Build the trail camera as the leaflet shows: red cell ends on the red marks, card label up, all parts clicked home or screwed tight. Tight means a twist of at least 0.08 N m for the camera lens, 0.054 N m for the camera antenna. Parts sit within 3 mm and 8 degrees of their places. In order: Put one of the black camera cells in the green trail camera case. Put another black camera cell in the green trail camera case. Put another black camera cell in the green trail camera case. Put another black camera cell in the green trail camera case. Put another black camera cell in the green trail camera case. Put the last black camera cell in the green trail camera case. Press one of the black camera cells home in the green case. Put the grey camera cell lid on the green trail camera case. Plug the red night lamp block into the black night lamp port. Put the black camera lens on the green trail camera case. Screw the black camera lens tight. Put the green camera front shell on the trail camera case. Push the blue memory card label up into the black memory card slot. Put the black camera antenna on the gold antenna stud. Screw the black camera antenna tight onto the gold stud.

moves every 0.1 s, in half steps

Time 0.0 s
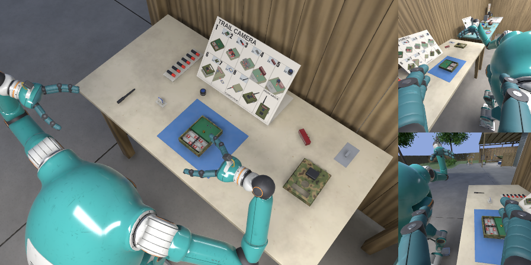C560 R494752376421521557558499581126t500425646i512574647m488574647e529801299 L381733412590537478473509404126t500575645i512426647m488426647e307783433

hold
R500494500e501490493 L499494499e510496509
R499478499501500499500e503468481 L499480499e527486524
R499462499e503446476 L499464499501500499500e537470528
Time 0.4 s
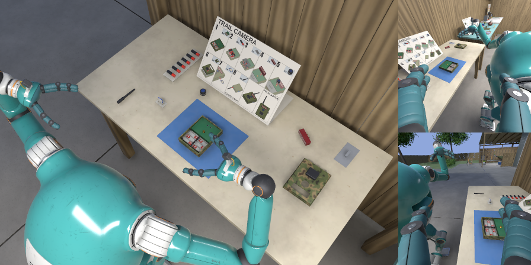C560 R493748375421521557558498581126t500425646i512574647m488574647e529797297 L381730412590537478473510404126t500575645i512426647m488426647e310781436

R500448497e503436479 L498450496e537454528
R500440497501500499500e503432484 L498442496501500499500e532442527
R499450499e498442487 L499450499e526450516
R500458500e494448486 L500458500e524458509
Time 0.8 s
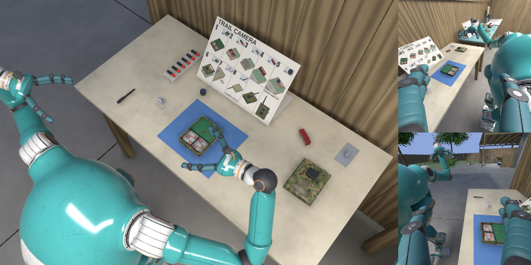C560 R493737375421521557558497581126t500425646i512574647m488574647e530784294 L380718411591536478473511404126t500575645i512426647m488426647e317771441

R500460500e492450488 L500460500e526460507
R500464500e489452488 L501464501e529462504
R503476503499500501500e484458485 L503474503499500501500e531474498
R504494504497500503500e485472484 L506490505497500503500e532490497
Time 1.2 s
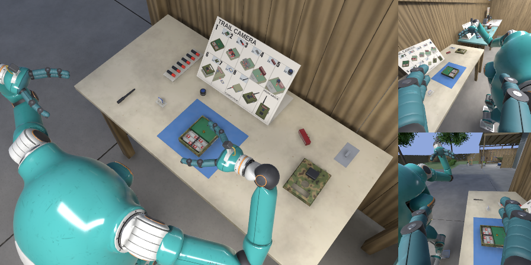C560 R493730375421521557558498581126t500425646i512574647m488574647e528773291 L381712411591536478473510404126t500575645i512426647m488426647e323763442

R503506503 L505502507e521500500
R500508503 L502504504
hold
R499494499
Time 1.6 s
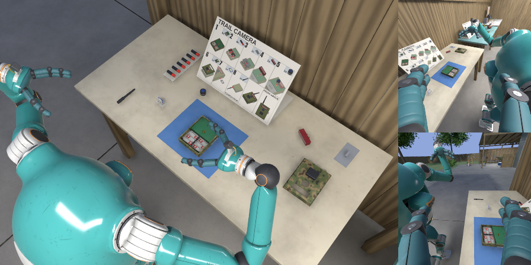C560 R494731376420521557558499581126t500425646i512574647m488574647e527772290 L381712412590537478473509404126t500575645i512426647m488426647e326764442

hold
hold
L504498501
L509498502500500503500
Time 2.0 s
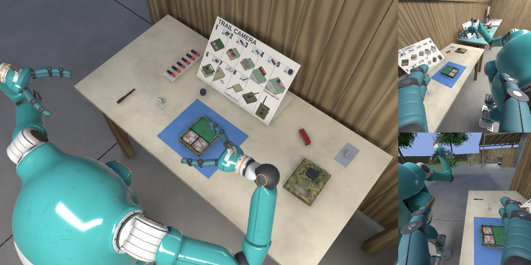C560 R494731376421521557558499581126t500425646i512574647m488574647e527772290 L382712412590537478473509404126t500575645i512426647m488426647e326763442

L516496503502500504500
L522494506502498507500
L527496509502498507500
L532498510502498510500
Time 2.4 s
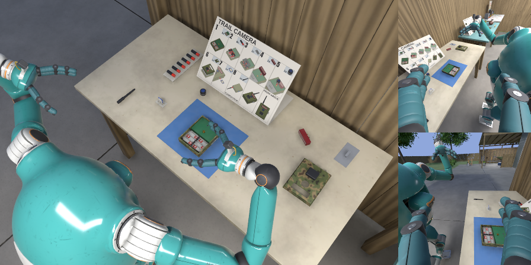C560 R494731376421521557558499581126t500425646i512574647m488574647e527772290 L387712414588542479473509404126t500575645i512426647m488426647e325760443

L537498512502498510500
L543500515503496511500
L548504519505494513500e487464505
L551508522506494514500e486460504
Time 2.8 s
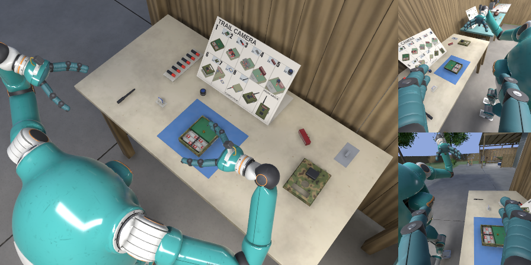C560 R494731376421521557558499581126t500425646i512574647m488574647e527772290 L395712417585550482474509404126t500575645i512426647m488426647e324752445

L552514523505492515500e489458503
L554522527506490517500e490456505
L552528531508490518500e489456503
L550534537511488518500e489454501
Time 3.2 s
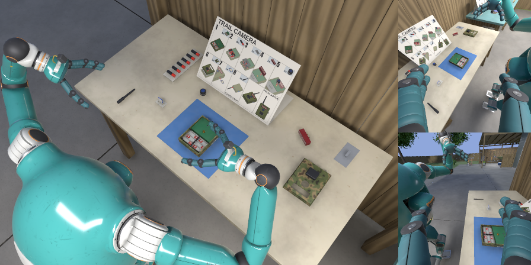C560 R494731376421521557558499581126t500425646i512574647m488574647e527772290 L408718424577563491480510403126t500575645i512426647m488426647e322743446

L546540542511488518500e487452496
L542548546511486521500e486450495
L534554552514484521500e485452492
L525558558514484521500e483452490
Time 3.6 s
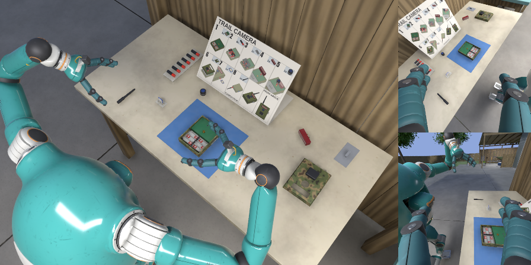C560 R494731376421521557558499581126t500425646i512574647m488574647e527772290 L416729435567574504488517402126t500575645i512426647m488426647e319732445

L516564563514484521500e482452487
L503566568515484522500e482458487
L489564568517484520500e482456481
L479568570515484522500e479454478
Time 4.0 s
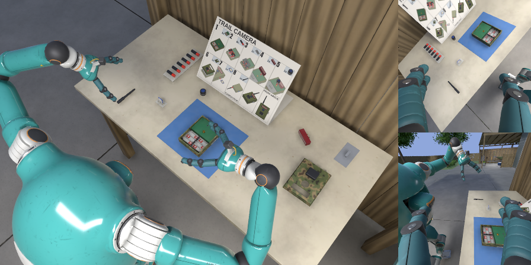C560 R494731376421521557558499581126t500425646i512574647m488574647e527772290 L416742448555582518495525403126t500575645i512426647m488426647e315723442

L469564569515484522500e481460480
L457562569515484522500e480462477
L448560566514486521500e478466474
L442556561514488521500e478468474
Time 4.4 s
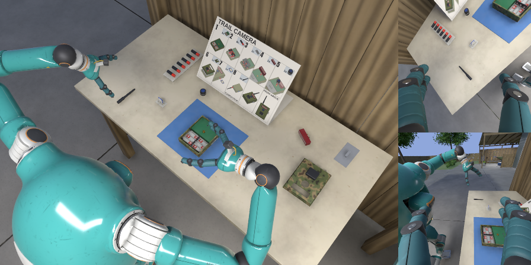C560 R494731376421521557558499581126t500425646i512574647m488574647e527772290 L405757465536587533501535406126t500575645i512426647m488426647e311715437

L436554555512488519500e480472474
L433546550511488518500e479472473
L430542544511488518500e485476475
L432536539509490517500e482478475
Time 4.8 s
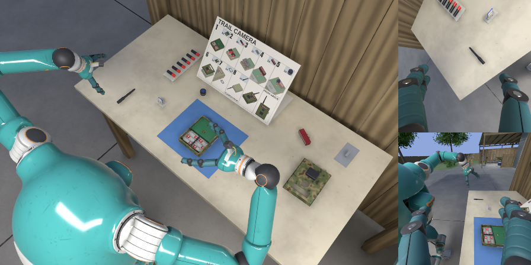C560 R494731376421521557558499581126t500425646i512574647m488574647e527772290 L390767475521588543503543410126t500575645i512426647m488426647e306709431

L435534533508492515500
L438528527506494514500
L443526521505494513500
L451520518505494510500
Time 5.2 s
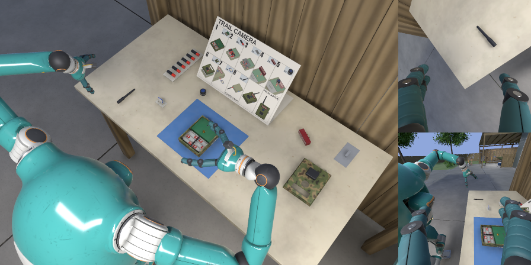C560 R494731376421521557558499581126t500425646i512574647m488574647e527772290 L377773481511588547503547412126t500575645i512426647m488426647e303705427

L461516513502496507500
L468512509500496506500
L479508505502498504500
L490504502
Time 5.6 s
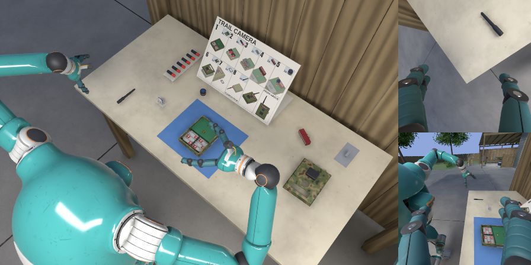C560 R494731376421521557558499581126t500425646i512574647m488574647e527772290 L371776483507587548503548412126t500575645i512426647m488426647e302704424

hold
L497500500
hold
L500500500
hold
R499502501499500499500
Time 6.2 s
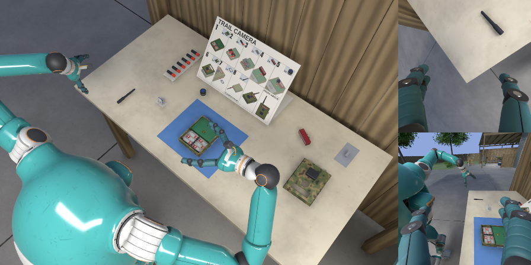C560 R494731376421521557558499581126t500425646i512574647m488574647e527772290 L371776483507587548503548412126t500575645i512426647m488426647e302703424

R498508509494502495500
R494516516491502489500
R491524524488502486500
R491534527485504481500e518462501
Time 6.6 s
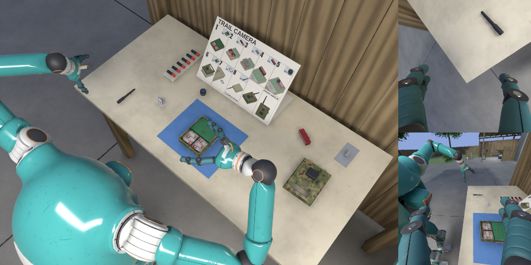C560 R493734379423529556559500581126t500425646i512574647m488574647e529769291 L371776483507587548503548412126t500575645i512426647m488426647e302703424

R494544530480506474500e522448496
R499552531479508470500e524440497
R506560529477510466500e521436498
R518568525475514462500e520430496
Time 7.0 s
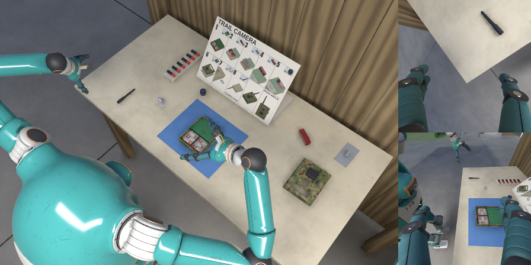C560 R492744385433550555563500578126t500425646i512574647m488574647e533756291 L371776483507587548503548412126t500575645i512426647m488426647e302703424

R531570517477516457500e517422491
R546574506475516456500e513418485
R561570496477518454500e508414483
R573566485479520454500e502416477
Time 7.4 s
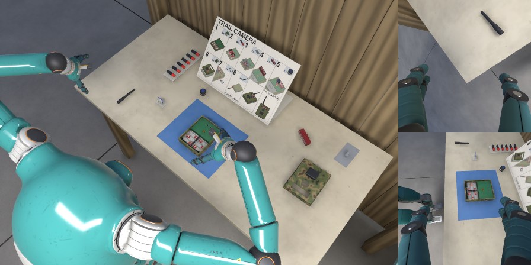C560 R503762388463579548571491570126t500425646i512574647m488574647e536739289 L371776483507587548503548412126t500575645i512426647m488426647e302703424

R585558472481522453500e496416472
R594548461482522454500e490420469
R598536451484522455500e484424467
R599528441484520458500e480430463
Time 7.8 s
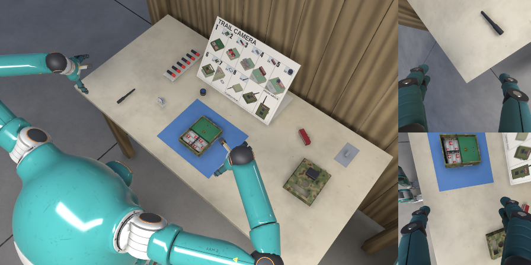C560 R523773380500592540576474560126t500425646i512574647m488574647e534722282 L371776483507587548503548412126t500575645i512426647m488426647e302703424

R596518436485520462500e477440463
R589512432489520468500e474448463
R577506433490518472500e473454465
R568500434492514474500
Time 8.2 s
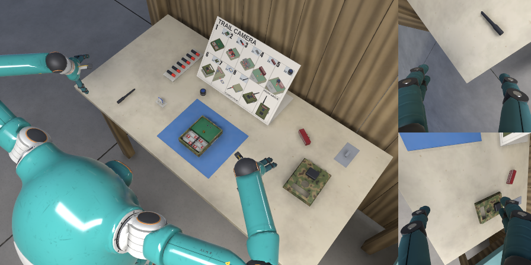C560 R543776365527591530576460551126t500425646i512574647m488574647e529710274 L371776483507587548503548412126t500575645i512426647m488426647e302703424

R557500441492512479500
R544498448494512483500
R533498457495510487500
R523498469497506492500
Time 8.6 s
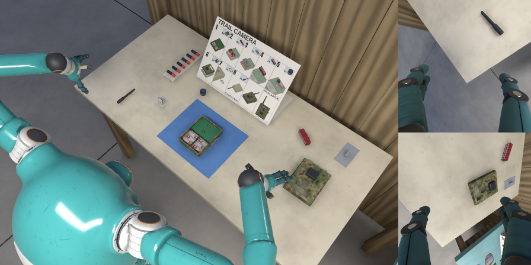C560 R554776354541588523575453547126t500425646i512574647m488574647e524704269 L371776483507587548503548412126t500575645i512426647m488426647e302703424

R512498484498504496500
R505500494500502497500
hold
hold
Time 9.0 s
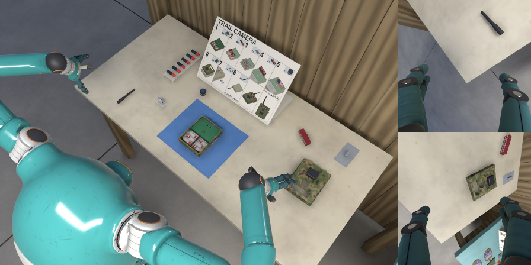C560 R556776351544587522574451546126t500425646i512574647m488574647e523703268 L371776483507587548503548412126t500575645i512426647m488426647e302703424

hold
B501501497
B505506490
B511512479
B517517467
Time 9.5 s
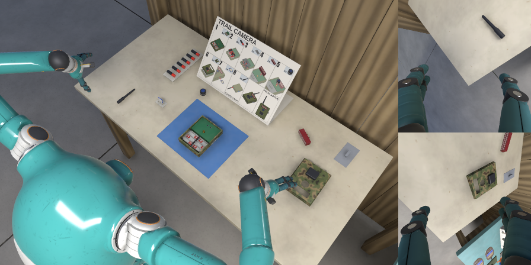C560 R556776349544587521576451543126t500425646i512574647m488574647e520703267 L375775486508587548500548413126t500575645i512426647m488426647e304703430

B522522456
B526527448
B530530441
B532532437
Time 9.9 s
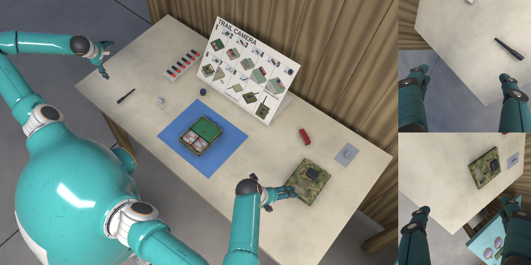C560 R555776343547587515581451534126t500425646i512574647m488574647e507703265 L393775501514587547489548413126t500575645i512426647m488426647e318703459

B534533434
B534533434
B533533435
B531531439
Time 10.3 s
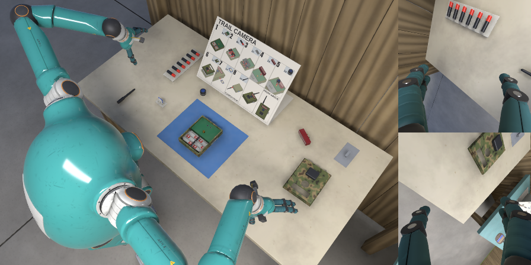C560 R552776332549587504586451515126t500425646i512574647m488574647e490703266 L428776522524587542470548417126t500575645i512426647m488426647e343703493

B529528444
B524524452
B519520460
B514515470
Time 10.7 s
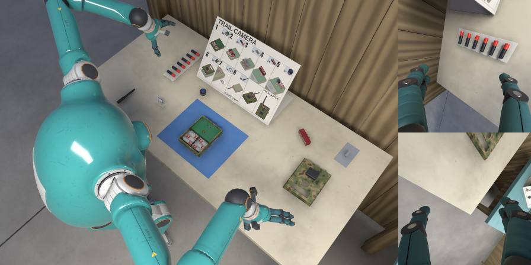C560 R548776325549587497587451502126t500425646i512574647m488574647e477703268 L455776531530588538458548423126t500575645i512426647m488426647e366703515

B509510482
hold
hold
hold
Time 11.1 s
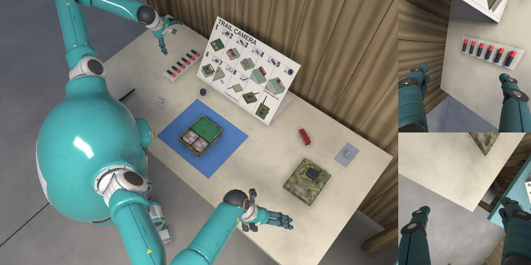C560 R547776323549587495587451499126t500425646i512574647m488574647e474703269 L460776533531587537456548424126t500575645i512426647m488426647e371703519

hold
hold
hold
hold
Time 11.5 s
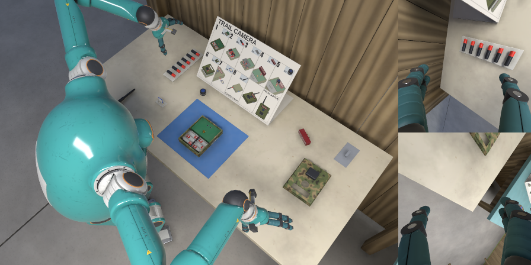C560 R547776323549587495587451499126t500425646i512574647m488574647e474703269 L460776533531587537456548424126t500575645i512426647m488426647e371703519

hold
Rt500505500i500495500m500495500 L506504503499496499500t500495500i500505500m500505500
Rt500512500i500488500m500488500 L513510506494488497500t500488500i500512500m500512500
L516514509487476494500t500488500i500512500m500512500
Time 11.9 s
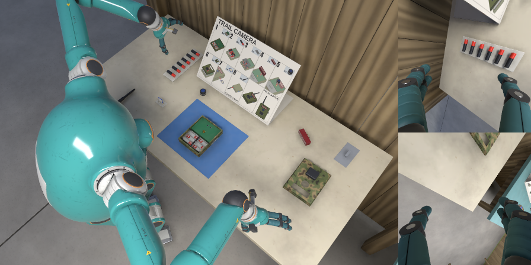C560 R547776323549587495587451499121t500430646i512568647m488568647e474703269 L461777533531588537460547422121t500570646i512432647m488432647e372705520

Rt500510499i500490499m500489499 L517512508483464490500t500490500i500511500m500511500
Rt500507500i500489500m500489500 L516510506481460488500t500493500i500511500m500511500
Rt500506500i500489500m500489500 L515510508481458488500t500495500i500511500m500511500
Rt500506500i500488500m500488500 L515510508481456488500t500495500i500511500m500511500
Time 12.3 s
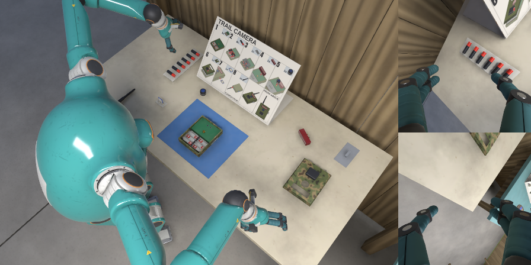C560 R547776323549587495587451499096t500441646i512554647m488554647e474703269 L465779535528590533488537408096t500559646i512446647m488446647e376709523

Rt500506500i500489500m500489500 L515510508483456490500t500494500i500511500m500511500
Rt500507500i500488500m500488500 L513510506483458490500t500492500i500511500m500511500
Rt500508500i500488500m500488500 L513510506483458490500t500492500i500511500m500511500
Rt500509500i500488500m500488500 L515510508483456490500t500491500i500512500m500512500
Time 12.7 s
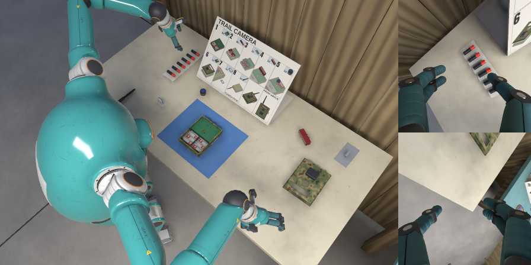C560 R547776323549587495587451499074t500449646i512541647m488540647e474703269 L467781536525592529521524405075t500551646i512458647m488458647e380713524

Rt500509500i500488500m500488500 L516512506484456491500t500491500i500512500m500512500
Rt500509500i500488500m500488500 L513510506484456491500t500491500i500512500m500512500
Rt500509500i500488500m500488500 L513510506484456491500t500491500i500512500m500512500
Rt500511500i500493500m500493500 L513510506484456494500t500489500i500513500m500513500
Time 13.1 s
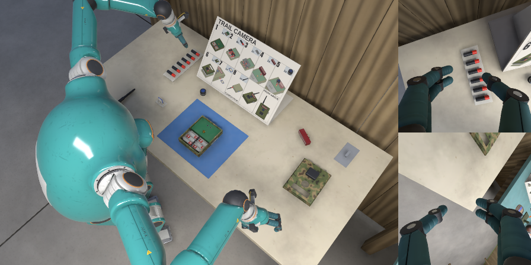C560 R547776323549587495587451499050t500460646i512527647m488527647e474703269 L470784538522594525552511416051t500540646i512472647m488472647e384717526

Rt500512500i500494500m500494500 L513512506484454494500t500488500i500506500m500506500
Rt500512500i500496500m500496500 L515512508485454492500t500487500i500506500m500506500
Rt500512500 L515510508487456494500t500487499
Rt500508498i500492498m500492498 L513510506486456495500t500496499i500505499m500505499
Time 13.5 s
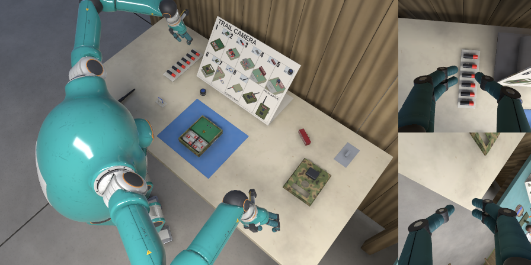C560 R547776323549587495587451499032t500472646i512521647m488521647e474703269 L473786539519596522575500434031t500528646i512480647m488480647e389721527

Rt500503500i500499500m500499500 L513510506486454495500t500486495i500512496m500512496e524512503
Rt500502500 L513512506487454496500t500497499i500502499m500502499e523508502
L513512506487454496500t500488496i500507497m500507497e523514502
L515510508488454495500t500502502i500494502m500494502
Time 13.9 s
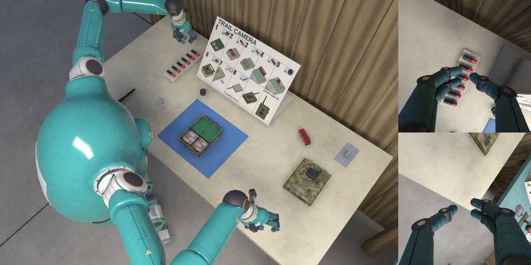C560 R547775323549587495587451499024t500478646i512519647m488519647e474703269 L476788541515597517594491468013t500517643i512487645m488487645e393724528

Rm500501500 L513516506487454496500
L513510506489454498500
L513512506487454499500
L513512506489454501500
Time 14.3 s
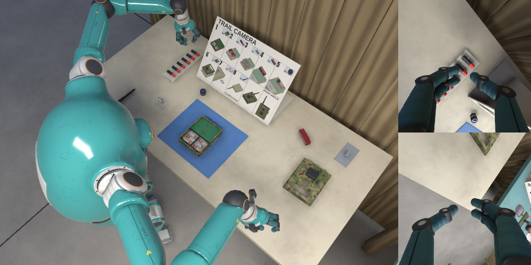C560 R547776323549587495587451499024t500479646i512520647m488520647e474703269 L479791542511599513599488503020t500519645i512482647m488482647e399728528

L512512508489452501500
L513512506489452501500
L512514505490454502500
L512514505490454502500
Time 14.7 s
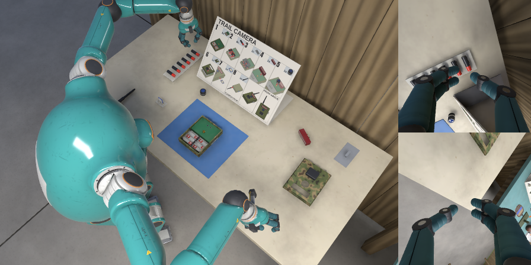C560 R547776323549587495587451499024t500479646i512520647m488520647e474703269 L482794543507599508592491539020t500519645i512482647m488482647e404731527

L510514507490454505500
L512514508490454505500
L513518506492456506500
L513522506493468505500
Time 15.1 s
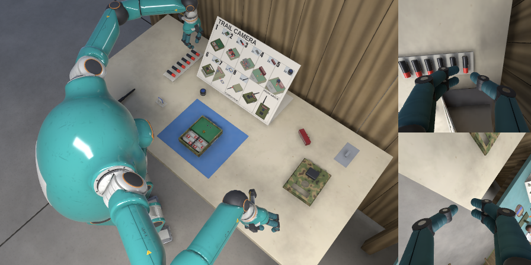C560 R547776323549587495587451499024t500479646i512520647m488520647e474703269 L484797544501600502573498568020t500519645i512482647m488482647e411735526

L513524506497482503500
L507524504499492501500
L504520501
L500512500
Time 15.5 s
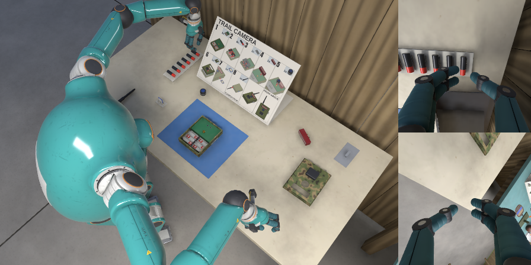C560 R547776323549587495587451499024t500479646i512520647m488520647e474703269 L486802545500600500567500574020t500519645i512482647m488482647e414738525

L500506500
hold
hold
hold
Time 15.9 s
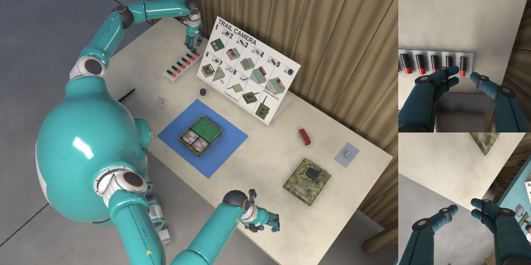C560 R547776323549587495587451499024t500479646i512520647m488520647e474703269 L486803545500600500567500574020t500519645i512482647m488482647e414738525

L496514499
L493530496
L494538497
L496536499
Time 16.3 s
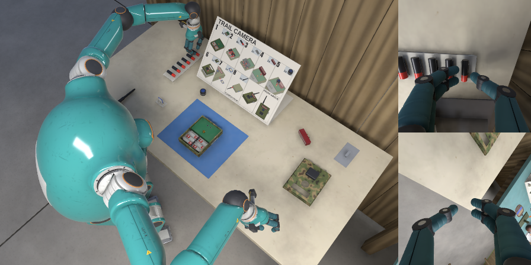C560 R547776323549587495587451499024t500479646i512520647m488520647e474703269 L485809545500600500567500574020t500519645i512482647m488482647e414740525

L500530500
L500524500
L500514500
hold
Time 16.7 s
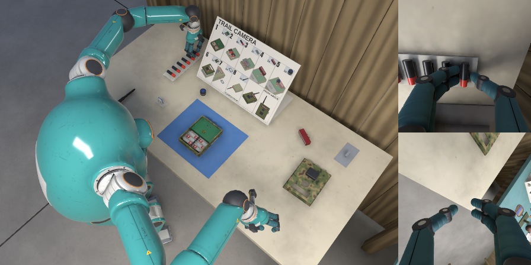C560 R547776323549587495587451499024t500479646i512520647m488520647e474703269 L485813545500600500567500574019t500519645i512483646m488483646e414742525

hold
hold
Lt500497500i500503500m500503500
Lt500496500i500504500m500504500
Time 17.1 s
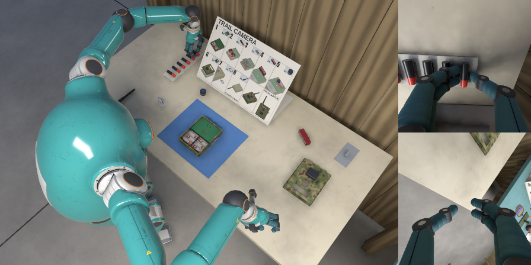C560 R547776323549587495587451499024t500479646i512520647m488520647e474703269 L485813545500600500567500574018t500519645i512484646m488484646e414742525

Lt500496500
Lt500496500i500504500m500504500
Lt500496500i500499500m500499500
Lt500499500i500501500m500501500
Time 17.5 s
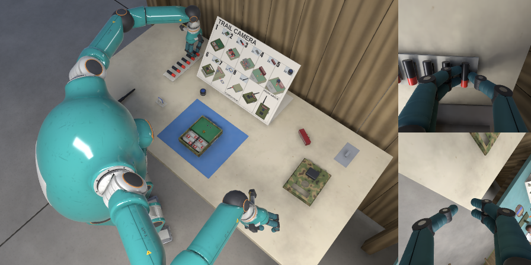C560 R547776323549587495587451499024t500479646i512520647m488520647e474703269 L485813545500600500567500574012t500515645i512486647m488486647e414743525

Lt500496499i500503499m500503499
Lt500493497i500507498m500508498
L500500500t500491496i500509497m500509497
L500476500m500508497
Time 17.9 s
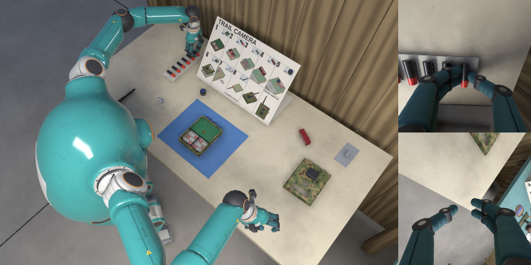C560 R547776323549587495587451499024t500479646i512520647m488520647e474703269 L485813545500600500567500574009t500514645i512488646m488488646e414743525

L501448499501500499500t500490496i500508497m500508497
L499416489505500494500
L496404472509500490500
L496418445517500481500
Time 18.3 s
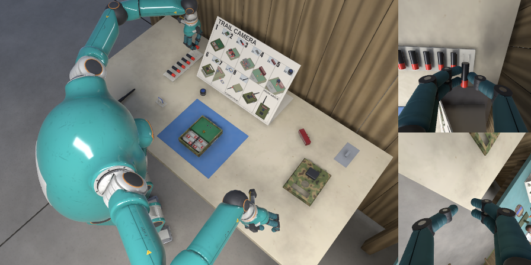C560 R547776323549587495587451499024t500479646i512520647m488520647e474703269 L485795541506600506567492574009t500514645i512488646m488488646e409735527

L493446418523500475500
L491472400523500469500
L490488389522500464500
L491498379518500462500e467486500
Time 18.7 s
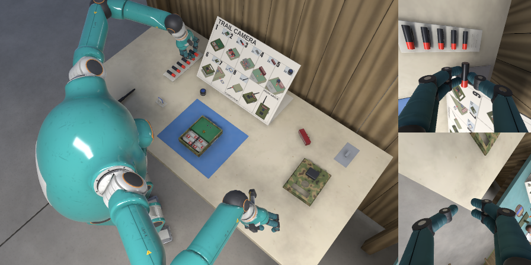C560 R547776323549587495587451499024t500479646i512520647m488520647e474703269 L483789519530593523561463570009t500514645i512488646m488488646e396728528

L493502374510502468500e494502500
L494506376498502482500e521520500
L495506377486502498500
L497504378479502511500
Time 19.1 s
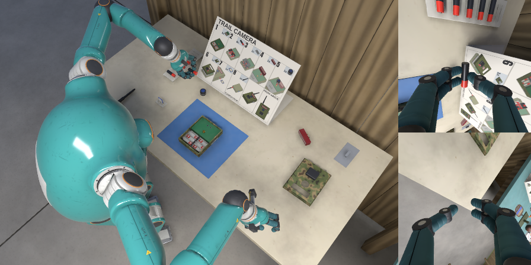C560 R547776323549587495587451499024t500479646i512520647m488520647e474703269 L482790492539590520558459570009t500514645i512488646m488488646e400731528

L497506378477502517500
L497504378478502521500
L497504378480502522500e602534471
L497504378477502528500
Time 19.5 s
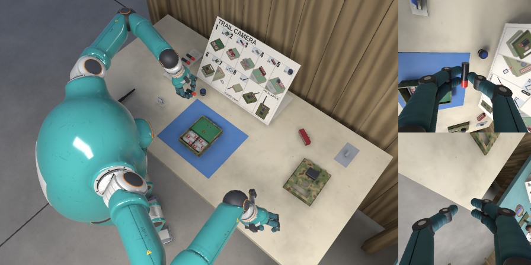C560 R547776323549587495587451499024t500479646i512520647m488520647e474703269 L481791466525597505564480575009t500514645i512488646m488488646e419740524

L498504380475502537500
L500506378471504544500
L500512381470506545500
L499520385471506544500
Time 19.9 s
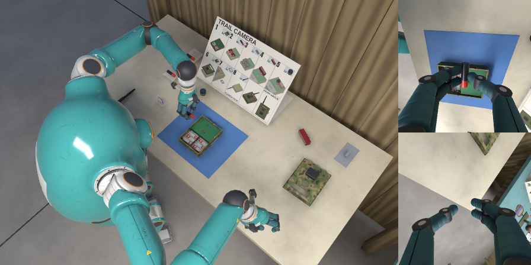C560 R547776323549587495587451499024t500479646i512520647m488520647e474703269 L480793439493598484566517573009t500514645i512488646m488488646e441748511

L497532390476504538500
L499542415484502523500
L498548452492500512500
L499540480
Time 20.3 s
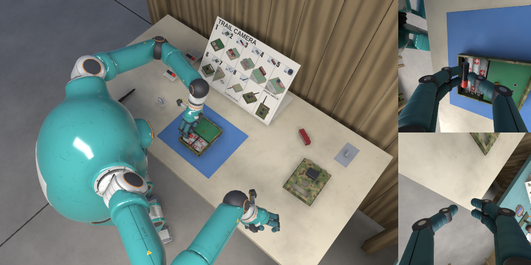C560 R547776323549587495587451499024t500479646i512520647m488520647e474703269 L479801424477594475563534570009t500514645i512488646m488488646e451757500

L500524494
L501510499
hold
hold
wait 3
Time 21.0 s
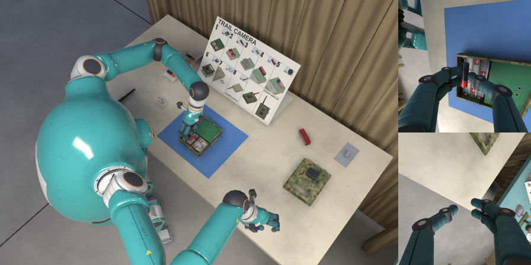C560 R547776323549587495587451499024t500479646i512520647m488520647e474703269 L479804423477594475563534570009t500514645i512488646m488488646e450759499

L497510500
L494520500499500501500
L494522500
L497518500
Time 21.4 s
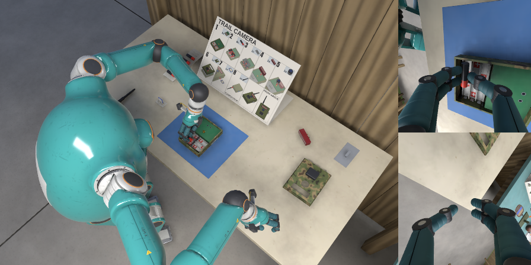C560 R547776323549587495587451499024t500479646i512520647m488520647e474703269 L478807423477594474563535570009t500514645i512488646m488488646e449760499

L499514501
L499512501
hold
L499502501
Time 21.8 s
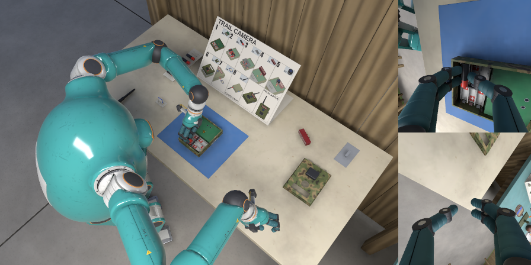C560 R547776323549587495587451499024t500479646i512520647m488520647e474703269 L478810424477594474563535570009t500514645i512488646m488488646e449762499

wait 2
Lt500493497i500506498m500506498
L500498500t500498499i500502499m500502499
Lt500501500i500499500m500499500
L500496500t500502500i500498500m500498500
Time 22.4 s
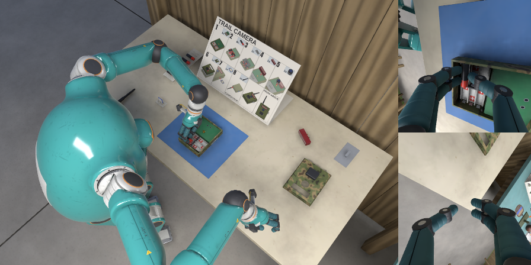C560 R547776323549587495587451499024t500479646i512520647m488520647e474703269 L478810424477594474563535570011t500515645i512487646m488487646e449762499

L501494501i500498500m500498500
L501492501
L501490501m500498500
L501488501t500501500i500499500
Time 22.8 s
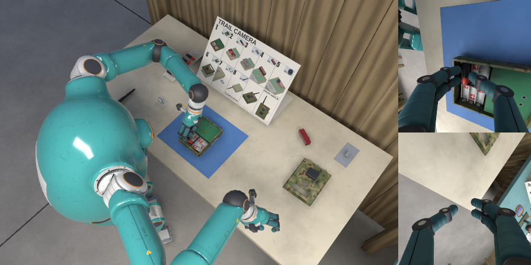C560 R547776323549587495587451499024t500479646i512520647m488520647e474703269 L478808424477594474563535570014t500516645i512485646m488485646e449761499

L501492501i500499500
Li500499500
hold
hold
L497498494515500487500t500496500i500505500m500505500
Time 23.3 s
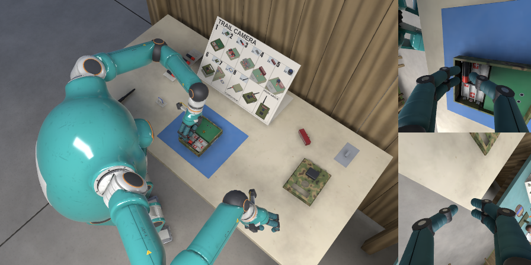C560 R547776323549587495587451499024t500479646i512520647m488520647e474703269 L478807424477594474563535570016t500517645i512484646m488484646e449760500

L492498490529500475500
L489498488534500469500t500496500
L491500489533500470500t500496500i500505500m500505500
L495502493520500481500t500496500i500505500m500505500
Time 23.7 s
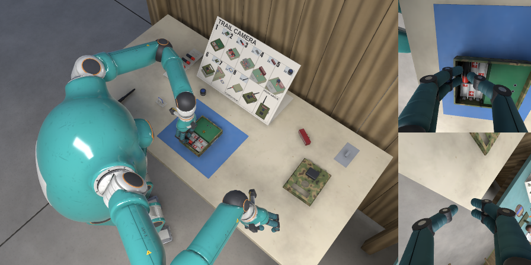C560 R547776323549587495587451499024t500479646i512520647m488520647e474703269 L477807423494600494567509574007t500513645i512489646m488489647e455756495

L499506499t500496500i500505500m500505500
L500510500t500496500i500505500m500505500
L500510500500500500500t500496500
L500512500t500498499i500502499m500502499
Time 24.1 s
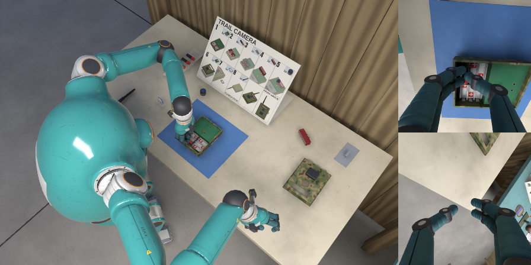C560 R547776323549587495587451499024t500479646i512520647m488520647e474703269 L477809422500600500567500574000t500508645i512495647m488495647e456757494

L500512500t500494497i500506497m500506497
L499512499t500496498i500504498m500504498
L496510496
L497512497
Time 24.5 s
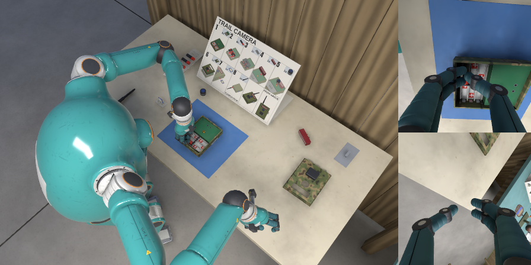C560 R547776323549587495587451499024t500479646i512520647m488520647e474703269 L477809422500600500567500574000t500508645i512496646m488496646e456757494

L500512500
L502512504
L505512507
L505514507
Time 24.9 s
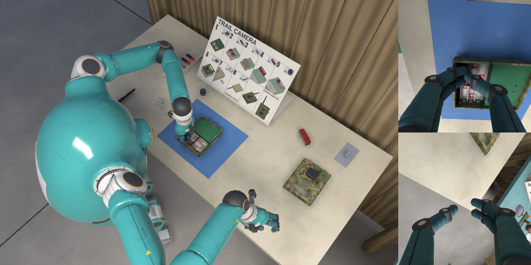C560 R547776323549587495587451499024t500479646i512520647m488520647e474703269 L477810422500600499567501574000t500507645i512496646m488496646e455757494

L503512503
L501514501
L500516500
hold
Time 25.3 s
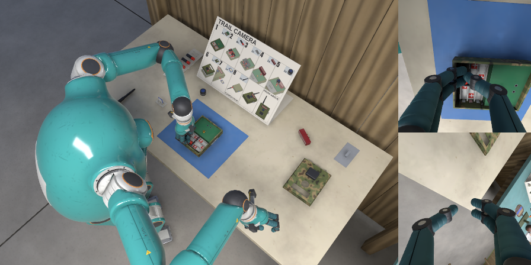C560 R547776323549587495587451499024t500479646i512520647m488520647e474703269 L477810422500600499567501574000t500506645i512496646m488496646e455757494

hold
L499490501t500498499i500501500m500501500
L499464507t500504500i500495500m500495500
L500442535500500494500t500511501i500488501m500488501
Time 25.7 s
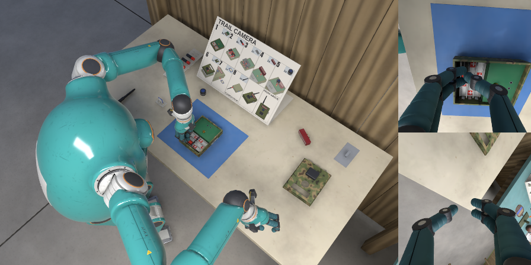C560 R547776323549587495587451499024t500479646i512520647m488520647e474703269 L477805424500600499567500574000t500508644i512494646m488494646e456756494

L501440571499500489500t500512501i500486501m500486501
L500460598501500484500
L500480613502500483500
L500494619503500481500i500498500m500498500e395466583
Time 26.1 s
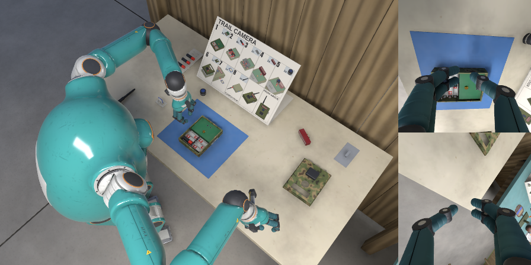C560 R547776323549587495587451499024t500479646i512520647m488520647e474703269 L477797442510599500567493574019t500518645i512482647m488483647e442748511

L500502619508500480500t500501500e389464572
L500504619510500483500e391466558
L500504619511498485500e395466545
L500504619513498485500e401462535
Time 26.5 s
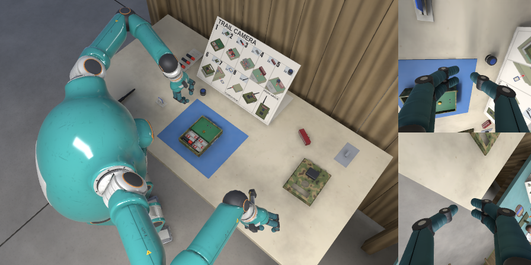C560 R547776323549587495587451499024t500479646i512520647m488520647e474703269 L478798471525597507564478574020t500519645i512482647m488482647e418740524

L500504619518498484500e406460526
L501504617520498481500e413462516
L501504617520498483500
L503504619511498499500
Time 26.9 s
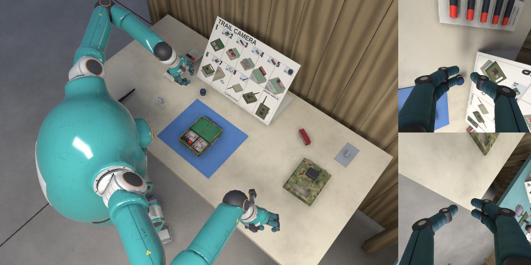C560 R547776323549587495587451499024t500479646i512520647m488520647e474703269 L478799497535592520560462570020t500519645i512482647m488482647e399732528

L504504620501498517500
L507504620489498533500
L507504617479498541500
L505508613474500538500
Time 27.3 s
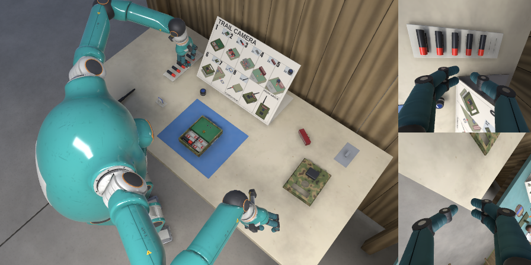C560 R547776323549587495587451499024t500479646i512520647m488520647e474703269 L479799520515598513565481573020t500519645i512482647m488482647e398729528

L504514609476502529500
L502524581484500518500
L501530550495500509500
L500522524
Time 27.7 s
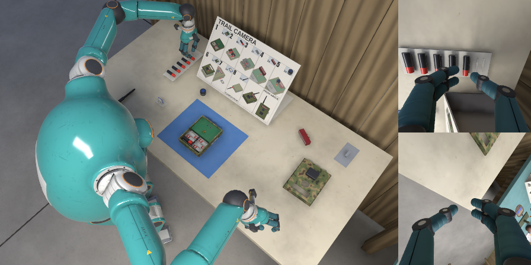C560 R547776323549587495587451499024t500479646i512520647m488520647e474703269 L479804537500600499567501574020t500519645i512482647m488482647e406734527

L499512513
hold
hold
hold
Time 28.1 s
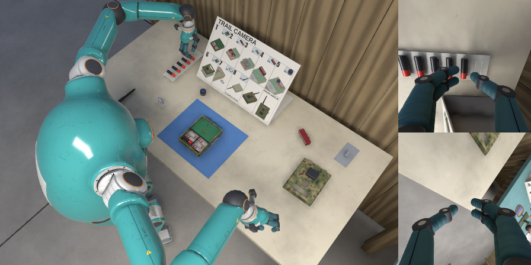C560 R547776323549587495587451499024t500479646i512520647m488520647e474703269 L479805539500600500567500574020t500519645i512482647m488482647e407735527

L499520501
L497538500
L497540500
L499528501
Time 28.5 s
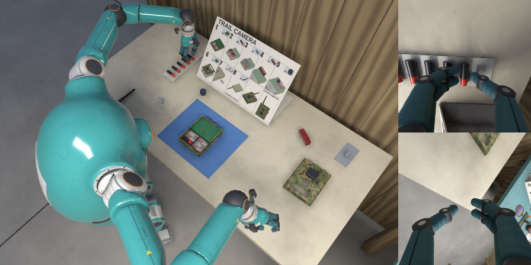C560 R547776323549587495587451499024t500479646i512520647m488520647e474703269 L479811539500600500567500574020t500519645i512482647m488482647e407737527

L500516500
hold
hold
hold
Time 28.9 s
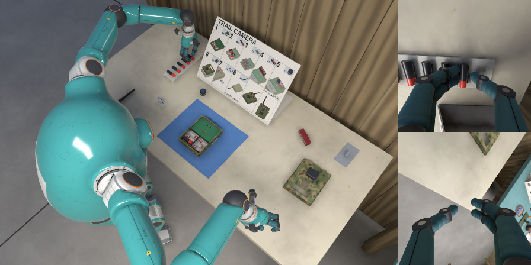C560 R547776323549587495587451499024t500479646i512520647m488520647e474703269 L479813539500600500567500574019t500519645i512483646m488483646e407738527

Li500498501
Lt500496500i500503500m500503500
Li500504500m500504500
Lt500496500i500504500
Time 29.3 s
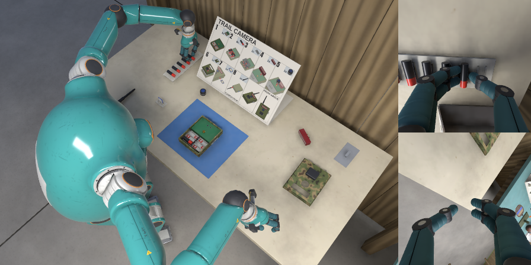C560 R547776323549587495587451499024t500479646i512520647m488520647e474703269 L479813539500600500567500574014t500516645i512485646m488485646e407738527

Lt500496500i500499500m500499500
Lt500496500
Lt500495500
Lt500499499i500503499m500503499
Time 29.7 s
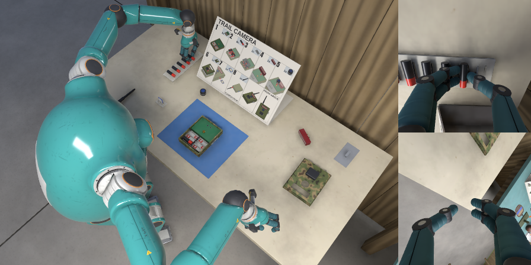C560 R547776323549587495587451499024t500479646i512520647m488520647e474703269 L479813539500600501567499574012t500513646i512484646m488484646e407738527

Lt500496498i500507498m500507498
Lt500492496i500511497m500510497
Li500509497
L499498499
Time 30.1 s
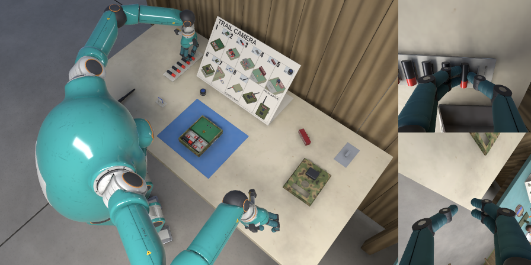C560 R547776323549587495587451499024t500479646i512520647m488520647e474703269 L479813539500600501567499574009t500513645i512487646m488487646e407738527

L500478500t500491496i500507498
L500450497500502500500
L500424479504512496500
L502416453509526490500
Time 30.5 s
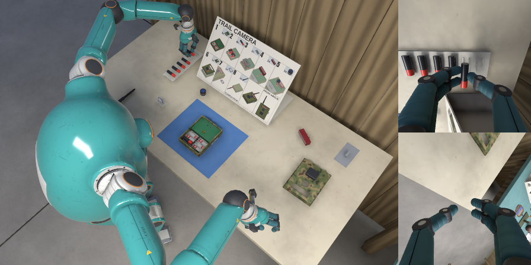C560 R547776323549587495587451499024t500479646i512520647m488520647e474703269 L479801536503600503572496570009t500513645i512487646m488487646e405733527

L503438422520550483500
L505464399531574477500e460462502
L504488385538586475500
L504498379543590477500
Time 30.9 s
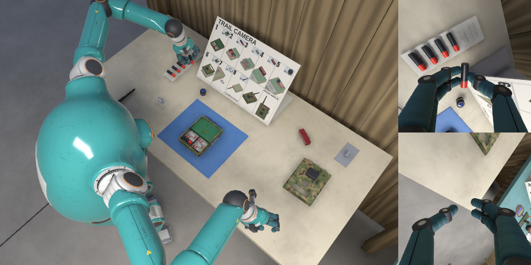C560 R547776323549587495587451499024t500479646i512520647m488520647e474703269 L480794514525595520594471518009t500513645i512487646m488487646e397726528

L504504377539590484500
L507504376534590496500
L508506378526590510500
L510504382520590523500e576520491
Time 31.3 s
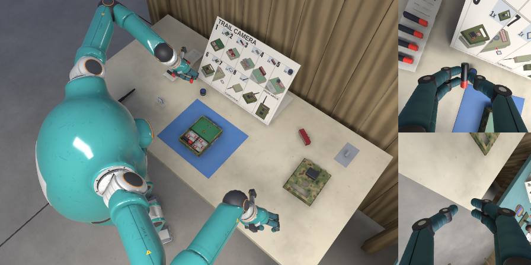C560 R547776323549587495587451499024t500479646i512520647m488520647e474703269 L482795488539590518582475449009t500513645i512487646m488487646e403731528

L510504382515592528500e587516484
L511504381515592525500e595516478
L508506381514592521500
L508502381512594519500
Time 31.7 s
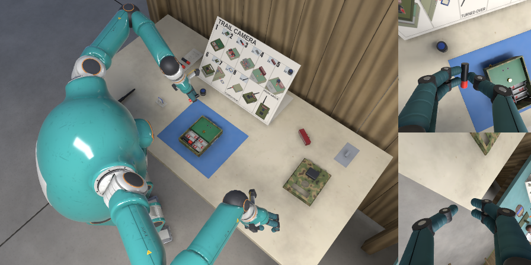C560 R547776323549587495587451499024t500479646i512520647m488520647e474703269 L484796462531595504533494406009t500513645i512487646m488487646e423734523

L511502381504596525500
L514504383495596533500
L513506388485598538500
L512508389478596536500
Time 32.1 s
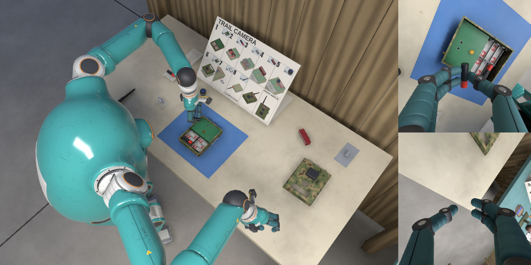C560 R547776323549587495587451499024t500479646i512520647m488520647e474703269 L486797437503599486464487407009t500513645i512487646m488487646e444737511

L512512389475582534500
L512516392476562529500
L509524419484536518500
L505530453493514507500
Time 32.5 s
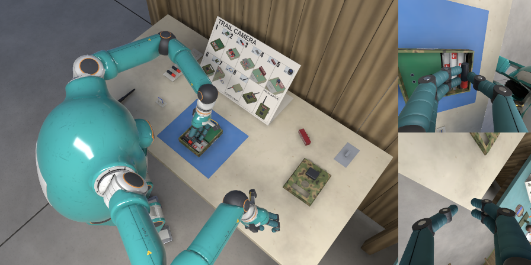C560 R547776323549587495587451499024t500479646i512520647m488520647e474703269 L487801416477594475436466431009t500513645i512487646m488487646e459745494

L500524479
L500514492
L501506496499500499500
L501502499
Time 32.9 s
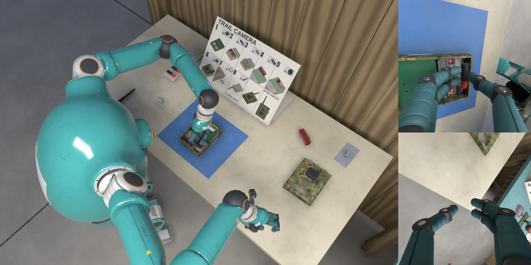C560 R547776323549587495587451499024t500479646i512520647m488520647e474703269 L487804414477594475436466431009t500513645i512487646m488487646e461747492

hold
hold
hold
L501512501500498500500
L504524501
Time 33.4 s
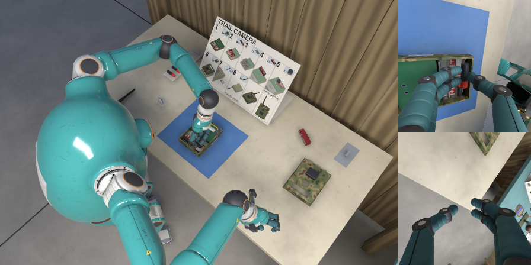C560 R547776323549587495587451499024t500479646i512520647m488520647e474703269 L488806415477594475437466430009t500513645i512487646m488487646e460748492

L504524501
L503518500
L501514499
L503512497
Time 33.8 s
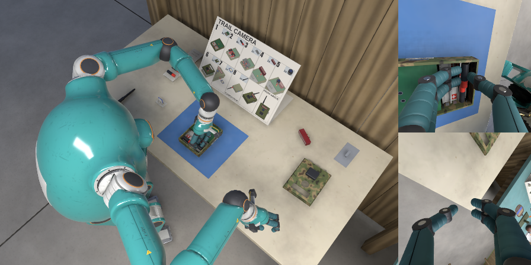C560 R547776323549587495587451499024t500479646i512520647m488520647e474703269 L488809414477594475437466431009t500513645i512487646m488487646e460750491

L501508499
hold
hold
Li500508497m500506498
Lt500494498i500506498m500505499
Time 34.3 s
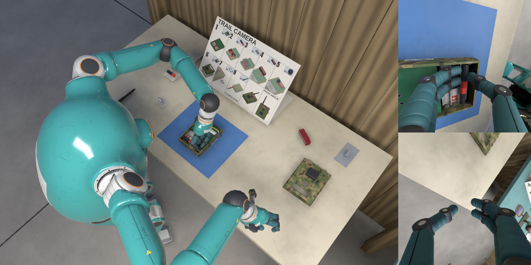C560 R547776323549587495587451499024t500479646i512520647m488520647e474703269 L488810414477594475437466431009t500513645i512487646m488487646e460751491

L500498500t500498499i500502499m500502499
Lt500501500i500499500m500499500
L501496501t500502500i500498500m500498500
Li500498500
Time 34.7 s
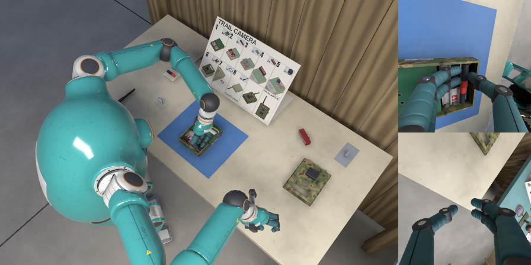C560 R547776323549587495587451499024t500479646i512520647m488520647e474703269 L488810414477594475437466431012t500515645i512486646m488485646e460750491

L501494501
L500492500t500502500
L501490501i500499500m500499500
L501488501
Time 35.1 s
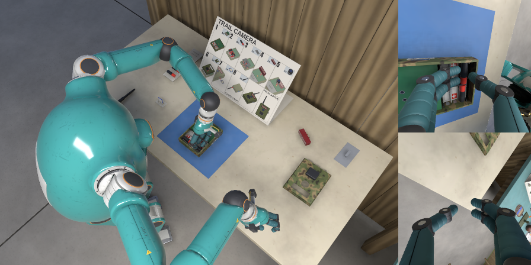C560 R547776323549587495587451499024t500479646i512520647m488520647e474703269 L489808415477594475437466431015t500516645i512484646m488485646e460749491

Lt500501500
hold
hold
L497500497515500487500t500496500i500504500m500504500
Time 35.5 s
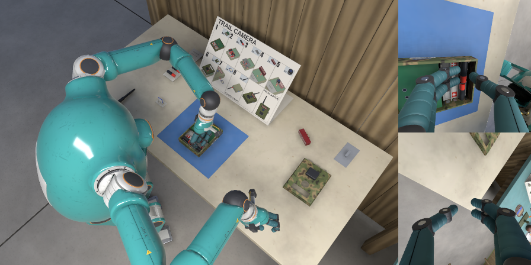C560 R547776323549587495587451499024t500479646i512520647m488520647e474703269 L489807415477594475437466430016t500517645i512484646m488484646e460749491

L493498493530498473500
L491496492535500467500t500496500i500504500
L493498493533500470500t500496500i500504500m500504500
L496502496519500482500t500496500i500504500m500504500
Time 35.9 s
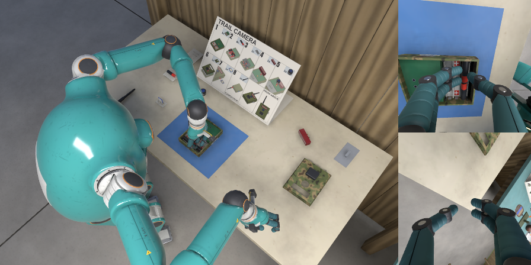C560 R547776323549587495587451499024t500479646i512520647m488520647e474703269 L488807414498600497433496426008t500513645i512488646m488488646e465742486

L499506499t500496500i500504500m500504500
L500510500t500496500i500504500m500504500
L500512500t500496500i500504500m500504500
L500512500t500496500i500504500m500504500
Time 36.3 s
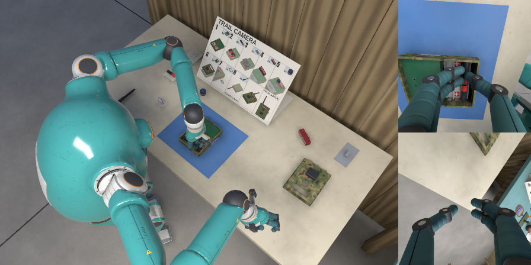C560 R547776323549587495587451499024t500479646i512520647m488520647e474703269 L488809414500600500433500426000t500508645i512493646m488492646e466743485

L500512500t500497499i500503499m500502499
L503510503t500496498i500503498m500503498
L504508504t500495498i500504498m500504498
L503506503m500504499
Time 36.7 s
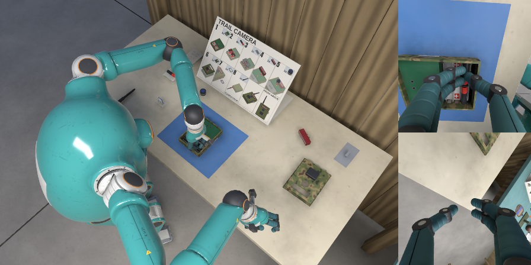C560 R547776323549587495587451499024t500479646i512520647m488520647e474703269 L488810414500600499433500426000t500507645i512494646m488494646e465743485

L501506501i500504499
L497506497
L496506496
hold
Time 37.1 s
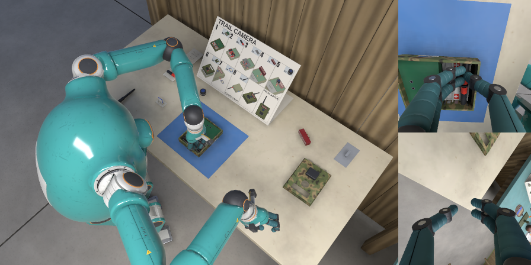C560 R547776323549587495587451499024t500479646i512520647m488520647e474703269 L488810414501600500433500426000t500506645i512494647m488493647e466744485

L499508499
L500508500
L499510501
hold
hold
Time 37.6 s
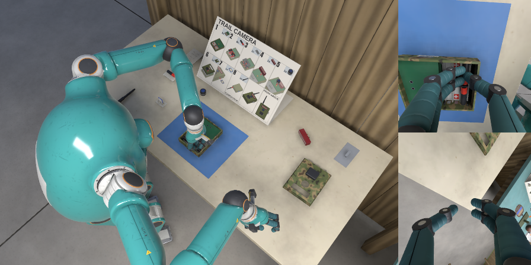C560 R547776323549587495587451499024t500479646i512520647m488520647e474703269 L488810414501600500433500426000t500506645i512493647m488493647e466744485

L500484503t500497499i500503499m500503499
L499456507501500499500t500504499i500497499m500497499
L496438537498500490500t500512501i500490500m500490500
L488442573496500483500t500514501i500488501m500488501e451452580
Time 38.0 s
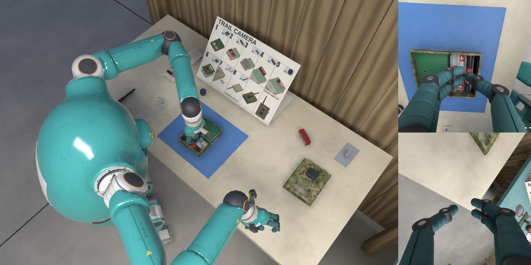C560 R547776323549587495587451499024t500479646i512520647m488520647e474703269 L487801419505600499433503426005t500512645i512490646m488489646e464739489

L485462603497500476500i500490501
L484480615499500472500
L482498621503498473500
L483502623508498480500m500499500
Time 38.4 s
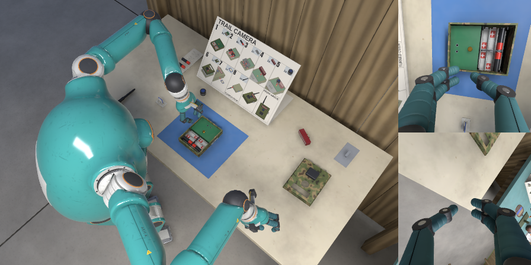C560 R547776323549587495587451499024t500479646i512520647m488520647e474703269 L484797444525597500435516426020t500519645i512482647m488483647e445733511

L485504621509500490500
L485504621511500494500
L485504621513498495500
L483504620514498496500e407468531
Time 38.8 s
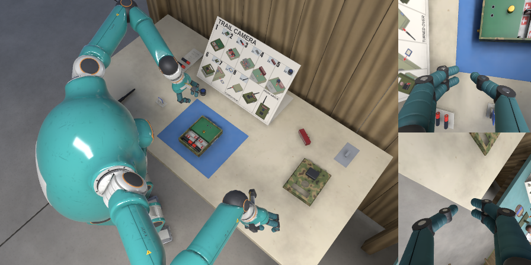C560 R547776323549587495587451499024t500479646i512520647m488520647e474703269 L481798470530595507437525427020t500519645i512482647m488482647e422728523

L485504621515498495500e409466523
L485502621517496494500
L485502621513496501500
L486504622505498513500
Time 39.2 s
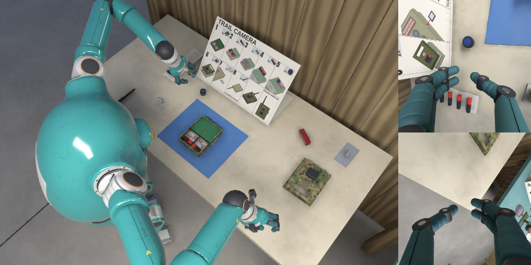C560 R547776323549587495587451499024t500479646i512520647m488520647e474703269 L477799497530594517438533428020t500519645i512482647m488482647e403722527

L488506624494500527500
L490506624482500538500
L492508619476500538500
L491514608479500529500
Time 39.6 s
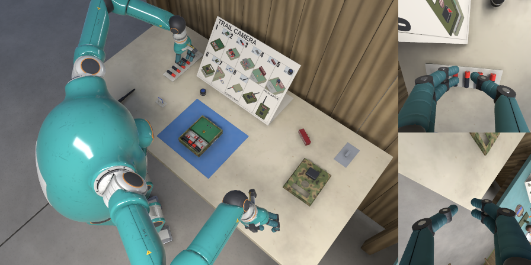C560 R547776323549587495587451499024t500479646i512520647m488520647e474703269 L475800520508599506434510426020t500519645i512482647m488482647e400720527

L490524580487500518500
L494528548
L497522524500500503500
L501510511
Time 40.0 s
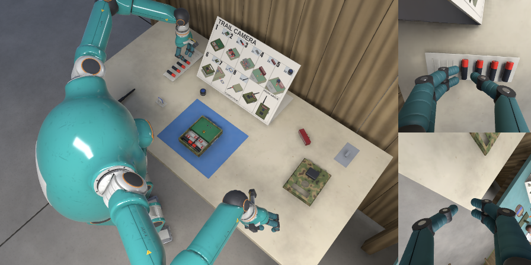C560 R547776323549587495587451499024t500479646i512520647m488520647e474703269 L473805532500600500433500425020t500519645i512482647m488482647e403723527

L500504503
hold
hold
hold
L500516500e506500500
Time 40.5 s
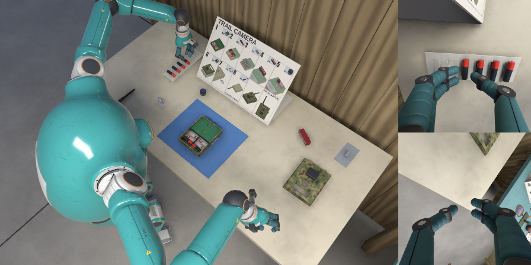C560 R547776323549587495587451499024t500479646i512520647m488520647e474703269 L473806532500600500433500425020t500519645i512482647m488482647e403724527

L499532499500502500500e508506500
L499536499
L500528500
L499518499
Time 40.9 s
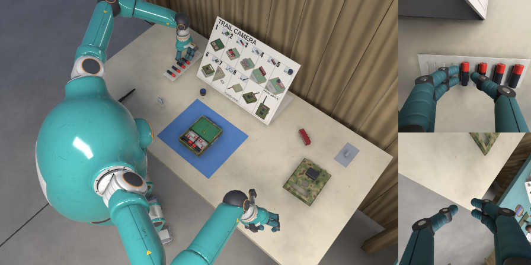C560 R547776323549587495587451499024t500479646i512520647m488520647e474703269 L473812532500600500433500426020t500519645i512482647m488482647e404725527

hold
hold
L500502500t500496500i500505500m500505500
hold
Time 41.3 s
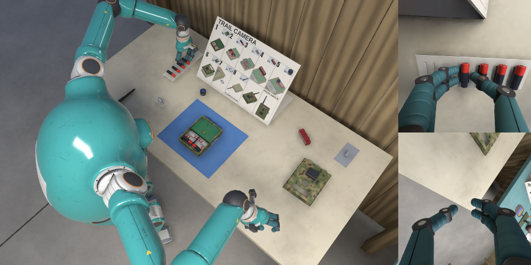C560 R547776323549587495587451499024t500479646i512520647m488520647e474703269 L473813532500600500433500426019t500518645i512482647m488483647e404726527

Lt500496500i500505500m500505500
Lt500496500i500506500m500506500
Lt500501500i500506500m500506500
Lt500498499i500502499m500502499
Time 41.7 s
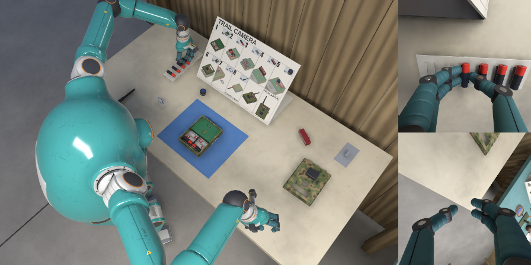C560 R547776323549587495587451499024t500479646i512520647m488520647e474703269 L473813532500600500433500426011t500516646i512488647m488488647e404726527

Lt500494498i500503498m500504498
Lt500488496i500505497m500505497
L500496500t500488495i500507497m500507497
L500474500i500508497m500508497
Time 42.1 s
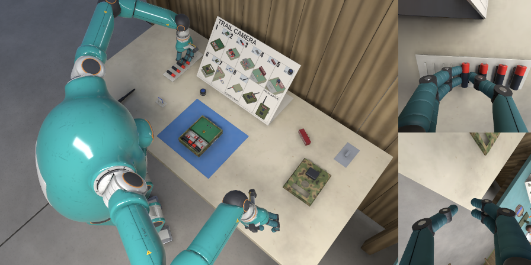C560 R547776323549587495587451499024t500479646i512520647m488520647e474703269 L473813532500600500433500426009t500514645i512488647m488488647e404726527

L501446496501500499500
L502424474509500490500t500490496
L502418448519500479500
L503440419527500468500
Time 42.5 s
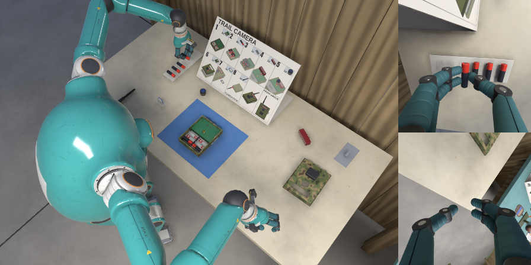C560 R547776323549587495587451499024t500479646i512520647m488520647e474703269 L473798527508599508433511427009t500514645i512488647m488488647e398719527

L506472398531500460500
L508492381521502462500
L511500375506504473500
L512504376492504490500e557516500
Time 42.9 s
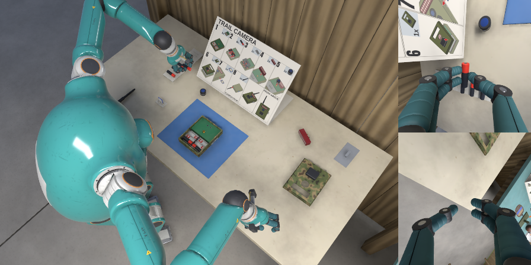C560 R547776323549587495587451499024t500479646i512520647m488520647e474703269 L475794506531593522438537431009t500514645i512488647m488488647e396718527

L512506376483504506500
L514506378481504512500
L514506375481502512500
L512506376488502511500
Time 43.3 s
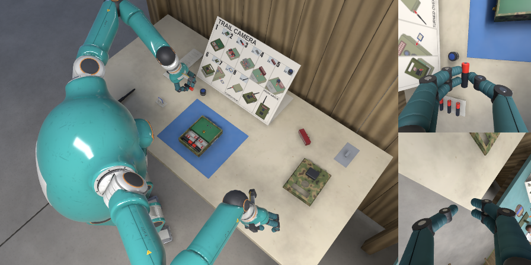C560 R547776323549587495587451499024t500479646i512520647m488520647e474703269 L478796476528596510435526428009t500514645i512488647m488488647e414723525

L514506375493502510500e620528460
L514506375503500506500e636526437
L512508373514498502500e651528408
L511514375521496500500e651530381
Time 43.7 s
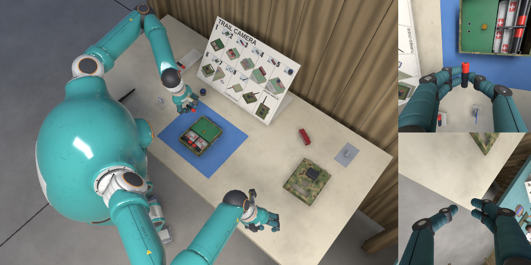C560 R547776323549587495587451499024t500479646i512520647m488520647e474703269 L481797449523597512434525429009t500514645i512488647m488488647e443730512

L511518381523494499500
L507526409517496499500
L503532440508500500500
L501524472501500499500
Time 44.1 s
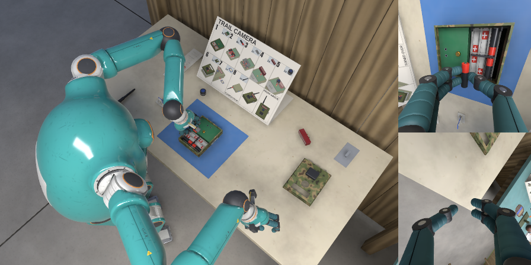C560 R547776323549587495587451499024t500479646i512520647m488520647e474703269 L483802430523594525436534431009t500514645i512488647m488488647e464736489

L499514489
L501506496500500500500
hold
hold
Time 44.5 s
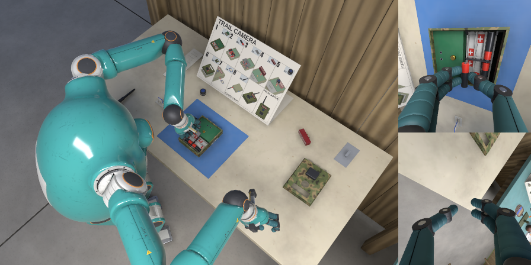C560 R547776323549587495587451499024t500479646i512520647m488520647e474703269 L483804428523594525436534431009t500514645i512488647m488488647e465737487

hold
hold
L499510501
L499520501
L499522501
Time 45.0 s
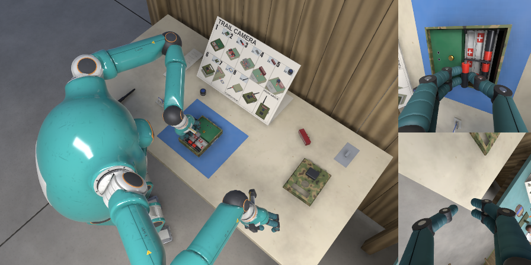C560 R547776323549587495587451499024t500479646i512520647m488520647e474703269 L483807429523594525436534431009t500514645i512488647m488488647e465739487

L499516501
L499514501
L499512501
hold
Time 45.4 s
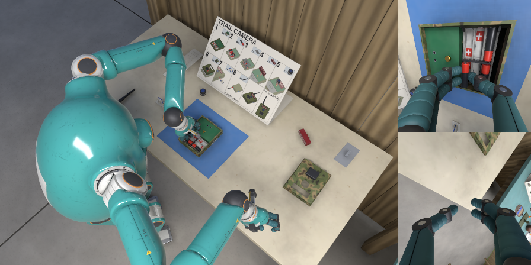C560 R547776323549587495587451499024t500479646i512520647m488520647e474703269 L482810429523594525436534431009t500514645i512488647m488488647e464741487

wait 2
Lt500495498i500504498m500505498
L500498500t500500501i500501500m500501500
Lt500502500i500498500m500498500
L500496500t500502500i500497500m500497500
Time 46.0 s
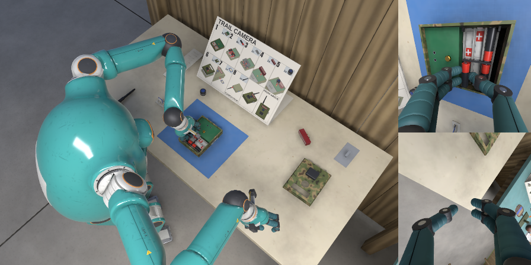C560 R547776323549587495587451499024t500479646i512520647m488520647e474703269 L482810429523594525436534431011t500516646i512487647m488487647e464741487

L499494499t500501499
L499492499i500498500m500497500
L499490499m500498500
L499488499i500499500
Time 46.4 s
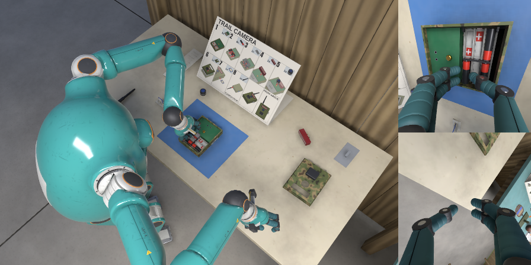C560 R547776323549587495587451499024t500479646i512520647m488520647e474703269 L482808429523594525436534431015t500516645i512485647m488484647e465740487

Lt500501500
hold
hold
L504500504485500513500t500496501i500505500m500505500
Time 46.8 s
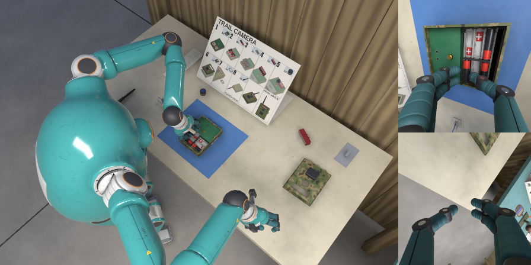C560 R547776323549587495587451499024t500479646i512520647m488520647e474703269 L482807429523594525436534431016t500517645i512484647m488484647e465739487

L507500507470500527500
L509498511466500531500t500496500i500505500m500505500
L509500511467500530500t500494500i500505500m500506500
L506502505478500518500t500494500i500505500m500506500
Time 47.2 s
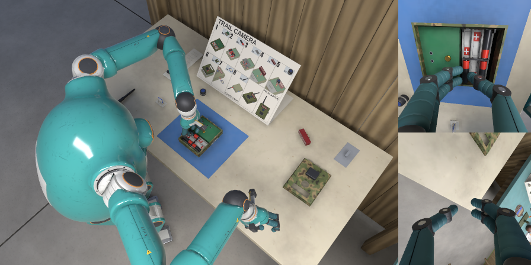C560 R547776323549587495587451499024t500479646i512520647m488520647e474703269 L483807430502600503432504427006t500512646i512489647m488489647e457740498

L501506501i500505500m500506500
L500510500t500497500i500503500m500503500
L500512500t500492496i500507497m500507497
L500512500t500482490i500514493m500514493
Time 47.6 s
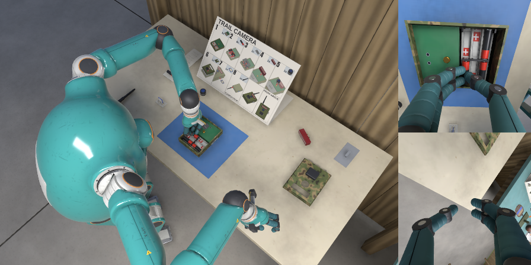C560 R547776323549587495587451499024t500479646i512520647m488520647e474703269 L483809430500600499432499427000t500507645i512494646m488494647e456742499

L500512500t500476485i500519490m500520489
L503510503t500480489i500516492m500516492
L504508504t500487493i500510495m500511494
L501506501m500510495
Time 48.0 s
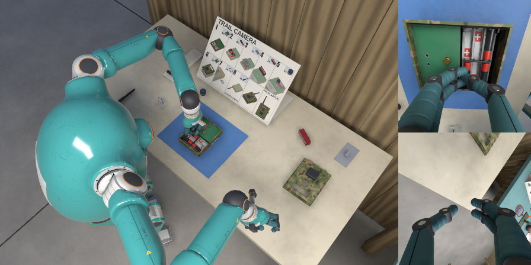C560 R547776323549587495587451499024t500479646i512520647m488520647e474703269 L484810430500600499432500427000t500501643i512498645m488498645e456742499

L499506499t500488494i500510495m500511495
L496506496t500488493
L493506493t500487492i500511494m500512494
Lt500488493i500511495m500512494
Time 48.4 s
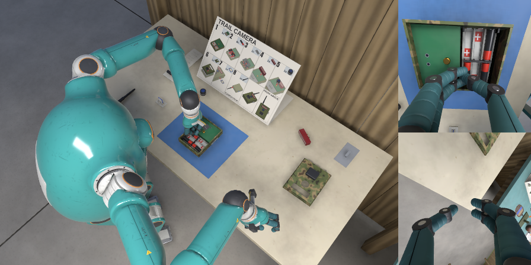C560 R547776323549587495587451499024t500479646i512520647m488520647e474703269 L484810430500600500432500426000t500501642i512497645m488497645e456743499

L496508496t500492496i500508497m500509496
L497510497t500496498i500505498m500506498
L499510499t500500501i500502499m500502499
Lt500501501i500501500m500502500
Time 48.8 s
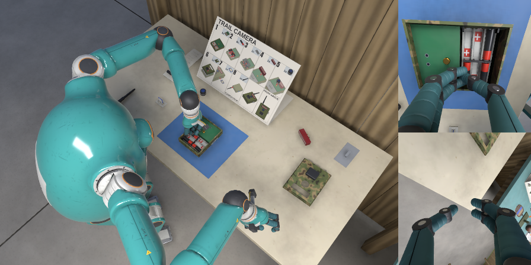C560 R547776323549587495587451499024t500479646i512520647m488520647e474703269 L484810430500600500432500427000t500501642i512496645m488497645e456743499

hold
hold
L499486499t500502501i500501500m500501500
L496462504500496500500t500509502i500494500m500494500
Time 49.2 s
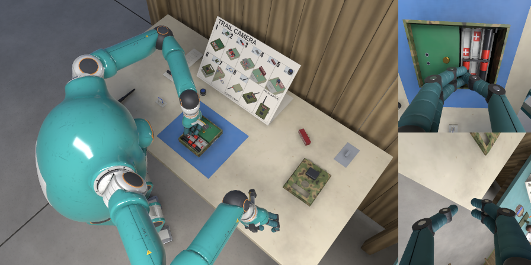C560 R547776323549587495587451499024t500479646i512520647m488520647e474703269 L483808430500600500432500426000t500504644i512496646m488496646e456742499

L494442530498476493500t500514502i500488501m500488501
L487440561496450486500t500515502i500486501m500486501
L484460583495424479500i500490501
L483482593493408478500
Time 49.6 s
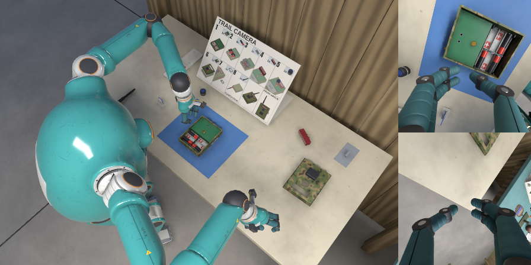C560 R547776323549587495587451499024t500479646i512520647m488520647e474703269 L481798444512599499470503405018t500518646i512483647m488483647e446736510

L483494596491402481500
L482500597488400484500e402488554
L481502599487398488500e405486546
L484502598485398489500e408486536
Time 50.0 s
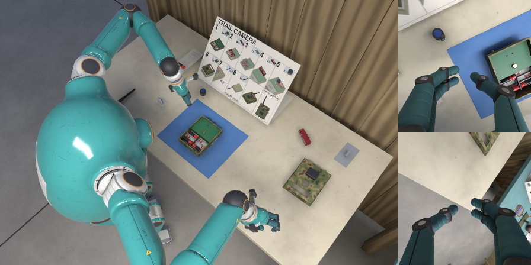C560 R547776323549587495587451499024t500479646i512520647m488520647e474703269 L477798465522597504543494410020t500519646i512482647m488482647e425733522

L484506598485398489500e412486528
L484504598485398487500e413480521
L482504597485400484500e417480514
L484502598485398484500e424476509
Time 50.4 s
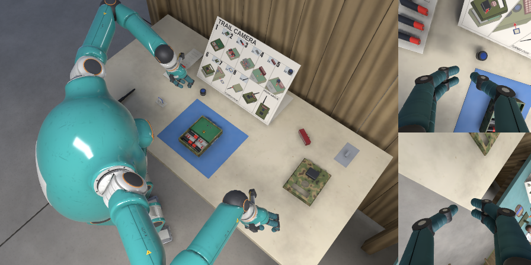C560 R547776323549587495587451499024t500479646i512520647m488520647e474703269 L474798486526596512591479465020t500519646i512482647m488482647e405729527

L482504597483400490500e437476504
L485504597478400494500e452476499
L486504596475400504500
L486508596471404514500
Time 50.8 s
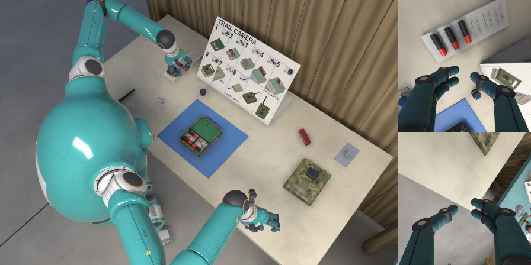C560 R547776323549587495587451499024t500479646i512520647m488520647e474703269 L470799507517598513589480540020t500519646i512482647m488482647e394724528

L486512598470418521500
L486516596474434522500
L491524570484462515500
L495528541493486507500
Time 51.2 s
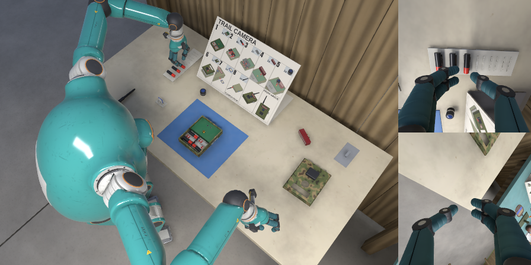C560 R547776323549587495587451499024t500479646i512520647m488520647e474703269 L468803523501600501568499573020t500519646i512482647m488482647e395726528

L498520520
L498510509
hold
L499502501
hold
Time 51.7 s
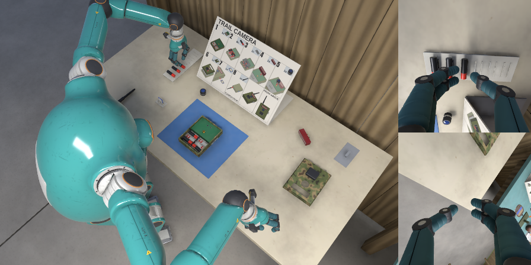C560 R547776323549587495587451499024t500479646i512520647m488520647e474703269 L467806526500600500567500574020t500519646i512482647m488482647e395728528

hold
hold
L501518499
L500534497
L499538499
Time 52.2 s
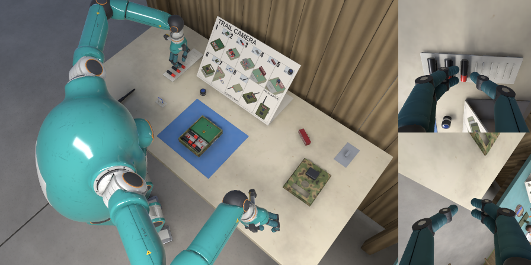C560 R547776323549587495587451499024t500479646i512520647m488520647e474703269 L467808526500600500567500574020t500519646i512482647m488482647e396729528

L500528500
L500516500
hold
L499504499m500499500
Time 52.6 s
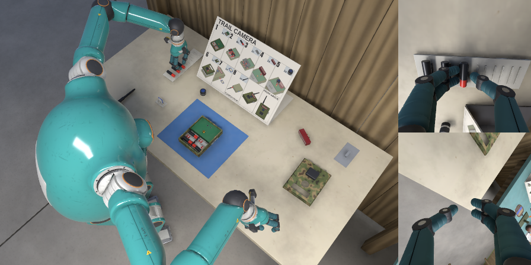C560 R547776323549587495587451499024t500479646i512520647m488520647e474703269 L467813526500600500567500574019t500519646i512483646m488483647e397731528

hold
hold
Lt500496500i500503500m500504500
Lt500495500i500504500
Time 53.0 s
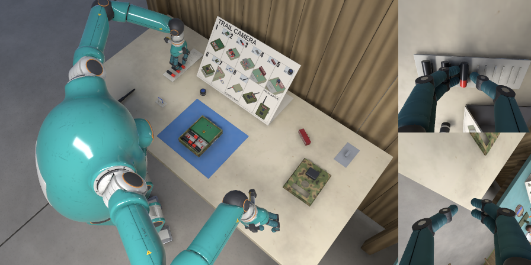C560 R547776323549587495587451499024t500479646i512520647m488520647e474703269 L467813526500600500567500574017t500518646i512484646m488484646e397731528

Lt500495500m500504500
Lt500495500i500499500m500499500
Lt500497500m500499500
Lt500496498i500503499m500504499
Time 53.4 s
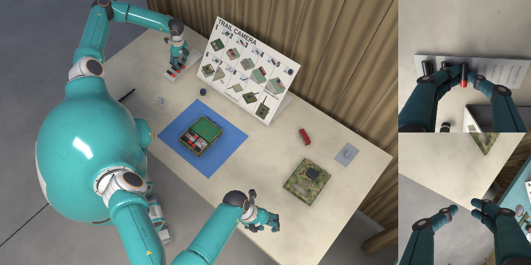C560 R547776323549587495587451499024t500479646i512520647m488520647e474703269 L467813526501600500567499574012t500514646i512484646m488485647e396731528

Lt500493497i500508498m500508498
Lt500491496i500510497m500511497
L500498500t500491496
L500476500t500490496
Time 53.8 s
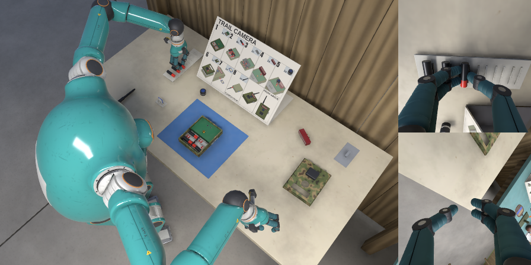C560 R547776323549587495587451499024t500479646i512520647m488520647e474703269 L467813526500600500567500574009t500513645i512487646m488487646e396731528

L501448496501504499500m500508497
L505424477508516494500
L509418451518532486500
L515438424527560479500
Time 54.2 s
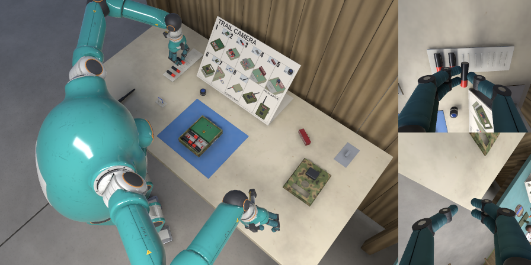C560 R547776323549587495587451499024t500479646i512520647m488520647e474703269 L468799521506600506576491565009t500513645i512487646m488487647e393724528

L519468404534584477500
L522488393533598484500e516502501
L524500387529602494500e541516502
L527504387523604505500
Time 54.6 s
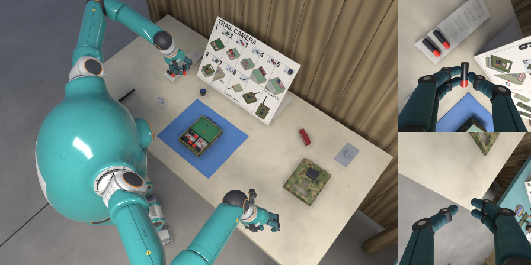C560 R547776323549587495587451499024t500479646i512520647m488520647e474703269 L473794499527595518596473498009t500513645i512487646m488487647e396724528

L527506387518606513500
L527504387518606516500
L527506387519604515500
L526506385520604510500e602524471
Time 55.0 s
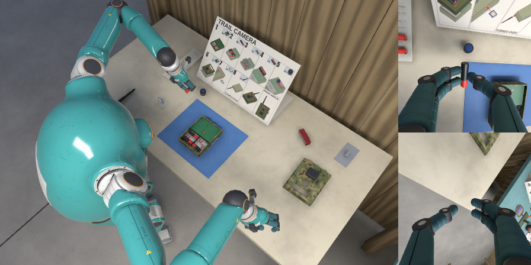C560 R547776323549587495587451499024t500479646i512520647m488520647e474703269 L479796474528596509567487427009t500513645i512487646m488487647e415732525

L527506387522604506500e603516464
L527504387527604506500e614514449
L524506387531602507500e621512432
L526504385540598509500e634498406
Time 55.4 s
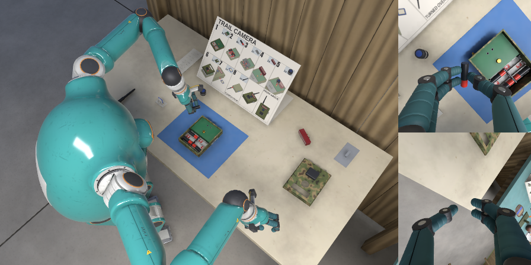C560 R547776323549587495587451499024t500479646i512520647m488520647e474703269 L485797449529596506496507400009t500513645i512487646m488487647e439735514

L526510385547592513500
L526512385546578518500
L525518393539558519500
L517526421525532512500
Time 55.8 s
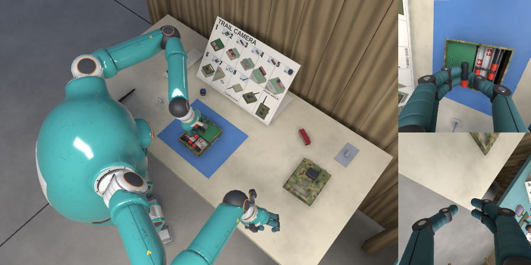C560 R547776323549587495587451499024t500479646i512520647m488520647e474703269 L490799429525595520445531422009t500513645i512487646m488487647e466734486

L509530454510512504500
L503522479501502501500
L501512490
hold
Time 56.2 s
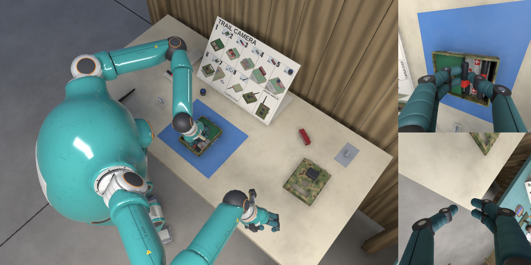C560 R547776323549587495587451499024t500479646i512520647m488520647e474703269 L492804419523594525437534431009t500513645i512487646m488487647e470736478

hold
L500500500
hold
hold
L501510501
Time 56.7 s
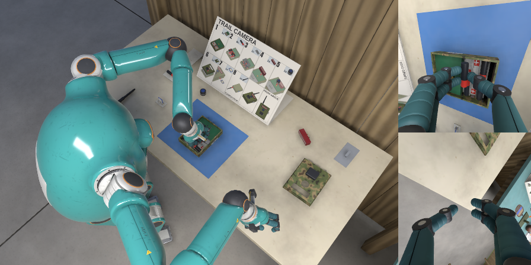C560 R547776323549587495587451499024t500479646i512520647m488520647e474703269 L492804419524594525437534431009t500513645i512487646m488487647e470736478

L503522503501500501500
L503522503
L503516500
L503512497
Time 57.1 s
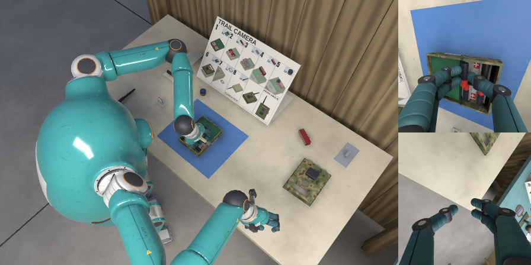C560 R547776323549587495587451499024t500479646i512520647m488520647e474703269 L492809420523594526436534431009t500513645i512487646m488487647e470739477

L503512497
hold
hold
hold
Lt500495498i500504499m500504498
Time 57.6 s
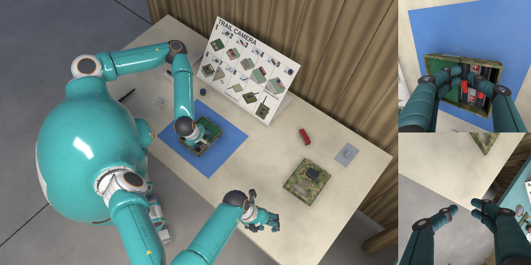C560 R547776323549587495587451499024t500479646i512520647m488520647e474703269 L493810419523594525436534431009t500513645i512487646m488487647e470739477

Lt500501500i500501500m500501500
L499498499t500502500i500498500m500499500
L499496499t500502500i500497500m500497500
L499494499
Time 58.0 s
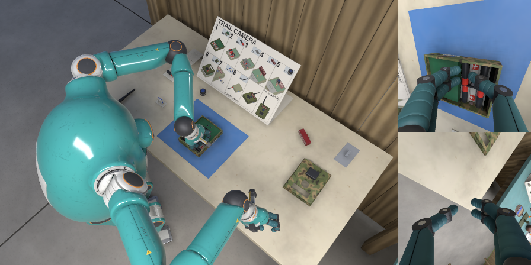C560 R547776323549587495587451499024t500479646i512520647m488520647e474703269 L492809419523594525436534431013t500515645i512485646m488485647e470739477

L500492500t500502500i500499500
L499490499
L499488499
hold
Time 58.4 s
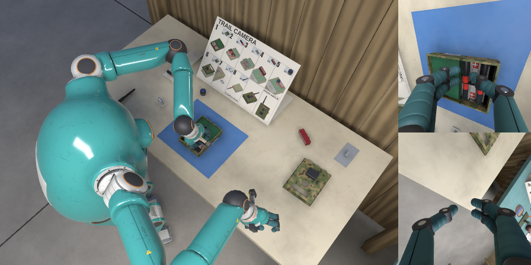C560 R547776323549587495587451499024t500479646i512520647m488520647e474703269 L492807419523594525436534431016t500517646i512484646m488484647e470738477

L500496500
hold
hold
L504500504485500513500t500496500i500504500m500504500
L509500508471502525500t500495500i500505500m500505500
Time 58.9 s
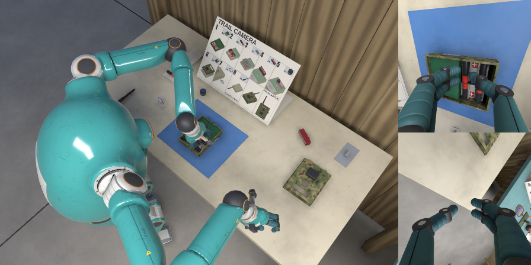C560 R547776323549587495587451499024t500479646i512520647m488520647e474703269 L493807419517597519434525429013t500515646i512485646m488485647e469738479

L511500512466500531500t500495500m500505500
L509502511467500530500t500495500i500505500m500505500
L505504507478500518500t500495500i500505500m500505500
L503506503t500495500i500505500m500505500
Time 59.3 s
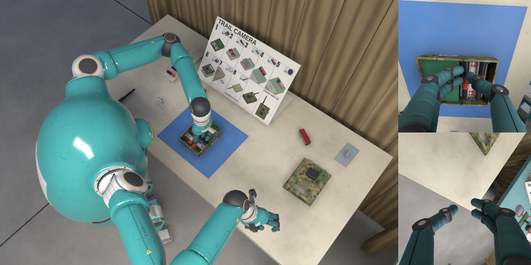C560 R547776323549587495587451499024t500479646i512520647m488520647e474703269 L493808421500600500432500427001t500509646i512491647m488491647e464741488

L500508500t500495500i500505500m500505500
L500510500t500497499i500502499m500503499
L500512500t500488494i500510496m500510496
L501514501t500488494m500510496
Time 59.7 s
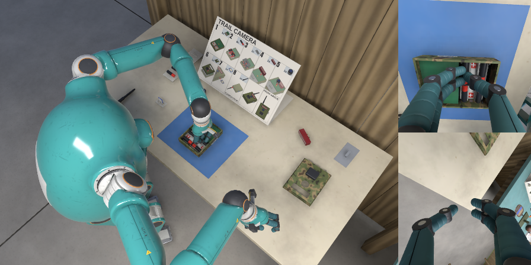C560 R547776323549587495587451499024t500479646i512520647m488520647e474703269 L494809420500600500432500427000t500506645i512494646m488495646e464742488

L503512503t500493497i500506498m500506498
L503510506t500495498i500504498m500504498
Li500503499
L501508501
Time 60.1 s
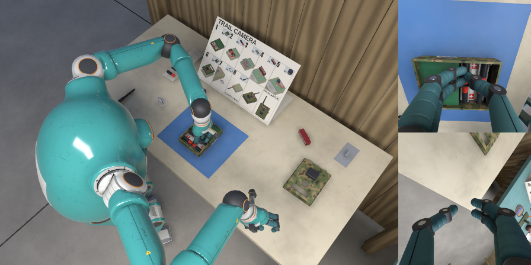C560 R547776323549587495587451499024t500479646i512520647m488520647e474703269 L494810421500600500432500427000t500506645i512496646m488496646e464743488

L497508497
L494508495
L496510496
hold
L499512501
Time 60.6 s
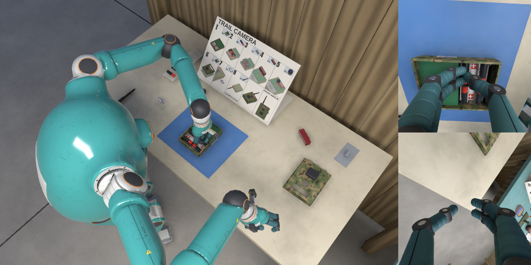C560 R547776323549587495587451499024t500479646i512520647m488520647e474703269 L494810420501600500432501426000t500505645i512495646m488495646e464743488

hold
L499514501
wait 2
L499488501t500497498i500501499m500502499
L497464506500496500500t500504500i500496500m500496500
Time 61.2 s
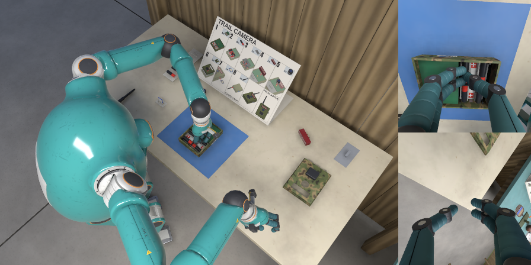C560 R547776323549587495587451499024t500479646i512520647m488520647e474703269 L493808421500600500432500426000t500505644i512495646m488495646e464743488

L490442532497478489500t500512501i500489501m500489501
L479440562493454478500t500514501i500487501m500487501
L470458584489430471500i500490501
L466480594486412471500
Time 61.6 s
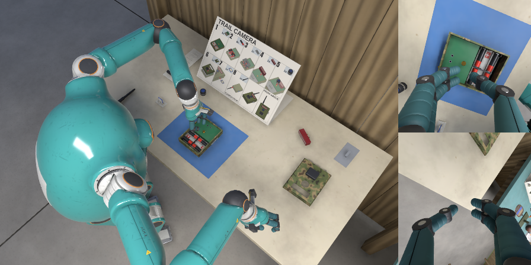C560 R547776323549587495587451499024t500479646i512520647m488520647e474703269 L490798432515599498459504409016t500517645i512484647m488484646e454737502

L465496598483402477500
L467502599482398484500
L467504602481398494500
L467504602480398501500
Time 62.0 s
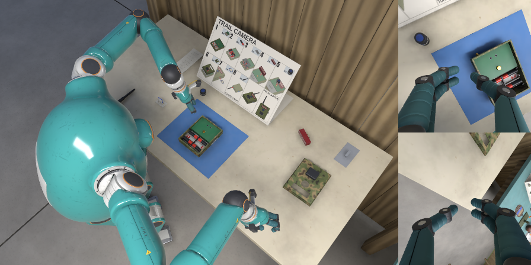C560 R547776323549587495587451499024t500479646i512520647m488520647e474703269 L482798456527596503540491409020t500519645i512482647m488482647e432738518

L467504602479396502500e407482540
L468504601480398501500
L468504601483398498500
L467504602483398495500
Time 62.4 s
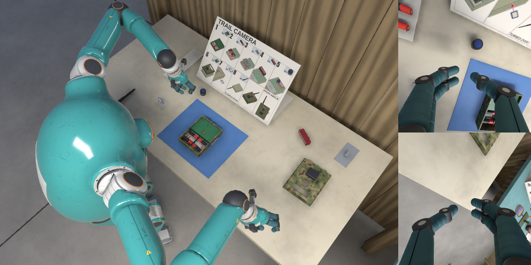C560 R547776323549587495587451499024t500479646i512520647m488520647e474703269 L475799478523597508591481464020t500519645i512482647m488482647e412734526

L467502602483398498500
L468504603482398502500
L471506601479398508500e443464503
L471506601477402514500
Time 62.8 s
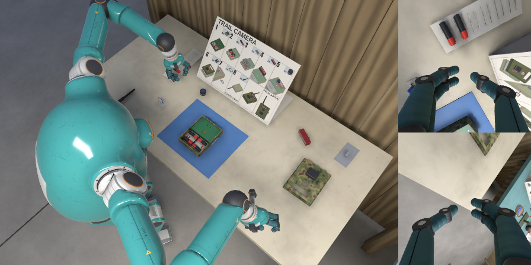C560 R547776323549587495587451499024t500479646i512520647m488520647e474703269 L468799500513599509590485540020t500519645i512482647m488482647e396727528

L471510601480416517500
L471518595482434516500
L478524572489462512500
L487528545495486506500
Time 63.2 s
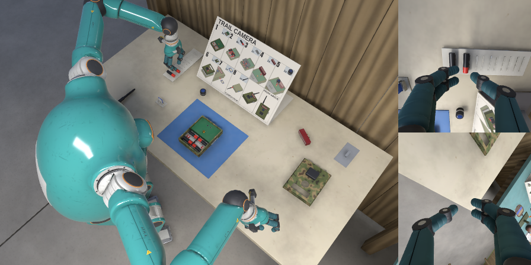C560 R547776323549587495587451499024t500479646i512520647m488520647e474703269 L463803517501600501568499573020t500519645i512482647m488482647e391725528

L494520519
L496510507
L499504504
hold
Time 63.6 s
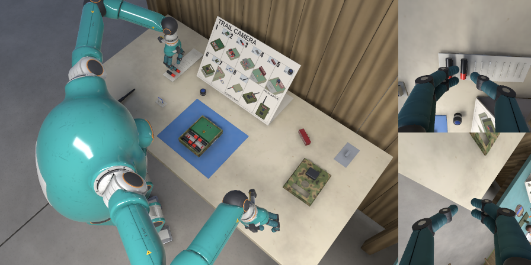C560 R547776323549587495587451499024t500479646i512520647m488520647e474703269 L462806520500600500567500574020t500519645i512482647m488482647e390726528

hold
hold
L500518497
L498534496
L497538497
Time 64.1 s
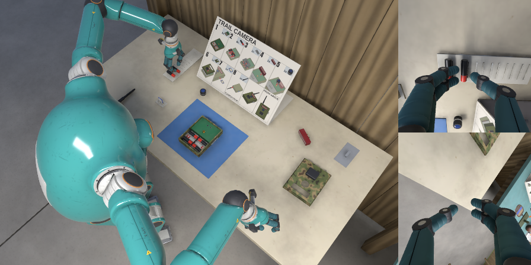C560 R547776323549587495587451499024t500479646i512520647m488520647e474703269 L461809519500600500568500574020t500519645i512482647m488482647e391727528

L499528499
L500516500
hold
hold
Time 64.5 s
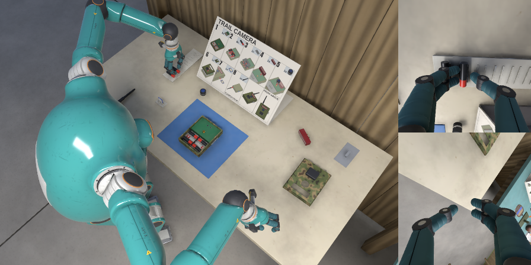C560 R547776323549587495587451499024t500479646i512520647m488520647e474703269 L461813519501600500568500574019t500519645i512483646m488483646e391729528

Lt500496500i500504500m500503500
Li500505500m500504500
Lt500495500
Lt500496500i500499500m500504500
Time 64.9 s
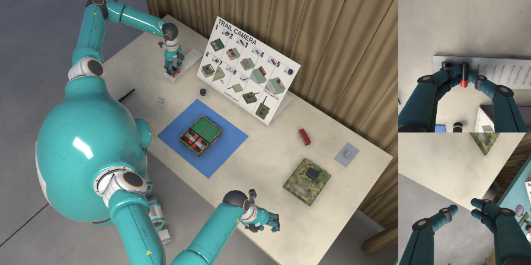C560 R547776323549587495587451499024t500479646i512520647m488520647e474703269 L461813519500600500568500574013t500516645i512486646m488485646e391729528

Lt500495500m500504500
Lt500499500i500502500m500501500
Lt500496498i500506498m500504498
Lt500492496i500509497m500507497
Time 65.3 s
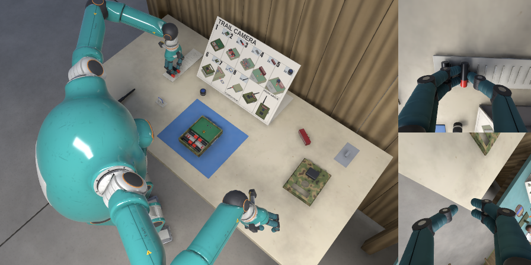C560 R547776323549587495587451499024t500479646i512520647m488520647e474703269 L461813519501600500568500574011t500514646i512486647m488486647e391729528

L499500501t500490495m500508496
L500478500m500508497
L501450499501502501500
L505426480507518495500i500508498
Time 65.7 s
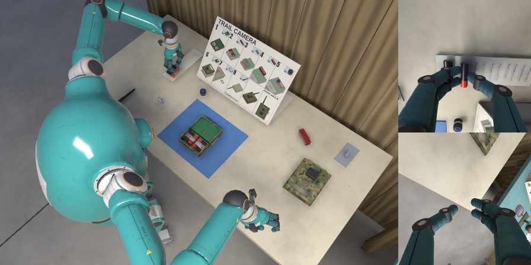C560 R547776323549587495587451499024t500479646i512520647m488520647e474703269 L461810519500600500568500574009t500513645i512487646m488487646e391727528

L506418457512538489500
L511438434518564486500
L514466416522588488500
L519486404520600493500e527506503
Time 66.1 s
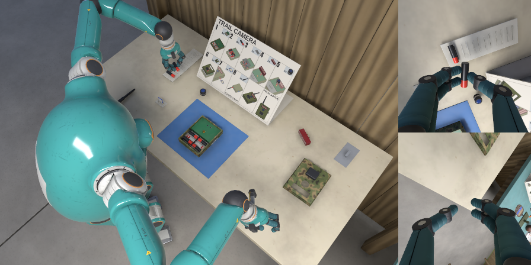C560 R547776323549587495587451499024t500479646i512520647m488520647e474703269 L463796508510599509589487544009t500513645i512487647m488487646e389722527

L521496403517602499500
L521502403512602505500
L519506401508602512500
L521504403506602514500
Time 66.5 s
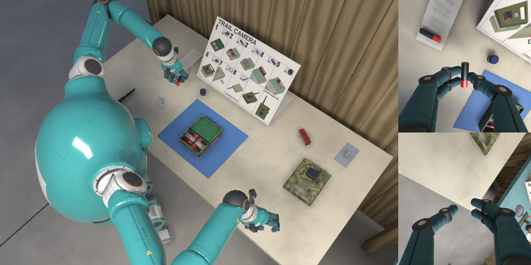C560 R547776323549587495587451499024t500479646i512520647m488520647e475703269 L468795485516598508591488460009t500513645i512487647m488487646e402728527

L521506403508602512500
L521506403508604510500e595530478
L521504403507604507500e596524471
L519504401509604505500e597524464
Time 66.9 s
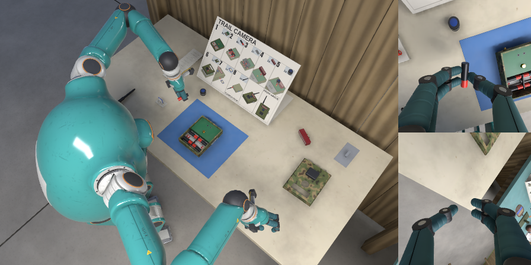C560 R547776323549587495587451499024t500479646i512520647m488520647e474703269 L472796464513599503537498407009t500513645i512487647m488487646e422735523

L519504401509604505500e598520454
L521508403506602508500e596516444
L522508401505602513500
L522512401504590514500
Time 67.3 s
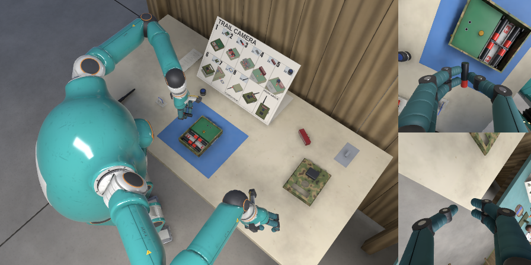C560 R547776323549587495587451499024t500479646i512520647m488520647e474703269 L476797445509600500471502404009t500513645i512487647m488487646e443739511

L521518406504572514500
L515526430502542507500
L508530459500516503500
L503522481
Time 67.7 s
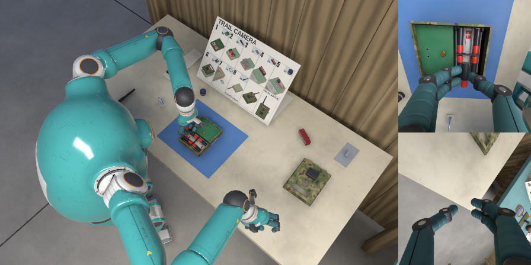C560 R547776323549587495587451499024t500479646i512520647m488520647e474703269 L480803427500600500432500427009t500513645i512487647m488487646e457743498

L501512493
L500504497
hold
hold
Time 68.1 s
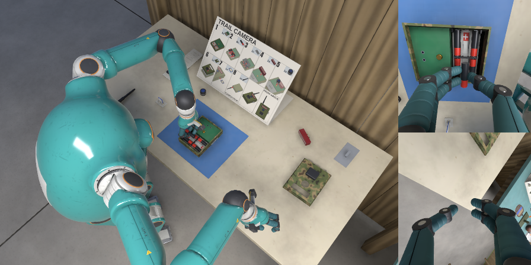C560 R547776323549587495587451499024t500479646i512520647m488520647e474703269 L480804426500600500432500426009t500513645i512487647m488487646e457744497

hold
hold
L503510497
L504520496499498501500
L501522499
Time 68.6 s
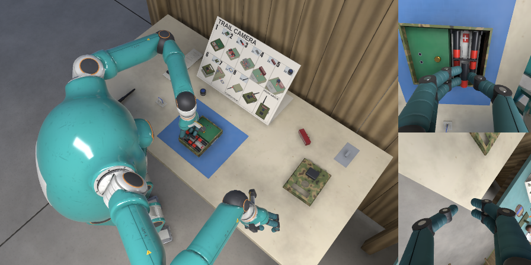C560 R547776323549587495587451499024t500479646i512520647m488520647e474703269 L480806426500600499433499426009t500513645i512487647m488487646e457746497

L499516501
L497514503
L499510501t500492497i500508497
L501506501
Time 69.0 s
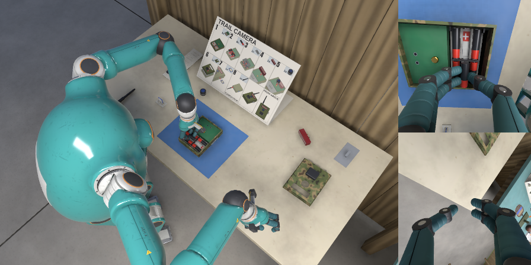C560 R547776323549587495587451499024t500479646i512520647m488520647e474703269 L480809426500600499433499426009t500513645i512487647m488487646e456748497

L500502500
hold
hold
L500500500t500496499i500504499m500504499
Lt500501500i500501500m500501500
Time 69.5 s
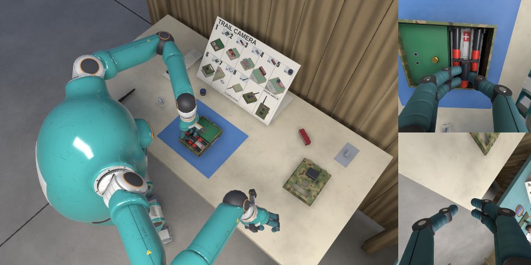C560 R547776323549587495587451499024t500479646i512520647m488520647e474703269 L480809426500600499433499426009t500513645i512487647m488487646e456748497

L500498500t500502500i500498500m500499500
Lt500502500m500498500
L500494500
L500492500
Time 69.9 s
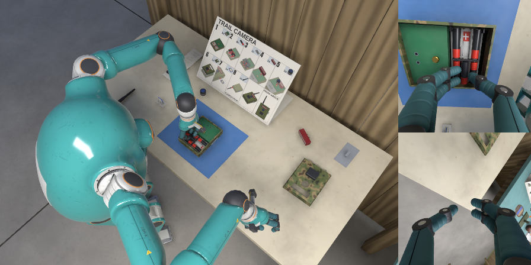C560 R547776323549587495587451499024t500479646i512520647m488520647e474703269 L480808426500600499433499426013t500515645i512485647m488485646e456747497

L500488500t500501500i500499500
L500488500t500502500
L500492500i500499500
Lm500499500
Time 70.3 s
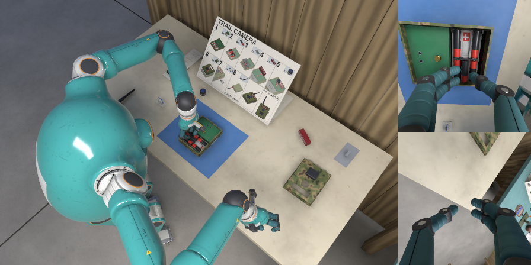C560 R547776323549587495587451499024t500479646i512520647m488520647e474703269 L480807426500600499433499426015t500517645i512484647m488485646e457746497

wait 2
Lt500496501i500505500m500505500
L501502501m500505500
Lt500496500i500505500
L501502501t500495500i500506500m500505500
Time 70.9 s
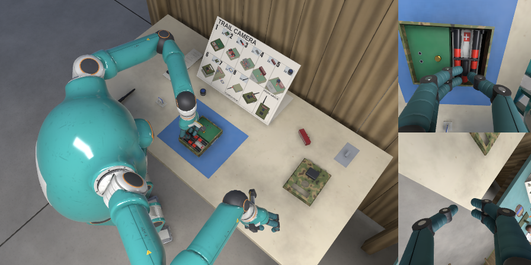C560 R547776323549587495587451499024t500479646i512520647m488520647e474703269 L480807426500600499433499426008t500513646i512489647m488488646e457746497

L500504500t500494500i500506500m500505500
L500508500i500506500m500505500
L500510500t500495500m500505500
L500510500t500496498i500504498m500503499
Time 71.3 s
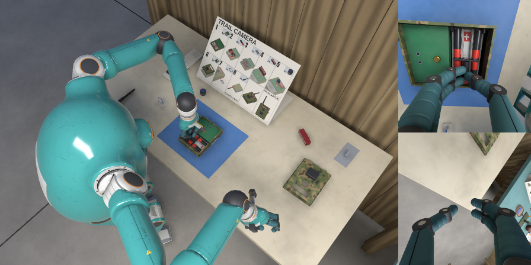C560 R547776323549587495587451499024t500479646i512520647m488520647e474703269 L480808426500600499433499426000t500507646i512495647m488494647e456747497

L500512500t500487493i500511495m500510495
L500512500t500487494
L503510503t500492497i500508497m500506498
L504508504t500495498i500505498m500503499
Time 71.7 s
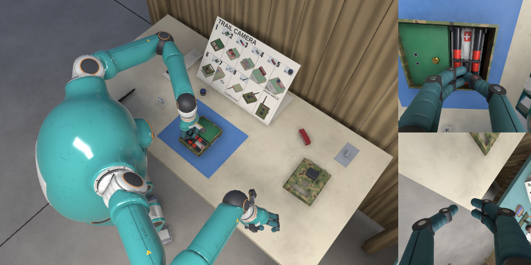C560 R547776323549587495587451499024t500479646i512520647m488520647e474703269 L481810426499600499433499426000t500506645i512495647m488495646e456748497

L503506503
L500506500
L497506497
L494506495
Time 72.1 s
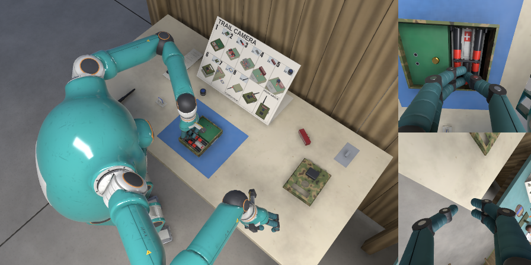C560 R547776323549587495587451499024t500479646i512520647m488520647e474703269 L480810426500600499433499426000t500506645i512495647m488495646e456748497

hold
L497508497
L499510499
L500512500
hold
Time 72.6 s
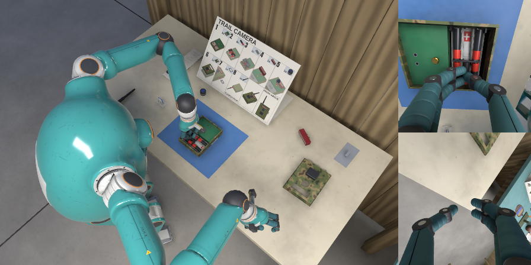C560 R547776323549587495587451499024t500479646i512520647m488520647e474703269 L480810426500600499433500426000t500506645i512495647m488495646e456748497

hold
L500486500t500497498i500504498m500502499
L497460506500500500500t500504500i500497499m500496500
L490440534500500492500t500512501i500489500m500489501
L479440568499500486500t500514501i500486501m500487501
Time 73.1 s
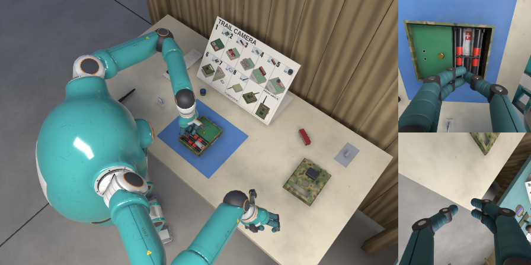C560 R547776323549587495587451499024t500479646i512520647m488520647e474703269 L480805427501600499433500426000t500507644i512495646m488494646e455744500

L472460596501500484500t500510501i500489501
L467482611504500487500
L466496615
L466502615504500501500
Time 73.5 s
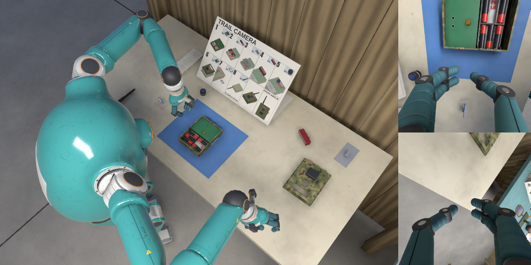C560 R547776323549587495587451499024t500479646i512520647m488520647e474703269 L473797452511599500433508426020t500519645i512482647m488482647e433736518

L467506616504500504500e388460549
L467504616504500504500e388456537
L467504616504498501500e388456525
L467504616506498500500
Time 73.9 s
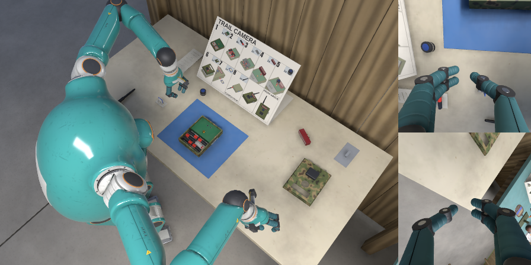C560 R547776323549587495587451499024t500479646i512520647m488520647e474703269 L466798476510599503434509426020t500519646i512482647m488482647e409727527

L467508616504500504500
L469508615500500508500
L469512612495500512500
L471516606492500512500
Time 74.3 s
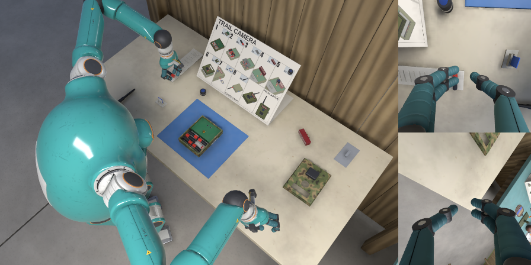C560 R547776323549587495587451499024t500479646i512520647m488520647e474703269 L459800501505600503434505425020t500519646i512482647m488482647e391720527

L480524576495500509500
L487530545497500506500
L495522520
L498510509
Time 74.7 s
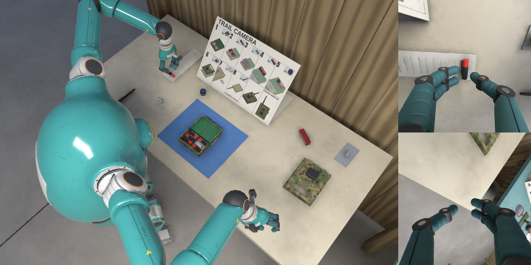C560 R547776323549587495587451499024t500479646i512520647m488520647e474703269 L456805513500600500433500425020t500519646i512482647m488482647e388720527

L500504503
hold
hold
hold
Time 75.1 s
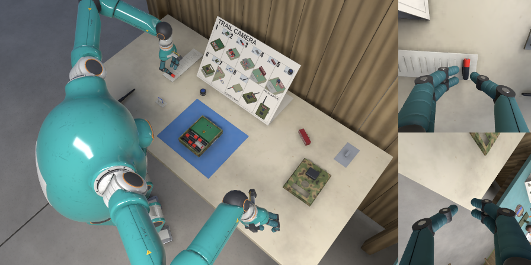C560 R547776323549587495587451499024t500479646i512520647m488520647e474703269 L456806513500600500433500425020t500519646i512482647m488482647e388720527

L497518497500502500500
L496536496
L497540497
L500528500
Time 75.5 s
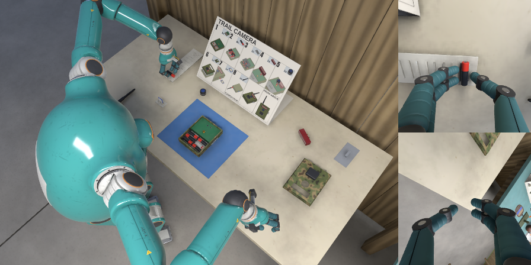C560 R547776323549587495587451499024t500479646i512520647m488520647e474703269 L455812513500600500433500426020t500519646i512482647m488482647e389723527

L500516500
hold
hold
hold
Lt500497500i500504500m500504500
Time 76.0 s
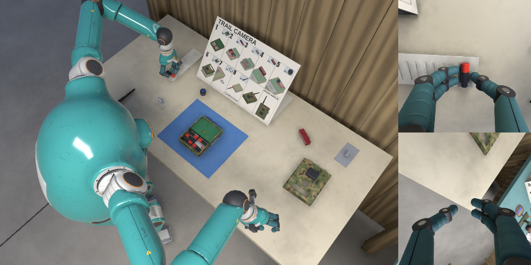C560 R547776323549587495587451499024t500479646i512520647m488520647e474703269 L455813513500600500433500426020t500519645i512482647m488482647e389723527

Lt500496500i500505500m500505500
hold
Lt500496500i500505500m500505500
Lt500496500i500505500m500505500
Lt500501500i500501500m500502500
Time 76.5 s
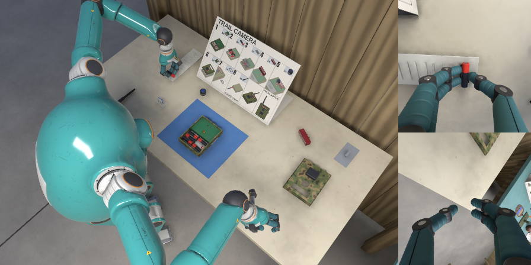C560 R547776323549587495587451499024t500479646i512520647m488520647e474703269 L455813513500600500433500426011t500515645i512487647m488487647e389723527

Lt500497499i500502499m500502499
L499506499t500492497i500505498m500505498
L499500499t500489496i500507497m500507497
L499478499
L501450496t500490496i500509497m500509497
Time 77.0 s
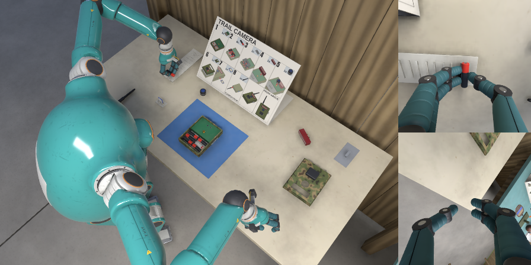C560 R547776323549587495587451499024t500479646i512520647m488520647e474703269 L455810513500600500433500426009t500514645i512487646m488487646e389723527

L507426477504500496500
L516418452507500493500
L527436422508500488500e521486500
L535466399506500487500e548508503
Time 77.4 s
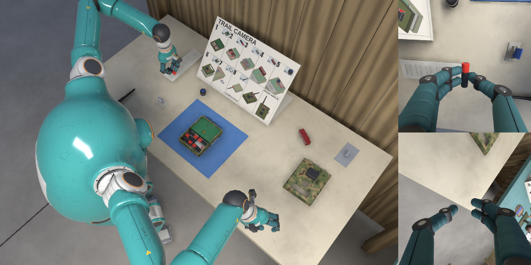C560 R547776323549587495587451499024t500479646i512520647m488520647e474703269 L460795500507600505433508426009t500514645i512488647m488488647e389718527

L540488388504500490500e577530505
L541500383500500492500e594542501
L543504385497500494500
L541506383494500497500
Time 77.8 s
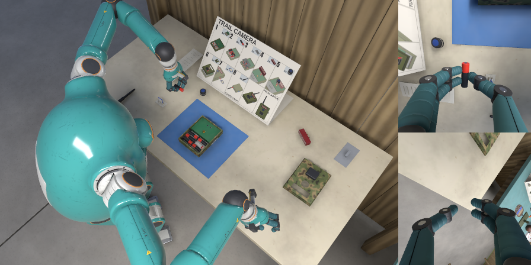C560 R547776323549587495587451499024t500479646i512520647m488520647e474703269 L469795475512599505433512426009t500514645i512488647m488488647e408726527

L543504385494502495500
L541504386494502492500
L540506385494500492500e609536451
L540506385494500495500
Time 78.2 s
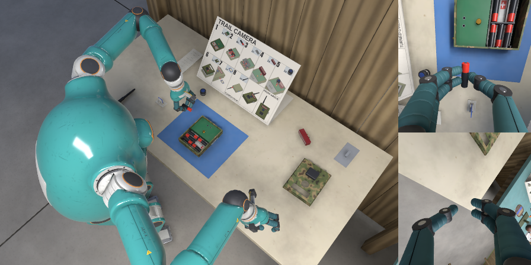C560 R547776323549587495587451499024t500479646i512520647m488520647e474703269 L478796450517599501434512426009t500514645i512488647m488488647e432735518

L541506386494500503500
L543508385496500513500
L541512389498500520500
L539518395500502524500
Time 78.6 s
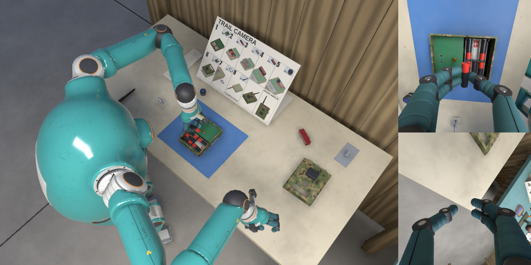C560 R547776323549587495587451499024t500479646i512520647m488520647e474703269 L485798429508600499433505426009t500514645i512488647m488488647e456741499

L528526425501502517500
L516530455502500507500
L508522480
L502512491
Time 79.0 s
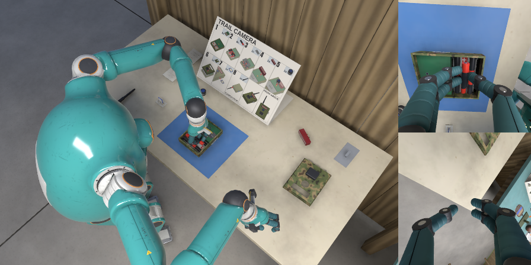C560 R547776323549587495587451499024t500479646i512520647m488520647e474703269 L490803417500600501433501426009t500514645i512488647m488488647e464744487

hold
hold
L500500500
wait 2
L500514503
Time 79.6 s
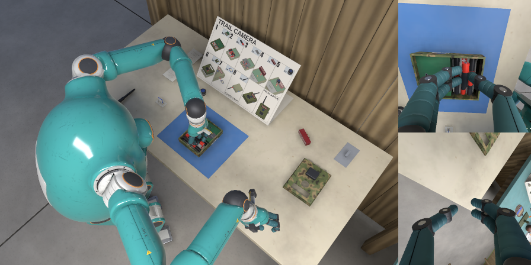C560 R547776323549587495587451499024t500479646i512520647m488520647e474703269 L490804417501600500433501426009t500514645i512488647m488488647e464745487

L502526504500502500500
L501524501
L501516499
L501514499
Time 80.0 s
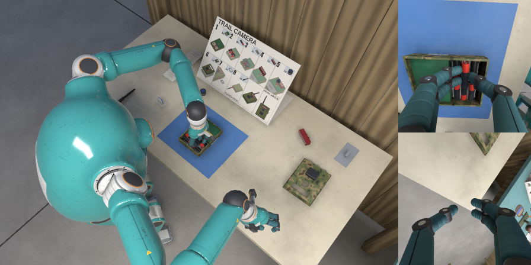C560 R547776323549587495587451499024t500479646i512520647m488520647e474703269 L490808417500600500432500427009t500514645i512488647m488488647e463747487

L503512497
hold
L500502500
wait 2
Lt500495498i500504498m500504498
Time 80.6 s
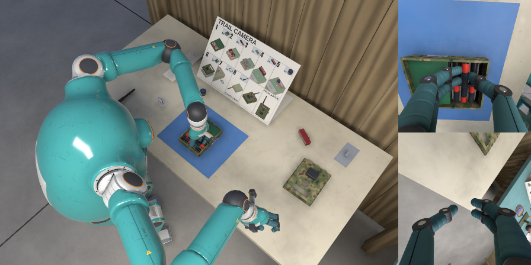C560 R547776323549587495587451499024t500479646i512520647m488520647e474703269 L490810417500600500432500427009t500514645i512488647m488488647e463748486

L500500500t500501500i500501500m500501500
Lt500502500i500498500m500498500
L500498500t500503500i500497500m500497500
L500494500
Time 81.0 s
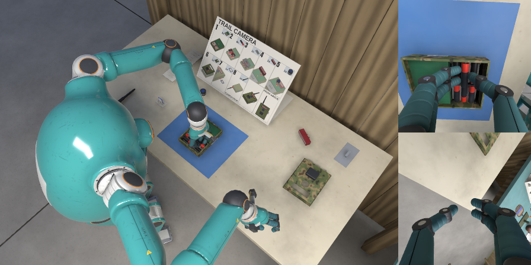C560 R547776323549587495587451499024t500479646i512520647m488520647e474703269 L490809417500600500432500427013t500516645i512485647m488485647e463748486

L500490500
L500488500i500499500m500499500
L500488500i500499500
hold
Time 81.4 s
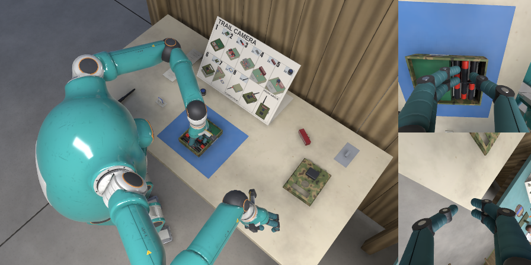C560 R547776323549587495587451499024t500479646i512520647m488520647e474703269 L490807417501600500432501427016t500517645i512484647m488484647e464747486

hold
hold
Lt500496501i500505500m500505500
hold
Li500505500m500506500
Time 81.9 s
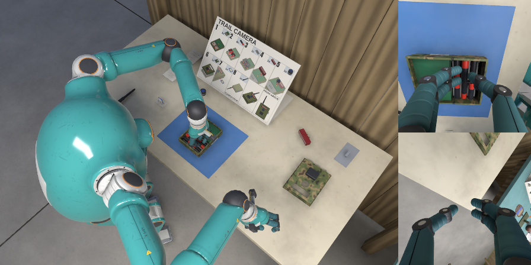C560 R547776323549587495587451499024t500479646i512520647m488520647e474703269 L490807417500600500432501427009t500514646i512488647m488488647e464746486

Lt500494500i500506500m500506500
Lt500494500i500505500m500506500
Lt500494500i500506500m500506500
L501500501t500497499i500503499m500503499
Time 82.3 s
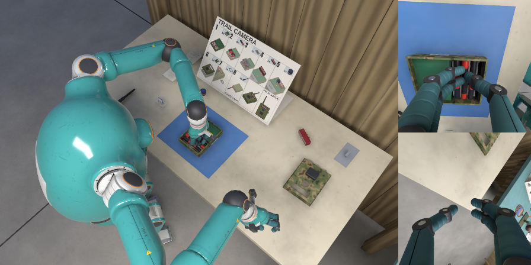C560 R547776323549587495587451499024t500479646i512520647m488520647e474703269 L490807417500600500432500427000t500508646i512493647m488494647e464746486

Lt500487494i500510496m500510496
L503502500t500478487i500518491m500518491
L501506499t500472481i500523487m500523487
L500508500t500479487i500517491m500517490
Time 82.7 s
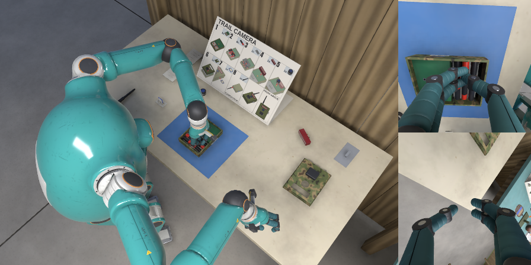C560 R547776323549587495587451499024t500479646i512520647m488520647e474703269 L491808417500600500432500427000t500500642i512499645m488500645e464747486

L500510500t500487492i500511494m500511494
L500512500t500495497i500505498m500505498
L500514500t500501500i500499500m500500501
L501514501t500504501i500497501m500497501
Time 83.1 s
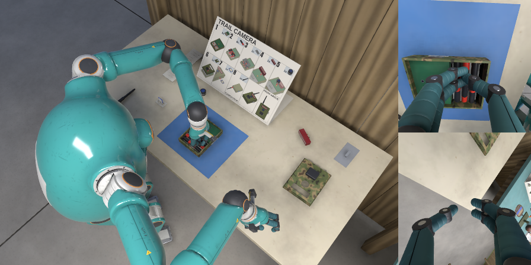C560 R547776323549587495587451499024t500479646i512520647m488520647e474703269 L491810417501600500432501427000t500503643i512498645m488498645e463748486

L503510503i500497501m500497501
L503508503t500492496i500507497m500506497
L501508501t500481489i500516492m500515492
L499508499t500477485i500519489m500519488
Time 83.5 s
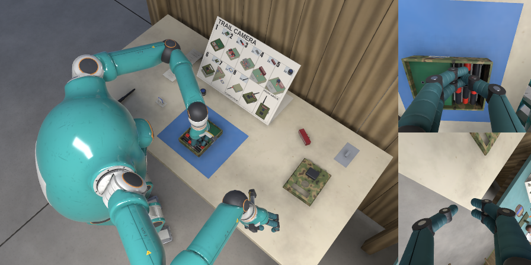C560 R547776323549587495587451499024t500479646i512520647m488520647e474703269 L491810417501600500432501427000t500502642i512498645m488498645e463748486

L493506493t500482489i500515492m500515491
L491506492t500487493i500511495m500512494
L493508493t500491495i500508496m500509496
L496510496t500494498i500506498m500507498
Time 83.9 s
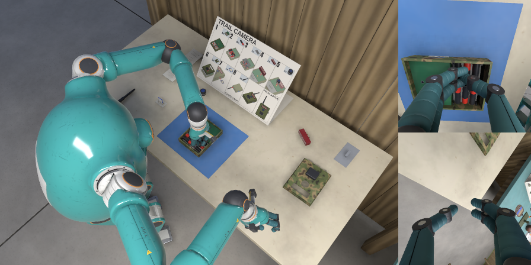C560 R547776323549587495587451499024t500479646i512520647m488520647e474703269 L491810417501600501432501427000t500500642i512498645m488498645e463748486

L497512497t500498500i500503499m500504499
Lt500501501i500501500m500502500
hold
hold
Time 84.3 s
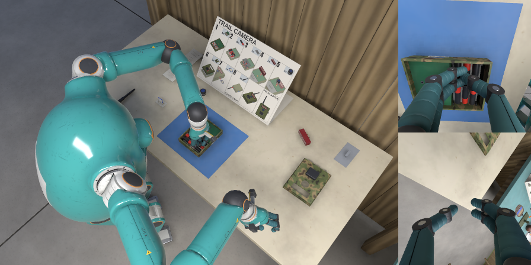C560 R547776323549587495587451499024t500479646i512520647m488520647e474703269 L491810417501600501432501427000t500501642i512497646m488497646e463748486

L496494499502500504500t500502501i500501500m500501500
L494478500505500507500t500510502i500494500m500494500
L493462505515500519500t500517503i500486501m500486501
L489454509527500530500t500519503i500484501m500483501
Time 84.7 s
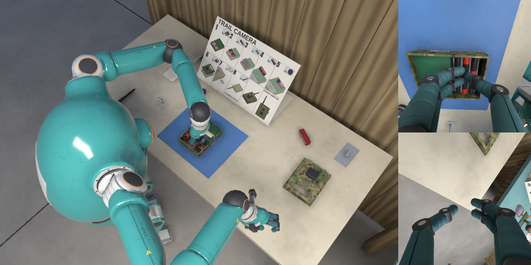C560 R547776323549587495587451499024t500479646i512520647m488520647e474703269 L490806418494600506432500427000t500508644i512492646m488493646e466745484

L482456511534500537500m500487501e538442440
L479462514533500535500t500506500e533430443
L481468515521498524500e518436465
L484472515512498514500e505448488
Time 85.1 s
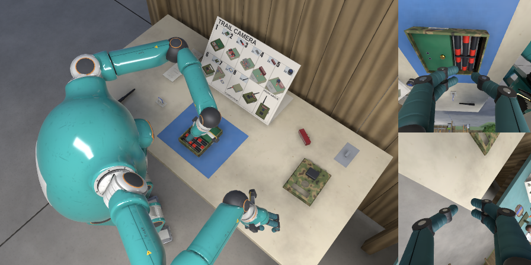C560 R547776323549587495587451499024t500479646i512520647m488520647e474703269 L485797421471592527432500426023t500521646i512481647m488480647e472732473

L488484511e501466499
L493492505e500476500
hold
hold
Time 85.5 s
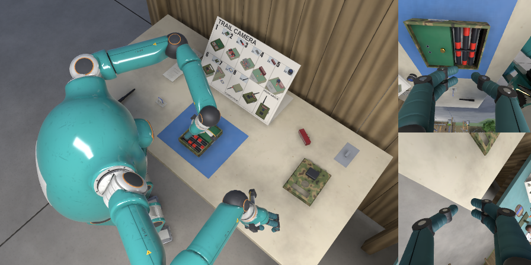C560 R547776323549587495587451499024t500479646i512520647m488520647e474703269 L484795423469591529432500426024t500521645i512480647m488480647e472726473

hold
hold
L494494500t500496500i500504500m500505500
L489490501499500499500t500495500i500505500
L485506502488500486500i500505500m500506500
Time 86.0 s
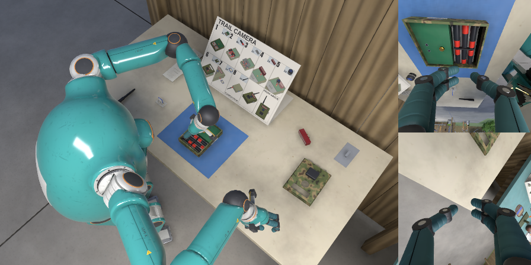C560 R547776323549587495587451499024t500479646i512520647m488520647e474703269 L482794423470591528432500426018t500518645i512483647m488483647e472726474

L479528502475500471500t500495500i500505500m500506500
L476536505467500465500t500495500i500505500m500506500
L480534504464500465500t500495500i500505500m500506500
L486534501473500473500t500495500i500505500m500506500
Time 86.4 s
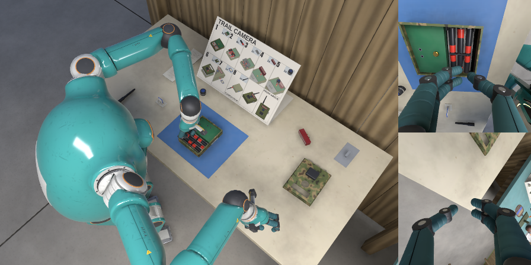C560 R547776323549587495587451499024t500479646i512520647m488520647e474703269 L478801423492599507432500426007t500512645i512488647m488489647e464729489

L489532501484500485500t500495500i500505500m500506500
L494522500493500493500t500495500i500505500m500505500
L499510501497500497500t500499500i500501500m500502500
Lt500492497i500507497m500507497
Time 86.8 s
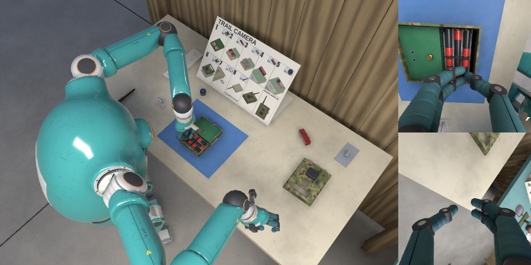C560 R547776323549587495587451499024t500479646i512520647m488520647e474703269 L477805423500600499432499426000t500507645i512493647m488495647e461733494

L500502500t500482491i500515493m500515493
Lt500474483i500522488m500522487
Lm500520488
Lt500483490i500514493m500515492
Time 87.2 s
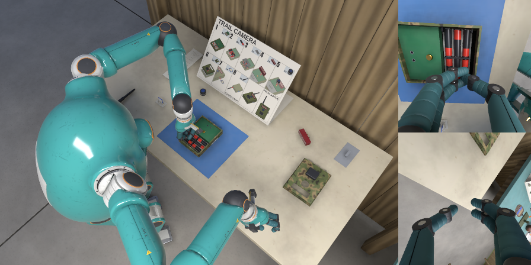C560 R547776323549587495587451499024t500479646i512520647m488520647e474703269 L477805423499600499432499426000t500502643i512498645m488499645e461733495

Lt500491495i500507497m500509496
Lt500497498i500502499m500503498
L500504500t500503501i500498501m500499501
L500506500i500498501m500498501
L500508500t500502500
L503506500i500499500
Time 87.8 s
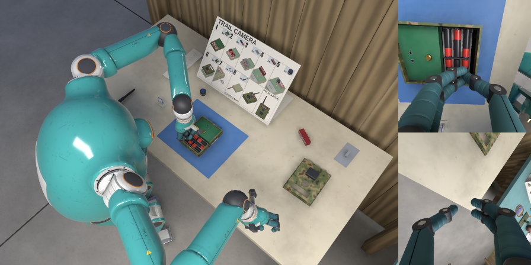C560 R547776323549587495587451499024t500479646i512520647m488520647e474703269 L477807423499600499432499426000t500505644i512496646m488497646e461734494

L500506500
L500506500
L500510500
L500512500
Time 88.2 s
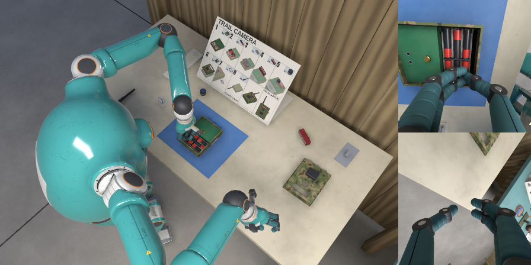C560 R547776323549587495587451499024t500479646i512520647m488520647e474703269 L477808423499600499432499426000t500505643i512496645m488497646e461735494

L500512500
L501512501
L503510503
L503508503
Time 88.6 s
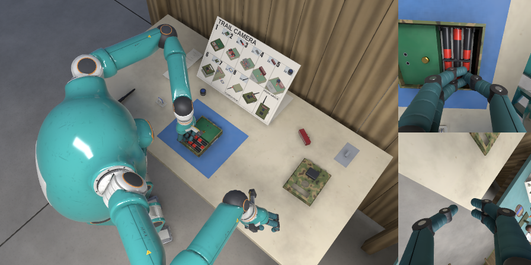C560 R547776323549587495587451499024t500479646i512520647m488520647e474703269 L477810423500600499432499426000t500506643i512496645m488498645e461736494

Lm500498501
L499508499t500495498i500504499m500502499
L496508496t500484492i500513494m500510495
L493508493t500474484i500520489m500519489
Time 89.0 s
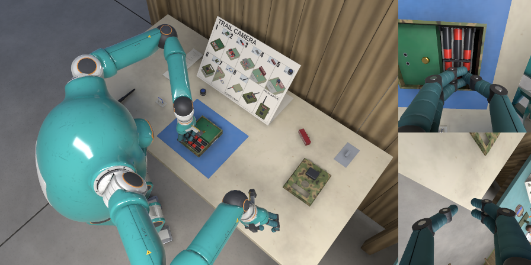C560 R547776323549587495587451499024t500479646i512520647m488520647e474703269 L478810423500600500432499426000t500504643i512497645m488498645e461736494

Lt500477486i500518490m500518490
L496510496t500482489i500516491m500516492
L497510497t500482489i500517491m500517491
L499512499m500517491
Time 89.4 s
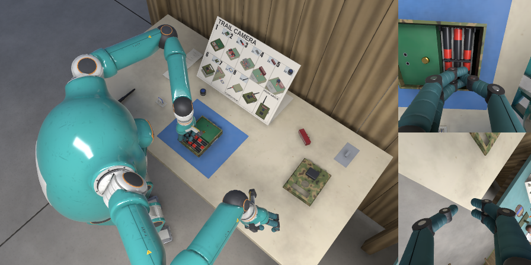C560 R547776323549587495587451499024t500479646i512520647m488520647e474703269 L478810423500600500432500426000t500500642i512498645m488499644e461736494

Lt500481488i500518491m500518491
Lt500480487i500518490m500518491
Lt500480486i500518490m500518490
Lt500485490i500514493m500514493
L497508497t500488492i500511494m500511495
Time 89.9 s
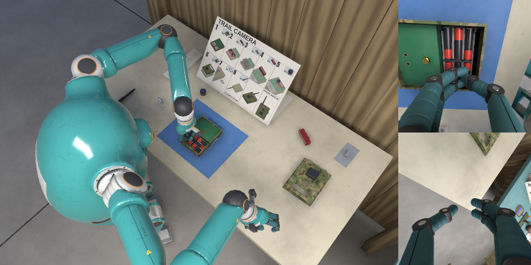C560 R547776323549587495587451499024t500479646i512520647m488520647e474703269 L478810423500600500432500426000t500500642i512498644m488500644e461736494

L497494497500500503500t500496496i500504497m500503498
L498478496505500507500t500511501i500490501m500489502
L506464497518500516500t500521503i500481503m500480503
L514458496528500528500t500521504i500481503m500480503
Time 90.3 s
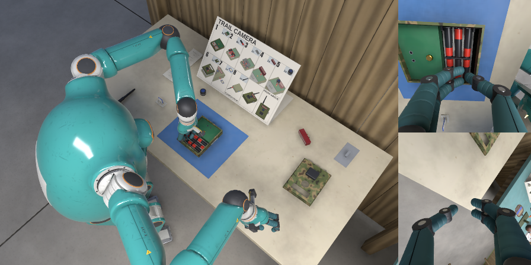C560 R547776323549587495587451499024t500479646i512520647m488520647e474703269 L478805423491599508432500426009t500513644i512487646m488488646e463733490

L520458496533500535500i500487502m500486502
L522462496533500535500t500505501i500495500m500494500
L520466496522500526500m500499500
L515472498512500514500
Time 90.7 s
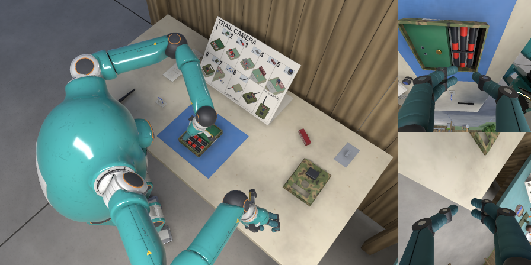C560 R547776323549587495587451499024t500479646i512520647m488520647e474703269 L482797423470592527433500426027t500522645i512479647m488479647e471728475

L510482501506500505500
L507492501t500499500
Li500501500m500501499
Lt500499500
hold
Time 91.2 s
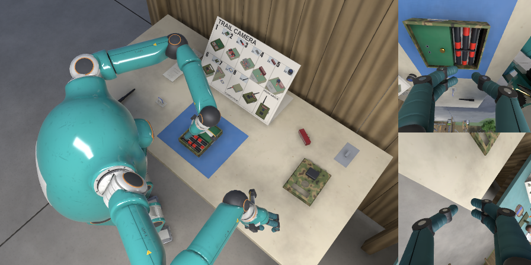C560 R547776323549587495587451499024t500479646i512520647m488520647e474703269 L483795423469591528433500426025t500522645i512479647m488480647e472727473

hold
L499484513t500495500i500505500m500504500e495480512
L499468531498502496500e487458529
L498464555490504478500t500495500i500506500m500504500e464450573
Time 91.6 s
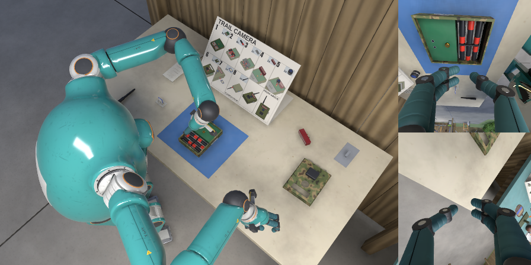C560 R547776323549587495587451499024t500479646i512520647m488520647e474703269 L483791427472592528432501427017t500517645i512484647m488483646e471723476

L495472574482506460500t500495500i500506500m500504500e438458613
L493478582476510449500t500495500i500506500m500504500e412468633
L491486581473512446500t500495500i500506500m500504500
L493484588475512450500t500495500i500506500m500504500
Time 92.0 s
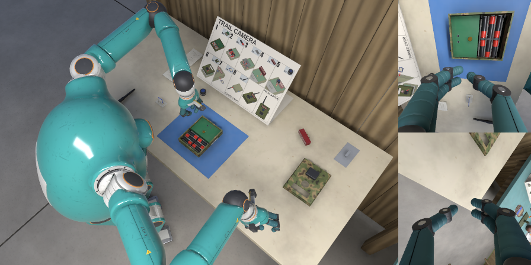C560 R547776323549587495587451499024t500479646i512520647m488520647e474703269 L483786444510599511430515430006t500512645i512490647m488487646e453716502

L491484602480512457500t500495500i500506500m500504500
L493482612493510472500t500495500i500505499m500504500
L494480616506506484500t500495500m500505500
L497480613514502491500t500497500i500502500m500505500e402480530
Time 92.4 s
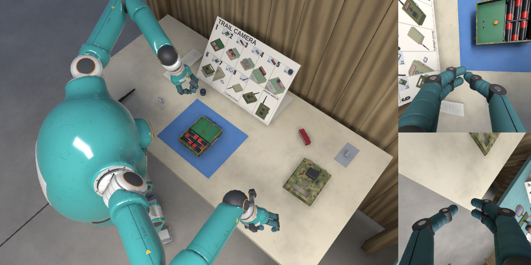C560 R547776323549587495587451499024t500479646i512520647m488520647e474703269 L482782468529595507429526435000t500506645i512495646m488492646e423714521

L497482613518500492500m500505500e410478521
L497482616524498492500t500496498i500503499m500502499e423482514
L496484615529496492500t500487494i500510495m500508496
L494484611524496489500t500480489i500516492m500513493
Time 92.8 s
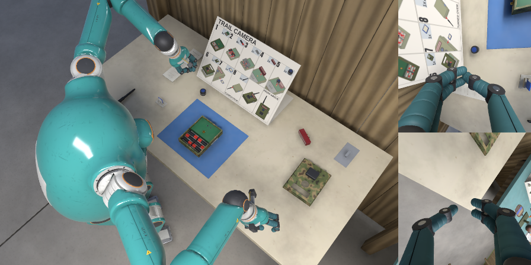C560 R547776323549587495587451499024t500479646i512520647m488520647e474703269 L481779493536591523432542440000t500503644i512496646m488495646e406711525

L495482604515498487500t500483490i500515493
L497484587508500491500t500492496i500508497m500505498
L499490564t500499499i500503499m500501500
L499494534t500502501i500500499m500498501
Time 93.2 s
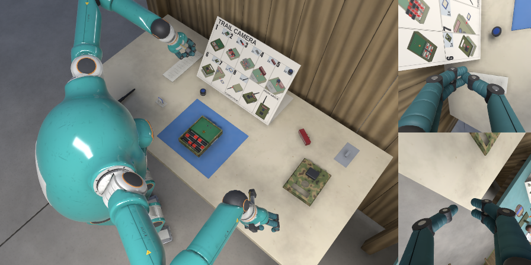C560 R547776323549587495587451499024t500479646i512520647m488520647e474703269 L481776509540587527435548442000t500503644i512497646m488496646e392710525

L501498511t500501500i500500499
hold
Lt500499499i500502500m500500499
Li500502500m500501500
Lm500501500 B500498503
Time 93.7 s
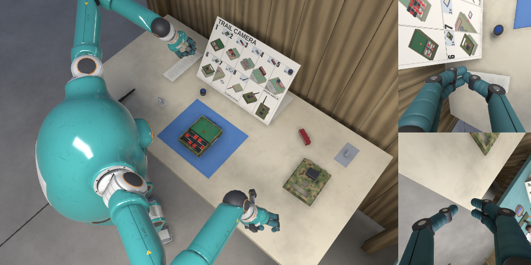C560 R547776323549587495587451499024t500479646i512520647m488520647e474703269 L481776510540587528435548442000t500504644i512496647m488495646e391710525

B499495508
B498491515
B498488521
B497485526
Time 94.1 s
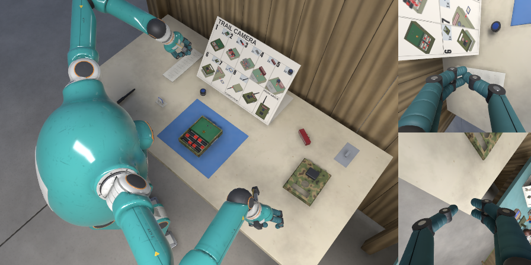C560 R551776326549587498587451504024t500479646i512520647m488520647e480703269 L475776509539587530438548439000t500504644i512496647m488495646e387710521

B497481531
B496478537
B496475542
B496473547
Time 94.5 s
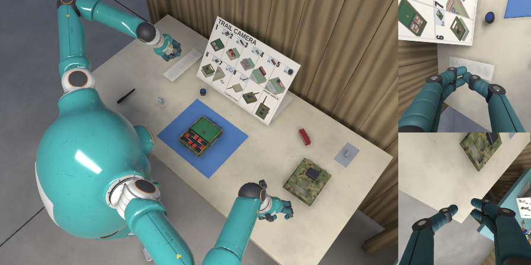C560 R559776334549587503586451514024t500479646i512520647m488520647e494703269 L463776507535587534445548432000t500504644i512496647m488495646e374710509

B496470551
B495467555
B495466558
B495465560
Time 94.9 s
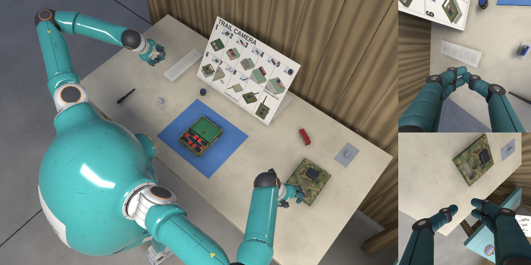C560 R570776346548587511583451528024t500479646i512520647m488520647e516703272 L446775501529587539457548424000t500504644i512496647m488495646e359710490

L500500500 B495463562
B495461564
B495461566
B495461567
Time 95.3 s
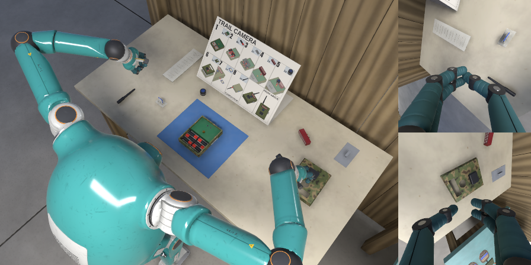C560 R580776364544587520576451544024t500479646i512520647m488520647e541703279 L428775491521587544473548417000t500504644i512496647m488495646e345710463

B495461567
B494460567
B494461566
B495462564
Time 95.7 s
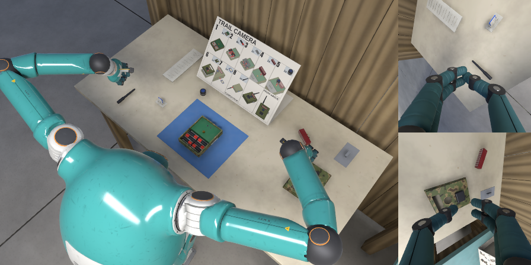C560 R586776382539587529565451558024t500479646i512520647m488520647e565703293 L412775477512587547490548413000t500504644i512496647m488495646e336710433

B495463562
B495464560
B495466557
Li500501499 B496469553
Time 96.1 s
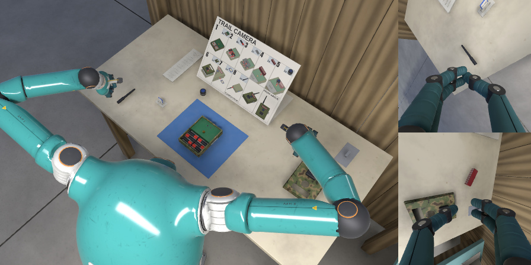C560 R588776400534587535554451569024t500479646i512520647m488520647e584703308 L400775463503587549506548413000t500504644i512496647m488495646e333710405

B496471550
B496474545
B496476540
B496479536
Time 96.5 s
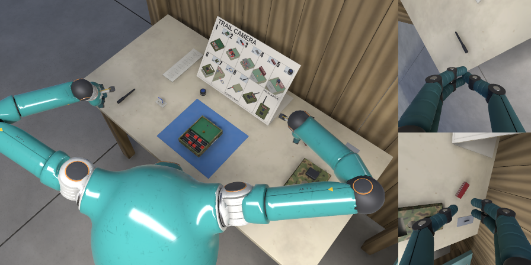C560 R588776412529587539546451574024t500479646i512520647m488520647e596703322 L394775452497587549516548414000t500504644i512496646m488495646e334710383

B497482531
B498486524
B498489518
B498493513
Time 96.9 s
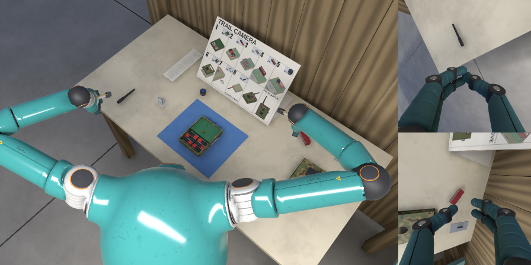C560 R587776420526587541539451578024t500479646i512520647m488520647e602703331 L390776444493587548523548416000t500504644i512496646m488495646e336710372

B499496507
hold
hold
hold
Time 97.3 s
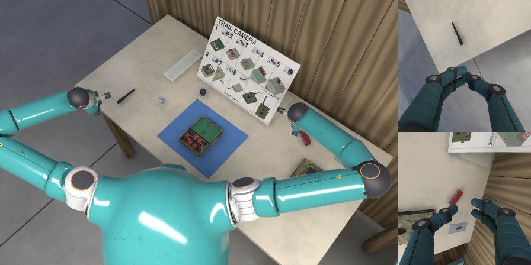C560 R586776421526587542539451578024t500479646i512520647m488520647e603703332 L389776443493587548524548416000t500504644i512496646m488495646e337710370

hold
hold
R522508493500510506500 Lt500501500i500499500m500499500
R547518486503524511500 Lt500511501i500490501m500490501
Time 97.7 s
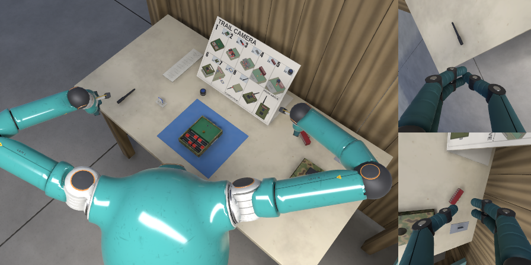C560 R590777420525588541544452576024t500479646i512520647m488520647e603703332 L389776443493587548524548416000t500505644i512496646m488495646e337710370

R570528477508552518500 Lt500521501i500480501m500481501
R585534472514580526500 Lt500523501i500478501m500480501
R592538470523594529500 Li500484500
R593538469525596526500
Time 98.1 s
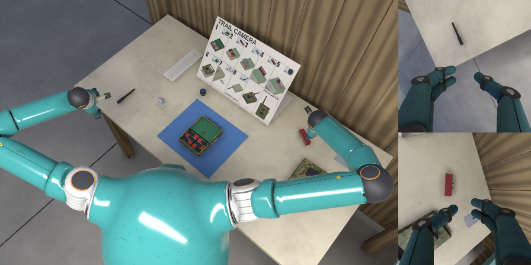C560 R608785414530589535586459531024t500479646i512520647m488520647e601700328 L390776443493587548524548416036t500528646i512474647m488475647e337710370

R595538467525598526500 Lt500502500
R596540468523598529500 Li500499500
R592540473509594538500
R584538476494586548500
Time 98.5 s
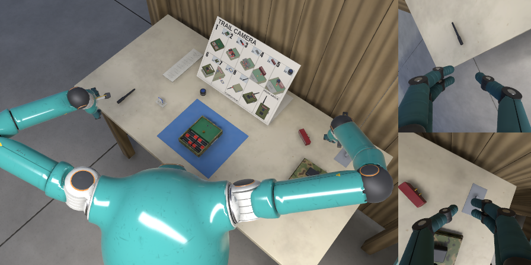C560 R626792408530592526593478469024t500479646i512520647m488520647e602701329 L389775443493587548524548416039t500529646i512473647m488473647e337710370

R569534484483570549500
R555532487477554544500
R541532491479538535500
R531538493487522520500
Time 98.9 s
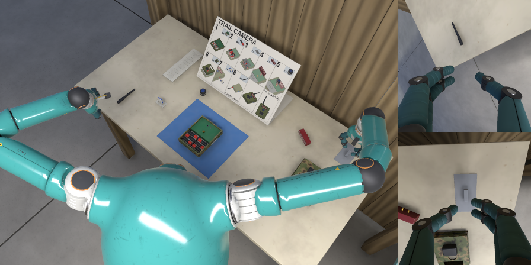C560 R639801405502600502574500432024t500479646i512520647m488520647e606715340 L390776443493587548524548416039t500529646i512473647m488473647e337710370

R520534493493508507500
R510522495
R504510498
R503504500500500500500
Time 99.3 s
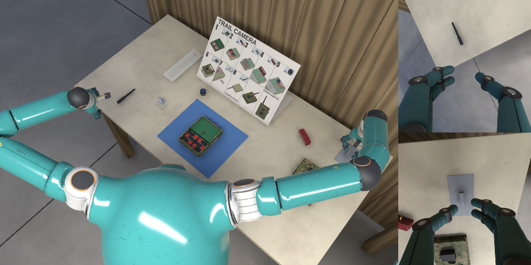C560 R641805404500600500572500431024t500479646i512520647m488520647e606720343 L390775443493587548524548416039t500529646i512473647m488473647e337709370

hold
hold
R500506508
R502516515
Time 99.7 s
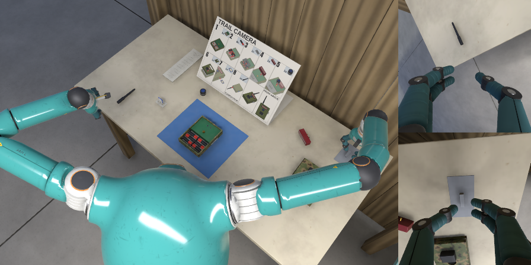C560 R641806405500600500572500431024t500479646i512520647m488520647e606721344 L390775443493587548524548416039t500529646i512473647m488473647e337709370

R502526513
R502532504
R500530500
R500524500
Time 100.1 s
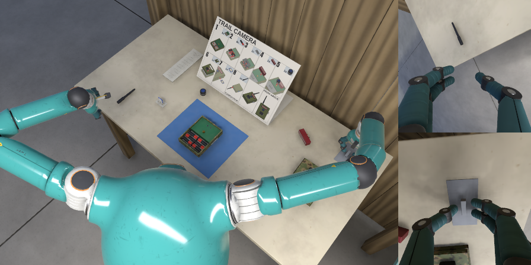C560 R641812406500600500572500431024t500479646i512520647m488520647e606725346 L390776443493587548524548416039t500529646i512473647m488473647e337710370

R500514500
hold
hold
hold
Rt500504500i500496500m500496500
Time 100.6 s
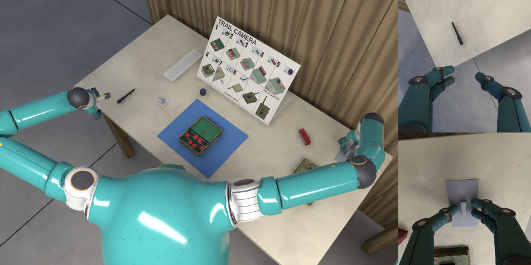C560 R641813406500600501572500431024t500479645i512520647m488520647e606725346 L389776443493587548524548416039t500529646i512473647m488473647e337710370

Rt500505500i500495500m500495500
Rm500495500
Rt500505500i500495500m500495500
Rt500505500i500495500m500495500
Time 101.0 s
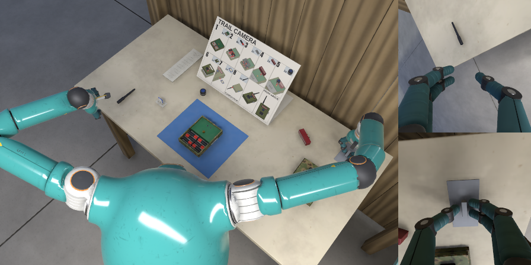C560 R641813406500600501572501431014t500483646i512515647m488514647e606725346 L389776443493587548524548416039t500529646i512473647m488473647e337710370

Rt500505500i500495500m500495500
Rt500506500i500495500m500495500
Rt500506500i500495500m500497500
Rt500506500i500499500m500500499
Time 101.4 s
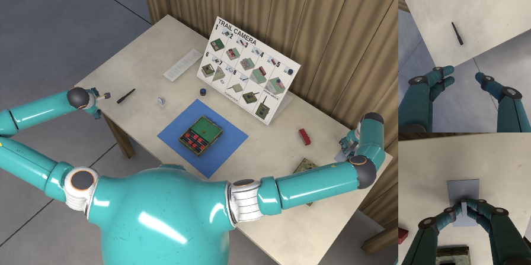C560 R641813406500600501572501431008t500486646i512511647m488511647e606725346 L389776443493587548524548416039t500529646i512473647m488473647e337710370

Rt500504498i500497498m500496498
Rt500509495i500492496m500491496
Rt500514493i500487495m500486495
R500502497t500516492i500486494m500486494
R500480497i500488495m500487495
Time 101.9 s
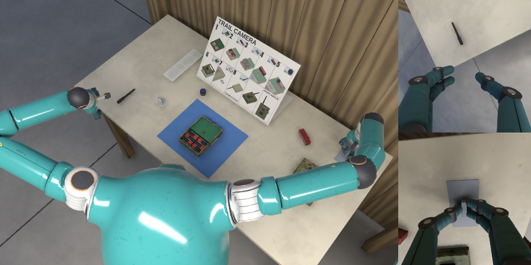C560 R641813406500600501572501431005t500488645i512510646m488510646e606725346 L389776443493587548524548416039t500529646i512473647m488473647e337710370

R496452502499498499500
R476422505503496494500
R452416505507492490500i500488495
R427436506512484484500
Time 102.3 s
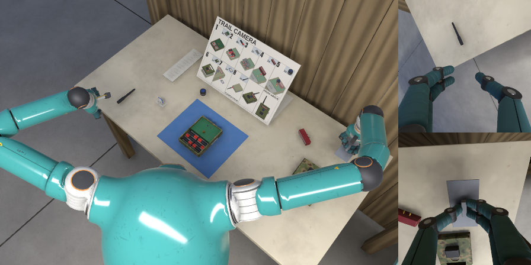C560 R636799407504600503574499433005t500488645i512510646m488510646e606715340 L390775443493587548524548416039t500529646i512473647m488473647e337709370

R407464507516474479500
R393486508519468474500
R383496510523464469500
R374502510524460471500e493480478
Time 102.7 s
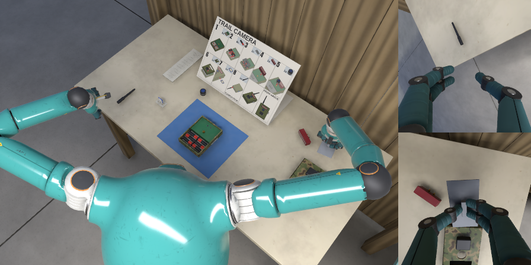C560 R614794409522596520586490451005t500488645i512510646m488510646e603703331 L390775443493587548524548416039t500529646i512473647m488473647e337710370

R372502510522460476500
R372500513513460485500
R377504513498460496500
R380502516489460503500
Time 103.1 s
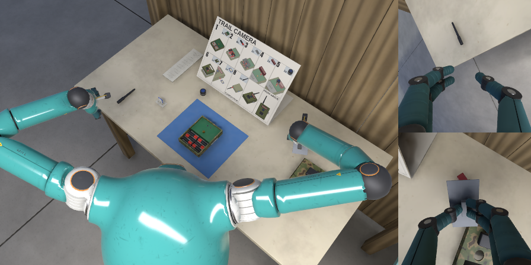C560 R587794412525590536596483477005t500488645i512510646m488510646e604706333 L389776443493587548524548416039t500529646i512473647m488473647e337709370

R380500516482460508500
R379500514479460508500
R378500516479460508500
R378502516483460506500
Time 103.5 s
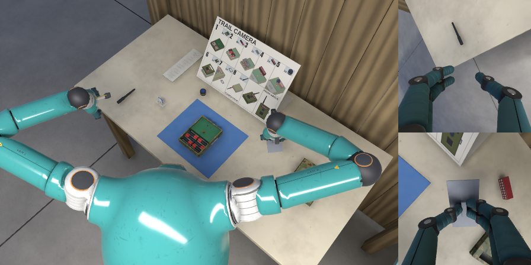C560 R564794414512595530599486505005t500488645i512510646m488510646e605718347 L390775443493587548524548416039t500529646i512473647m488473647e337709370

R379502514489460503500e478558596
R379502514490460502500e468554601
R379500514490460502500e456552606
R379502514487460502500e439552609
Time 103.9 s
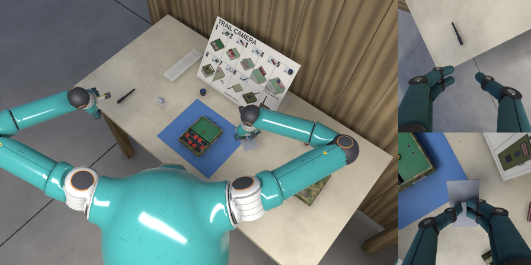C560 R537794417503597523593489535005t500488645i512510646m488510646e599730369 L390776443493587548524548416039t500529646i512473647m488473647e337710370

R378498516486458501500e426544608
R378500516483460501500e413534605
R376506514480460498500
R379506517481466497500
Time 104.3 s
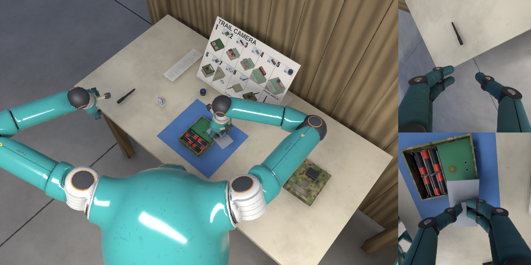C560 R511794420498599511578495562005t500488645i512510646m488510646e580738392 L390776443493587548524548416039t500529646i512473647m488473647e337710370

R382510514483476498500
R406520512489486498500
R439528507
R470524503
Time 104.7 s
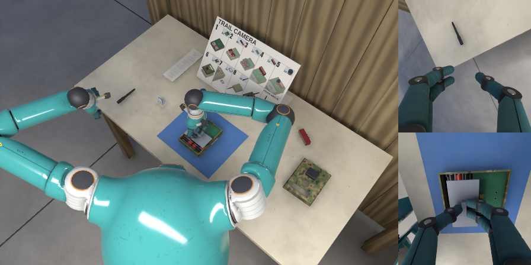C560 R488798423500600500567500574005t500488645i512510646m488510646e560743404 L389776443493587548524548416039t500529646i512473647m488473647e337710370

R487516499
R494508500
R497502500499500501500
hold
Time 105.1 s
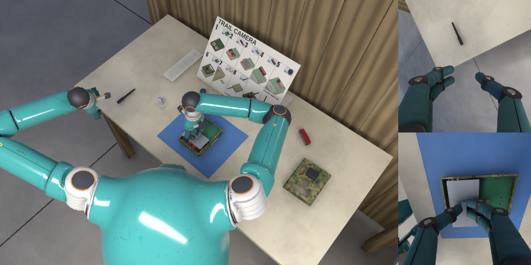C560 R486801423499600500567500574005t500488645i512510646m488510646e559745405 L390775443493587548524548416039t500529646i512473647m488473647e337710370

hold
hold
R501514499
R503526497
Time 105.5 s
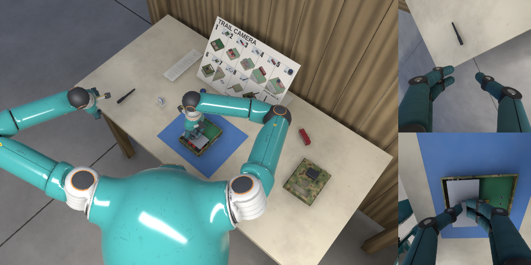C560 R486802423499600500567501574005t500488645i512510646m488510646e559745404 L390775443493587548524548416039t500529646i512473647m488473647e337710370

R501526496
R501520499
R500518500
R500520500
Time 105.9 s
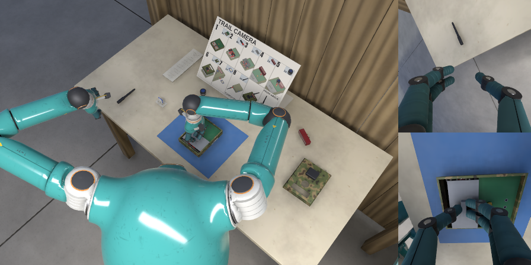C560 R486805423499600500567500574004t500488645i512509646m488509646e559748404 L390775443493587548524548416039t500529646i512473647m488473647e337710370

R501524499500500500500
R501530499
R501532499
R501536499
hold
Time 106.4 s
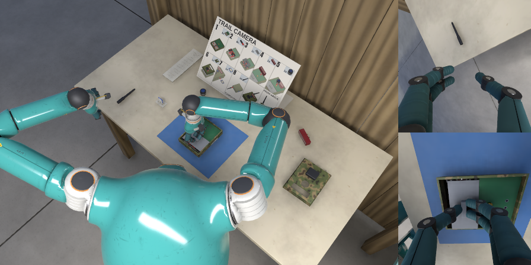C560 R486806423500600500567500574004t500488644i512510646m488509645e558748404 L390776443493587548524548416039t500529646i512473647m488473647e337710370

R500502503500500500500 L500502503
hold
hold
hold
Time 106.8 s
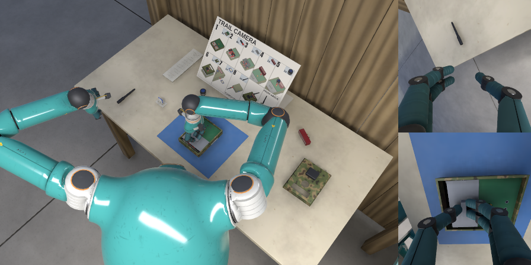C560 R485806423500600499567500574005t500487645i512509646m488509646e558748404 L390776444493588548524548416039t500529646i512473647m488473647e337710370

hold
R500486500
R501476501500500503500
R506476497505500510500
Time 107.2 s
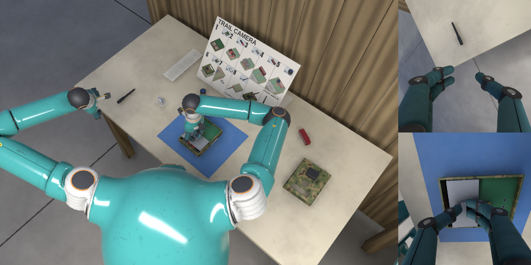C560 R486803423499600500567501574005t500488645i512509646m488509646e559747404 L390776443493587548524548416039t500529646i512473647m488473647e337710370

R508486491509500517500
R507494493508500515500
R503498497503500508500m500487494
R500500500
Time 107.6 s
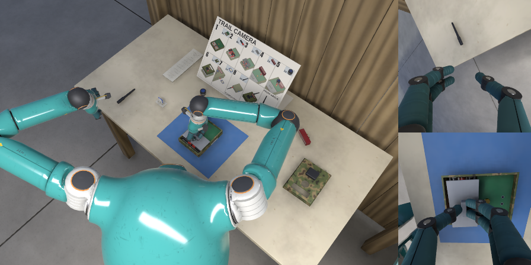C560 R487801422489599505567503574005t500488645i512509646m488509646e566747401 L390776443493587548524548416039t500529646i512473647m488473647e337710370

hold
hold
hold
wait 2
R499514499500504497500i500490496
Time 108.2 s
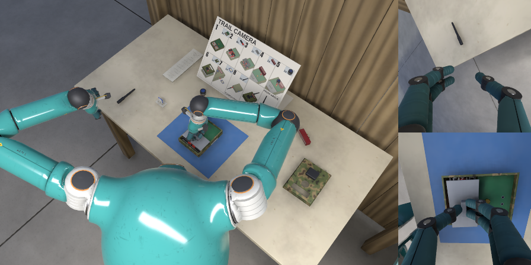C560 R487801422489599505567503574005t500488645i512509646m488509646e566747401 L390776443493587548524548416039t500529646i512473647m488473647e337710370

R499524499498506493500
R499526499
R500520500
R501520499
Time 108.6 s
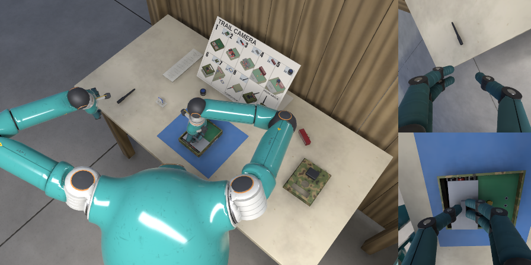C560 R486805422493600505569501573005t500487645i512509646m488508645e564749401 L389776443493587548524548416039t500529646i512473647m488473647e337710370

R501522499
R503526497
R503532497i500489495m500490497
R503536497
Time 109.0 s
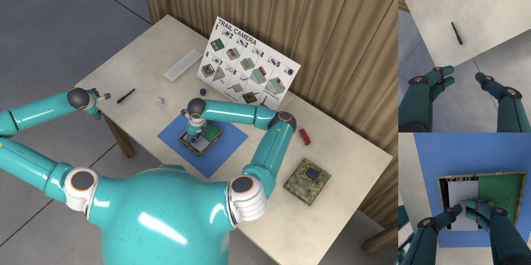C560 R486806422492600505568502573005t500487645i512509646m488508644e563749401 L390776443493587548524548416039t500529646i512473647m488473647e337710370

R503540497
hold
R500502503500500500500 L500502503
hold
L500496503
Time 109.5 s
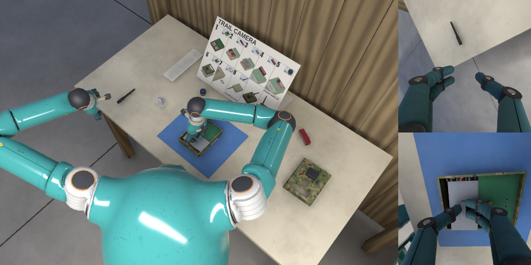C560 R486805422493600504568502573005t500487645i512509646m488508644e563750402 L390777443493588548524548415039t500529646i512473647m488473647e337710370

hold
hold
R499492501
R499480501
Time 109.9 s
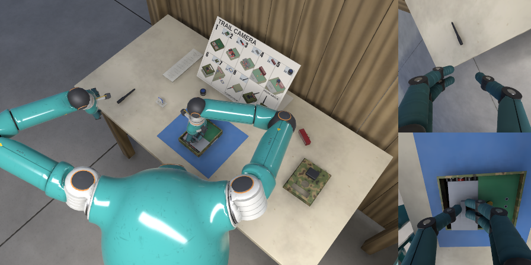C560 R486805422493600504568502573005t500487645i512509646m488508645e563749402 L390776443493587548524548416039t500529646i512473647m488473647e337710370

R500480503505498510500
R499488504506496517500i500490496m500487495
R502494504505498513500
R500498503502500507500
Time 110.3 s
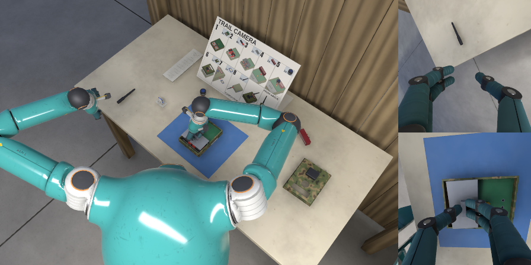C560 R486802423485599508567504574005t500487645i512509646m488509646e567749399 L390776443493587548524548416039t500529646i512473647m488473647e337710370

R499500501
hold
hold
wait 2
R500514500496502496500
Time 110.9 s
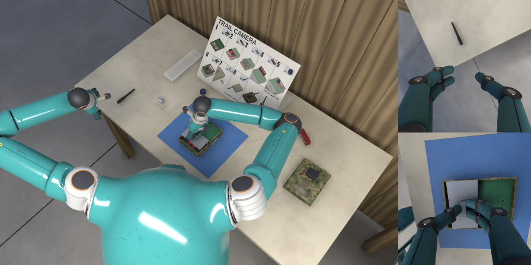C560 R486801423484598508567505574005t500487645i512509646m488509646e568749399 L390776443493587548524548416039t500529646i512473647m488473647e337710370

R499526499490504493500m500486494
R499526499491504495500
R500520500
R501518499
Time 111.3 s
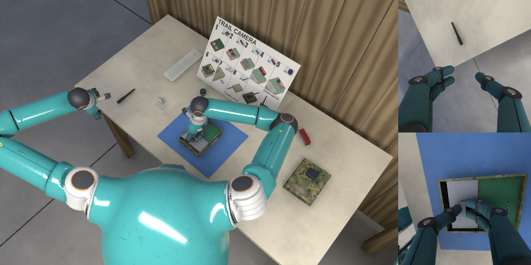C560 R486806423487599503569506572005t500486645i512508646m488508646e565751400 L390776443493587548524548416039t500529646i512473647m488473647e337710370

R501520499i500492497m500487494
R501522501
R501526501
R501530501i500490495m500490497
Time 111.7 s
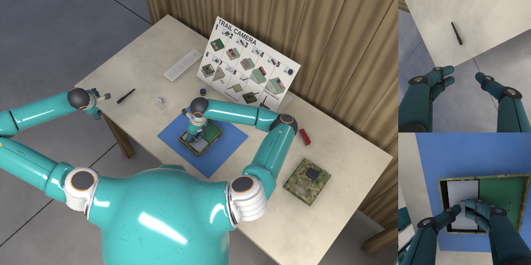C560 R486807423487599503569506573004t500486645i512508646m488507644e565752400 L390776443493587548524548416039t500529646i512473647m488473647e337710370

R503534503
hold
hold
R503526500
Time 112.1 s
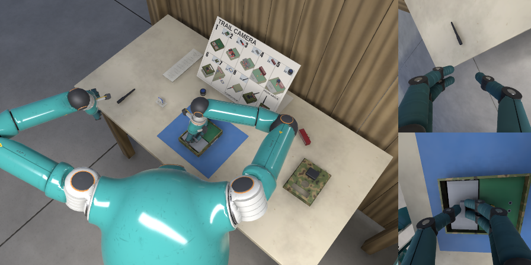C560 R486807423487599503568507573004t500486645i512507645m488507644e565752400 L390776443493587548524548416039t500529646i512473647m488473647e337710370

R503518500
R503512500
R503506500
R501504501
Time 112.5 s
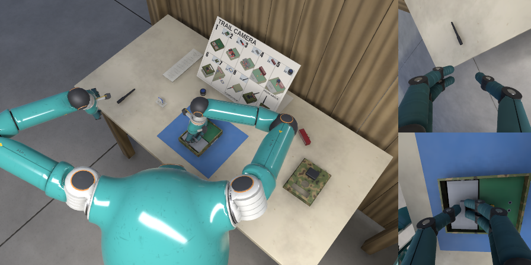C560 R486807423487599503569507572004t500485645i512507645m488507644e565752400 L389776443493587548524548416039t500529646i512473647m488473647e337710370

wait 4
R503508500t500514494i500493497m500493497
R503510500t500505498i500498499m500497499
Rt500499500i500501500m500501500
R503506500t500498500i500502500m500502501
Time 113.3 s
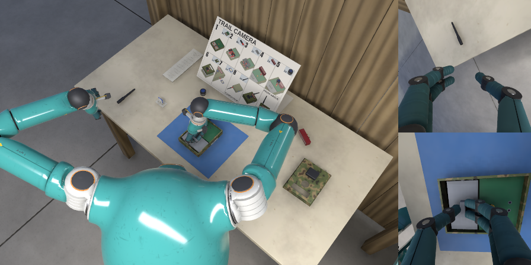C560 R486807423487599503569506572005t500485645i512508645m488507644e565752400 L390776443493587548524548416039t500529646i512473647m488473647e337710370

R503492500t500497500i500503500m500504501
R506474500t500496500i500505500m500505501
R520456499504498498500t500488500i500515501m500516501e520466496
R537452498508496497500t500481500i500523501m500523501
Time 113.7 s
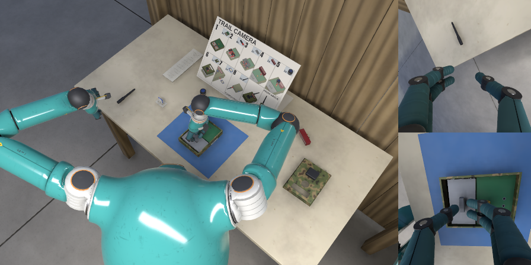C560 R488802423488599504569505573017t500479646i512514646m488513645e567748400 L390776443493587548524548416039t500529646i512473647m488473647e337710370

R559464500517490494500t500476500i500528501m500529501
R578480498524482489500t500474500i500529501m500530501
R586490497528476487500i500522500m500522500
R588494499529474486500
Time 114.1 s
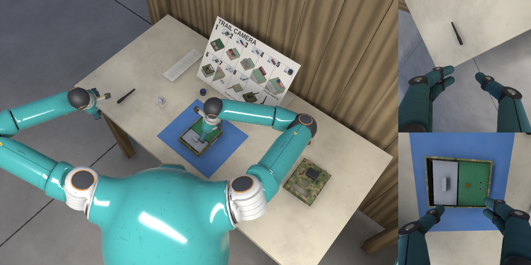C560 R503796423493598520559488580078t500451646i512546647m488546647e579741392 L390776443493587548524548416039t500529646i512473647m488473647e337710370

R588500499523472486500
R589502497518470486500
R588504499511470485500e556460432
R589502500506470484500m500501500
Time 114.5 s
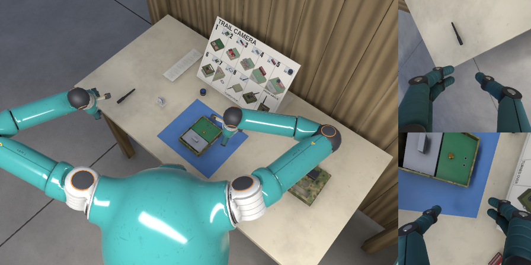C560 R522796423498595532539471588087t500447646i512551647m488551646e593735377 L390776443493587548524548416039t500529646i512473647m488473647e337710370

R588502501505472483500
R588502499503472481500
R588502499502472480500
R586502500503472479500
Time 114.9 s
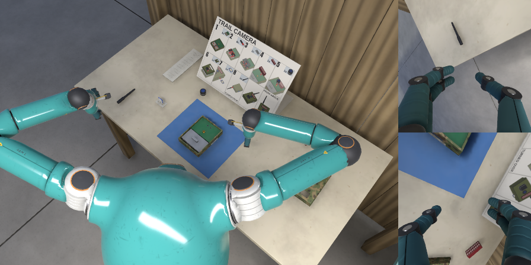C560 R542796423504593535515464592087t500447646i512551647m488551646e601726363 L390776443493587548524548416039t500529646i512473647m488473647e337710370

R586504500503472476500
R588504499503474473500
R589502500498476466500
R588502501492480461500
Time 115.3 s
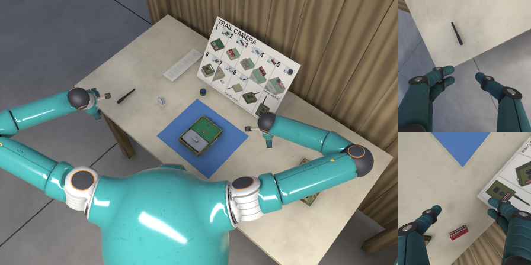C560 R561796423516591539489463592087t500447646i512551647m488552646e604721353 L390776443493587548524548416039t500529646i512473647m488473647e337710370

R584504503484484455500
R582506502475490453500
R584510503472492453500e492518533
R581514503475494456500e490518534
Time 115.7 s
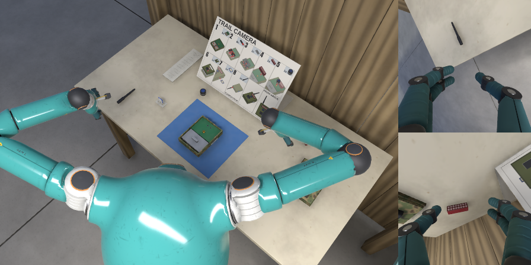C560 R580798423543586527471485595087t500447646i512551647m488552646e603723356 L390776443493587548524548416039t500529646i512473647m488473647e337709370

R575518503483498465500
R562526503488500478500
R545522503
R524528500498502496500
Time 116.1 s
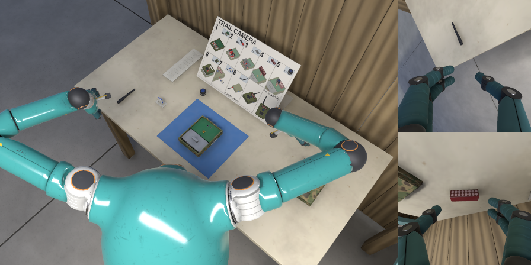C560 R594802424558580519469499595087t500447646i512551647m488552646e603726359 L390776443493587548524548416039t500529646i512473647m488473647e337710370

R510520501
R504510501
hold
hold
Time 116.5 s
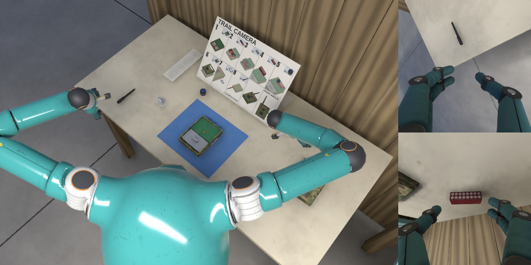C560 R595805424558579519470500595087t500447646i512551647m488552646e603727360 L390776443493587548524548416039t500529646i512473647m488473647e337710370

hold
R505516507500504500500
R511530512500508500500
R512536511
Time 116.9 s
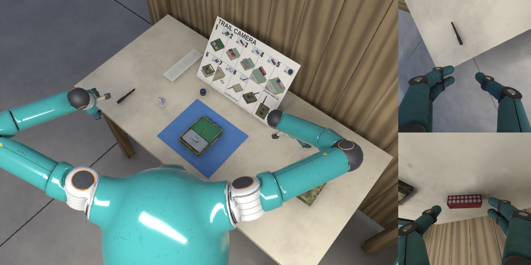C560 R597809426559579517473500596087t500447646i512551647m488552646e602730361 L390776443493587548524548416039t500529646i512473647m488473647e337710370

R512534505
R510528501
R507522498
R507522498i500501501
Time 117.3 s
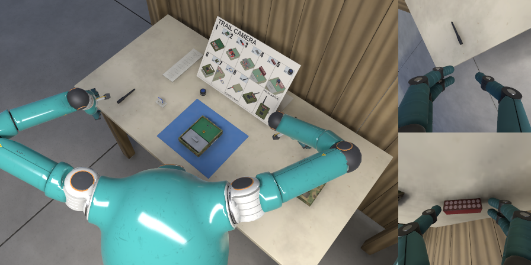C560 R598812427559579519473497596087t500447646i512551645m488552646e602732362 L389776443493587548524548416039t500529646i512473647m488473647e337710370

hold
Ri500502502
R506518497493502499500i500503502
Rt500504500i500494502m500495500
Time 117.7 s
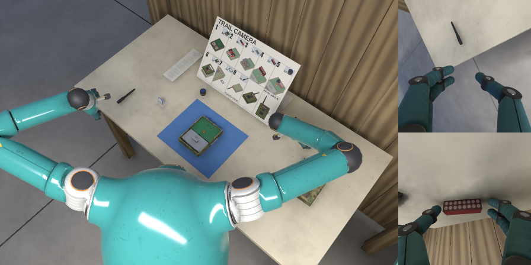C560 R598812427558579520473496596087t500447646i512550646m488552646e602731361 L389776443493587548524548416039t500529646i512473647m488473647e337710370

Rt500512499i500487501m500487500
Rt500512500i500487501
Rt500509500m500495500
R507518493t500505500i500493501m500495500
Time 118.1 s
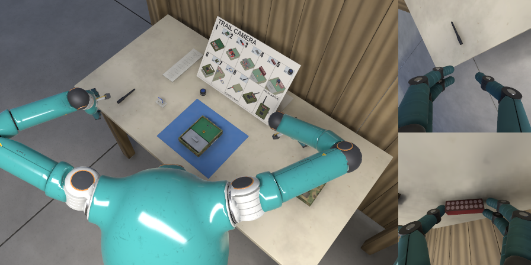C560 R598812428558579520472495596070t500457646i512547645m488542646e602732361 L389776443493587548524548416039t500529646i512473647m488473647e337710370

Rt500492500m500499500
Rm500499500
hold
hold
hold
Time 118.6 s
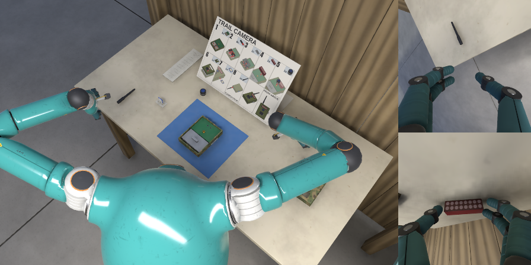C560 R598812428558579520473495596078t500450646i512548645m488541646e602732361 L389776443493587548524548416039t500529646i512473647m488473647e337710370

Rt500508500i500494502m500496500
Rt500519499i500485501m500487499
Rt500529496i500477500m500480497
Rt500527494i500473498m500478496
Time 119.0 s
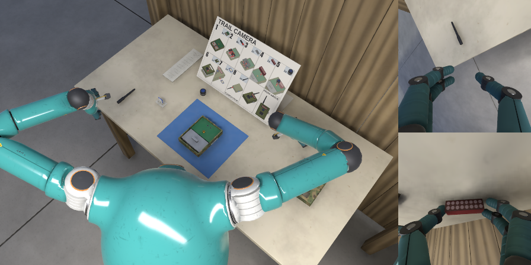C560 R598812428558579521472495596066t500460646i512545645m488541647e602732361 L389776443493587548524548416039t500529646i512473647m488473647e337710370

R508514491t500526494i500471497m500473494
R507494490t500525494m500467493
R501468490489500498500
R472442501486486495500t500526494i500479497m500469493
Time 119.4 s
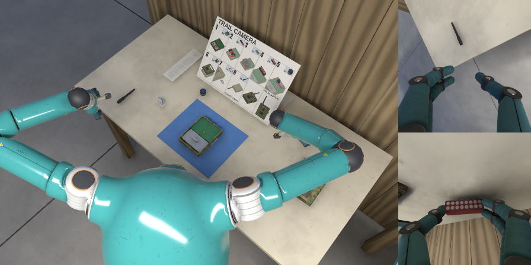C560 R598807426559579517472500596063t500458645i512539646m488539647e602730361 L390776443493587548524548416039t500529646i512473647m488473647e337710370

R439434507480468492500t500528494i500481498m500471494
R418454507467442486500e483488533
R413474510454422480500
R413488510449416476500
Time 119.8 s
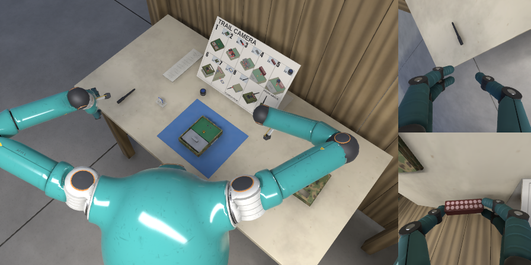C560 R580798428559577524434529569063t500459645i512539646m488539647e600727367 L390776443493587548524548416039t500529646i512473647m488473647e337710370

R411496509446414473500
R411494509448416471500
R410496507448414469500t500527494i500482497m500472494e455504564
R411498506449416467500
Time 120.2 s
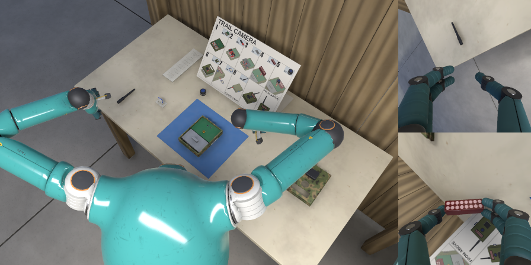C560 R561797430559574532421562503064t500459645i512539646m488539647e592729380 L390776443493587548524548416039t500529646i512473647m488473647e337710370

R411496509449418464500
R411498509447420463500
R410496510449420461500e427488569
R408496509448420459500e411460571
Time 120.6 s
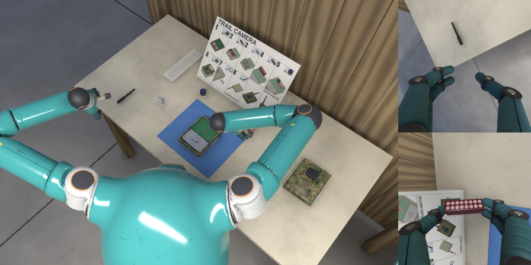C560 R544796432559571540453569446064t500459645i512539646m488539647e578729394 L390776443493587548524548416039t500529646i512473647m488473647e337710370

R410496507448420456500e396444567
R411494509450422454500e389446556
R411498509450424451500e383452548
R411498509450426451500e383462537
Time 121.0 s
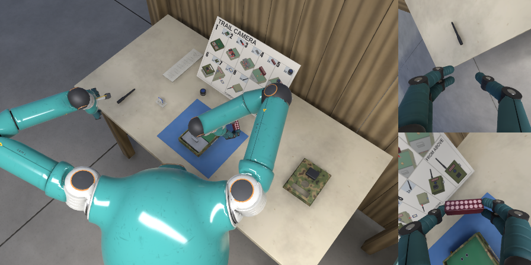C560 R525795434558566548519547414064t500459645i512539646m488539647e554718407 L390776443493587548524548416039t500529646i512473647m488473647e337710370

R410500507451428450500
R407502507457436453500
R407510507466448461500
R430520506479470478500
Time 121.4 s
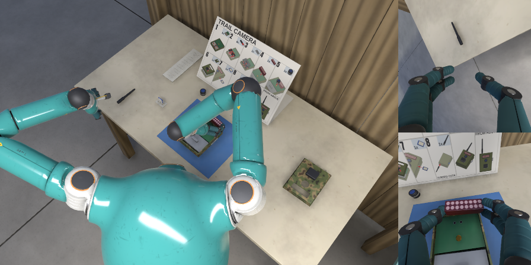C560 R503796436556562555569502428064t500458645i512539646m488539647e531715412 L390776443493587548524548416039t500529646i512473647m488473647e337710370

R456526504493488493500
R479522502
R492510500
R497504500500500500500
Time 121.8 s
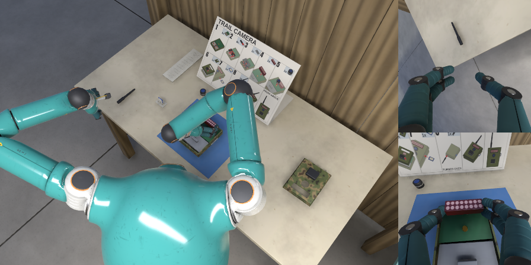C560 R499800436556562556571500429064t500459645i512539646m488539647e525719412 L390776443493587548524548416039t500529646i512473647m488473647e337710370

hold
hold
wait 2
R499512501501500499500
R497522500501500496500
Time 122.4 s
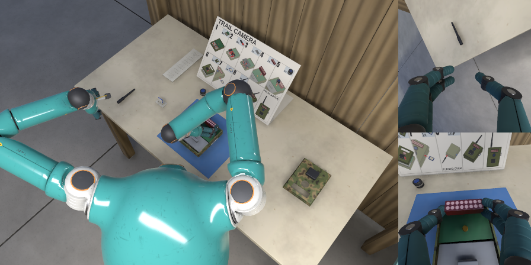C560 R498800436556562556571500429064t500459645i512539646m488539647e524720412 L390776443493587548524548416039t500529646i512473647m488473647e337710370

R497522500501500496500
R499516501
R500512500
R500512500
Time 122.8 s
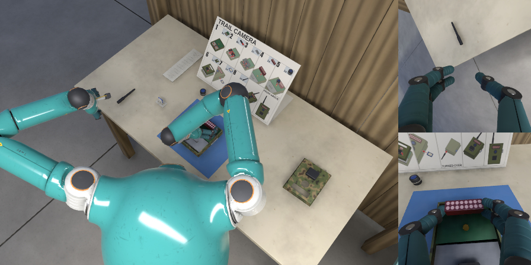C560 R498805436557560556570499429064t500459645i512539646m488539647e522723412 L390776443493587548524548416039t500529646i512473647m488473647e337710370

R500510500
R500508500
R500508500
hold
Rt500527495i500481496m500475495
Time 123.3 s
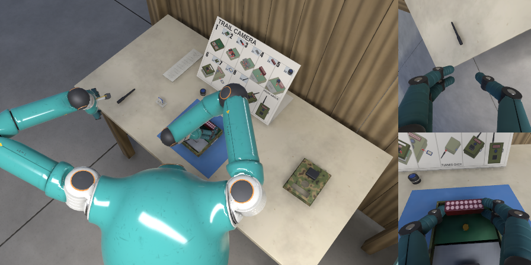C560 R498806436558559556571498429064t500459645i512539646m488539647e521724412 L390776443493587548524548416039t500529646i512473647m488473647e337710370

hold
Rt500520497i500486498m500481497
R500506500500500503500t500507500i500495500m500493500
R500506500499500504500t500499500i500501500m500501500
R500506500496500507500t500498500i500502500m500502500
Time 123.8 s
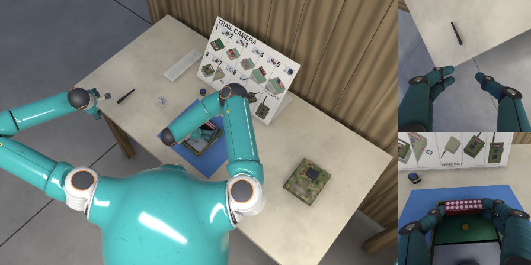C560 R498806437558560555571498429066t500457645i512540646m488540647e522724412 L390776443493587548524548416039t500529646i512473647m488473647e337710370

R501504501492500512500t500497500i500503500m500503500
R503502503480500522500t500496500i500504500m500504500
R506500505466502534500m500505500
R506498505460502542500
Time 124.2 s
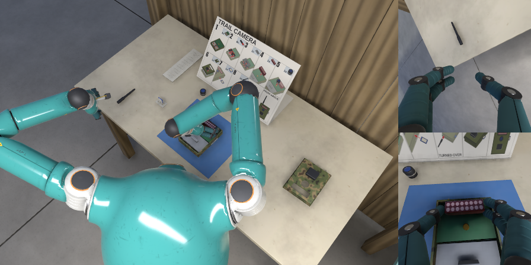C560 R499806437548575545571497430072t500454645i512544646m488542646e532720412 L389776443493587548524548416039t500529646i512473647m488473647e337710370

R506496505461500540500m500504500
R504496504476500527500m500504500
R500498503
Rm500501500
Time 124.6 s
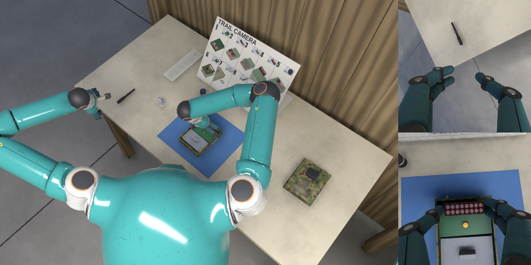C560 R499805438532590529571498430075t500453645i512545646m488546646e546718410 L390776443493587548524548416039t500529646i512473647m488473647e337710370

R497500500500500500500m500499500
R500500500t500504500i500495500m500496500
Rt500505500m500495500
Ri500495500m500495500
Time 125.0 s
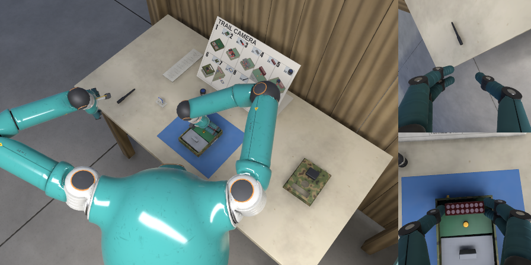C560 R499805438532590529571498430069t500457645i512542646m488543646e546718410 L390776443493587548524548416039t500529646i512473647m488473647e337710370

Rt500505500i500500501m500495500
Rt500499500m500495500
Rt500504500i500496500m500497500
Rt500515498i500487499m500489499
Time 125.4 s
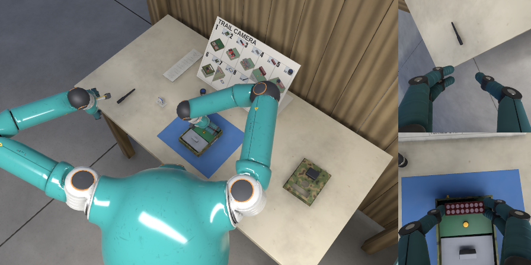C560 R499805438532590529571498430067t500457645i512542647m488542647e546718410 L390776443493587548524548416039t500529646i512473647m488473647e337710370

Rt500526495i500480497m500481498
Rt500529493i500478496m500478496
Rt500530493i500476496m500477496
hold
Rm500477496
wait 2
R500506500
R500512500501500501500
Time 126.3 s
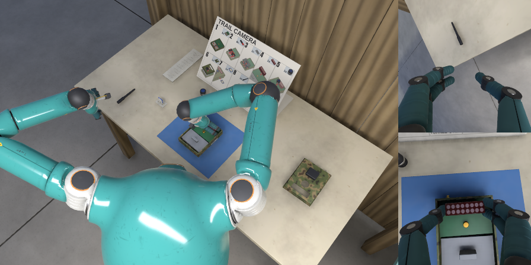C560 R499806438532590530571498430064t500460645i512541647m488541646e546718410 L390776443493587548524548416039t500529646i512473647m488473647e337710370

R500516500
R501522499
R501524499
R501528499
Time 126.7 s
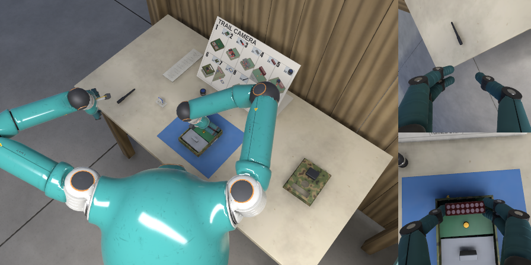C560 R499806438532590530571498430064t500460645i512541647m488541646e545719410 L390776443493587548524548416039t500529646i512473647m488473647e337710370

hold
hold
R501518499t500527493i500477496m500478497
R501510499
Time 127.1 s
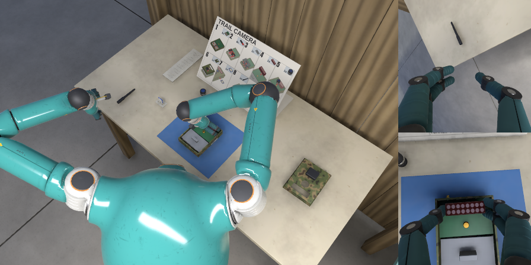C560 R499806438532590530572498430064t500460645i512541647m488541645e545719410 L390776443493587548524548416039t500529646i512473647m488473647e337710370

R501502499
R501496499
R500494500
hold
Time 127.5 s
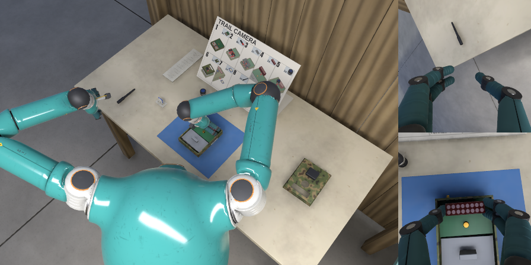C560 R499805438531590530571498430064t500460645i512541647m488541646e546719410 L390776443493587548524548416039t500529646i512473647m488473647e337710370

R500496500
hold
hold
R500502500t500521496i500482498m500483498
R500504500t500507500i500494500m500494500
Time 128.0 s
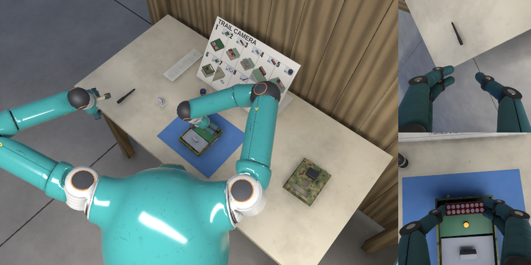C560 R499805438531590530571499430064t500460645i512541647m488541646e546718410 L390776443493587548524548416039t500529646i512473647m488473647e337710370

Rt500499500i500501500m500501500
R499498499t500498500i500502500m500502500
R499496499t500497500i500503500m500503500
R499490499t500497500i500504500m500504500
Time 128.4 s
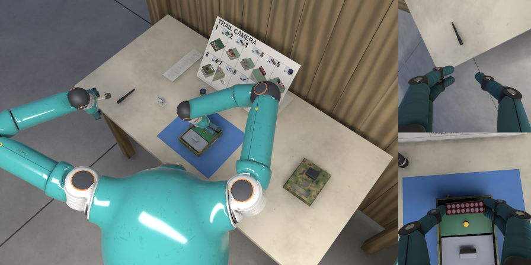C560 R499805438531590530571499430070t500457645i512544647m488544646e546718410 L390776443493587548524548416039t500529646i512473647m488473647e337710370

R497472494t500495500i500504500m500504500e500476497
R500454492502500504500i500502500m500502500e514464491
R525444490511500521500t500498500e575460468
R556442492520500540500e640464435
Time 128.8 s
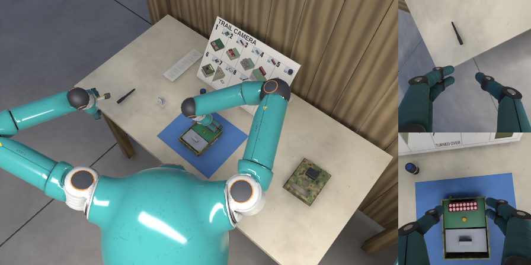C560 R502795436521591535571510431076t500453645i512546647m488546646e553712407 L389776443493587548524548416039t500529646i512473647m488473647e337710370

R586450492525504550500e671478401
R600460491524510548500
R606464493516520533500
R610468495506530514500
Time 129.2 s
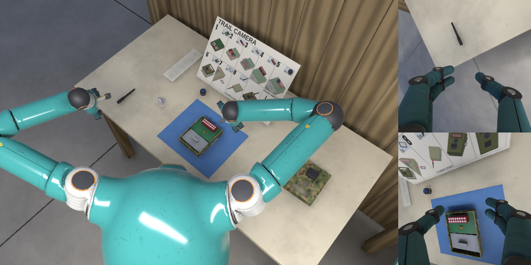C560 R523786434500588548556540428076t500453645i512546647m488546646e586709383 L390776443493587548524548416039t500529646i512473647m488473647e337710370

R610470497502538504500
R609472496500540500500
R609472496501536501500
R602474498503530503500
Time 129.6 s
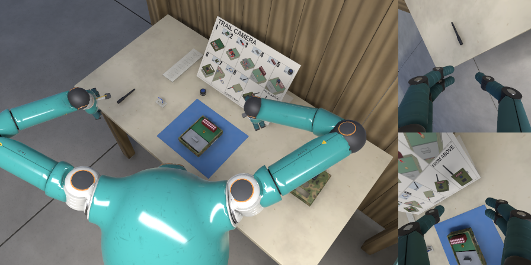C560 R544780434510587547537541417076t500453645i512546647m488546646e597707365 L390776443493587548524548416039t500529646i512473647m488473647e337710370

R583478497503518503500
R561484498
R534492498
hold
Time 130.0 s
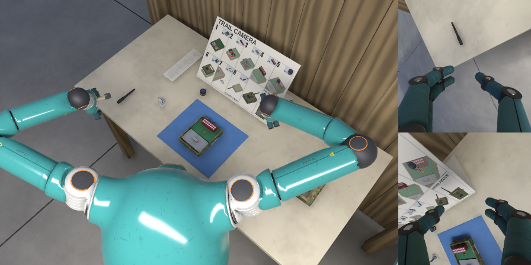C560 R558776433512587548529543415076t500453645i512546647m488546646e601706354 L390776443493587548524548416039t500529646i512473647m488473647e337710370

hold
hold
B501501496
B505506486
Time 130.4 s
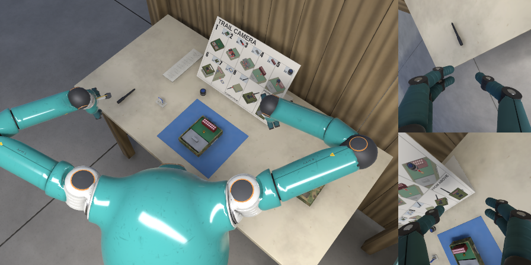C560 R558776433513587548529543414076t500453645i512546647m488546646e601706354 L390776444493587548523548416039t500529646i512473647m488473647e337710370

B512512471
B518517456
B523522444
B526525435
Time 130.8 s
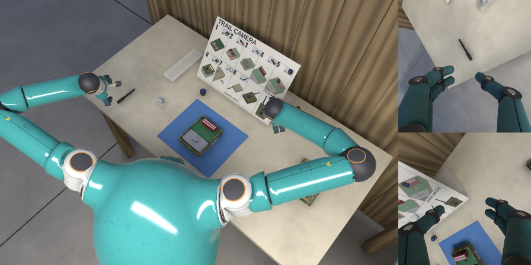C560 R566777428519587546516543411076t500453645i512546647m488546646e598706345 L401776462500587549511548413039t500529646i512473647m488473647e337710393

B528527430
B529527428
B529526429
B527524435
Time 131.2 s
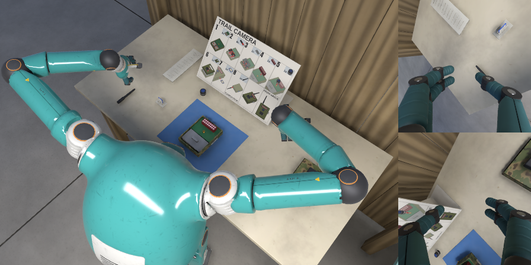C560 R575776419528587541500543410076t500453645i512546647m488546646e589706330 L420776484509587548495548413039t500529646i512473647m488473647e345710432

B522521444
R501500499 B517517456
B512512470
B506506485
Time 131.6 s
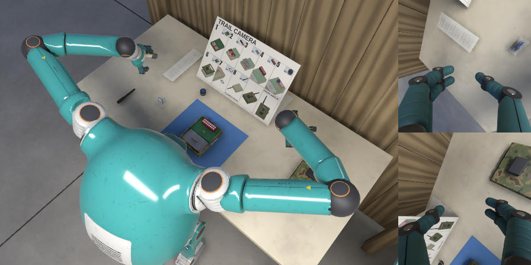C560 R580776412533587537487543411076t500453645i512546647m488546646e583706321 L436776498516588546482548414039t500529646i512473647m488473647e355710457

hold
hold
hold
hold
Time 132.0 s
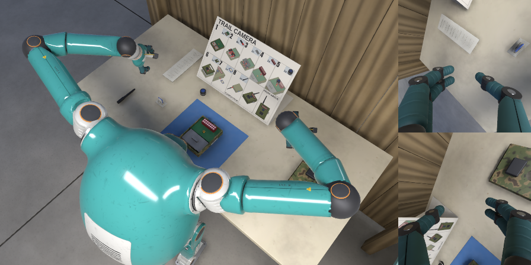C560 R581776411533587537486543411076t500453645i512546647m488546646e582706321 L437776498516587546482548414039t500529646i512473647m488473647e356710458

hold
hold
hold
Rt500502500i500499499m500498500 L522508493497496497500
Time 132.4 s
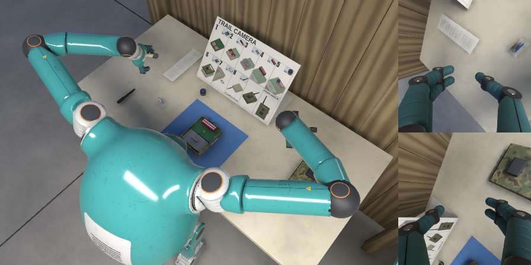C560 R581776411533587537486543411076t500453645i512546647m488546646e582706321 L437776498516587546482548414039t500529646i512473647m488473647e356710458

Rt500505500i500490499m500494500 L548516489493488493500
Rt500505500i500490500 L572526487488474484500
Rt500505500i500495500m500494500 L587532482486458471500
Rt500505500i500496500m500495500 L598536475483450463500
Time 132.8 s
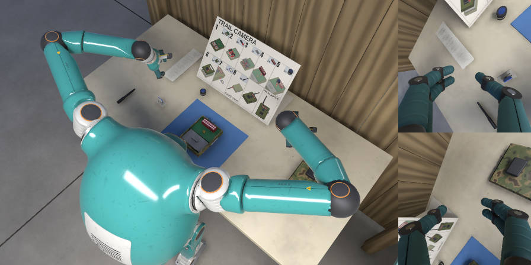C560 R581777411533587536486543411064t500458645i512538646m488540646e582706321 L453782494520589542510540409039t500529646i512473647m488473647e367714467

Rt500505500i500498500m500495500 L602538474481446458500
Rt500503500i500497500m500497500 L604540475478444461500e584542538
Rt500511498i500490499m500491499 L604540478473442467500e594540534
Rt500504500i500497500m500497500 L598536481461442486500
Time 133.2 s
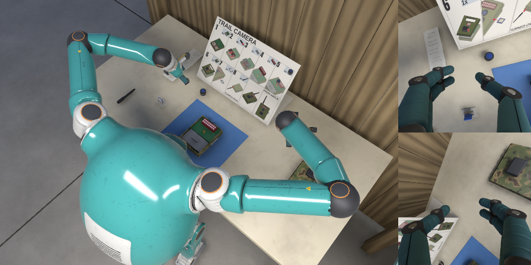C560 R581777411533587536486543411054t500464645i512534646m488536646e582706321 L473790490526589537550520416039t500529646i512473647m488473647e385723475

Rt500499500i500502500m500500501 L587536484449446508500
Rm500503501 L577536486446454521500
L565534488452466526500
L546534491468480520500
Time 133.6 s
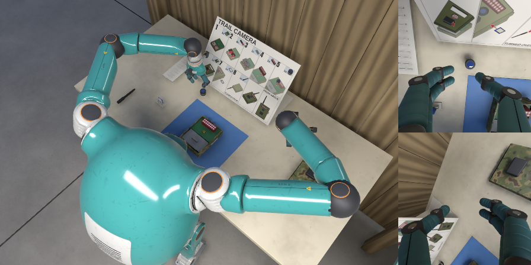C560 R581777411533587536486543411055t500463645i512536646m488535647e582706321 L491799486503600504577500436039t500529646i512473647m488473647e412730478

L529536494485492511500
L513528498496498504500
L506516500499500501500
hold
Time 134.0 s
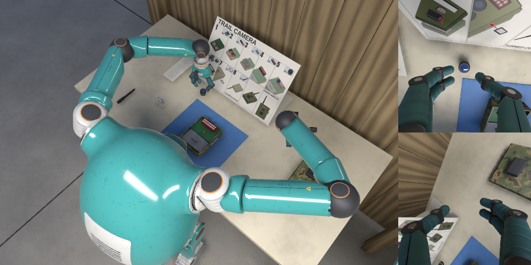C560 R581776411533587537486543411056t500463645i512536646m488536647e582706321 L494804485500600500578500438039t500529646i512473647m488473647e421734476

hold
L500500500
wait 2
L501520501
L503540503
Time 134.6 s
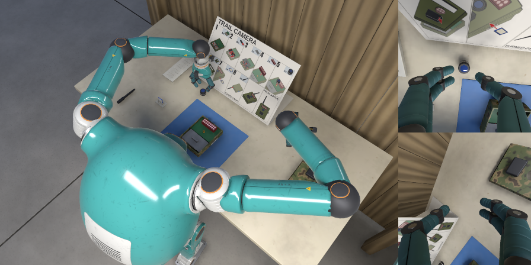C560 R581776411533587537486543411056t500463645i512536646m488536647e582706321 L494805485500600500578500438039t500529646i512473647m488473647e421735476

L501544501
L501532501
L500518500
hold
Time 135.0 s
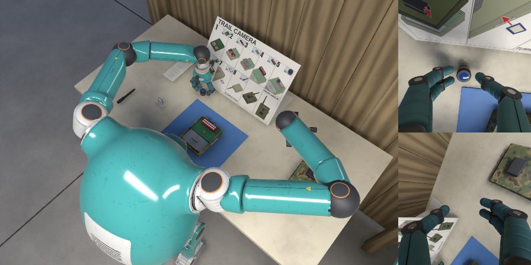C560 R581777411533587537486543411056t500463645i512536646m488536647e582706321 L494812485500600500578500438039t500529646i512473647m488473647e422739476

hold
hold
Lt500495500i500506500m500506500
hold
Lt500495500i500506500m500506500
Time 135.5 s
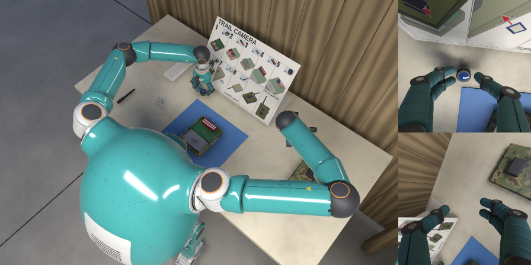C560 R581777411533587537486543411056t500463645i512536646m488536647e582706321 L494812485500600500578500437034t500526646i512475647m488476647e422739476

Lt500495500i500506500m500507500
Lt500495500i500506500m500507500
Lt500495500i500506500m500507500
Lt500495500i500506500m500507499
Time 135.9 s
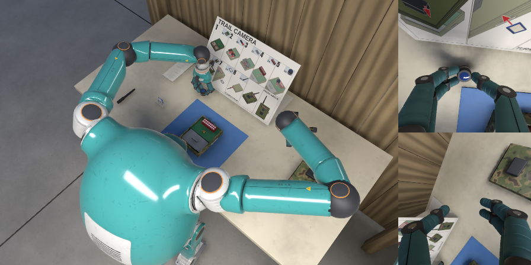C560 R581777411533587537486543411056t500463645i512536646m488536647e582706321 L494812485500600500578500437021t500520646i512482647m488483647e422739476

Lt500499500i500506500m500502499
Lt500494498i500505498m500506498
Lt500487495i500509496m500510496
Lt500484493i500510495m500512495
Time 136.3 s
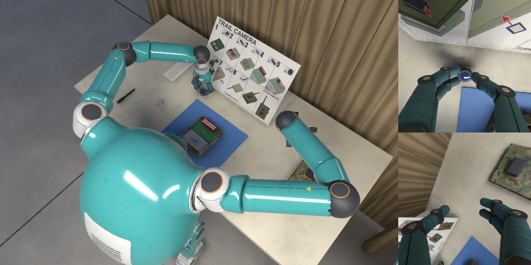C560 R581777411533587537486543411056t500463645i512536646m488536647e582706321 L494812485500600500578500437017t500520646i512485647m488486647e422739476

Lt500487495i500508496m500509496
L500486500i500508497
L500460500t500489496
L501436490508496491500t500488496m500510497
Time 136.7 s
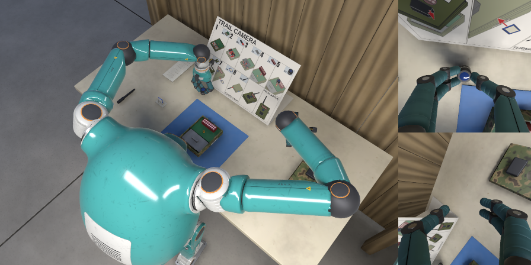C560 R581777411533587537486543411056t500463645i512536646m488536647e582706321 L494810485500600500578500437017t500519645i512485646m488485647e421737476

L497422470520492478500
L495430446528488466500t500488495m500510496
L495454425531484457500t500487495i500510496m500511496
L497476405524482459500t500486494i500511496m500512495
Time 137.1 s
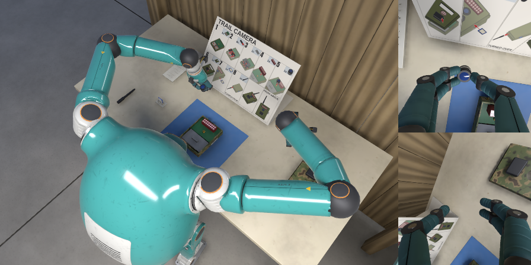C560 R581776411533587537486543411056t500463645i512536646m488536647e582706321 L494795475522596520582493444016t500518645i512485647m488485647e409730478

L500488390506482470500
L503496381487480488500t500485494m500513495
L503504381472480507500i500512496e559510494
L504508388467480524500
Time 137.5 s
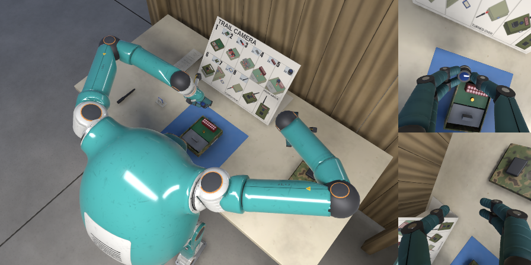C560 R581776411533587537486543411056t500463645i512536646m488536647e582706321 L494793451529594518588481457016t500518645i512485647m488486647e413732477

L508512399465482541500
L507518415470486545500i500512495
L504524442482492529500
L500528465494498513500
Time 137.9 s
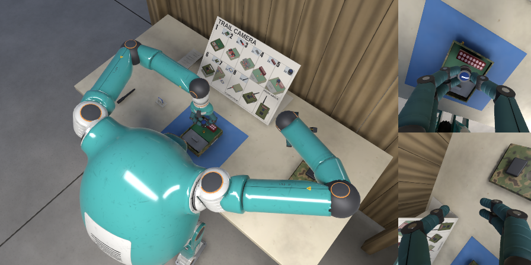C560 R581777411533587536486543411056t500463645i512536646m488536647e582706321 L495796434503600502595498469016t500518645i512485647m488486647e431735473

L498520482
L501510493499500501500
hold
hold
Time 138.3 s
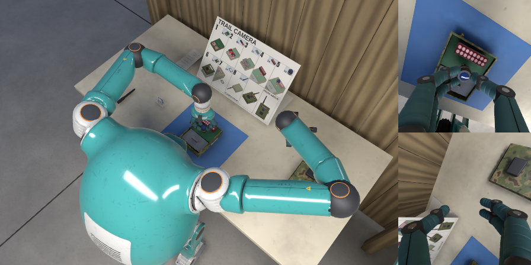C560 R581776411533587537486543411056t500463645i512536646m488536647e582706321 L494800430499600500595500469016t500518645i512485646m488486647e434737472

hold
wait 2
L499510504
L497522506
L499522504
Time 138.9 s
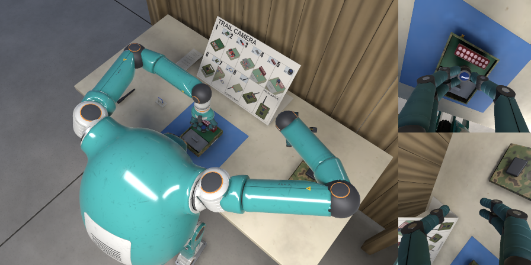C560 R581777411533587537486543411056t500463645i512536646m488536647e582706321 L494802431500600500595500469016t500518645i512485646m488486647e433738472

L499514501
L500510500
L500508500500506500500
L500504500500536500500
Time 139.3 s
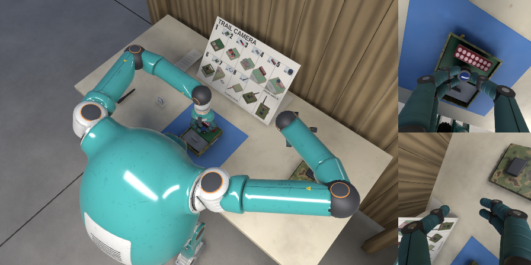C560 R581777411533587537486543411056t500463645i512536646m488536647e582706321 L494805431500600500595500467016t500518645i512485646m488486647e433740472

L500500500500570500500
L500500500500586500500
L500500500500582500500
L500500500501552499500
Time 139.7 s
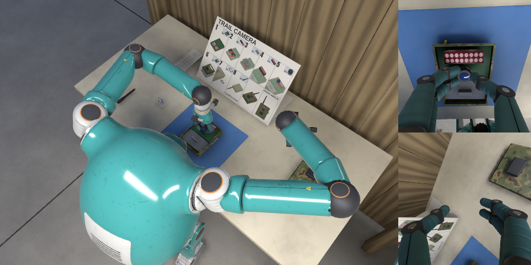C560 R581777411533587537486543411056t500463645i512536646m488536647e582706321 L494805431500600500563500422016t500518645i512485646m488486647e433738472

hold
L500500500500504500500
hold
hold
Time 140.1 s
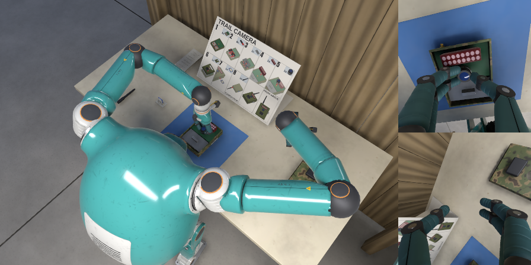C560 R581777411533587537486543411056t500463645i512536646m488536647e582706321 L494805431500600500556500417016t500518645i512485646m488486647e433738472

L501498499t500488496i500509497m500510497
L501496499t500496499i500503499m500503499
L501490499t500501500i500499500m500499500
L501482499500494500500t500502500i500498500m500498500
L503484500500466500500t500503500i500497500m500497500
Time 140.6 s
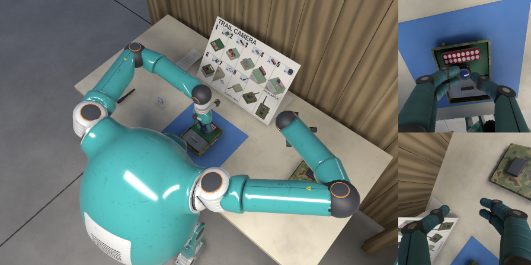C560 R581776411533587537486543411056t500463645i512536646m488536647e582706321 L494802431500600500560500420019t500520645i512483647m488484647e433737472

L500492500500438500500t500502500
L500500500500424500500t500501500m500496500e499502501
L500502500500420500500i500498500
L501504501500418500500
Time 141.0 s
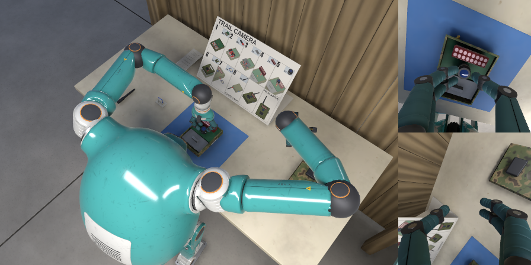C560 R581777411533587537486543411056t500463645i512536646m488536647e582706321 L495802431500600500593500464024t500521646i512481647m488480647e433737472

L501506501500424500500
L499504501500452500500
Lm500500499
L500500500
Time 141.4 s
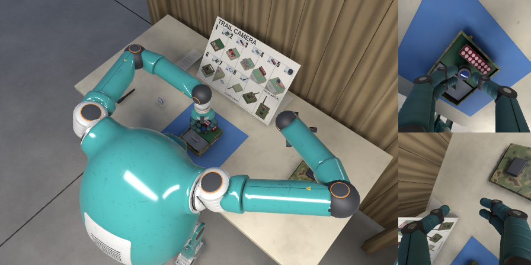C560 R581777411533587537486543411056t500463645i512536646m488536647e582706321 L494803431500600500600500492025t500521646i512480647m488480647e433739472

hold
Lt500496500i500505500m500504500
Lt500495500i500506500
Lt500495500m500504500
Lt500495500i500505500m500505500
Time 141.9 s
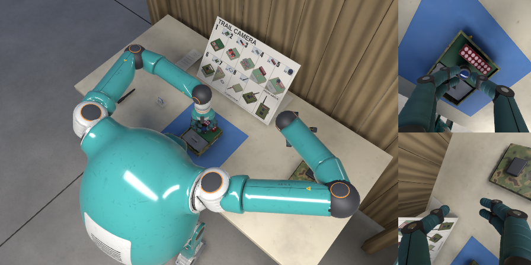C560 R581777411533587537486543411056t500463645i512536646m488536647e582706321 L495803431500600500600500492017t500518646i512484647m488484646e433739472

Lt500499499i500501499m500502500
Lt500496498i500504498m500502499
L500502500500508500500t500494498i500505498m500502499
L500502500500548500500t500494498
L499502499500590500500m500502499
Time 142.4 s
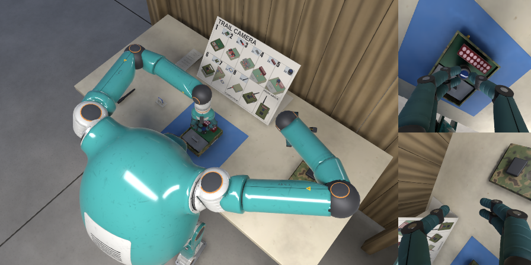C560 R581777411533587537486543411056t500463645i512536646m488536647e582706321 L495803431500600500597500478013t500515645i512486646m488486646e433739472

L499502499500612500500i500505499m500503499
L499502499500616500500
L499502499500618500500
L499502499500618500500
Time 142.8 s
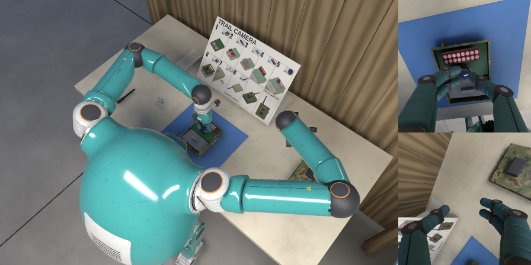C560 R581777411533587537486543411056t500463645i512536646m488536647e582706321 L494803431500600500548500412012t500515645i512486647m488486646e433736472

L499502499500618500500e503484500
L499502499501618501500
L499502499501618501500
L497502500499618501500
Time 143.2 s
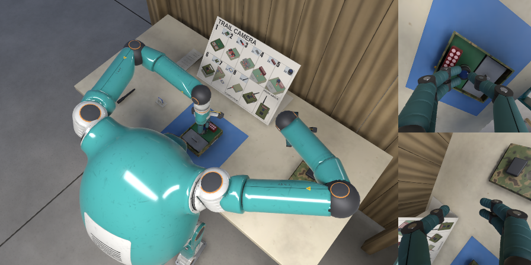C560 R581777411533587537486543411056t500463645i512536646m488536647e582706321 L494803431500600501464501407011t500515645i512486647m488486646e434733472

L497502500499616501500
L497502500500616500500
L497502500500618500500t500497499
L499502501500616500500
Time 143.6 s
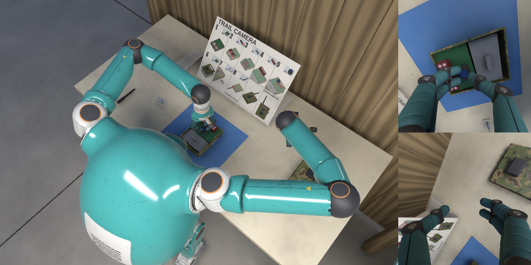C560 R581777411533587537486543411056t500463645i512536646m488536647e582706321 L494803431500600500405500467010t500513644i512486647m488486646e433732473

L500502500501616501500
L500502500501610501500
L499502501499570501500
L497504500499526501500
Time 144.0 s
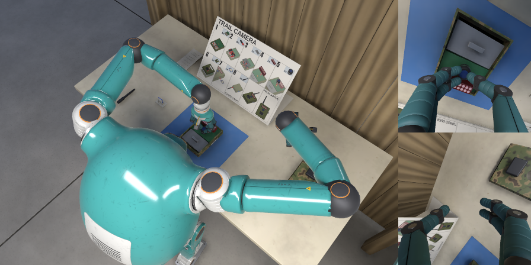C560 R581777411533587537486543411056t500463645i512536646m488536647e582706321 L494803431500600500408500538009t500512644i512487647m488487646e433731473

Lt500497499i500505498m500503499
Lt500496499i500506498
Lm500504499
L497500500t500500501i500503498m500502499
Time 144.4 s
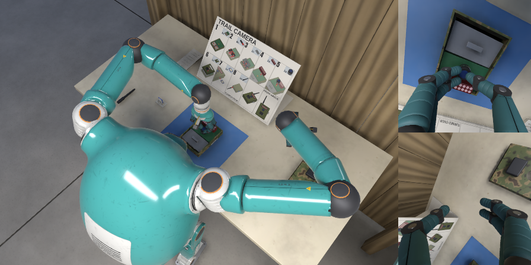C560 R581777411533587537486543411056t500463645i512536646m488536647e582706321 L494803431500600500408500540007t500511643i512487647m488487646e434731473

L497498500500492500500t500505501i500499499m500498500
L499496499500452500500t500508502i500496500m500496501e500494500
L499496499500406500500t500509502i500495501m500496501
L501498499500384500500
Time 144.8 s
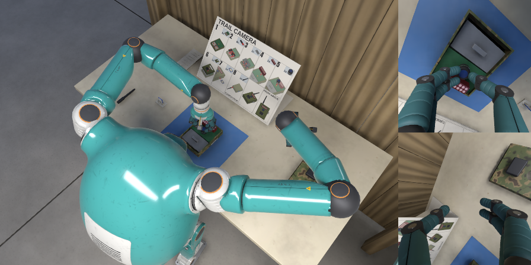C560 R581776411533587537486543411056t500463645i512536646m488536647e582706321 L494802431500600500402500517014t500516645i512485646m488484646e433730473

L501500499500382500500
L500500500500382500500t500501500
L501500499499382499500
L501500499499382499500e500504500
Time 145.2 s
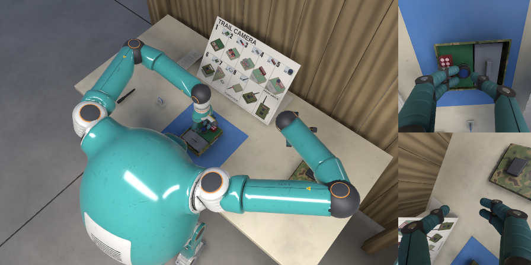C560 R581776411533587537486543411056t500463645i512536646m488536647e582706321 L494802431500600500424500436020t500519646i512482647m488482647e433733473

L501500499500380500500
L501500499500382500500
L501500499500382500500
L500500500500382500500
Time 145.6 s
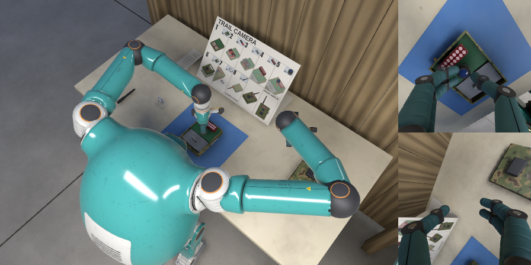C560 R581777411533587537486543411056t500463645i512536646m488536647e582706321 L494802430500600500501500400020t500520646i512482647m488482647e434734473

L501500501500382500500
L501500501500382500500
L501500501500382500500
L501500501500382500500e500504500
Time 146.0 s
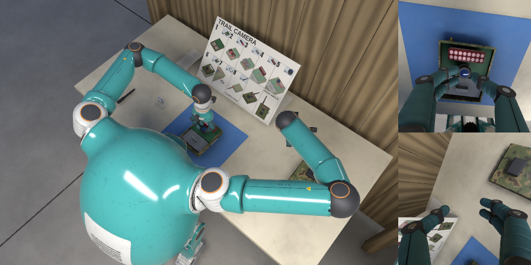C560 R581776411533587537486543411056t500463645i512536646m488536647e582706321 L494802431500600500584500446020t500520646i512482647m488482647e433737472

L501502501500382500500
L501500501500382500500
L499500501500382500500
L499500501500382500500
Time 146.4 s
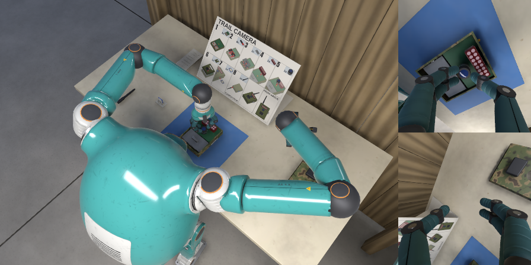C560 R581777411533587537486543411056t500463645i512536646m488536647e582706321 L495802431500600500595500530020t500520646i512482647m488482647e433738472

L499500501500380500500
L499500501500380500500
L499500501500382500500
L497502500500382500500
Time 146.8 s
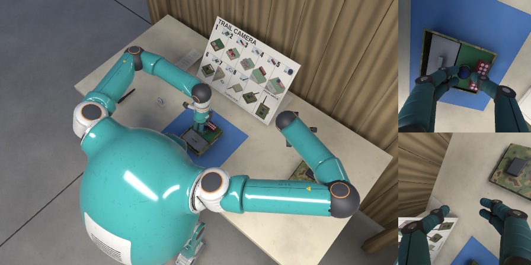C560 R581776411533587537486543411056t500463645i512536646m488536647e582706321 L494802431500600500537500593020t500520646i512482647m488482647e432742472

L497502500500382500500e497508500
L500504500500382500500
L500506500500390500500
L499506499500430500500
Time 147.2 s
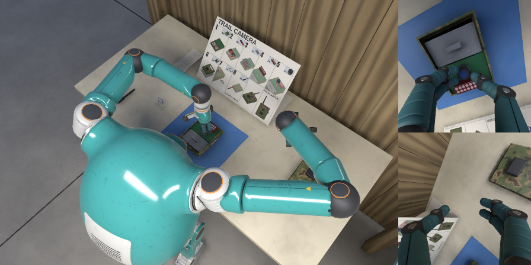C560 R581777411533587537486543411056t500463645i512536646m488536647e582706321 L494803431500600500454500589020t500520646i512482647m488482647e432745472

L499502499500474500500
L500500500
hold
Lt500496500i500505500m500505500
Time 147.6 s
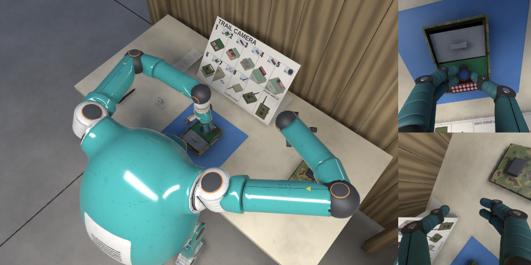C560 R581776411533587537486543411056t500463645i512536646m488536647e582706321 L494803431500600500444500583020t500519646i512482647m488482647e432745472

Lt500495500i500506500
L500500500500508500500t500495500m500505500
L500502500500548500500t500499499i500502499m500502499
L501502501500592500500t500496498i500504498m500504498
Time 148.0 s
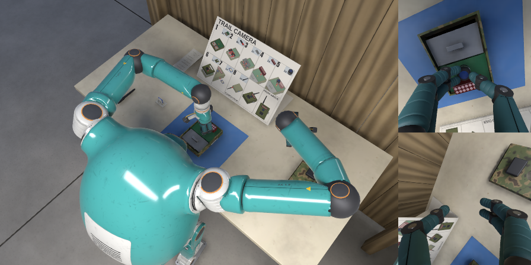C560 R581776411533587537486543411056t500463645i512536646m488536647e582706321 L494803431500600500466500594015t500517646i512485647m488485647e432745472

L501502501500612500500t500495498m500504498
L501500501500616500500t500494498i500505498m500505498
L501500501501618499500
L501502499501620499500i500504499
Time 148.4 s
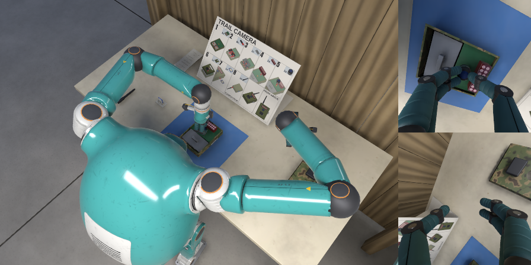C560 R581776411533587537486543411056t500463645i512536646m488536647e582706321 L494803431500600500549500587011t500515645i512487646m488486646e432742472

L501502499501618501500
L501502499501618501500e506480500
L501502499500618500500
L501502499500618500500t500495499i500504499m500505499
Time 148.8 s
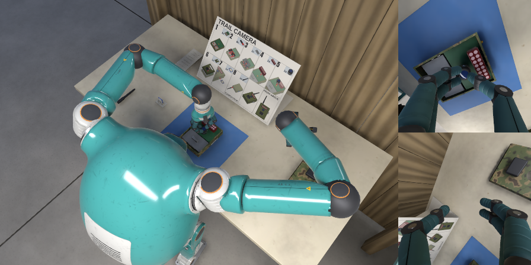C560 R581776411533587537486543411056t500463645i512536646m488536647e582706321 L495803431500600500598500518010t500513644i512487646m488487646e433738472

L500504497500618500500t500495498i500505498
L500504497500620500500t500495498i500506498m500506498
L500504497500618500500t500495498
L500504497501618501500
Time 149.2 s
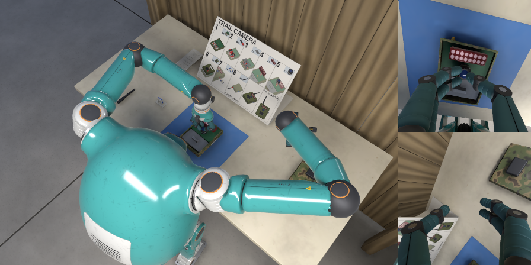C560 R581777411533587536486543411056t500463645i512536646m488536647e582706321 L494803431500600500577500436007t500511643i512487646m488487646e433736472

L500504497501618501500
L500504497499620501500
L499504499499618501500
L499504499500618500500
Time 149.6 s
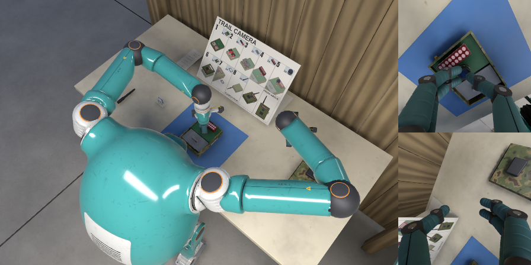C560 R581777411533587537486543411056t500463645i512536646m488536647e582706321 L494803431500600500500500400007t500511643i512487646m488487646e434734472

L497504497500618500500e503486500
L497504497500618500500
L499504499500618500500
L497504500501620501500
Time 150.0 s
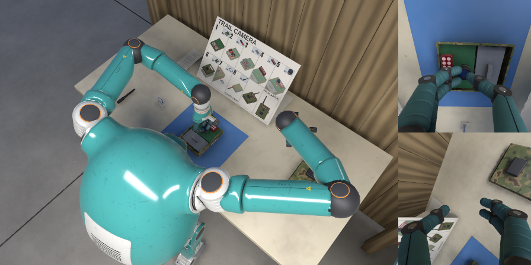C560 R581777411533587537486543411056t500463645i512536646m488536647e582706321 L494803431500600500430500428007t500511643i512487646m488487646e434732473

L497504500501618501500
L497504500500618503500
L497504500499618501500
L497504500500610500500
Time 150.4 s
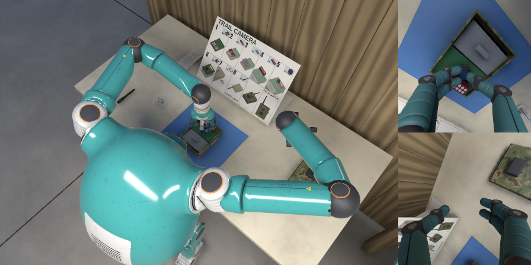C560 R581777411533587537486543411056t500463645i512536646m488536647e582706321 L494803431500600500402500518007t500511643i512487646m488487646e434730473

L497504500500568500500
L497504500501526501500
hold
hold
L497502500t500497499
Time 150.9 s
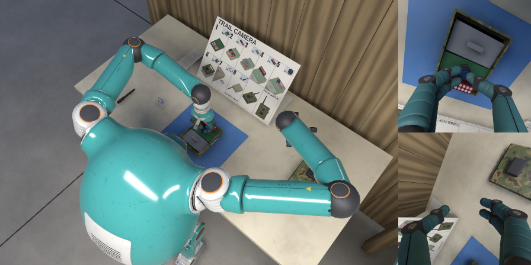C560 R581777411533587537486543411056t500463645i512536646m488536647e582706321 L494803431501600500408500539007t500511643i512487646m488487646e434730473

L497498500499492501500t500499500i500503499m500503499
L497496500499452501500t500504501i500499499m500498500e500494500
L497494497500406500500t500508502i500495500m500495500
L499494499500384500500m500495500
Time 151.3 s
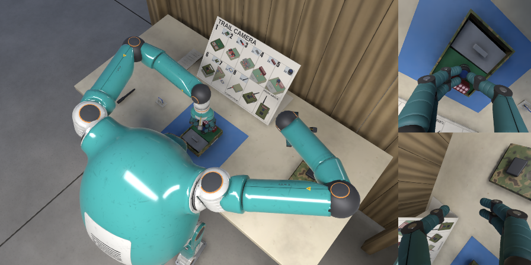C560 R581776411533587537486543411056t500463645i512536646m488536647e582706321 L494802431500600500400500505011t500514644i512486646m488486646e434729473

L500498500500382500500
L501500499500382500500
L501500499500382500500
L501502499500382500500
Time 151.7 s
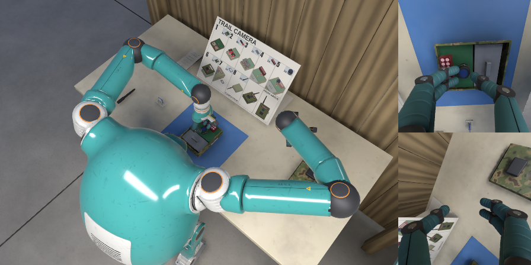C560 R581776411533587537486543411056t500463645i512536646m488536647e582706321 L494802431500600500432500427020t500519645i512482646m488482646e434731473

L501502499499382499500e500502500
L501500499499382499500
L503498500500382500500
L503500500500382500500
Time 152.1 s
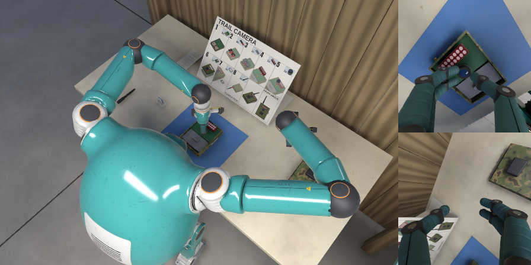C560 R581777411533587537486543411056t500463645i512536646m488536647e582706321 L494802431500600500502500400020t500519645i512482646m488482646e434732473

L501500501500382500500
L500500500500382500500
L500500500500382500500
L501502501500382500500
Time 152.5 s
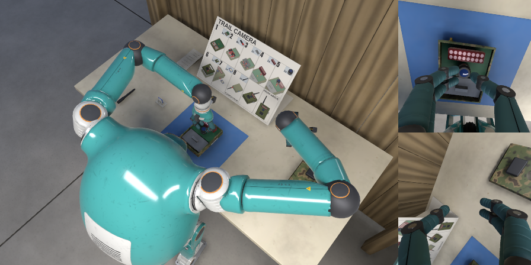C560 R581776411533587537486543411056t500463645i512536646m488536647e582706321 L494802431500600500578500438020t500519645i512482646m488482646e434735473

L501502501500382500500
L500500503500382500500e497504500
L499500501500384500500
L499500501500382500500
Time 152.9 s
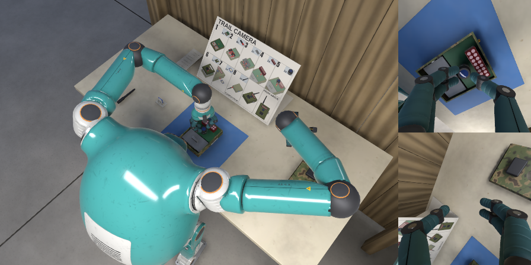C560 R581776411533587537486543411056t500463645i512536646m488536647e582706321 L495802431500600500595500530020t500519645i512482646m488482646e433736472

L500502500500380500500
L499500501500382500500
L499500501500382500500
L499500501500384500500
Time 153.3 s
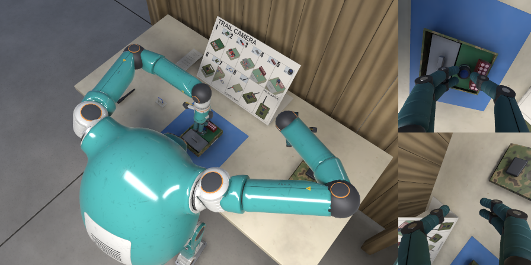C560 R581777411533587537486543411056t500463645i512536646m488536647e582706321 L494802431500600500537500593020t500519645i512482646m488482646e432739472

L497500500500382500500e497508500
L497506500500382500500
L500510500500390500500
L500508500500430500500
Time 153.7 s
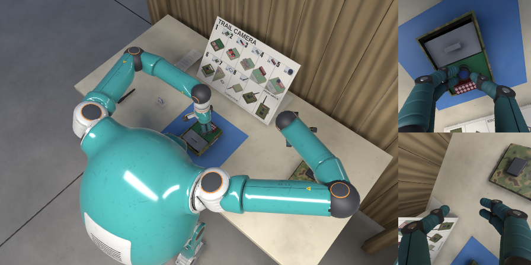C560 R581777411533587537486543411056t500463645i512536646m488536647e582706321 L494803431500600500455500589020t500519645i512482646m488482646e432743472

L500502500500474500500
hold
hold
Lt500496500i500504500m500504500
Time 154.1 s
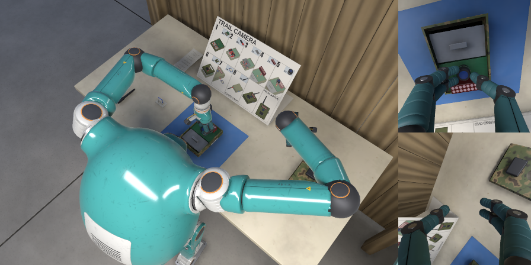C560 R581776411533587537486543411056t500463645i512536646m488536647e582706321 L494804431500600500445500583020t500519645i512482646m488482646e432743472

L500502500500508500500t500495500
L500502500500548500500t500495500i500505500m500504500
L501500501500592500500t500498500i500501500m500501500
L501502501500614500500t500495498i500503499m500503499
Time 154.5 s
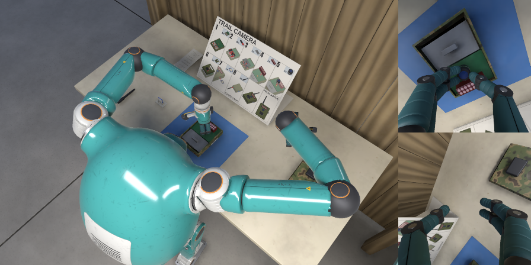C560 R581776411533587537486543411056t500463645i512536646m488536647e582706321 L494804431500600500487500599016t500517646i512484647m488484647e432742472

L503502500500618500500i500503498
L501502499500618500500t500493497i500505498m500505498e504480501
L501502499500618500500
L501500499500618500500
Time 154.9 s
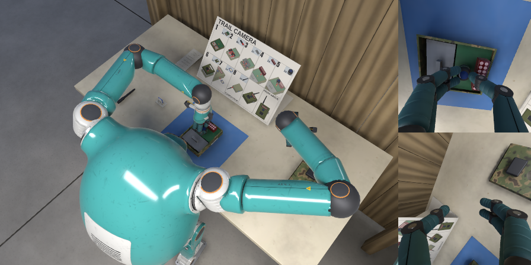C560 R581777411533587537486543411056t500463645i512536646m488536647e582706321 L495804431500600500568500573014t500516645i512485646m488484646e433738472

L500502497500618500500
L500502497500618500500
L500502497500618500500
L500502497500618500500
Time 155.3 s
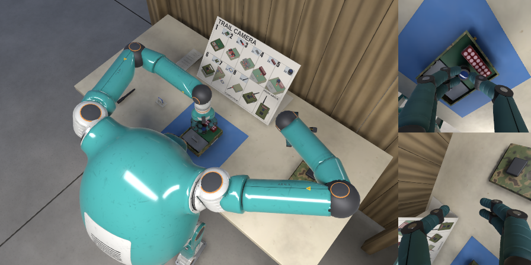C560 R581777411533587537486543411056t500463645i512536646m488536647e582706321 L495804431500600500600500506013t500516645i512486646m488485646e433736472

L500502497500618500500
L497502497500618500500
L497502497500618500500e503484500
L497502497501618501500
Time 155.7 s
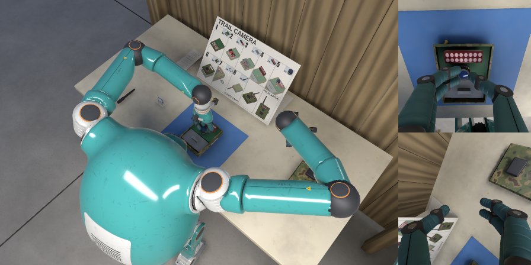C560 R581777411533587537486543411056t500463645i512536646m488536647e582706321 L495804431500600500561500420013t500515645i512486646m488485646e434734472

L497502497501618501500
L497502500500620500500
L497502500500620500500
L497502500500618500500
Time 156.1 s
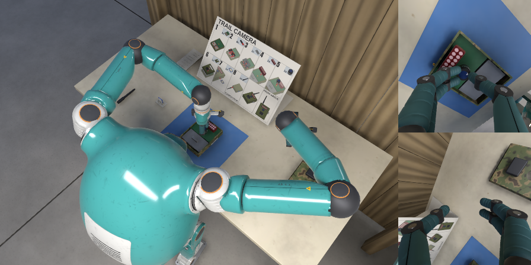C560 R581777411533587537486543411056t500463645i512536646m488536647e582706321 L494804430500600500477500403013t500515645i512485646m488485646e434732472

L497502500501616501500
L499502501501618501500
L499502501500620500500
L497502503500618500500e500488500
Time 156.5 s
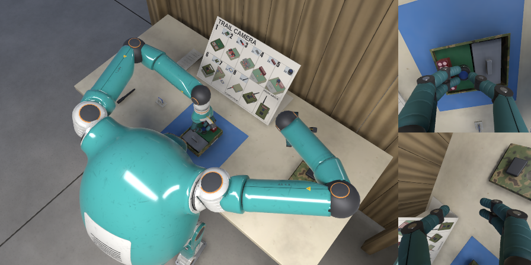C560 R581777411533587537486543411056t500463645i512536646m488536647e582706321 L494804431500600500411500455013t500515645i512485646m488485646e434731472

L499502501500616500500
L500502503501618501500
L500502503501610501500
L501502501500570500500
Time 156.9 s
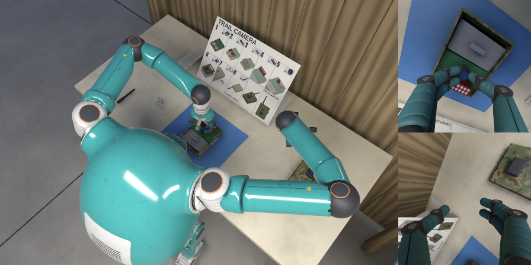C560 R581777411533587537486543411056t500463645i512536646m488536647e582706321 L494804431500600500406500534013t500515645i512485646m488485646e434729472

hold
hold
L500502500500500500500
hold
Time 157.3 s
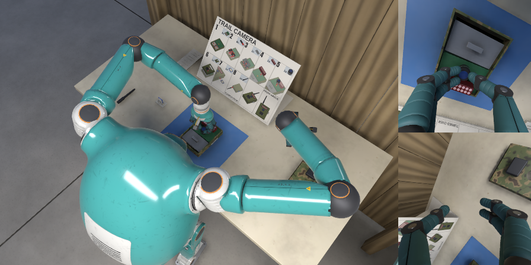C560 R581776411533587537486543411056t500463645i512536646m488536647e582706321 L494804431500600500408500539013t500515645i512485646m488485646e434728473

hold
L500498500t500496499i500503499m500503499
L500494500500492500500t500499500i500501500m500501500
L500492500500452500500t500501500i500499500m500499500
L500494500500408500500t500504500i500497500m500497500
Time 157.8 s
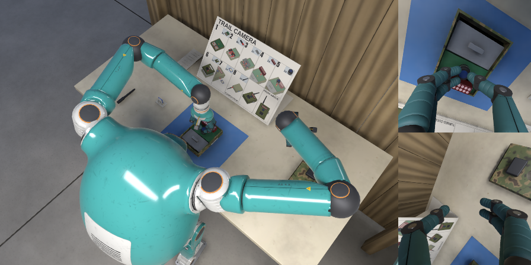C560 R581777411533587537486543411056t500463645i512536646m488536647e582706321 L494803431500600500403500525011t500514645i512486646m488485646e434728473

L501496499500386500500m500498500e501500499
L501498499500382500500t500503500i500497500
L501500499500382500500t500502501m500499501
L500502497499382499500t500502501
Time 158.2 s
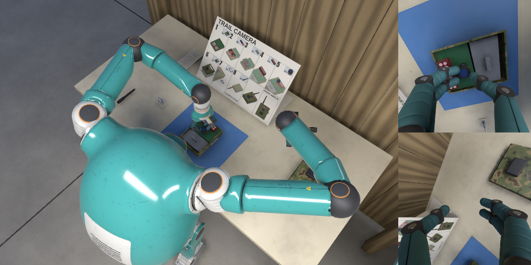C560 R581777411533587537486543411056t500463645i512536646m488536647e582706321 L494802431500600500418500443018t500518645i512483646m488483646e434729472

L501500499499382499500
L503498500500382500500e501500501
L503500500500382500500
L503500500500382500500
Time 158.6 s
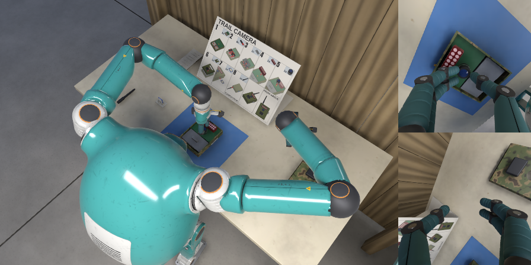C560 R581777411533587537486543411056t500463645i512536646m488536647e582707321 L494802431500600500481500402020t500519646i512482646m488482647e434730472

L501500501500384500500
L500502500500382500500
L500500500500380500500
L501500501500380500500e499502499
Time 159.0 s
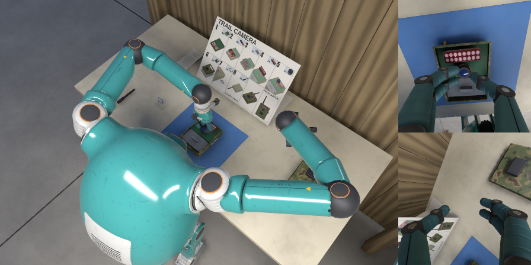C560 R581776411533587537486543411056t500463645i512536646m488536647e582706321 L494802431500600500562500422020t500519646i512482646m488482647e434733473

L501500501500382500500
L500500500500384500500
L499502501500382500500
L500500503500382500500
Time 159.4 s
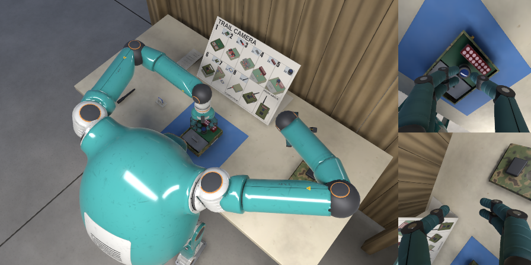C560 R581777411533587536486543411056t500463645i512536646m488536647e582706321 L495802431499600500600501498020t500519646i512482646m488482647e434734472

L500500503500384500500
L499500501500382500500e499504501
L499500501501382499500
L499500501501382499500
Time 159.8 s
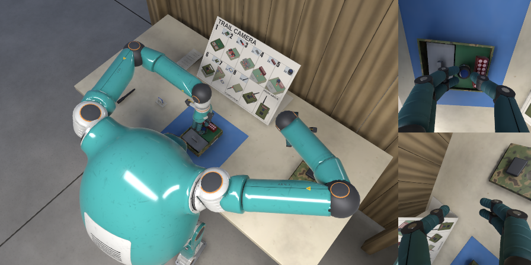C560 R581777411533587536486543411056t500463645i512536646m488536647e582706321 L494802431500600500557500582020t500519646i512482646m488482647e433735473

L497500500500382500500
L499502499499382499500
L499506499499382499500
L499510499500390500500e499512499
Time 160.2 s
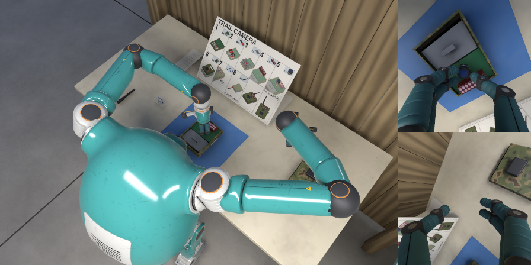C560 R581776411533587537486543411056t500463645i512536646m488536647e582706321 L494803431500600500484500599020t500519646i512482646m488482647e432739473

L500506500500430500500
hold
hold
L500500500500500500500
hold
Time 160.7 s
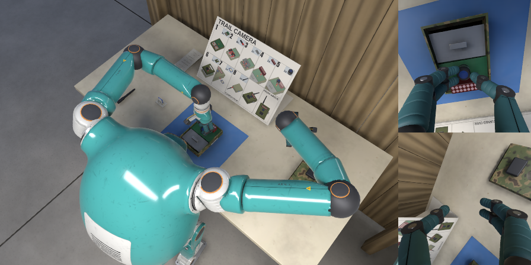C560 R581777411533587537486543411056t500463645i512536646m488536647e582706321 L494804431500600500445500583020t500519646i512482646m488482647e432740472

Lt500495500i500503501m500505500
Li500504501m500506500
L500502500t500495500
Lt500498499i500501499m500502499
Lt500495497i500503498m500504497
Lt500494497m500505497
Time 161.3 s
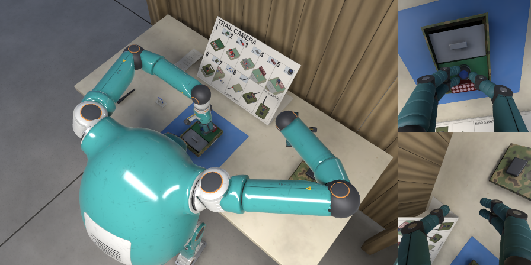C560 R581777411533587537486543411056t500463645i512536646m488536647e582706321 L494804431500600500445500584014t500516646i512485647m488485647e432740472

L500502500500508500500t500493498i500504499m500506498
L500500500500548500500
L500502500500592500500
L500502500499614501500
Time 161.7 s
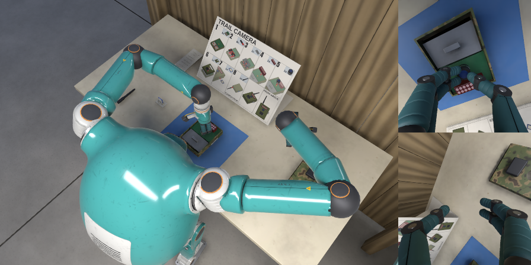C560 R581776411533587537486543411056t500463645i512536646m488536647e582706321 L494803431501600500477500597010t500513645i512486646m488486646e432739472

L500502500500618503500
L500504500501620501500t500495498i500503499
L500504500500620500500t500495498i500504499m500505499
L500504500500620500500t500495498i500505498m500506498e503484500
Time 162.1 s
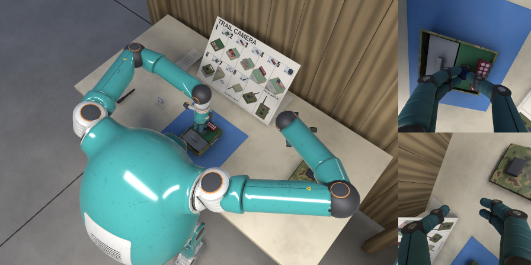C560 R581777411533587537486543411056t500463645i512536646m488536647e582706321 L495803431500600500550500586008t500511644i512486646m488487646e433737472

L500504500500618500500t500496498
L500504500501618501500
L500504500501620501500
L501504499500622500500
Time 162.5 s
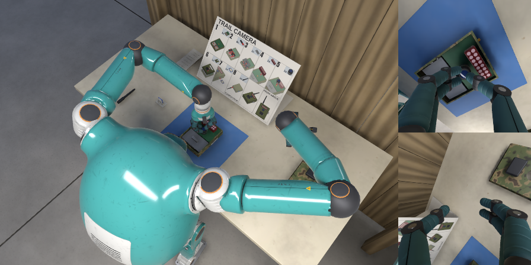C560 R581777411533587537486543411056t500463645i512536646m488536647e582706321 L495803431500600500600500506007t500511644i512487646m488487646e434734472

L501504499500620500500
L500504497500620500500
L500504497500618500500
L499504499500620500500e503488500
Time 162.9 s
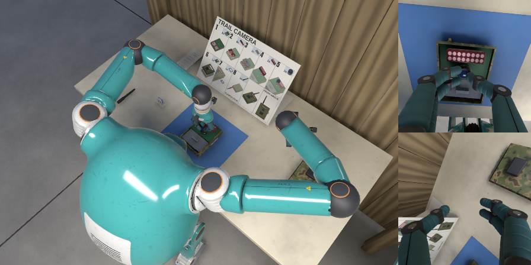C560 R581777411533587537486543411056t500463645i512536646m488536647e582706321 L494804431500600500568500427007t500511643i512486646m488487646e434732472

L499504499500620500500
L499504499500620500500
L499504499500618500500
L499504499500620500500
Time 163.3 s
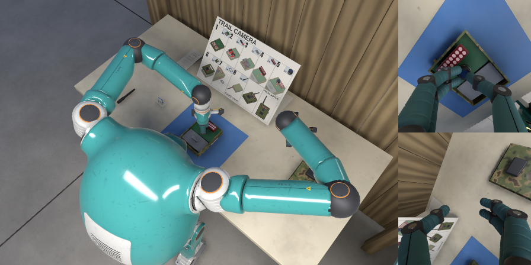C560 R581777411533587537486543411056t500463645i512536646m488536647e582706321 L494804431500600500499500400007t500511643i512486646m488487646e434730472

L499504499500620500500
L499504499500620500500
L499504499501620501500e503488500
L497504500501620501500
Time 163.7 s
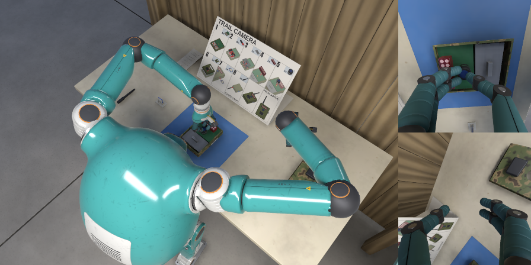C560 R581777411533587537486543411056t500463645i512536646m488536647e582706321 L494804431500600500416500446007t500511643i512486646m488487646e434729472

L497504500500620500500
L499504501499620501500
L499504501500612503500
L497504500501572501500
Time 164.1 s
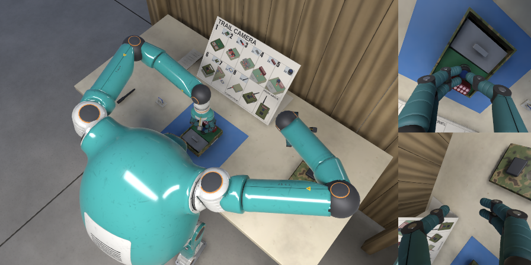C560 R581776411533587537486543411056t500463645i512536646m488536647e582706321 L494804431500600500404500528007t500511643i512487646m488487646e434728472

hold
hold
hold
L497500500t500497499i500504499m500505498
L497498500499492501500t500501500i500501499m500501499
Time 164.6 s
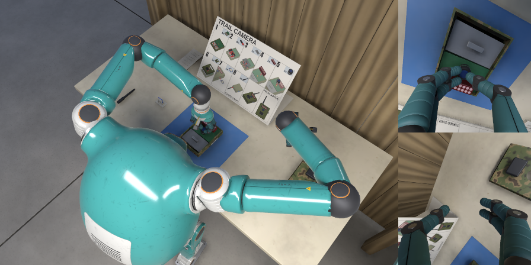C560 R581777411533587537486543411056t500463645i512536646m488536647e582706321 L494804431500600500408500539007t500511644i512486646m488487646e434727472

L499494499500452500500t500507501i500497500m500497500
L499490499500408500500t500509502i500495501m500495501e500492500
L499492499500386500500m500495501e500494500
L500498500500382500500e500502500
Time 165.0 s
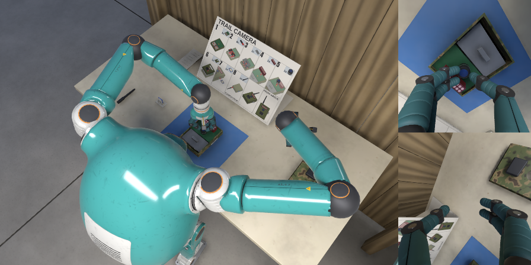C560 R581776411533587537486543411056t500463645i512536646m488536647e582706321 L494802431500600500401500483018t500518645i512483647m488483647e434726472

L501502499499382499500i500499500m500499500
L501500499499382499500
L501500499500382500500
L501500499500382500500e504502498
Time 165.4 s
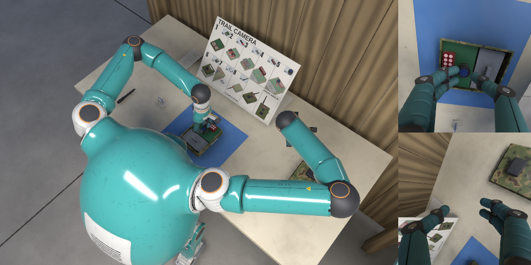C560 R581776411533587537486543411056t500463645i512536646m488536647e582706321 L494802431500600500450500414020t500519645i512482647m488482647e434728472

L501502499500382500500
L503500500500382500500
L501500501499382499500
L501500501499382499500
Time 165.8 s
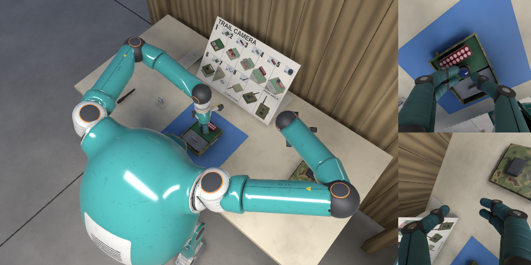C560 R581776411533587537486543411056t500463645i512536646m488536647e582706321 L494802431500600500534500406020t500519645i512482647m488482647e434730472

L501500501500382500500e500502500
L501500501500382500500
L501500501500382500500
L500502500500382500500
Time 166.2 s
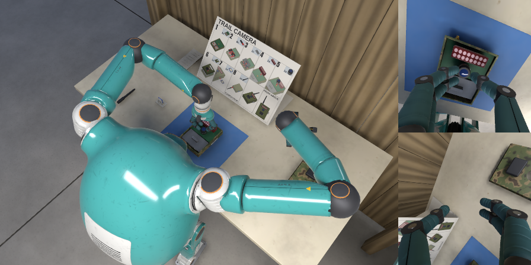C560 R581776411533587537486543411056t500463645i512536646m488536647e582706321 L495802431500600500594500466020t500519645i512482647m488482647e434731472

L500500500500382500500
L499500501500382500500e497502500
L500500503500382500500
L500500503500382500500
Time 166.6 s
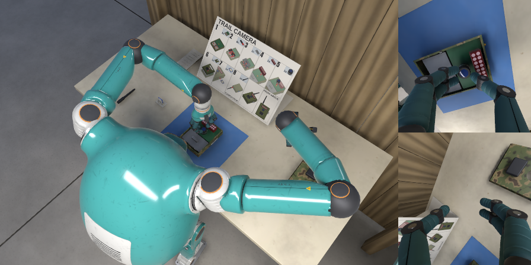C560 R581776411533587537486543411056t500463645i512536646m488536647e582706321 L495802431500600500586500550020t500519645i512482647m488482647e434732472

L499502501499382499500
L497500500500382500500
L497500500500382500500e499504501
L500500500500382500500
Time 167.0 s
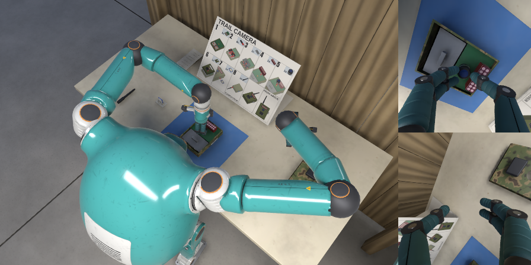C560 R581777411533587537486543411056t500463645i512536646m488536647e582706321 L494802431500600500517500599020t500519645i512482647m488482647e433734473

L500506500500382500500
L499512499500390500500
L497512500500430500500
hold
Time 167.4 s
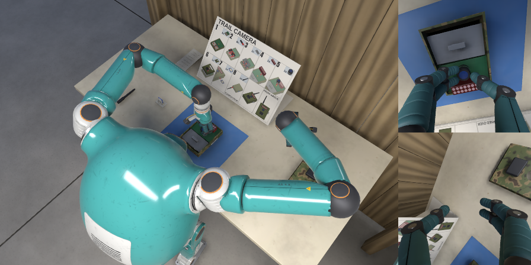C560 R581776411533587537486543411056t500463645i512536646m488536647e582706321 L494804431500600500447500585020t500519645i512482647m488482647e433737473

L500500500500496500500
hold
Lt500496500i500504500m500505500
Lt500495500i500505500m500506500
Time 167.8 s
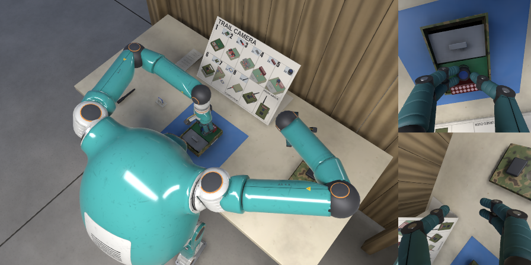C560 R581776411533587537486543411056t500463645i512536646m488536647e582706321 L494804431500600500445500584019t500519645i512482647m488482647e433737473

L500500500500508500500t500495500i500505500m500501500
L500500500500546500500t500499499i500501499m500503498
L501502501500588500500t500496498i500503499m500505498
L501502501500608500500t500495497i500503498e503484500
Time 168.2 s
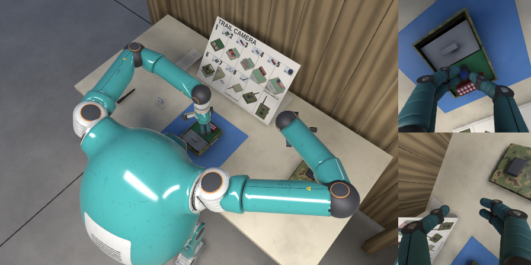C560 R581777411533587537486543411056t500463645i512536646m488536647e582706321 L494804431500600500486500599015t500517645i512485647m488484647e433737473

L501500501500612500500t500494498i500504499m500505499
L503500500500612500500
L501502499500612500500i500504499
L501502499500612500500m500504499
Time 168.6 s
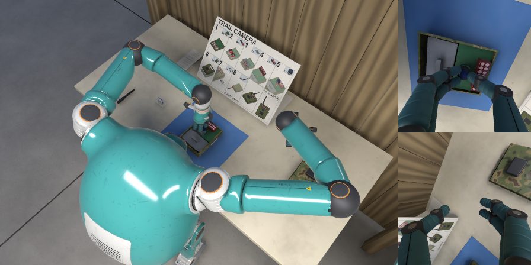C560 R581777411533587537486543411056t500463645i512536646m488536647e582706321 L494804431500600500555500584011t500514644i512486646m488486646e433734473

L501502499500612500500
L501504499500612500500t500497499m500504499
L501504499500612500500t500496499i500504499m500505499e504488498
L501504499500612500500
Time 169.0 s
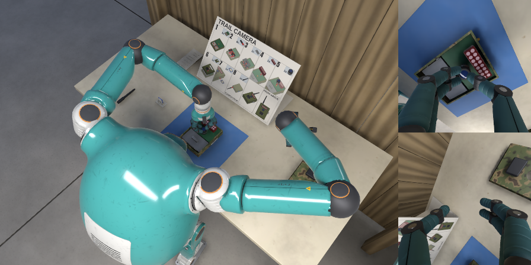C560 R581776411533587537486543411056t500463645i512536646m488536647e582706321 L495804431500600500600500505009t500512644i512486646m488487647e434732472

L500504500500612500500t500495498i500505498m500506498
L500504500500612500500
L501504499501612499500
L501504499501610499500
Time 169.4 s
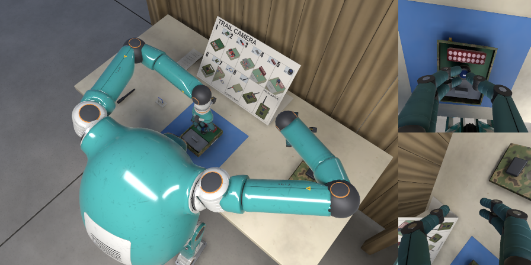C560 R581777411533587537486543411056t500463645i512536646m488536647e582706321 L494804431500600500571500430007t500511643i512486646m488487647e434731472

L500504500500610500500
L499504499501612501500e504490498
L499504499501614501500
L499504499500614500500
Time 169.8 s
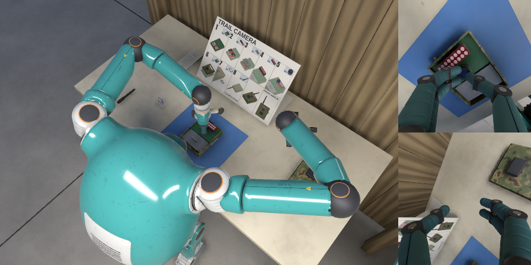C560 R581777411533587537486543411056t500463645i512536646m488536647e582706321 L494804431500600500507501400007t500511643i512486646m488487647e435729472

L499504499500610500500
L499504499500612500500
L499504499500612500500
L499504499499612501500e503492500
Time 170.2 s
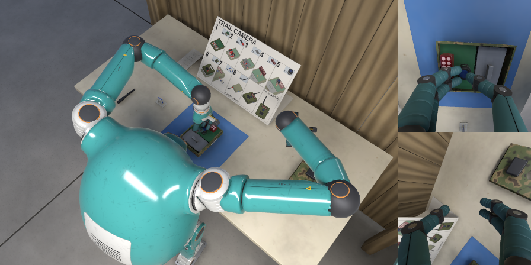C560 R581777411533587537486543411056t500463645i512536646m488536647e582706321 L494804431500600500424500435007t500511643i512486646m488487646e434728472

L499504499500614503500
L499504499500612500500
L500504497500604500500
L498504496499566501500
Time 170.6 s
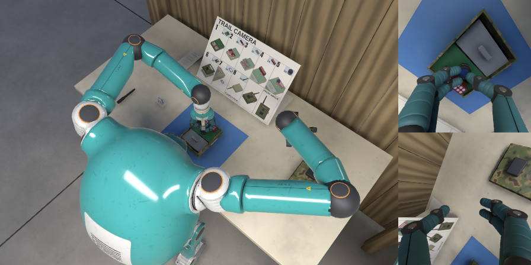C560 R581776411533587537486543411056t500463645i512536646m488536647e582706321 L494804431500600501400500505007t500511643i512486646m488489646e435726472

L498504496499526501500
hold
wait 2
Lt500498500i500505499m500502499
L500502494500492500500t500504501i500499500m500497500
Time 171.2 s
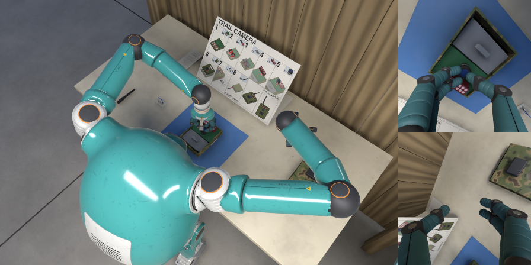C560 R581777411533587537486543411056t500463645i512536646m488536647e582706321 L494804431500600500401500510007t500511643i512486646m488489646e435726472

L498498493500454500500t500510502i500494501m500491501
L498494493497412500500t500512502i500491501m500489501e501496499
L500494497499392499500t500511502m500490501
L501498501500388500500t500505501m500495500
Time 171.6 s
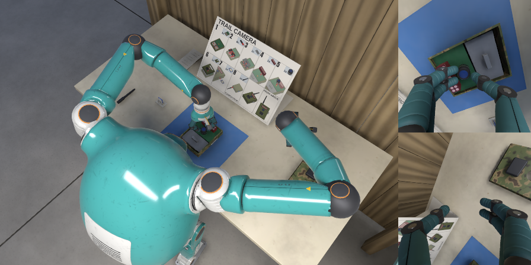C560 R581776411533587537486543411056t500463645i512536646m488536647e582706321 L494803430500600500409500458026t500522645i512479647m488479647e435726472

L501502499500388500500t500502500
L501500499499388499500
L501500499499388499500
L500500500500386500500e501500499
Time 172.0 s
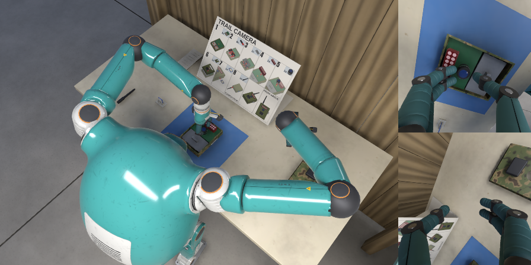C560 R581777411533587537486543411056t500463645i512536646m488536647e582706321 L494803430500600500460500408029t500524645i512477647m488478647e435728472

L503500500500388500500
L503500500500388500500
L501502501500388500500
L501500501500388500500
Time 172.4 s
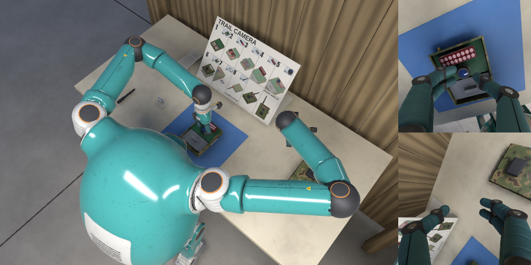C560 R581777411533587537486543411056t500463645i512536646m488536647e582706321 L495803430500600500550500414029t500524645i512477647m488478647e435728472

L500504500499388499500e500504500
L500510500500396500500
L501514501500434500500
L501514501500476500500
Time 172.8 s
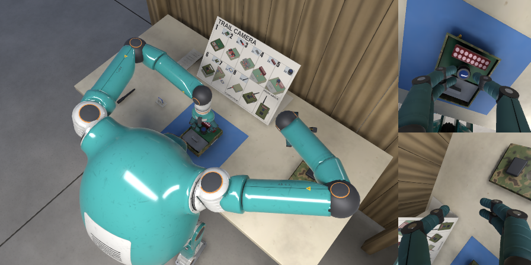C560 R581777411533587537486543411056t500463645i512536646m488536647e582706321 L495804431500600500593500463029t500524645i512477647m488478647e435730472

L500508500
hold
hold
hold
Lt500495500i500506500m500505500
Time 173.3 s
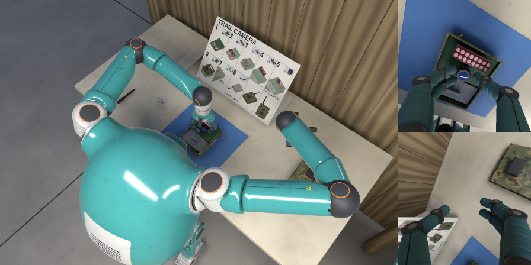C560 R581776411533587537486543411056t500463645i512536646m488536647e582706321 L495806431500600500595500467029t500524645i512477647m488478647e435731472

hold
Lt500495500i500506500m500505500
Lt500495500m500505500
Lt500495500i500501499m500505500
Lt500499500i500503499m500501500
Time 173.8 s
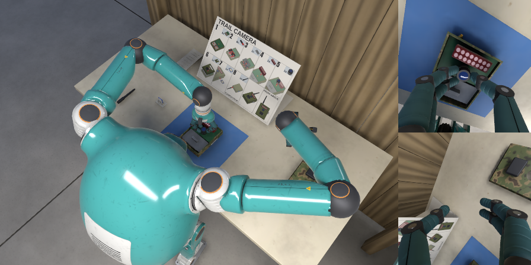C560 R581776411533587537486543411056t500463645i512536646m488536647e582706321 L495806431500600500595500467019t500518646i512482647m488483647e435731472

Lt500494497i500508497m500505497
L500502500t500488495i500512496m500509496
L500502500500508500500t500489495
L500504500500522500500t500489496
L500504500500536500500
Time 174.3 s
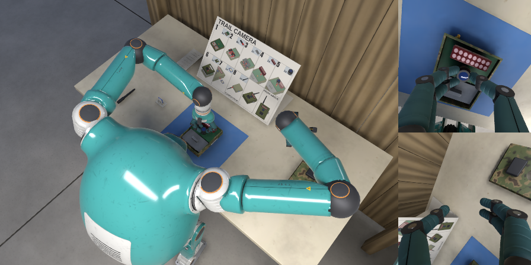C560 R581776411533587537486543411056t500463645i512536646m488536647e582706321 L495806431500600500591500458016t500517645i512483647m488484646e435731472

L500504500500544500500t500488495i500512496m500509497
L500504500500546500500t500486494i500514495m500510496
L500504500500546500500t500485494m500511496
L500502500500542500500
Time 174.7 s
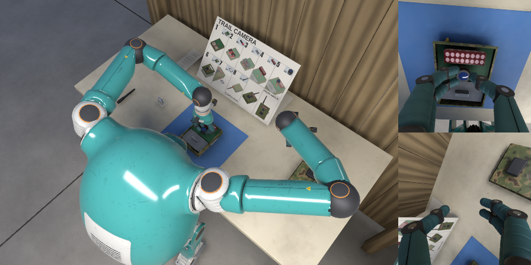C560 R581777411533587537486543411056t500463645i512536646m488536647e582706321 L495806430500600500572500431016t500516645i512483647m488485646e435731472

L500502500500540500500
L501502501500532500500i500515495m500509497
hold
hold
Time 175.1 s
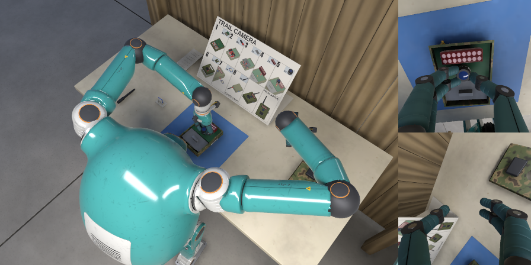C560 R581776411533587537486543411056t500463645i512536646m488536647e582706321 L494806430500600500560500420015t500516645i512482647m488486645e435730472

hold
R512510484503520511500 L501502501500502500500t500493498i500508498m500504499
R524518468507542522500 L501500501t500501500i500501500m500501500
R531524460510564531500 L501496501t500501500i500499500m500498500
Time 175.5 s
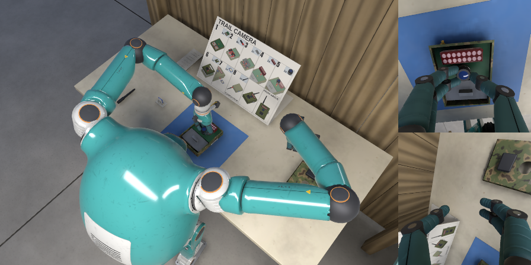C560 R584779407531589533464543417056t500463645i512536646m488536647e582707318 L494806430500600500559500419017t500518645i512481647m488486646e435730472

R531526457512582535500 L501488501t500503500i500497500m500497500
R531526457513590536500 L501468501t500503500i500497500m500496500
R531526457512592535500 L496450504503500497500
R531526457509596532500 L474442525509500487500m500497500
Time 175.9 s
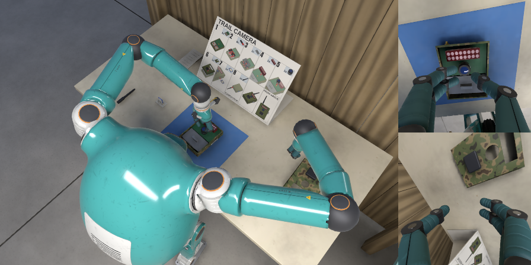C560 R591785397524594523412531465056t500463645i512536646m488536647e581708313 L494798431502600502559500419024t500521645i512478647m488482646e434726472

R529526459506596529500 L452440553517500478500t500501500i500500499m500497500e412448523
R528528460503596530500 L434450573523502472500t500501500e379454523
R528530460497596530500 L426464581523502472500e359468515
R529532462490594532500 L423474584516502482500t500501500m500498501e360478503
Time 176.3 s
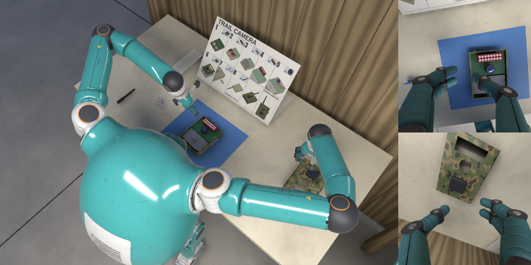C560 R597792388513599510406509534056t500463645i512536646m488536647e581709312 L480788447522596517558501419026t500522645i512479646m488480646e410717477

R528536466485586532500 L425478586513502495500m500499501e372476492
R521538473488556522500 L426480587511500502500
R515540481493524510500 L425480589513498504500
R507526490497506503500 L425478586513498504500
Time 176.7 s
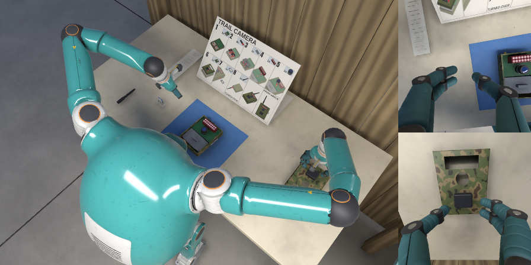C560 R601800383500600500423500564056t500463645i512536646m488536647e583711316 L464784466522594525558508419027t500522645i512479646m488479647e384713473

R503512494 L425478586517498505500
R501504499500500500500 L424478587522494506500
L426480584524494506500
L429480581523494505500
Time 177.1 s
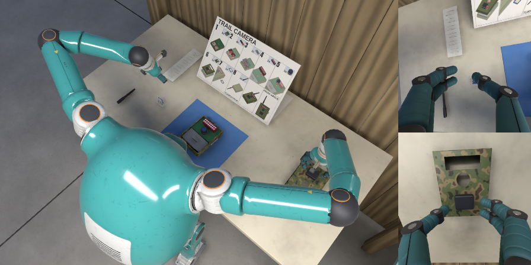C560 R601801383500600500423500564056t500463645i512536646m488536647e583712317 L448779485517590540560522423027t500522645i512479646m488479647e367711466

L432480578519496503500
L444484565510498501500
L458488549
L479494527
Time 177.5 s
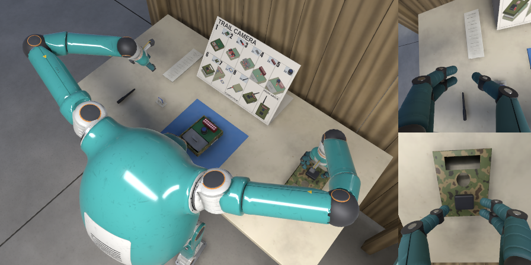C560 R601800383500600500423500564056t500463645i512536646m488536647e583712317 L437776497516588546561527426027t500522645i512479646m488479647e356709458

hold
hold
hold
hold
R501518501
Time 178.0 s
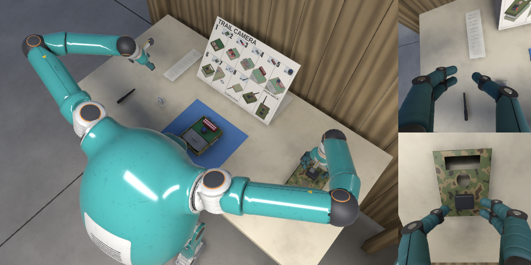C560 R601801383500600500423500564056t500463645i512536646m488536647e583712317 L437776498516587546561528426027t500522645i512479646m488479647e356709458

R501534501e504504517
R501540501 Le503496500
R501532501
R500520497
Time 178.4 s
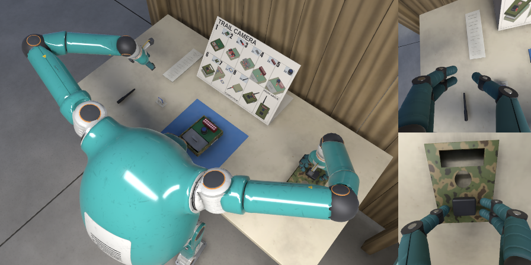C560 R601808383500600500423500564056t500463645i512536646m488536647e584713320 L437775498516587546561528426027t500522645i512479646m488479647e356709458

hold
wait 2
Rt500504501i500496501m500496500
Rt500505501m500495500
Ri500495500m500495500
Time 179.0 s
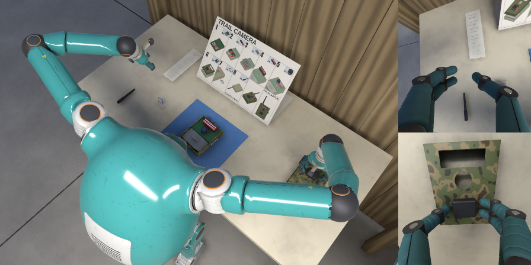C560 R601809383500600500423500564051t500466646i512534647m488533647e584713320 L437776498516587546561528426027t500522645i512479646m488479647e356709458

Rt500505500i500495500m500495500
Rt500506500i500494500m500495500
Rt500506500i500495500m500495500
Rt500501500i500495500m500495500
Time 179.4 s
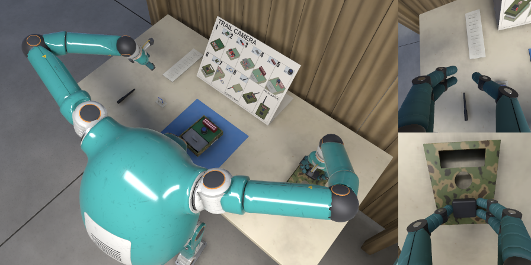C560 R601809383500600500423500564041t500470646i512528647m488528647e584713320 L437776498516587546561527426027t500522645i512479646m488479647e356709458

Rt500507498i500495499m500495499
Rt500518494i500487496m500487496
Rt500530488i500479493m500479493
R500496500t500531487i500477492m500477492
R500474503t500531487i500477492m500477492
R497448503501500499500
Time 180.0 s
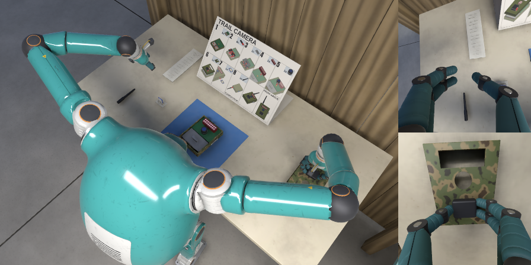C560 R601807383500600500423500564038t500472645i512527646m488527646e584713320 L437776498516587546561528426027t500522645i512479646m488479647e356709458

R479426508504492493500
R455418513506478487500
R423434522508450483500
R401460529506424478500
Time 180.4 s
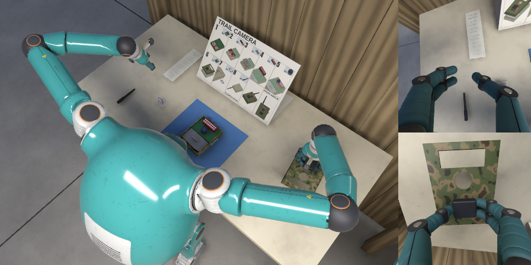C560 R592791386509599506413505549038t500473645i512527646m488527646e581709312 L437776498516587546561528426027t500522645i512479646m488479647e356709458

R388482534503412481500
R384494535499408489500
R384500538491408498500e514496559
R384502538486408504500e515492581
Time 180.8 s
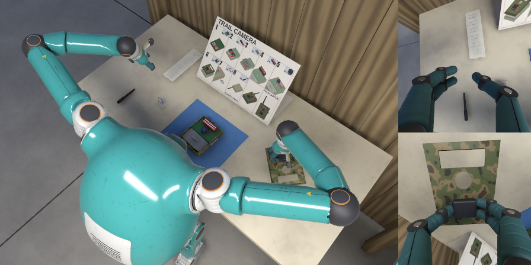C560 R568789393513598513402515484038t500473645i512527646m488527646e582708319 L437776498516587546561528426027t500522645i512479646m488479647e356709458

R387500538483408506500e512494597
R388500537482408508500
R386500537485408508500
R384502538490408505500
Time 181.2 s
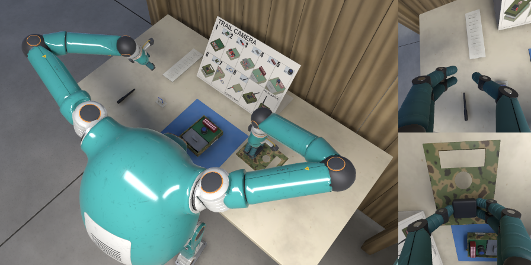C560 R543789401503600505436506423038t500473645i512527646m488527646e584707342 L437776498516587546561528426027t500522645i512479646m488479647e356709458

R386502537494408503500
R386500537497408500500e466498623
R386500537500408500500e452496624
R386500537503408500500
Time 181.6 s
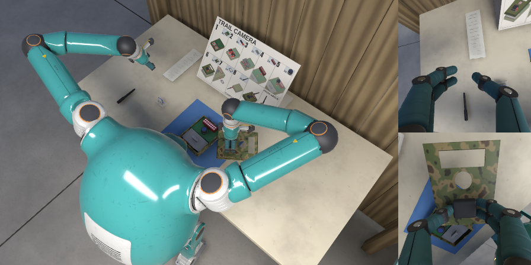C560 R521789408501600503491503400038t500473645i512527646m488527646e577708369 L437775498516587546561528426027t500522645i512479646m488479647e356708458

R386504534501408501500
R387502535500410500500
R390508535494428500500
R397514533494450500500e412514588
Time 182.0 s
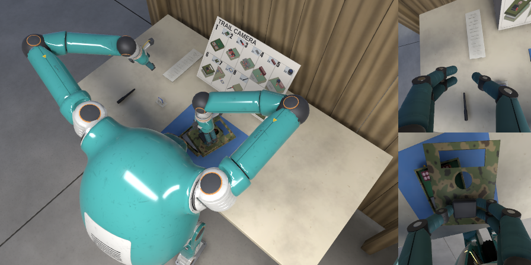C560 R493791417501600502559501419038t500473645i512527646m488527646e561711393 L437776498516587546561528426027t500522645i512479646m488479647e356709458

R425524523496472502500
R457528512
R480522507
R492510503
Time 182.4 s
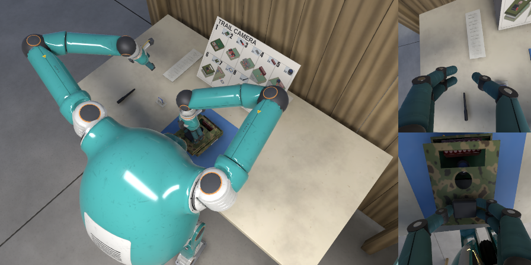C560 R482796420500600499569499427038t500473645i512527646m488527646e550715402 L437776498516587546561528426027t500522645i512479646m488479647e356709458

hold
hold
hold
hold
hold
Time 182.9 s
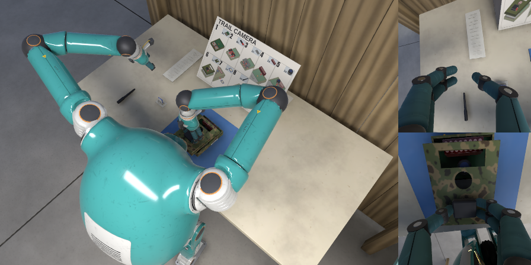C560 R481796420500600500569500427038t500473645i512527646m488527646e550715402 L437776498516587546561528426027t500522645i512479646m488479647e356709458

R513502506501498496500
R523504513504498493500
R522508515504498493500
R516512512
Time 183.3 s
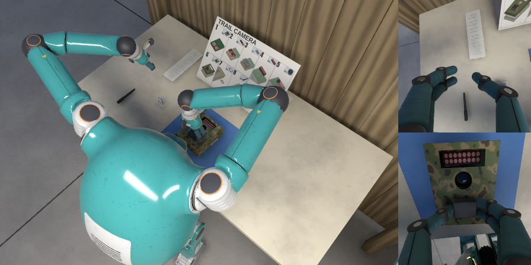C560 R485797423504600502570498428038t500473645i512527646m488527646e551715402 L437776498516587546561528426027t500522645i512479646m488479647e356709458

R507516507
R503518503
R500518500
R500514500
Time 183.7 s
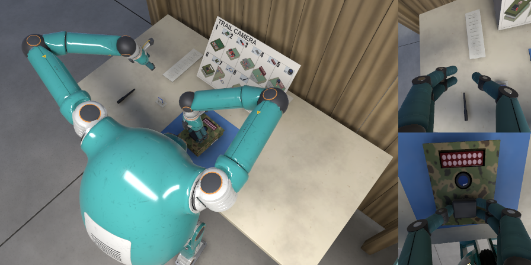C560 R486801423504600502570498428038t500473645i512527646m488527646e551717402 L437776498516587546561527426027t500522645i512479646m488479647e356709458

R500514500
R500514500
R500516500t500529489i500476492m500476492
R501520499
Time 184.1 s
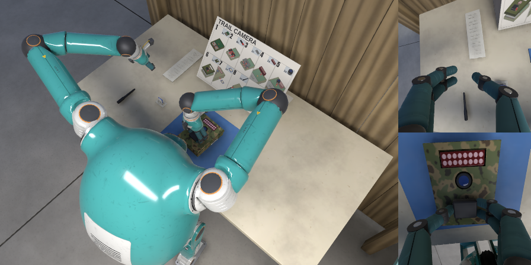C560 R486802424504600502570499428037t500473644i512528646m488528646e551718402 L437776498516587546561528426027t500522645i512479646m488479647e356709458

R501524499
R501528499
hold
hold
R501518499
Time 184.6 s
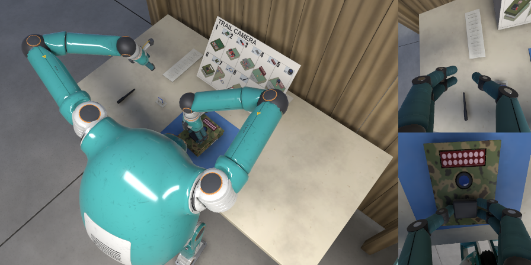C560 R486802424503600502570499428038t500474644i512528646m488528646e551718402 L437776498516588546561527426027t500522645i512479646m488479647e356709458

R501510499
R501502499
R501494499
R501492499
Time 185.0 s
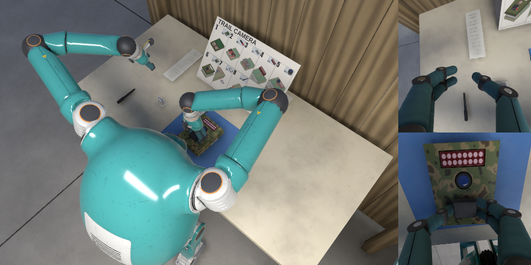C560 R486802424504600502570499428038t500473645i512528646m488528646e551718402 L437776498516587546561527426027t500522645i512479646m488479647e356709458

Rt500530488
hold
hold
hold
R500500500t500516495i500488497m500488497
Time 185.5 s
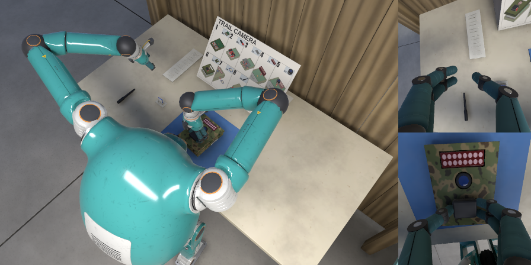C560 R486801423504600502570498428038t500473645i512528646m488528646e551718402 L437775498516587546561528426027t500522645i512479646m488479647e356709458

R500502500t500499500i500499500m500499500
Rt500498500i500501500m500501500
R500496500t500497500i500502500m500502500
R499486501t500497500i500503500m500503500e499484499
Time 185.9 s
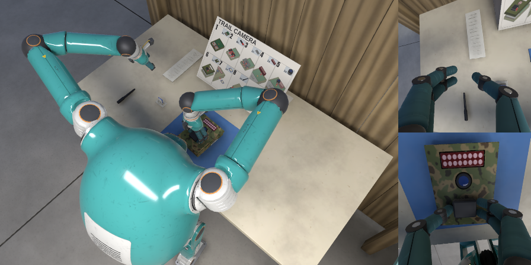C560 R486801423504600502570498428043t500470645i512530647m488530647e551718402 L437776498516587546561528426027t500522645i512479646m488479647e356709458

R500476500t500493500i500507500m500507500e500478497
R500468500i500506500m500506500e503476494
R499466499i500504500m500504500
R499476501
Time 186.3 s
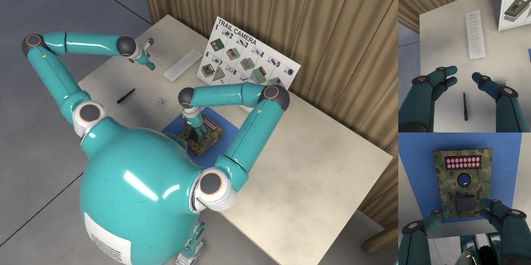C560 R486795424504600502570499428055t500464645i512536647m488536647e551713401 L437775498516587546561528426027t500522645i512479646m488479647e356709458

R500494500499500501500
R500500500
hold
R500498500t500504501i500495500m500496500 Lt500496500i500504500m500505500
R500490500507500501500t500511501i500488500m500488500
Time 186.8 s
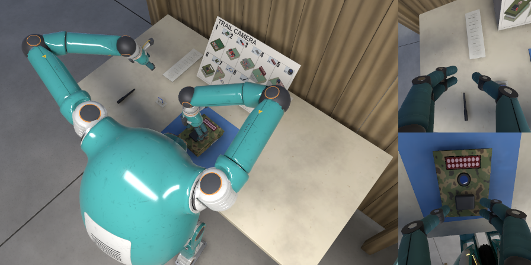C560 R486794423504600502570499428054t500464645i512535647m488535647e552712401 L437776498516587546561527426026t500522645i512479646m488479647e356709458

R501478499514500505500t500507499i500494499m500494499 Lt500495500i500504500m500505500
R504470504520500508500t500502500i500497500m500498500 Lt500495500i500504500m500506500
R511468512524500509500t500502500i500499500m500499500 Lt500496500i500504500m500505500
R518466522527498509500t500513497i500490498m500490498 Lt500496500i500504500m500506500
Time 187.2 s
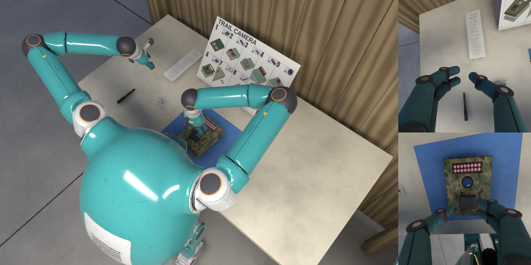C560 R486789424500599513569510429041t500470645i512528647m488529646e556709396 L437776498516587546561527426015t500516645i512483646m488485647e356709458

R518466525527498509500t500503500i500497500m500497500 Lt500496500i500504500m500506500
R503476503519500506500t500506499i500494499m500495500 Lt500496500i500504500m500506500
R488488478t500497501i500501501m500501501 Lt500496500i500504500m500506499
R485490475t500498501 Lt500496500i500505500m500505499
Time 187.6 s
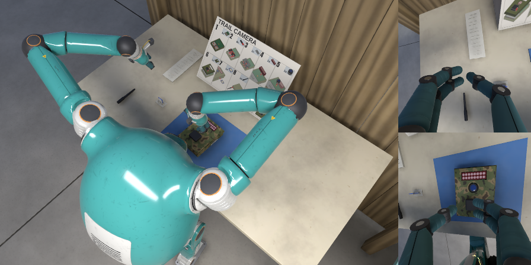C560 R488783426494596529569525432028t500478645i512522646m488523646e561707391 L437776498516587546561528426004t500511645i512488646m488493647e356709458

R489488482 Lt500496500i500505500
R494490492 Lt500496500i500505500m500502500
Lt500496500i500505500
R500500500500500500500 Lt500497499i500502499m500502499
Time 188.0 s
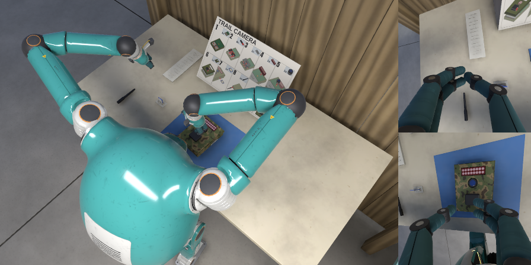C560 R486781423494596529569525432031t500475646i512524647m488524646e560705392 L437776498516587546561528426000t500507645i512494647m488495646e356709458

Lt500491496i500506497m500508497
Lt500486493i500510495m500512495
Lt500488494i500509496m500510496 B498503501
Lt500496498i500503499m500504498 B495510502
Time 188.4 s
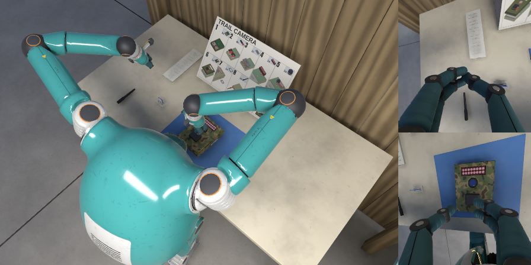C560 R485781423494596529569525432031t500475646i512524647m488524646e559705392 L436776498516587546561528426000t500503644i512497645m488498646e355709458

Lt500499500i500499501m500501500 B491517504
Lt500500499 B488523505
Lt500499499m500501499 B485528506
Lt500499499m500501499 B483532507
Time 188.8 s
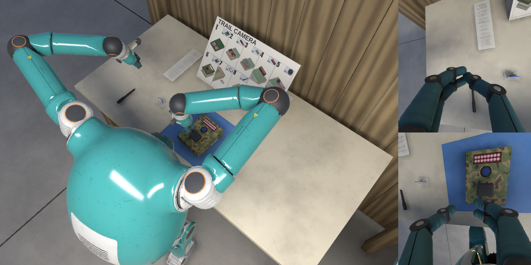C560 R472781425494596529570525433031t500475646i512524647m488524646e548705394 L422776499515587546562528427000t500505645i512495646m488497646e343709457

Li500501499 B482534507
B483534507
Lt500498500m500502500 B483532507
Li500501500 B485529506
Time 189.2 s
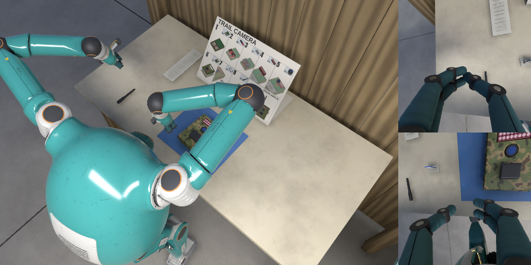C560 R454781426493596529572524435031t500475646i512524647m488524646e531705397 L402776499514587546564527428000t500505645i512496646m488496646e325709455

L501500499501500501500 B487525505
Lt500498499m500502499 B490519504
Li500501500 B493513503
hold
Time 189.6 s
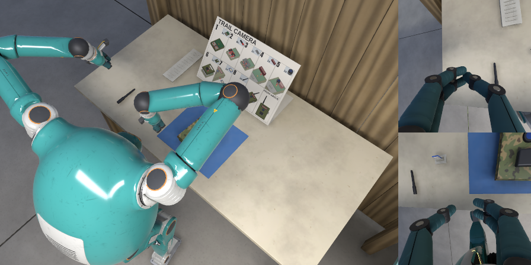C560 R445781427493596529572524436031t500475646i512524647m488524646e521705399 L391776499514587547565528429000t500505645i512495646m488497646e314709454

hold
hold
hold
hold
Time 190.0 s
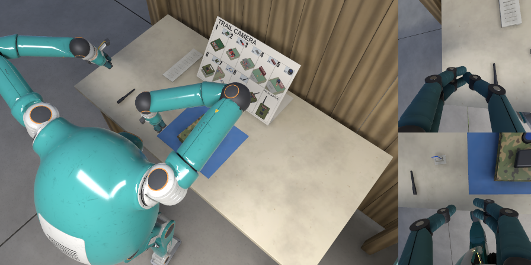C560 R446781427493596529572525436031t500475646i512524647m488524646e521705399 L393776499513587547565528429000t500505645i512495646m488497646e314709455

hold
hold
hold
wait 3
R507504525499508501500
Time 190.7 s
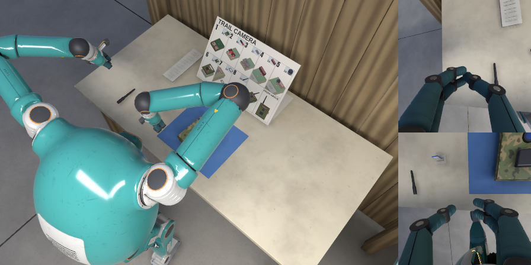C560 R445781427493596529572525435031t500475646i512524647m488524646e521705399 L392776499513587547565528429000t500505645i512495646m488497646e314709454

R511508548499520504500
R504510552502550513500
R495512547505580521500
R489514539507594528500
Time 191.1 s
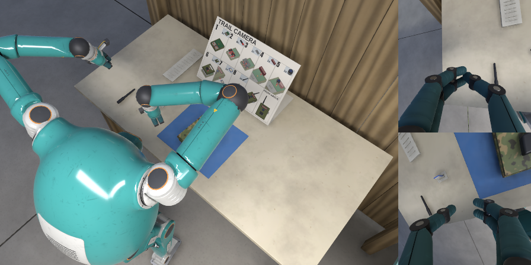C560 R446783438495594533534532412031t500475646i512524647m488524646e520709401 L392776499513587547565528429000t500505645i512495646m488497646e314709455

R489514536509596532500
R491514540507598534500
R494512548502598534500
R495514553500598535500
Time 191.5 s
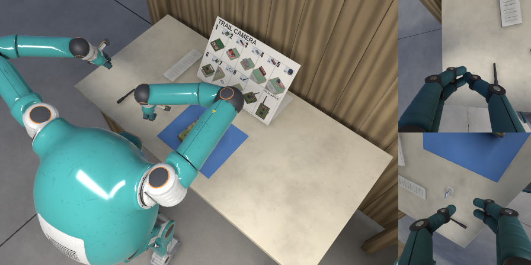C560 R444786448497592539460534415031t500475646i512524647m488524646e517718405 L392776499513587547565528429000t500505645i512495646m488497646e314709455

R497516554500600535500
R498516552499600534500e478536518
R497516551497598533500e471532520
R495518550496600526500
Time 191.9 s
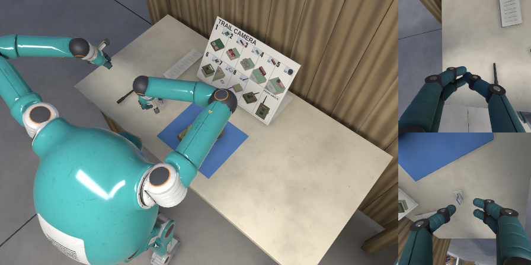C560 R444789459502593538407515467031t500475646i512524647m488524646e513726409 L392776499513587547565528429000t500505645i512495646m488497646e314709454

R494520551492602517500
R494522551493602510500
R495526550493596505500
R499532540494564500500
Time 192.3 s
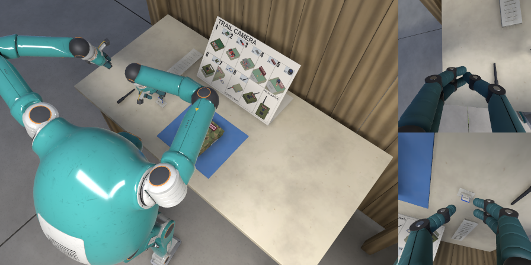C560 R443794470518595525407508536031t500475646i512524647m488524646e498733416 L392776499513587547565528429000t500505645i512495646m488497646e314709455

R501536528497530497500
R502528515
R502514507501502499500
R500504503
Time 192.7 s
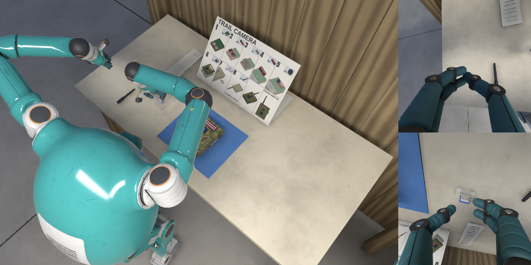C560 R444799473521595523410510543031t500475646i512524647m488524646e493736417 L392776499513587547565528429000t500505645i512495646m488497646e314709455

hold
hold
hold
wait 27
R503512500500502500500
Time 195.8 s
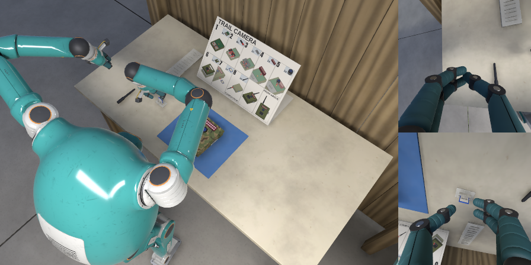C560 R443799473521595523410509543031t500475646i512524647m488524646e493736418 L392776499513587547565528429000t500505645i512495646m488497646e314709455

R507526501
R507534501
R506532503
R503526503
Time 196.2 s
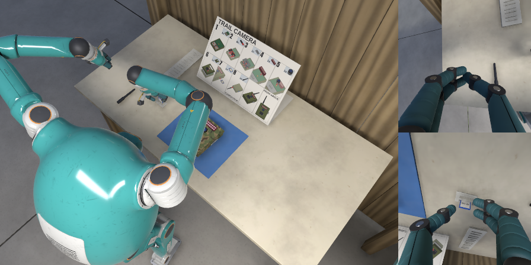C560 R445805473521595523411509544031t500475646i512524647m488524646e493740417 L392776499513587547565528429000t500505645i512495646m488497646e314709455

R501520501
hold
hold
hold
hold
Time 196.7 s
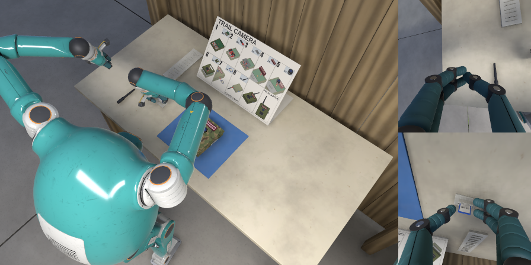C560 R445808473521595523411509544031t500475646i512524647m488524646e493741417 L392776499513587547565528429000t500505645i512495646m488497646e314709455

hold
R501500501
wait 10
Rt500505500i500495500m500496500
hold
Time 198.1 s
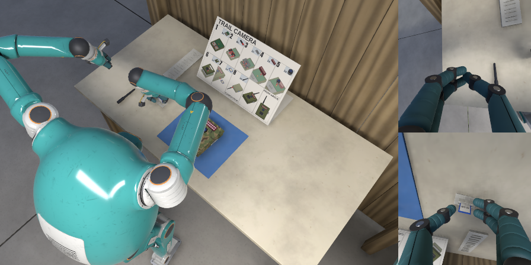C560 R445808473521595523411509544030t500476646i512523647m488523646e493741417 L392776499513587547565528429000t500505645i512495646m488497646e314709455

Rt500505500i500495500m500495500
Rt500505500i500495500m500495500
Rt500501500i500499500m500499500
Rt500502500i500498500m500499500
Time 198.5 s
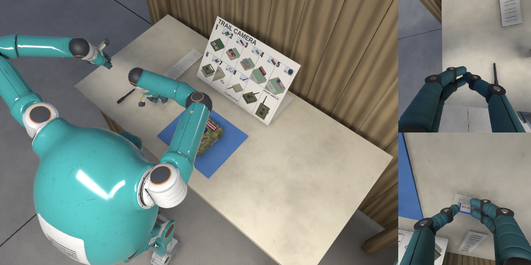C560 R445808473521595523411509544020t500481646i512517647m488519647e493741417 L392776499513587547565528429000t500505645i512495646m488497646e314709455

R500490500t500502499e500486503 L508502494
R500464500 L529506480m500501499
R504434498503504503500m500498499 L554508465499504499500t500499500
R515410487509512511500 L577514451495508493500
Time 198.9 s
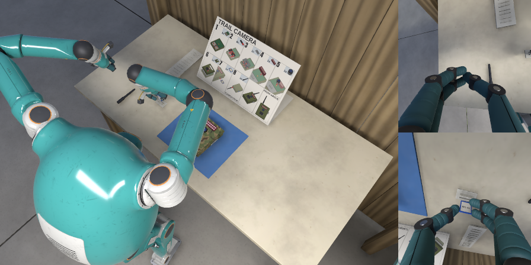C560 R445800473521595523411508545019t500482645i512516647m488519647e494736417 L398777495514587546564528428000t500505645i512495646m488496646e318710458

R534410471515522522500t500501500 L591516442495512490500m500501500
R560434449523536537500m500498500 L595516437494514489500i500500499e564510542
R582464431528546550500 L596518436494514489500i500500499
R595490419527550557500 L599518436494514489500i500500499
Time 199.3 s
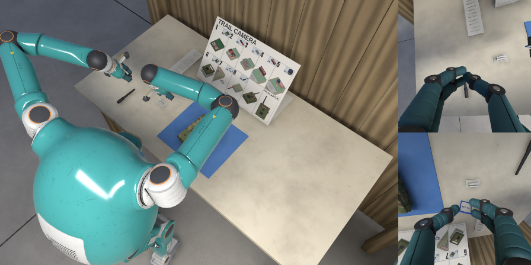C560 R454786465507594534422484561019t500482645i512516647m488519647e519734404 L415780484524588542560521422000t500505645i512495646m488496647e332712468

R596508415524548563500i500499500 L600520434492516490500i500501500
R596514415522548566500e626548304 L600518434494516492500i500501500
R598516413516546569500e597526283 L602518433494514492500e603522529
R598518413511542572500e567500272 L603516434494514492500e606522520
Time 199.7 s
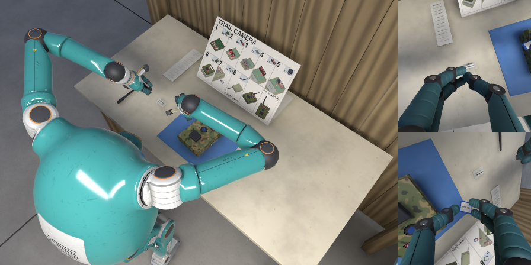C560 R476788445476581554472441576018t500482645i512516647m488519647e546743363 L440785468535588534551513415000t500505645i512495646m488496647e352718475

R594518418506536570500e535468289 L597516437494514492500e600526512
R575512435503528557500 L575514450495510493500e578522506
R554508455502518542500 L555510463497506494500
R544506464499514537500e492474428 L545508471497506497500
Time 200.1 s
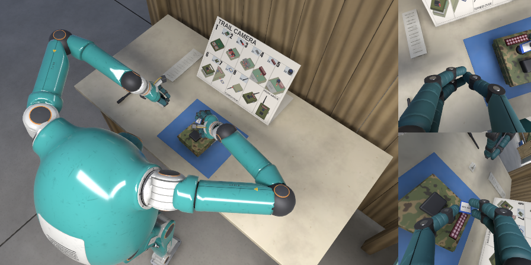C560 R492790431456564563515436576018t500482645i512515647m488519647e550735329 L457787456541587528545508411000t500505645i512495646m488496647e370723477

R544508464500514535500e488492433 L544508472497506497500
R544512464497512536500e487514434 L545508471497506497500
R544516464496510537500e484534440 L544510470497508497500
R539516466496510537500e482544443 L545510471498508496500
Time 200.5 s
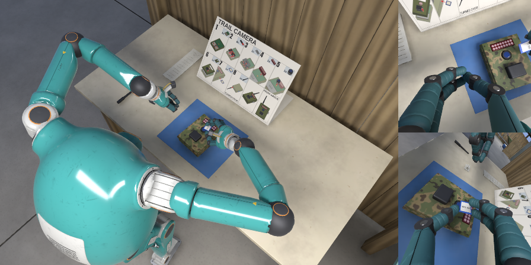C560 R502792423447553566537445575018t500482645i512515647m488519647e547737315 L467789450543587524540505409000t500505645i512495646m488496647e380725476

R539516466496510537500e479548446 L545510471497506494500
R542522463498508538500 L548510468496506496500
R546550458495508544500e462598455 L566520457496508496500
R545574460494508546500e452624467 L580530448497508494500
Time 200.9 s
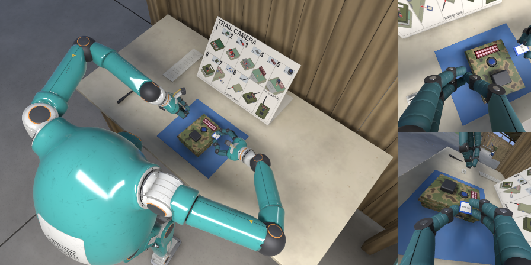C560 R511798416438538568556461573018t500482645i512515647m488519647e541752305 L479792442547586519536501407000t500505645i512495646m488496647e391729473

R524576476494504530500e457608488 L566540457
R503560497498500511500e470572503 L540542474
R493532507e485536508 L515530489
R496516504e494514503 L503520497
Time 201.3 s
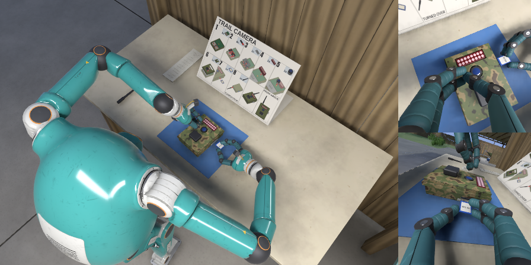C560 R514811413434530569562471573018t500482645i512515647m488519647e534769304 L489800436549585518534500406000t500505645i512495646m488496647e401736469

L500516500
L500516500
R500498500 L500512503
L499514501
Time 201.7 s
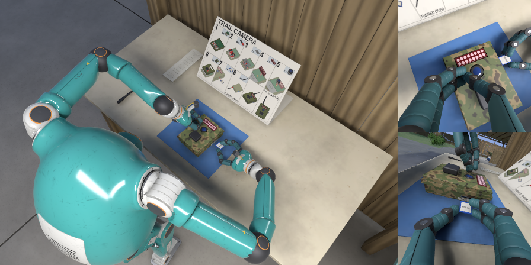C560 R514811413434531568562471573018t500482645i512515647m488519647e534769304 L489802436549585518534500406000t500505645i512495646m488497646e401737469

L499514499
hold
hold
hold
R496500507507502504500
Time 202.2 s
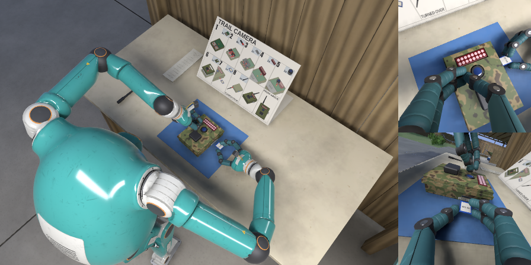C560 R513811413434531569562470573018t500482645i512515647m488519647e534769304 L489802436550585518534500406000t500505645i512495646m488497645e401738469

R492500512515502508500
R493500510
R496500507503500503500
hold
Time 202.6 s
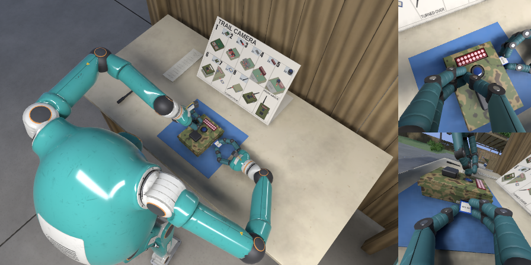C560 R512811415433524571564469570018t500482645i512515647m488519647e532774304 L489802436549585518534500406000t500505645i512495646m488497645e401738469

hold
R500498500
hold
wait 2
R499500501
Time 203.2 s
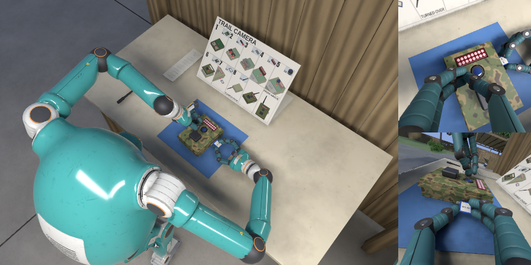C560 R512811415433524571564469570018t500482645i512515647m488519647e532774304 L489802436549585518534500406000t500505645i512495646m488497645e401738469

R496502504
R495502506
R497502506
R499502504 Lt500500499m500500501
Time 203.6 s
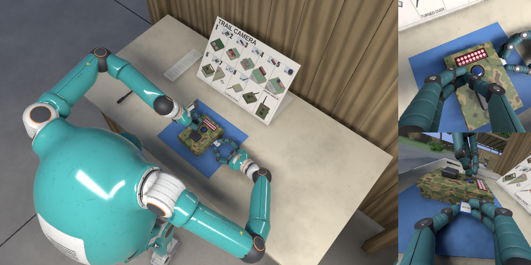C560 R511811416433524571564469571018t500482645i512515647m488519647e532775305 L489802436549585518534500406000t500505645i512495646m488497645e401738469

R497502503m500497499
R496500504
R495498506 Lt500499500
R497500506
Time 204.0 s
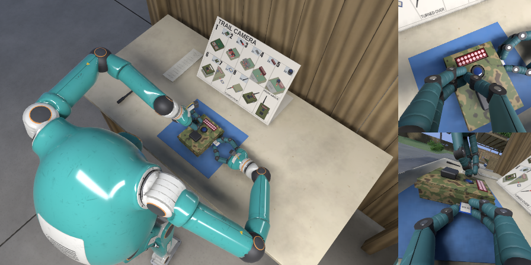C560 R510811417433524571564469570018t500482645i512515647m488519647e532775306 L489802436550585518534500406000t500506645i512495646m488498645e401738469

R496500504
R497500503
hold
hold
Rt500501500m500499500
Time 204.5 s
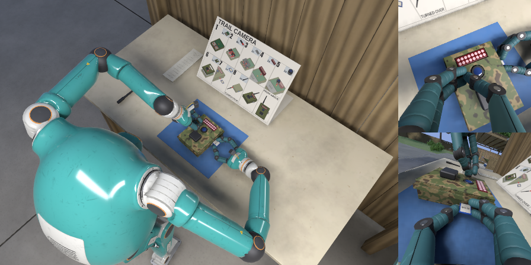C560 R510811417434524571564469570018t500482645i512515646m488519646e532775306 L489802436549585518534500406000t500506645i512495646m488497645e401738469

Rt500500501m500500501
Rt500498500i500502500m500502500
Rt500497500i500503500m500503500
Rt500497499i500504500
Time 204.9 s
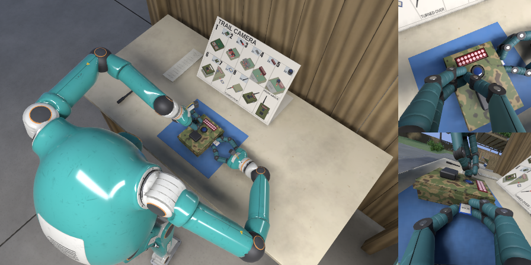C560 R509811417434524571564469570021t500480646i512516646m488521647e532775306 L489802436549585518534500406000t500506645i512495646m488498645e401738469

hold
Ri500504501m500499500
Ri500504501
R504502498500496500500
R512502492501490501500i500504501
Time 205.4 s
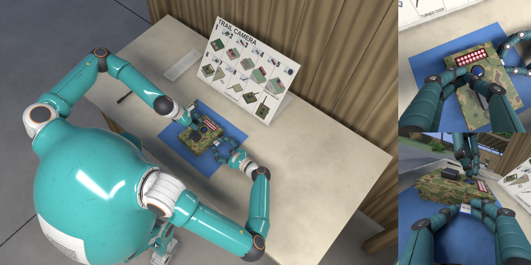C560 R510812417432524569562469572024t500478645i512519646m488520647e532775306 L489802436550585518534500406000t500506645i512495646m488498645e401738469

R516500485502484504500i500503501
R517496478500480506500
R507496477502482504500i500501500m500501500
R489498479500490503500
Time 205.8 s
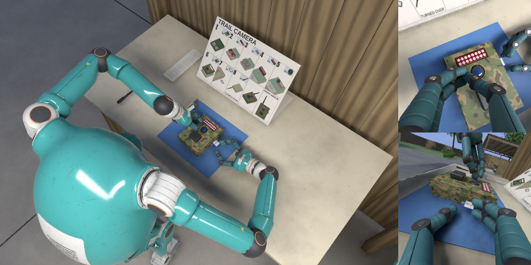C560 R512811413424521561554470578025t500478645i512521647m488520647e533775309 L489802436549585518534500406000t500506645i512495646m488498645e401738469

R481500488
R482502499
R482502508m500495499
R481502512m500493499e503500508
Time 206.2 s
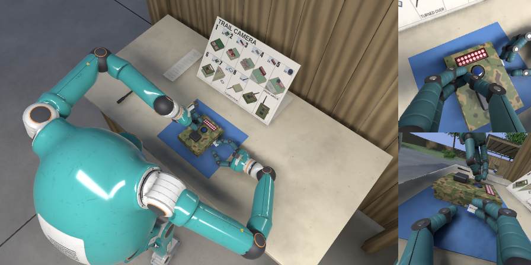C560 R509811412423521561554470579029t500478645i512521647m488527648e532776308 L489802436549585518534500406000t500506645i512495646m488498645e401738469

R479504514m500491498 Lm500499501
R481504512m500489498
R482504511m500488497
R485504508m500486497
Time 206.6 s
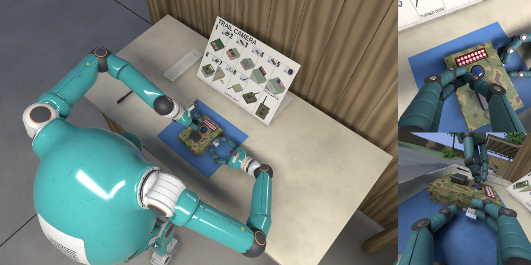C560 R507810415424521561554469578028t500478645i512520646m488527647e533776309 L489802436549585518534500406000t500506645i512495646m488497645e401738469

Rm500486497
Rm500486497
R491504498m500485497 Lm500500501
R502504486i500503502m500484496
R520504481m500483496
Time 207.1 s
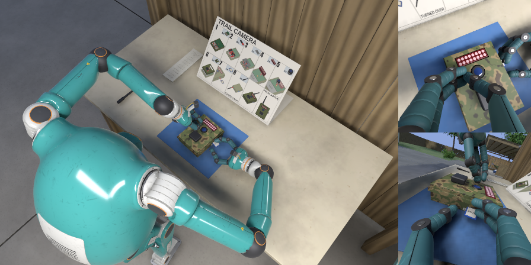C560 R507810414423520561554469578028t500478645i512521646m488527648e533776309 L489802436549585518534500406000t500506645i512495646m488498645e401738469

R540502482m500482495
R542500492i500499500m500483495
R528498499m500488496
R513498501m500504501
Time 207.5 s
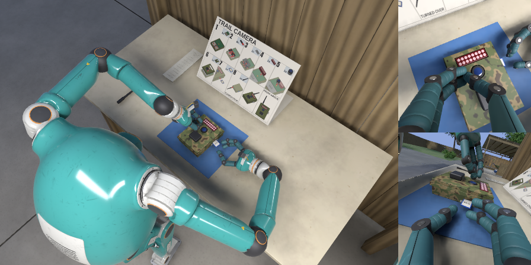C560 R515810412423521560553470579020t500478645i512521647m488509643e534775310 L489802436550585518534500406000t500506645i512495646m488498645e401738469

Rm500510503 Lm500499501
Rm500511503
Rm500507502
Rm500504501
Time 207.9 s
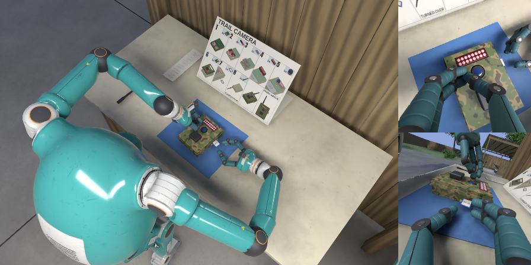C560 R515810412423521560553470579025t500478645i512521647m488520646e534775310 L489802436550585518534500406000t500506645i512495646m488498645e401738469

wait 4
R501502501
hold
R500502500
R500502500
hold
R499502499
R484504494
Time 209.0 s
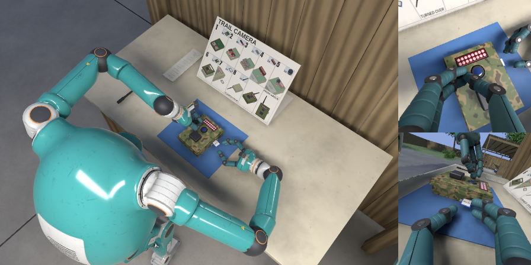C560 R515810412423521560553470579025t500478645i512521647m488521647e534775310 L489802436550585518534500406000t500506645i512495646m488498645e401738469

R468508490
R467506495
R475502504e500498497
R481500512
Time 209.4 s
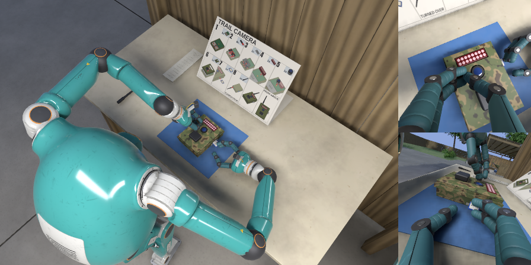C560 R509811411423521560554470579024t500478645i512521647m488519645e532775307 L489802436549585518534500406000t500506645i512495646m488497645e401738468

R480500517
R476502521m500505503
R474502522m500509505
R473502521m500514507 Lm500501501
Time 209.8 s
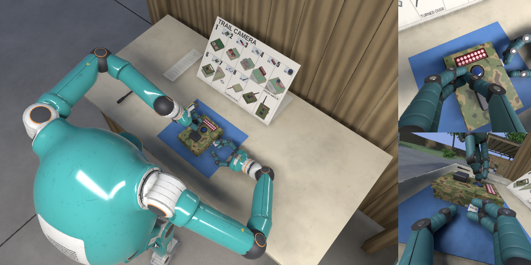C560 R508811413424522561554470578019t500478645i512521647m488509640e533775308 L489802436549585518534501406000t500505645i512495646m488496645e401737469

R475500518m500519509
R481500515m500522510
R485500511m500525511
R494500500m500528511
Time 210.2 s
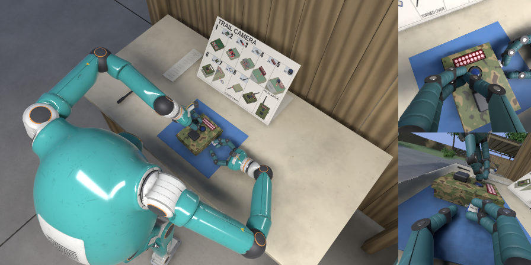C560 R506811413424522561554470579020t500478645i512521647m488510641e533776309 L489802436549585519534501406000t500505645i512495646m488496645e401737469

R512500489m500530510
R532498494m500530508
R545496498m500520503
R540496498m500495499
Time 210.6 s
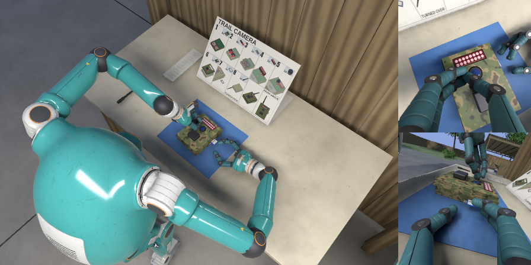C560 R511811412423521560553470579034t500478645i512521647m488537651e533775309 L489802436549585518534500406000t500506645i512495646m488497645e401738469

R523498499m500484496
Rm500482496
Rm500489497
hold
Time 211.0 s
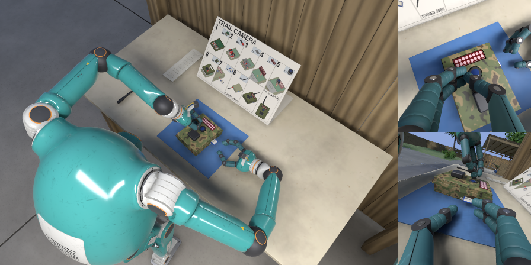C560 R515811412423521560553470579027t500478645i512521647m488524648e534775310 L489802436549585518534501406000t500506645i512495646m488497645e401737469

hold
R483502501500502500500
R468504503e496498486
R466504502499502501500
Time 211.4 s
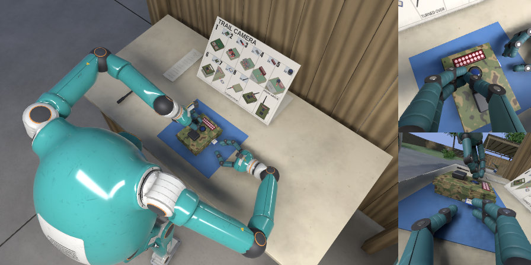C560 R512811412423521561554470579026t500478645i512521647m488522647e533775309 L489802436549585518534501406000t500506645i512495646m488497645e401738469

R475504501
R483502501
R489502503
R495502506
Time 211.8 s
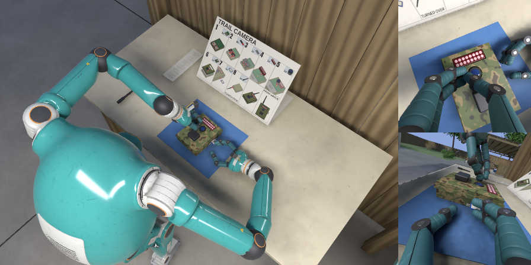C560 R507811412424521561555471578026t500478645i512521647m488521647e532775308 L489802436549585518534501406000t500506645i512495646m488497645e401738469

R495502509
R493502507
R492502509500500500500
R492502509
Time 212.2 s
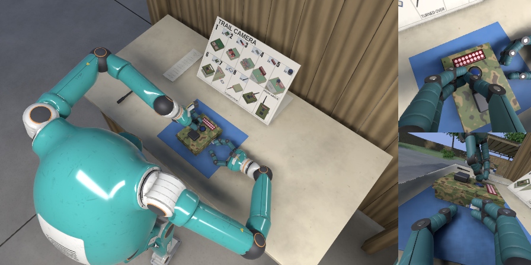C560 R506811413424521561555470578024t500478645i512521647m488518645e532776308 L489802436549585518534501406000t500506645i512495646m488497645e401738469

R489502509m500504501
Rm500505502
hold
R492502506m500506503
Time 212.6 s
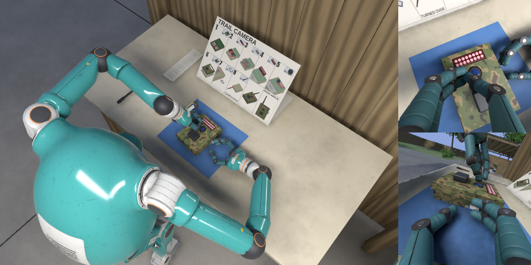C560 R506811414424521562555470578024t500478645i512521647m488518645e532776308 L489802436549585518534501406000t500506645i512495646m488497645e401738469

Rm500506503
Rm500506503
Rm500506503
Rm500506503
hold
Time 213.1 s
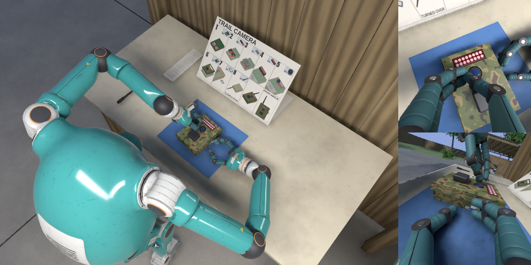C560 R505811414424521562555470578025t500478645i512521647m488520647e532776309 L489802436549585518534501406000t500506645i512495646m488497645e401738469

R495502506
R493502507m500507502
R491502510
R489502512
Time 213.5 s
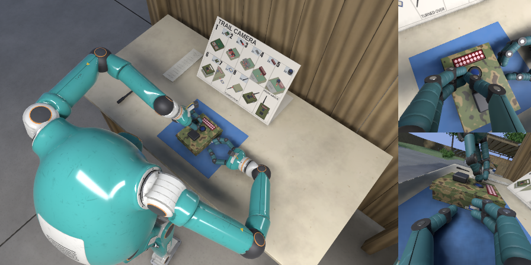C560 R505811415424521562555470578024t500478645i512521647m488519646e532776309 L489802436549585518534501406000t500506645i512495646m488496645e401738469

Rm500509503
hold
R498500496m500511504
R512500487
R533498490m500510503
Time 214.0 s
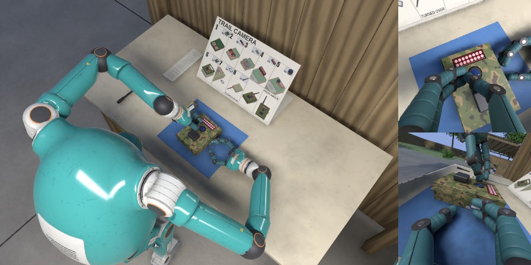C560 R506811414424521562555470578028t500478645i512521647m488525648e532776308 L489802436549585518534501406000t500506645i512495646m488497645e401738469

R549494493m500501500
R538494497m500495498
R520498499m500493497
Rm500494498
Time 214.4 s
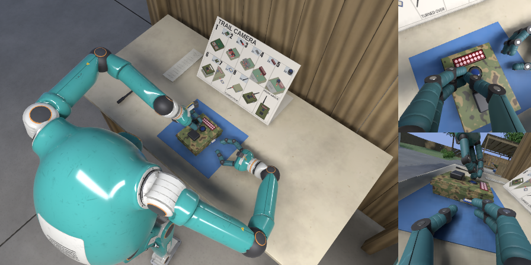C560 R513810413424521561555470578028t500478645i512521647m488525648e533775309 L489802436549585518534501406000t500506645i512495646m488497645e401738469

hold
hold
R506476497499500499500t500504500i500494499m500495500e501490490 L500504497t500500499i500499500m500498501
R514450494497504494500e507472477 L500494497t500507500i500493501m500492502
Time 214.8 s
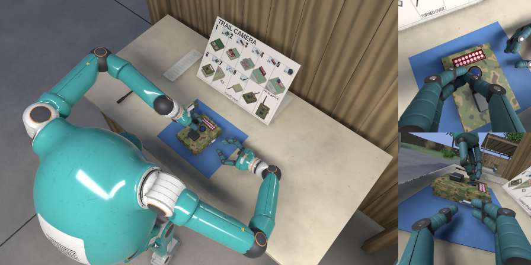C560 R514807412424522561555470578022t500480645i512519647m488519647e533775309 L489802436549585518534500406000t500506645i512495646m488496646e401737469

R523440505486516477500t500504500m500495500e524428468 L500482497t500514501i500486501m500485502
R526444519474526460500t500504500i500495500m500495500e542380471 L500470500t500515501i500485501m500484501
R527448530469532451500t500504500i500496500m500495500 L499462501i500489500
R526460537469534451500t500504500i500496500m500495500 L499466501
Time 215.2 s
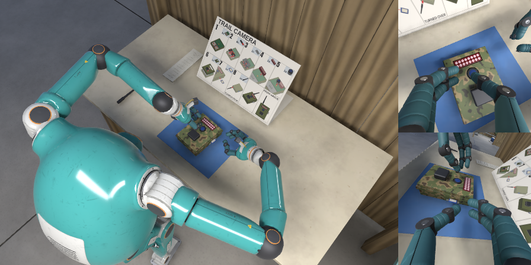C560 R520797415444549567560468574013t500484645i512514646m488514647e541751304 L489797436549585518534500406022t500520646i512481647m488482647e401734469

R523464537474530457500t500504500i500495500m500495500 L501466501499502499500
R520472529478524464500t500504500m500495500 L500476500
R518476527479522467500t500504500i500496500m500495500 L500480500
R520478529477524466500t500504500i500495500m500495500 L500482500
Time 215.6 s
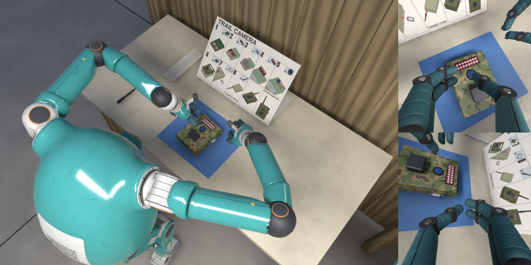C560 R525790423478574563563462567002t500489645i512509646m488508647e547726314 L489790436550585517533499406026t500522646i512479647m488479647e400730470

R521478533477526463500t500504500i500495500m500495500 L500484500
R525478538475530459500t500504500 L500488500
R528476544472532453500t500501500i500499500
R529472548474530457500t500510495i500492496m500491496
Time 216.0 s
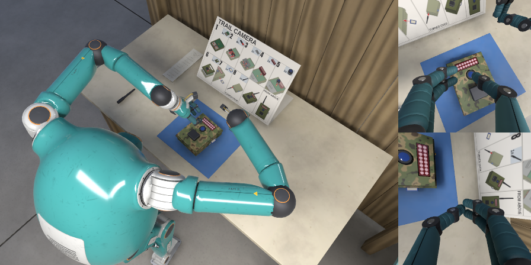C560 R531785431516585550564453561000t500493645i512505647m488504647e550735329 L489788436550585517533500406026t500522646i512479647m488479647e400729470

R531470549483520471500t500520488i500483491m500483491
R526474543489510485500t500527482i500478487m500477486
R515488522495504493500t500519489i500484492m500484491
R505498507t500511494i500491496m500490495
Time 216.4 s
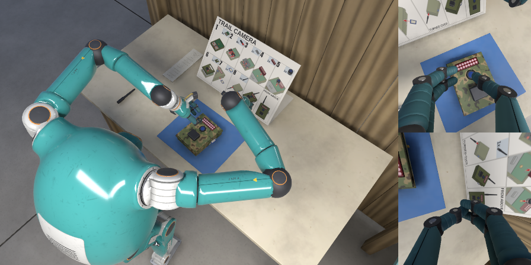C560 R536780438528586542564450559000t500499642i512501645m488500645e550739345 L489788436550585517533499406026t500522646i512479647m488479647e400729470

Rt500504498i500496498m500496498
R500502500t500498500i500501500m500501500
Rt500496501i500502501m500502501 L500500500 B501499499
Ri500502501m500502501 B502494493
B503487484
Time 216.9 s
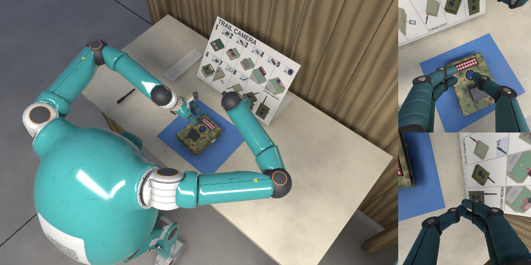C560 R537780437529586542564450559000t500495643i512503646m488502646e551739344 L490788435550585516532499405026t500522646i512479647m488479647e402729470

B504480475
Rm500501500 B506474467
B507469462
B507467459
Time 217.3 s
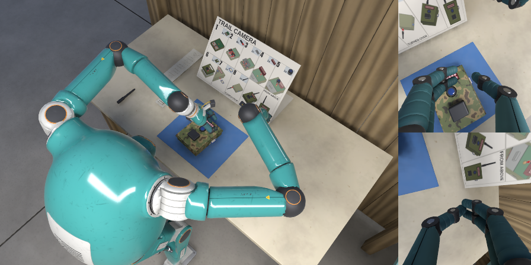C560 R555780422532586540569450552000t500495643i512503646m488502646e560739328 L507788424551585512523499403026t500522646i512479647m488479647e423729467

B507468459
B506470461
B506473466
B505479473
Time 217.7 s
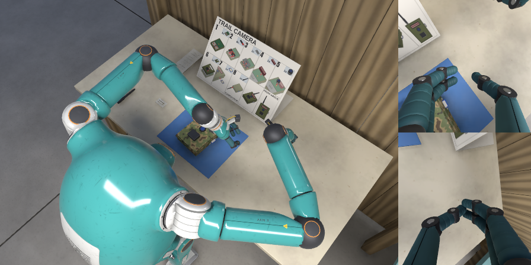C560 R575781401536586536575450544000t500495643i512503646m488503646e568739307 L528788408552585506512500401026t500522646i512479647m488479647e449729461

B503486481
B501493491
hold
hold
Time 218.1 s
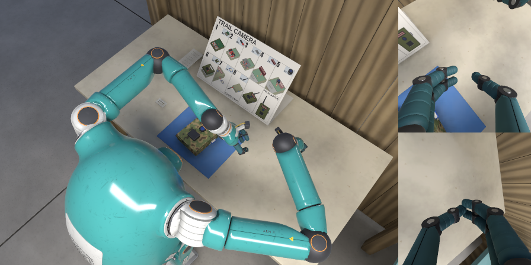C560 R580781394538586534576450541000t500495643i512503646m488503646e571739300 L534788403552585504509500400026t500522646i512479647m488479647e456729458

hold
hold
hold
hold
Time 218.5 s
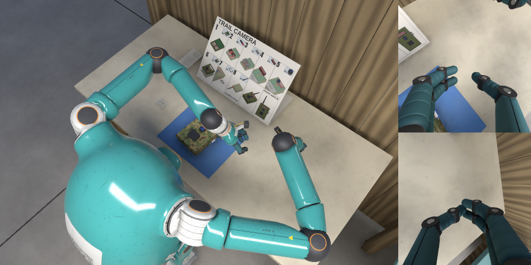C560 R580781394538586534576450541000t500495643i512503646m488503646e570739300 L533788403552585504509499400026t500522646i512479647m488479647e456729458

hold
L478502512
L452504526499498501500
L426508543499494504500
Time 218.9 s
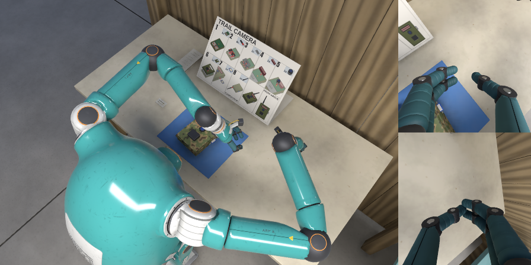C560 R580781394538586534576450541000t500495643i512503646m488503646e570739300 L527789407552586504510499400026t500522646i512479647m488479647e452729461

L409510553496490507500
L398510556496484507500
L397510557499480510500e416488539
Ri500501500 L397510557498478517500e421480531
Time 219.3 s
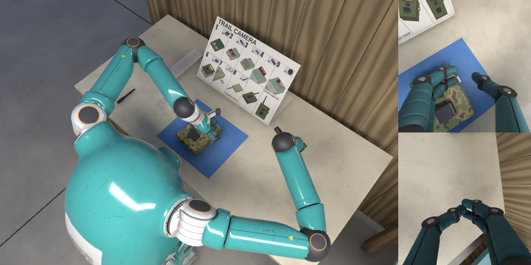C560 R580781394538586534576450541000t500495643i512503646m488503646e570739300 L507790418547588508520498402026t500522646i512479647m488479647e434728471

Ri500501500 L397510557498478526500e425476523
Ri500501500 L395512559496478534500e424474518
Ri500500501 L395510562493478537500e423472514
Ri500500501 L397512560489480536500e416478510
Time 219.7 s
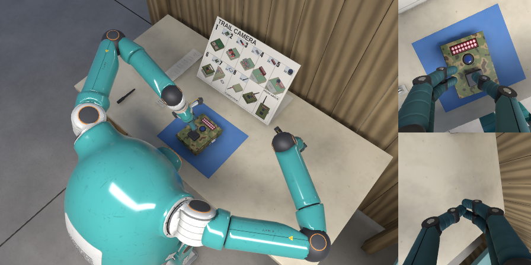C560 R580780394538586534576450541000t500495643i512503646m488503646e570739300 L484793430525596511536501407026t500522646i512479647m488479647e417723475

Ri500499500 L397512560487482532500e410482504
L398508562487482526500e398480499
L395512562487482523500e393484492
L395510562491482516500e384482482
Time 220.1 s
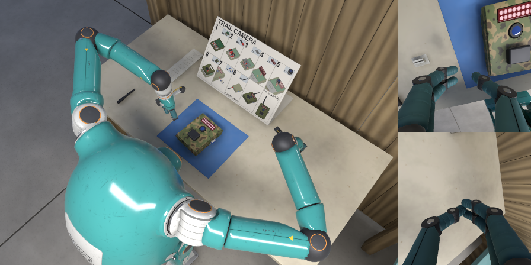C560 R580781394538586534576450541000t500494643i512502646m488503646e571740300 L458795445503600502550500413026t500522646i512479647m488479647e394719475

L395510562493480510500e381478470
L397510563496480502500
L398512567499482499500
L394510563501482496500
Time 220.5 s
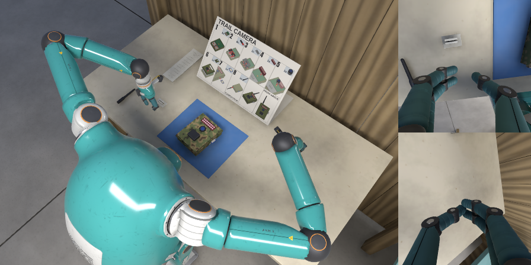C560 R580781394538586534576450541000t500494643i512502646m488503646e571740300 L436798459502600500561498421026t500522646i512479647m488479647e368714466

L389510556500480497500
L389512553500480500500
L393514552502482504500
L395518553500486506500
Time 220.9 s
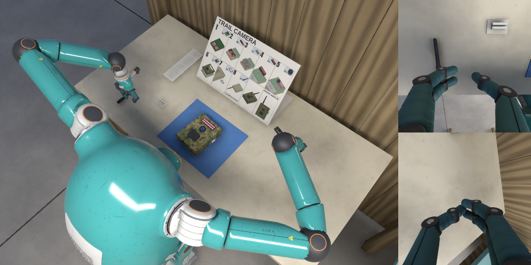C560 R580781394538586534576450541000t500494643i512502646m488503646e570740300 L413800470502600500572499431026t500522646i512479647m488479647e350707451

L405522551500490506500
Rm500499500 L431528537
L457532523500498503500
L481522512
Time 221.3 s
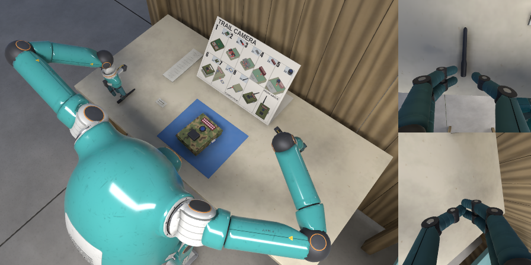C560 R580781394538586534576450541000t500494643i512502646m488503646e571740300 L400806477500600500574500433026t500522646i512479647m488479647e347704447

L493512505
hold
hold
hold
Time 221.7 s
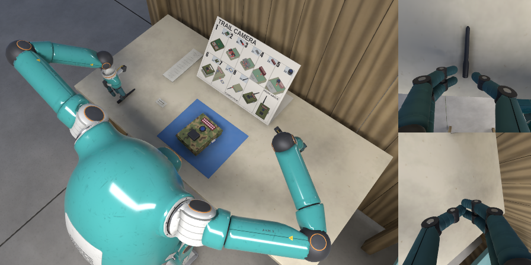C560 R580781394538586534576450541000t500494643i512502646m488502646e571740300 L399807478500600500574500433026t500522646i512479647m488479647e347705447

L500520500
L501538499
L501540499
L501530499
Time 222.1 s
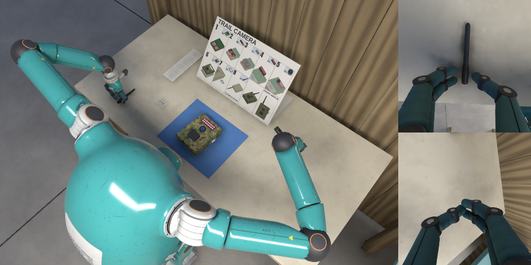C560 R580781394538586534576450541000t500494643i512502646m488502646e571740300 L399813477500600500574500433026t500522646i512479647m488479647e349707450

L500516500
hold
Lt500501500
hold
Lt500496500i500504500m500505500
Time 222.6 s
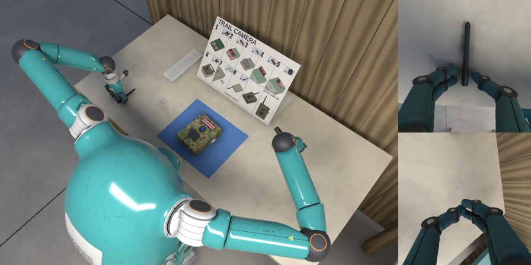C560 R580781394538586534576450541000t500494643i512502646m488502646e571740300 L399815477500600500574500433025t500522645i512479647m488479647e350707451

Li500505500
Lm500505500
Rt500500501 Lt500495500i500505500m500505500
Lt500495500i500505500m500505500
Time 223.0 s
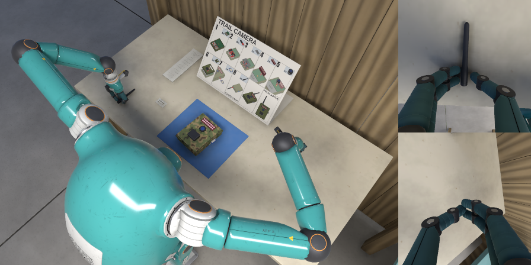C560 R580781394538586534576450541000t500494644i512502646m488502646e571740300 L399815477500600500574500433018t500519646i512484647m488484647e350707451

Lt500495500i500505500m500505500
Lt500494500i500505500m500505500
Lt500494500i500505500m500505500
Lt500499500i500501500m500506500
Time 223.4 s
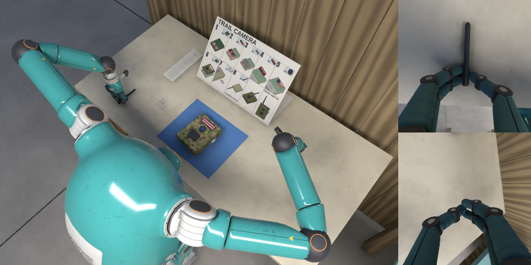C560 R580781394538586534576450541000t500494644i512502646m488503646e571740300 L400814477500600500574500433011t500516647i512489647m488489647e350707451

Lt500494497i500504498m500504498
Lt500489495i500507496m500506496
Lt500484493i500510495m500508495
L496502502i500509496
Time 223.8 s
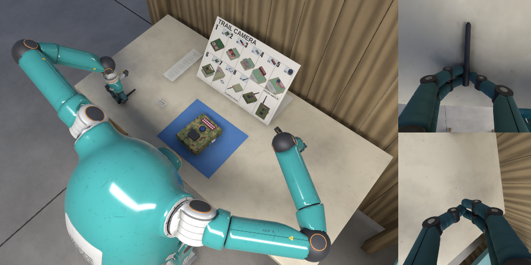C560 R580781394538586534576450541000t500494644i512502646m488503646e571740300 L399815477500600500574500433009t500515645i512490646m488490646e350707451

L496480502t500486495
L500450500m500509497
L511418497503500500500e476480464
R497500500 L525404493504500501500
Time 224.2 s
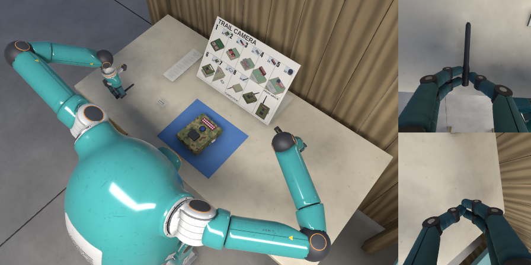C560 R580780394538586534576450541000t500494644i512502646m488503646e570739300 L401802477500600502574501433009t500515645i512489646m488489646e347704446

R476504511499492499500 L557416487507502501500
R452510524493480496500 L587440482509502502500
R428512535485450489500 L607466478507502498500
R410512543478422480500 L614482476508504494500
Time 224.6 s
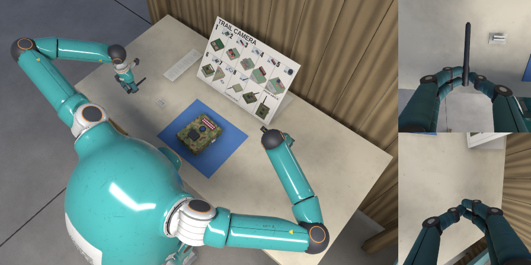C560 R568782400534587537559450563000t500494644i512502646m488503646e571742306 L420791473500600507573505432008t500515645i512489646m488489647e350705450

R400512544476404473500m500499500 L619494473508504491500
R399512546476398470500 L618498472508504488500
R399514546477398469500e499498569 L616500473509504487500e581526560
R399514546479398467500e495496574 L616500473513506485500
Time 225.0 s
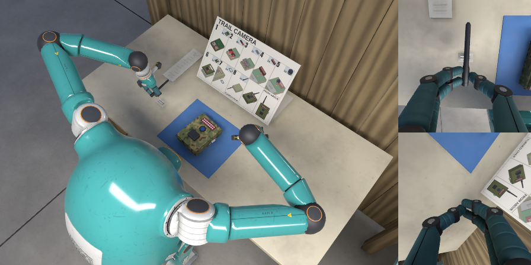C560 R549785408526587542497457590000t500494644i512502646m488502646e571743319 L442790468507599513572504430008t500515645i512489646m488489647e366712464

R398514547480396466500e491498578 L616500473515506481500
R398514547483398465500m500499499e486496581 L616502473517506478500
R399516546486398465500e481494580 L615502475517508478500
R400516547488398465500e477492579 L616500473515508481500
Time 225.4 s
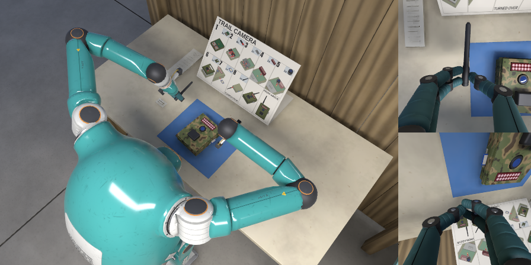C560 R523788420515587547419483557000t500494644i512502646m488502646e568742337 L470790462524594525568503427008t500515645i512489646m488489647e386718474

R402522546493406469500e474498576 L616502473507504498500
R409528541496420475500e471502571 L616506473501500520500
R433532529498452485500 L609516478497496536500
R460532518501480493500 L601524478497492545500
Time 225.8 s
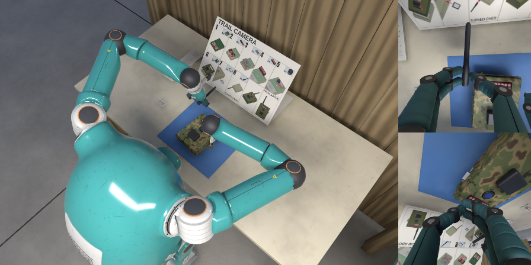C560 R506795428507587549401500513000t500494644i512502646m488502646e562742352 L494793457507596526567515428008t500515645i512489646m488489647e419723475

R476530508 L587544479497490548500
R492524503 L573568482498490544500
R499518501 L550578489500492533500
R500516500 L524568495501496517500
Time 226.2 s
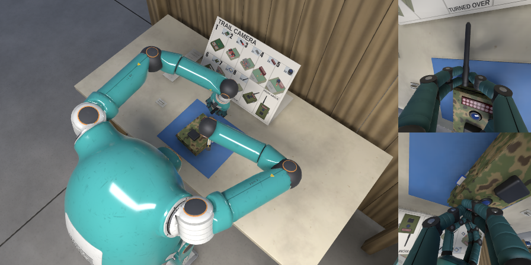C560 R504800429506587550401500512000t500494644i512502646m488502646e560746354 L507807454477594524565533432008t500515645i512489646m488489647e450732462

R499514499 L506546500502500504500
R499514499 L499526501
R501514499
R503514497t500500499 L501504501
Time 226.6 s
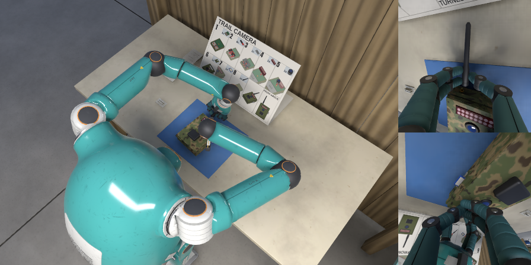C560 R504800429506586550401500512000t500494644i512501644m488502646e560747354 L507811454477594525564534432008t500515645i512489646m488489647e452735460

hold
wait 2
Ri500502502
Li500509497m500510496
hold
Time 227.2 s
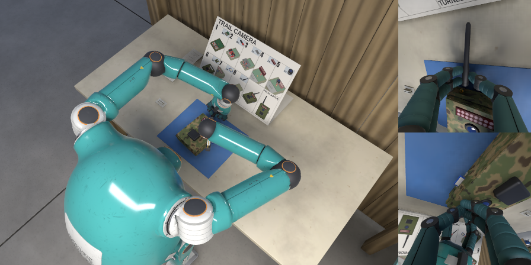C560 R504800429506586550401500512000t500494643i512500644m488502646e560747354 L507812454477594525565534432009t500515645i512489646m488489647e452736460

hold
Ri500503502 L490504502
Rt500499500 L482508502499502501500
L482508499
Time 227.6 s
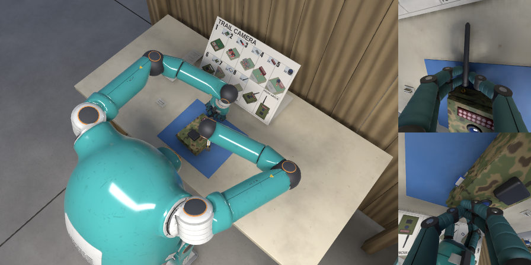C560 R504800429506586550401500512000t500493643i512501644m488502646e560747354 L505812454477594525564534431009t500515645i512489647m488489647e451736462

L488502495
L493500493
L494500495
L496500496
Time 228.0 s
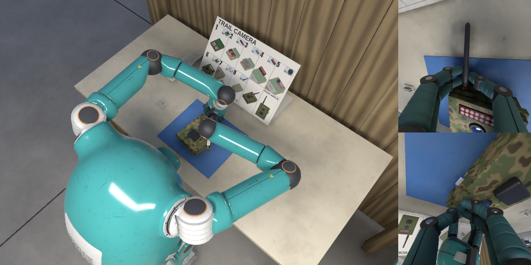C560 R504800429506586550401500512000t500493643i512501644m488502646e560747354 L503813453477594524564534431009t500515645i512489647m488489647e449736462

L496500496
Ri500503502 L496500496
L496502499499500499500
L496500502484500485500
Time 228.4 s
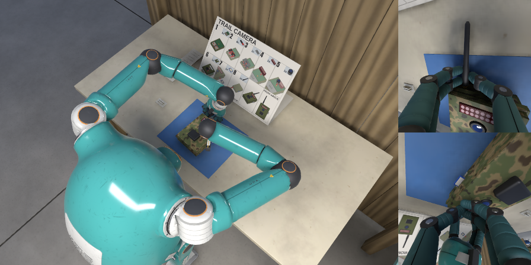C560 R504800429506586550401500512000t500493643i512501644m488502646e560747354 L502813452477594524564533431009t500515645i512489646m488489647e449736463

L494500503466500469500
L492502506453500457500
L490504508445500453500
L490504508442500450500
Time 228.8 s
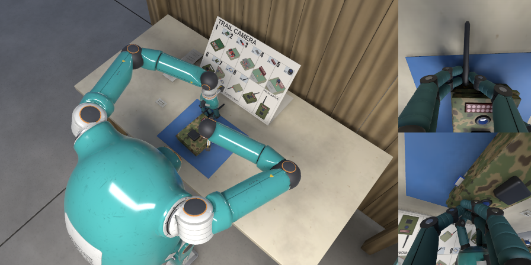C560 R504800429506586550401500512000t500493643i512501644m488502646e560747354 L501813453501600499568499427008t500514645i512489647m488489647e427739473

L490506508445500450500
L492506506454500456500
L493506505464500465500
L497504503479500481500
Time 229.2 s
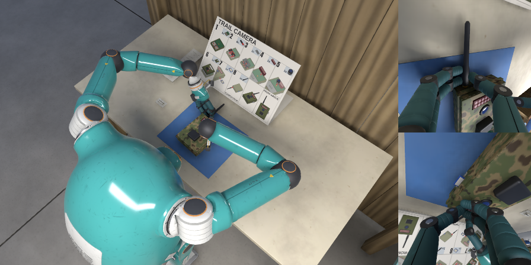C560 R504800429506586550401500512000t500493643i512501644m488502646e560747354 L501813453535586462558448437008t500515646i512489647m488489647e407748475

hold
hold
L500500500t500491496i500507497m500508497
Ri500503502 L499496501499500499500t500497499i500502499m500503499
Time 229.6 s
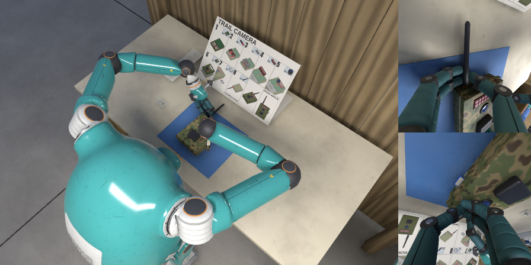C560 R504800429506586550401500512000t500493643i512501644m488502646e560747354 L500813454538583459557445439009t500515646i512489646m488489647e406750474

L495482506497500497500t500501500i500499500m500499500
L493468507494500495500t500502500i500498500m500498500
Rt500499500 L514458491479500481500t500504500i500497500m500496500
L531462472467500470500t500505500i500493500m500492500
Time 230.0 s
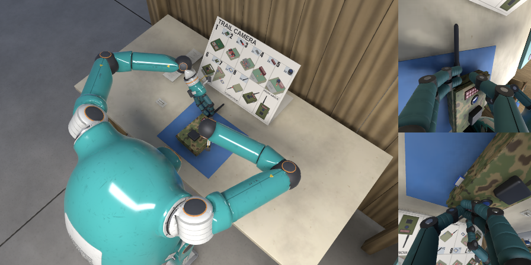C560 R504800429506586550401500512000t500493643i512501644m488502646e560747354 L501807453543577454553437444012t500517646i512487646m488488647e403750474

L529476475473500476500
L516488488485500487500
L507496495493500493500
Li500499500
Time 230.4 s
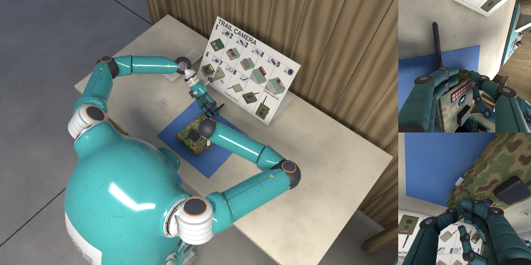C560 R504800429506586550401500512000t500492643i512501643m488502646e560747354 L505803449552564444544423453022t500520646i512482646m488481647e402755473

hold
hold
L518508484
L532514467
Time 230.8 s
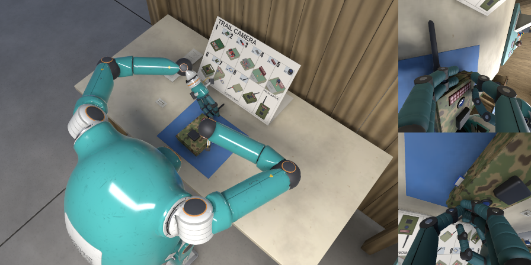C560 R504800429506586550401500512000t500492643i512501643m488502646e560747354 L507804447552564444544423453022t500520646i512481646m488481647e403756473

L542520457
L538524459
L522530476
L503530500
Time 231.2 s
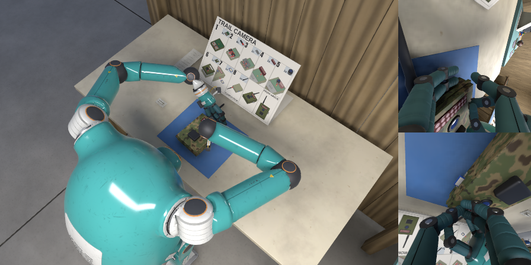C560 R504800429506586550401500512000t500492643i512501644m488502646e560747354 L513809440552564443544423453022t500520646i512482646m488482647e409759471

L489516515
L480510522
L474504528i500497501m500496501e478492507
L473502530i500495501m500494501
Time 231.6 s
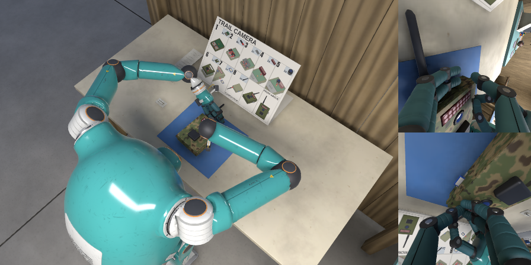C560 R504800429506586551401500512000t500492643i512501644m488502646e560747354 L511808443552565444544424453018t500520646i512485646m488486646e407758472

L474502528i500494501m500492501
L476502527i500492501m500491501
L477504525i500491502m500489502
L480508525i500490502m500488502
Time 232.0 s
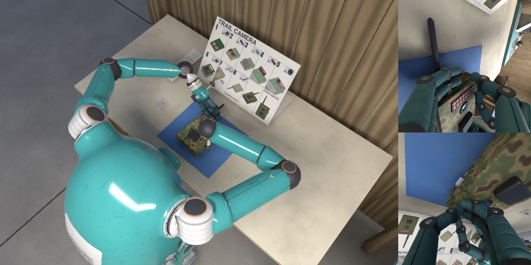C560 R504800429506586551401500512000t500492643i512501643m488502646e560748354 L507807447552564444544423453017t500520646i512486645m488487645e404757472

L480510525i500489502m500487502
L480510522i500488502m500486502
L489498512i500489502m500487502
Rt500500501 L500484500i500489502m500488503
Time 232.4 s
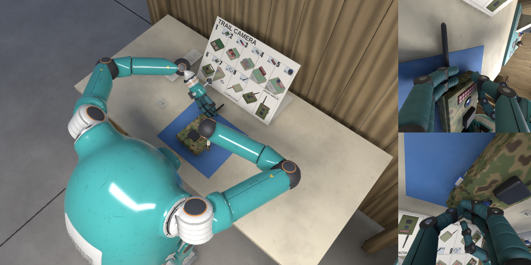C560 R504800429506586551401500512000t500492643i512500643m488502646e560748354 L504806450552564444544423453024t500520646i512479647m488479646e401756473

L519486479
L539496460i500498501m500496502
L546512452i500505499m500506499
L540526456i500507499m500508499
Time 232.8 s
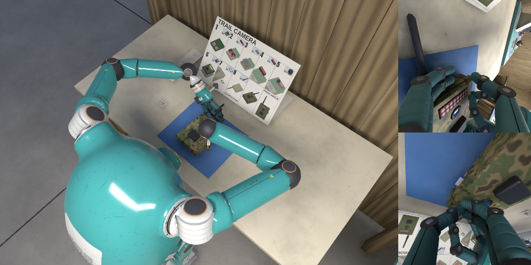C560 R504800429506586550401500512000t500492644i512501643m488502646e560747354 L511806443552564444544423453029t500520646i512475648m488473648e407757472

L522528479i500506499
L501530499m500504499
L488518513
L480510519
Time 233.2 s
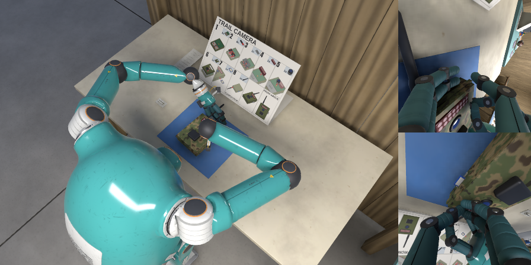C560 R504800429506586551401500512000t500492644i512501644m488502646e560747354 L513809441552564444544424453019t500520646i512483646m488485646e409759471

L474506525i500498500
L474502528m500495501
L474502528i500495501m500493501
L474502528i500494501m500492501
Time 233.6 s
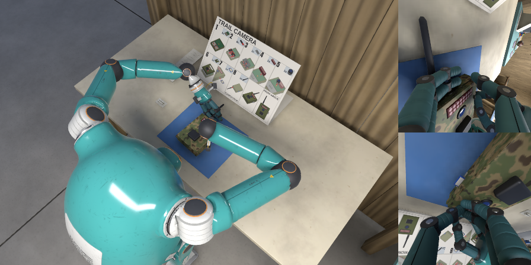C560 R504800429506586551401500512000t500492644i512501644m488502646e560747354 L509807446552564444544423453017t500520646i512486645m488487645e406758472

L477506525i500492502m500490502
Rt500501500 L478508524i500491502m500489502
L478510524i500490502m500487503
L480510522i500489502m500486503
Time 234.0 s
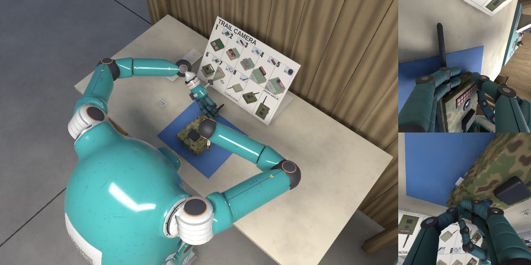C560 R504800429506586551401500512000t500493644i512501643m488502646e560747354 L505807450552564444544423453019t500520646i512484646m488485645e402757472

L488496511i500489502m500487503
L499484501m500487503
L519486479
L539498460i500501500m500496501
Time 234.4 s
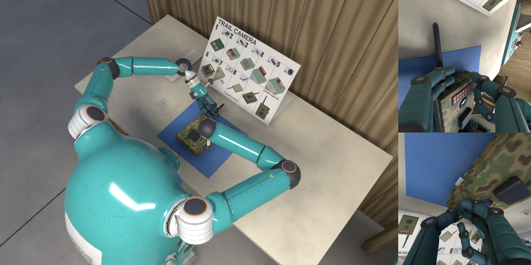C560 R504800429506586550401500512000t500493644i512501643m488502646e560747354 L507804447552564444544423453030t500520646i512474648m488473648e402756473

L547512451i500505499m500506499e542506495
L540524456i500506499m500508499
L522528479
L500532500m500504499
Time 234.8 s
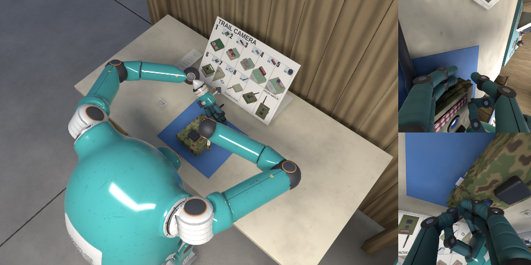C560 R504800429506586550401500512000t500493644i512501644m488502646e560747354 L514809440552564444544423453023t500520646i512480647m488481647e410759471

L488516513
L480510522
L474506528
L473502530m500494501
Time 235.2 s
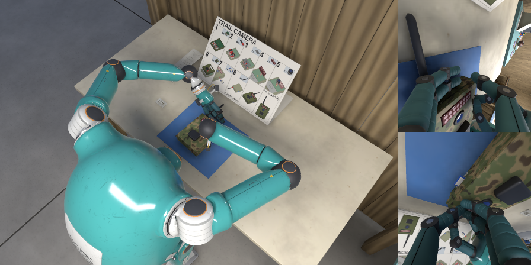C560 R504800429506586551401500512000t500493644i512501644m488502646e560747354 L511808443552565444544424453017t500520646i512485646m488487646e408758472

L474502528i500495501
L474502525i500493501m500491501
L477506525i500492501m500490501
L478508524i500491502m500489502
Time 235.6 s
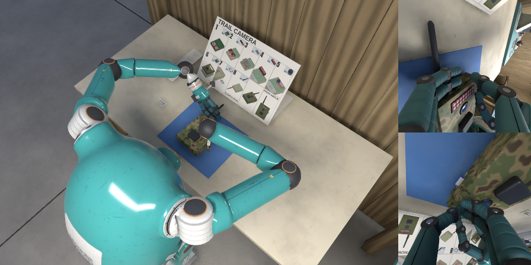C560 R504800429506586551401500512000t500493644i512501644m488502646e560747354 L507807447552564444544423453016t500520646i512487645m488488644e404757472

L478510524i500489502m500487502
L480510522i500488503m500485503
L488496511i500489502m500486503
L494484503i500490502m500487503
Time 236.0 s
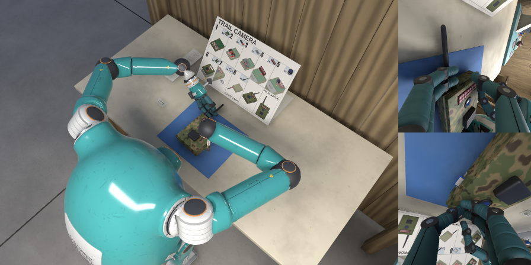C560 R504800429506586550401500512000t500493644i512501643m488502646e560747354 L504806450552564444544423453022t500520646i512481646m488481646e401756472

L500484500i500492502m500489503
Rt500500499 Li500500501m500494501
Li500505499m500505499
Li500507499m500508499
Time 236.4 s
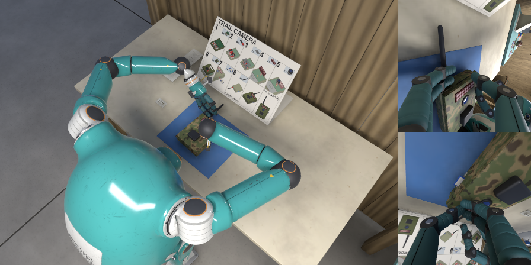C560 R504800429506586550401500512000t500493643i512501643m488502646e560747354 L504804450552564444544423453029t500520646i512476648m488472648e401755473

L503502497m500508499
L519502479m500505499
L539506460
L546514452
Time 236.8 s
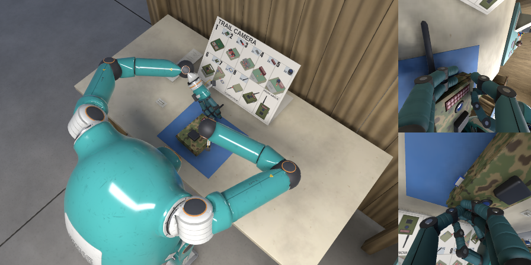C560 R504800429506586550401500512000t500492643i512501643m488502646e560747354 L508805446552564444544423453023t500520646i512481647m488480647e404756472

L542524457
L523528478
L500528500
L487518515
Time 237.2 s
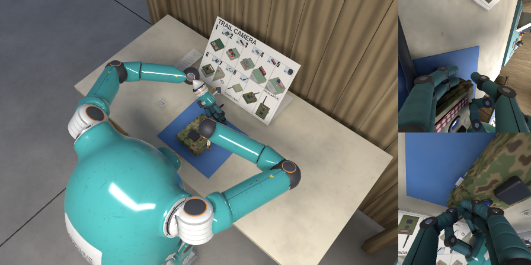C560 R504800429506586551401500512000t500492643i512501644m488502646e560747354 L513809441552564444544423453020t500520646i512482647m488484646e410759471

Rt500501500 L480510519
L476506527m500495501
Ri500502502 L474502528i500498500m500493501
L474502528i500496500m500492502
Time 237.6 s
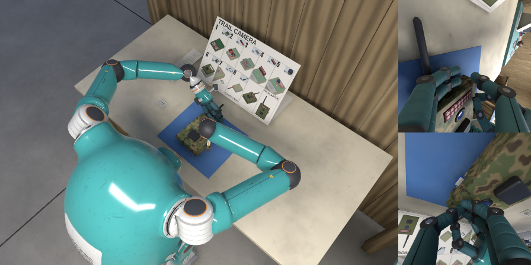C560 R504800429506586551401500512000t500493643i512501644m488502646e560747354 L510808444552564444544424453017t500520646i512485646m488487645e407758472

L476502527i500495500m500490502
L476506524i500493501m500489502
L478508524m500488502
L478510524i500491502m500487502
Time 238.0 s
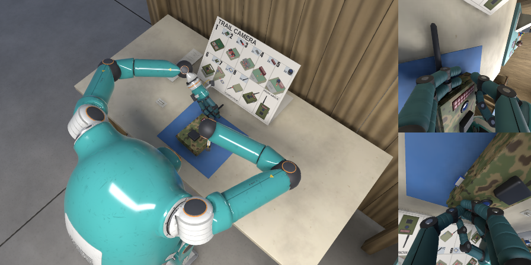C560 R504800429506586551401500512000t500493643i512501644m488502646e560747354 L507807448552564444544423453017t500520646i512486645m488487645e403758472

L478510521i500490502m500485503
L486496512i500491502m500485503
L497484500
L519486479i500494501m500489502e514488505
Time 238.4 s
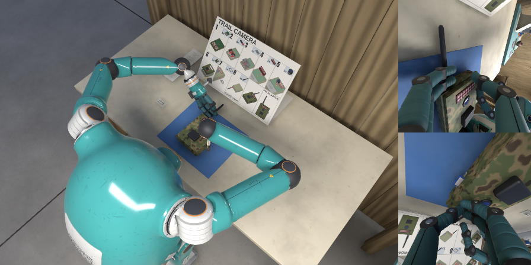C560 R504800429506586550401500512000t500492643i512500643m488502646e560747354 L505805450552564444544423453028t500520646i512476647m488474648e401756472

L539498460i500502500m500496501
L547512451i500505499m500506499
L540526456m500508499
L522530479
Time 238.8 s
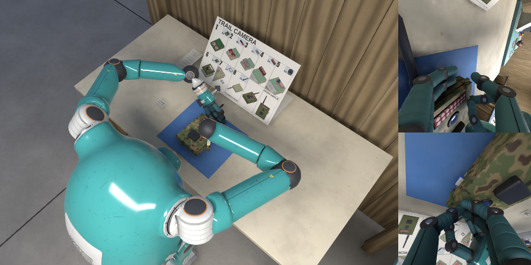C560 R504800429506586550401500512000t500492643i512501644m488502646e560747354 L513808440552564443544423453025t500520646i512480647m488478647e409758472

L500530500
L488516513i500501500m500502499
L480510519
L476504527
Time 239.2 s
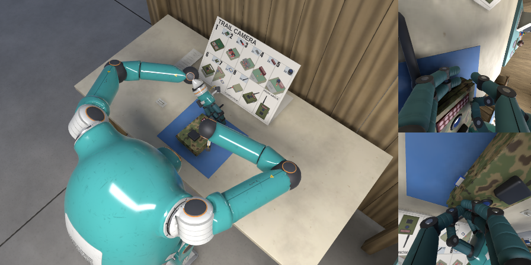C560 R504800429506586551401500512000t500493643i512501644m488502646e560747354 L512809442552565444544424453018t500520646i512484646m488486646e409759471

L472502531i500497501m500493501
L473502527i500496501m500492502
L473502527i500494501m500490502
L474504525m500489502
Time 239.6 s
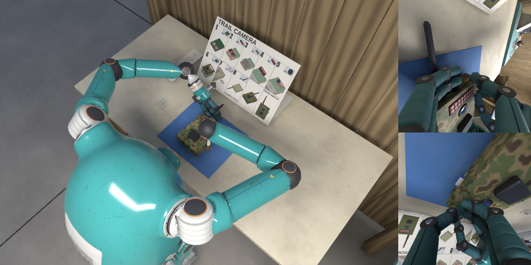C560 R504800429506586551401500512000t500493643i512501644m488502646e560747354 L508807446552564444544423453017t500520646i512485646m488487645e405757472

Rt500501500 L476508524i500492501m500488502
L477510522m500486502
L480510519i500490502m500485503
L488496511i500491502m500485503
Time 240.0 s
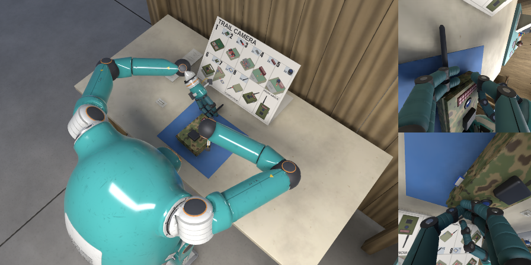C560 R504800429506586551401500512000t500492644i512500643m488502646e560747354 L504807450552564444544423453020t500520646i512482646m488483645e402757472

L496484504502500504500i500491502
L497482503516500518500m500489502
L494490503534502531500i500501500m500495501
L492500506547502543500i500505499m500504500
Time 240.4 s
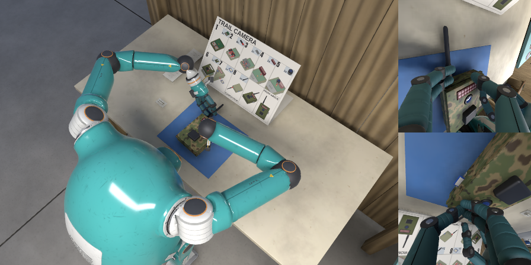C560 R504800429506586550401500512000t500492644i512501643m488502646e560747354 L503804451540580456555440441030t500520646i512476648m488471648e404749475

L490510508555500553500m500508499
L494514503558500555500i500504499m500509499
L500516497558500555500m500506499
L508516491559500554500
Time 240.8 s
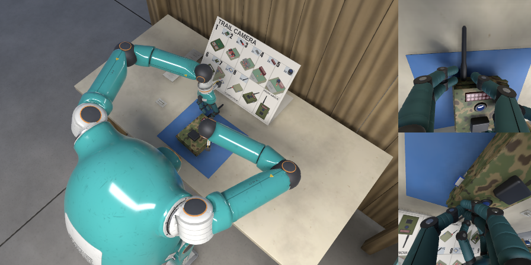C560 R504800429506586550401500512000t500492644i512501643m488502646e560747354 L501807452508599489567487427023t500520646i512480647m488480647e424737474

L514516488555500550500
L508522491537500534500
L501528499518500516500
L496524502506500508500
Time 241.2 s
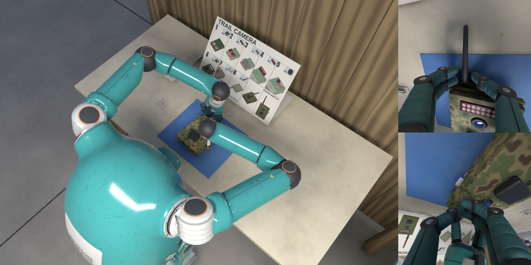C560 R504800429506586550401500512000t500493644i512501643m488502646e560747354 L502812452483597518566525429023t500520646i512481647m488481647e444735466

L499512501
L501504499500500500500
L501504499
hold
hold
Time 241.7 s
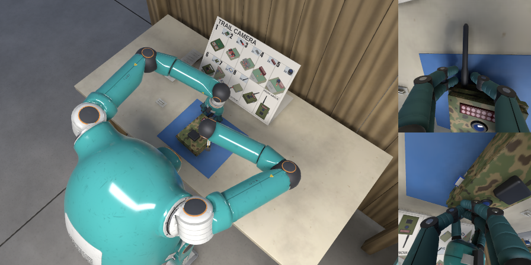C560 R504800429506586550401500512000t500493644i512501643m488502646e560747354 L502813452482597519566526429022t500519645i512481647m488481647e445736465

Lt500496500i500505500m500506500
hold
Lt500496500i500505500m500506500
Lt500496500i500505500m500506499
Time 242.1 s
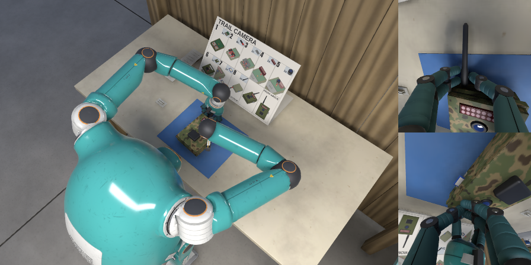C560 R504800429506586550401500512000t500493644i512501643m488502646e560747354 L502813452482597519566526429013t500516645i512485647m488486647e445736465

Lt500496500i500505500m500506499
Lt500499500i500501500m500502500
Lt500489495i500509496m500510496
Lt500478488i500518491m500519491
Lt500470482i500524488m500525487
hold
L500500500494500495500
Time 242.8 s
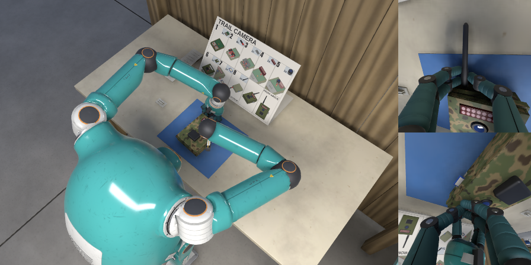C560 R504800429506586550401500512000t500493644i512501643m488502646e560747354 L502813452482597518566525429008t500512644i512488646m488488646e445736465

L497500503484500485500
L496498504473500476500m500525487
L496498504470500473500
L496500504469500472500e425508526
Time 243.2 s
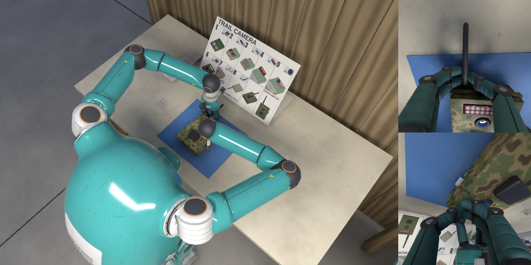C560 R504800429506586550401500512000t500493644i512500643m488502646e560747354 L501813452499600500568500427007t500513644i512488646m488489646e433738471

L497502506466500469500
L496502507464500468500
L495502506464500468500
L495502506466500466500
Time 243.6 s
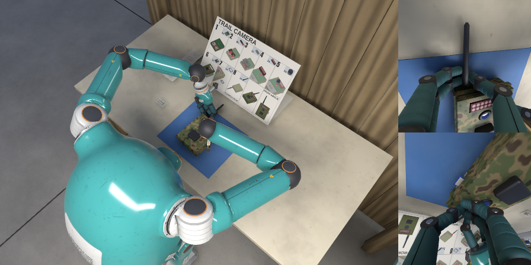C560 R504800429506586550401500512000t500493644i512501643m488502646e560747354 L501814453523594475564466431008t500514645i512489645m488490645e417742475

L496504504466500466500t500470482i500521490m500522489
L497502503473500476500
L500500503487500488500t500469481i500519492m500521491
Rt500501500
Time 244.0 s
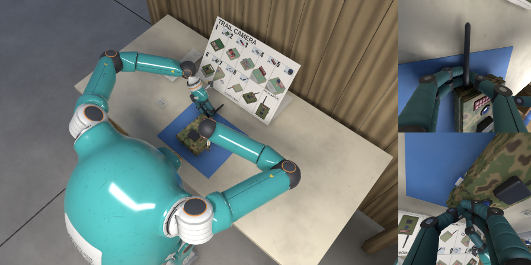C560 R504800429506586550401500512000t500492644i512501643m488502646e560747354 L501814453535585461558448438007t500515646i512490644m488491645e407748475

Rt500501500
Rt500500499
Rt500500499
R503508497i500504503 Lt500475486i500514495m500515494
R503490497t500492502i500512504m500508502 L499498501t500491496i500505498m500505498
R507466495t500477502i500525504m500524502 Lt500501500i500499500m500499500
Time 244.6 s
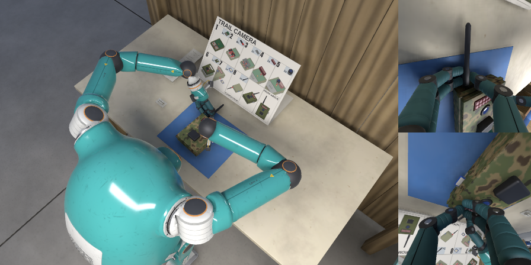C560 R504800429506587550401500512000t500491644i512503645m488503646e560747354 L501814453535585462558448438008t500516646i512490644m488491645e407748475

R525440490498502496500t500469502i500529502m500530501 L499496501t500502500i500498500m500498500
R546430479497504494500t500475500i500529500m500526500 L499492501t500502500i500497500m500497500
R565434467497506492500i500519499m500518499 L495474506t500503500i500496500m500496500
R579442461497506489500m500510499 L488452511506498500500t500511500i500486502m500486501
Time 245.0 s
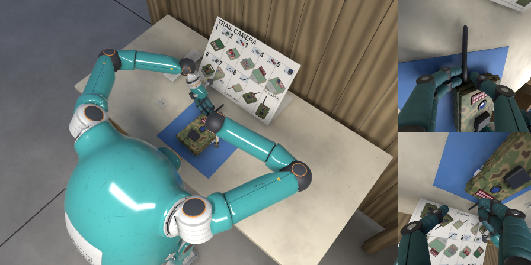C560 R515785423512587548401505515058t500460645i512537647m488534647e565736349 L500809454536585462558448438016t500519646i512486644m488486645e406747475

R583450459495506490500t500499500 L475436518527488500500t500518499i500478502m500478501
R579458461495506490500i500501500 L463428526547480502500t500518499i500479501m500478501
R565468467 L452420535558476501500i500486500
R548478476t500501500i500499500 L445416542561474501500t500506500i500493500
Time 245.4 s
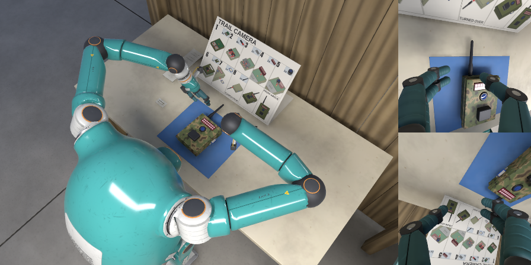C560 R530777416519587546402511518061t500460645i512539647m488538646e570728334 L493795460538592493566467432055t500537645i512465646m488465646e398731476

R525490487499502499500 L441416547560474503500
L443420548554476503500
L451436542536484503500i500499500m500499500
L463454532516492503500
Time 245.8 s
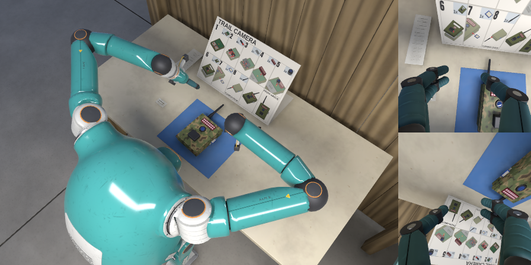C560 R533775414520587545403512519060t500461645i512538647m488538646e571727331 L480777471535587534577494437059t500539646i512463646m488463646e390720475

L478476518
L495492506
L501500501500502500500
hold
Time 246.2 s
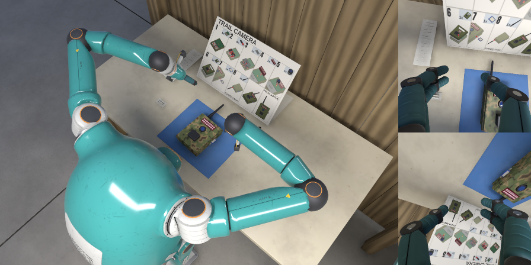C560 R533775414520587545403512519060t500461645i512538647m488538646e571727331 L478775473534587535577495437060t500539646i512462646m488462646e387718474

R500500500
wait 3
R499500501
hold
hold
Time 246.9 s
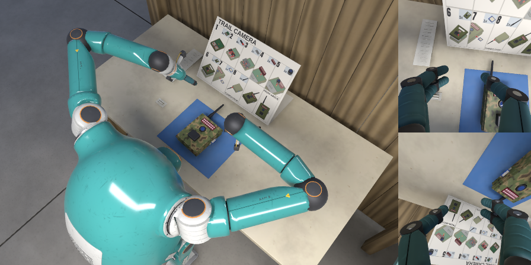C560 R533775414520587545403512519060t500461645i512538647m488538646e570727332 L478775473534587535577495437060t500539646i512462646m488462646e387718474

hold
hold
hold
hold
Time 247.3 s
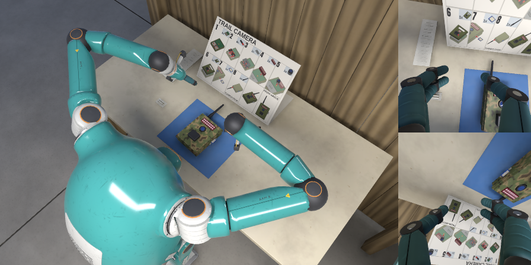C560 R533775414520587545403512519060t500461645i512538647m488538646e570727332 L478775473534587535577495437060t500539646i512462646m488462646e387719474

hold
hold
hold
hold
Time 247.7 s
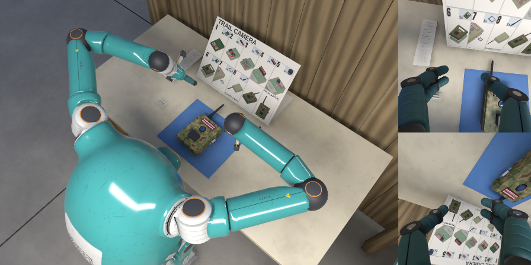C560 R533775415520587545403512519060t500461645i512538647m488538646e570727332 L478775473534587535577495437060t500539646i512462646m488462646e387719474

done
